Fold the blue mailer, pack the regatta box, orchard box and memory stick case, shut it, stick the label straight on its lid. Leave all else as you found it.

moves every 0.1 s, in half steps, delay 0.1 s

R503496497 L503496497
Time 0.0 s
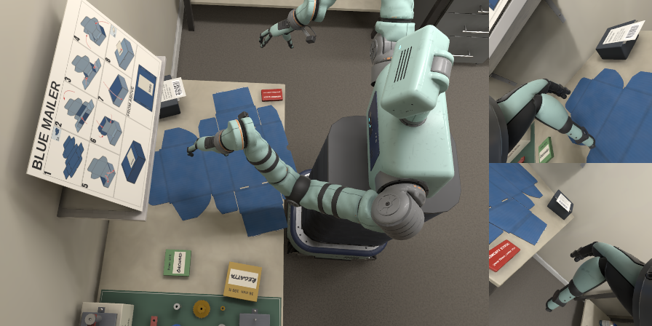C570 R535796466500600500400500507081t513490603i518589604m503590605e607701487 L481785364500600500600500493081t513510603i518411604m503411605e548794337

R503490497e502500506 L503490497e494492487
R503476497e510496512 L503474497501500502500e485476466
R504460499501500502500e515488516 L503458497e481454451
R506448498e517478515 L503448497e480440447
R504444499e514472511 L503444497e478432448
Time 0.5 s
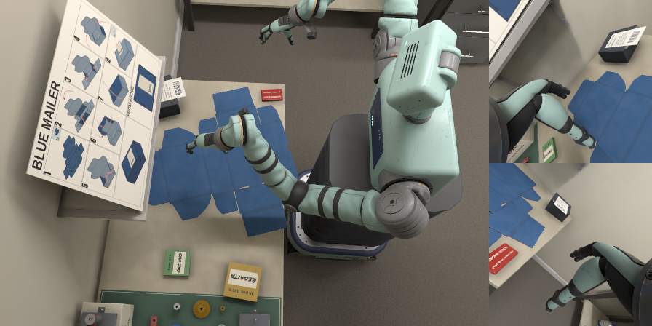C570 R535790466500600500400500507081t513490603i518589604m503590605e609699488 L481778364499600500600501494081t513510603i518411604m503411605e546789331

R502454499e510482515 L503456497e484438451
R502462499e508490519 L500464497e489442455
R502462499e509492521 L500464497e488436453
R502462499e510496522 L502462499e484428446
R503468497e510510528 L503470497e492434455
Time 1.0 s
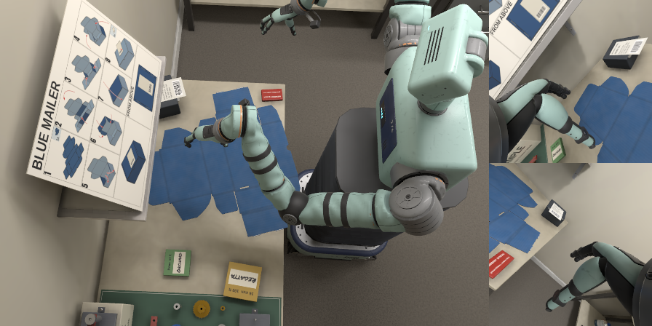C570 R535778466500600500400500507081t513490603i518589604m503590605e613693492 L481767364500600500600500494081t513510603i518411604m503411605e542771318

R503484497500500500500e508526529 L502486496e502462477
Re504522517 Le502486493
hold
L500496497500500500500
hold
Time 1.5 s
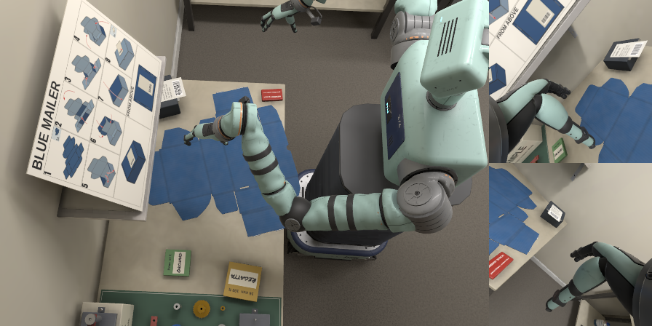C570 R535775466500600500400500507081t513490603i518589604m503590605e615696497 L481764364500600500600500494081t513510603i518411604m503411605e541762312

hold
B500495506
B501483521
B503469538
B504457551
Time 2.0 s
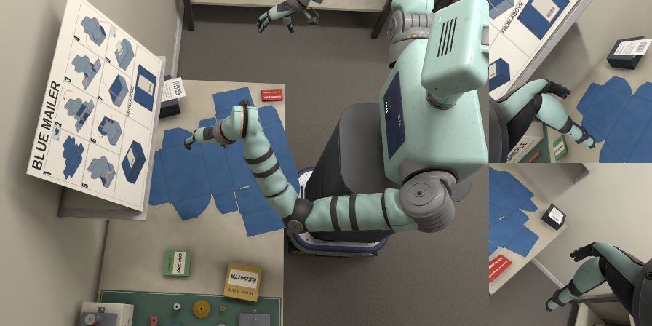C570 R531774465500600501400500502081t513490603i518589604m503590605e611695499 L482764360500600501600500498081t513510603i518411604m503411605e543762313

B505450559
B505448562
B505451559
B504458550
B503470536
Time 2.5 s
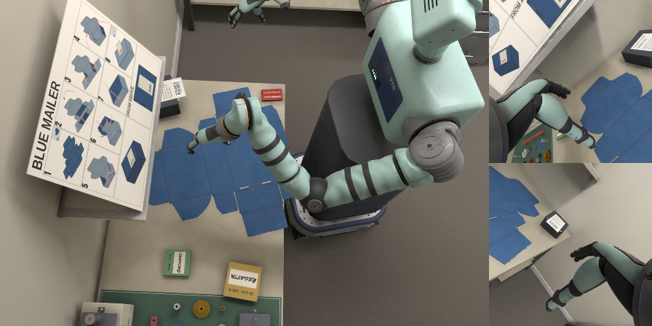C570 R508776473500600500402500480081t513490603i518589604m503590605e580695520 L483764360500600499598500520081t513510603i518411604m503411605e554762324

B502485519
hold
hold
hold
hold
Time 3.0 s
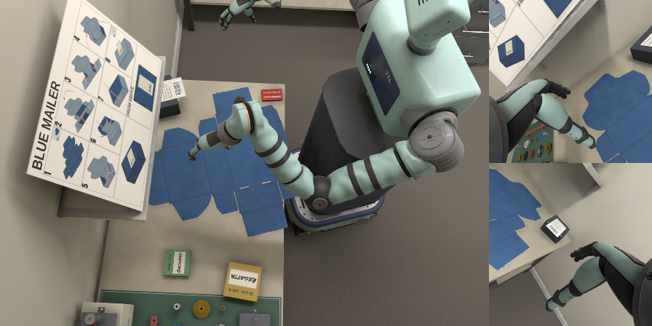C570 R503775471500600501403500475081t513490603i518589604m503590605e569695525 L484764356500600500597500525081t513510603i518411604m503411605e557762327

hold
R499500506
hold
hold
hold
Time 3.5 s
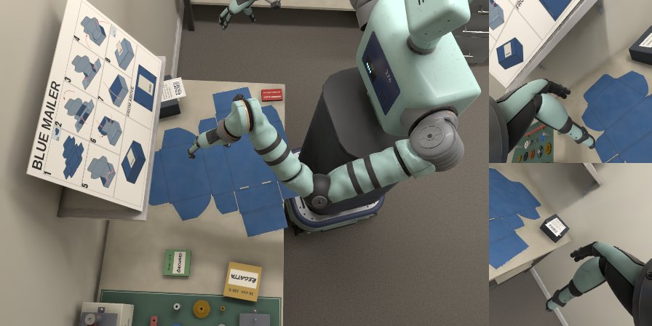C570 R502775472500600500403500475081t513490603i518589604m503590605e569695525 L484764358500600500597500525081t513510603i518411604m503411605e557762327

hold
Lm500501500
Li498500500m500516499
Li497500500m500537488
Li496500500m501548468
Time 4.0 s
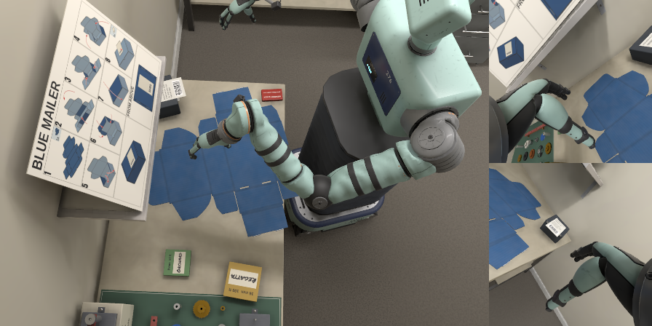C570 R502775472500600500403500475081t513490603i518589604m503590605e569695525 L484764358500600500597500525081t513510603i517411604m503419605e557762327

Li497500500m502537463
Li498500500m501517472
hold
Lm500502494
Lm500500496
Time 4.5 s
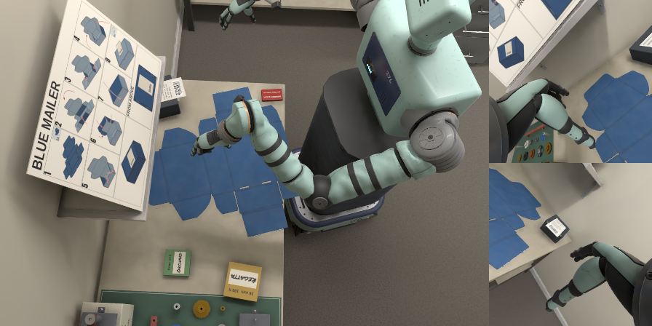C570 R502775471500600500403500475081t513490603i518589604m503590605e569695525 L484764357500600500597500525061t513511603i513411604m505463566e557762327

Rm500499500
Ri498500500m500484499
Ri496500500m500463488
Ri496500500m501452468
Ri497500500m502463463
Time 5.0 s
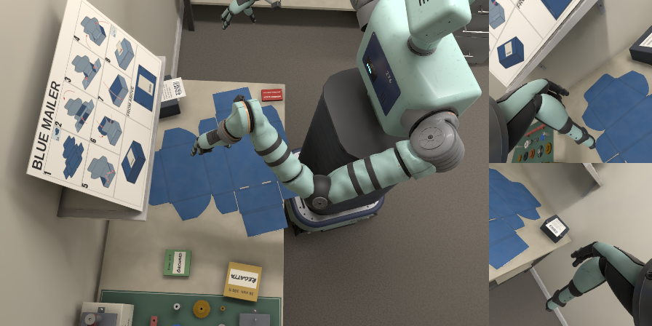C570 R502775472500600500403500475074t513490603i515589604m503563600e569695525 L484764357500600500597500525061t513511603i513411604m505463563e557762327

Rm502483472
hold
Rm500498494
Rm500500496 Li500501500
R497504487500494500500t500506501i500495501 L505508493500506500500t500494501i500506501
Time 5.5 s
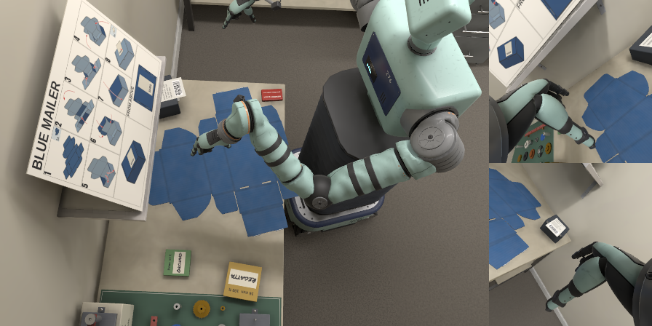C570 R502775472500600500403500475061t513489603i513589604m505536565e569695525 L484764357500600500597500525061t513511603i513411604m505463563e557762327

R488516469498484501500t500509500i499490498 L509522485501518502500t500491499i499510497
R481528454497474503500t500512495i500488494m500500499 L511536478501528504500t500489496i500515490
R474534439498466504500t500513489i500487487 L511548473501534504500t500487489i500513487
R472538427498464504500t500511487i500490488 L512552470501536502500t500488489i500507492
R471540423497462503500t500506497i500497499 L512552467503538503500t500492498i500504500m500500498
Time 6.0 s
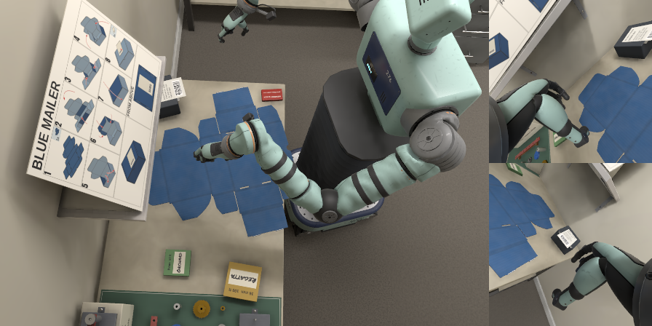C570 R497783460499600498411498454037t513505598i513572596m505537562e564724530 L486774353498600500600502502036t513495598i513430594m505463563e563767319

R471540426497462503500t500509498i501491498m500500498 L513552469503538503500t500499497i500501498m500500499
R470538429497464503500t500502497i500499498m500499500 L514550470503538503500t500498497i500500499
R472538430497464503500t500504499i501495497m500500499 L514550470503538503500t500492497i501507497m501500499
R470538431497462505500t500511496i501490495m500500498 L513552471501536504500t500501498i500500498m500500501
R470540431497462505500t500498498i500503499m500500501 L513552471501536504500t500500499i500500499
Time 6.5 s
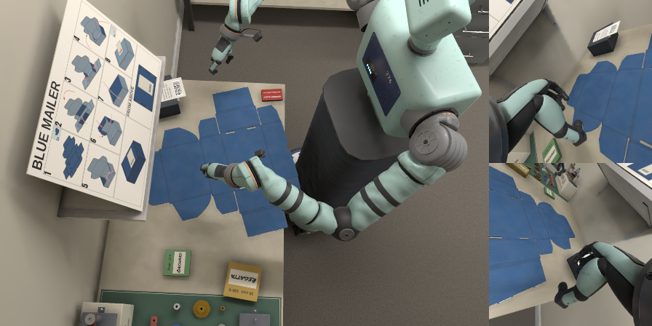C570 R488795440498600495433495425026t513513593i514565592m505536562e549747519 L489789345495600504594506466026t513487592i513434592m505463561e574773309

R469540430497464503500i499506500 L512552470501538504500t500503498i499496499
R469538430497464503500m500500502 L512552470501538502500
R470538431497464505500 L513552469501538502500i500499500
R470540431497464505500 L513552471501538504500
R471540433498462504500 L513550474501538504500
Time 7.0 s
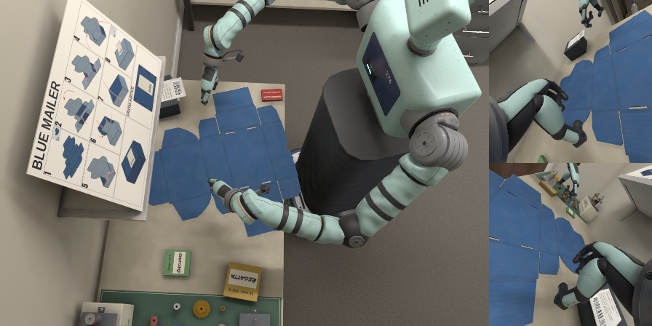C570 R478807420498600491464491407030t513511591i513569591m505536563e537760500 L491805336494600507576509435030t513490591i513431591m505463563e580776305

R480544447498462504500 L512552480500538503500
R494552467500464503500 L512556490500538503500
R502550483500468503500 L510554500500534500500
R506544495498472501500 L507546505500530500500
R507530499500482500500 L507530505498520501500
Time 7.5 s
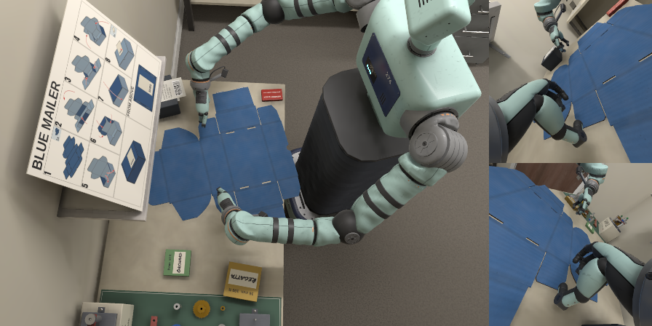C570 R475821409500599489498489401030t513510591i513569591m505536563e531767480 L494821333495599510549511414030t513490591i513431591m505463563e578776308

hold
R504498502501498502500 L503498500
hold
R501496502
hold
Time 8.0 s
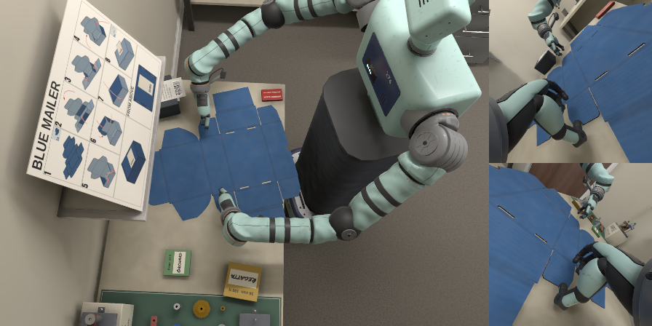C570 R475824409501599490504490401030t513510591i513569591m505536563e531768476 L494824334495599509544510411030t513490591i513431591m505463563e576776310

hold
L504494502
hold
hold
R503498500 L503498500
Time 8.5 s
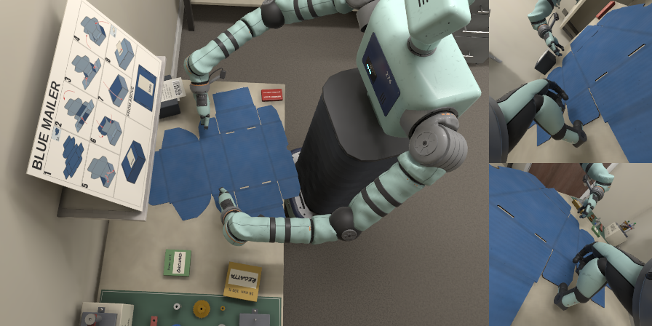C570 R475824409501599490504490401030t513510591i513569591m505536563e531768476 L494823334495599509544510411030t513490591i513431591m505463563e576776309

R502504499500498500500 L503504500500502500500
R503512497500496500500 L503512503500504500500
R505518496500496500500 L503518503500504500500
R503520497500496500500 L504522502500504500500
R503518497 L504518502
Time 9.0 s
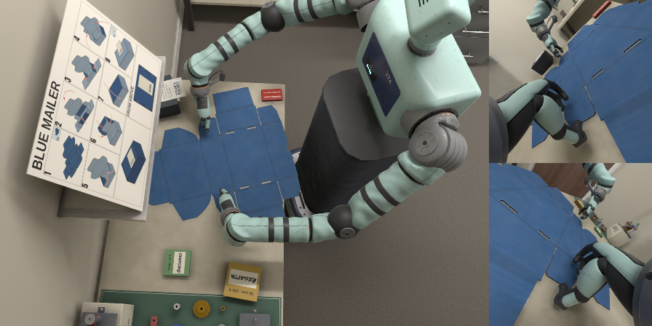C570 R475828409501599490507490401030t513510591i513569591m505536563e531769473 L495827334496599510542510410030t513490591i513431591m505463563e576776311

R503512500 L503512500
R503508500 L503506500
R503506500t499499500 L503504500
R503508500
hold
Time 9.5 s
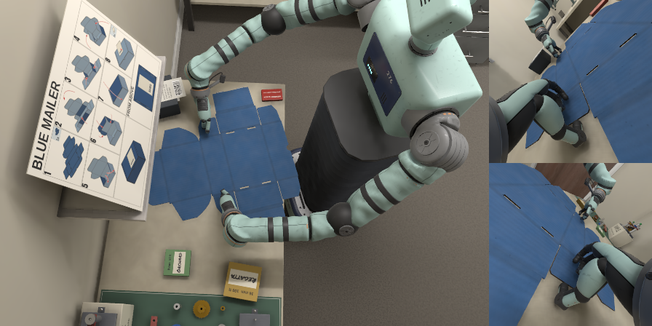C570 R475830408501599490507490401029t513511590i513569591m505536563e531769471 L495830334496599509541510409029t512489590i513431591m505463563e575776313

hold
R502504496 L498500504t501501500
R505502491t500498501 L498498510
R506500488 L497496513
R506496488 L497490513
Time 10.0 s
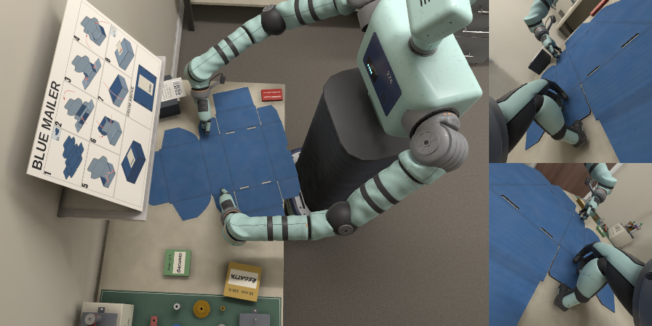C570 R476830407501600490507490401031t513509591i513569591m505536563e531769470 L494830335496599509541510409030t513490591i513431591m505463563e574776313

R507486489 L499480511t500501500
R505472491498502501500 L500470510501498502500
R506462488498506501500t500502499 L499462511501492502500t500499500
R506456482497512500500t500504498 L497456518500488500500
R507454471499520498500 L493456526500480500500t501497499
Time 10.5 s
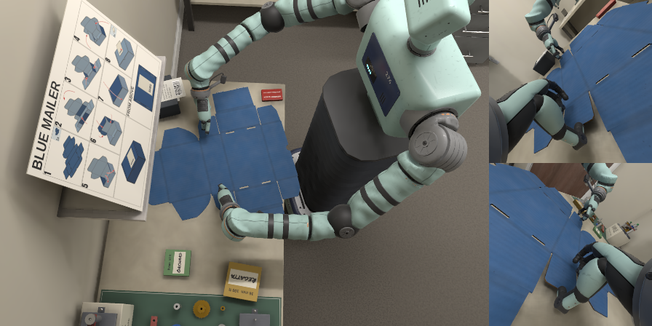C570 R476824405500600490504490401034t512506592i513569591m505536563e530769473 L493824337495599509545510411033t512493592i513431591m505463563e576776311

R507456461499526498500t501505498 L488458536500474500500t501496499
R508466450497532500500t502506498 L481466544503468500500t502495498e503512516
R509478444497538500500 L478476549503462500500t502495499
R507494445497538500500t502505499 L478492549503462500500t502496499
R504506448497538500500t502502499 L478504543501462502500
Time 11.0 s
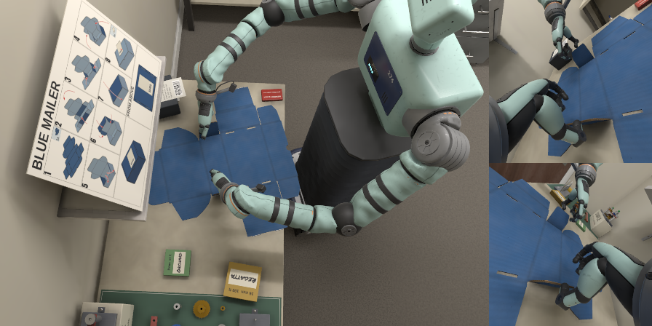C570 R477813394497600490475490404028t512512590i513569591m505536563e529765475 L489813348493600507568510427028t513488590i513431591m505463563e577778313

R502514458500538500500t502500500 L481512536501460502500
R501520466500538500500t500498500 L483516529501460502500t499501500
R503520472497540500500t500497500 L487518526501462502500t499502500
R505518475497538503500t500497500 L493518523500462503500t499502500
R506524479500536503500t500497500 L496526521500464503500t499502500
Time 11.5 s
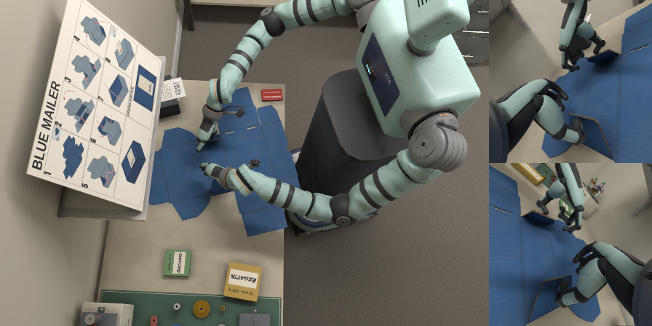C570 R477818384495600492442490419028t514513590i513569591m505536563e531770469 L484818356491600505590510457028t513488590i513431591m505463563e577783321

R506532485500532503500t499497500 L497532515500468500500t499502500e502512532
R501536492498522501500t499497500 L498538507500478500500t500502500e498502510
R499536498500512500500 L500536500498490501500t500502500e498496494
R500522500 L500522497e497496493
Le497498497
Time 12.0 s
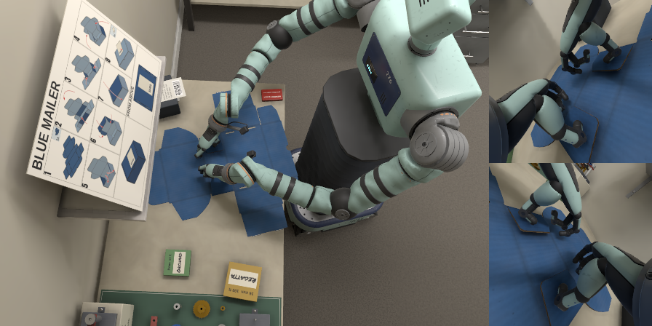C570 R477828381493599493426490433031t513510591i513569591m505536563e536777462 L483827359490599502597510476030t513490591i513431591m505463563e578785326

Rt500499500 Lt500501500
hold
hold
R502482506500496500500 L503480497500502500500
R502464512500490500500 L505462491500508500500
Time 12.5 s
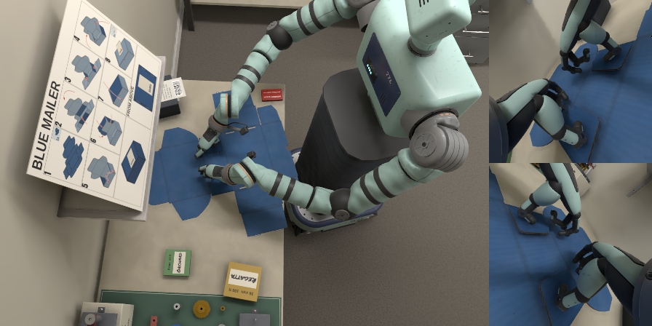C570 R477827381493600493427490433031t513509591i513569591m505536563e536777462 L483827359490599502596510476031t513491591i513431591m505463563e578785325

R499452521500480500500 L509452482500520500500
R500448528500470500500 L514448473500530500500
R499450537498466501500t500501500 L519450466500534500500t501499500
R505456545500464500500 L528456465502536499500t500499500
R530468553500464500500 L552468468502536499500
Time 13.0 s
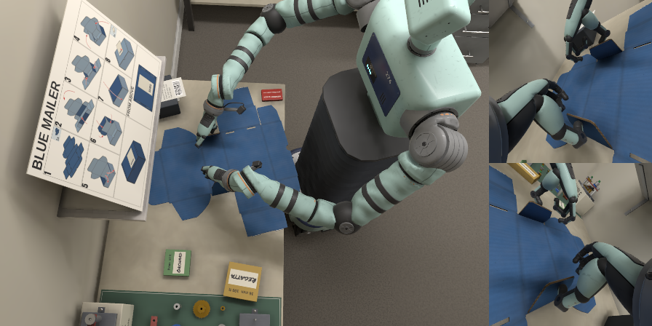C570 R476815389494599491445489417031t513509591i513569591m505536563e531770472 L486815352491599504588510454031t513491591i513431591m505463563e578781315

R558482561499464498500 L578482473500536500500
R574492566499464498500 L598492477500536500500
R583498567500464500500 L606500481502534499500
R589508562502464499500 L606510488502536499500
R591518555500464497500 L606518497502538499500
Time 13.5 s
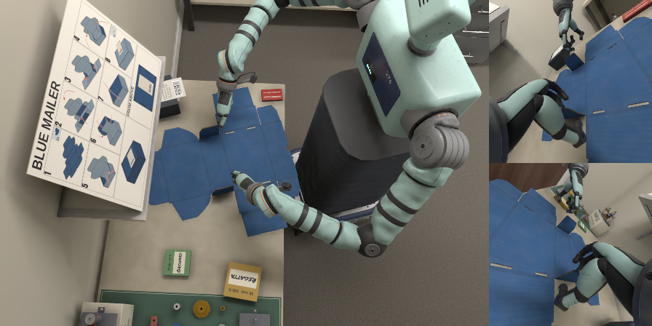C570 R494812406496599490476489404031t513510591i513569591m505536563e536765493 L510812345492599507568511427030t513490591i513431591m505463563e593779299

R592524549500462497500 L604524501500538497500
R592528547500462497500 L601528503500538497500e563504482
R585534542502464499500 L593534504500536497500e558506492
R572538534502466499500 L579538505502532499500
R545540520500474497500 L551540505502524499500
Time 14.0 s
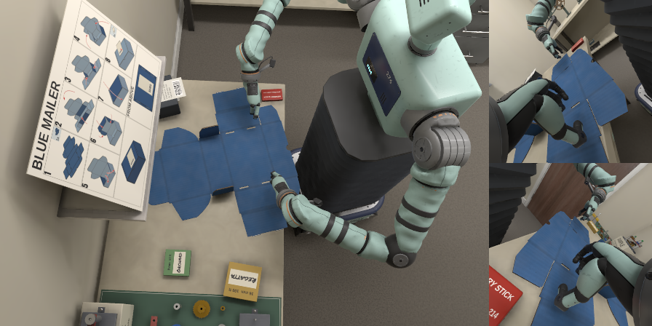C570 R518821418500599490510490401031t513510591i513569591m505536563e546764507 L537820346495599509539510408030t513490591i513431591m505463563e611780292

R519538508499486498500 L521538504500514497500
R506522501500494500500 L504524502499506498500
hold
hold
R504496502 L504496499500500500500
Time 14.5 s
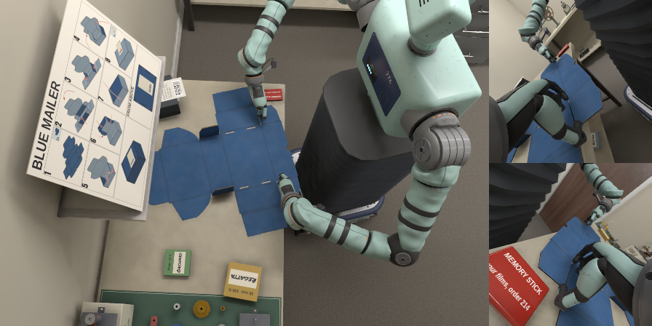C570 R522827420502599490520489403031t513510591i513569591m505536563e549767507 L541827346497599510530510405030t513490591i513431591m505463563e614782294

hold
hold
hold
hold
R500496500
hold
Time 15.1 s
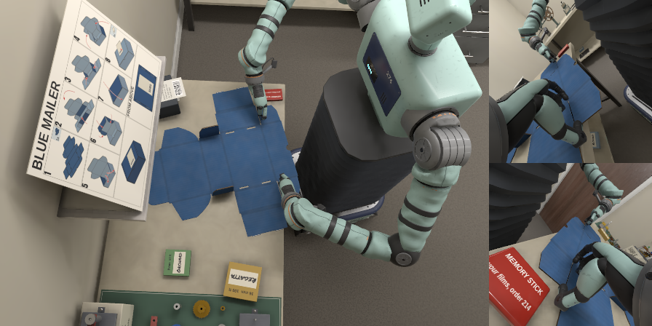C570 R522827420502599490519489402031t513510591i513569591m505536563e549767507 L541827346497599510530510405030t513490591i513431591m505463563e614781293

R503496500
hold
hold
R503506500 L501506502
R502514499 L500514503
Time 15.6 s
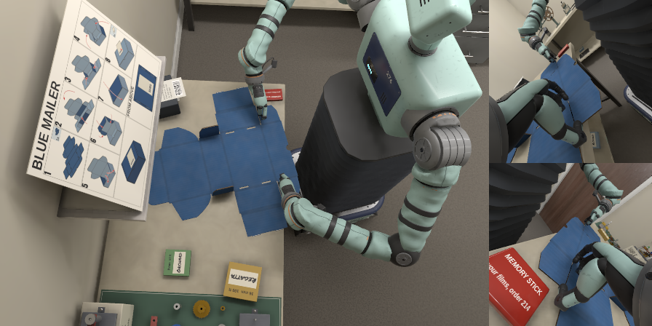C570 R522827420502599490519489402031t513510591i513569591m505536563e549767507 L541827346497599510530510405030t513490591i513431591m505463563e614781293

R502514496 L498514504
R502510493 L499508508
R502500490 L499500511
R504492489500502500500 L498490510500498500500
R502480490500506500500 L498480507500496500500
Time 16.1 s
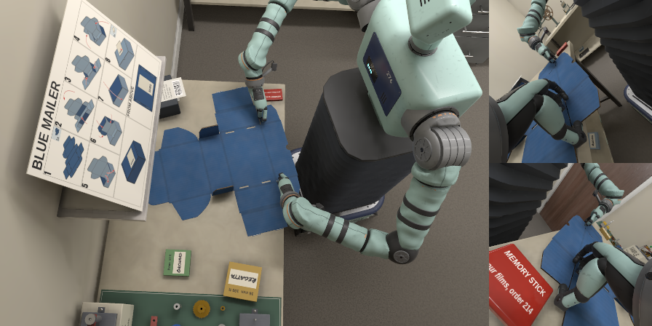C570 R522830419502599490520490402031t513509591i513569591m505536563e549769505 L540830348497599510530510405030t513490591i513431591m505463563e614783295

R502470490500510500500t500502499 L498470507500492500500
R503462487499516498500 L496462511501484502500t500498499
R502458480497522500500 L493458516501476502500t500497499
R503458472498530501500t500504498 L489458524500470500500t500496498e500508510
R504460463500536500500t500505498 L485460533500466500500e498516520
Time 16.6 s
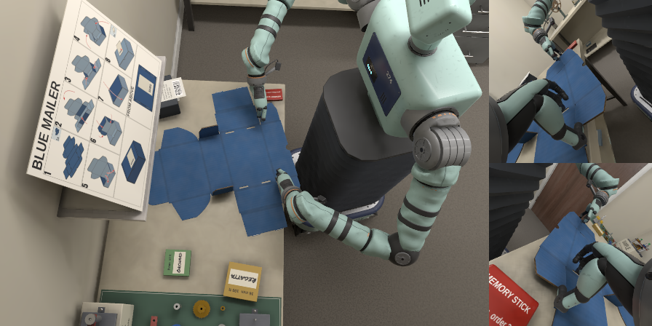C570 R522822416501599490507490401033t513507592i513569591m505536563e548766507 L539822350496599509542510410033t512493592i513431591m505463563e614782294

R505468452499538498500e505532478 L480468542503462500500t501495498
R504478445497538500500t501505499e511548466 L478478549503462500500
R504492445497538500500e517558458 L478492549501462502500t501497499
R502504449497540500500 L477502545501460502500
R499512457498540501500t501499500 L479510535501460502500t501501500
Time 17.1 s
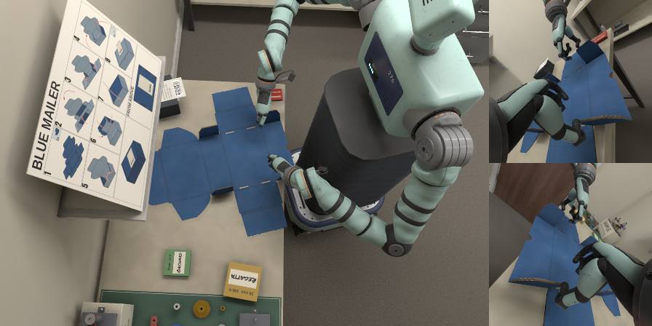C570 R523813404497600491473490404027t513513590i513569591m505536563e549773501 L534813361493600507570510429027t513487590i513431591m505463563e611788302

R498518466498540501500 L483516529501462502500
R499518470498540501500t500497501 L485520525501462502500t500503500
R503518475498538501500t500497500 L490520523501462502500t500503500
R505526481498536501500 L495526519500462503500
R505534483498534501500t500498500 L495534517498466501500
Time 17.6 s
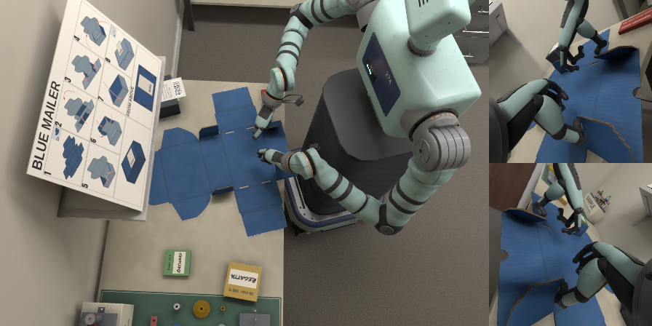C570 R522818395494600492440490421029t513512590i513569591m505536563e558788487 L529818369491600505591510459028t513488590i513431591m505463563e613797319

R502538490500524500500t499498500 L496538508498478501500t500502500
R499536498501512502500 L500536500498488501500
R500522500 L502522499t499502500
R503506500
hold
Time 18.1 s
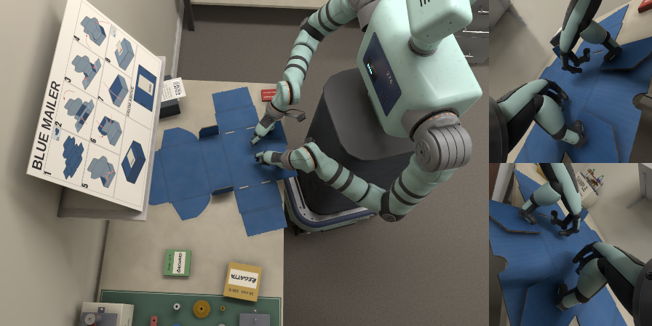C570 R522827393492599493427490433031t513510591i513569591m505536563e567794481 L528827370490600502597510476031t513490591i513431591m505463563e618800328

hold
R501482504500498500500 L503482497501504502500
R499468508500492500500 L504468492500508500500
R498456517500484500500 L507458484500516500500t500499500
R499450527500476500500 L512450477500526500500
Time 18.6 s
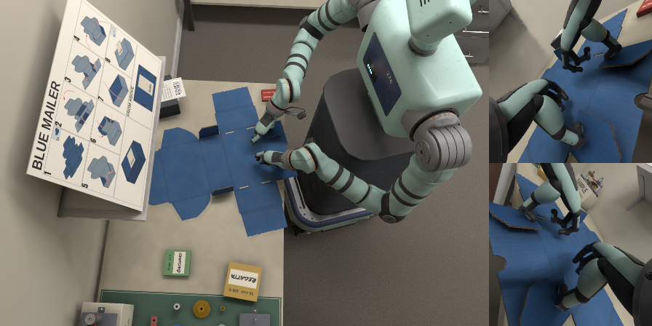C570 R522824394493599493428490431031t512510591i513569591m505536563e565793483 L528824370490599503596510473031t512491591i513431591m505463563e617800326

R499452534500468500500 L516450469500532500500
R496456539500464500500 L515456462500534500500
R488464551500464500500t500501500 L515466449502536499500
R480474565499464498500 L515476433502536499500
R474484575499464498500 L513484420500536500500e511444419
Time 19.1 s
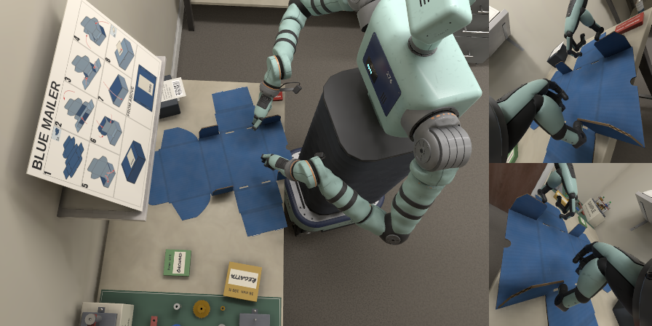C570 R520813404494599491452490413031t512510591i513569591m505536563e555780498 L532813360491599505584510446030t512490591i513431591m505463563e614792307

R465494580500464500500 L508494411500536500500e513446430
R452506577500466500500 L497506410502534499500e501452445
R441518571502468499500 L484516410502532499500e487462462
R431526564502470499500 L472524412500530500500e474472477
R427530559500470500500 L469532414500530500500e464482491
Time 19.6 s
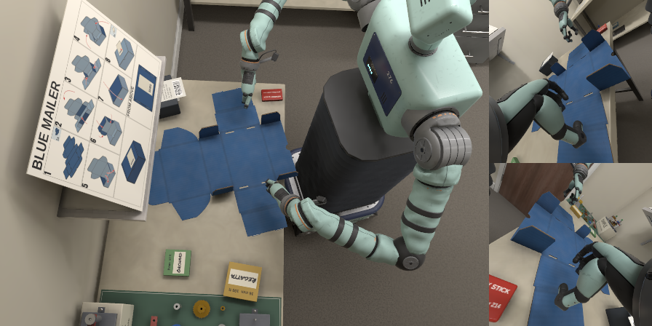C570 R509813425498600490483490402030t512510591i513569591m505536563e549759513 L532813336494599509561511422030t512490591i513431591m505463563e615778290

R439536549498470501500 L472538427500528500500e457492501
R458542537500474500500 L480542447498526501500e458500508
R480540519500480500500 L492540471497520500500e469506512
R497530505501486502500 L499532493497512500500
R504516502 L503516500498506501500
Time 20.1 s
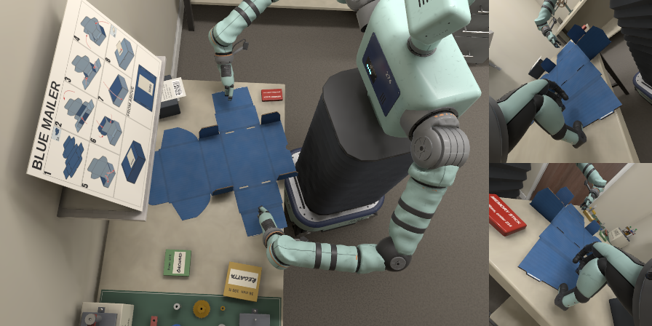C570 R494824437502599489508489401030t512510591i513569591m505536563e545763506 L525824319496599510540511409030t512490591i513431591m505463563e605776290

L504502502
hold
hold
R502504499 L500504503
R500510497 L500510503
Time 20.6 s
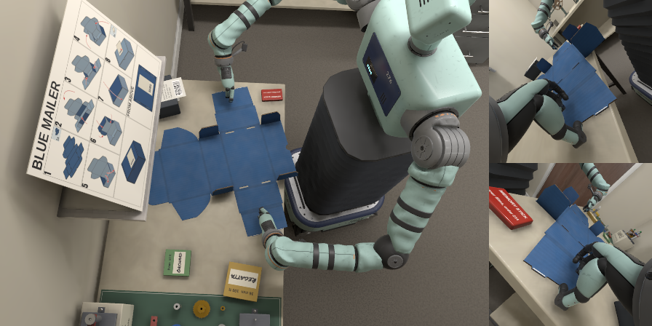C570 R495827437501599490511490401030t512510591i513569591m505536563e544764505 L525827319496599510538511408030t512490591i513431591m505463563e605777291

R502514496 L501512504500498500500
R502512493500502500500 L499512506
R502504490500504500500 L498504510500496500500
R504494489500506500500 L497494513500494500500
R504484492 L499484508
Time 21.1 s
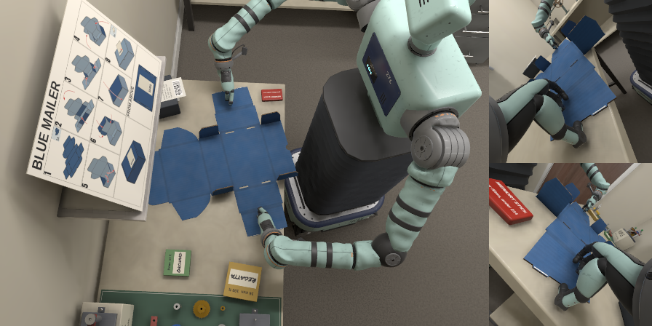C570 R495830435501599490509490401030t512510591i513569591m505536563e544766503 L524830320496599510539511409030t512490591i513431591m505463563e604779293

R504474492498502501500 L499474508500498500500t501498499
R504464489498506501500t501501499 L498464510500496500500
R505460483499508498500t501502499 L496460514500492500500
R505456475499514498500t502503498 L493456523501486502500t501496498
R506454467498520501500t502504498 L490456532501480502500
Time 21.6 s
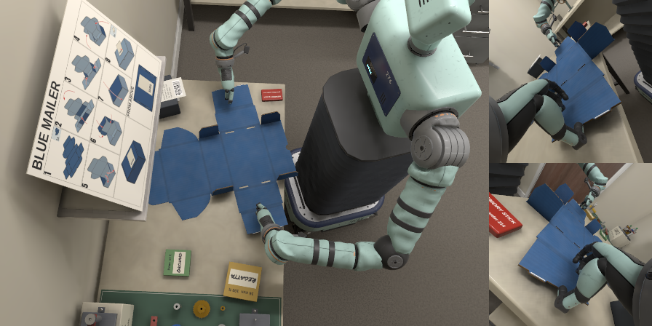C570 R495823433501600490504490401033t512507592i513569591m505536563e544763506 L523823322496600509544510410033t512493592i513431591m505463563e605777291

R506458457498526501500t502506498 L486460540503472500500t502494498
R507466448499532498500t502506498 L482468548503468500500
R507480442499534498500t502506498 L478482552503466500500
R506494441497536500500 L476492553503462500500t502497499
R504504445497538500500t502502499 L478504546501462502500t501499499e499532534
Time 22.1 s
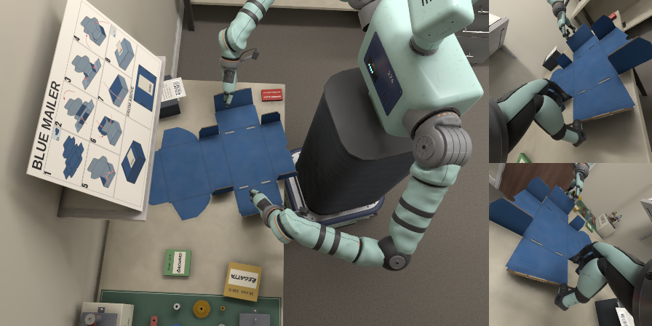C570 R496812423498600492479491403029t513512590i513569591m505536563e541758507 L519812332494600507565510425028t513488590i513431591m505463563e604776290

R503512453497538500500e511544476 L480512539501462502500e502538540
R502516465496538501500t500498500e518552475 L483516529500462500500t500502500e503536539
R498514478498536501500t499496501 L488516517500466500500t499503501
R492498506498528501500 L498500491501474502500t498504501
R489478534498520501500t498496500 L509482464501480502500t498504501
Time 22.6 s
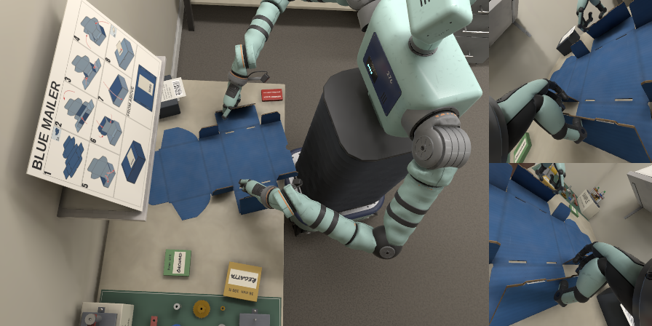C570 R496815412495600492446491416027t514513590i513569591m505536563e543767500 L514814341492600504587509452027t514487590i513431591m505463563e604784299

R489468550497520500500 L514468447501478502500t499503500
R487466554497526497500t499498500 L514466445504472499500
R485476548497530490500t500498500 L512476452509470492500t500502500
R486490540493530482500t500499500 L509488457514470489500t500501500
R485496538492530481500 L506494459517470489500t500499500
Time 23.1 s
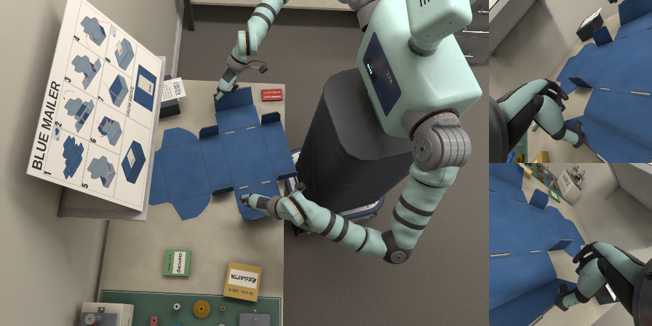C570 R492808424497600491428491431031t512510591i513569591m505536563e547763508 L517808329493600507596509474031t513490591i513431591m505463563e609782295

R487498539491530482500t500501500 L507498461518470488500t500499500
R490504539489532483500 L510506461518470491500
R490514539486532486500 L511516460518468493500
R490528539484532490500 L511528460519468498500e528518516
R491538536484530493500 L511538463518470500500
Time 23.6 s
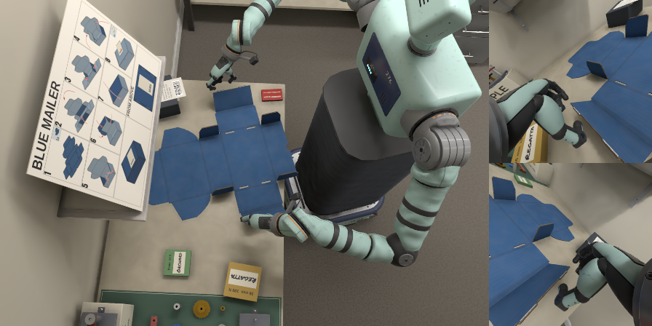C570 R489810435510597479410499456030t512510591i513569591m505536563e551762513 L519810318498597523600501505030t512490591i513431591m505463563e614782294

R495548525481524492500 L507548477518476503500
R499554508479518494500 L504554492519482505500
R502550496482510497500 L501550504519490505500
R504538489485502497500 L499540511517498505500
R504522492 L499522508
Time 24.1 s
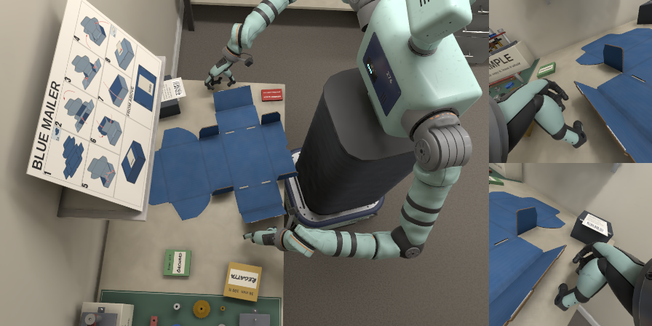C570 R487823439510591459403500476030t512510591i513569591m505536563e558770512 L519823314490591541597500525030t512490591i513431591m505463563e620788300

R503504497
R503496500500500500500
R503496500
R503498497 L501498502501500502500
R507506484490500498500 L497504515510500502500
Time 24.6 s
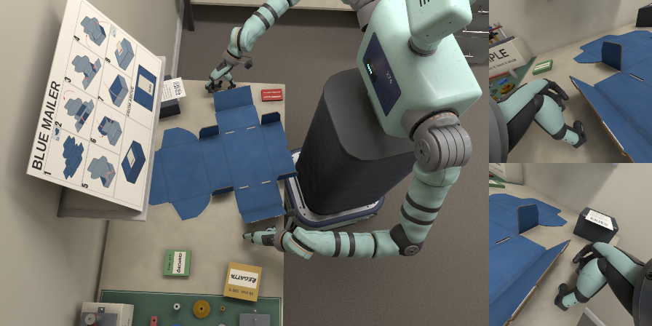C570 R488826438511589456403500475030t512510591i513569591m505536563e559771511 L519826315489589544597500525030t512490591i513431591m505463563e620789301

R512512467482500497500 L492512532517500505500
R513512459482500497500 L492514540517500505500
R513510459483500495500 L491510543517500505500
R512506464487500497500 L492506538514500504500
R512502470490500498500 L494502531510500502500
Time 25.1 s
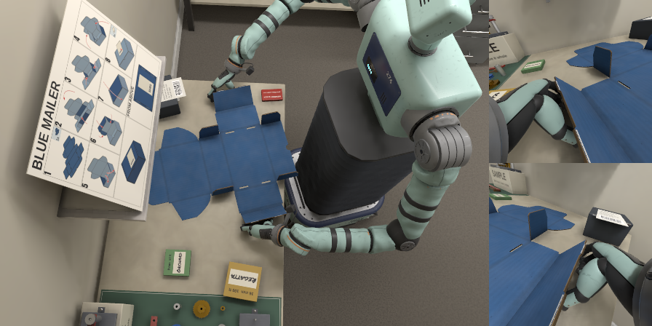C570 R490829429514582445403500475030t512510591i513569591m505536563e559775507 L517829323486582555597500525030t512490591i513431591m505463563e619791306

R508500475493500498500 L496500524507500502500
R506498482 L497498518
R506494488 L497494513
R504490489501500502500 L500488510497500500500t501500500
R504484489504500502500t502499500 L500484510
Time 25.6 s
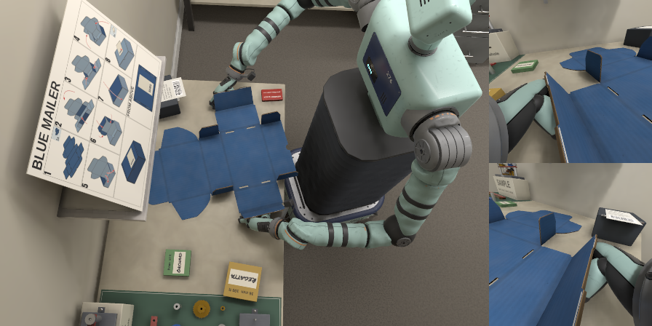C570 R492830423515579441403500475030t511510591i513569591m505536563e559778504 L515829329485579560597500525030t511490591i513431591m505463563e618793309

R505480491506500501500 L500482510496500498500t503500500e495504507
R507476489507500502500t503499500i500499501 L499478511493500498500
R507474487510500502500 L499474514490502498500t504500500
R506470482510498502500t504499500 L497468518487502497500
R506466479513498503500 L496466521487500497500t504501500
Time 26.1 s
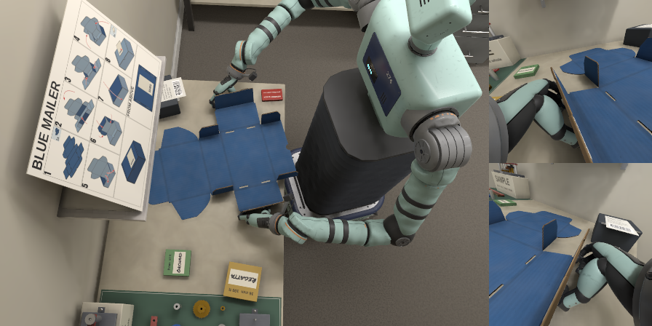C570 R492825422514583445403500476030t511510591i513569591m505536563e560778504 L515824331486582555597500524030t511489591i513431591m505463563e617793309

R509464472515500503500 L496464527487500497500t505501500i500500501
R511462466515500503500t504500500 L492462532486500496500
R513464459515498503500 L490464539485500494500t505501500
R513468453515498503500t504500500i500500501 L490468544483500495500
R515476449518500503500t504500500 L489476550483500495500
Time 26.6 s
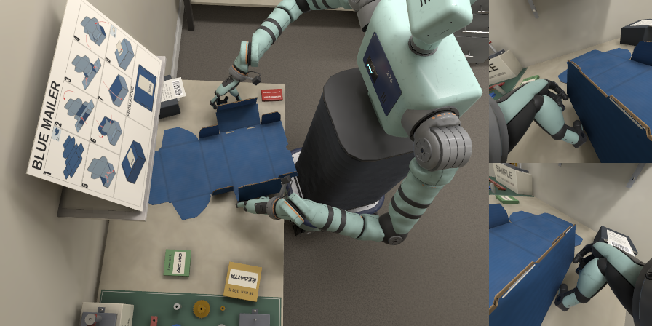C570 R494815415511589457403500475030t512510591i513568591m505536563e555779500 L513814337489589544597500524030t513490591i513431592m505463563e611793310

R514484450518500503500 L488482548483500495500
R507494474515500503500 L495490525485500497500t501501500
R501498504511500501500 L502496493487500497500t500501500
R492496538508496501500 L511492460492504499500t499501500
R486484563507490502500 L519482438494510499500
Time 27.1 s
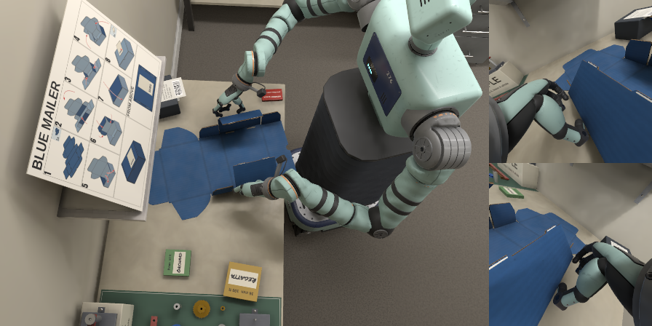C570 R495811408508595469403500475030t515510591i513568592m505536563e550780492 L511811344493595530597500524030t516490591i513431592m505463563e604793314

R487462567508482504500 L521462437492518499500t498500500
R490442557511476504500t500500499 L519442444487524500500
R490436544512476506500t498500500 L515436455486524499500
R492442532511478504500t497500500i500500499 L510442468487522497500
R498464517507486502500 L505464483493514498500
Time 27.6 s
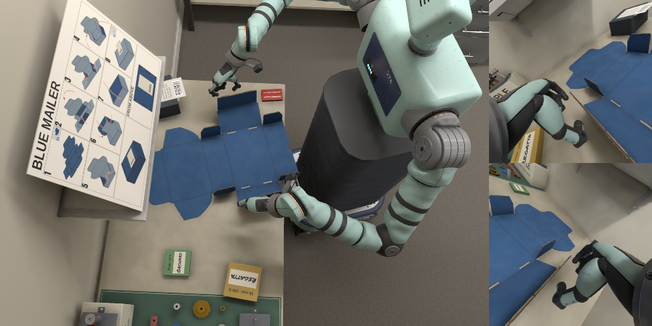C570 R492800424509598480409499458030t516510591i513568592m505536563e547766506 L516800328498598522600501507031t514490591i513431592m505463563e606784299

hold
hold
hold
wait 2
Lt500501503i500498504m500500503
Lt502506509i501491510m500499517
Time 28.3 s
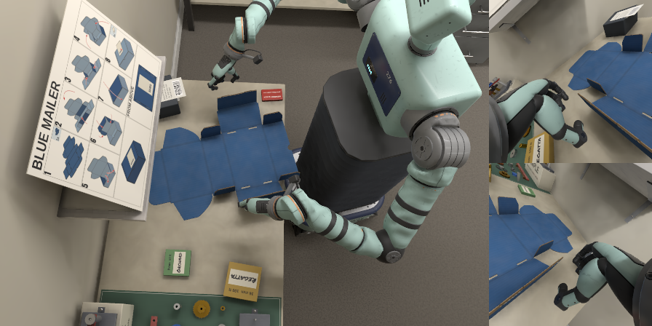C570 R491796426509598483412500453030t513510591i513568591m505536563e546762508 L516796326500598519600500500031t513490591i513431592m505463563e604781296

Lt500513512i502484512m499482535
Lt498517509i503486508m498454538
Lt499513505i505489503m499454526
Lt500508501m500467509
Lt500503500i502498500m500482500
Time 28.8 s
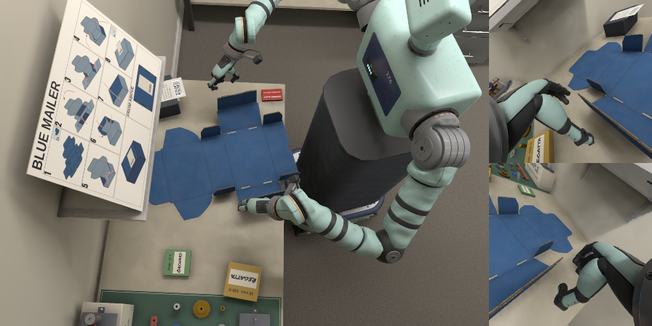C570 R491796426509598483412500453030t513510591i513568591m505536563e546762508 L516796326500598519600500500079t513509604i517412604m503422606e604781296

Lm500491499
hold
Rt500500501i500501502
Rt501497506i500505508m499501509
Rt502490512i502513513m499508527
Rt501484512i503516511m498532540
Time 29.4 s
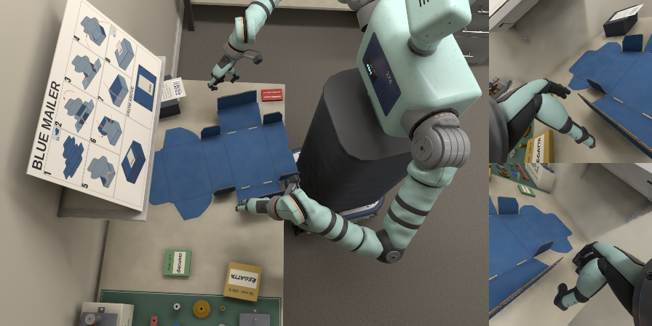C570 R491796426509598483412500453031t513509592i513570594m505536564e546762508 L516796326500598519600500500081t513510603i518411604m503410605e604781296

Rt498483507i504512506m499550533
Rt500488501i504505501m499546516
Rt499495499i502503500
hold
Rt499499500
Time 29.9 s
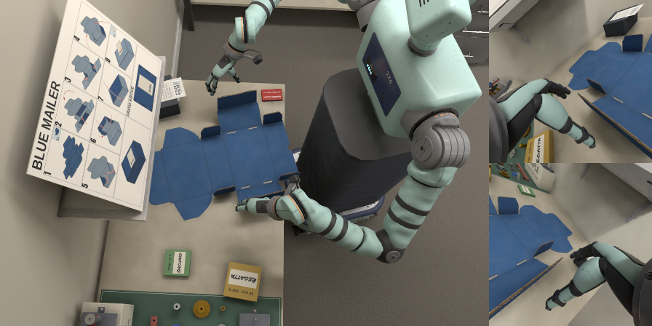C570 R491796426509598483412500453081t514490603i517586605m503586606e546762508 L516796326500598519600500500081t513510603i518411604m503410605e604781296

hold
hold
R522488505503492500500t500503501i500494501m500496500 L506488508500506500500t500498501i500505501m500503500
R547480511504484502500t500508501i500488501m500491500 L511476520497512500500t500492501i500511501m500509500e492496499
R571472515506476501500t500513501i500485501m500487500 L515464531494520502500t500488501i500512501m500512500
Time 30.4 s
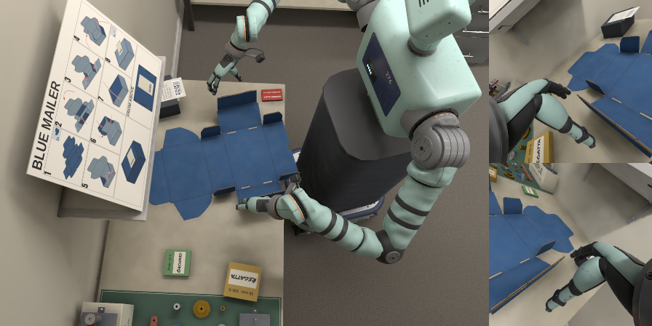C570 R494795427509598485414500449081t513490604i517586605m503587605e546761509 L517795327501598518600500497081t513509604i518414605m503412605e604781295

R589464518508470501500t500512500i500488500m500487500 L518454545491526502500t500489501i500505500m500511500
R589468515507466502500t500511500i500488500m500487500 L519452549491528502500i500503500m500505500
R578478507505464503500t500512500i500488500m500488500 L513456548493530501500t500502500m501500500
R559492493504464505500t500513500i500488500m500488500e510496510 L505474550493530501500t500494500i500509500m500503500
R543504480501464504500t500512500i500495500m500488500 L496492555494530502500t500503499i500501500m500501500
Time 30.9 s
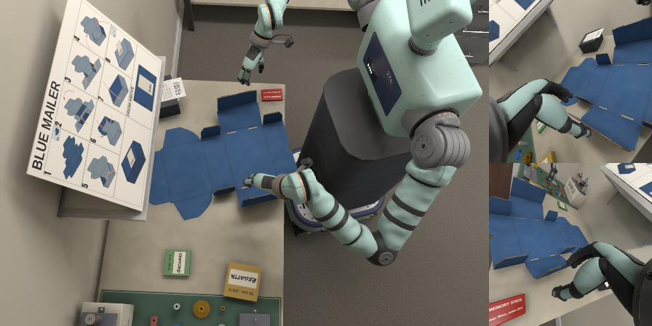C570 R516788430509599494433501426045t513509605i517565605m503568605e552751519 L521784340503599510596500472063t513499606i518424605m504423605e597776293

R535508477499462506500t500510500i500495500m500495500 L490504557495530504500t500501499e464508529
R535508477498462507500t500503500i500496500m500495500 L487508557495530504500t500503499e468510534
R536508478498464507500t500503500m500498500 L488510558495530504500t500499499e468508534
R536508478499464508500t500502499 L490510557495530504500t500496500i500504500m500502500e468506534
R535508477499464508500t501511497i500493498m500496499 L490514557495530504500t500485500i500511500m500506500e468508534
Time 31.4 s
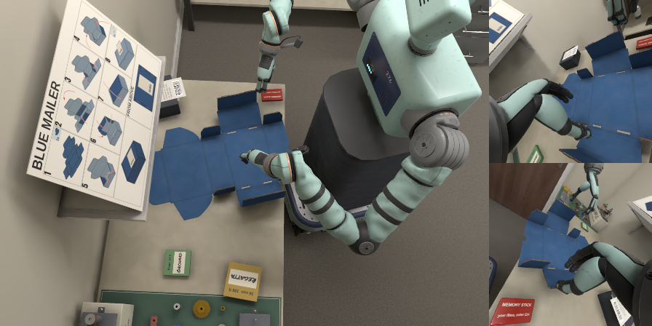C570 R525791424504600496463497407027t513519605i517558605m503558605e553755518 L517786356502600504584500445061t513498605i518425606m504424605e587777300

R535508477498464507500t500502500i500499500m500499500 L490518554495530504500t500499500i500501500m500501500e472508535
R535510477499464506500t500506499i500496499m500498499 L495534551497530503500t500503500i500496500m500498500e486516537
R535508479501464507500t499496502i500504501m500502501 L499550547498530501500e497522538
R536508478499464508500 L502562544500530500500
R535510477499464508500t500496501 L506570539501526502500
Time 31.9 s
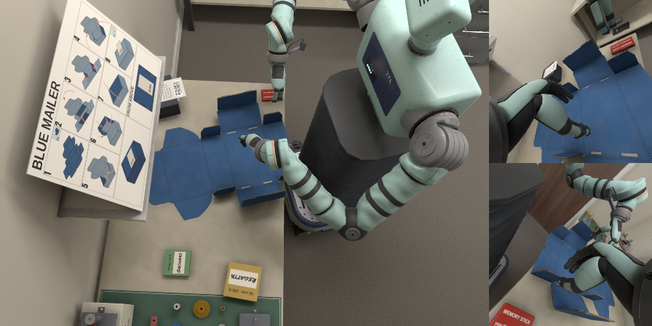C570 R534795418498600496498495400020t513524604i517555605m503557605e551760514 L515797370501600500564499423059t513496605i518425606m504425605e582780310

R532514479498466510500 L507572528501520502500
R526522484497472513500 L503570516500512500500
R517538489495484522500 L502570506500506500500
R506550495494494531500 L503566500e525524521
R503544497494498528500 L503550500
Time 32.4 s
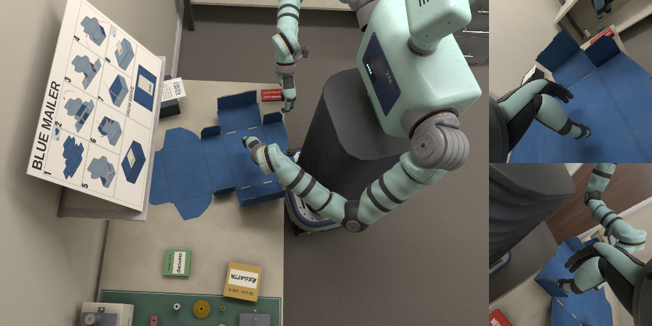C570 R540803413484598491523495403024t513521605i517558605m503558606e552766510 L516817376501600500553500415060t513497605i518425606m504424605e586787317

R502532499495500519500 L503532500
R500516500496502511500 L503514500
R502504499
R502498499501500502500
hold
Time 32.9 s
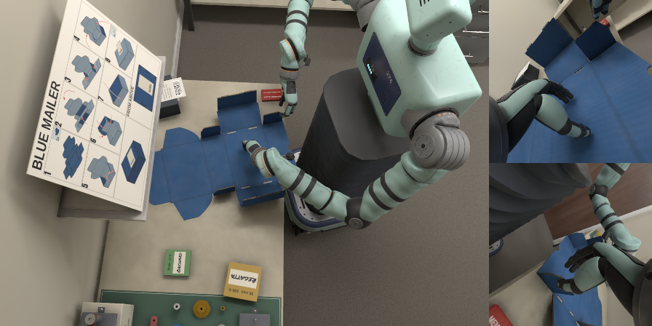C570 R539809413471595488523494403024t513521605i517558605m503558606e561773511 L516824376500600500553500415060t513497605i518425606m504424605e589790320

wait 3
R503498497
hold
hold
R503496500
hold
hold
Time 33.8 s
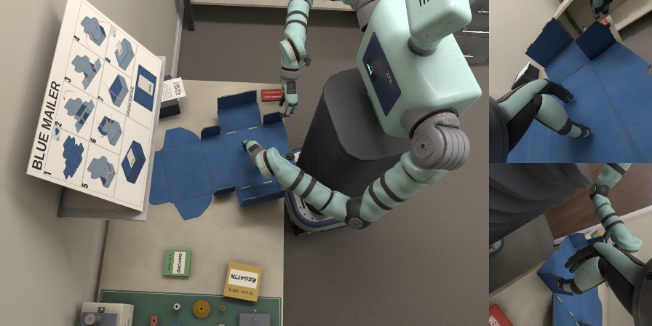C570 R540809413471595488524495403024t513521605i517558605m503558606e561773511 L516824376500600500553500415060t513497605i518425606m504424605e589790320

R497510497498500507500e519514498 L502502499
R493522495495500517500 L502508499
R493526495495500517500 L503512500
R493526495497500513500 L503514500
R493520495 L502512499
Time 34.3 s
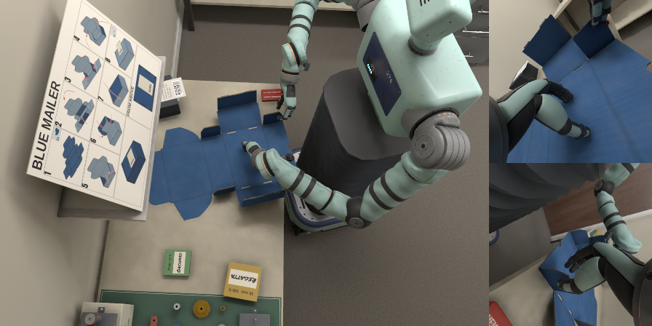C570 R538814412462591486524495403024t513521605i517558605m503558606e566777510 L516826376500600500553500415060t513497605i518425606m503424605e589790320

R493514495500500503500 L500514497
R496508498 Lt500494500i500504500m500502500
L502514496t500488500i500507500m500503500
Lt500487500i500508500m500504500
R499496498 Lt500488500i500507500m500503500
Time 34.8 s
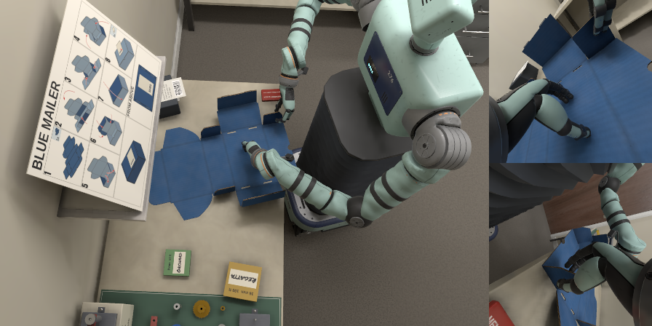C570 R537817412460590485524495403024t513521605i517558605m503558606e568778509 L516827376500600501553501415059t513498605i518426605m504426605e589790321

Lt500491500i500505500m500501500
Lt500494500i500503500
R497498497 Lt500497500i500502500m500499500
Lt500498500i500501500m500499501
R499496498 Lt500499500
Lt500500501i500500501m500498501
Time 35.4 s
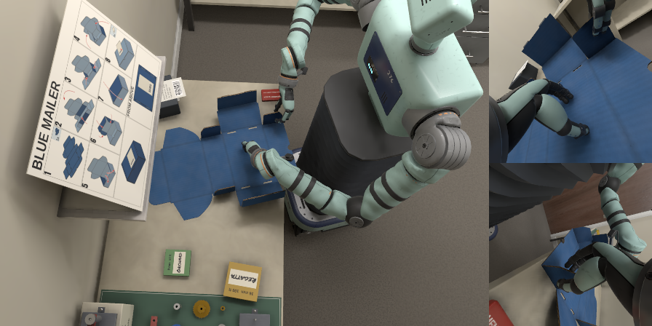C570 R536817411460591485524495403024t513521605i517558605m503558606e567778509 L516827376500600500553500415056t513495604i518426605m504427605e589790321

hold
Lt500501500i500499500
Rt500506500i500495500m500494500
hold
Rt500506500i500494500m500494500
Rt500505500i500494500m500494500
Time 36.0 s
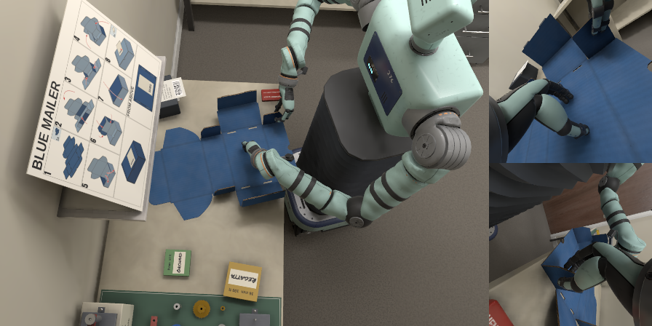C570 R536817412460590485524495403016t513525605i517554605m503553606e567778509 L516826376500600500553500415056t513495605i518426605m504427605e589790321

Rt500505500i500494500m500494500
Rt500505500i500494500m500494500 Lt500502500
Rt500505500i500494500m500494500
Rt500505500i500494500m500494500
Rm500496499
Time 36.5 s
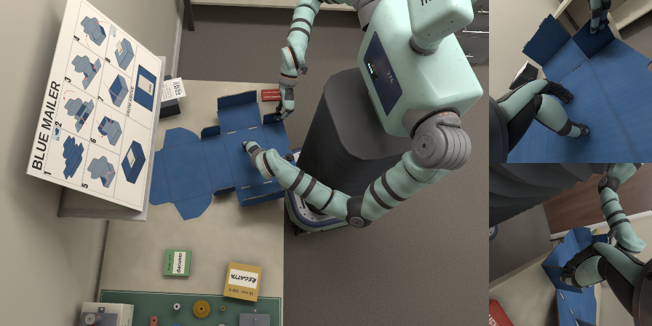C570 R536817412460590485524495403002t513532605i517546606m503545606e567778509 L516827376500600500553500415056t513495604i518426605m504427605e589790321

Rt500510496i500494497m500497497
Rt502519492i499489495m501495496
Rt503525487i499485492m501492495
hold
Ri499484492m500491495
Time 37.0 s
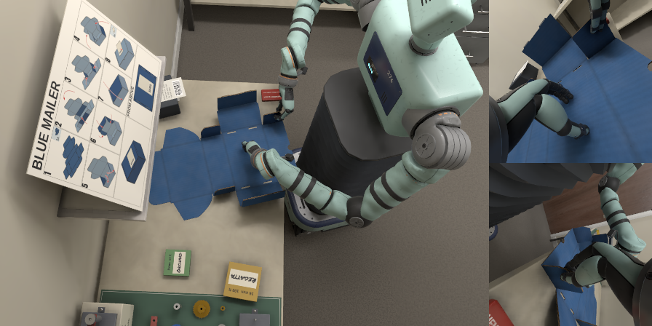C570 R536817412460591485524495403000t513534604i516544605m504544605e567778509 L516827376500600500553500415056t513495604i518426605m504427605e589790321

R497496497500500497500t503523489
R495492497503500495500
R491488495507500489500
R485486491509500485500
R480484491512500483500
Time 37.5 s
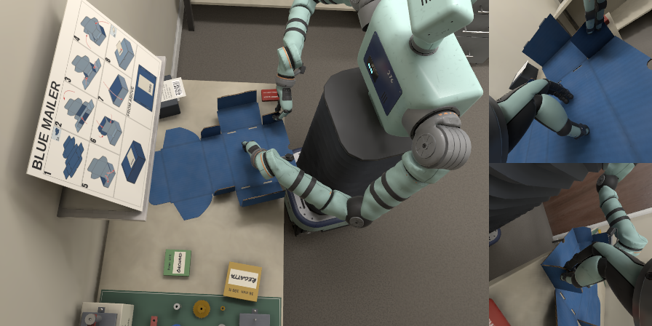C570 R535816411466593488524496403000t513534604i518543605m502544605e563777508 L516827376500600500553500415056t513495604i518426605m504427605e589790321

R476484489514498479500
R469486487514496476500
R461488483517494476500
R456492481515494475500
R451498481514492473500e445480452
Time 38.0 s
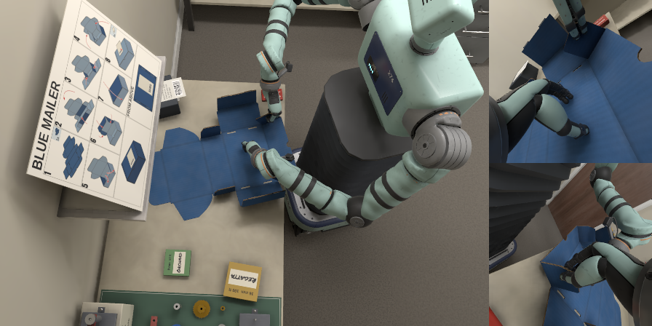C570 R528812408487599500528504404000t514533604i519543605m502544605e546770500 L516827376500600500553500415056t512494604i517426605m503426605e589790321

R448506483513490471500
R446512484510492468500
R453516487507494471500
R466514489505494478500t500523489
R479510494503496487500
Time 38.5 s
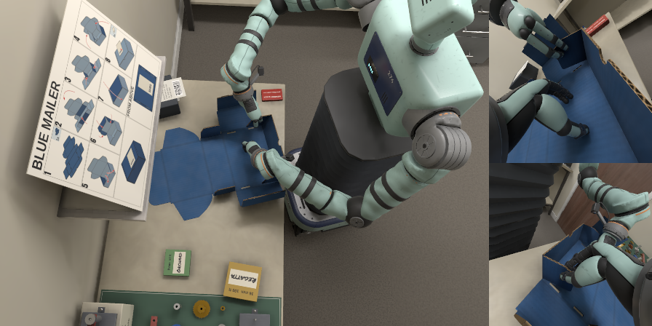C570 R517813404515598509536503407000t515534604i519543605m502544605e532765486 L516827376500600500553500415056t513494604i518426605m503426605e589790321

hold
R497504500
hold
hold
R500502500500500503500t499512496i498492497m501495498
R503502500499502506500t500501500i500499500m500499500
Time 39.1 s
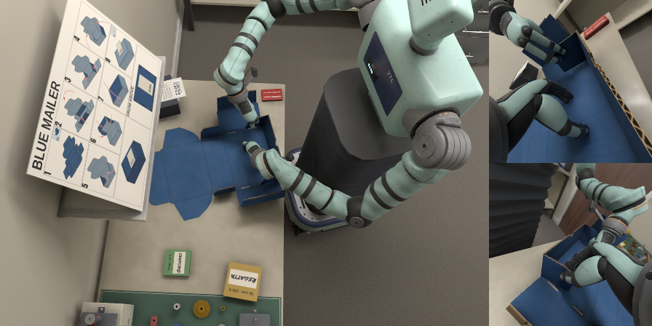C570 R516813404519598510537502407000t515533604i519543605m502544605e531765483 L516827376500600500553500415056t513494604i518426605m503426605e589790321

R507500502499502508500t500499500i500501500m500501500
R511498504499502508500t500499500i501502500m500502500
R511496504498504510500t500499499i500502499m500503499
R510494502498504510500t500498499i500503499m500503499
R508486501498502507500t499491500i500510500m500509500
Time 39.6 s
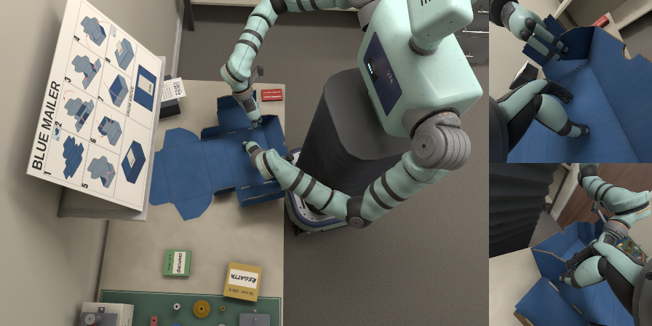C570 R517813405511599508535504406003t515531604i519546605m502546605e533765486 L516827376500600500553500415056t513495604i518426605m504427605e589790321

R506478501498502504500t498488500i500512500m501511500
R502468499t498492500
R496460495i499505500m501505500
R488460494497500505500
R476466496494504512500
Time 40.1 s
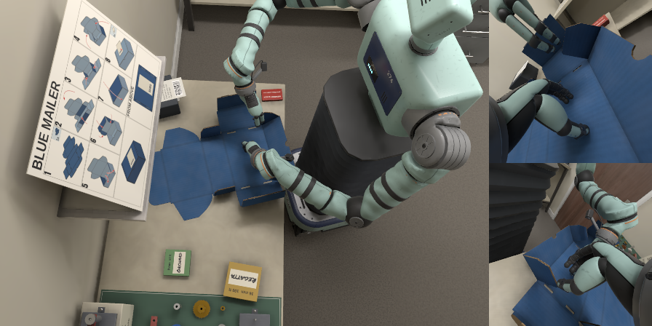C570 R517805404508599507533504406024t513521604i518558605m503557605e532762489 L516827376500600500553500415056t513495604i518426605m504427605e589790321

R462474495492506522500
R450480492487508529500
R441486491487510529500
R438492491487508526500
R433506487490504516500
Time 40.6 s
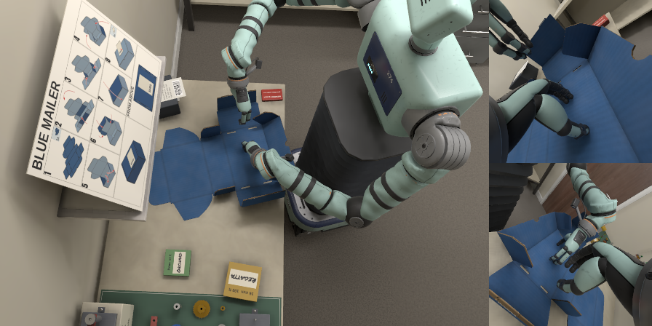C570 R503800402486599497526501403025t513521604i518558605m503558605e532761490 L516827376500600500553500415056t513495604i518426605m504427605e589790321

R426520485492502506500
R422526483494502502500
R425526484496500501500
R440520487496500501500
R460516492
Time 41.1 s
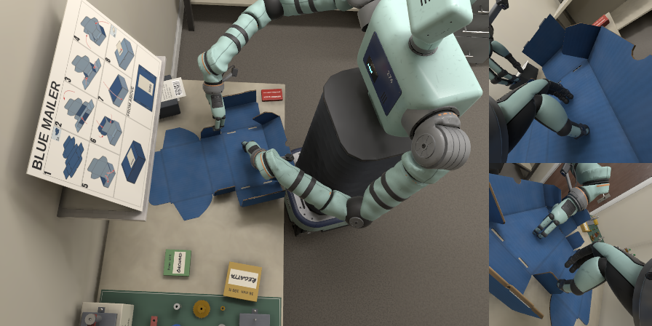C570 R483806398481598491525496403025t513521604i518558605m503558605e529763481 L516827376500600500553500415056t513495604i518426605m504427605e589790321

R478508495
hold
R502498499
hold
hold
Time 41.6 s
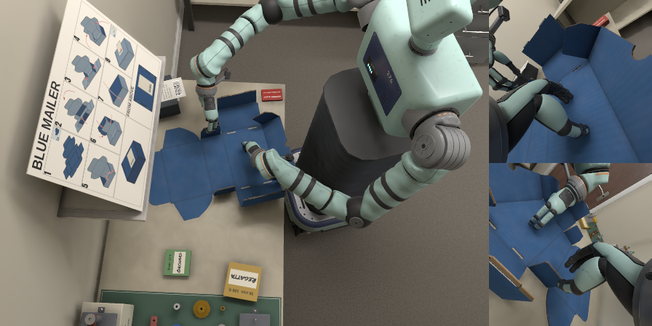C570 R479807398481598490524495403025t513521604i518558605m503558605e528764476 L516827376500600500553500415056t513495604i518426605m504427605e589790321

hold
hold
R500500500
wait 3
R499504498
R497514497
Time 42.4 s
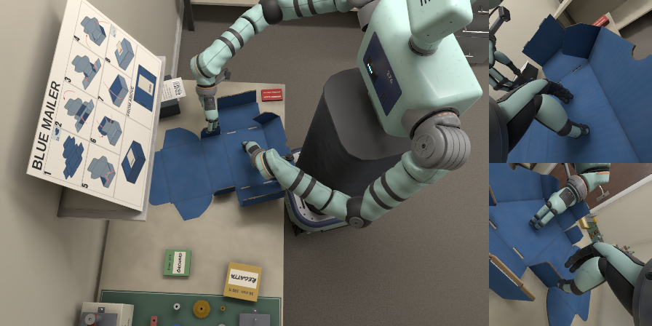C570 R479808398481598490524495403025t513521604i518558605m503558605e528764476 L516827376500600500553500415056t513495604i518426605m504427605e589790321

R496524495
R495530497
R495528497
R496522495
R497516497
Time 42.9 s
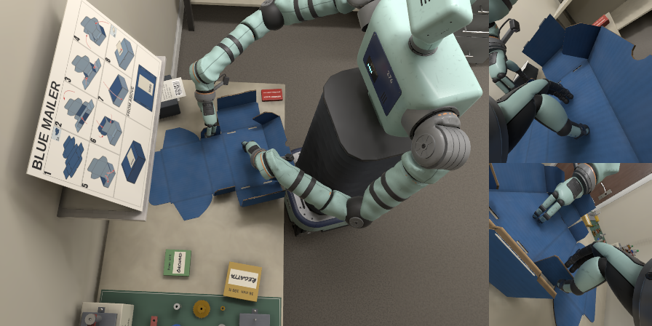C570 R477815397481598490524495403025t513521604i518558605m503558605e529766473 L516827376500600500553500415056t513495604i518426605m504427605e589790321

R497510497
hold
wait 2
Rt500504500i500496500m500496500
hold
Rt500504500m500496500
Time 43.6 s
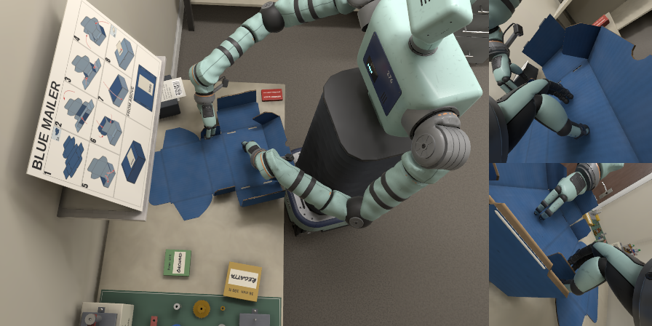C570 R477817396481598490524495403024t513521604i518557605m503557605e529767471 L516827376500600500553500415056t513495604i518426605m504427605e589790321

Rt500504500i500496500m500496500
Ri500496500m500496500
Rt500503500i500496500m500496500
Rt500503500i500496500m500496500
Rt500503500i500496500m500496500
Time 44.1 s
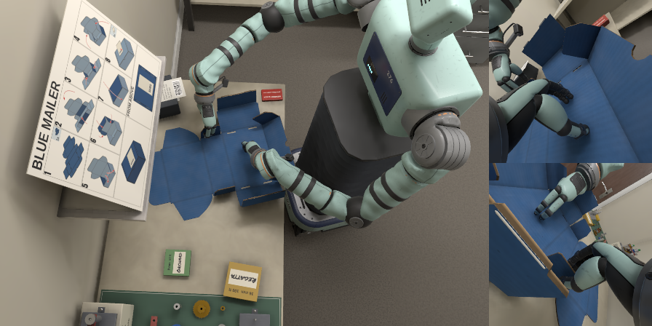C570 R477817396481598490524495403012t513527604i518551605m503550605e529767471 L516827376500600500553500415056t513495604i518426605m504427605e589790321

Rt500503500i500496500m500495500
Rt500504500i500496500m500495500
Ri500495500m500495500
Rt500504500i500495500
Rt500505499i500497499m500498499
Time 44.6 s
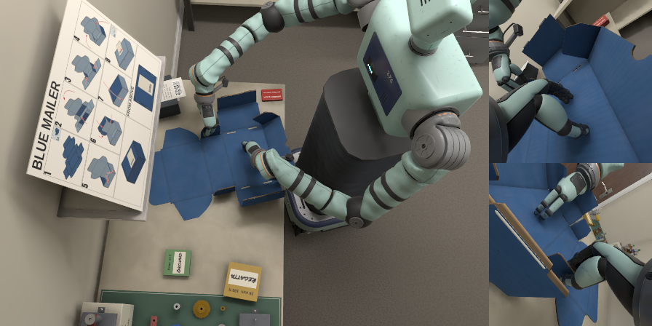C570 R477817396481598490524495403002t513531604i518545605m503544605e529767471 L516827376500600500553500415056t513495604i518426605m504427605e589790321

Rt502516493i499492495m501496497
Rt503525487i498486492m501492495
Rt503527486i498484491m501491495
Rm501490495
hold
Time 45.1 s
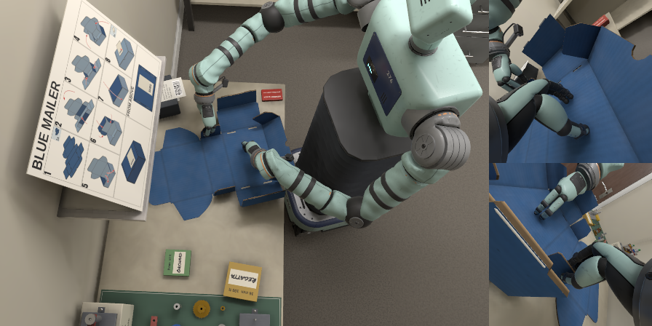C570 R477817396481598490524495403000t513534603i520543604m504544605e529767471 L516827376500600500553500415056t513495604i518426605m504427605e589790321

hold
Rt503525487
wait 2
Rm497490494
hold
R504498499501500502500
R507494497505500506500
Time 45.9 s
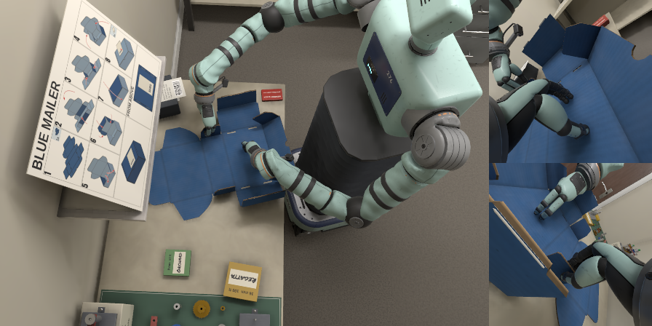C570 R477817396481598490524495403000t514533604i519543604m506543605e529767471 L516827376500600500553500415056t513495604i518426605m504427605e589790321

R512492496509500511500
R518488493513502516500
R524488491516506520500
R528488493519508523500t504526487
R534490491519512523500
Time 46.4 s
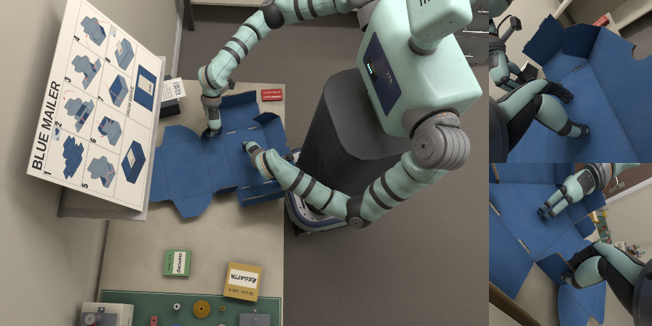C570 R479815395469595500522508403000t513533604i519543604m505543605e529767475 L516827376500600500553500415056t513495604i518426605m504427605e589790321

R539492491518518522500e510514502
R545496495511522520500
R550500498502526519500
R551504502495524519500t507526486i498485492
R551510505487520519500
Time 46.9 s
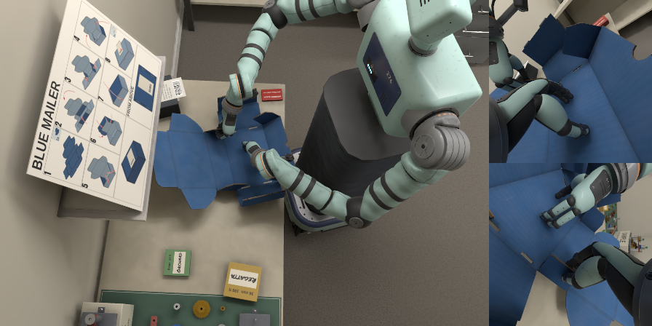C570 R489813395451585519501522402000t511533604i518543604m505543604e533771477 L516827376500600500553500415056t513495604i518426605m504427605e589790321

R549516507481518518500
R546522506479514515500
R539520507480508511500
R529516504484504505500
R518510500490504503500
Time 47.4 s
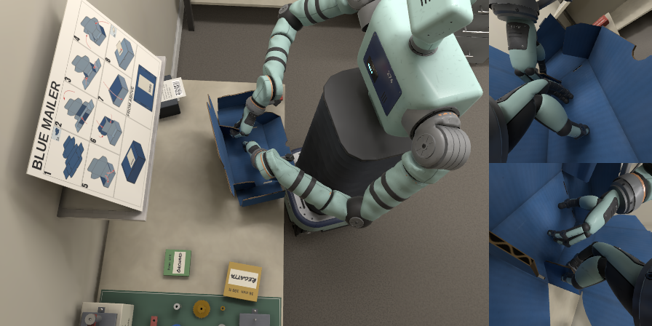C570 R500817396440579513485505401000t512533604i517543604m505543604e547782483 L516827376500600500553500415056t513495604i518426605m504427605e589790321

R512504498496502501500
hold
Rt508527486m499491496
hold
L502514496e497494487
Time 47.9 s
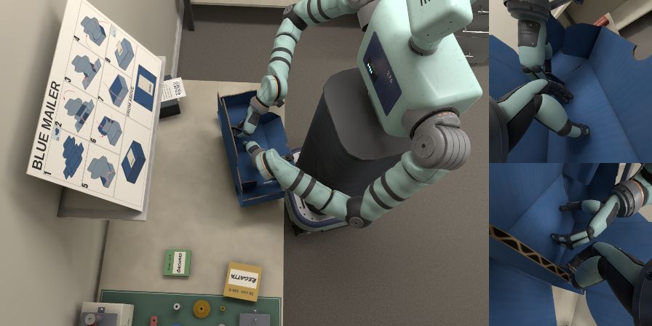C570 R501818397439578511483500401000t511533604i517543604m504543604e551784485 L516827377500600501553500415056t513495604i518426605m504427605e589790321

R506500498t509527485m502493497 Le483474460
Le470456444
Le466448445
Rt509527486m500491496 Le462444453
L503510495e464446459
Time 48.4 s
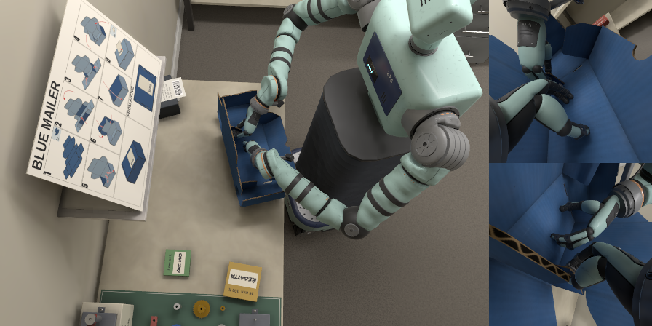C570 R501818397439578511483500401000t512533604i517543604m504543604e551784485 L516827377500600500553500415056t513496604i518427605m504427605e583781310

R507500499 L504494489e479462471
Rm502493497 L506474485500498500500e495476478
L509448485503494500500t500501500i500499500
R506500501 L514436486505490503500
L521446491509482505500
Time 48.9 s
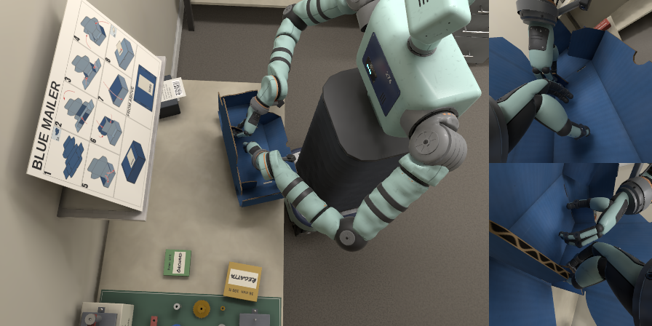C570 R502818397439579511483500401000t512533604i517543604m503543604e551784485 L517821374500600501555501416059t513496604i518425605m504425605e578771301

Rm500491496 L526458494515474506500
L529464497518470506500
L527466496518468506500
Rt509527485m502494497 L527466496518468506500
L529466497516470507500
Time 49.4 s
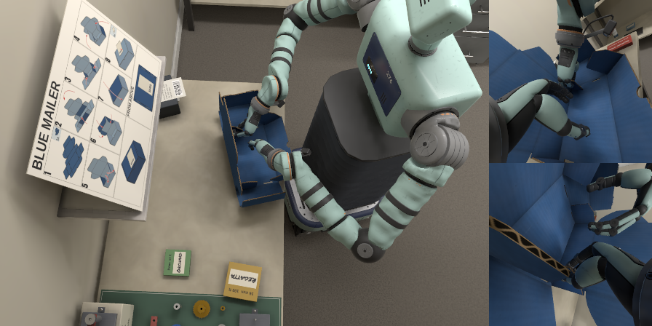C570 R502818397439579511483500401000t512533604i517543604m501543604e551784485 L523809372492599514573515433059t513496604i518424605m504425605e590773294

L530468499516470507500
L531474500518470509500
L537486501516470513500
L544498500511470517500
L548506502511472520500
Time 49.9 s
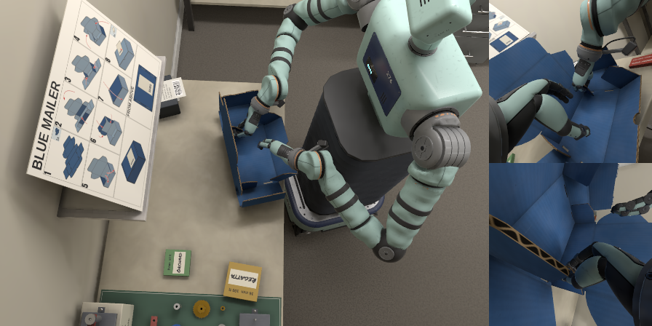C570 R502818397439579511483500401000t512534604i517543604m502543604e551784485 L531802372478594525587531461059t513496604i518424605m504425605e608783297

L548510502511472520500
L550512501509472521500
L550512501509472521500
L548512502509472521500
L548512502510472522500
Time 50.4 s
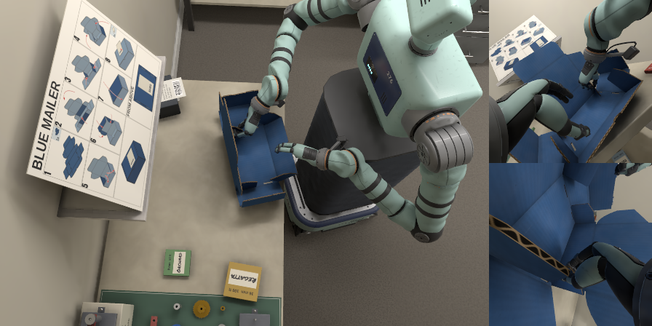C570 R502818397439579511483500401000t512534604i517543604m502543604e551784485 L543804372454585526586550489059t513496604i518424605m504425605e641793314

L548512502510472522500
L545510502509474521500e608466626
L535506502508478516500e579462616
L525506503503486510500e550466593
L514504501501494504500e524480552
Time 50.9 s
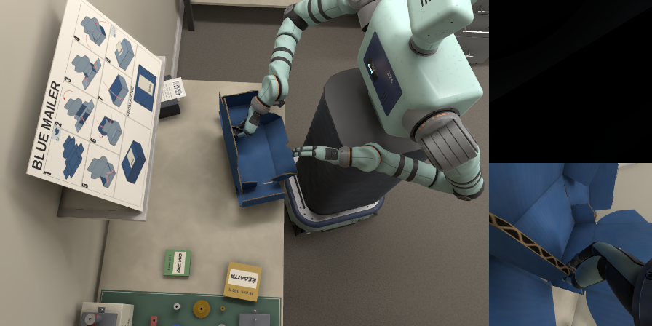C570 R502818397439579511483500401000t512534603i517543604m502543604e551784485 L555807372433572520575565516059t513496604i518424605m504425605e671787344

Le507494518
hold
hold
hold
hold
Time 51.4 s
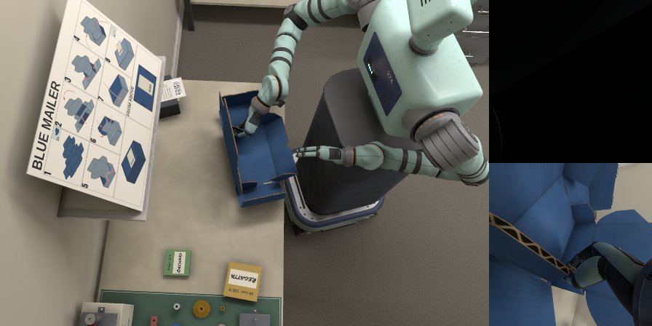C570 R502818397439579511483500401000t512534603i517543604m502543604e551784485 L557808372432571518573566518059t513496604i518424605m504425605e674784351

Le498504488
Le494508471
Le490510456
L499500498t500496500i500504500m500504500e486510457
L493506501t500495500i500505500m500505500e485510479
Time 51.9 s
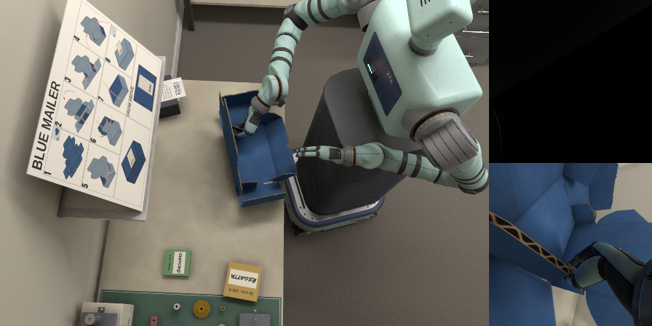C570 R502818397439579510483500401000t512534603i517543604m502543604e551785485 L557808372431571518573566518059t513496604i518424605m504425605e673786346

L487514503t500495500i500505500m500505500e486510499
L483520504500502503500t500495500i500505500m500505500e484512508
L480522504t500496500i500505500m500505500e480514511
L478524502t500496500i500505500m500505500
L480522504500502500500t500496500i500505500m500505500e476514502
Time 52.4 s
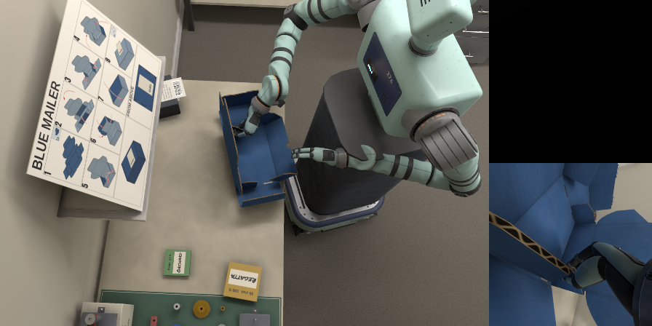C570 R502818397439579511483500401000t512534603i517543604m502543604e551785485 L552813373431570519572567517045t513490604i518432605m504433606e668789344

L483520504t500496500i500505500m500505500e477512493
L484516503t500496500i500505500m500505500e478512492
L485514504t500496500i500505500m500505500e479512494
L485512504t500496500i500505500m500505500e482510494
L490510503t500496500i500505500m500506500e486508499
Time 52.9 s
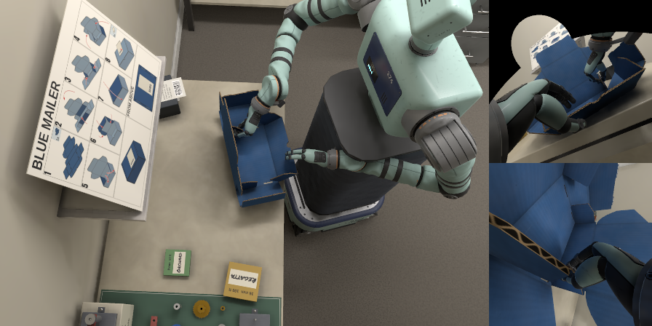C570 R502818397439579511483500401000t512534603i517543604m502543604e551784485 L547819374431570519572567517032t513484605i518440605m504440606e662792344

L493506503t500496500i500505500m500506500e490504500
L496502501t500496500i500505500m500506500
Lt499495500i500505500m500506500
Rt507527485m501493497 Lt499495500i500505500m500506500
Lt500495500i500505500m500506500
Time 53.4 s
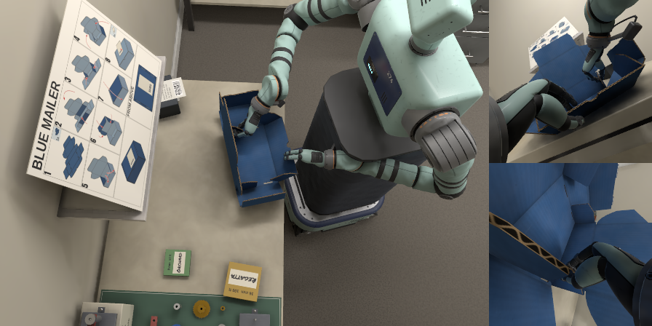C570 R502818397439579511483500401000t512534603i517543604m502543604e551784485 L545820375431570519572567517018t513478605i518447605m504449606e660794344

Lt500495500i500505500m500506500
Lt500495500i500505500m500506500
Lt500495500i500506500m500505500
Lt500495500i500506500m500504499
Lt500495500m500502499
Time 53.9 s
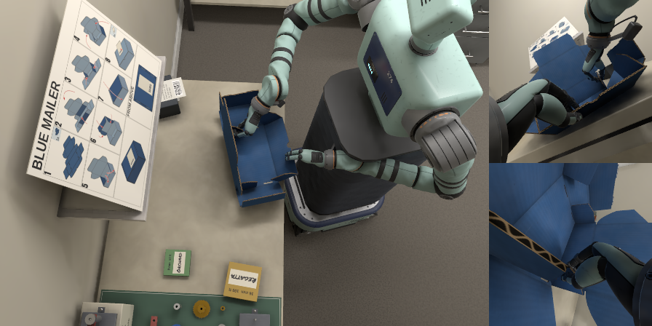C570 R502818397439579511483500401000t512534603i517543604m502543604e551784485 L545820375431570519572567517004t513472605i518454606m504456606e660794344

L500496500t501492497i499505497m500504497
L496492498502500493500t502481492i499511494m500508496
L489486496505498483500t503473486i498516491m501511494
L483482495506500472500m501511494
L482480494508500465500t504473487m501512494
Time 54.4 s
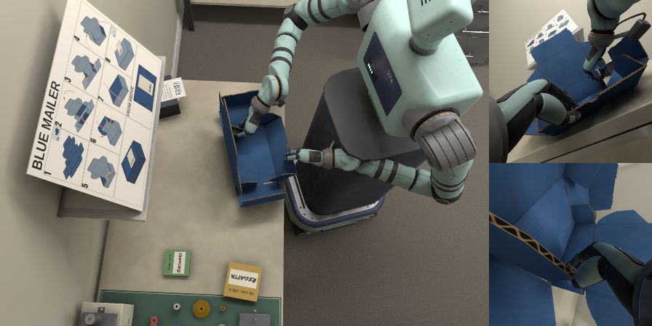C570 R502818397439579510483500401000t512534603i517543604m502543604e551784485 L543818374437575520578560519000t513469604i518459604m503457605e657795340

L479482494510500461500
L476484496510502461500
L475484497511502463500t504473486
L475484497511500463500
L472488497508500462500e427514518
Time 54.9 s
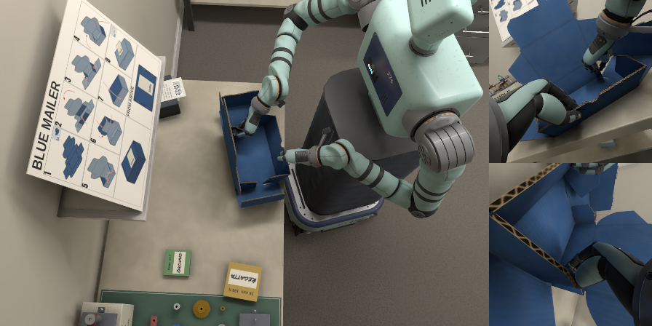C570 R502818397439579511483500401000t512534603i517543604m502543604e551784485 L538815373467590528594528521000t513469604i518460604m506458605e640799331

L472490497508500465500e421510505
L477492498509498472500e433502490
L485494497506498482500e450498486
L492496499502498490500e472498491
L497498500
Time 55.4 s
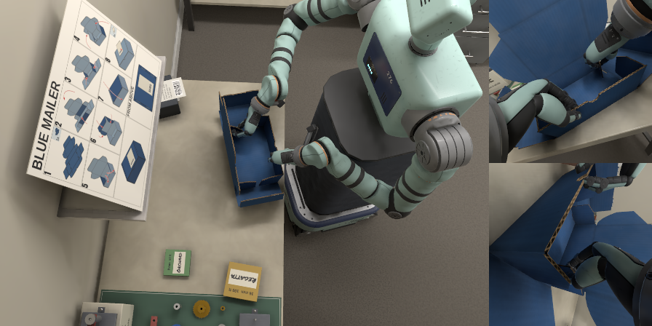C570 R502818397439579511483500401000t512534603i517543604m502543604e551784485 L533814372490594533598502522000t513469604i518460604m506459605e622801331

hold
hold
R506502498501506507500 L497498500501500502500
R509504495502512519500 L496500498
R511504494505514525500 L496502498
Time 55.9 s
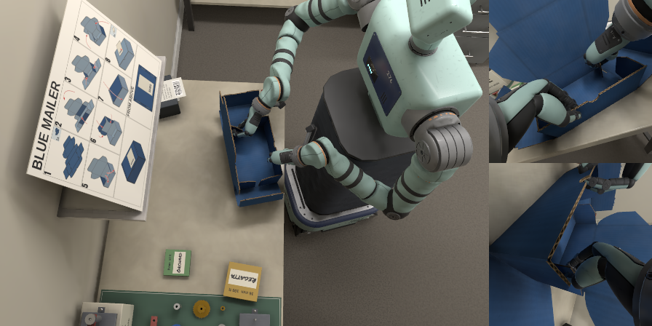C570 R502818397436575513480500402000t512534603i517543604m502543604e552786484 L533814372491594532598502521000t513469604i518460604m506459605e621800330

R512504493507514531500 L496502498502500499500
R512504493508510535500 L497502500
R511502494508508535500 L496504501503500497500
R511502494508506529500
R509500495506504523500 L498504501502498499500t504472486i498513493m499510494
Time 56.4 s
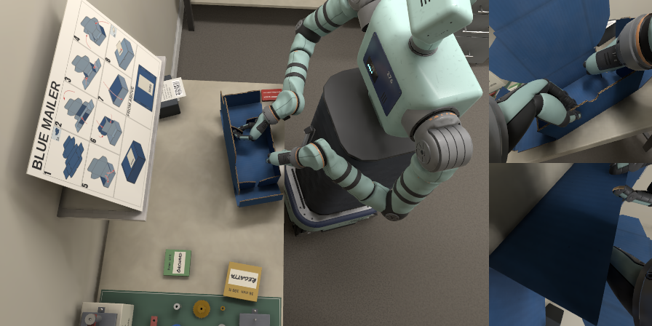C570 R503818396418552525470499405000t511534603i517543604m502544605e562793478 L532814371493594533598501519000t513469604i518460604m505459605e620800329

R507498497504502515500e502504493
R507498497i500485493m502492496e497500497
hold
hold
R505498496500500503500t508524488i501487494
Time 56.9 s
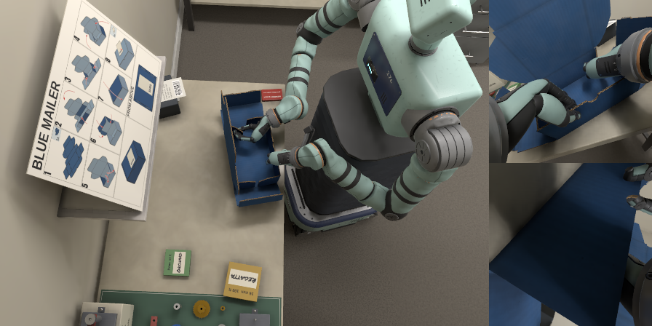C570 R503818396415544528469499405000t512534603i516544605m502544605e563794477 L532814371493594533598500519000t512469604i517460604m503459605e619800329

R505498496502502506500t507520490i501489495m501493496
R503500497503502510500t507517493i502491497m501494497
R502500499504502512500t507515494i503492497m501495497
R502504499503502510500t505513495i501494498
R500506497502502512500t504512495i500496498
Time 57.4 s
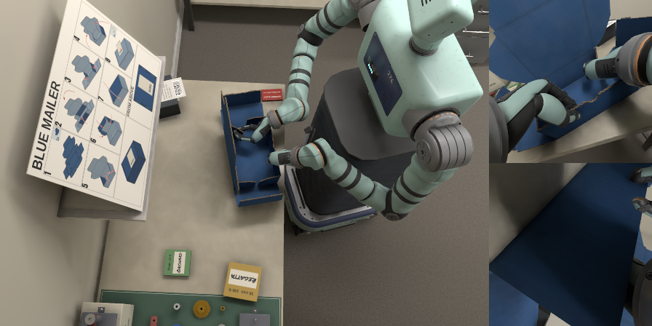C570 R503818396413539530468500405000t514533604i518544605m503544605e564794476 L532814371493594533598500519000t512469604i517460604m503459605e619800329

R499506498t500510496i499494497m501496498
R499506498500504510500
R499506498t500509497i499494498
Ri499495498
Rt501509497
R499504498500504513500m500497498
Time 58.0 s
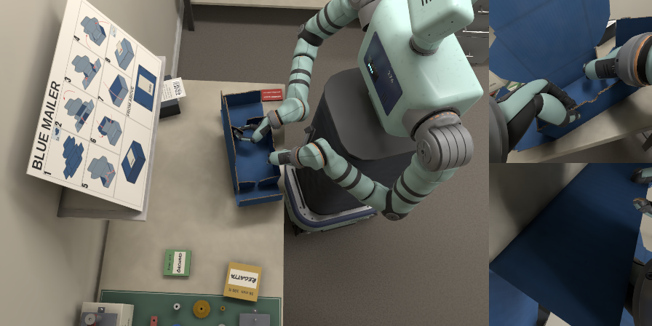C570 R503818396413539530468501405000t513532604i518543605m503544605e564794476 L532814371493594533598500519000t512469604i517460604m503459605e619800329

R499502498501504514500
hold
Rt501509497
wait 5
Lt502485494i499506497m501505497
L497502500t500499500i500501500m500501500
Lt500501500i500499500m500499500
L497500500t500501500i501499500m500498500
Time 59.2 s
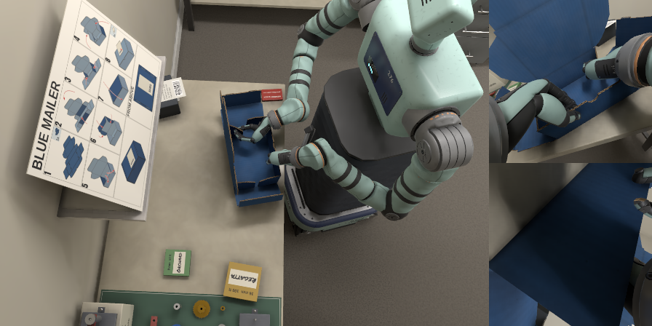C570 R503818396412537530468501405000t513532604i518543605m503544605e564794475 L532814371493594533598500519000t512470604i517459604m502458605e619800329

L499498498t501501500i500498500m500498500
L499494498t501502500i500497500m500497500
L500484497t501508500i500489501m500489500
L501474494t501515500i500485501m500488500
L504466492500504503500t500517500i500481501m501485500
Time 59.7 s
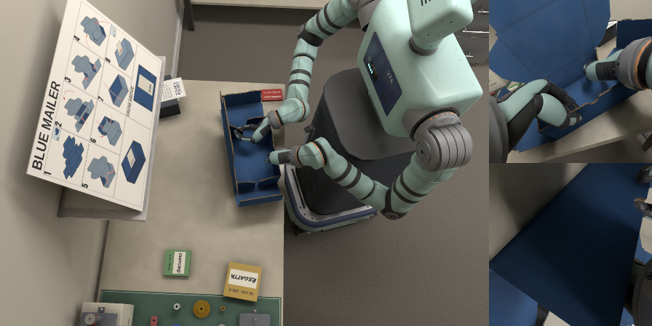C570 R503818396412537530468501405000t513532604i518543605m503544605e564795475 L532812371493594533598500520007t512474604i517455605m502454605e619800330

L506460488498510504500t500510500i500486500m501487500
L506460482496518508500t500503500i500491500m501490500
L505464478496528514500
L504464476494534515500
L505464475494534515500
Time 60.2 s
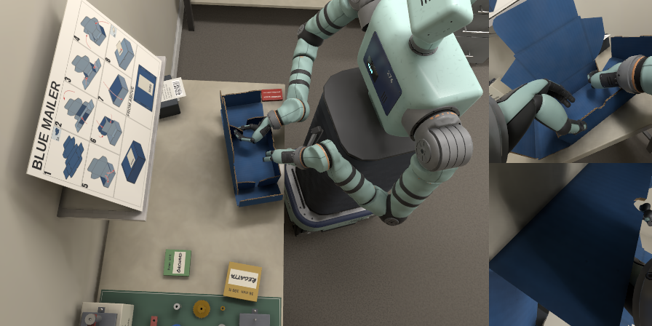C570 R503818396412537530468501405000t513532604i518543605m503544605e564795475 L533802368491594532600508506040t513488605i517435605m503435605e617799323

L505464475494534515500
L504466473494534515500
L501472463495532517500
L497476451495532517500
L494478445495534517500
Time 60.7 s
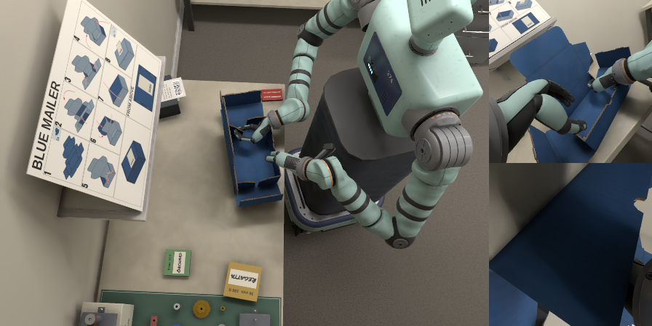C570 R503818396412537530468501405000t513532604i518543605m503544605e564794475 L534793360486594530594522473040t513487605i517435605m504435605e617790305

L493480444495534517500e514458447
L492482442497532518500e513462456
L492482442497532518500e510464461
L492482442495532517500e505468468
L490484444495532517500e500474477
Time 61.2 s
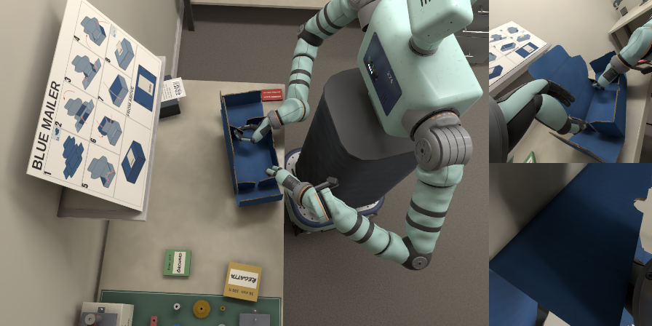C570 R503818396412537530468501405000t513532604i518543605m503544605e564795476 L532788344480593531575535444040t513487605i517435605m504435605e620779290

L488496448497534518500
L485512450497534518500
R500504500 L482522453500534518500
L482530455501534517500
L482532455500534516500
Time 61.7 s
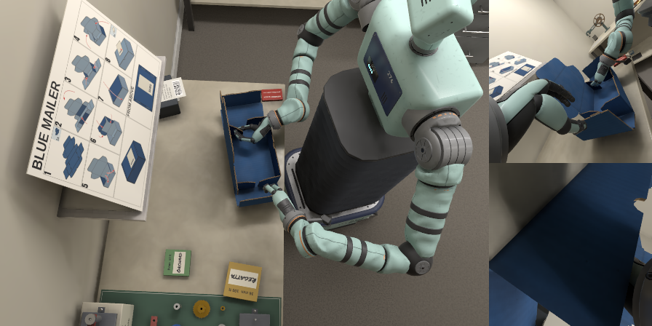C570 R503818396412537530468501405000t513532604i518543605m503544605e564794476 L528789330475590537547544424040t513487605i517435605m504435605e617776287

L481536461499532514500
L484550480500524510500
L487562497503514503500
L491560508503508500500
L493548511503506500500
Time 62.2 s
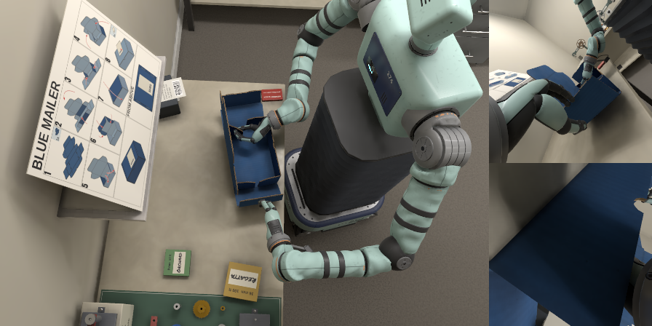C570 R503818396412537530468501405000t513532604i518543605m503544605e564794476 L523802322476586545521550416040t513487605i517435605m504435605e607778291

L498526507
hold
hold
L500498500
L500500503
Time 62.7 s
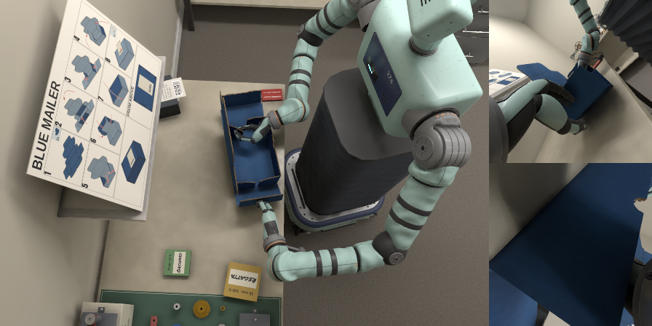C570 R503818396412537530468501405000t513532604i518543605m503544605e564794476 L522809324477585547519551416040t513487605i517435605m504435605e605780294

L497502513503500500500
L496504527506500501500
L492508545510500502500
L491512556512500506500
L491512556515502506500
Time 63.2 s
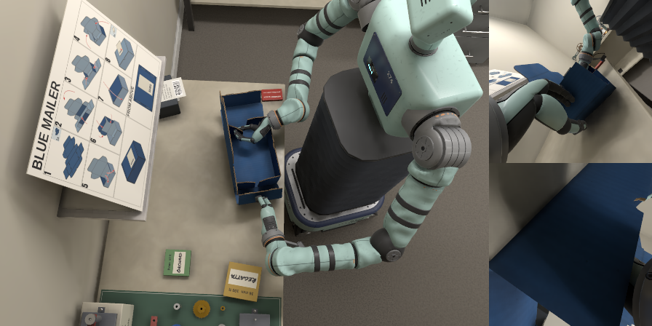C570 R503818396412537530468501405000t513532604i518543605m503544605e564794476 L521811330476583550518555418040t513487605i517435605m504435605e604782297

L492508553517502505500
L491500549516502507500
L488492546513502510500i501500500
L488488546503502510500
L488486546492500509500
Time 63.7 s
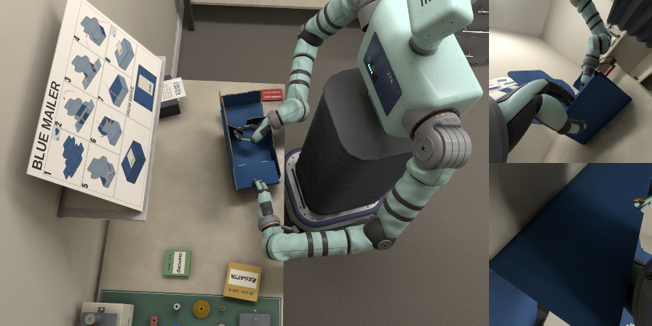C570 R503818396412537530468501405000t513532604i518543605m503544605e564794475 L518811344472573563513567427041t513487605i517434605m504434605e602788306

L487490541481498508500
L489494534472496507500
L492500525467496504500
L494504518466496502500i500501500
L494508512464496503500
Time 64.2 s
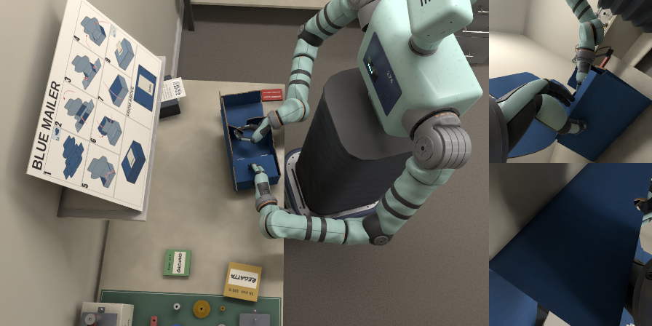C570 R503818396412537531467501405000t513532604i518543605m503544605e564795475 L515810354466582547510552415041t513488605i518434605m504434605e601789308

L496510511463494505500e496500501
L495514509463494505500t500498500
L496518508464494506500t500497500
L497522505465494508500
L495528504466494509500t500496500
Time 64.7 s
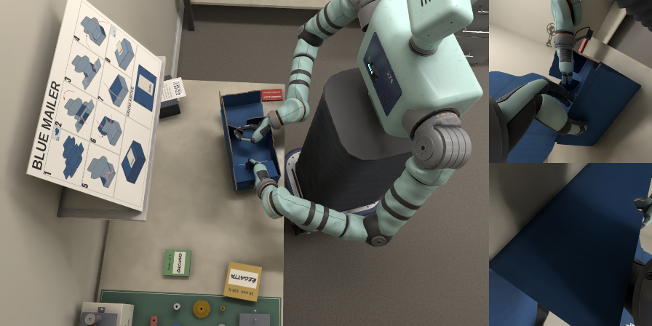C570 R503818396412537531467501405000t513532604i518543605m503544605e564795475 L513814356460591513513520403042t513489605i518434605m504434605e600789308

L497528503474494509500t500496500
L501522502482494507500t500496500
L501512502t500495500
hold
L500502500500500500500t501495499i499501500
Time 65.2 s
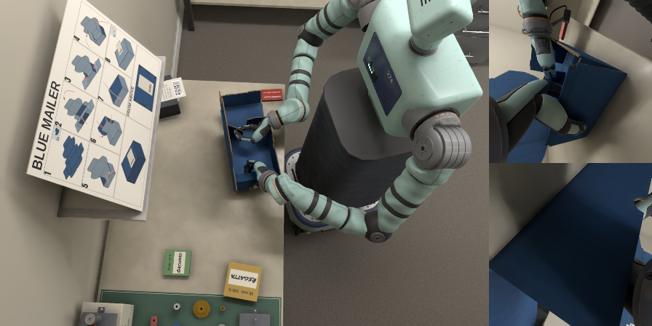C570 R503818396412537531467501405000t513532604i518543605m503544605e564795475 L513820355454588492518500402041t512488605i518434605m504434605e601790311

hold
Lt501498500m500503500
L500506497t501500500i501500500m500505500
L501512492m500505500
L501518486m500505500
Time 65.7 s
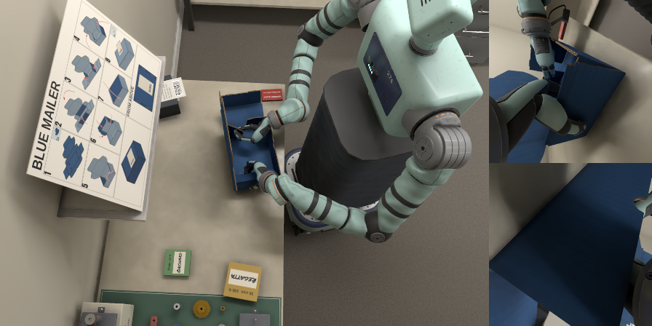C570 R503818396412537531467501405000t513532604i518543605m503544605e564795475 L513821355454588492518500402039t512488604i517434605m504438605e601790311

L502522483t501494500i500504500m500501500
L503522485t501492499m500502499
L504522489i499504499m500502499
L502522493t500495499i500504499e506508511
L502524493t500494499i500506499m500505499
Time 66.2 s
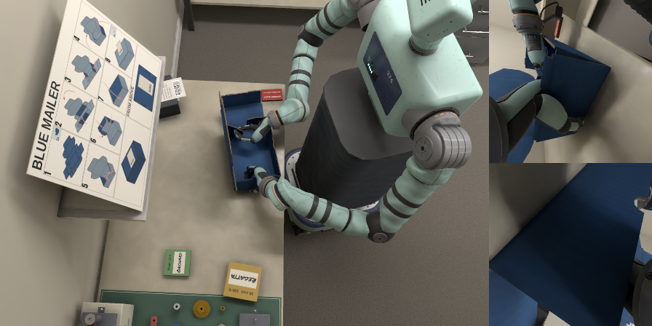C570 R503818396412537531467501406000t513532604i518543605m503544605e564795475 L513825353454588492518501402030t513481604i517437605m503439605e603791310

L501526492t500494499i500506499
L501526492t500493499i500506499m500505499
Lt501492499i500506500m500504500
R497500497500500500500 L499500496500500500500t501491498i500506499m500504499
Lt501490498i500506499m500504499
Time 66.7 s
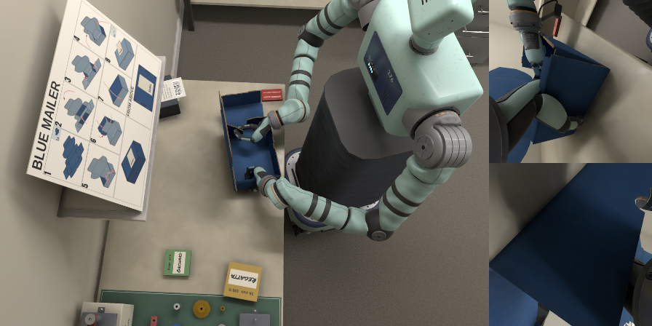C570 R503818396413538532466501406000t513532604i518543605m503544605e564795474 L513826353457590490519498402021t512477603i518443604m503444604e602791311

Lt501488497i500507498m501505499
Lt501487497i500507499
Lt501486496i500507498m500505499
R502498499 Lt502484495i499507498m500505499
L500502500504502502500
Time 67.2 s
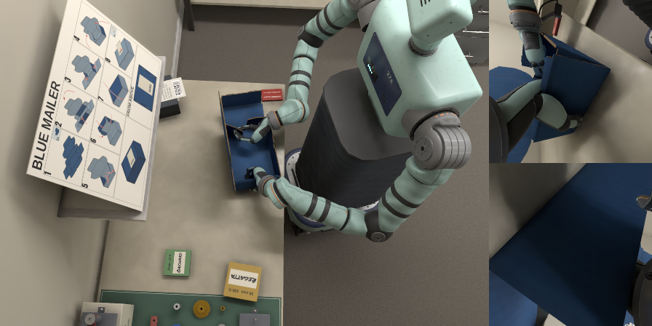C570 R502818396413537532466501406000t512532604i518543604m503544605e564795475 L513826352457590490519498402015t513476603i518448604m504448604e602791311

Lt501489497i500502500m500502500
Lt500493499i500499501m500500501
Lt500496499i500497501m500499500
L502504499t500498500i500496501m500499501
R498500501501500504500 L502514496503502503500t500499500m500499500
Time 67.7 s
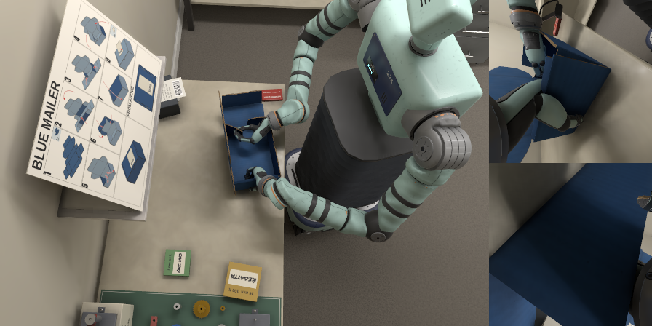C570 R502818395413537532466501406000t512532604i518543604m503544605e564795475 L513825353457590490519499402016t513477604i517447604m504448605e602791311

R498502501499500508500 L502524493502502506500t500499500
R497502500499500508500 L504526492t500499500
R497504500 Lt500499500i500499500
hold
L501524492502504506500t501499500
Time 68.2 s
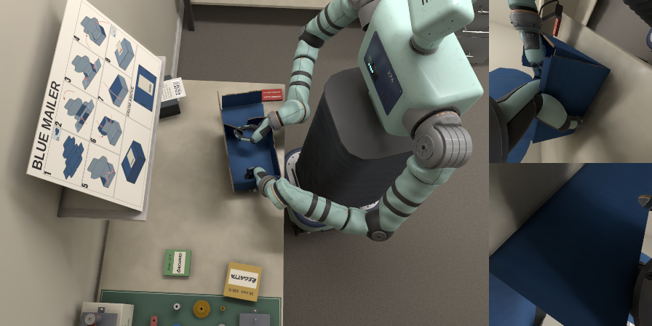C570 R502817396412535532466500406000t513532604i518543604m503544605e564795474 L513826353456589490519499402020t512478604i517445605m504447605e602791311

R497504500
Lt501500500
Lt501498499
Lt501489497i500505499m500503499
L502524490t502479494i500511497m500507498
Lt503472489i500517494m500510496
hold
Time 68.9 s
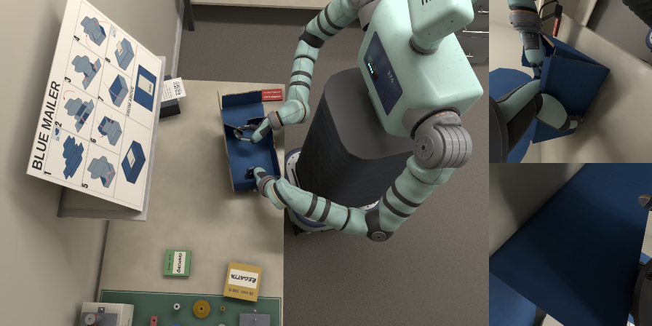C570 R502817396412535532466500406000t513532604i518543604m503544605e564795474 L513826353456590490519499402016t512476604i517448604m503448605e602791311

Lt504473489i500511496m500506498
Li500507497
L502518493
L501512492
L502506490
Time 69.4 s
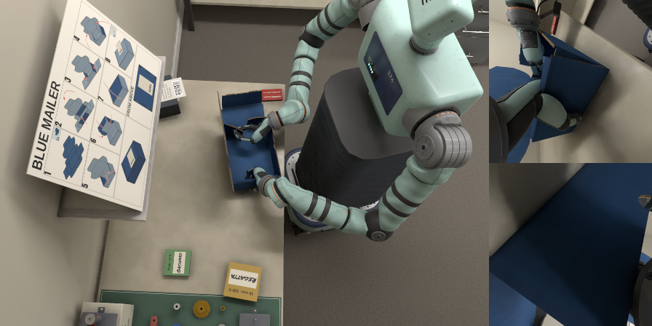C570 R502817396412535532466500406000t513532604i518543604m503544605e565795474 L513826352457590487520496402005t512474604i517457601m503456602e602791311

L502502490
Lt503475489
L502502493
hold
hold
L504502492
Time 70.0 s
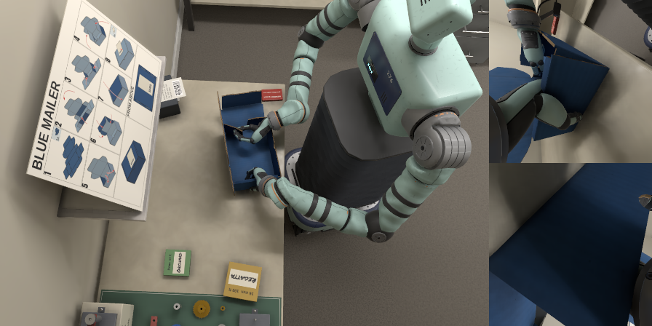C570 R502817395412535532466500406000t513532604i518543604m503544605e565795474 L513826352456589488520496402004t514473604i518456602m503455603e602791311

hold
L502502490m501503498
hold
Lt502472488i499510496m500507498
Li499511496m500507498
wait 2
L502506490t501474488i499510495
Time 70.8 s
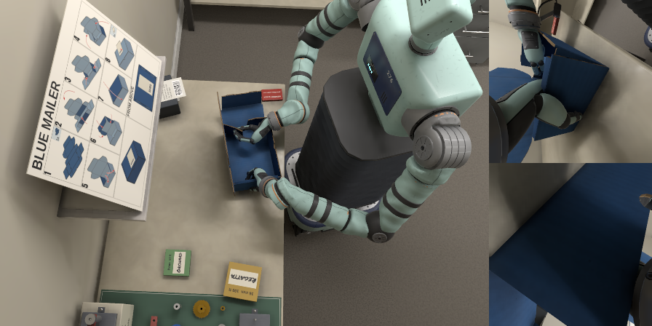C570 R502817395412535532466500406000t513532604i518543604m503544605e565795474 L513825351456589488520497402004t514472604i517456603m504456604e603791310

L502512493t501477490i500508496m500505497
L502518493t502478491i500506497m500504498
L501522492t502480492i501505498m500503499
L502526493t502480493i500504499m500502499
L502528493t501481493i500503499
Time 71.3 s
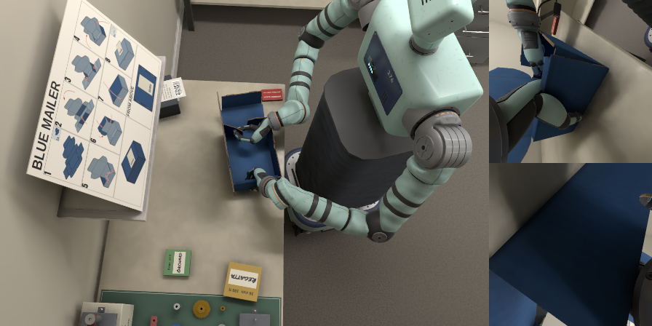C570 R502817395412535533465500406000t513532604i518543604m503544605e565795474 L513826352456589488520497402004t513473604i517457603m504456603e602791310

L501530494
L501530494t502482494
Li499502499m500501500
hold
hold
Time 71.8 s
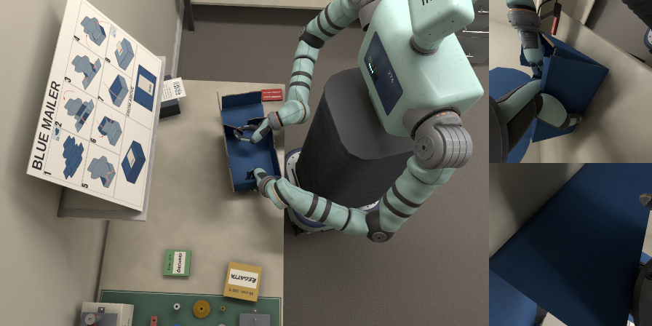C570 R502817395412535533465500406000t513532604i518543604m503544605e564795474 L513826352457589488520497402005t512474604i517457603m503456603e602791311

R500500503496494495500t501504498i500498499m500498499 L501522494501504507500
R501496504493490485500t500499500i500499500m500499500 L499516496495500507500
R502490506491486476500i500501500m500501500 L499508498494498505500t502483494
R505486506492486471500t501499500i500502500m500502500 L498502501493498503500
R505480509493486469500t500499500i500503500m500503500 L500502503494498505500t502485495
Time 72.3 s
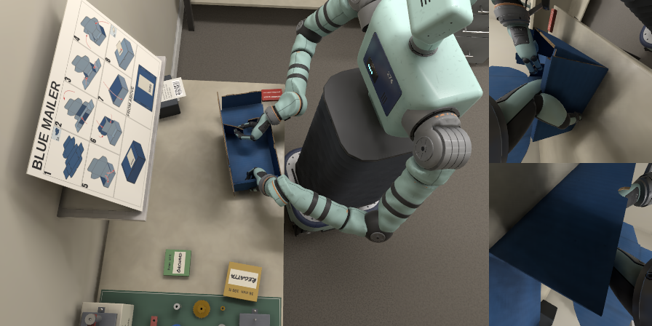C570 R503817396417550524472500404002t512530604i518544605m503545605e563794478 L513826351458589482522491403005t512472604i517455603m503454604e602791311

R504472512492484468500t500498500i500503500m500503500e461464537 L500502503m501504498
R504460515493480469500t500492500i500510501m500510500
R503448516494476471500t500487500i500515501m500512500
R504444517493474472500t500485500i500517501m501515500
R505442522491476474500t500490500i500512500m501512500
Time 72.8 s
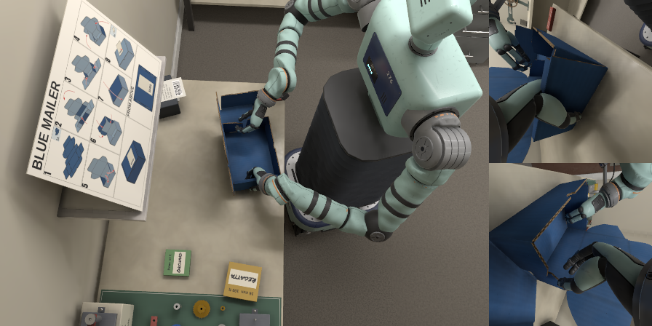C570 R505807399432573506491500400023t512521605i518556605m503556605e552783489 L513826351457588482522491403005t513471604i517454603m504454604e602791311

R504440527487476474500i500507500
R504440530484476474500
R505442532483476475500
R505444535483476475500
R499452550483478475500e501406558
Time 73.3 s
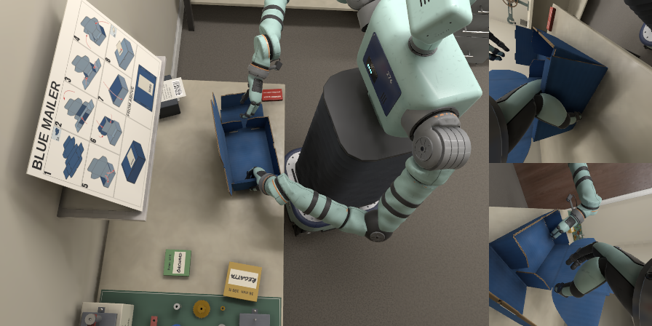C570 R507792406453586481513486402040t512513604i518565606m504565605e542760505 L513826351457588482522491403005t513471604i517454603m504454604e602791311

R492464566481484474500e520420556
R482478586480490472500e541448554
R475492600479494471500
R479524589478498469500
R484556569479502471500
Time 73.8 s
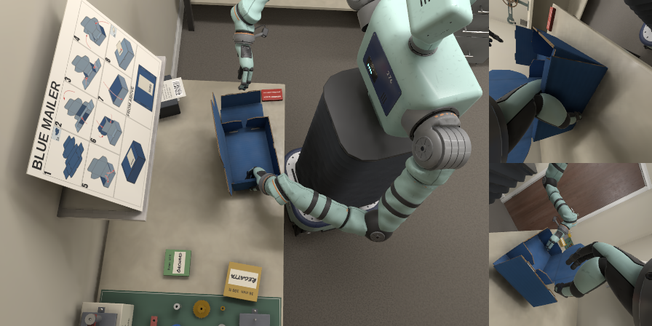C570 R504786427479589460518463409040t512513604i518565606m504565605e550743520 L513826351457588482522491403005t513471604i517454604m504454604e602791311

R489576540484502477500
R491584515489500483500 L502502499
R496578498495498491500
R500562490497496497500
R501534492
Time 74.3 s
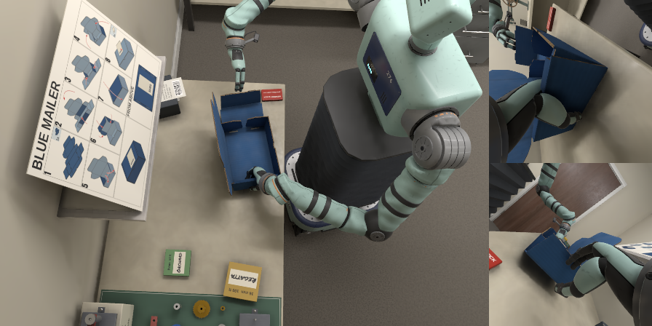C570 R502807433494586449511449414040t512513604i518565606m504565605e556761517 L513826352457588482522491403005t513471604i517454604m504454604e602791312

R502510496
hold
Lt500487496i500506498
hold
hold
R503500485497500500500
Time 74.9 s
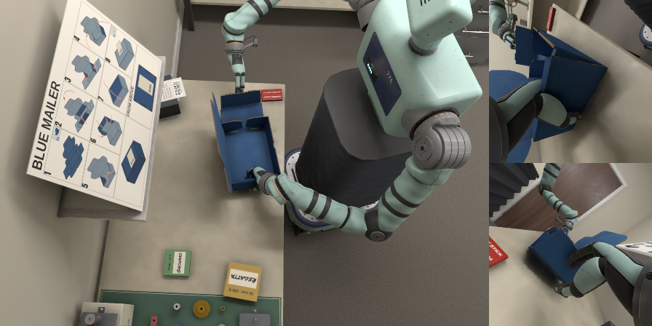C570 R502810432495586449512449415040t512513604i518565606m504565605e556764514 L513826352457588482522491403005t513471604i517454604m504454604e602791312

R506504469494498499500
R509510454490498500500
R510512443487500500500
R510510443484500500500
R511506447482498500500
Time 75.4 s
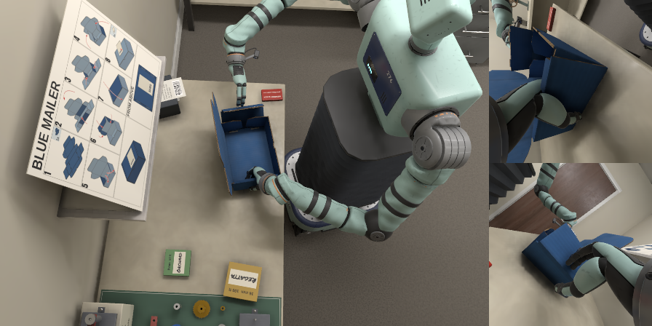C570 R504812421496581441512442420040t512513604i518565605m504565605e555770509 L513826352457588482522491403005t513471604i517454604m504454604e602791312

R509500451482498500500e510548458
R508494452484498503500
R508490452493500508500
R506488454506502513500
R504490458517502515500
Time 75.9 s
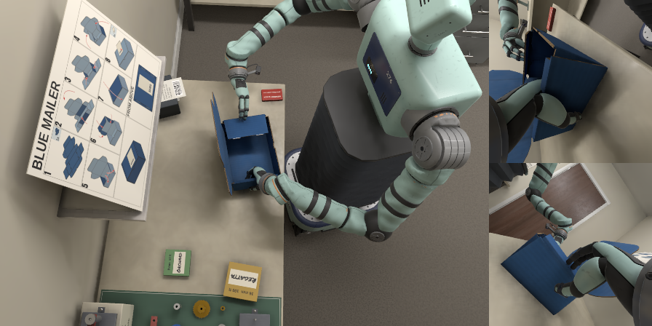C570 R506811407494573432515433427041t512513604i518567605m504566605e557780500 L513826352457588482522491403005t513471604i517454604m504454604e602791311

R504494463523502515500
R503500472528502516500
R502506480534504516500i499499499
R501508486534506516500
R501508489532506518500
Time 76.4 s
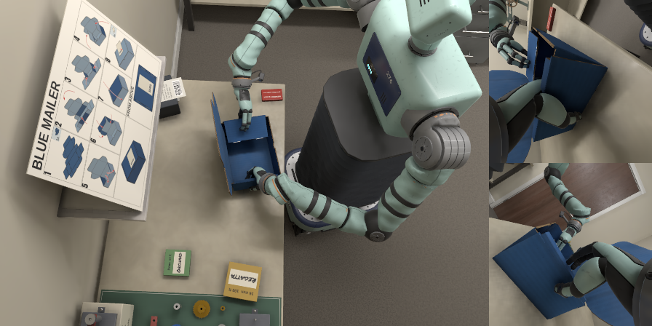C570 R506812400480586453521457412041t512513604i517566605m504565605e548773500 L513826352457588482522491403005t513471604i517454604m504454604e602791311

R500512490532504518500i500499500
R500516490531504519500
R499522493530506522500i501499501
R498526494529508523500t501502500
R497526497524508520500t501503500
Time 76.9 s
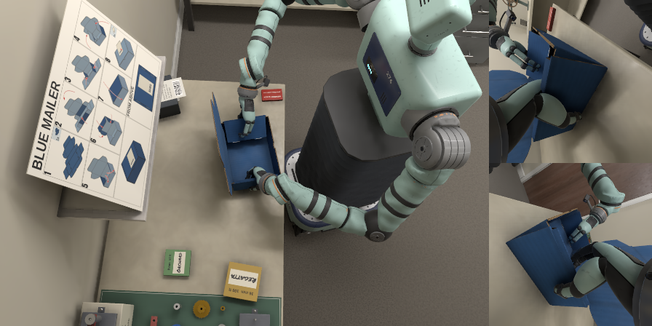C570 R505817398462590481522488403042t512511604i517565605m504565605e539766497 L513826352457588482522491403005t513471604i517454604m504454604e602791311

R499522498516506513500
R500512500508504507500
hold
hold
hold
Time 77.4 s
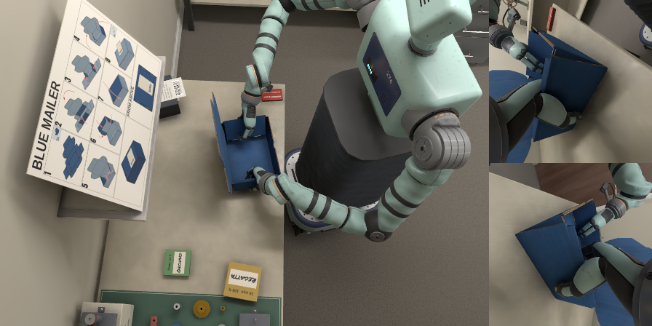C570 R504820399454588491518500402040t513513605i518565605m504565605e541771493 L513826352457588482522491403005t513471604i517454604m504454604e602791311

R500504503t500501500m500498500
R499510508m500495500
R499516514
R495522517t500499500m500495500
R496522514t500503500i500498500m499500500
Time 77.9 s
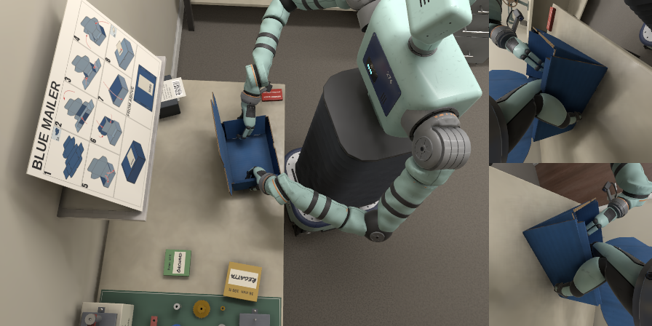C570 R504823400454588491518499402038t513513605i518566605m504562605e541771494 L513826352457588482522491403005t513471604i517454604m504453604e602791311

R497522513t500507499i500495499m500499499
R498522510t501510498i500493499m500498499
R498526510
R498528510t500506499i500493499m500496500 Li500507497
R498530510t500504500i500494499m500496500
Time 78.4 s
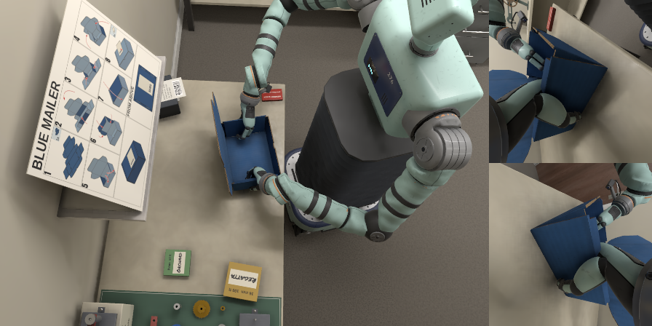C570 R504825401455589492518500402027t514522603i518561605m503561604e542771494 L513826352457588481522491403005t513471604i517454604m504453604e602791312

Rt500504500
Rt501505500i500495500m500497500
Rt501506499
hold
Rt501509498i500493498m500497499
Rt502517494i500487496m501494498
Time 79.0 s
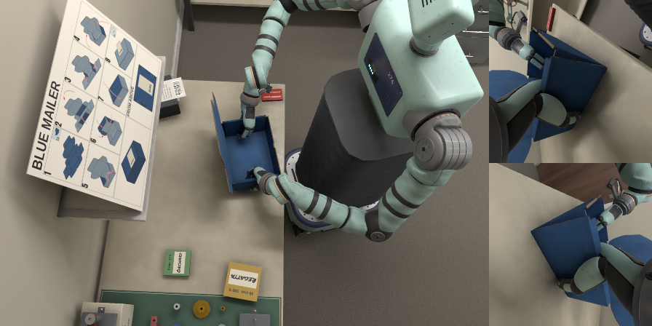C570 R504826401456590493517501401023t513523604i517559605m503557605e541772493 L513826352457588481523490403005t513471604i517454604m504453604e602791312

Rt503525491i500483495m501492497
Rt503524491
R495524509t503525490i500488496m500494498
R495520509t503525490m500496500
R496514511
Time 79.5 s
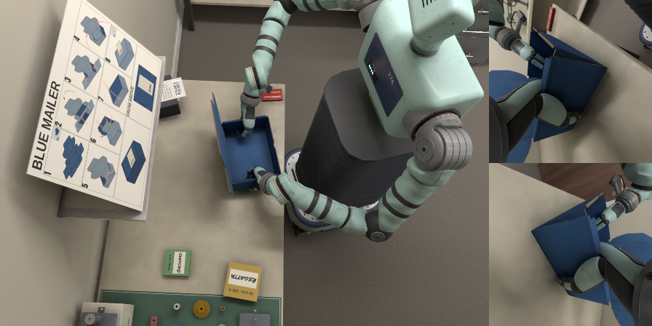C570 R504826401456590496516503401008t513526603i518545602m504548601e541772493 L513826352457588481523490403005t513471604i517454604m504453604e602791312

R496508511i499495498
R496504511
Rt503526489i499491497m500495499
R498504507i500490496
Ri500489496
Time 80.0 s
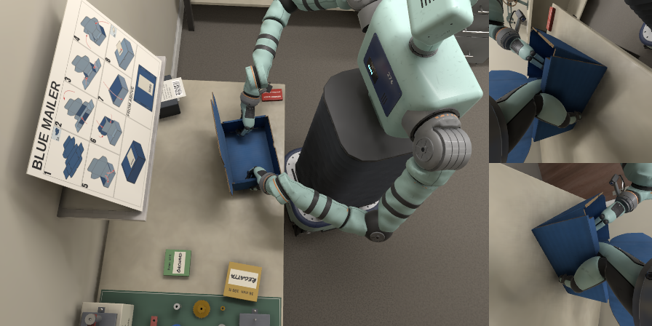C570 R503826402455589496515504401004t514529603i517545602m504546603e542772494 L513826352457588481523490403005t513471604i517454604m504453604e602792312

R498506507t502526488
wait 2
R498510507t501523490i499492496m500497499
R498514507t501521492i499493497m500498500
R498520507t501519493i499495498
R498526507t501518493i499496498m500499499
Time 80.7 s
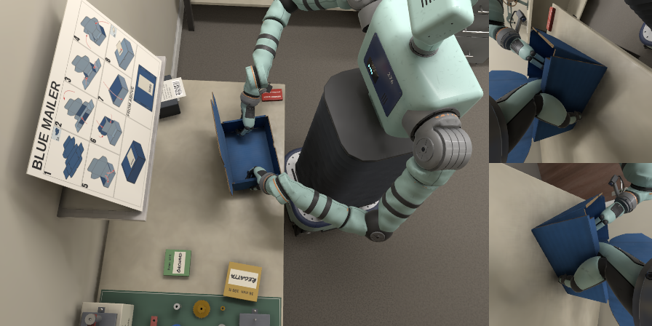C570 R503826402455589496516503401005t514528604i518544603m504545603e542772494 L513826352457588481523490403005t513471604i517454604m504453604e602791312

R498528507t501518494i499497499
R497530505t501517494
R497530505i499498499m500500501
R497532505
Rt502517494i500498499
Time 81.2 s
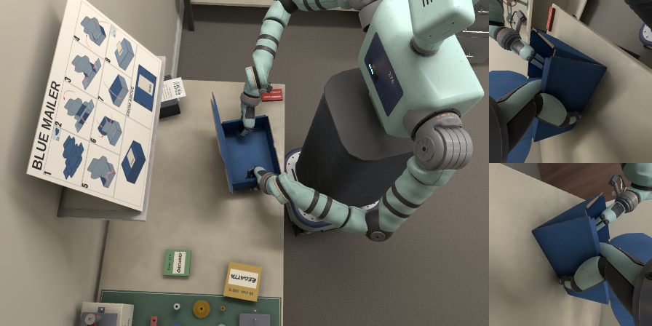C570 R504826402456590496516503401005t512527604i517544602m504545603e542772493 L514826352457588481523490403005t513471604i517454604m504453604e602791312

Lt501488496i500508497
hold
Rt502517495
R497530505t502513497i500499500 Lt501491497i499506497m500504498
R497528505t501504499 L497502497500500503500t500497499i500502499m500501499
R495524507t500499500i500501500m500501500 L497500497501500502500t500501500i500499500m500499500
R493516508492494506500m500502500 L497498497504502502500t500501500i500499500m500499500
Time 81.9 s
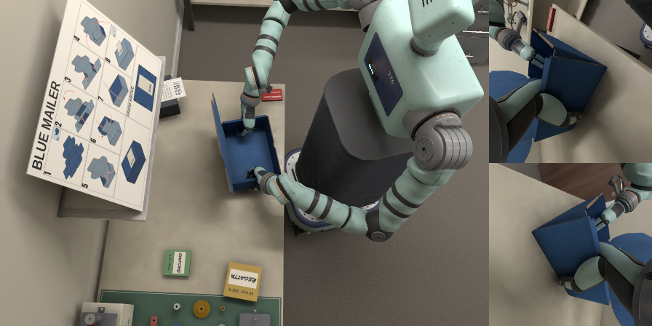C570 R504826401456590495516503401007t512525604i517544603m504545604e541772493 L514826352456588482523491403006t513472604i518453604m504453604e602791312

R495510509t500499500i500503500m500503500 L499496496505502503500t500502500i500498500m500498500
R496504511t500498499i500503500m500503500 L499492496505502503500t500502500i500498500m500498500
R496498511t500495500i500507501m500508501 L501490494508504504500t500506500i500494501m500493500
R496494511t500491500i500513502m500513501 L501490494510506502500t500510500i500486501m500486500
R498490510t501493500i500513502m500512501 L502490496507504502500i499484500m500487499
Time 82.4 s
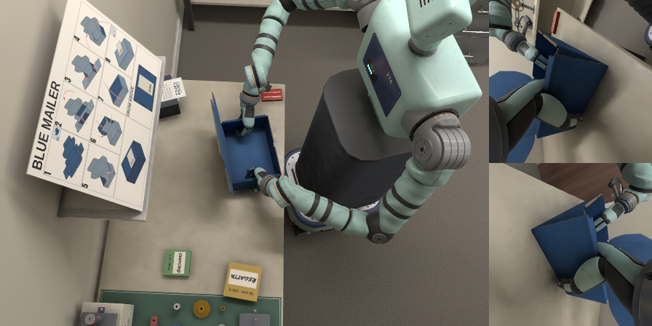C570 R503825402455589494517502402017t512521604i517550603m504551604e541771494 L513824351455588487521496402017t513476604i518447605m504446605e603791310

R501488507494496502500t501496500m500509501 L502492496507502502500t499506500i499486500m499490500
Ri500505501 L503496497i499492499m499498500
Ri500503500 L503500497i500499500e503502507
R501502502i500502500 L502504499501502502500t500501500i500505500m500503500
R501510502 L502510499i501506501m500503500
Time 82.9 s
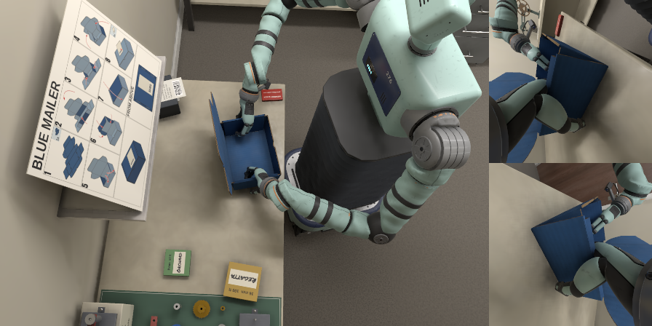C570 R503824403454588491519500402035t513516604i517564605m504563605e542770496 L513824351454588491519500402038t513484604i517431605m503435605e604791310

R503514500 L503516497m500503500
R501518502i501499500 L503520497i500503500
R500522503 L502522496
R500526503i500498500m499500500 L501526494i500502500
R498528504 L501530494i500502500
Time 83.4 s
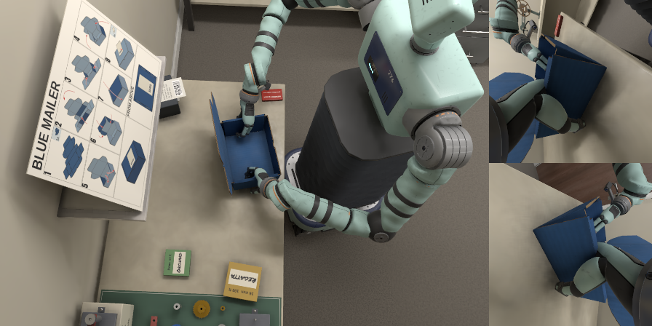C570 R503825403455589491518499402035t513516604i518564605m504563605e542770495 L514825352455589491520500402034t513484604i517437605m503438605e604791311

R497530505 L499532493m500499500
R495532504 L498532491
Rm501500500 L498532491
R494530505499498508500i500499500
hold
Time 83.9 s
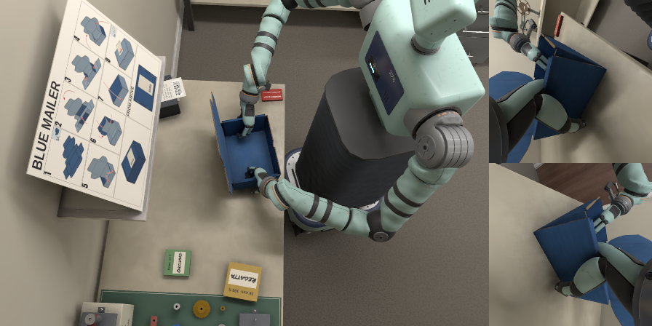C570 R504826403457590492518500402035t513516604i518563605m503563605e541770494 L514825352457590491520500402034t513484604i518438605m503437605e603791311

Ri500498500
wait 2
R492522506497498513500t500502500i500499500m500497500 L497524493499502511500t500498500i500501500m500502500
R489514506497498515500t500504500i500501500m500495500 L495516491499502514500t500496500i501500500m500505500
R489504506495498517500t500504500 L495506494498504517500t500496500i501500500
R492494506494498518500t500504500m499500500 L495496494497504518500t500496500i500501500m501500500
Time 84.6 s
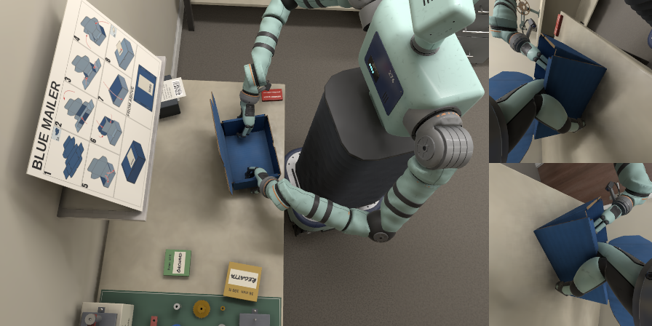C570 R503825403455589492519501402032t513517604i518563605m504561605e541770495 L514825352456589490520500402032t513483604i518437605m503438605e603791311

R492490506494500515500t500504500 L496490495498502517500t500496500i499500500m500499500
R494486505494500512500 L497488497500502513500t500496500
R498490504496498508500t500503500 L499490498t500496500
Rt500503500 Lt500496500i500501500
Rt500503500
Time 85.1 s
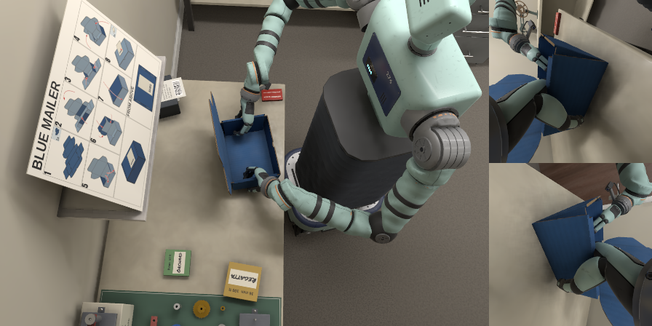C570 R501823404447584490519501402028t513522604i518564605m503562606e544771497 L512823351448585490519500402027t513477604i517436605m503438605e606792311

Rt500503500 L503498500500500503500t500497500
R503498500 L503498500t500497500
Rt500502500 Lt500497500
Rt500503500 Lt500497500
Lt500497500
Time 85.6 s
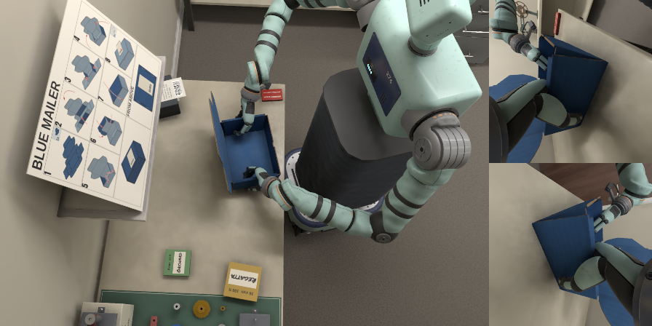C570 R502823404447584490519500402025t513526604i518564605m503562606e544771497 L512822351446584490519500402023t513472604i518436606m503438606e606792311

Rt499503500 Lt499497500
Rt499503500 Lt499497500
Lt500497500
Rt500503500 Lt500496500
Rt501508497i500493499m501495498 Lt501496498i500505499m500503499
Rt502518492i500486497m501492497 Lt502486494i500512498m500506498
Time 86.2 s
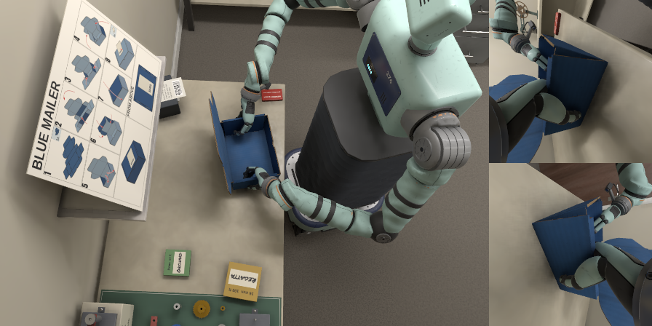C570 R502823404447584490519500402021t513530605i518564605m503562606e544771497 L512823351447584490519500402018t513468605i518436606m503438606e606792311

Rt503526487i499481495m501489497 Lt503477488i499518495m500510497
Ri499486496 Lt503474486i499517495m500509497
Rt503524488m500494499 Lt503474486m501507498
Rt503525487m500496499 Li500508498
Rt503522489i500495499m500497499 Lt503478489i500506498m500502500
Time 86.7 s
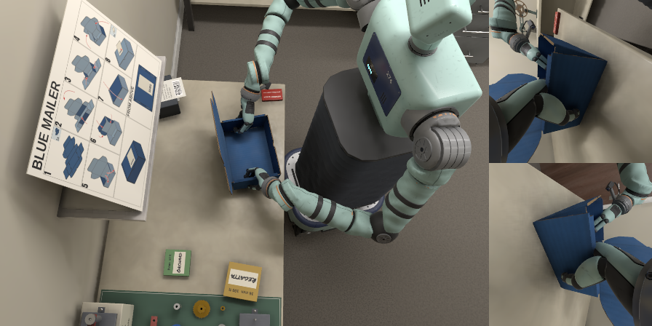C570 R501823404447584491518501402005t513534603i517551603m504552603e544771497 L512823351447584489519499402004t513464603i517448603m504447603e606792311

R503500497t502519491i501497499m500498499 L501500504t502481491i500505499m500501500
R503504497t502517493i501498500m500499500 L501504504t502483492i500503499
R503508500t502516493i500499500 L499508506t501484493i500502500m500501500
R503514500t502515494 L498514504t501485493m500499500
R500520500t502514494i499500500m500499500 L498520504t502485494i500501500
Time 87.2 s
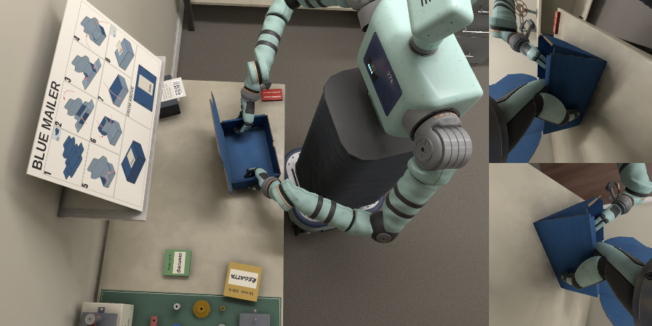C570 R501823404447584491518501402006t512534603i517552604m504552604e544771497 L512823351447584489520499402005t512465603i517448604m504447603e606792311

R500524500i500497499 L498524504i500503499
R498530501i500498499 L497528503t503485494
R498534501t504514495 L496532501t504485494
R497536503m500501500 L496534501
R497538503 L496536501
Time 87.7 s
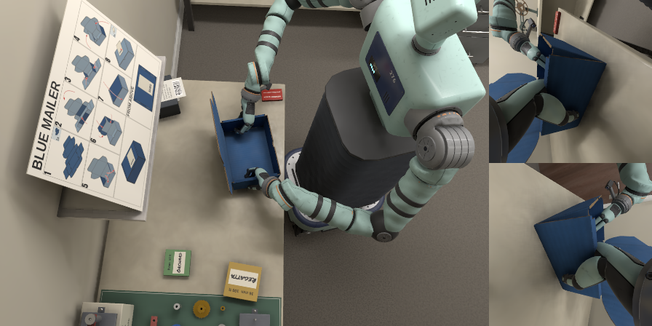C570 R502824404448585491517501402006t509533603i517551603m504552604e544771496 L513824351448585489521500402006t510466603i517449604m504446603e605792311

R492502499500500500500 L492502499500500500500i500501499
R492502499500500500500 L492502499500500500500
Rt505514495i500496500m500497500 Lt504487495i500503499
Rt503514495 Li500502500
R500506497497498503500 L500506503
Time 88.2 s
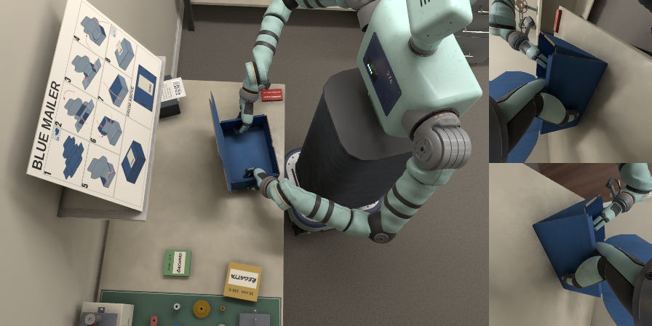C570 R501824404450586493516501401006t511534603i517552604m504552604e543771496 L512824351450586488522499402006t511465603i517448603m504446603e604792311

R500506500t502508497i500498499m500499499 L500504503t502492497i500501499
R501502502498496504500t500501500i500500499m500501500 L500502500501504504500t500499500i500500499
R500500503497494505500t500499500i500501500m500502500 L502500499501506504500t500501500i500499500m500499500
Rt500499500i500502500m500502500 Lt500501500i500498500m500498500
Rt500498499i500503500m500503500 Lt500501499m500497500
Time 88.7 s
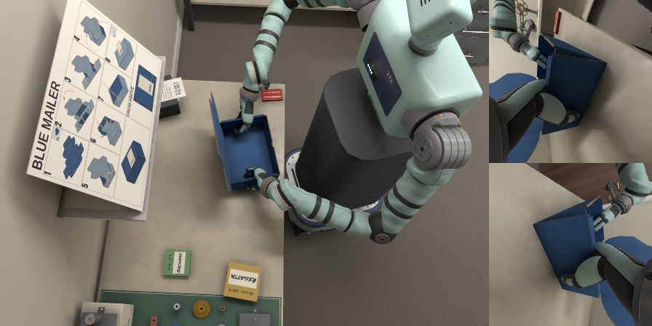C570 R501823404449585491518500402009t511532604i517553604m504553604e543771497 L512823351449585489520499402009t511467604i517446604m504445603e605791310

Rm500502500 Lm500499500
R503504503 L502502499m500502500
R503508503 L502506499i500502500m500504500
R501512502 L502510499i500503500m500504500
R501516504 L502516499i500504500
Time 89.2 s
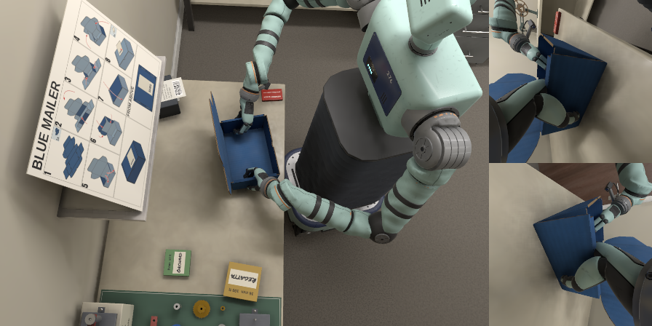C570 R501824404449585490518500402013t511530603i517556604m504556604e543771497 L512823351449585489520500402010t511468603i517446603m504446603e605791310

R501520504 L502520499i500504500
R500526503 L502524496
R498528504m500499500 L502528496t501499501
R497530505m500498500 L499530496
R497532505t501502500m500497500 L498532494t501498500i500502499
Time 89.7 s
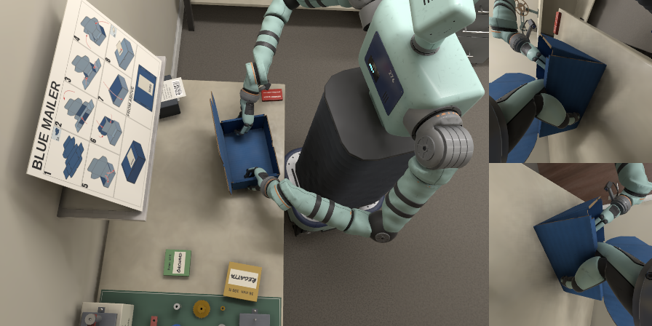C570 R502824403451586491518500402014t510529603i517556604m504555604e543771496 L512824352450586490520500402009t510470604i517449604m504448603e604791311

Ri500499500 Lt501497499
Rt501503500i500498500
Ri500497500m500499499 Lt502496499
Rt502504500
R491530505i500497500m500498499 Lt502496499
Ri500497499 Lt502496499
R491526505t503505499i500501501m500500501 Lt502498499i500499500m500498500
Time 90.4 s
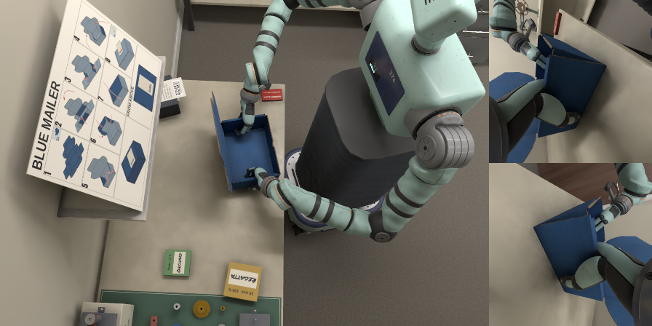C570 R503825403451587491518500402012t510529604i517554604m504554604e542770496 L513825352451587490520500402008t510469604i517450603m504448603e604791311

R494516505t503510497i500497500m500499500 Lt503510500i500491501m500492501
R495508504t504516494i500493498m500496499 Lt504514500i500487502m500491502
R497498503 Lt503515500
R498494501t503515494i500491497m500495498 Lt500509500i500494501m500496501
Lt499503500i500499500
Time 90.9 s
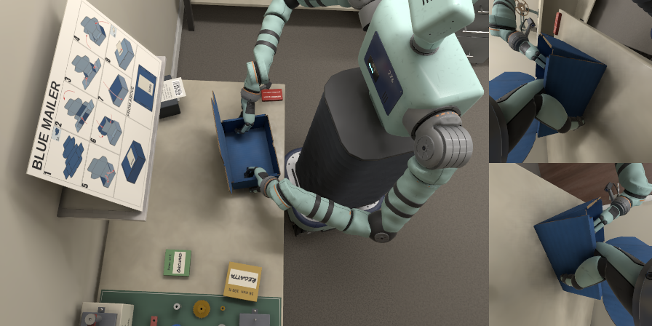C570 R503824404450586491518501402009t513532604i518553604m504553605e543770496 L513825352451587490520500402031t514482604i517438605m504439605e604791310

R499498498t500514495i500494499
L498530491m500499500
L498532491
Rt499515494i499494498m500497499 L497534493
Rm500496499
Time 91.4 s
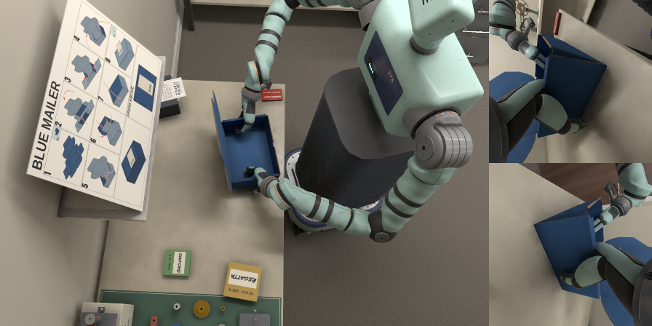C570 R502823404448585491518501402006t514533604i518551604m504551604e543771497 L513825352451587490520500402034t513484604i517438605m504437605e604791310

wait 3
R499502498t499514494
R499506498498500501500t498513495i500496499m500498500
R500510497t498512496
R500516500t498511496i500497499
R500520500t499511496m500499500
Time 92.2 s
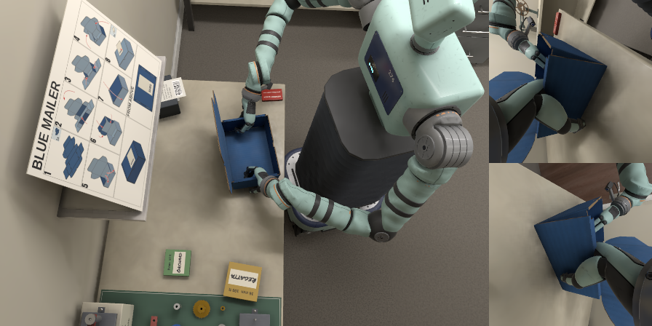C570 R503824404448585492517501401006t512533604i518550604m504551604e544772496 L513825352452587490520500402034t513484604i517438605m504437605e604791311

R500526500t502511496m500498499
R498528501497498503500
R498530501t503511496
hold
hold
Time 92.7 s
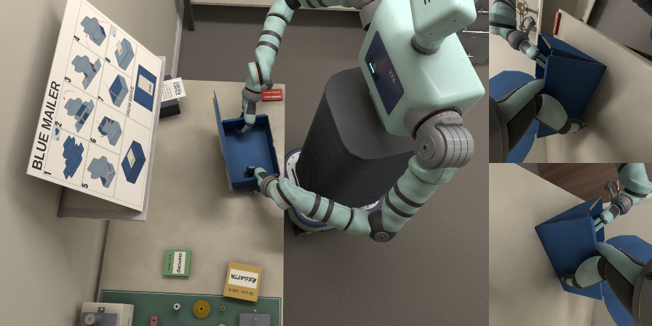C570 R503824404450586492516500401006t510532604i518550604m503550604e544772496 L513825352452587490520499402034t513484604i517438605m504437605e604791311

Rm500499500
hold
hold
Rt502505499i500499500m500499500
Rt500499500i500499500m500500499
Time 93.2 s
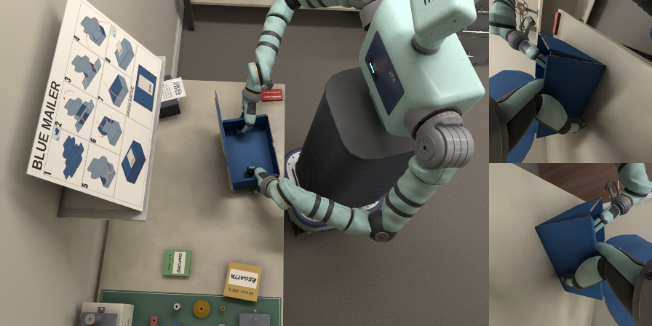C570 R503825404450586492516500401006t510532604i518550604m503550605e544772496 L513825352451587490520499402034t513484604i517438605m504437605e604791311

Ri500501500m500501500
R494528502t500499500i500502500m500502500 L495530491
Rt500499500i500503500m500503500
Rt500498500i500504500m500504500
Rt502490500i500508501m500507501
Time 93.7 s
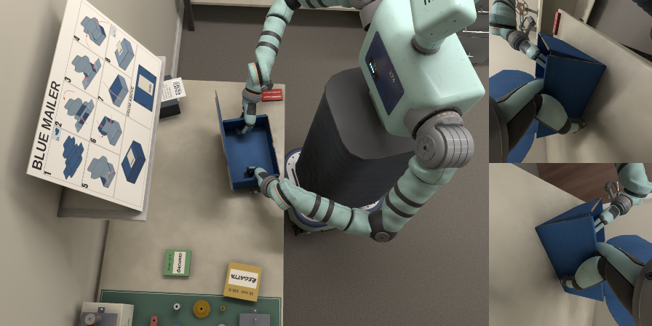C570 R504825404451587492517500401011t509529605i518552604m503553604e544772496 L513825352451587489520499402034t513484604i517438605m504437605e604791311

R494526505t503489500i500506501m500505501
Rt503493500
hold
hold
R494528505
hold
R494530505
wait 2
R494520505t500495500i500506500m500506500 L497520493499504508500t500506500i500493500m500494500
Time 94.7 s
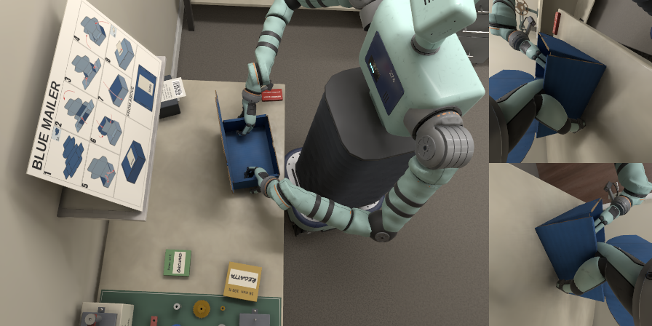C570 R504825404451587491517500401026t512519605i518558605m503558605e543772496 L513825352451587489520499402034t513484604i517438605m504437605e604791311

R494508505499498508500t500489500i500511500m500512500 L497508493t500512500i500488500m500488500
R495494504t500484500i500516500m500516500 L496494495501506507500t500517500i500483500m500484500
R498476501498500504500t500483500i500517500m500517500 L500478497501506504500t500517501i500482500m500482500
R506452501499500498500 L506452501502504499500t500515500i500487500m500483500e494488489
R514432501499498493500i500506500 L511430504504502492500t500511499
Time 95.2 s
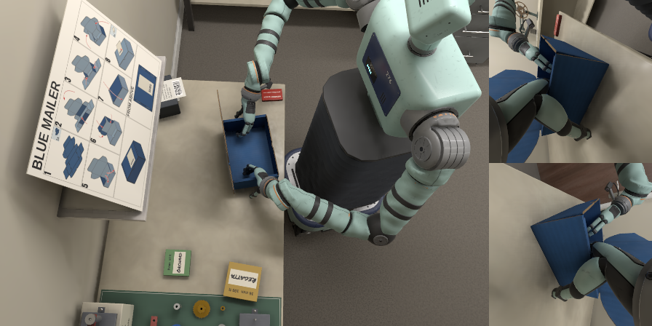C570 R503821404451587492517501401061t512503605i518577605m503576605e543771497 L512822351451587490518499402072t513502605i518417605m503419606e604790309

R521418506502498483500 L518418503506500485500i500496499
R524416517504500476500 L520416496505496481500i500497499
R528436544504498476500 L523438474507484484500
R535460572504496476500e515438560 L526464453508472488500
R548480582504494476500 L530476442510468490500e540492473
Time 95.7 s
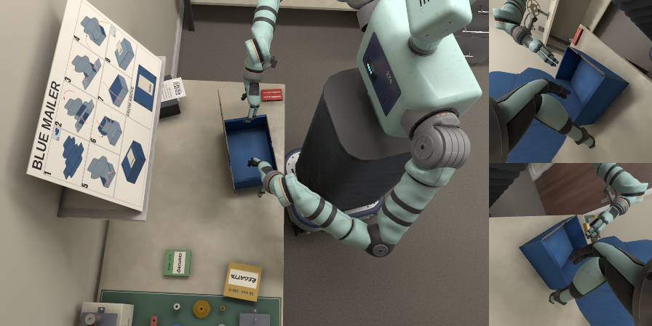C570 R509802411467594494518500402069t512499605i518580605m503580605e538755504 L518803348465593492526502403081t513510603i518411604m503410605e599782300

R561498579505494478500 L532478438509466492500e547494475
R574512572507496477500 L531482436508464494500e548492477
R580524564507496477500 L528488436508464494500e546492478
R578536558505494478500 L527498435508464491500e549492484
R574544553505494478500 L527504435508464491500e550494488
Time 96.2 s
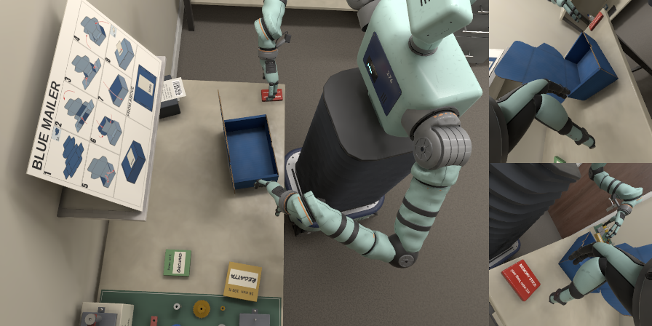C570 R529805431487599497523500403069t512499605i518580605m503580605e549743520 L526798330475596490557506418081t513510603i518411604m503410605e612780292

R564544544503496482500 L528506433508464494500e551494490
R551540534503498487500 L530508435508464494500e549496491
R528522519502498493500 L530508435507464492500e545494495
L528508433507464492500e542492497
R503500500502500499500 L528506433508464494500e539492497
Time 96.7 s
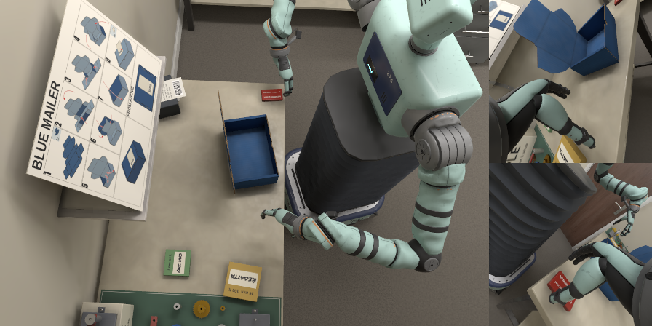C570 R542814440500600499526499403069t512499605i518580605m503580605e556742525 L534801312486599491582507443081t513510603i518411604m503410605e626778289

L528508433508464494500e537494498
L526514430507464492500e531496500
L526522427507464492500e528498503
L525528426508464494500e525500505
L523528427508466494500e518502506
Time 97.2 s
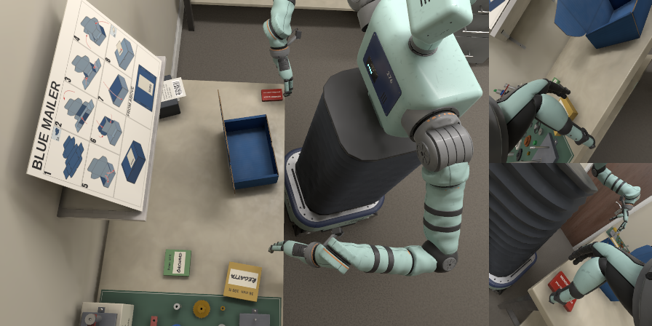C570 R542814440500600500526500403069t512499605i518580605m503580605e556742525 L541806292495600496597504476081t513510603i518411604m503410605e636776289

L521526434505470493500
L518522446503474495500
L512510470503484497500
hold
hold
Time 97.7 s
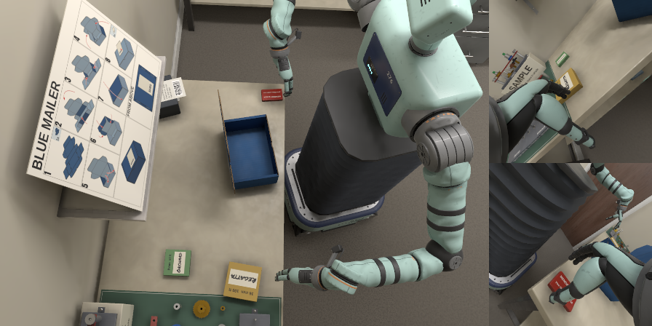C570 R542814440500600500526500403069t512499605i518580605m503580605e556742525 L545811278500600501600500498081t513510603i518411604m503410605e639777290

hold
hold
hold
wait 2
B504503495
B514510482
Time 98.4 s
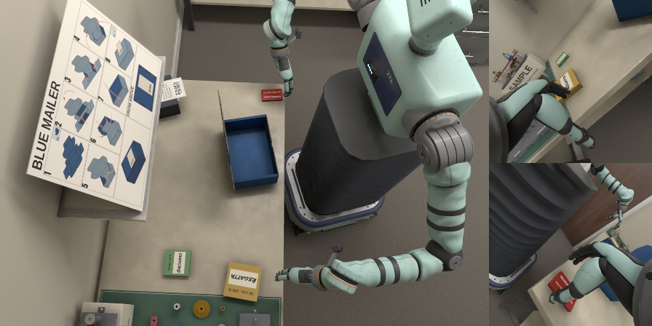C570 R542814440500600500525500403069t512499605i518580605m503580605e556742525 L545811278500600500600500498081t513510603i518411604m503410605e639777290

R499498498 B527518467
B536523456
B537524453
B532521460
B520513475
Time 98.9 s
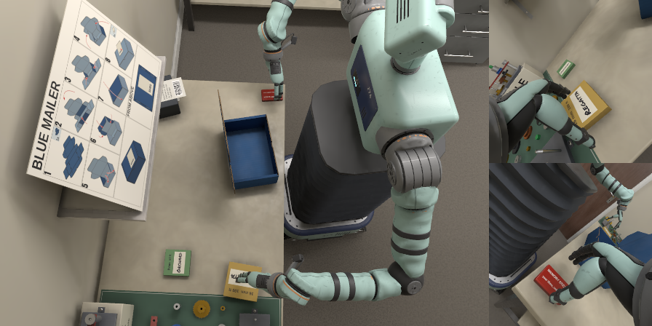C570 R533814435500600500511500401069t512499605i518580605m503580605e560742519 L513812275500600501599500484081t513510603i518411604m503410605e612777275

hold
hold
hold
hold
hold
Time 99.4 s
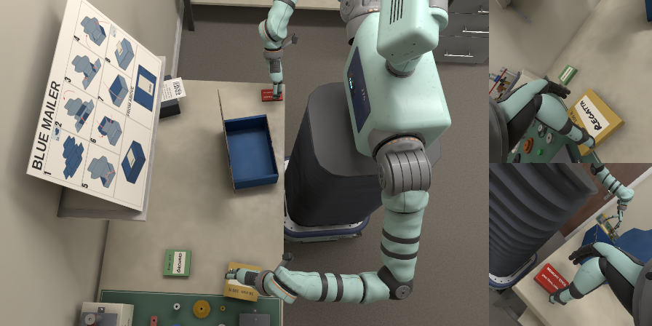C570 R534814437499600499509499400069t512499605i518580605m503580605e562741517 L510810277499600500598501481081t513510603i518411604m503410605e603776271

hold
hold
hold
hold
hold
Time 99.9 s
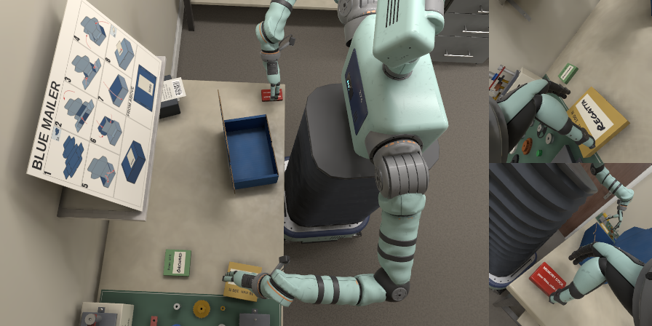C570 R532814436500600500509500400069t512499605i518580605m503580605e561742517 L508811276500600500598500481081t513510603i518411604m503410605e603777271

Lt500504498i500495497m500497498
Lt499512494i500487493m500491494
Lt500517490i500483490m500485491
Lt499516489i500484489m500485490
Lt500511490i500488490m500490492
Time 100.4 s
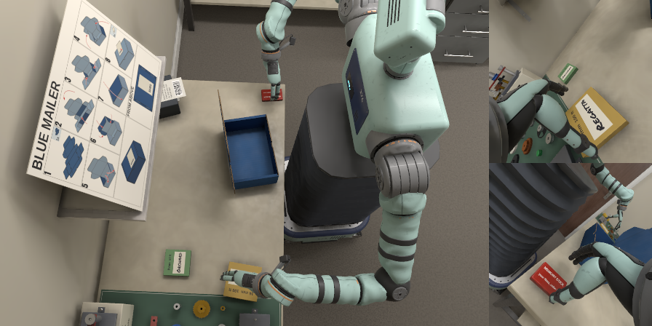C570 R532814436500600500509500400069t512499605i518580605m503580605e561742517 L508811276500600500598500481081t512523597i517400599m503399599e602777271

Lt500506494i500491492m500492493
Li500494493
Li500498497m500497498
R500502500 L500502500t500499501i500501500m500501501
R500516500 L499516498500498500500m500501501
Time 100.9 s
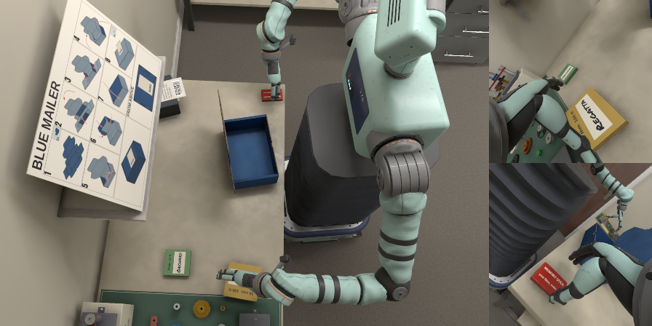C570 R533814436500600500509500400069t512499605i518580605m503580605e561742517 L508811276500600500598500481081t512531589i518390590m503389591e602777271

R500528500500502500500 L499528498500496500500
R501534502 L498534501
R500536503 L500536500498498501500
R501530502 L500532500
R503522500 L502528499
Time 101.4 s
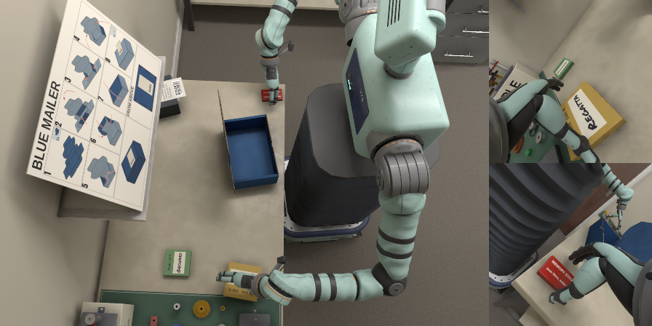C570 R532824436500600500508500400069t512499605i518580605m503580605e561748515 L507821275500600500599500483081t512530590i517391591m503391592e602780275

R500514500 L503524500
R500506500 L503520500
L503512500
R503498500 L501506502
hold
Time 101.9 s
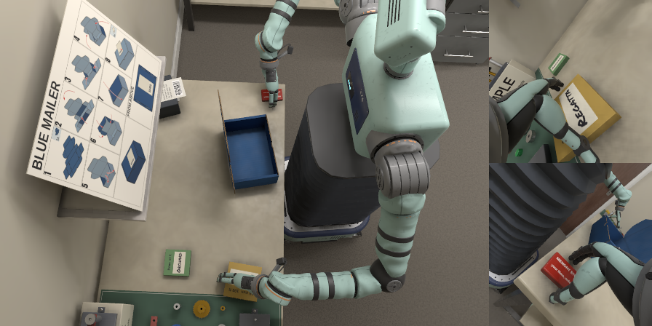C570 R532827436500600500508500400069t512499605i518580605m503580605e562751514 L507827275500600500599500483081t512530590i517391591m503391592e602782277

hold
Rt500501500i500499500m500498500 L502496499t500499501i500502502m500502502
Rt500505500i500495500m500495500 Lt500496504i500505504m500505504
Li500505504m500505504
Rt500504500i500495500m500495500 Lt500496503i500506504m500505504
Rt500504500i500495500m500495500 Li500505504m500505504
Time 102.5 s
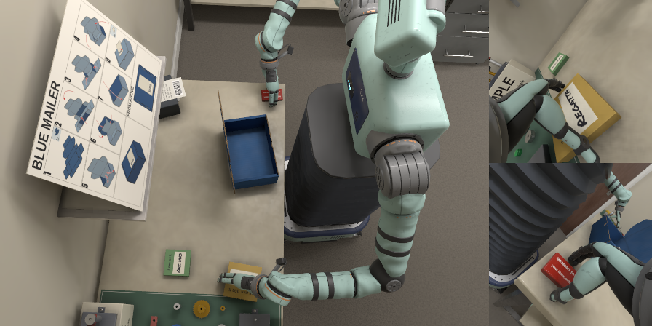C570 R532827436500600500508500400062t513502605i518576605m503576605e562751514 L507827275500600500599500483081t512528593i517395594m503394595e602783277

Rt500504500i500495500m500495500 Lt500498501i500505503m500505503
Rt500504500i500495500m500495500 Lt500497501i500505503m500505503
Rt500504500i500495500m500495500 Lt500497502i500505503m500505503
Rt500504500i500495500m500495500 Lt500497502m500505503
Rt500504500i500495500m500495500 Li501498499m500504503
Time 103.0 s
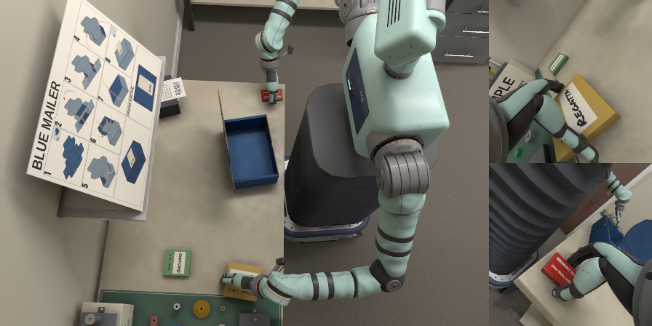C570 R532827436500600500508500400050t513507605i518569605m503569605e562751514 L507827275500600500599500483081t512524595i517402598m503401600e602783277

Rt500504500i500495500m500495500 Lt500503498m500504503
Rt500504500i500495500m500495500 Lm500505503
Rt500501500i500499500m500499500 Lm500503501
Rt500507499i500497499m500499499 Lt500495503i500503502m500501500
Rt501513499i500494499m500498499 Lt500489506i499507503m500502500
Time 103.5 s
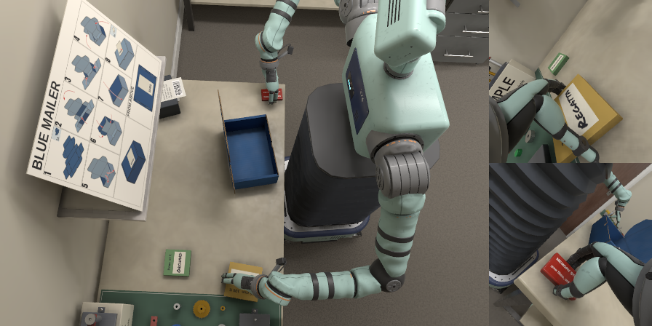C570 R532827436500600500508500400043t513509605i518564606m503564606e562751514 L507827275500600500599500483081t513526594i518400598m503407604e602783277

Rt501515498i500492499m500496499 Lt501486507i499509504m500504500
Lt500490504m500506500
Rt501514498i500490498m500494499 Lt500491503i500507502m500508501
Rm500493499 Li500507503m500508502
Lm500508503
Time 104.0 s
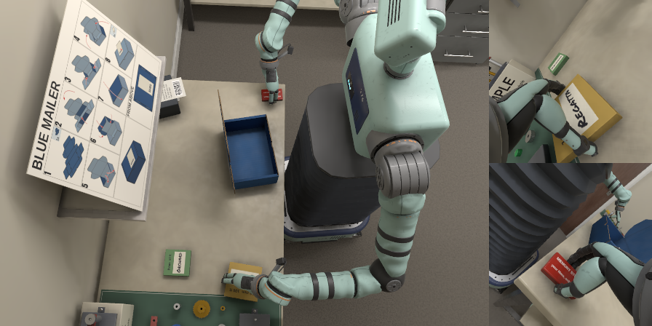C570 R532827436500600500508500400041t513512604i518564605m503565605e562751514 L507827275500600500599500483081t513518599i517406600m503408603e602783277

Lt499495502m500509502
hold
R500490500 L501492502
R500480500 L501482502t498496501
R500458500 L503456500e498490488
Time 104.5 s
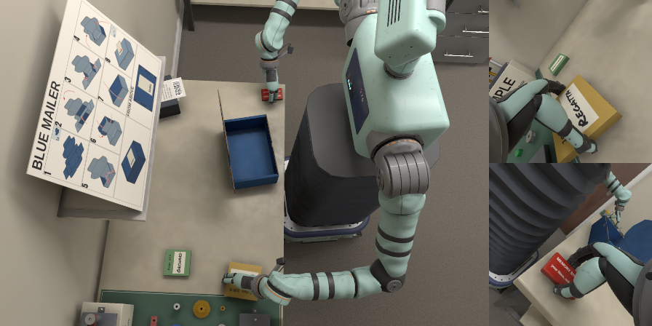C570 R532826436500600500508500400040t513511604i518564605m503564605e562750515 L507826276499600500599501483081t514516600i518406601m503408604e602782277

R498432501 L503430500500502500500e498480478
R476426502500498500500 L506432511500510500500
R444432501500494500500 L512450521500522500500
R423440503500492500500 L513468526500532500500
R412446502500490500500 L514478530502536499500
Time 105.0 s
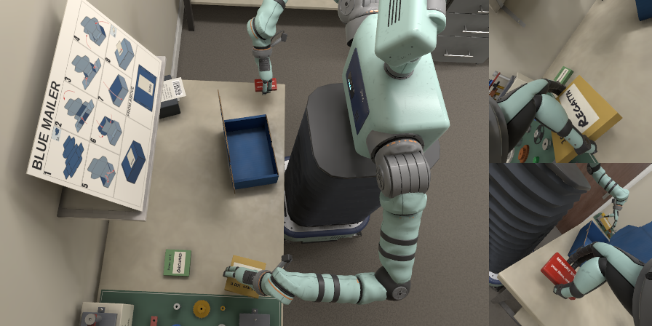C570 R523809437500600500511500401040t513511604i518564605m503564605e558740516 L509812279499600500596500471081t513516600i518406601m503408604e603777272

R420458503500490500500 L515482534502538499500
R440466502500494500500 L516484536500538500500t498496501i500507502m501510501
R467478501 L518482535500538500500e494492492
R491492502498498501500 L519482533500538500500
L518482535500538500500
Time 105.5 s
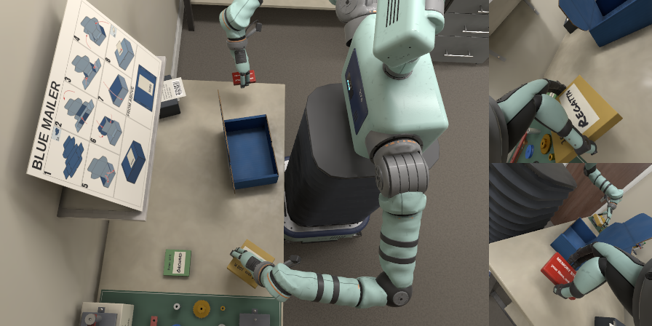C570 R506800437500600500517500401040t513511604i518564605m503564605e548739511 L513808288500600499579500439081t513517599i518407601m503409604e602773268

R501498502501500502500 L516482533502538499500
R501498502 L516484533502538499500
L514484533502536499500
L516484533500536500500
L516482533500538500500
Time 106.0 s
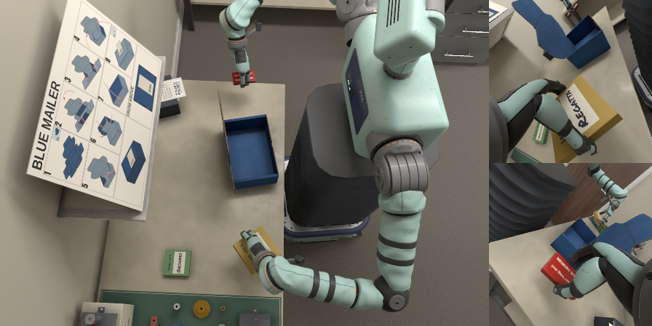C570 R506800437500600500517500401040t513511604i518564605m503564605e548739511 L517804297500600500553500415081t512517599i518407601m503409604e598769265

L516482533502538499500e477494498
L518484535502536499500
L517486546500532500500
L515486557500526500500
L515490575500514500500
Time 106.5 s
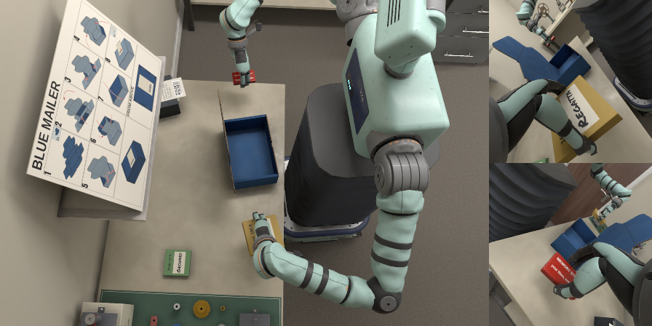C570 R507800437500600500517500401040t513511604i518564605m503564605e548739511 L521801308500600499521499402081t512517599i518407601m504409604e593767264

L516496595e475528520
L512496606503502500500e464536529
L504496607503500500500e454534535
L492498604t500496502m500509502e442534542
L481498603e429534552
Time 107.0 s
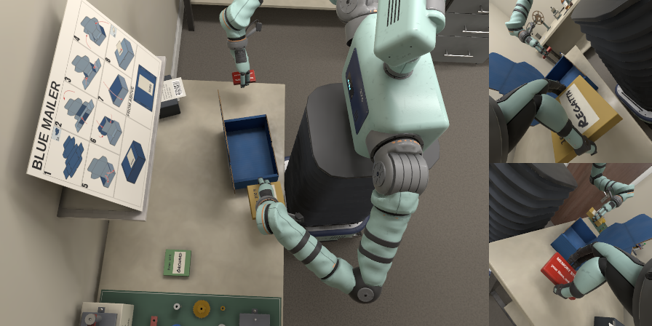C570 R507800437500600500517500401040t513511604i518564605m503564605e548739511 L523800335500600499517499401081t512517599i518407601m503409604e583773270

L475498605e425532560
L474498604e428528566
L474498604e430524572
L475498603e437520577
L477510589e454520573
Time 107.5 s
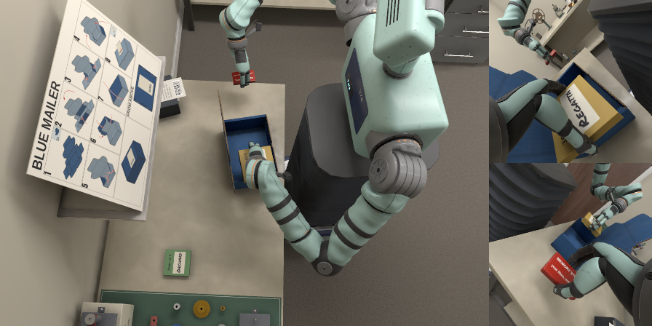C570 R506800437500600500517500401040t513511604i518564605m503564605e548739511 L516801364500600499517499401081t513518600i518407601m503409605e563781287

L480526570e478522564
L484544547
L488558523
L495564507
L500562500
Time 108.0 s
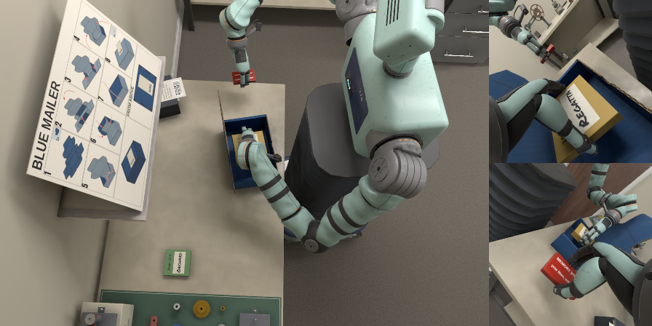C570 R507800438500600500517500401040t513511604i518564605m503564605e548739511 L511813379500600500517500401081t513518600i518407601m503409605e558787302

L502554499
L502546499e521516514
L502530499t498495501i500506502m501509501e516512513
L500514497
hold
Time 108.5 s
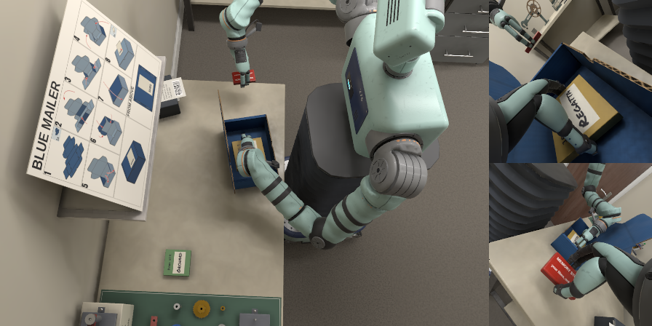C570 R507800438500600500517500401040t513511604i518564605m503564605e548739511 L511826379500600500517500401081t513517600i518407601m504409605e564791306

L503500497
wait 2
Li500507503m500509501
hold
R503496497t500515498i499491499m501494498
R502496496
hold
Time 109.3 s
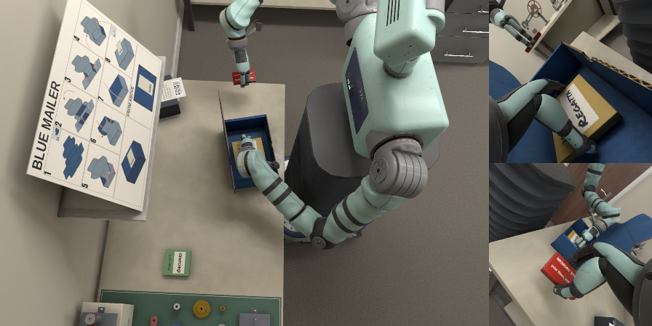C570 R507800437500600500517500401040t513511604i518564605m503564605e548739511 L511826379500600501517501401081t513517599i518407601m504409605e565792306

hold
Lt498496502i500507502m500507501
Lt498498501i500503501m500503501
Lt500500499i500499500m500499500
Lt500501499i500498499m500499499
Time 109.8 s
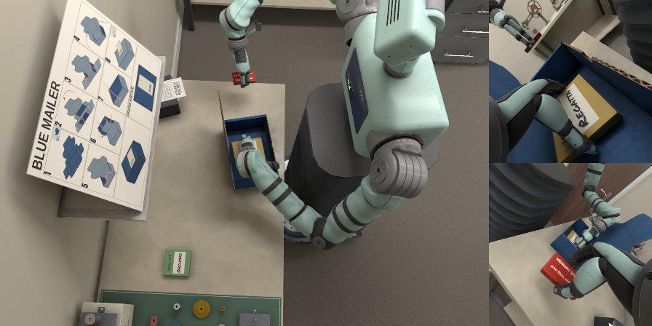C570 R507800437500600500517500401040t513511604i517564605m504564605e548739511 L511826379500600501517501401081t513518599i518407601m504408605e565792306

Lt499502499i500499499m500499499
L502498499t500502499i500499499m500498499
Lt499504498i500496497m500496497
Lt502510493i500489492m500486489
Lt499509492m500489491
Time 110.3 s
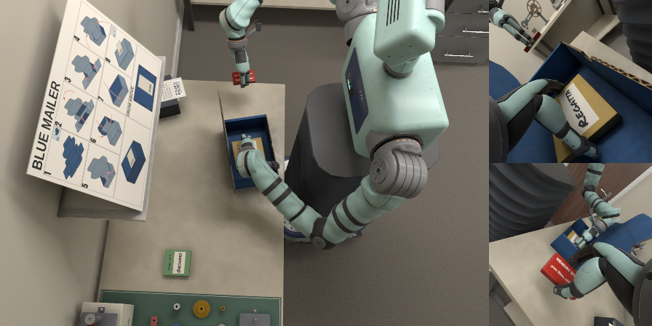C570 R506800437500600500517500401040t513511604i517564605m504564605e548739511 L511826379500600500517500401081t513521598i518403599m504405603e565792306

Lt500506495i500494496m500492494
Lt499501499i500499500
L502494499
L502490499
L503472497
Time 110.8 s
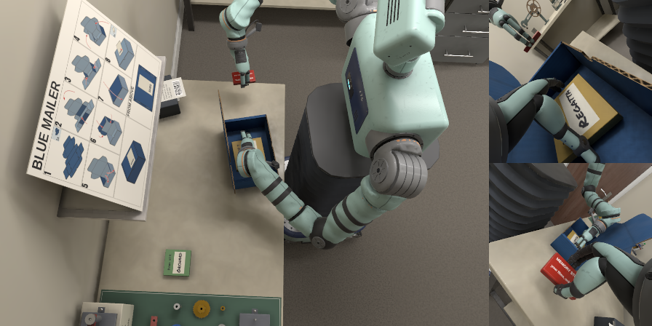C570 R507800437500600500517500401040t513511604i517564605m504564605e548739511 L511826379500600500517500401081t513528592i518394593m504394594e565792306

L505450496
L508428494
L514410491
L517414476e475472469
L519430456e492474458
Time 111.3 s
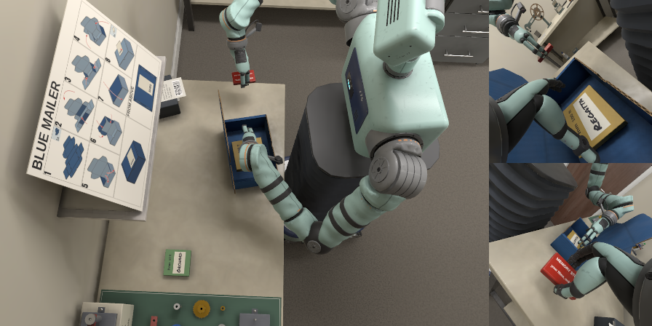C570 R506800437500600500517500401040t513511604i517564605m504564605e548739511 L513810378500600500517500402081t513528593i518394594m504394594e559787301

L521456431e516476441
L525480407e542478428
L528492398e556478426
L526494396e561476430
L526494396e565470434
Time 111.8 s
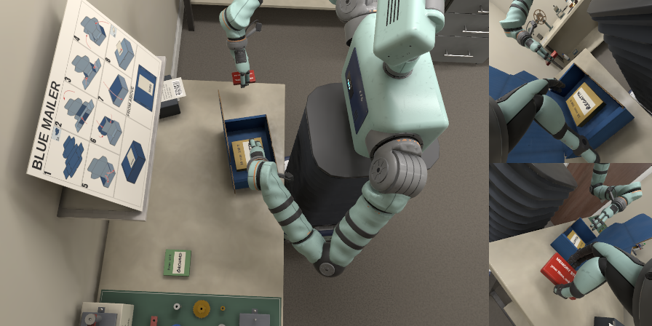C570 R507800437500600500517500401040t513511604i517564605m504564605e548739511 L518800358499600500517500401081t513528593i518394594m504394594e566781284

L526494396e567466440
L519494397e565464447
L511496396e557464456
L502498395e546464465
L492498395e534468472
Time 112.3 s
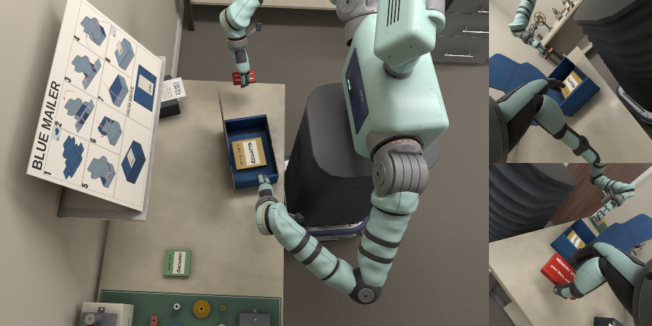C570 R507800437500600500517500401040t513511604i517564605m504564605e548739511 L524799329500600501517501401081t513528593i518394594m504394594e585772268

L482500404499496498500e519476482
L474504418499490498500
L462510443498480501500
L449514466498470501500
L444514479497464500500
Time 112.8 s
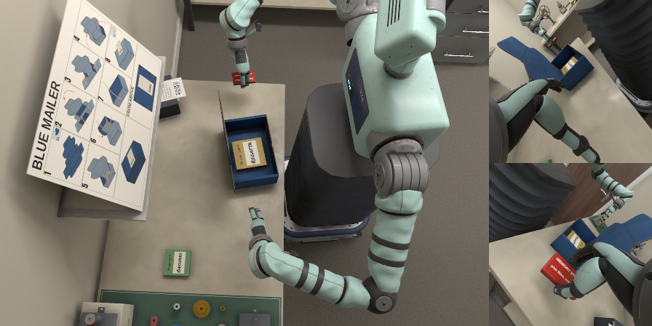C570 R507800437500600500517500401040t513511604i517564605m504564605e548739511 L517800306500600501525501403081t513528593i518394594m504394594e589767264

L441514484498462501500
L441516484500462503500e474524521
L441516484498462501500e472524523
L441514484498462501500
L441514484498462501500
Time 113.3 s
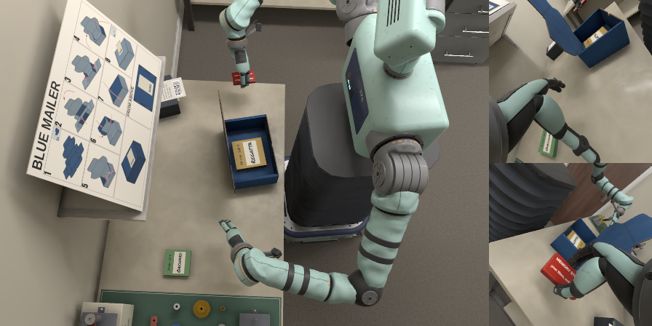C570 R507800437500600500517500401040t513511604i517564605m504564605e548739511 L500805301501600500557500418081t513528593i518394594m504394594e582771269

L441516484500462503500
L441516484500462503500
L441516484498462501500
L442514483498462501500
L441514484498462501500
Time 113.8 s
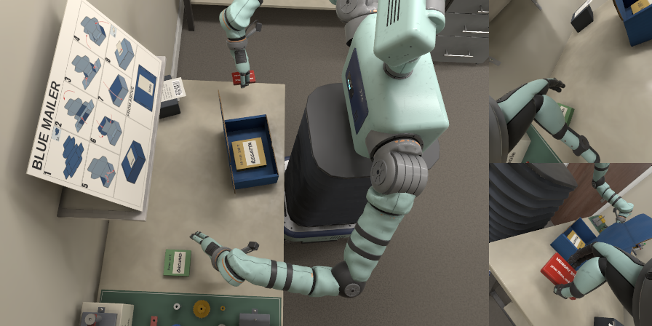C570 R507800437500600500517500401040t513511604i517564605m504564605e548739511 L483809296501600500582500443081t513528593i518394594m504394594e573774274

L441516484498462501500
L439516482500462503500e457510535
L441514484500462503500
L443516484498464501500
L446518484498466501500
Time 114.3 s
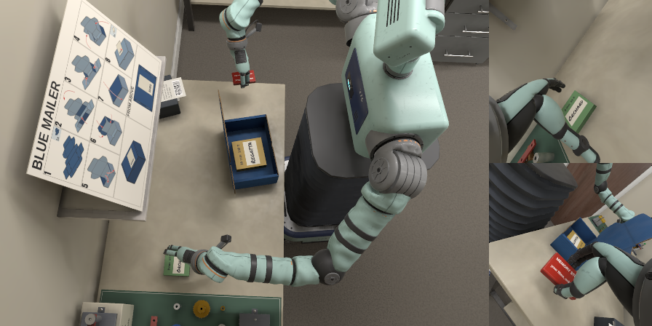C570 R506800437500600500517500401040t513511604i517564605m504564605e548739511 L466814291501600501597500476081t513528593i518394594m504394594e561776282

L461520490498474501500
L478522495498484501500
Rt502515498m499495499 L490514498
hold
hold
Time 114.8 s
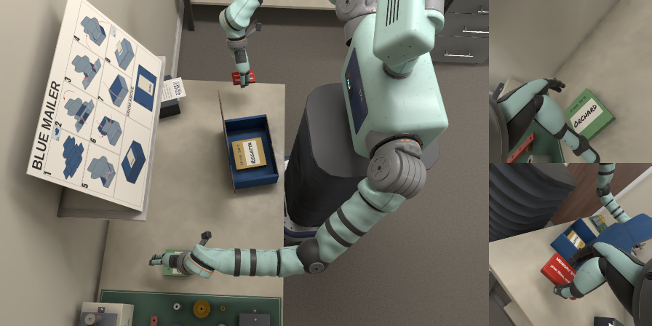C570 R506800437500600500517500401040t513511604i517564605m504564605e548739511 L457820289501600500600500495081t513528593i518394594m504394594e553775288

L503506500498498501500t500499501i500502502m500502502
L501516502t500494505i500506504m500505504
L501522502500496500500t500490507
L503522500t500495503i500506504m500506503
L503518500500498500500t500499500i500505503m500506503
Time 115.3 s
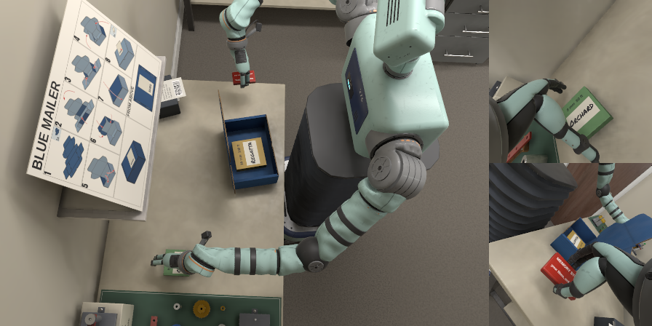C570 R507800437500600500517500401040t513511605i517564605m503564605e548739511 L457823289500600500600500497081t513523597i518399597m504397598e553776289

Rt500515498 L503510500t500501499m500505503
L503504500t500499500
Lt500497502
Lt500498501
Lt500495502i500503501m500502500
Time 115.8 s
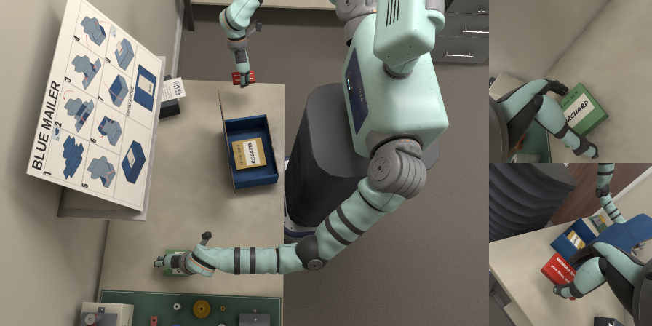C570 R507800437500600500517500401040t513511604i517564605m503564605e548739511 L457827289500600500600500498081t513520598i518403600m504403601e553776290

Lt500497502i500503502m500503502
Lt500497502m500504503
Lt500498502i500502502
Lt500497502i500504503m500504503
Lt500494503i500504503m500505502
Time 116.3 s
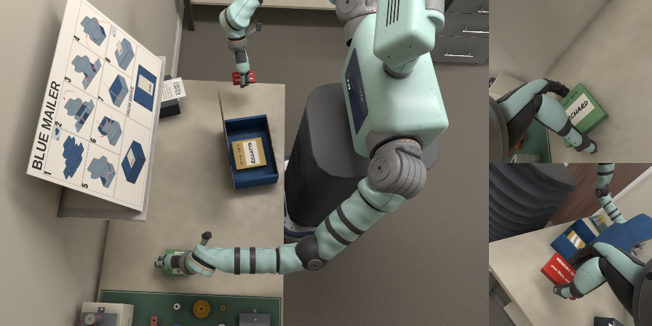C570 R507800437500600500517500401040t513511604i517564605m503564605e548739511 L457827289500600500600500498081t513516601i518406602m504407604e553776290

Lt500493503i500506503m500506501
Rt499515498i501491499 Lt500493502i500507502m500506500
hold
Lt500495501i500505500m500505500
Li500505500m500505500
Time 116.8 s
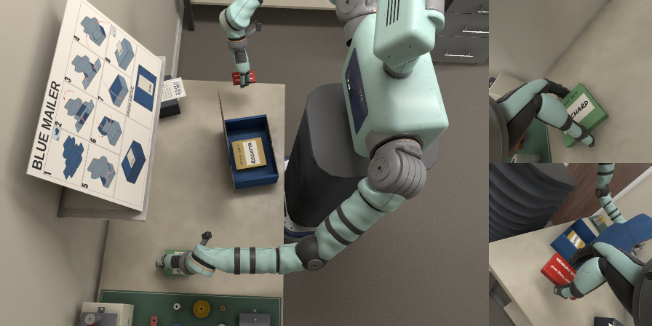C570 R507800437500600500517500401040t512511604i518564606m503564605e548739511 L457827289500600500600500498081t513508604i518415605m504415605e553776290

Lt500501500i500501500m500505500
Lt500497501i500502501m500501500
Lt500490503i500505502m500502501
Lt500485503i499510502m500503501
Rt502515498i499491498 Lm500504500
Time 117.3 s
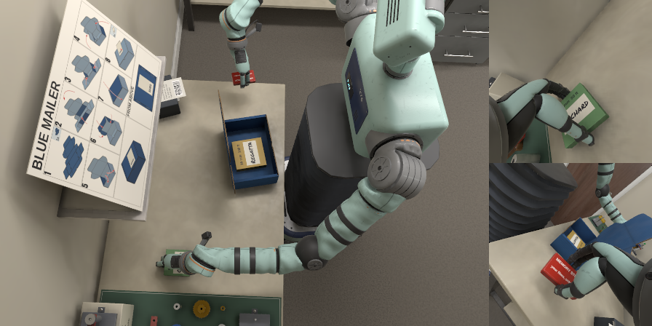C570 R506800437500600500517500401040t511511604i518564606m503564605e548739511 L457827289500600500600500498077t513507604i518417606m504417605e553776290

Li500510501m500505500
Li500510501m500505500
hold
hold
L503488500
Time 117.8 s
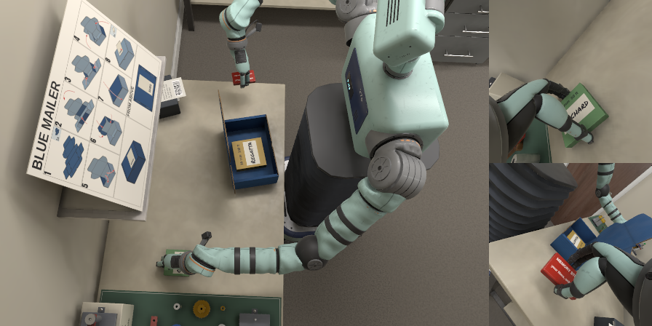C570 R506800437500600500517500401040t512511604i518564605m503564605e548739511 L457827289500600500600500498074t513505605i518419606m504418606e553776290

L503478500
L507462502500502500500
L515448503500508500500
L533454506501520502500
L550466514501530502500
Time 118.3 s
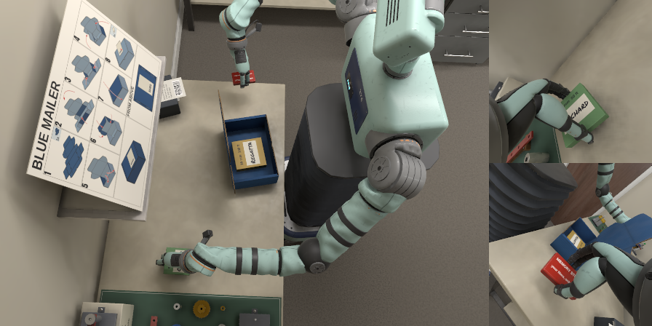C570 R506800437500600500517500401040t512511604i518564605m503564605e548739511 L458820290500600500600500495074t513505605i518419606m504418606e555776287

L559476516500536500500
L562480516502538499500
L562482516502538499500
L562482516502538499500
L562480516502538499500
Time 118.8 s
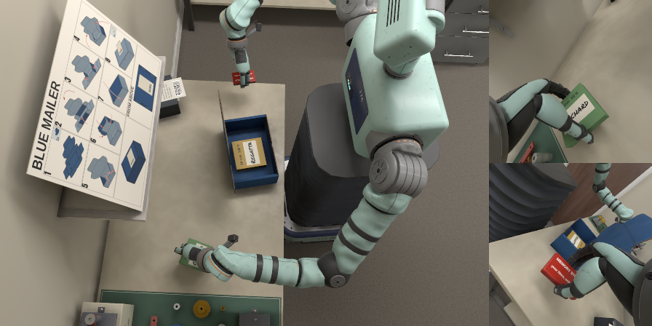C570 R507800437500600500517500401040t512511604i518564605m503564605e548739511 L474813294500600500593500463074t513505605i518419606m504418606e567776279

L562480516500538500500
L562482516500538500500e533494481
L562482516502538499500e530494483
L562482516502538499500
L562482516500538497500
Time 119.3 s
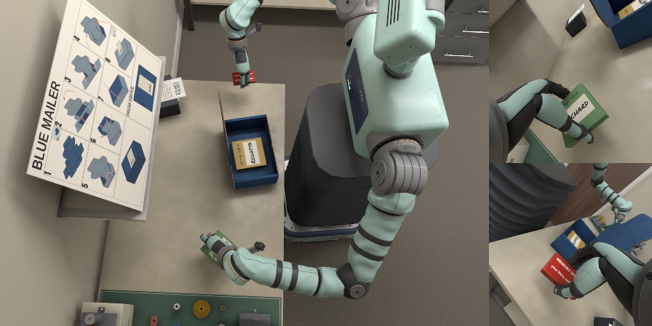C570 R507800437500600500517500401040t512511604i518564605m503564605e548739511 L490808298499600500574500433074t513505605i518419606m504418606e578774272

L562480516500538497500
L562480516502538499500
L562482516502538499500
L561482518502538499500
L561482518502538499500e521486488
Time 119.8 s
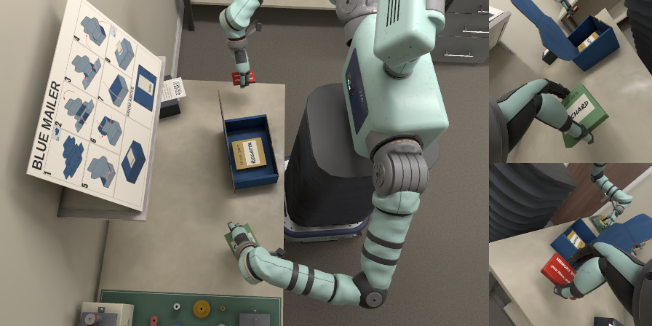C570 R507800437500600500517500401040t512511604i518564605m503564605e548739511 L508804303500600499545500411074t513505605i518419606m504418606e586769266

L559482522502536499500e518488491
L550486542502528499500e509494495
L539490564500518500500e497504503
L525494585500510500500e484518513
L517496600e469526522
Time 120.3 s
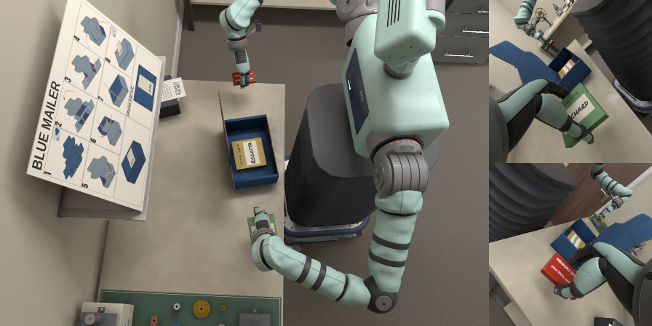C570 R507800437500600500517500401040t512511604i518564605m503564605e548739511 L522800313499600499518500402074t513505605i518419606m504418606e590767264

L506496606e456532531
Rt503515498m501494498 L496498606e445534540
L486498604e434534549
L478498603e427532556
L474500604e425530563
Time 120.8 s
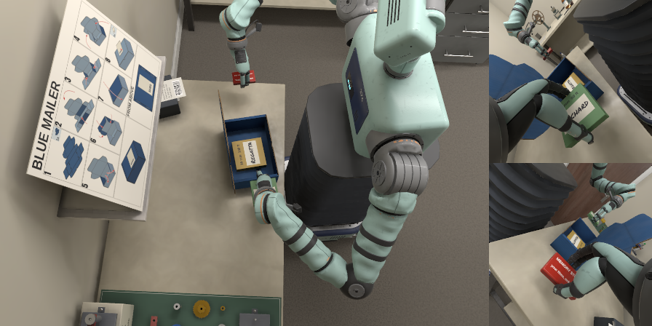C570 R506800437500600500517500401040t514511605i518563605m504564605e548739511 L522800342500600499517499401074t513505605i518419606m504418606e577776274

L474500604e430526570
Rt500515498m500495499 L475500603e435522576
L476502597e444520577
L478520577e466522569
L481540556
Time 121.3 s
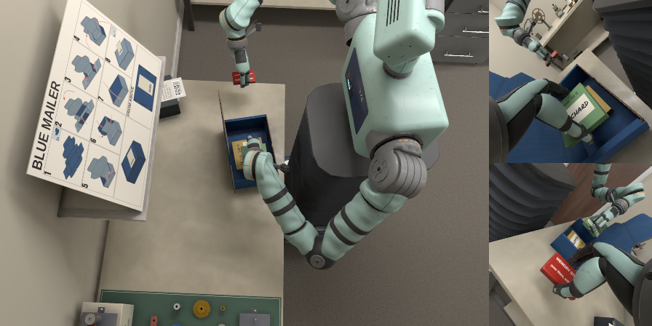C570 R506800437500600500517500401040t514511605i518563605m504564605e548739511 L515801370500600499516499401074t513505605i518419606m504418606e558782293

L488554533
L493560513t499488502
L497554503
L502540499
L502524499
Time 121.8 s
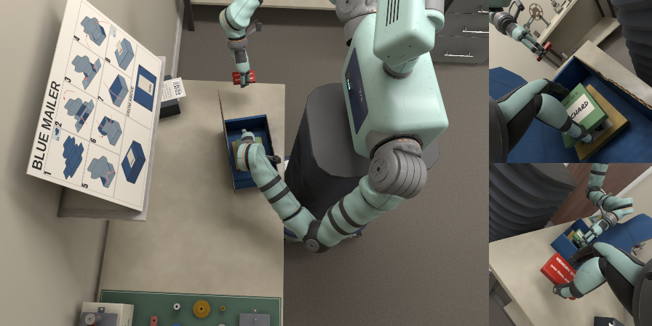C570 R507800437500600500517500401040t514511605i518563605m504564605e548739511 L511816379500600500516500401074t512505605i518419606m504418606e560788303

L502512499
hold
Rt499515498
hold
hold
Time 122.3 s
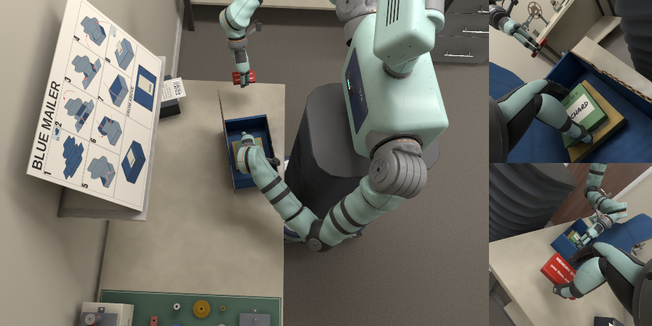C570 R506800437500600500517500401040t513511605i518563605m504564605e548739511 L511820379500600500517500401074t512505605i518419606m504418606e562789303

hold
L500498497t501488502
L502498496
hold
hold
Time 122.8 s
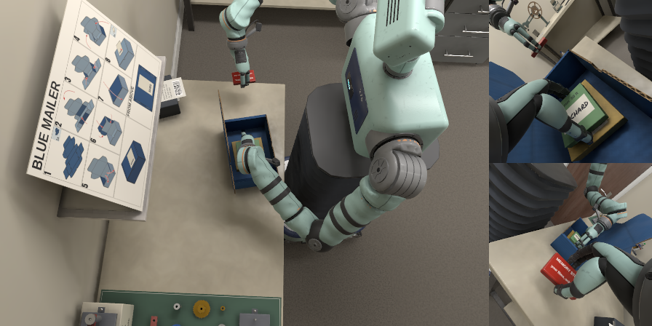C570 R506800437500600500517500401040t512511604i518563605m504564605e548739511 L511820379500600500517500401074t512505605i518419606m504418606e562789303

hold
Lt501494501i500504501m500502500
Lt499500500i500501500m500500501
L502496499t500501500i500499500m500499500
Lt500501500i500498500m500498500
Lt500501500i500498500m500497500
Lt500502500i500498500m500497500
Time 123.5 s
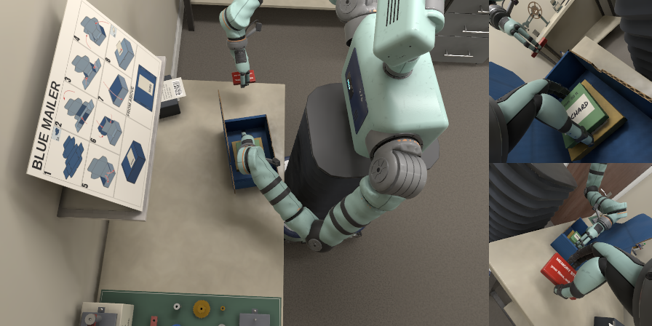C570 R506800437500600500517500401040t512511604i518563605m504564605e548739511 L511820379500600500517500401079t512508604i518417605m504417606e562789303

Rt502515498 Lt500508497i500492497m500491498
Lt501507497
Lt501504498i500494497m500494498
Li500497498
Lm500499499
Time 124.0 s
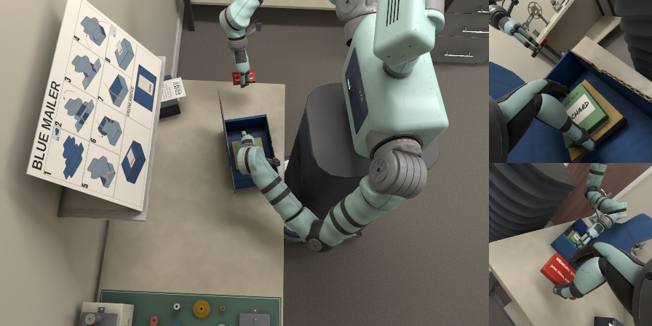C570 R507800437500600500517500401040t513511605i518563605m504564605e548739511 L511820379500600500517500401081t513515601i518409603m504407604e562789303

hold
hold
hold
hold
hold
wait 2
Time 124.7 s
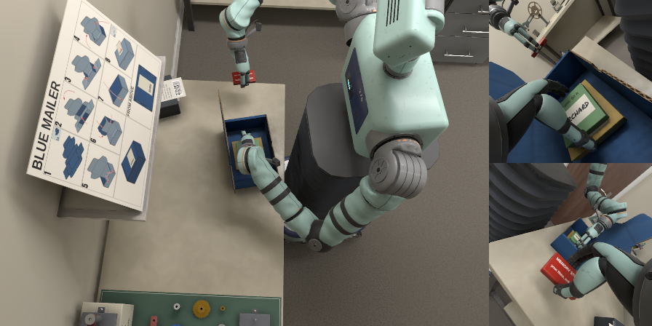C570 R507800437500600500517500401040t513511605i518563605m504564605e548739511 L511820379500600500517500401081t513514602i518407602m504407603e562789303

L502494499
L502490499
R506496482 L503476497e496496501
R511496453 L506454495e488490494
R515496426 L511434488e479480481
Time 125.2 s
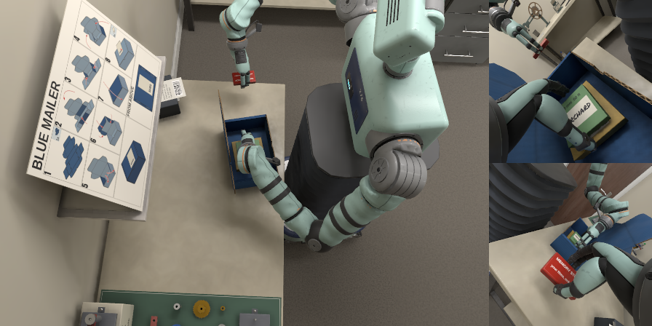C570 R507800436500600500517500401040t513511605i518563605m504564605e547740511 L511817379500600500517500401081t513514601i518407602m504407603e561789303

R518498405 L518422478500502500500e476472468
R517498394 L522430454503508503500e494470451
R514498391 L526454425505516506500e523476433
R513498392 L530474404506522508500e546478424
R511498393 L531482395506524508500e559476424
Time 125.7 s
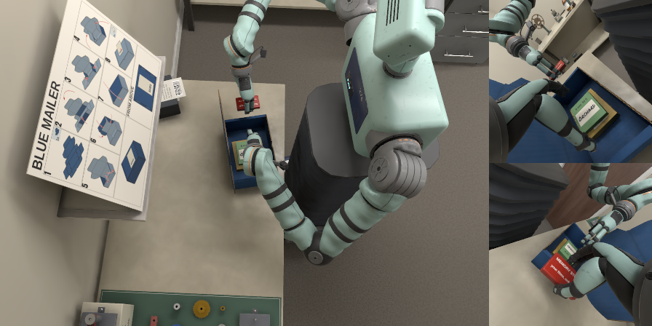C570 R510801410500600501517501401040t513511605i518563605m504564605e533748498 L516800368497600502511502401081t513514601i518407602m504407603e560782291

R510500394 L529482396506524508500e563472428
R511504399 L525482397506524511500e562468437
R506520418 L510470407506524511500e540460447
R500544446 L484452423505524509500e503452459
R496556473 L463438435505524509500e475448469
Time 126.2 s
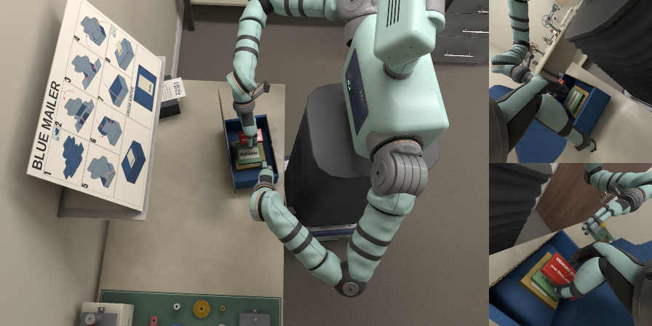C570 R512803382500600501517501401040t513511605i518563605m504564605e521755476 L521794341488599510487509401081t513514601i518407602m504407603e576774273

R497554493 L452428441505524509500e460446476
R500540500 L455432451505520509500
R501522502 L465446464503516507500
R503508503 L480464475501510504500
L492484491501504502500
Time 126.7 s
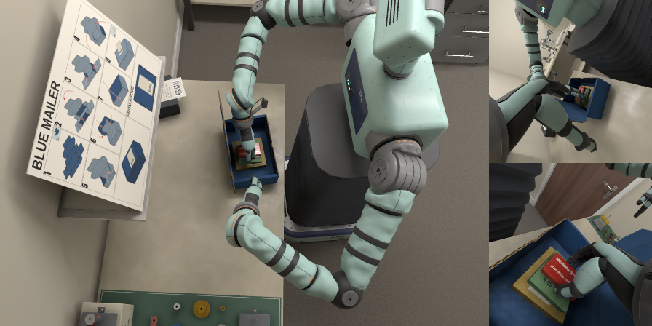C570 R511816378500600500517500401040t513511605i518563605m504564605e523763470 L510778326483597518466512407081t513514601i518407602m504407603e568761266

hold
R501498502 L503498503
hold
hold
hold
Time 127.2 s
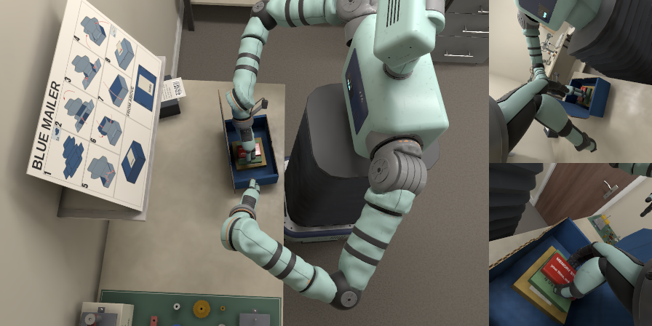C570 R511816378500600500517500401040t513511605i518563605m504564605e523764470 L508776324483597519465512407081t513514601i518407602m504407603e566759266

R501496504 L504498505
Rt500515498 L502498506
R503498503
hold
hold
Rt500511499i500493499m500496499 Lt500498502i500500501m500502502
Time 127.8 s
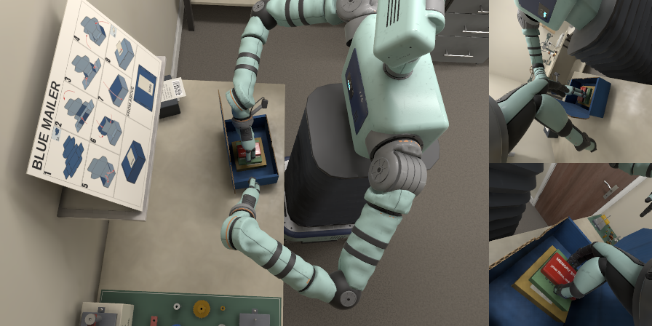C570 R511816378500600500517500401040t513511604i518563605m504564605e524764471 L508776325483597519465512407081t513514601i518407602m504407603e566759266

R501496502t500504500i500498500m500499500 Lt500492503i500505503m500508502
Rt500499500i500501500m500501500 Lt500488503i500510504m500512502
Rt500499500i500502500m500501500 Lt500487502i500513503m500512501
Rt500498500i500502500m500502500 Li500510501m500512500
Rt500498500i500502500m500503500 Lt500498500i500510500m500512500
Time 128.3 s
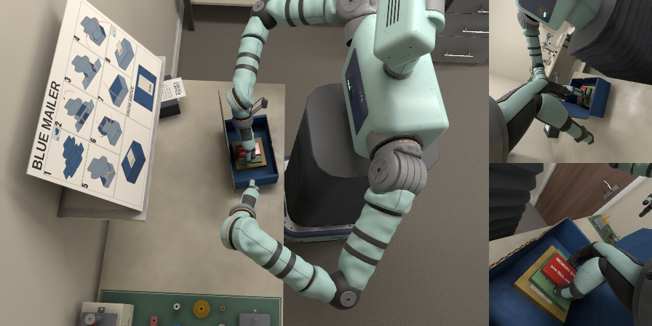C570 R511816378500600500517500401044t512509605i518565605m504565605e524763471 L508776325483597519465512407074t513504605i518416605m504417605e566759266

Rt500495500i500507500m500507500 Lt500501500i500510500m500512500
Rt500492500i500511500m500511500 Lt499500500i500511500m500505500
Rt500494500 Lt500494500i500504500m500505500
Lt500489500i500504500
Lt500490500i500503500
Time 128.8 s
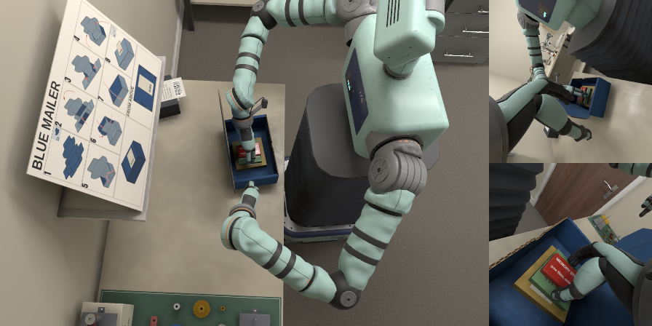C570 R511816378500600500517500401061t512502605i518575606m504575605e524763471 L508776325483597519465512407056t512500605i518431606m504430605e566759266

Lt500501500i500502500
Lt500497500i500506500m500503500
Lt500497500i500501500m500501500
Lt500497500
Lt500497500
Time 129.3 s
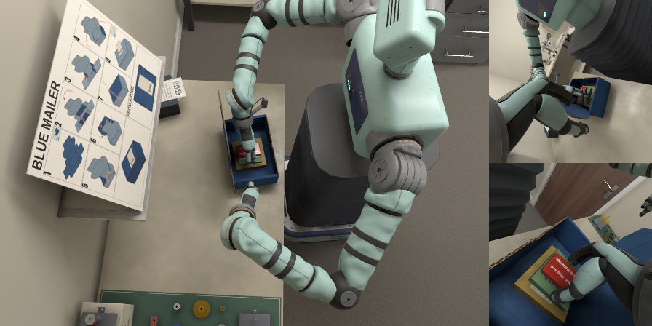C570 R511816378500600500517500401063t512501605i518577606m504577605e524763471 L508776325483597519465512407044t513491605i518435606m504434605e566759266

R503496503
R504492502498500501500
R504488502498500507500
R504478505497500518500
R506468508496500529500
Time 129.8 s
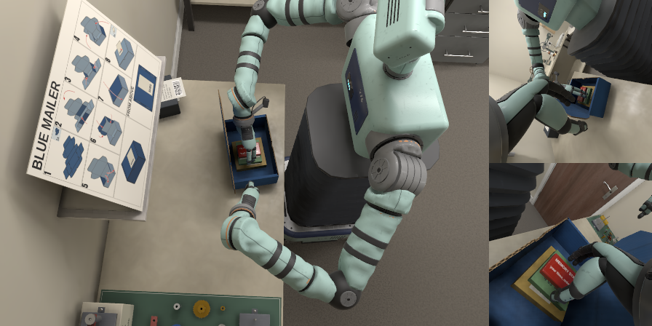C570 R511814379496600499517500401064t512501605i518577605m504577605e524763471 L508776325483597519465512407042t513489605i518434606m504434605e566759266

R508476516493500536500
R509490524493500536500
R510496528493500536500
R510498528493500536500
R507498525494500531500
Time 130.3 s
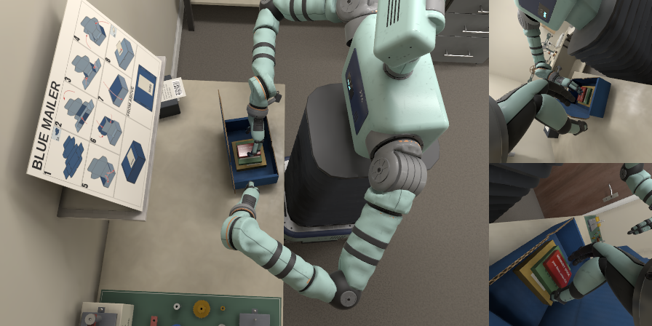C570 R512811384463592494517500401064t512501605i518577605m504577605e530766480 L508776325483597519465512407042t513489605i518434606m504434605e566759266

R506498521496500524500
R506498511499500514500
hold
hold
hold
hold
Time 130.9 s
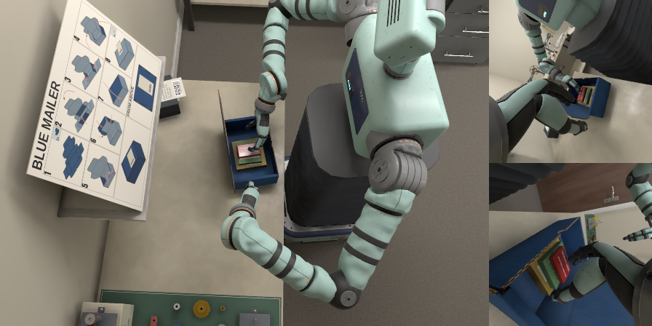C570 R513810387449586492517500401064t512501605i518577605m504577605e538770485 L508776325483597519465512407042t513489605i518434606m504434605e566759266

R500498500 L501496502
R497498500 L498496501 B498500501
R493498501 L493496501 B496499502
R491496502498502501500 L488496502498502501500 B494498503
R488496502 L484496503 B492498504
R484498503500502500500 L480498504500502500500 B491498505
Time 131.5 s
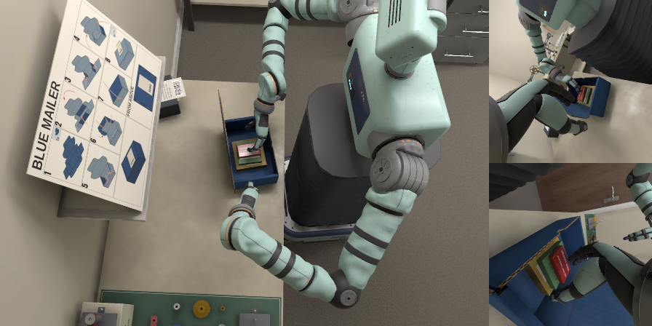C570 R512810387449586491517500401064t512501605i518577605m504577605e538770485 L508776325483597519465512407042t513489605i518434606m504434605e567759267

R481498502500502500500 L476496502 B489497506
R477498500500502500500 L472496500500502500500 B488496507
R474496500500504500500 L470496501500504500500 B487496507
R474496500 L468496502 B486496508
R474498500500504500500 L468498502498502501500 B485496508
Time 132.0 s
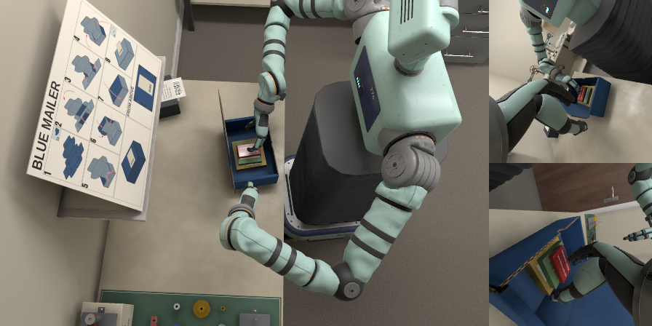C570 R512811387449586492517500401064t512501605i518577605m504577605e539768485 L508776325483597519464512407042t513489605i518434606m504434605e568758272

R473498501 L467496501498504501500 B485496508
R473496501500502500500 L467496501 B485496508
R474496500500504500500 L467498501500502503500 B486497508
R474498500 L467498501500502503500 B486497507
R476498499498502501500 L469496500500502500500 B487496507
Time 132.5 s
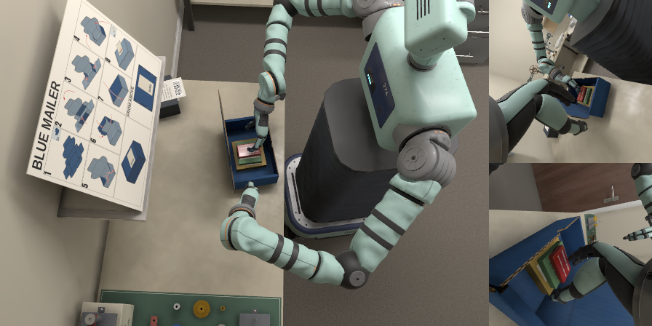C570 R512810387450586492517500401064t512501605i518577605m504577605e542766484 L508776325483597519465512407042t513489605i518434606m504434605e572756278

R480496501498502501500 L473496501500502500500 B488496506
R481496502500502500500 L478496505498502501500 B490497506
R483498501500502500500 L481496502498502501500 B491498505
R487498500500502500500 L484498500 B493498504
R492498499 L489498499 B495499503
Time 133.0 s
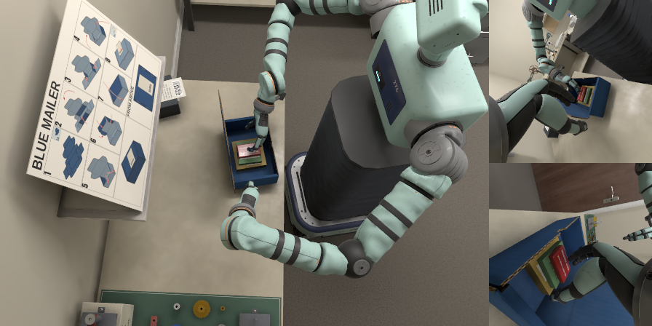C570 R512811387449586491517500402064t512501605i518577605m504577605e544764484 L508776325483597519465512407042t513489605i518434606m504434605e573753284

L494496499 B496499502
R500498500
R501496502 L501496502
L501498502
hold
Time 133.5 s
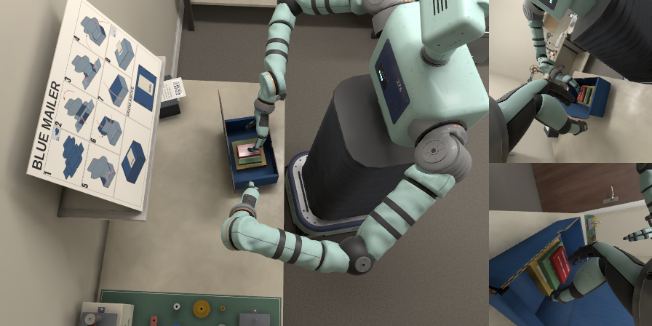C570 R512811387450586491517500402064t512501605i518577605m504577605e544764484 L508776325482597519465512407042t513489605i518434606m504434605e574753285

hold
hold
L501496504503496495500
L498496507508490488500
L493496508515486483500
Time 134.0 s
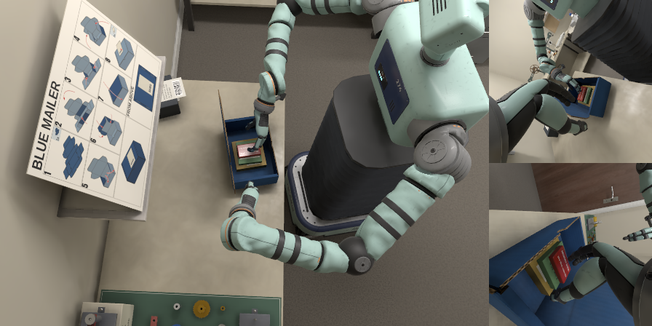C570 R512811387449586491517500402064t512501605i518577605m504577605e544764484 L508776325484597519467513407042t513489605i518434606m504434605e574753286

L492494509518482478500
L493494511518480475500
L493496511518480475500
L493496511520480476500
L493496511520480476500
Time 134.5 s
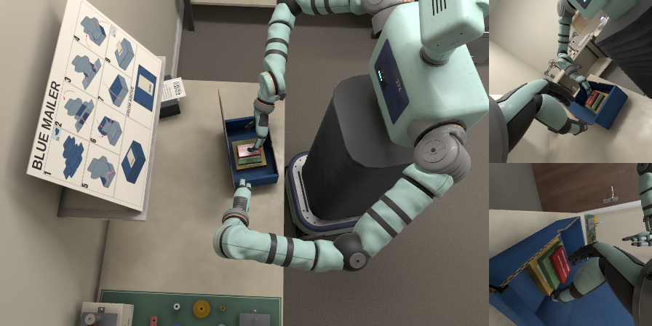C570 R512811387450586491517500402064t512501605i518577605m504577605e544764484 L506776328500594534488533407042t513489605i518434606m504434605e572752288

L493496511520480474500
L493496511520480474500e493514516
L493496511520480476500e496524521
L494496512520482476500e497530525
L496496511518480475500e497532525
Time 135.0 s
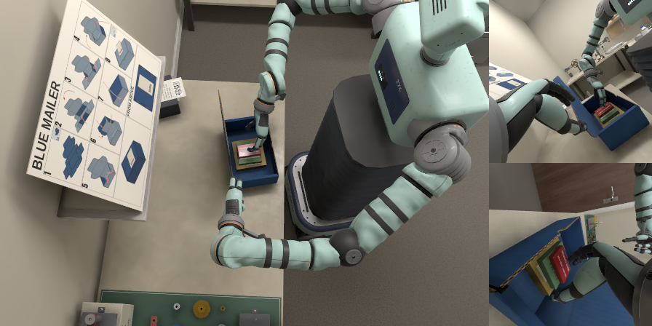C570 R512811387450586491517500402064t512501605i518577605m504577605e544764484 L504775331514584552516550415042t513489605i518434606m504434605e571756291

L496498511518480475500e502528519
L496498511520480476500e504524515
L493496511520480476500e505526519
L493496511518480475500e507526515
L496498511518480475500
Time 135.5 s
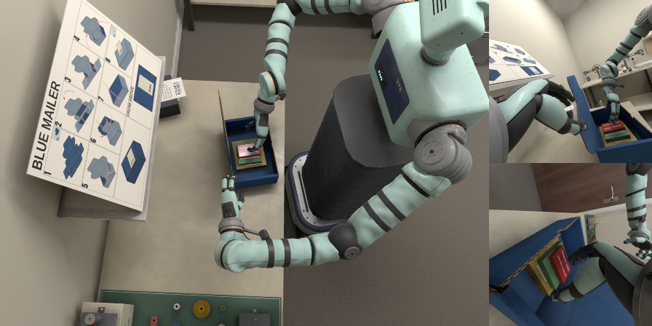C570 R512811387450586491517500402064t512501605i518577605m504577605e544764484 L502774334521568570544557431042t513489605i518434606m504434605e572764296

L496498511520480476500
L496498511520480476500
L495496519516484479500
L494496531513486484500
R501500502 L492496548509490495500
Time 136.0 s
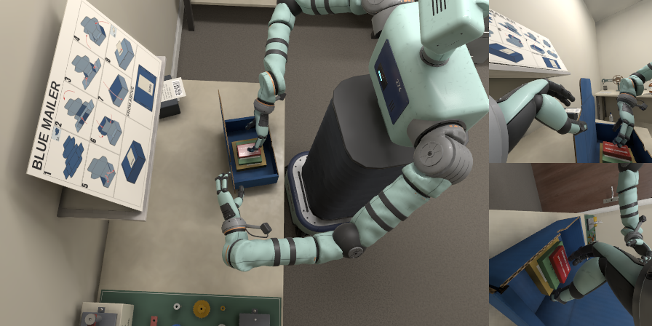C570 R512811387450586491517500402064t512501605i518577605m504577605e544764484 L500774338521549584568554451042t513489605i518434606m504434605e577771298

R501504502 L491496562502496506500
R501508502 L492494563499500514500
R503510503 L494494553498500517500
R503508503 L497494544497500518500
R503504500 L501494536495500522500
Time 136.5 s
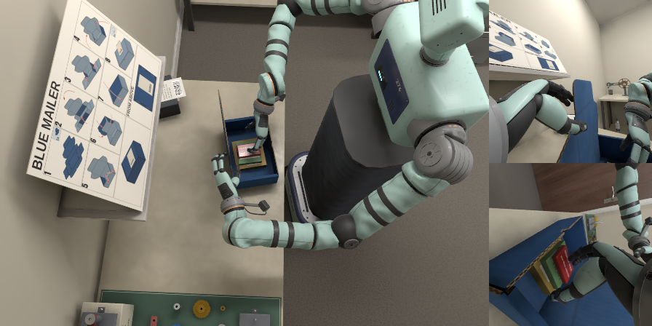C570 R512813387450586491517500402064t512501605i518577605m504577605e545765484 L497773353515548587567559455042t513489605i518434606m504434605e576776305

L505492525494500528500
L507492512494500533500
L509494508493500536500
L512494506496500537500
L515496503497500538500
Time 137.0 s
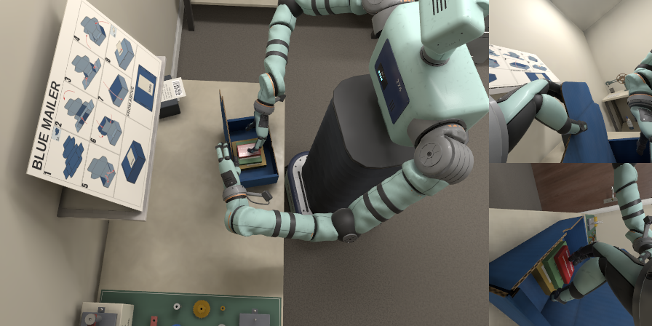C570 R512813387450586490517499402064t512501605i517577605m504577605e545765484 L497772359501555584548573452042t513489605i518434606m504434605e577779309

L518496503497498538500i500499500
Ri502500500 L518498503499498537500
L517498502500500538500t499499500
L517500502500502538500t498498499
L517500502499502537500
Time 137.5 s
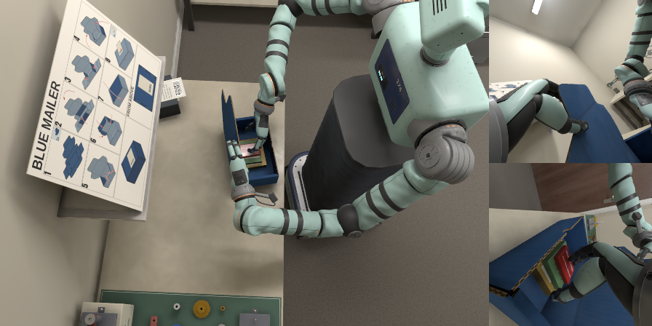C570 R512813387450586490517499402064t512501605i517577605m504577605e545765484 L501772360479553583520585451043t515489605i517433606m504434605e582785314

L516502500499502537500t496498499
L516502500500502538500t495499499
Ri502500500 L514504499500502538500t494499499i501501499e506506508
L513504500500504538500t493499500
L512504498502504540500t492500500
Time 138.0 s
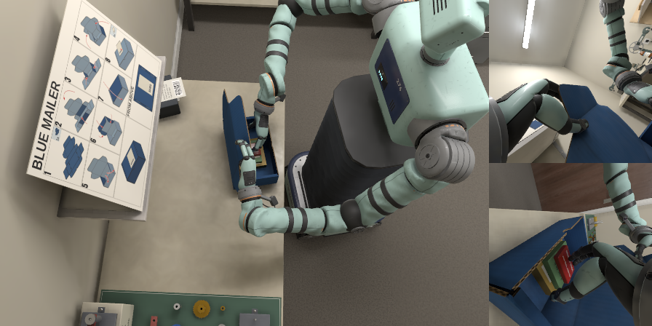C570 R512813387450586490517499402064t512501605i517577605m504577605e545765484 L504773360463543582489586450042t516487604i517432605m504434605e585788317

L510506500502504540500t491500500i501502500
L510506500499506540500
L510506500499506540500t490502500
L507508499499506540500t490502500i502502501
L507510499496504539500t490503500
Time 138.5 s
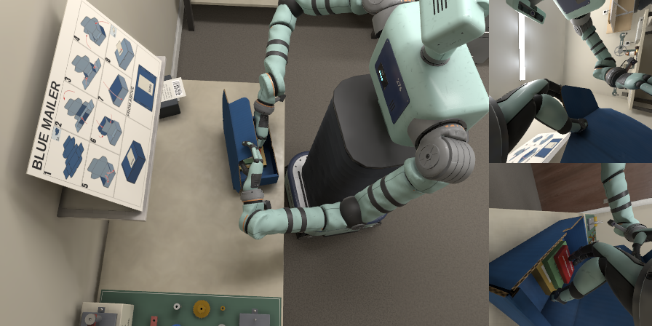C570 R512813387450586490517499402064t512501605i518577605m504577605e545765484 L507774360453527584457576451040t515486604i517433605m504434605e586789320

L506510501496504539500t490503499i502502500
L506510501495504538500t490504499i502502500
L506510501493504539500t491505499
Ri502500501 L506510501492502538500i502501500
L506512501492500538500t494505500
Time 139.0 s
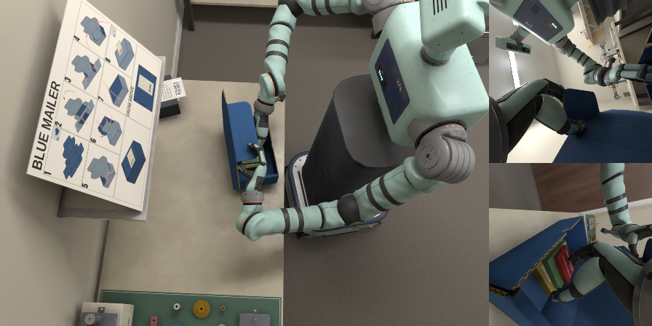C570 R512813387450586490517499402064t512501605i518577605m504577605e545765484 L508777360448512584432553450039t511486604i518435606m504434605e584789322

L506510501492500535500t495506500i502500500
L502504499t497506500i502499500
L499498498500502497500t499506500
Ri502500500 L496492498502502480500i501498500
L495486497505500468500t501505500
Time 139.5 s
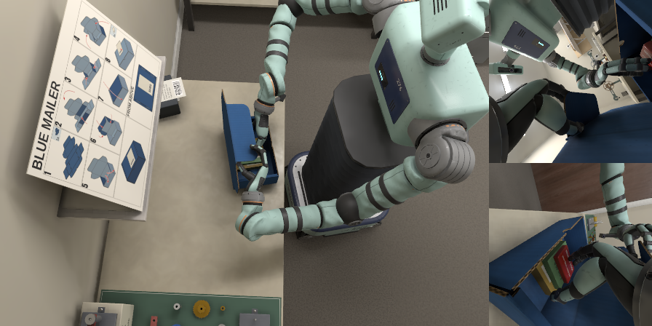C570 R512813387450586490517499402064t512501605i518577606m504577605e545765484 L509779360446504584422537449041t507488604i519435606m504434605e583788322

L493484498507500464500t502505500
L493486498505500462500t503504500i500499499
Ri502500499 L492486496505498462500t503503500i499499499
L491486495505498462500t503502500
L491488495504498461500t502500500i499501500
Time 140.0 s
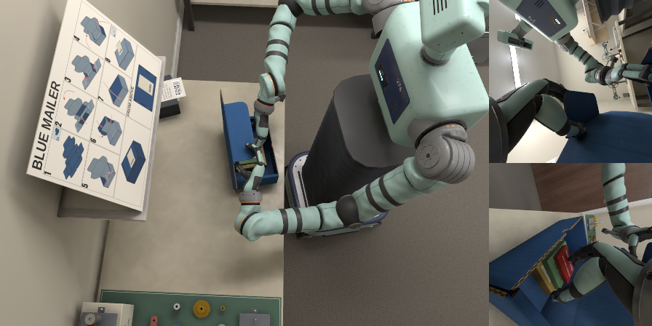C570 R512813387450586490517499402064t512501605i518577606m504577605e545765484 L506776359449517585439562451045t511491604i519432605m504434605e583788320

L491488495504498461500t502493500i499505501m500502500
L493488495505498462500t501487499i500509500m500504499
L492488496504498463500t501485498i500511499m500505499
Ri501499501 L491488495504498463500t500502500i501500500m500498500
L491490495502498465500e496498501
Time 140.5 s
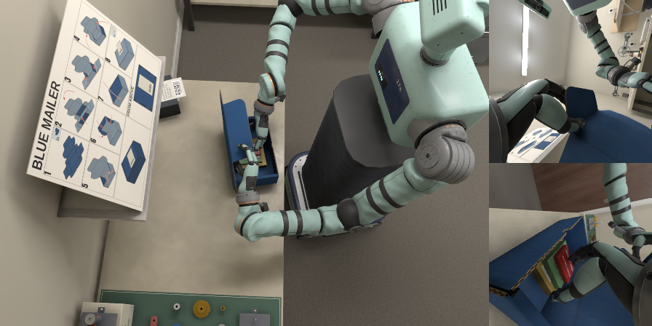C570 R512813387450586490517499402064t512501605i518577605m504577605e545765484 L504774358457532585467582453031t513481604i518437605m504437605e583787317

L493492495503498472500i500494501e497498505
L496492498502498480500i500497500e497498500
L499494498501498489500i500499500
hold
Li500501500
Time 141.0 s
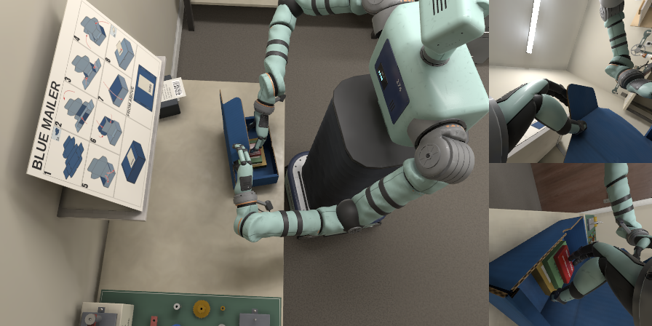C570 R512813387450586490517499402064t512501605i518577605m504577605e545765484 L502773357464539585488588454042t513488604i518433605m504434605e583786317

hold
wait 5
R501482502t500505500i500495500m500494500 L504496486501500492500
R501462507t500510500i500489500m500489500 L506496472500500482500
R506440526502500496500t500511500i499489500m500488500 L506496459501500473500
R510430551502500490500t500501500i500499500m500499500 L507494451503500469500
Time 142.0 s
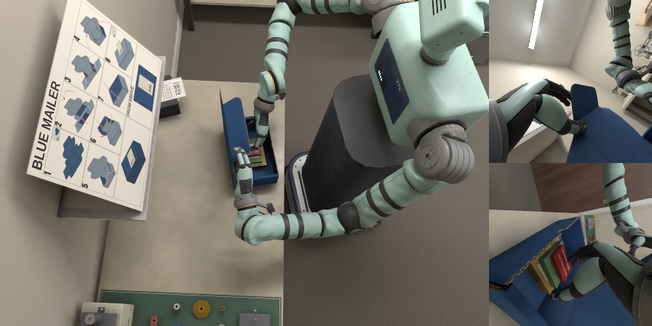C570 R512809388450586491517500402055t512505605i518572606m504572605e544763485 L502773354467542585495589454042t513488604i518434605m504434605e583786314

R501440577503492487500t501506500i500497500m500498500 L508492452498502478500
R486458594503484485500t500503500m500498500 L505492462490506490500
R477468601502482483500i500496500e520420566 L504490473481510505500
R472470602500480484500m500499500e530440556 L502488477475514517500
R471466588500478484500t500507499i500494499m500497499 L504488479474516521500
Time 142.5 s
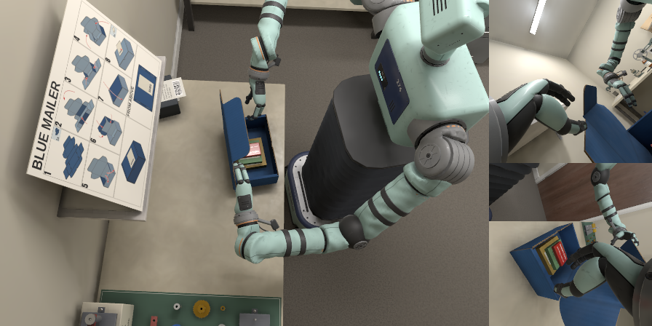C570 R511796409461591489527499404041t513513605i518566606m504566605e546742502 L503771342477552583505585448042t513488604i518434605m504434605e582781304

R467462568500476484500t500501500i500498500m500499500 L505488478472514523500
R462454536500470487500i500501500 L505488478472514523500
R458444508501466489500m500501500 L505490481472514520500
R453440497504464489500 L501494489471514516500
R455442492502464490500 L497496497469516512500
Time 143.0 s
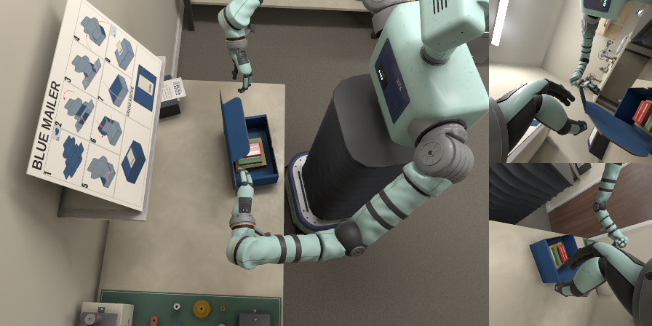C570 R501785423478596480551494414037t513514605i518564605m504564605e545735504 L504770336475567570480567429042t513488604i518434605m504434605e577771298

R460454476502464499500 L498500504466516509500
R466468458502466506500 L499500508468516508500
R472478453503470510500 L499500511468516508500
R479484455503476513500 L497502513467516506500
R490490472502486509500 L497502513467516506500
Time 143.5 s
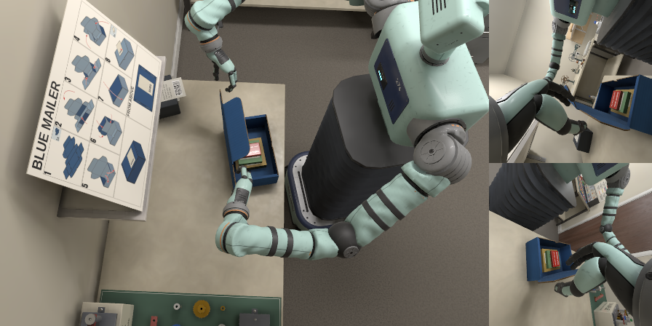C570 R490774415485596477576496435038t513514605i518565605m504565605e533731485 L503771337477583550463540416042t513488604i518434605m504434605e571763297

R498496491 L499502511467514506500
L499502514465514508500
L499502514468516508500
L499500511474512506500
L501500507480508504500
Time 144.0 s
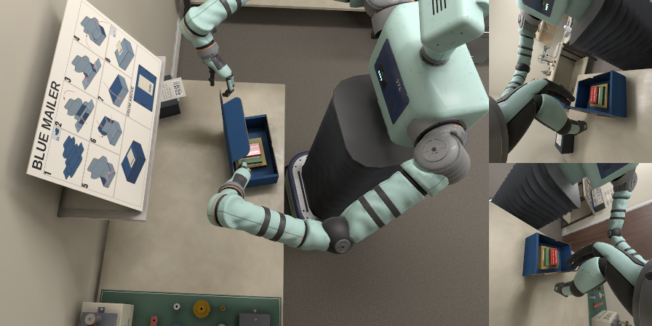C570 R488774412483596476580499440038t513514605i518565605m504565605e531731480 L501773339477594525448510415042t513488604i518434605m504434605e565755298

hold
L502498499498502501500
hold
L503496500500500500500
hold
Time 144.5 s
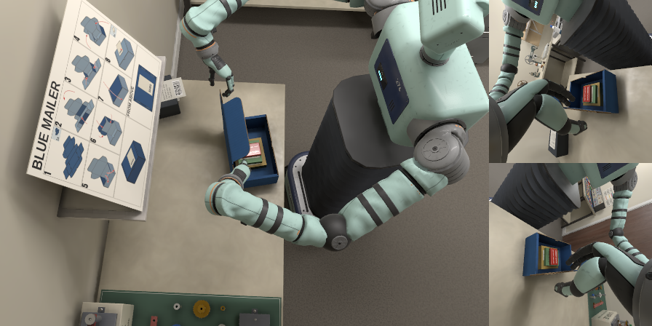C570 R488774412483596476580499440038t513514605i518565605m504565605e531731480 L501774340476596517444501417042t513488604i518434605m504434605e563753299

hold
L503498500
R504496499
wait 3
R508506494 L503506507t500498500i500502500m500501500
R510516487 L504514515t500492499i499505499m500503499
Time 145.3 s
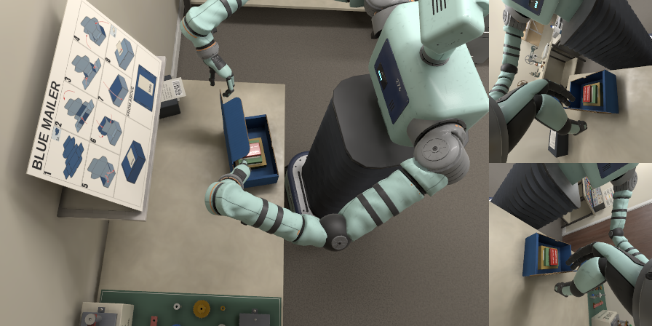C570 R489773412483596476580499440038t513514605i518565605m504565605e531731480 L501774340476596517444501417042t513488604i518434605m504434605e563753299

R508522488 L504520515t500497500i500502500m500501500
R507524489 L503526510t500491499i500505499m500503500
R505528493 L502528506t500503501i500498501m500500501
R504528499 L503528503i500498500e503522516
R503526500498502501500 L503526500500498500500
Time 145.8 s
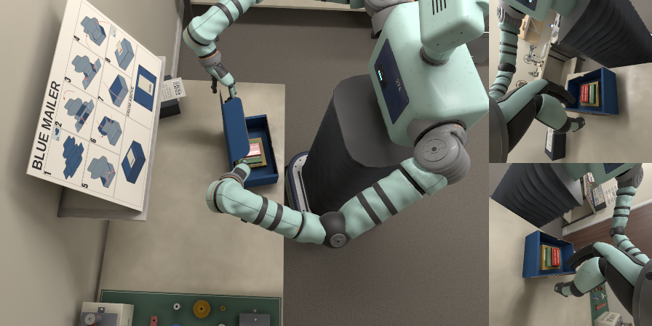C570 R490780409483596476580499440038t513514605i518565605m504565605e531735479 L501781343476596517445501417031t513481604i518438605m504436605e564758302

R503522500497506500500 L503522500502494499500t500502500i500499500
R506510501493516495500e505508509 L504512502506484498500
R507502499491526492500 L507500502512474496500
R507496499490532490500 L508496504513470494500
R510494500490534490500 L508496504515466496500
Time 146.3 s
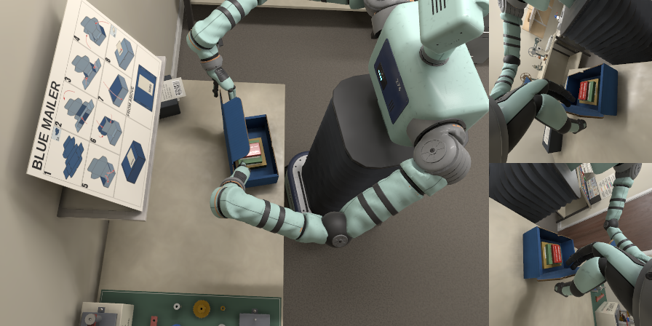C570 R490786408484595474572494431038t513514605i518565605m504565605e533739482 L501786343476595519455506411038t513486605i518435605m504436606e567764303

R513494500487534493500 L511494504514466499500
R516496500485534494500 L514494504516466500500
R517496499483532498500 L517496505517466505500e542548504
R520496499483532504500 L518496506515468509500e546552512
R520494499481530508500t501501500 L518496509516470513500m499500499
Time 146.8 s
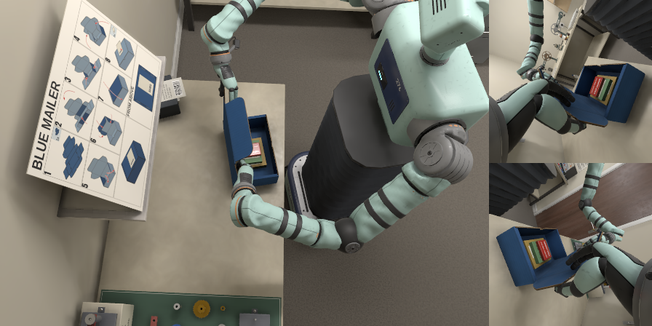C570 R493785408480593468546480413039t512513605i518565605m504565605e539742493 L504785344470592524486520403038t512486605i518435605m504435606e578774301

R519494498479526512500 L518496509517474517500
R516496497480524511500e531512532 L515496506514478517500
R512498498484520508500e523508522 L511498504511482514500
R509498498489510506500t502502500m499499501 L507498502506488508500t502498500
L504498502503496503500
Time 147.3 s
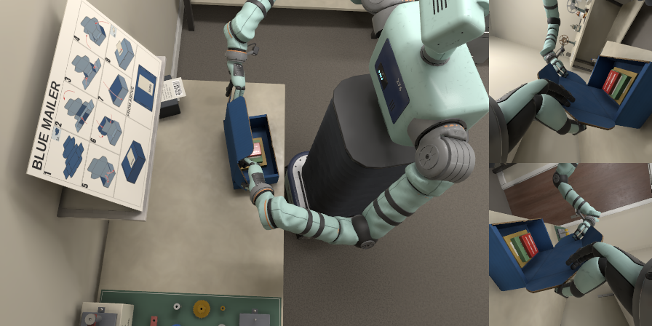C570 R497784407463584460526468409040t512513605i518565605m504565605e548745503 L507784346452584526505533406039t512487605i518435605m503435605e591787307

Rm499499500
Rt503502500 Lt503498500
R502498499501502502500t502504500i500497500m500495500 L503498500498500501500t502496500i500503500m500502501
R507502499503506510500t501505500i500495500m500494500 L508502501495496509500t501495500i500505500m500504500
R513506503504510520500i500495500 L514506501490490519500i500505500m500505500
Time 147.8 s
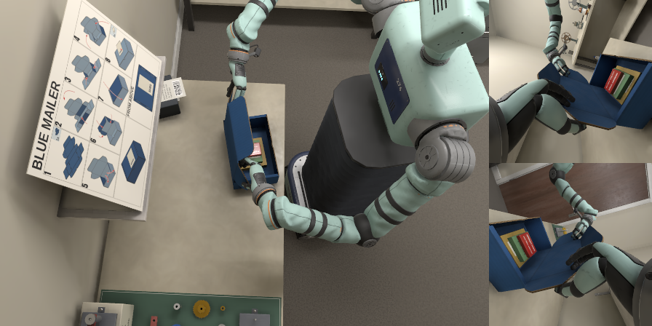C570 R497784407461583459525467409039t512513605i518564605m503565606e549745504 L507784346450583526506533406038t512486604i518436605m503435605e592788308

R517508505506512529500t501505500i500495500m500493499 L518508503486488524500t501495500i500505500m500505500
R520510502507512531500t501505500i500495500m500492499e513502513 L519510505483486527500t501496500i500505500m500505500
R522510495505510525500t502505500i500495500e518534506 L516510510486488521500t502496500i500505500m500501500
R518506488503510516500t502500500i500495500m500499499e517546499 L511506517491490515500t502501500i500505500
R516502482503510510500i500495500e515552490 L509502521493490508500i500505500
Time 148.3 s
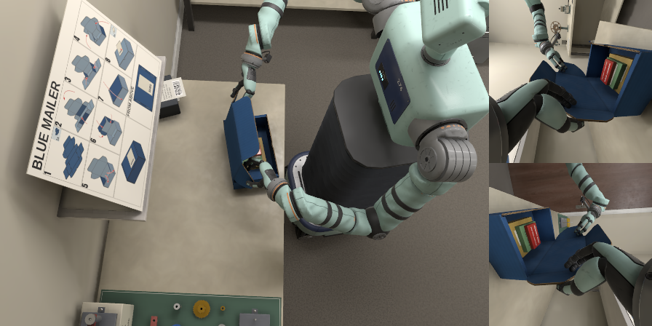C570 R501787408439573468523478405027t511518605i518556605m504559606e552745508 L511786347432573510510523403028t511482604i518444605m503439606e602795315

R515500480503508507500i500495500 L509500524494492505500i500505500e515508519
R516500479501506507500i500494500 L509500524497496505500i500506500e513506507
R516502479501504507500i500494500 L509502524498498507500i500506500e515506506
R513502481501504507500i500494500 L508502522498498507500i500506500e513504503
R510502484501502507500i500494500 L507502518499498506500i500506500e510502500
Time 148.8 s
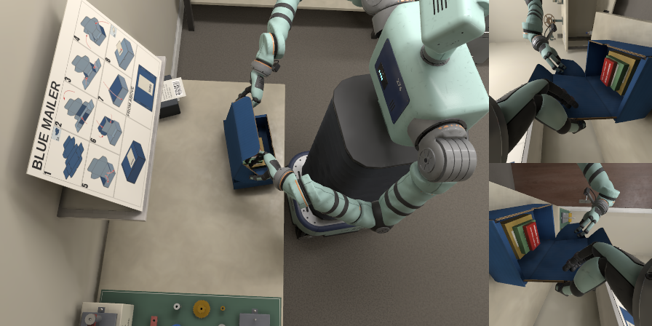C570 R505787403432568473519481404027t512515605i518549606m504560605e555758504 L513787353427568502514519403027t512485605i518451606m503439606e607798319

R507502489t501507499i500497498m500498499 L505500509t501493499i500503498m500502499
Rt502518496i499492495m500495498 L503498503t502483497i499508496m500506499
R503498497t503527492i499487492m500492497 Lt503473493i499513493m500509498
Rt503527492i499488494m500492498 Lt504473491i499512493m500508497
Rt503520493i500491496m500494499 Lt503478492i499510495m500508497
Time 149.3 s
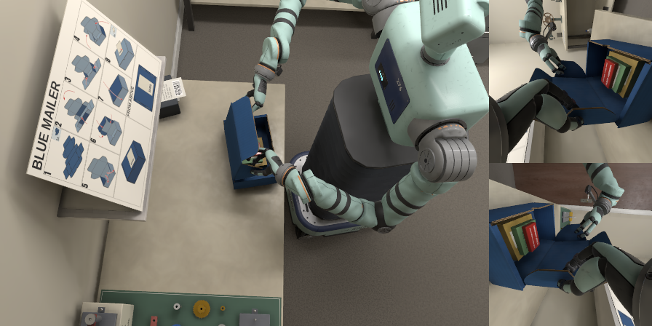C570 R506788401430566474518482403009t513525603i516538601m504556604e557762503 L513788355425566501515519403010t512475603i517462602m503444604e609798319

Ri501489495m500496499 Li498511495
Rt503518493i500486494m500496499 Li498513495m500504500
Rt503519492i499485493m500496499 Lt503482493i499516493m500503500
Rt503520493i499484493m500496500 Lt503480492i498517491m500503500
Rt503522492i498484492m500497500 Lt504478492m500504500
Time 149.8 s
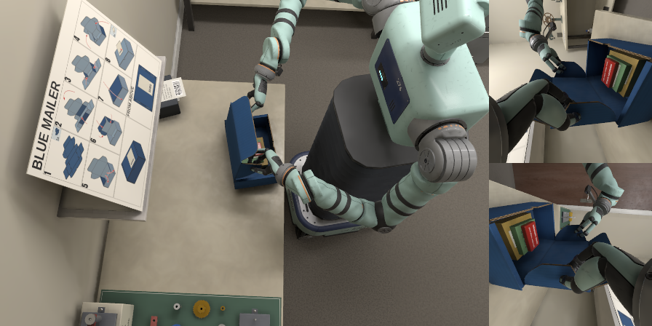C570 R506788401430566474518482403002t512528603i517538603m504548602e557762503 L514788355425566501515519403002t512472603i517462604m503453602e609798319

Rt503523491i498484491m500497500 Lt504477491i497517490m500504500
Rt503524490i497483490
hold
hold
hold
R509506498499500511500 L508506504497500513500
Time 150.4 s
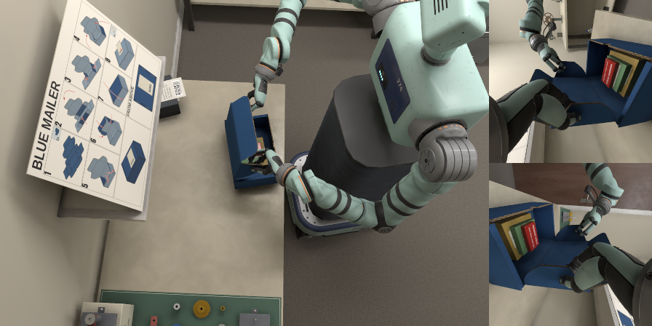C570 R506788401430566474518482403000t512527604i518536603m504544602e557762503 L514788355425566501515519403000t512472603i518463604m503457602e609798319

R518514500496500524500 L518514506495500525500e549510504
R524520501495500532500 L523518507494500531500e563508495
R526522500493500536500 L523520507492502535500
R526524500493500536500 L523524507492502538500
R524528501495500538500 L522526508493502539500
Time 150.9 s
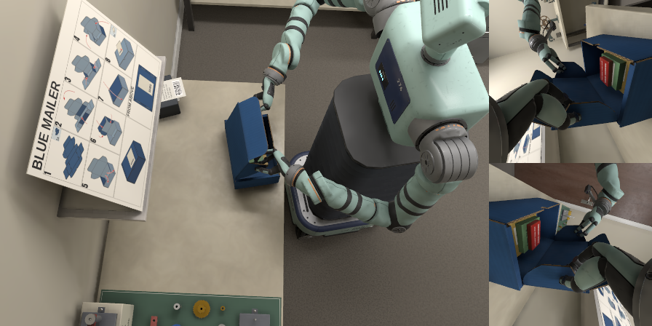C570 R510791401417548472522482404000t512527604i518536603m504544602e569774502 L518791357412548499511517402000t512472603i518463604m503457602e622800320

R521528501493500539500 L521528506495502538500
R518528500493500539500 L518528503495500538500e543488470
R514528501495500535500t504525490m500499500 L515526503493500536500e528486462
R513528500495500532500 L514526501492500532500e516486466
R511528501495500532500 L511528501493500529500e521502519
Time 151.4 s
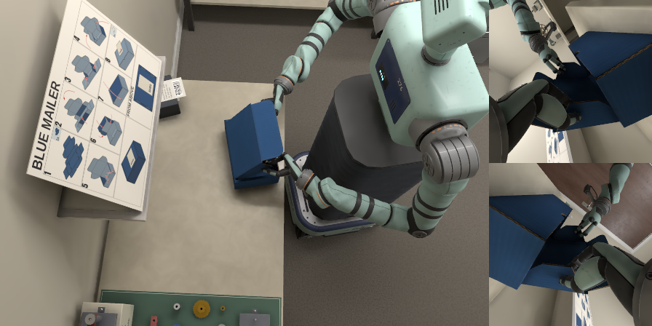C570 R515797402406514470528485405000t512527604i518536603m504544602e591788497 L523797358401514498505515401000t512473604i518463604m503457602e636798315

R508526501496500529500 L507522502494500528500e530522620
R506518501496500521500 L506514501496500521500e524520640
R504508502 L504506502498498510500e509506575
hold
hold
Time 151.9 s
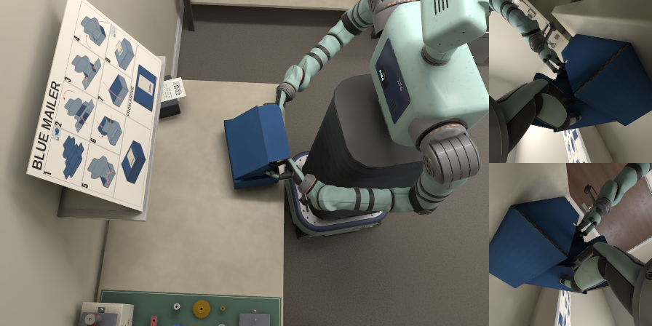C570 R517802402405493469531488406000t513527604i518537604m504543602e602794489 L525802358400494497503511401000t513473604i518463604m503457602e641800334

hold
L500498500
hold
Lt502483494i497512493
R500500503 L502498499t501495499i499504498
R499500508 L502498496t500501500i500499500m500499500
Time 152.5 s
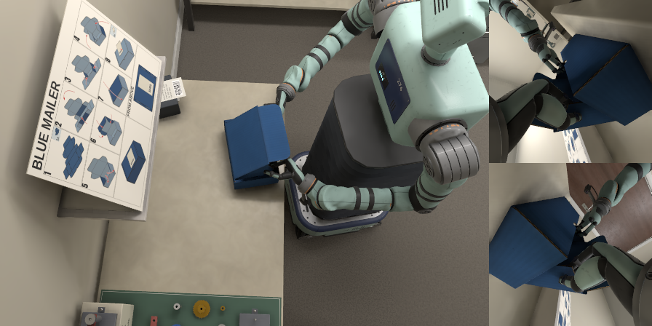C570 R518802402405493469531488406000t513527604i518537604m504543602e602794489 L525802358400494496503511401000t513473604i518463604m503457602e641800335

R498498510t504524490i497482489 L502498493t500501500m500498500
R499498508 L502498493t500501499i500498501m500497500
L502498493t500502500i500498501m500497501
Ri497480488 L502498493t500506500i500493500m500493501
L503498495t500510501i501481499m500487502
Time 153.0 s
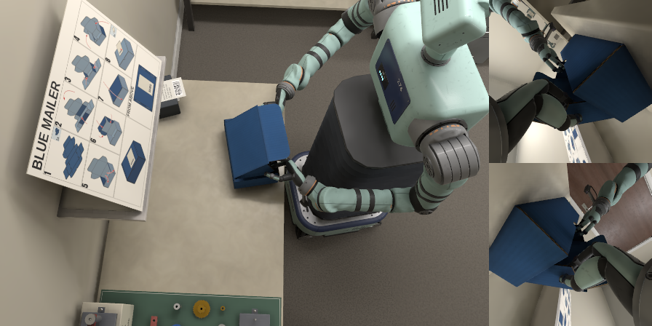C570 R517802404405493469531488406000t513529604i518538604m504543602e602793490 L525802357400493496503511401006t512475603i518458606m503454602e642800334

L503496495t500515501i500475498m500483502
R500498503 L505496496t500517501i499472498m500482502
L512498498t500519500i499479500m500482502
L524496501t500519500i499483501m500480501
L535494502t501512500i500492501m500484500e534492514
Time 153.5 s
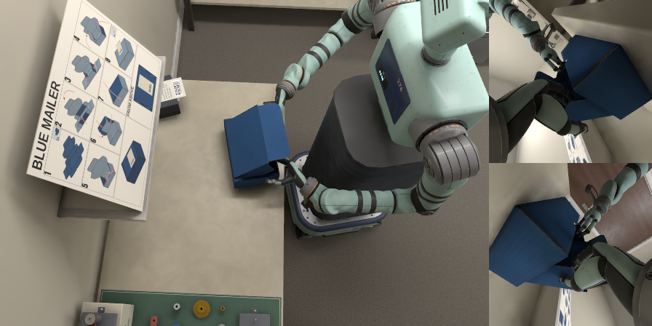C570 R517802404405493469531488406000t513529604i518538604m504543602e602793491 L527802356400493496503511401052t512494605i518427604m503432605e643800333

L544494500499498498500i500494500e544488519
Rt504521491i497479487 L546496493499492496500t500499500i500498500e549484517
L540502480500484487500t500498500e551480500
L532506466500478477500e546480468
L513502453500482472500
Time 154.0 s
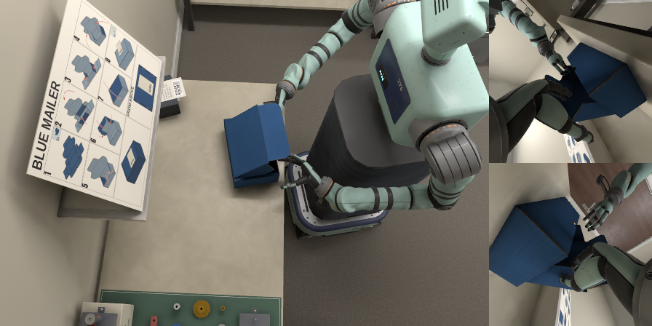C570 R517802404405493469531488406000t513529604i517538604m504543602e602793491 L538802353401499490510510401075t513504605i518417605m503417605e656796336

L494494445500486469500
L480486444504488466500
L472484450508490465500e459514494
L465478467516492466500e444518479
L458470480522492470500e431520481
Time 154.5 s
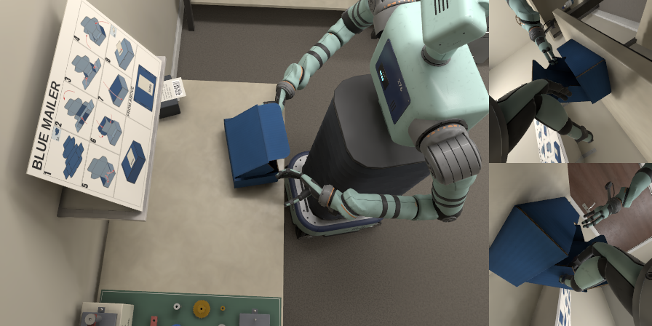C570 R517802404405493469531488406000t513529604i517538604m504543602e602793491 L536802339407529478525506403075t513504605i518417605m503417605e654796327

L455466485523490471500e422516473
L454462491526490471500e418510472
L462458500527490473500
L470452511527490476500
L480444524528486477500e430500490
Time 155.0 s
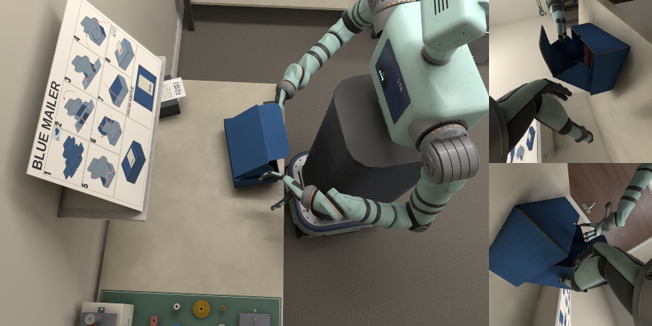C570 R517802404405493469531488406000t513529604i517538604m504543602e602793491 L525793336421558480537519409075t513504605i518417605m503417605e632800321

L489438534528484477500e432498493
L493436539528484480500e430494500
L494440543526484481500e429490498
L499452565523486484500e438492504
L505466586518484488500e446492510
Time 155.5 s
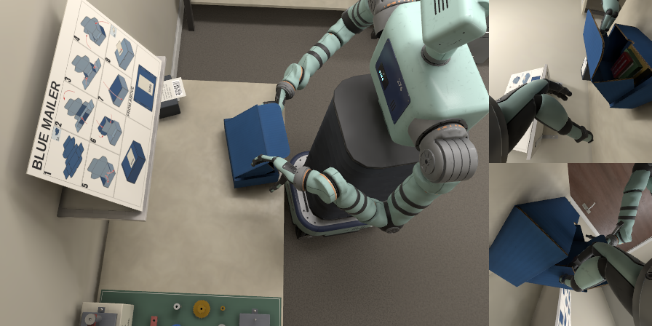C570 R517802404405493470531488406000t513529604i517538604m504543602e602793491 L521778345437577487554531422075t513504605i518417605m503417605e612799320

L510474598515484490500e450490515
L511480602514486491500e447488517
L510490595512490493500e449484513
L508502586509492492500e452484508
Rt505521491i497478486 L507508579507494492500e454482509
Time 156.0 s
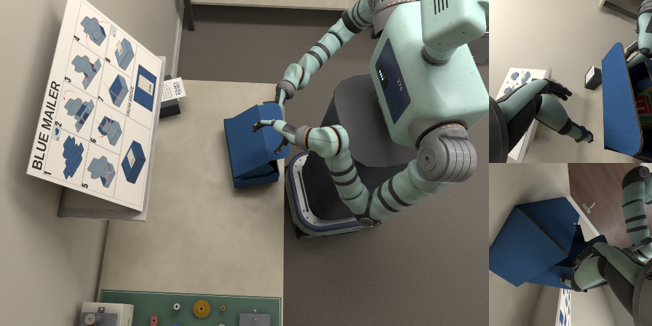C570 R517802404405493470531488406000t513529604i517538604m504543602e602793491 L524773371447584490567535435075t513504605i518417605m503417605e597795324

L508512573505496493500e459484513
L507514566505498493500e462482507
L507514553505498496500e467482501
L507516528501500502500e487492490
L506520508499502506500e505500481
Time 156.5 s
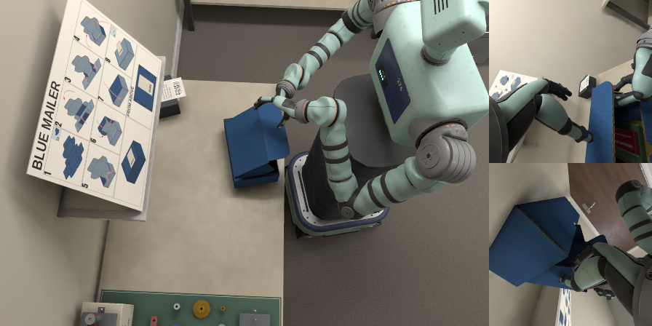C570 R517802404405493469531488406000t513529604i517538604m504543602e602793490 L525777391452587491573534440075t513504605i518417605m503417605e586790327

L506518501499502506500
L504512499501500504500
hold
hold
Rt504520492i497479487
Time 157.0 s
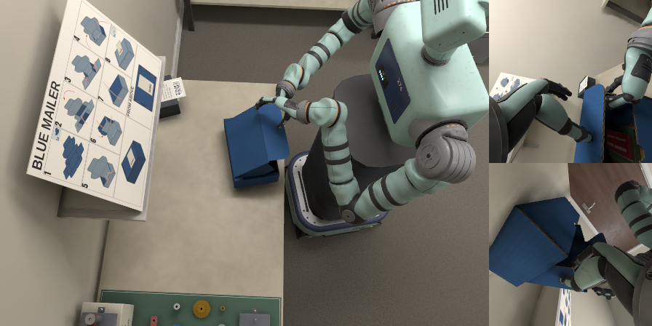C570 R517802404405493469531488406000t513529604i517538604m504543602e602793491 L526781392448585491571537440075t513504605i518417605m503417605e587791323

R501498502t502510497i499489495
Rt500499500i500501500
R501498504m500501500
R503498507t500499499i500502500m500502500
R503498507t500498500i500501500m500503500
R502496506t500496500i500501500m500504500
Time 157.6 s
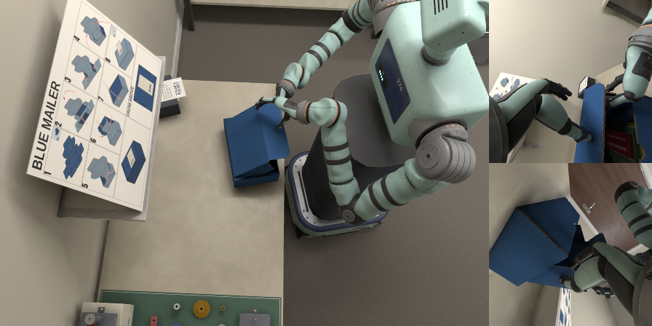C570 R517802405405493469531488406004t513527604i517542605m504545602e602793491 L526781392448585491571536440075t513504605i518417605m503417605e587791323

R509496505t500492501i500513500m500511502
R518496506t500487501i500524499m500516503
R530494509t500487501i500528498m500515503
R540494511500502500500t500493500i500515499m500511501
R542496520502508496500i500504500
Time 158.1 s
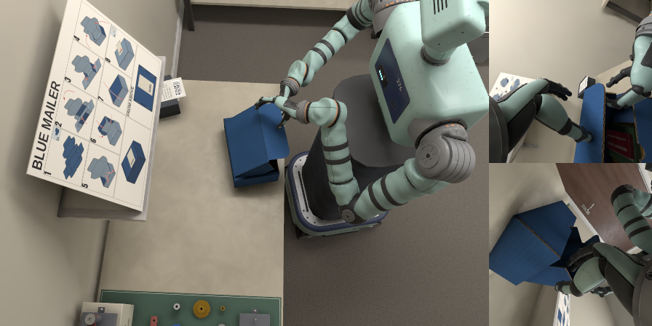C570 R522802407405493470531488406038t513514605i517566604m504562605e606792493 L526781392448585491571536440075t513504605i518417605m503417605e587791323

R535500528505514491500i500497501
R520502538509518482500m500501500
R505500545511518476500
R486496550511516473500
R468492549510512468500
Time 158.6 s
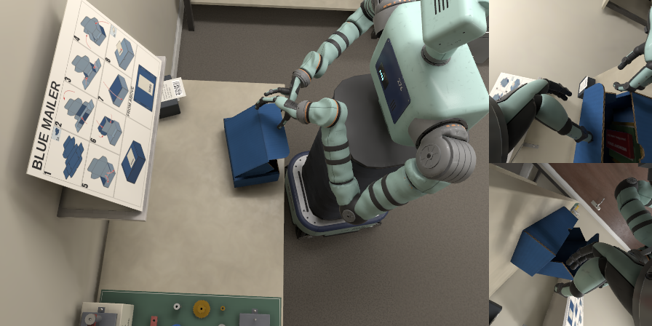C570 R527803418402511483516492402040t513513604i517566605m504565605e617788498 L526781392448585491571537440075t513504605i518417605m503417605e587791323

R454492535509508464500
R444492517509504464500
R434494502507500464500
R430494490507500464500
R429494485507498464500e368442502
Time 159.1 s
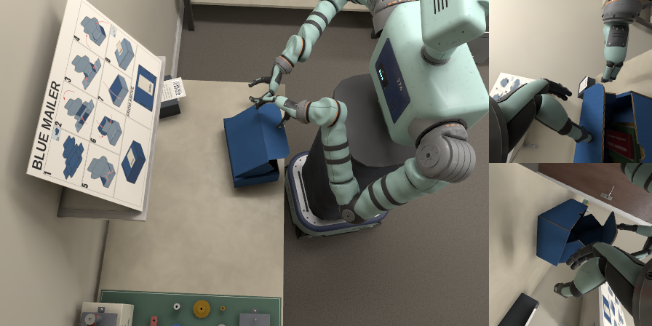C570 R512803425411544490509496400040t513513604i517565605m504565605e593776511 L526781392448585491571536440075t513504605i518417605m503417605e587791323

R429496483505496462500e373432492
R432498473503496462500
R434500466500494462500
R436504459500492462500
R436504459500494462500e398426438
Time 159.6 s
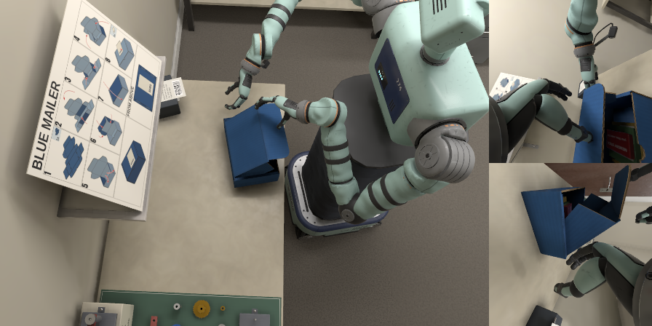C570 R493805418432573488512495401040t513513604i517565605m504565605e559758507 L526781392448585491571536440075t513504605i518417605m503417605e587791324

R438504455498494463500e418452427
R446506446497494464500
R472510427494494464500
R499516413491494464500 Lt500501500
R513516415494494467500
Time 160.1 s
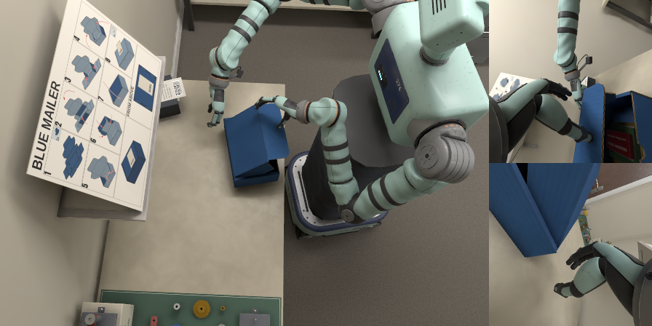C570 R480810402463591482515487402040t513513604i517565605m504565605e538750487 L526781392448585491571536440075t513504605i518417605m503417605e587791324

R523514427496496470500
R530508442500500474500
R534504457502500480500e490494462
R534502472501500486500e494492479
R529500484502500490500e497498493
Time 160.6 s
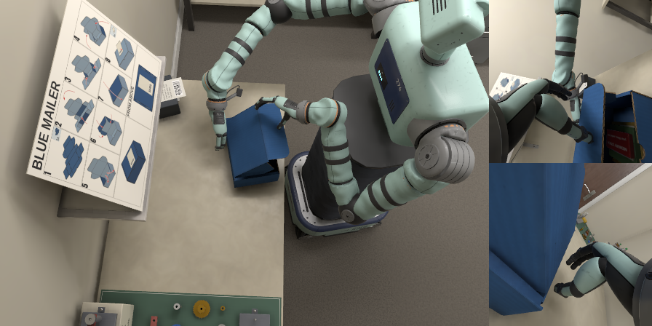C570 R487813385487597480513482403040t513513604i517565605m504565605e533754469 L526781392448585491571536440076t513505605i518417605m503417605e587791324

R519498495
R513496500 Lt500499500
hold
hold
Lt501500500
hold
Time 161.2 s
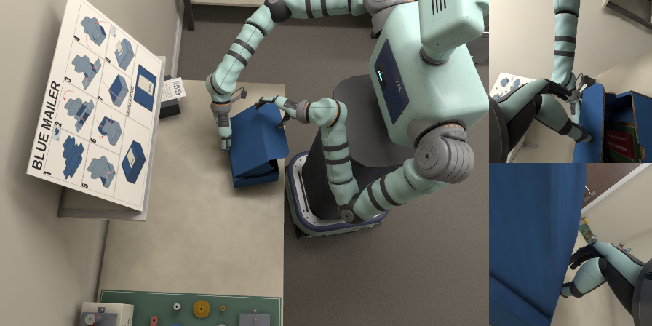C570 R491814384490598481513482402040t513513604i517565605m504565605e533753469 L526781392448585491571536440075t512504605i518417605m503417605e587791324

hold
L503502500499500506500
L503508500499500508500
L503514503499500511500
L501520504497500515500
L501522504495500517500
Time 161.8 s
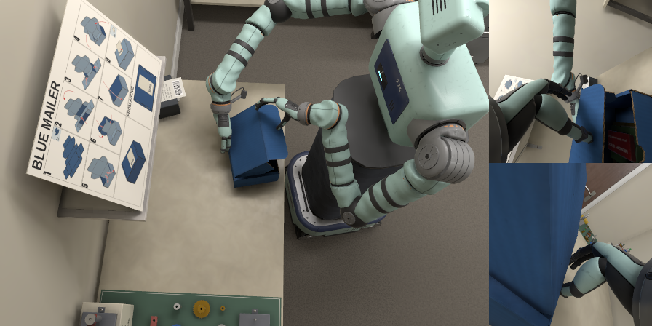C570 R491814384490598481513482402040t513513604i517565605m504565605e533753469 L526784392442581490568541439075t512505604i518417605m503417605e588791321

L501520502498500517500
L498522501498500517500
L496524501497500518500
L493524501495502517500t502499500
L492522499494504515500
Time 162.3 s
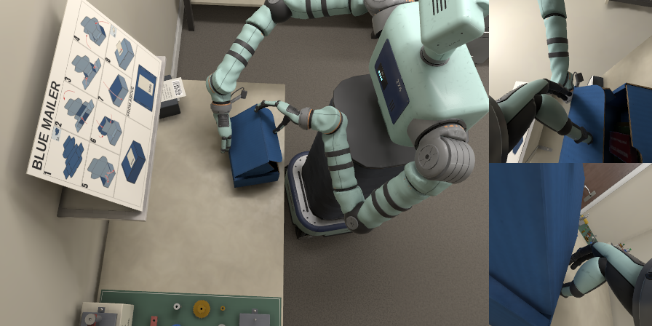C570 R491814384490598481513482402040t513513604i517565605m504565605e533753469 L525790393430570487561549438076t512505604i518417605m503417605e591791317

L489522499493504513500
L489522499492506512500t502497501e488486482
L493520501492506512500
Ri501500500 L496520501493506511500
L500520500495504507500t501496501
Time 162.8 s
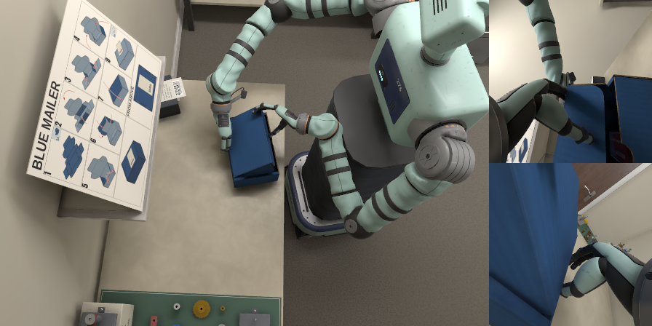C570 R491814384490598481513482402040t513513604i517565605m504565605e533753469 L522796393421560485552551431078t513507604i517416605m503417605e590789313

L501520502497502505500t501495501
L503518500498502501500
L504516499500502497500t500495501
L504512502502500496500t500495501i501502501
L504508502502500496500t500495501
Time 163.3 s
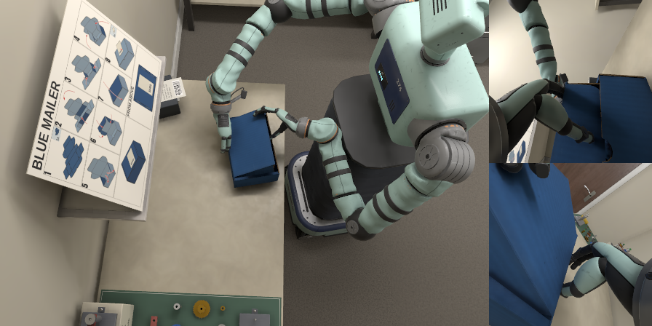C570 R491814384490598481513482402040t513513604i518565605m504565605e533753469 L523801393420559486550551430077t514506604i517416605m503417605e591789312

L503504500500500497500
L500500500t500494501
Ri500501500 Li501504501
Lt499494501
Rt500503500i500498500m500498500 L500498500500500497500
Rt500505500i500495500m500496500 L506500498505498491500i501504500
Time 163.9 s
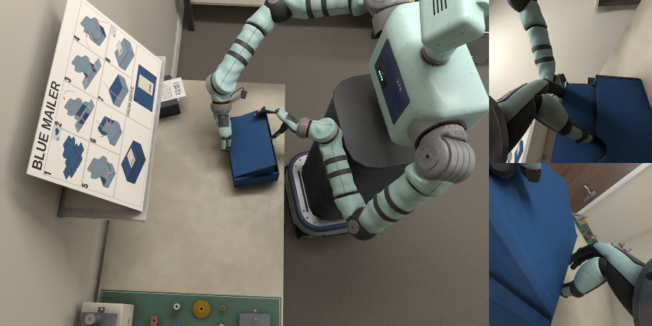C570 R491814384490598481513482402040t512513604i518566605m504565605e533753469 L524802393421560486551550430077t514505604i517416605m503417605e592790312

Rm500496500 L513502497509496482500t499494501
Rt500505500i500495500m500496500 L516508497509494480500i501505500e508504504
Rt500504500i500495500m500496500 L517514499506496479500t498495501i501506501
Rt500504499i500497500m500499500 L517520499505498481500t499499501i501507502
Rt501514497i500491498m500495499 L514526499503500485500t501502500i501507502
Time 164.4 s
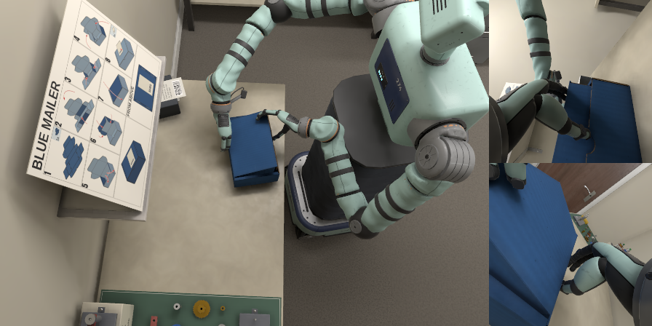C570 R491814384490598481513482402028t513519604i518559605m504560605e533753469 L527805393433573488561545435071t511499605i518415604m503417605e594791313

Rt500501500i500499500m499500500 L510528500502500490500t501503499i501507502
R500494500t501508498i500494498m500497499 L508526501501500492500t501503499
R497480505t500495501i500503501m500500501 L507520499501500494500t501503499
R490464513i500503501 L504514499502500496500
R484452518500502500500 L503510500i500504501
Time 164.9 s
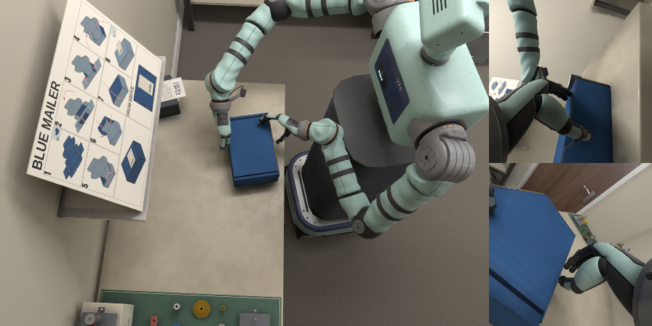C570 R490811385490598481513482402018t513525603i518555604m504557605e533752470 L529813393440579489565541436073t513503605i518418606m503417605e597792314

R482450522497504500500 L502506499499500498500t500501500
R481462531491512505500 L502504499
R481480536485522507500 L500500500499500498500i501504501
R482490541481528508500 L500486500499500493500
R483494542479530509500 L499466498501502489500e480492498
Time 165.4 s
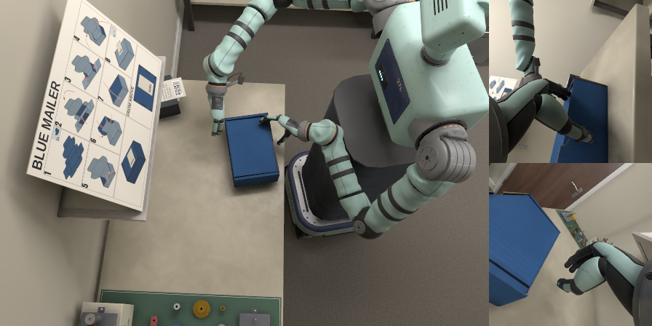C570 R484802393484595475501475403023t513522604i518558605m504558605e534749479 L530813393441580490566541437075t513505605i517417606m503417605e597793314

R483494542479530512500 L498446491499506483500i501502500e468482490
R483494539479530512500 L499434480497510477500i500498499e461474483
R485494538479530509500 L496436470495516475500i500496499e454462468
R486496540479530509500 L492446458494522474500
R485496538480528511500 L482466445496526473500
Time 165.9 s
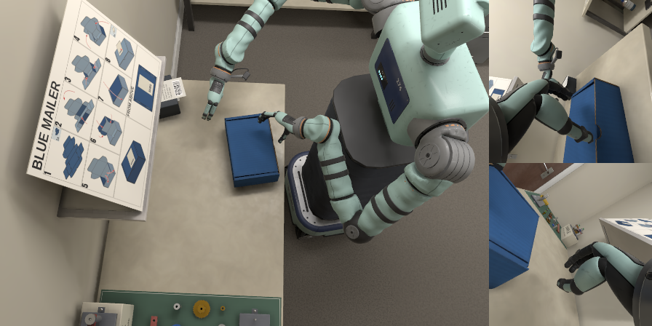C570 R479801405466587464477455414023t513522604i518558605m504558605e543753492 L529799388457590493565526429075t513505605i518418606m503417605e588787309

R483496539480530511500 L470486434497530474500
R483496537480530511500 L462496428498530476500
R483494537480530511500e528524516 L459498425498530476500
R485494538478530510500e533534512 L459498425498528476500
R486496540480530511500e531536506 L461498426498528476500
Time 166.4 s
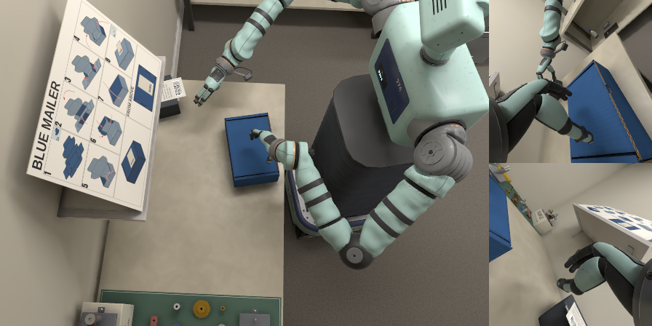C570 R473800416447575461460437433023t513522604i518558605m504558605e551757499 L520797370478598499546509412075t513505605i518417605m503417605e579765290

R485496538480530511500e530538502 L462498428498530478500e480454485
R483500539480530511500e527540496 L465498431498528478500
R483508537480530511500e527544489 L471498441499524480500
R483514537479530512500e523544481 L478498456500518484500
R483520537479532512500 L490498478499510493500
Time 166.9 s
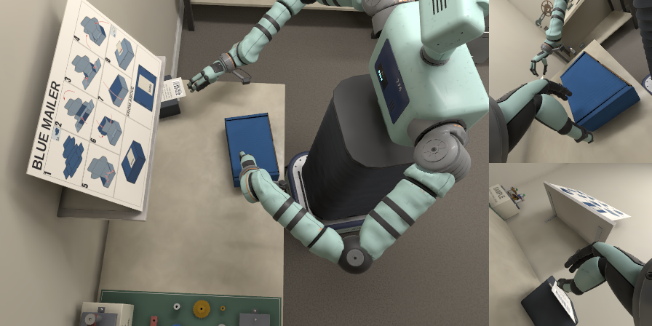C570 R467801427429561465452422460023t513522604i518558605m504558605e559767500 L510797352498600501524501403075t513505605i518417605m503417605e574752286

R485520535479530509500 L499496496499504498500
R487516531484526508500
R489512524488520507500 L503498500
R496506514493512503500
hold
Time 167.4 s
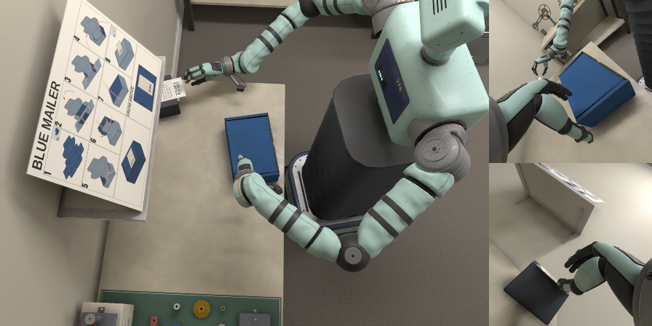C570 R462806436418550474452414485023t513522604i518558605m504558605e563777494 L509797350500600500521500402075t513505605i518417605m503417605e572751287

hold
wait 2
R502496499
R500496497
hold
hold
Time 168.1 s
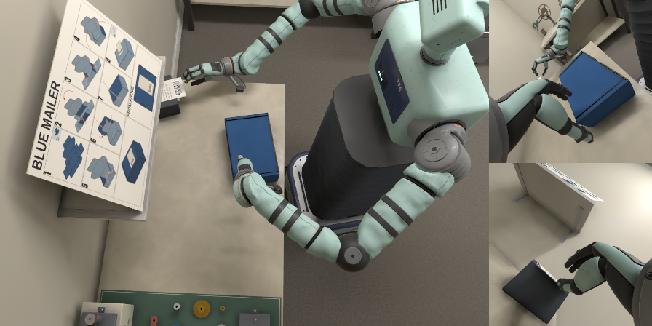C570 R462806436417550475452414486023t513522604i518558605m504558605e563777493 L509797350500600500521500402075t513505605i518417605m503417605e572751287

hold
R493500498 Lt500495500i500505500m500505500
R483506495 Lt500489500i500511500m500511500
R477512493 Lt500489500i500511500m500512500
R471514490 Lt500490500i500511500m500512500
R475512492 Lt500500499i499500500m500501500
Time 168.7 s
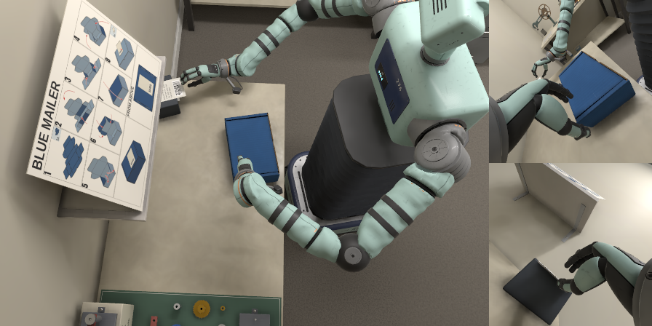C570 R458808435417550475452414486023t513522604i518558605m504558605e560777490 L509797350500600500521500402057t513496605i518426606m503426605e572751287

R482508494 Lt500492500i499505500m500502500
R489504496 Lt500499500i500502500m500503500
R495502497 Lt500495500i500504500m500505500
R499498498 Lt500494500i500503500m500503500
Lt501483498i500510499m500505499
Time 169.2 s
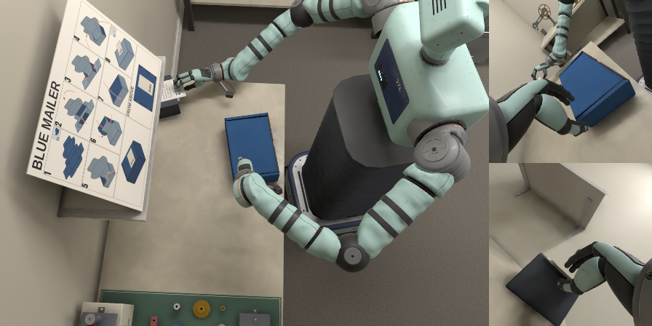C570 R453811433417550475452414486023t513522604i518558605m504558605e556777484 L509797350500600500521500402045t513490605i518432606m503432605e572751287

Lt500499500i500502500m500501500
Li500499500
Rt500502501i500497500m500497500
Rt500504501i500495500m500495500
Ri500495500m500495500
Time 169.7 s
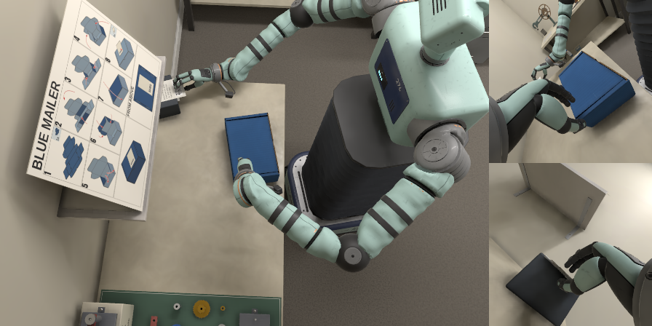C570 R453811433417550475452414486023t513522604i518557605m504557605e556777484 L509797350500600500521500402038t513486604i518435606m503434605e572751287

Rt500506500i500495500m500495500
Rt500506500i500495500m500495500
Rt500506500i500495500m500494500
Rt500506500i500494500m500494500
Rt500506500i500494500m500494500
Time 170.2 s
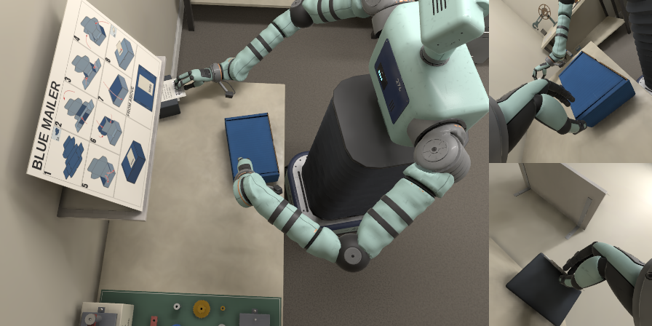C570 R453811433417550475452414486007t513529605i518549606m504549606e556777484 L509797350500600500521500402040t513487605i518435605m503434605e572751287

Rt500506500i500494500m500498500
Rt500505498i500497498m500498498
Rt501511495i499493496m500496497
Rt502516493i499489495m500493496
Rt501514494i499489495
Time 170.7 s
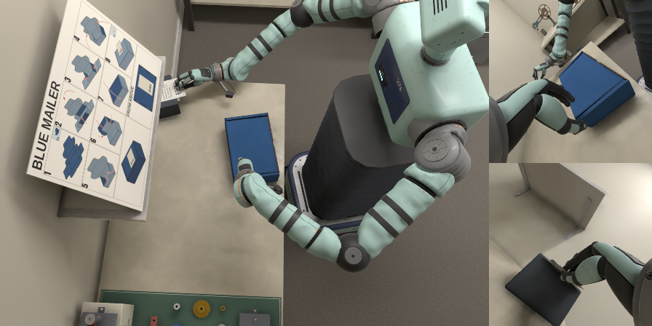C570 R453811433417550475452413486000t513535604i518546606m503547606e556777484 L509797350500600500521500402040t513487605i518435605m503434605e572751287

Rt501512495
Ri499489495m501493497
R501492502
R503482500
R503464500
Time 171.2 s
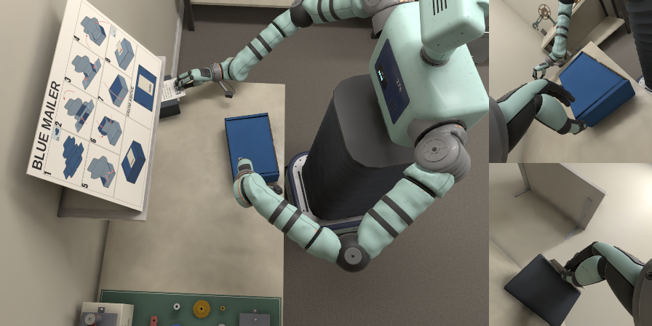C570 R453810433417550475452413486000t513536604i517545605m504546605e556777484 L509797350500600500521500402040t513487605i518435605m503434605e572751287

R506446501
R513432494
R523426484e510492525
R543430468500502503500e513496523
R565440453498504501500
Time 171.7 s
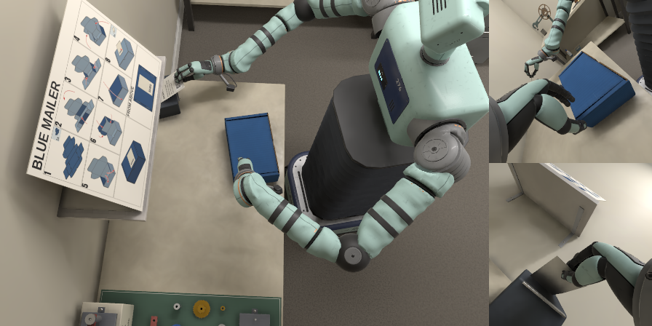C570 R455796432417551475452414486000t513537603i517545605m504545605e559775490 L509797350500600500521500402040t513487605i518435605m503434605e572751287

R576456444500504500500
R580474440501504502500
R583488438501504502500
R586494435500504500500
R586498435500506500500
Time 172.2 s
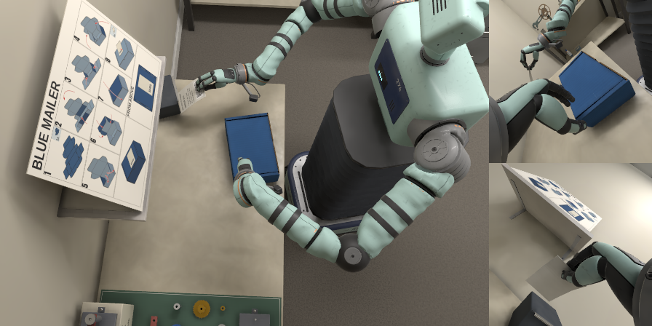C570 R475786416416550479451414487000t513537603i517545605m504545605e565781490 L509797350500600500521500402040t513487605i518435605m503434605e572751287

R586500435
R586498435498504501500
R586498435498506501500
R588498437501506502500
R585498439501504502500
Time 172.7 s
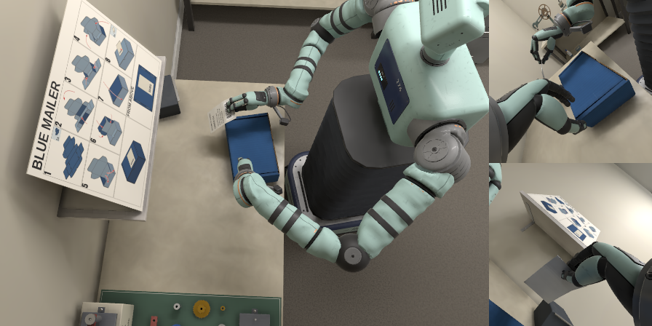C570 R499786398415550483451414491000t513537603i517545605m504545605e577793476 L509797350500600500521500402040t513487605i518435605m503434605e572752287

R571500448500504500500
R555498460
R529498479
R509498495
hold
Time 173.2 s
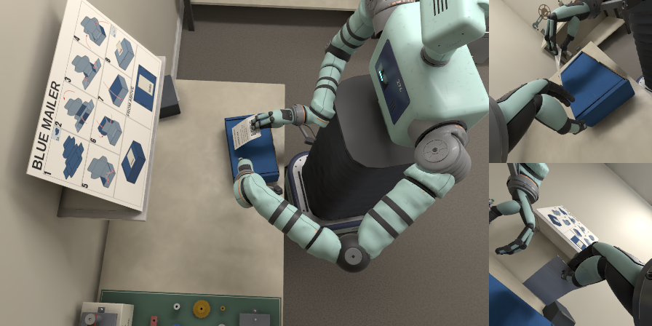C570 R516786385415550486451413492000t513537603i517545605m504545605e588800463 L509797350500600500521500402040t513487605i518435605m503434605e572752287

hold
hold
hold
R501498502
R503500503
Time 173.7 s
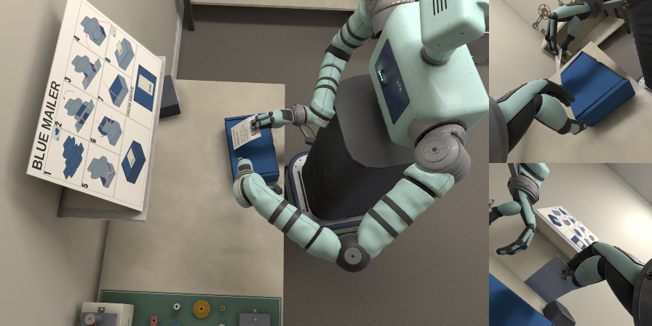C570 R516786385415550486451413491000t513537603i517545605m504545605e588800463 L509797350500600500521500402040t513487605i518435605m503434605e572752287

hold
hold
hold
R501504502
R498510501500498500500
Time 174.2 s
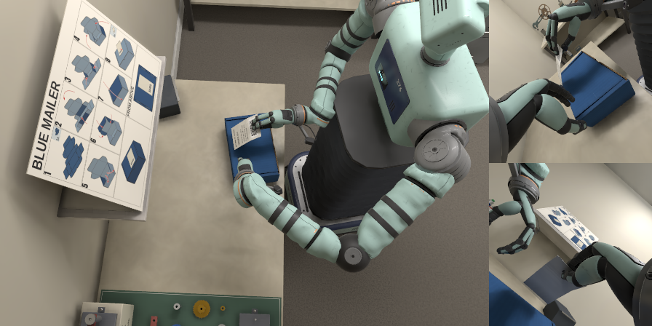C570 R516787385415550486451413491000t513537603i517545605m504545605e588800464 L509797350500600500521500402040t513487605i518435605m503434605e572752287

R498516501503494500500
R500520500503494500500
R503520500
R504516502
R510514502
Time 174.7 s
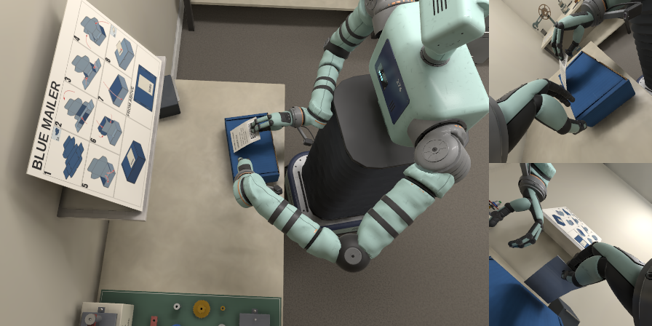C570 R516792385415550484451414489000t513537603i517545605m504545605e587799466 L509797350500600500521500402040t513487605i518435605m503434605e572752287

R513516503
R514518504
R517520505 L501498504
R515520503 L498498523
R515520503 L491498546
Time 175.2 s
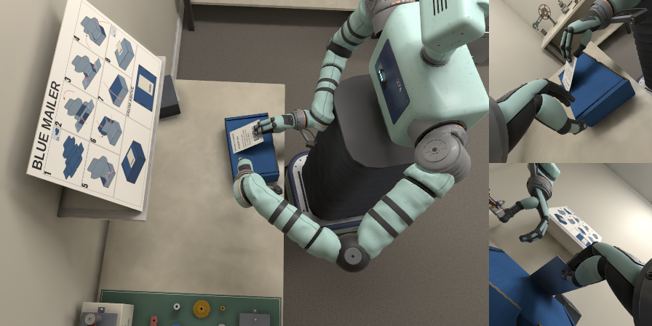C570 R519798386415550484451414489000t513537603i517545605m504545605e590799467 L509797350500600500521500402040t513487605i518435605m503434605e572752287

R514522504t501510496m500494497 L484500572500502500500
R511520504 L478500593
R508516504 L477502599
R505508503 L480504596
R504502502 L486512578
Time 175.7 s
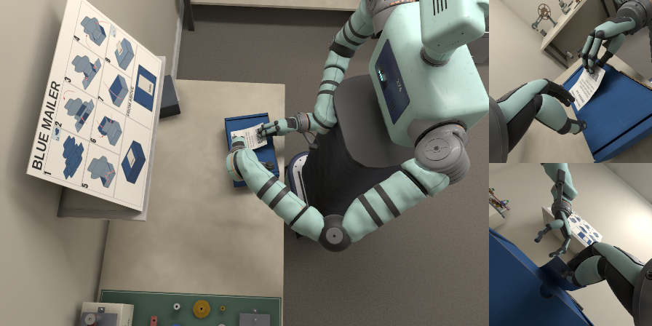C570 R522804386415550484451414489000t513536603i517545605m504544605e592800468 L504798370501600500520500402040t513487605i518435605m503434605e562753301

L493522555
L497526528
L500528510
L501526502
L502520499
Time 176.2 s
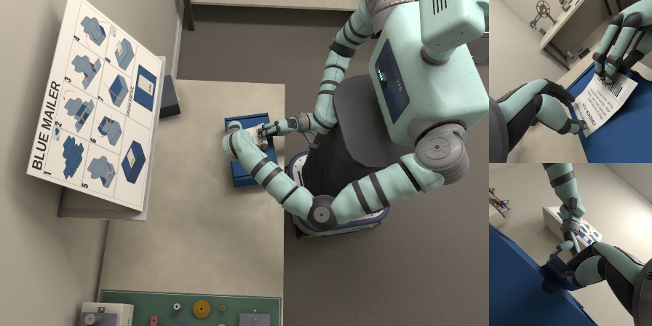C570 R522804386415550484451414489000t513536603i517545605m503544605e592800468 L501805383501600500520500402040t513487605i518435605m503434605e558757312

L502512499
L502508496
L502508496
hold
hold
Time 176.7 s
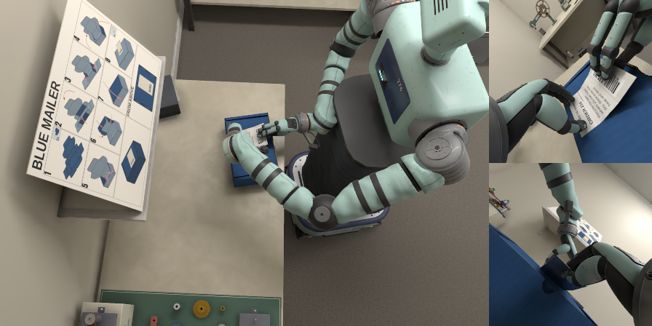C570 R522804386415550484451414489000t513536604i517545605m503544605e592800468 L501808383500600501520501402040t513487604i517434605m504434605e558758313

Rt500505498i500495498m500497498 Lt499500500
Rt501500500i500500501m500499500
Rt500499500i500501500m500501500
Rt500498500i500502500m500502500
Rt500498500i500502499m500503500
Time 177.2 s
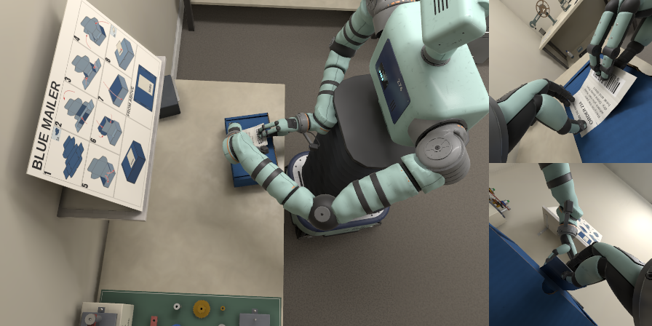C570 R522804386415550484451414489000t513535604i517545606m503545605e592800468 L501808383500600501520501402040t513487604i517434605m504434605e558758313

Rt500497500i500503500m500503500
Rt500490500i500509500m500509500 Li501500499
Rt499487500i500509500m500509500
Rt499486500
Rt499489500
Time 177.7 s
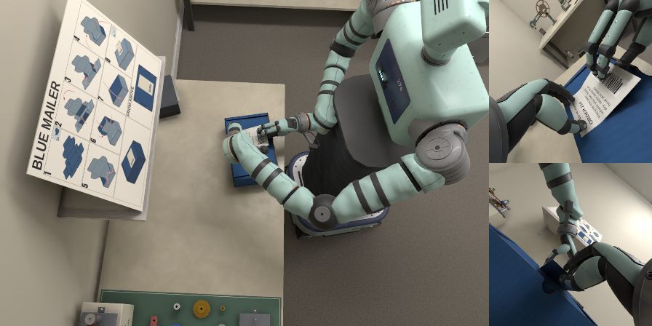C570 R522804386415550484451414489014t513526604i517553605m503553605e592800468 L501808383500600501520501402040t513487604i518435605m504434605e558758313

Ri501502501 Li499500500
Lm500500501
Rt499499500 Li499500501
Rt499500500 Lt498500501i500500501
R503498500t499502500 Lt498500500
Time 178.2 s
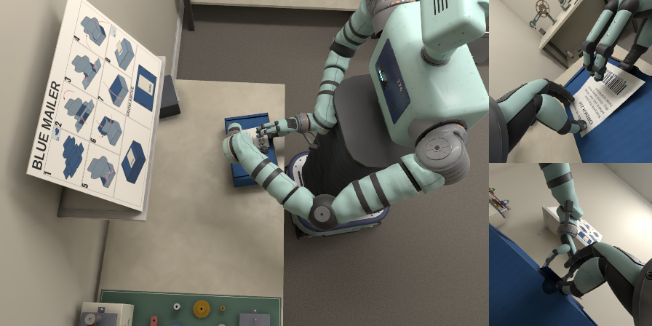C570 R522804386415550484451414489028t513517604i518557606m503556605e592800468 L501808383500600501520501402040t513487604i517434605m504434605e558758313

Rt499503500 Lm500499502
R504498502t499504500 Lt498501500
R508498501t500504500
R514496501
R521496504
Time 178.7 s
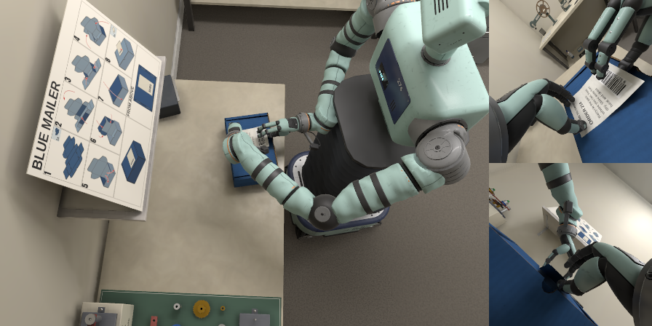C570 R523804387415550484451414489024t512520604i518557606m503556605e593800468 L501808383500600501520501402040t513487605i518434606m504435605e558758313

R525496505
R524496504
R523498502 Lm499498501
R518498503
R511486517 L505508496
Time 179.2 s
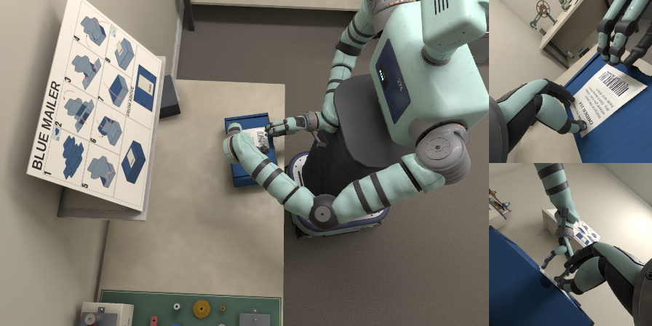C570 R529804388415550484451414489022t512522604i518557606m503556605e598800469 L501808383500600501520501402040t513487605i518434606m503435605e559758313

R503468542 L510508500m500498501
R496460568e497480567 L518508503
R492460586 L531508506499502498500t500501500
R490462598 L542508507t502501500
R487468601 L548508508t503500500m501499501
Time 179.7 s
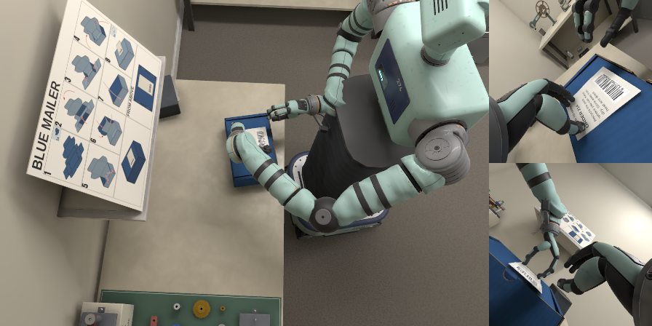C570 R529797401415551483451414488022t512522604i518557606m503556605e599796484 L504808384500600501520501402040t509487604i518434606m502434605e560759311

R484470601 L549508507t504500500
R482472602 L552508507m501499501
R483474596 L551508505
R487476585 L551508505t502500500m502499501
R491482559 L545508505
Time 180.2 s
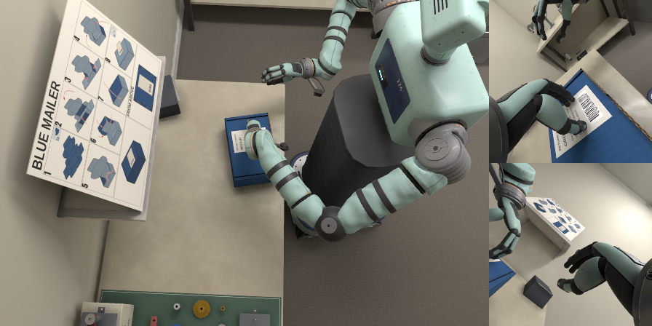C570 R525789430416551483451414488022t512522604i518557606m503556605e598778510 L517808386499600501520501402040t513487604i518434606m503435605e564761305

R497492525 L537506504
L524506501t501499500m501498501
L512506498
hold
Lm500498501
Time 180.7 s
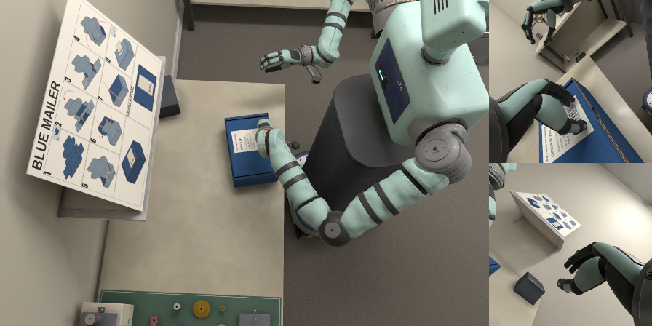C570 R524787437415550484451414489022t512522604i518557606m503556605e598771516 L524808388499600501520501402040t513487604i518434606m504435605e566762303

hold
Lt500499500
Lm500497501
R500498497
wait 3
L505492496
L505476491
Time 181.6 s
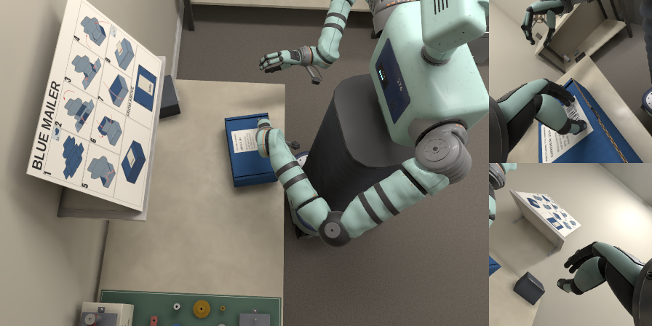C570 R524787437415550484451414489022t512522604i518557606m503556605e598771516 L524809388500600501520501402040t513487604i518434606m504434605e566762303

L506454472m500500501
L511440447t500501500m500502500
L516440425m500502499
L518448411
L519460402
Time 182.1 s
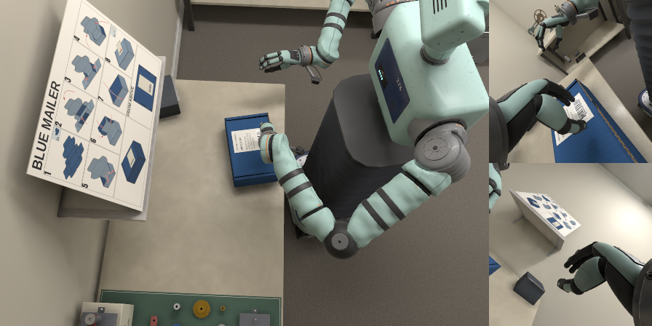C570 R524787437415550484451414489022t512522604i518557606m503556605e598771516 L526797377500600500520500402040t513487604i518434606m504434606e568754292

L519470397
L519476397
L519476400
L516480415
L512484436
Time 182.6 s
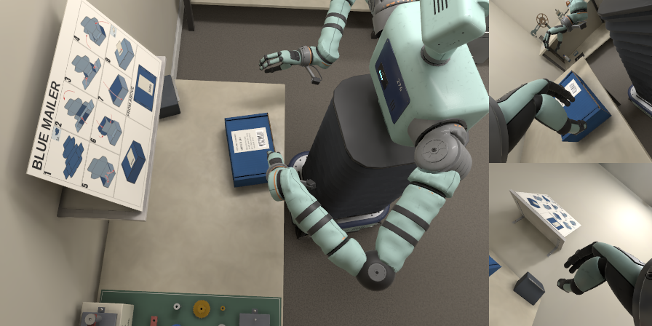C570 R524787437415550484451414489022t512522604i518557606m503556605e598771516 L530789349500600501520501402040t513487604i518434606m504434605e584744274

L508490465
hold
hold
hold
hold
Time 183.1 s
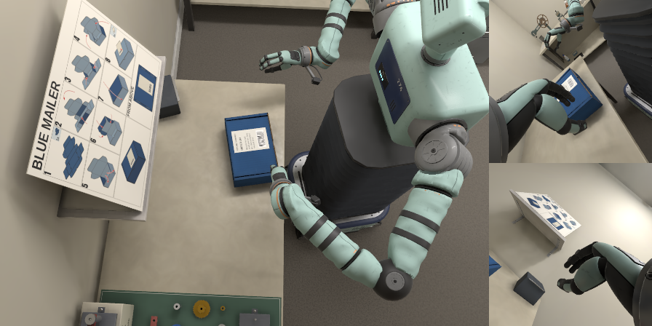C570 R524787437415550484451414489022t512522604i518557606m503556605e598771516 L532787340500600500520500402040t513487604i518434606m504434605e590741271

hold
hold
hold
hold
hold
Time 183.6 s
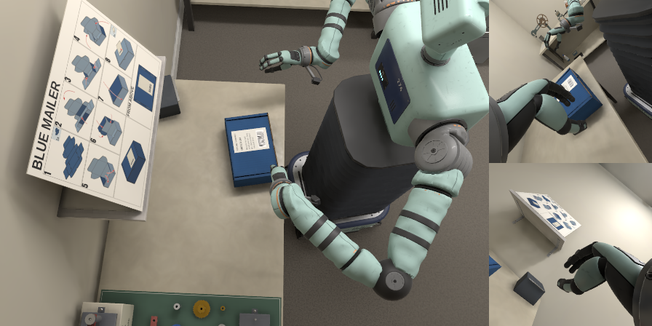C570 R524787437415550484451414489022t512522604i518557606m503556605e598771516 L532787340500600500520500402040t513487604i518434606m504434605e589741271

hold
hold
hold
hold
hold
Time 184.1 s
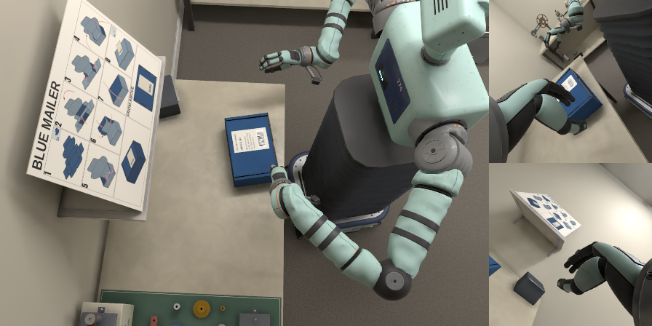C570 R524787437415550484451414489022t512522604i518557606m503556605e598771516 L532787340500600500520500402040t513487604i518434606m504434605e589741271

done
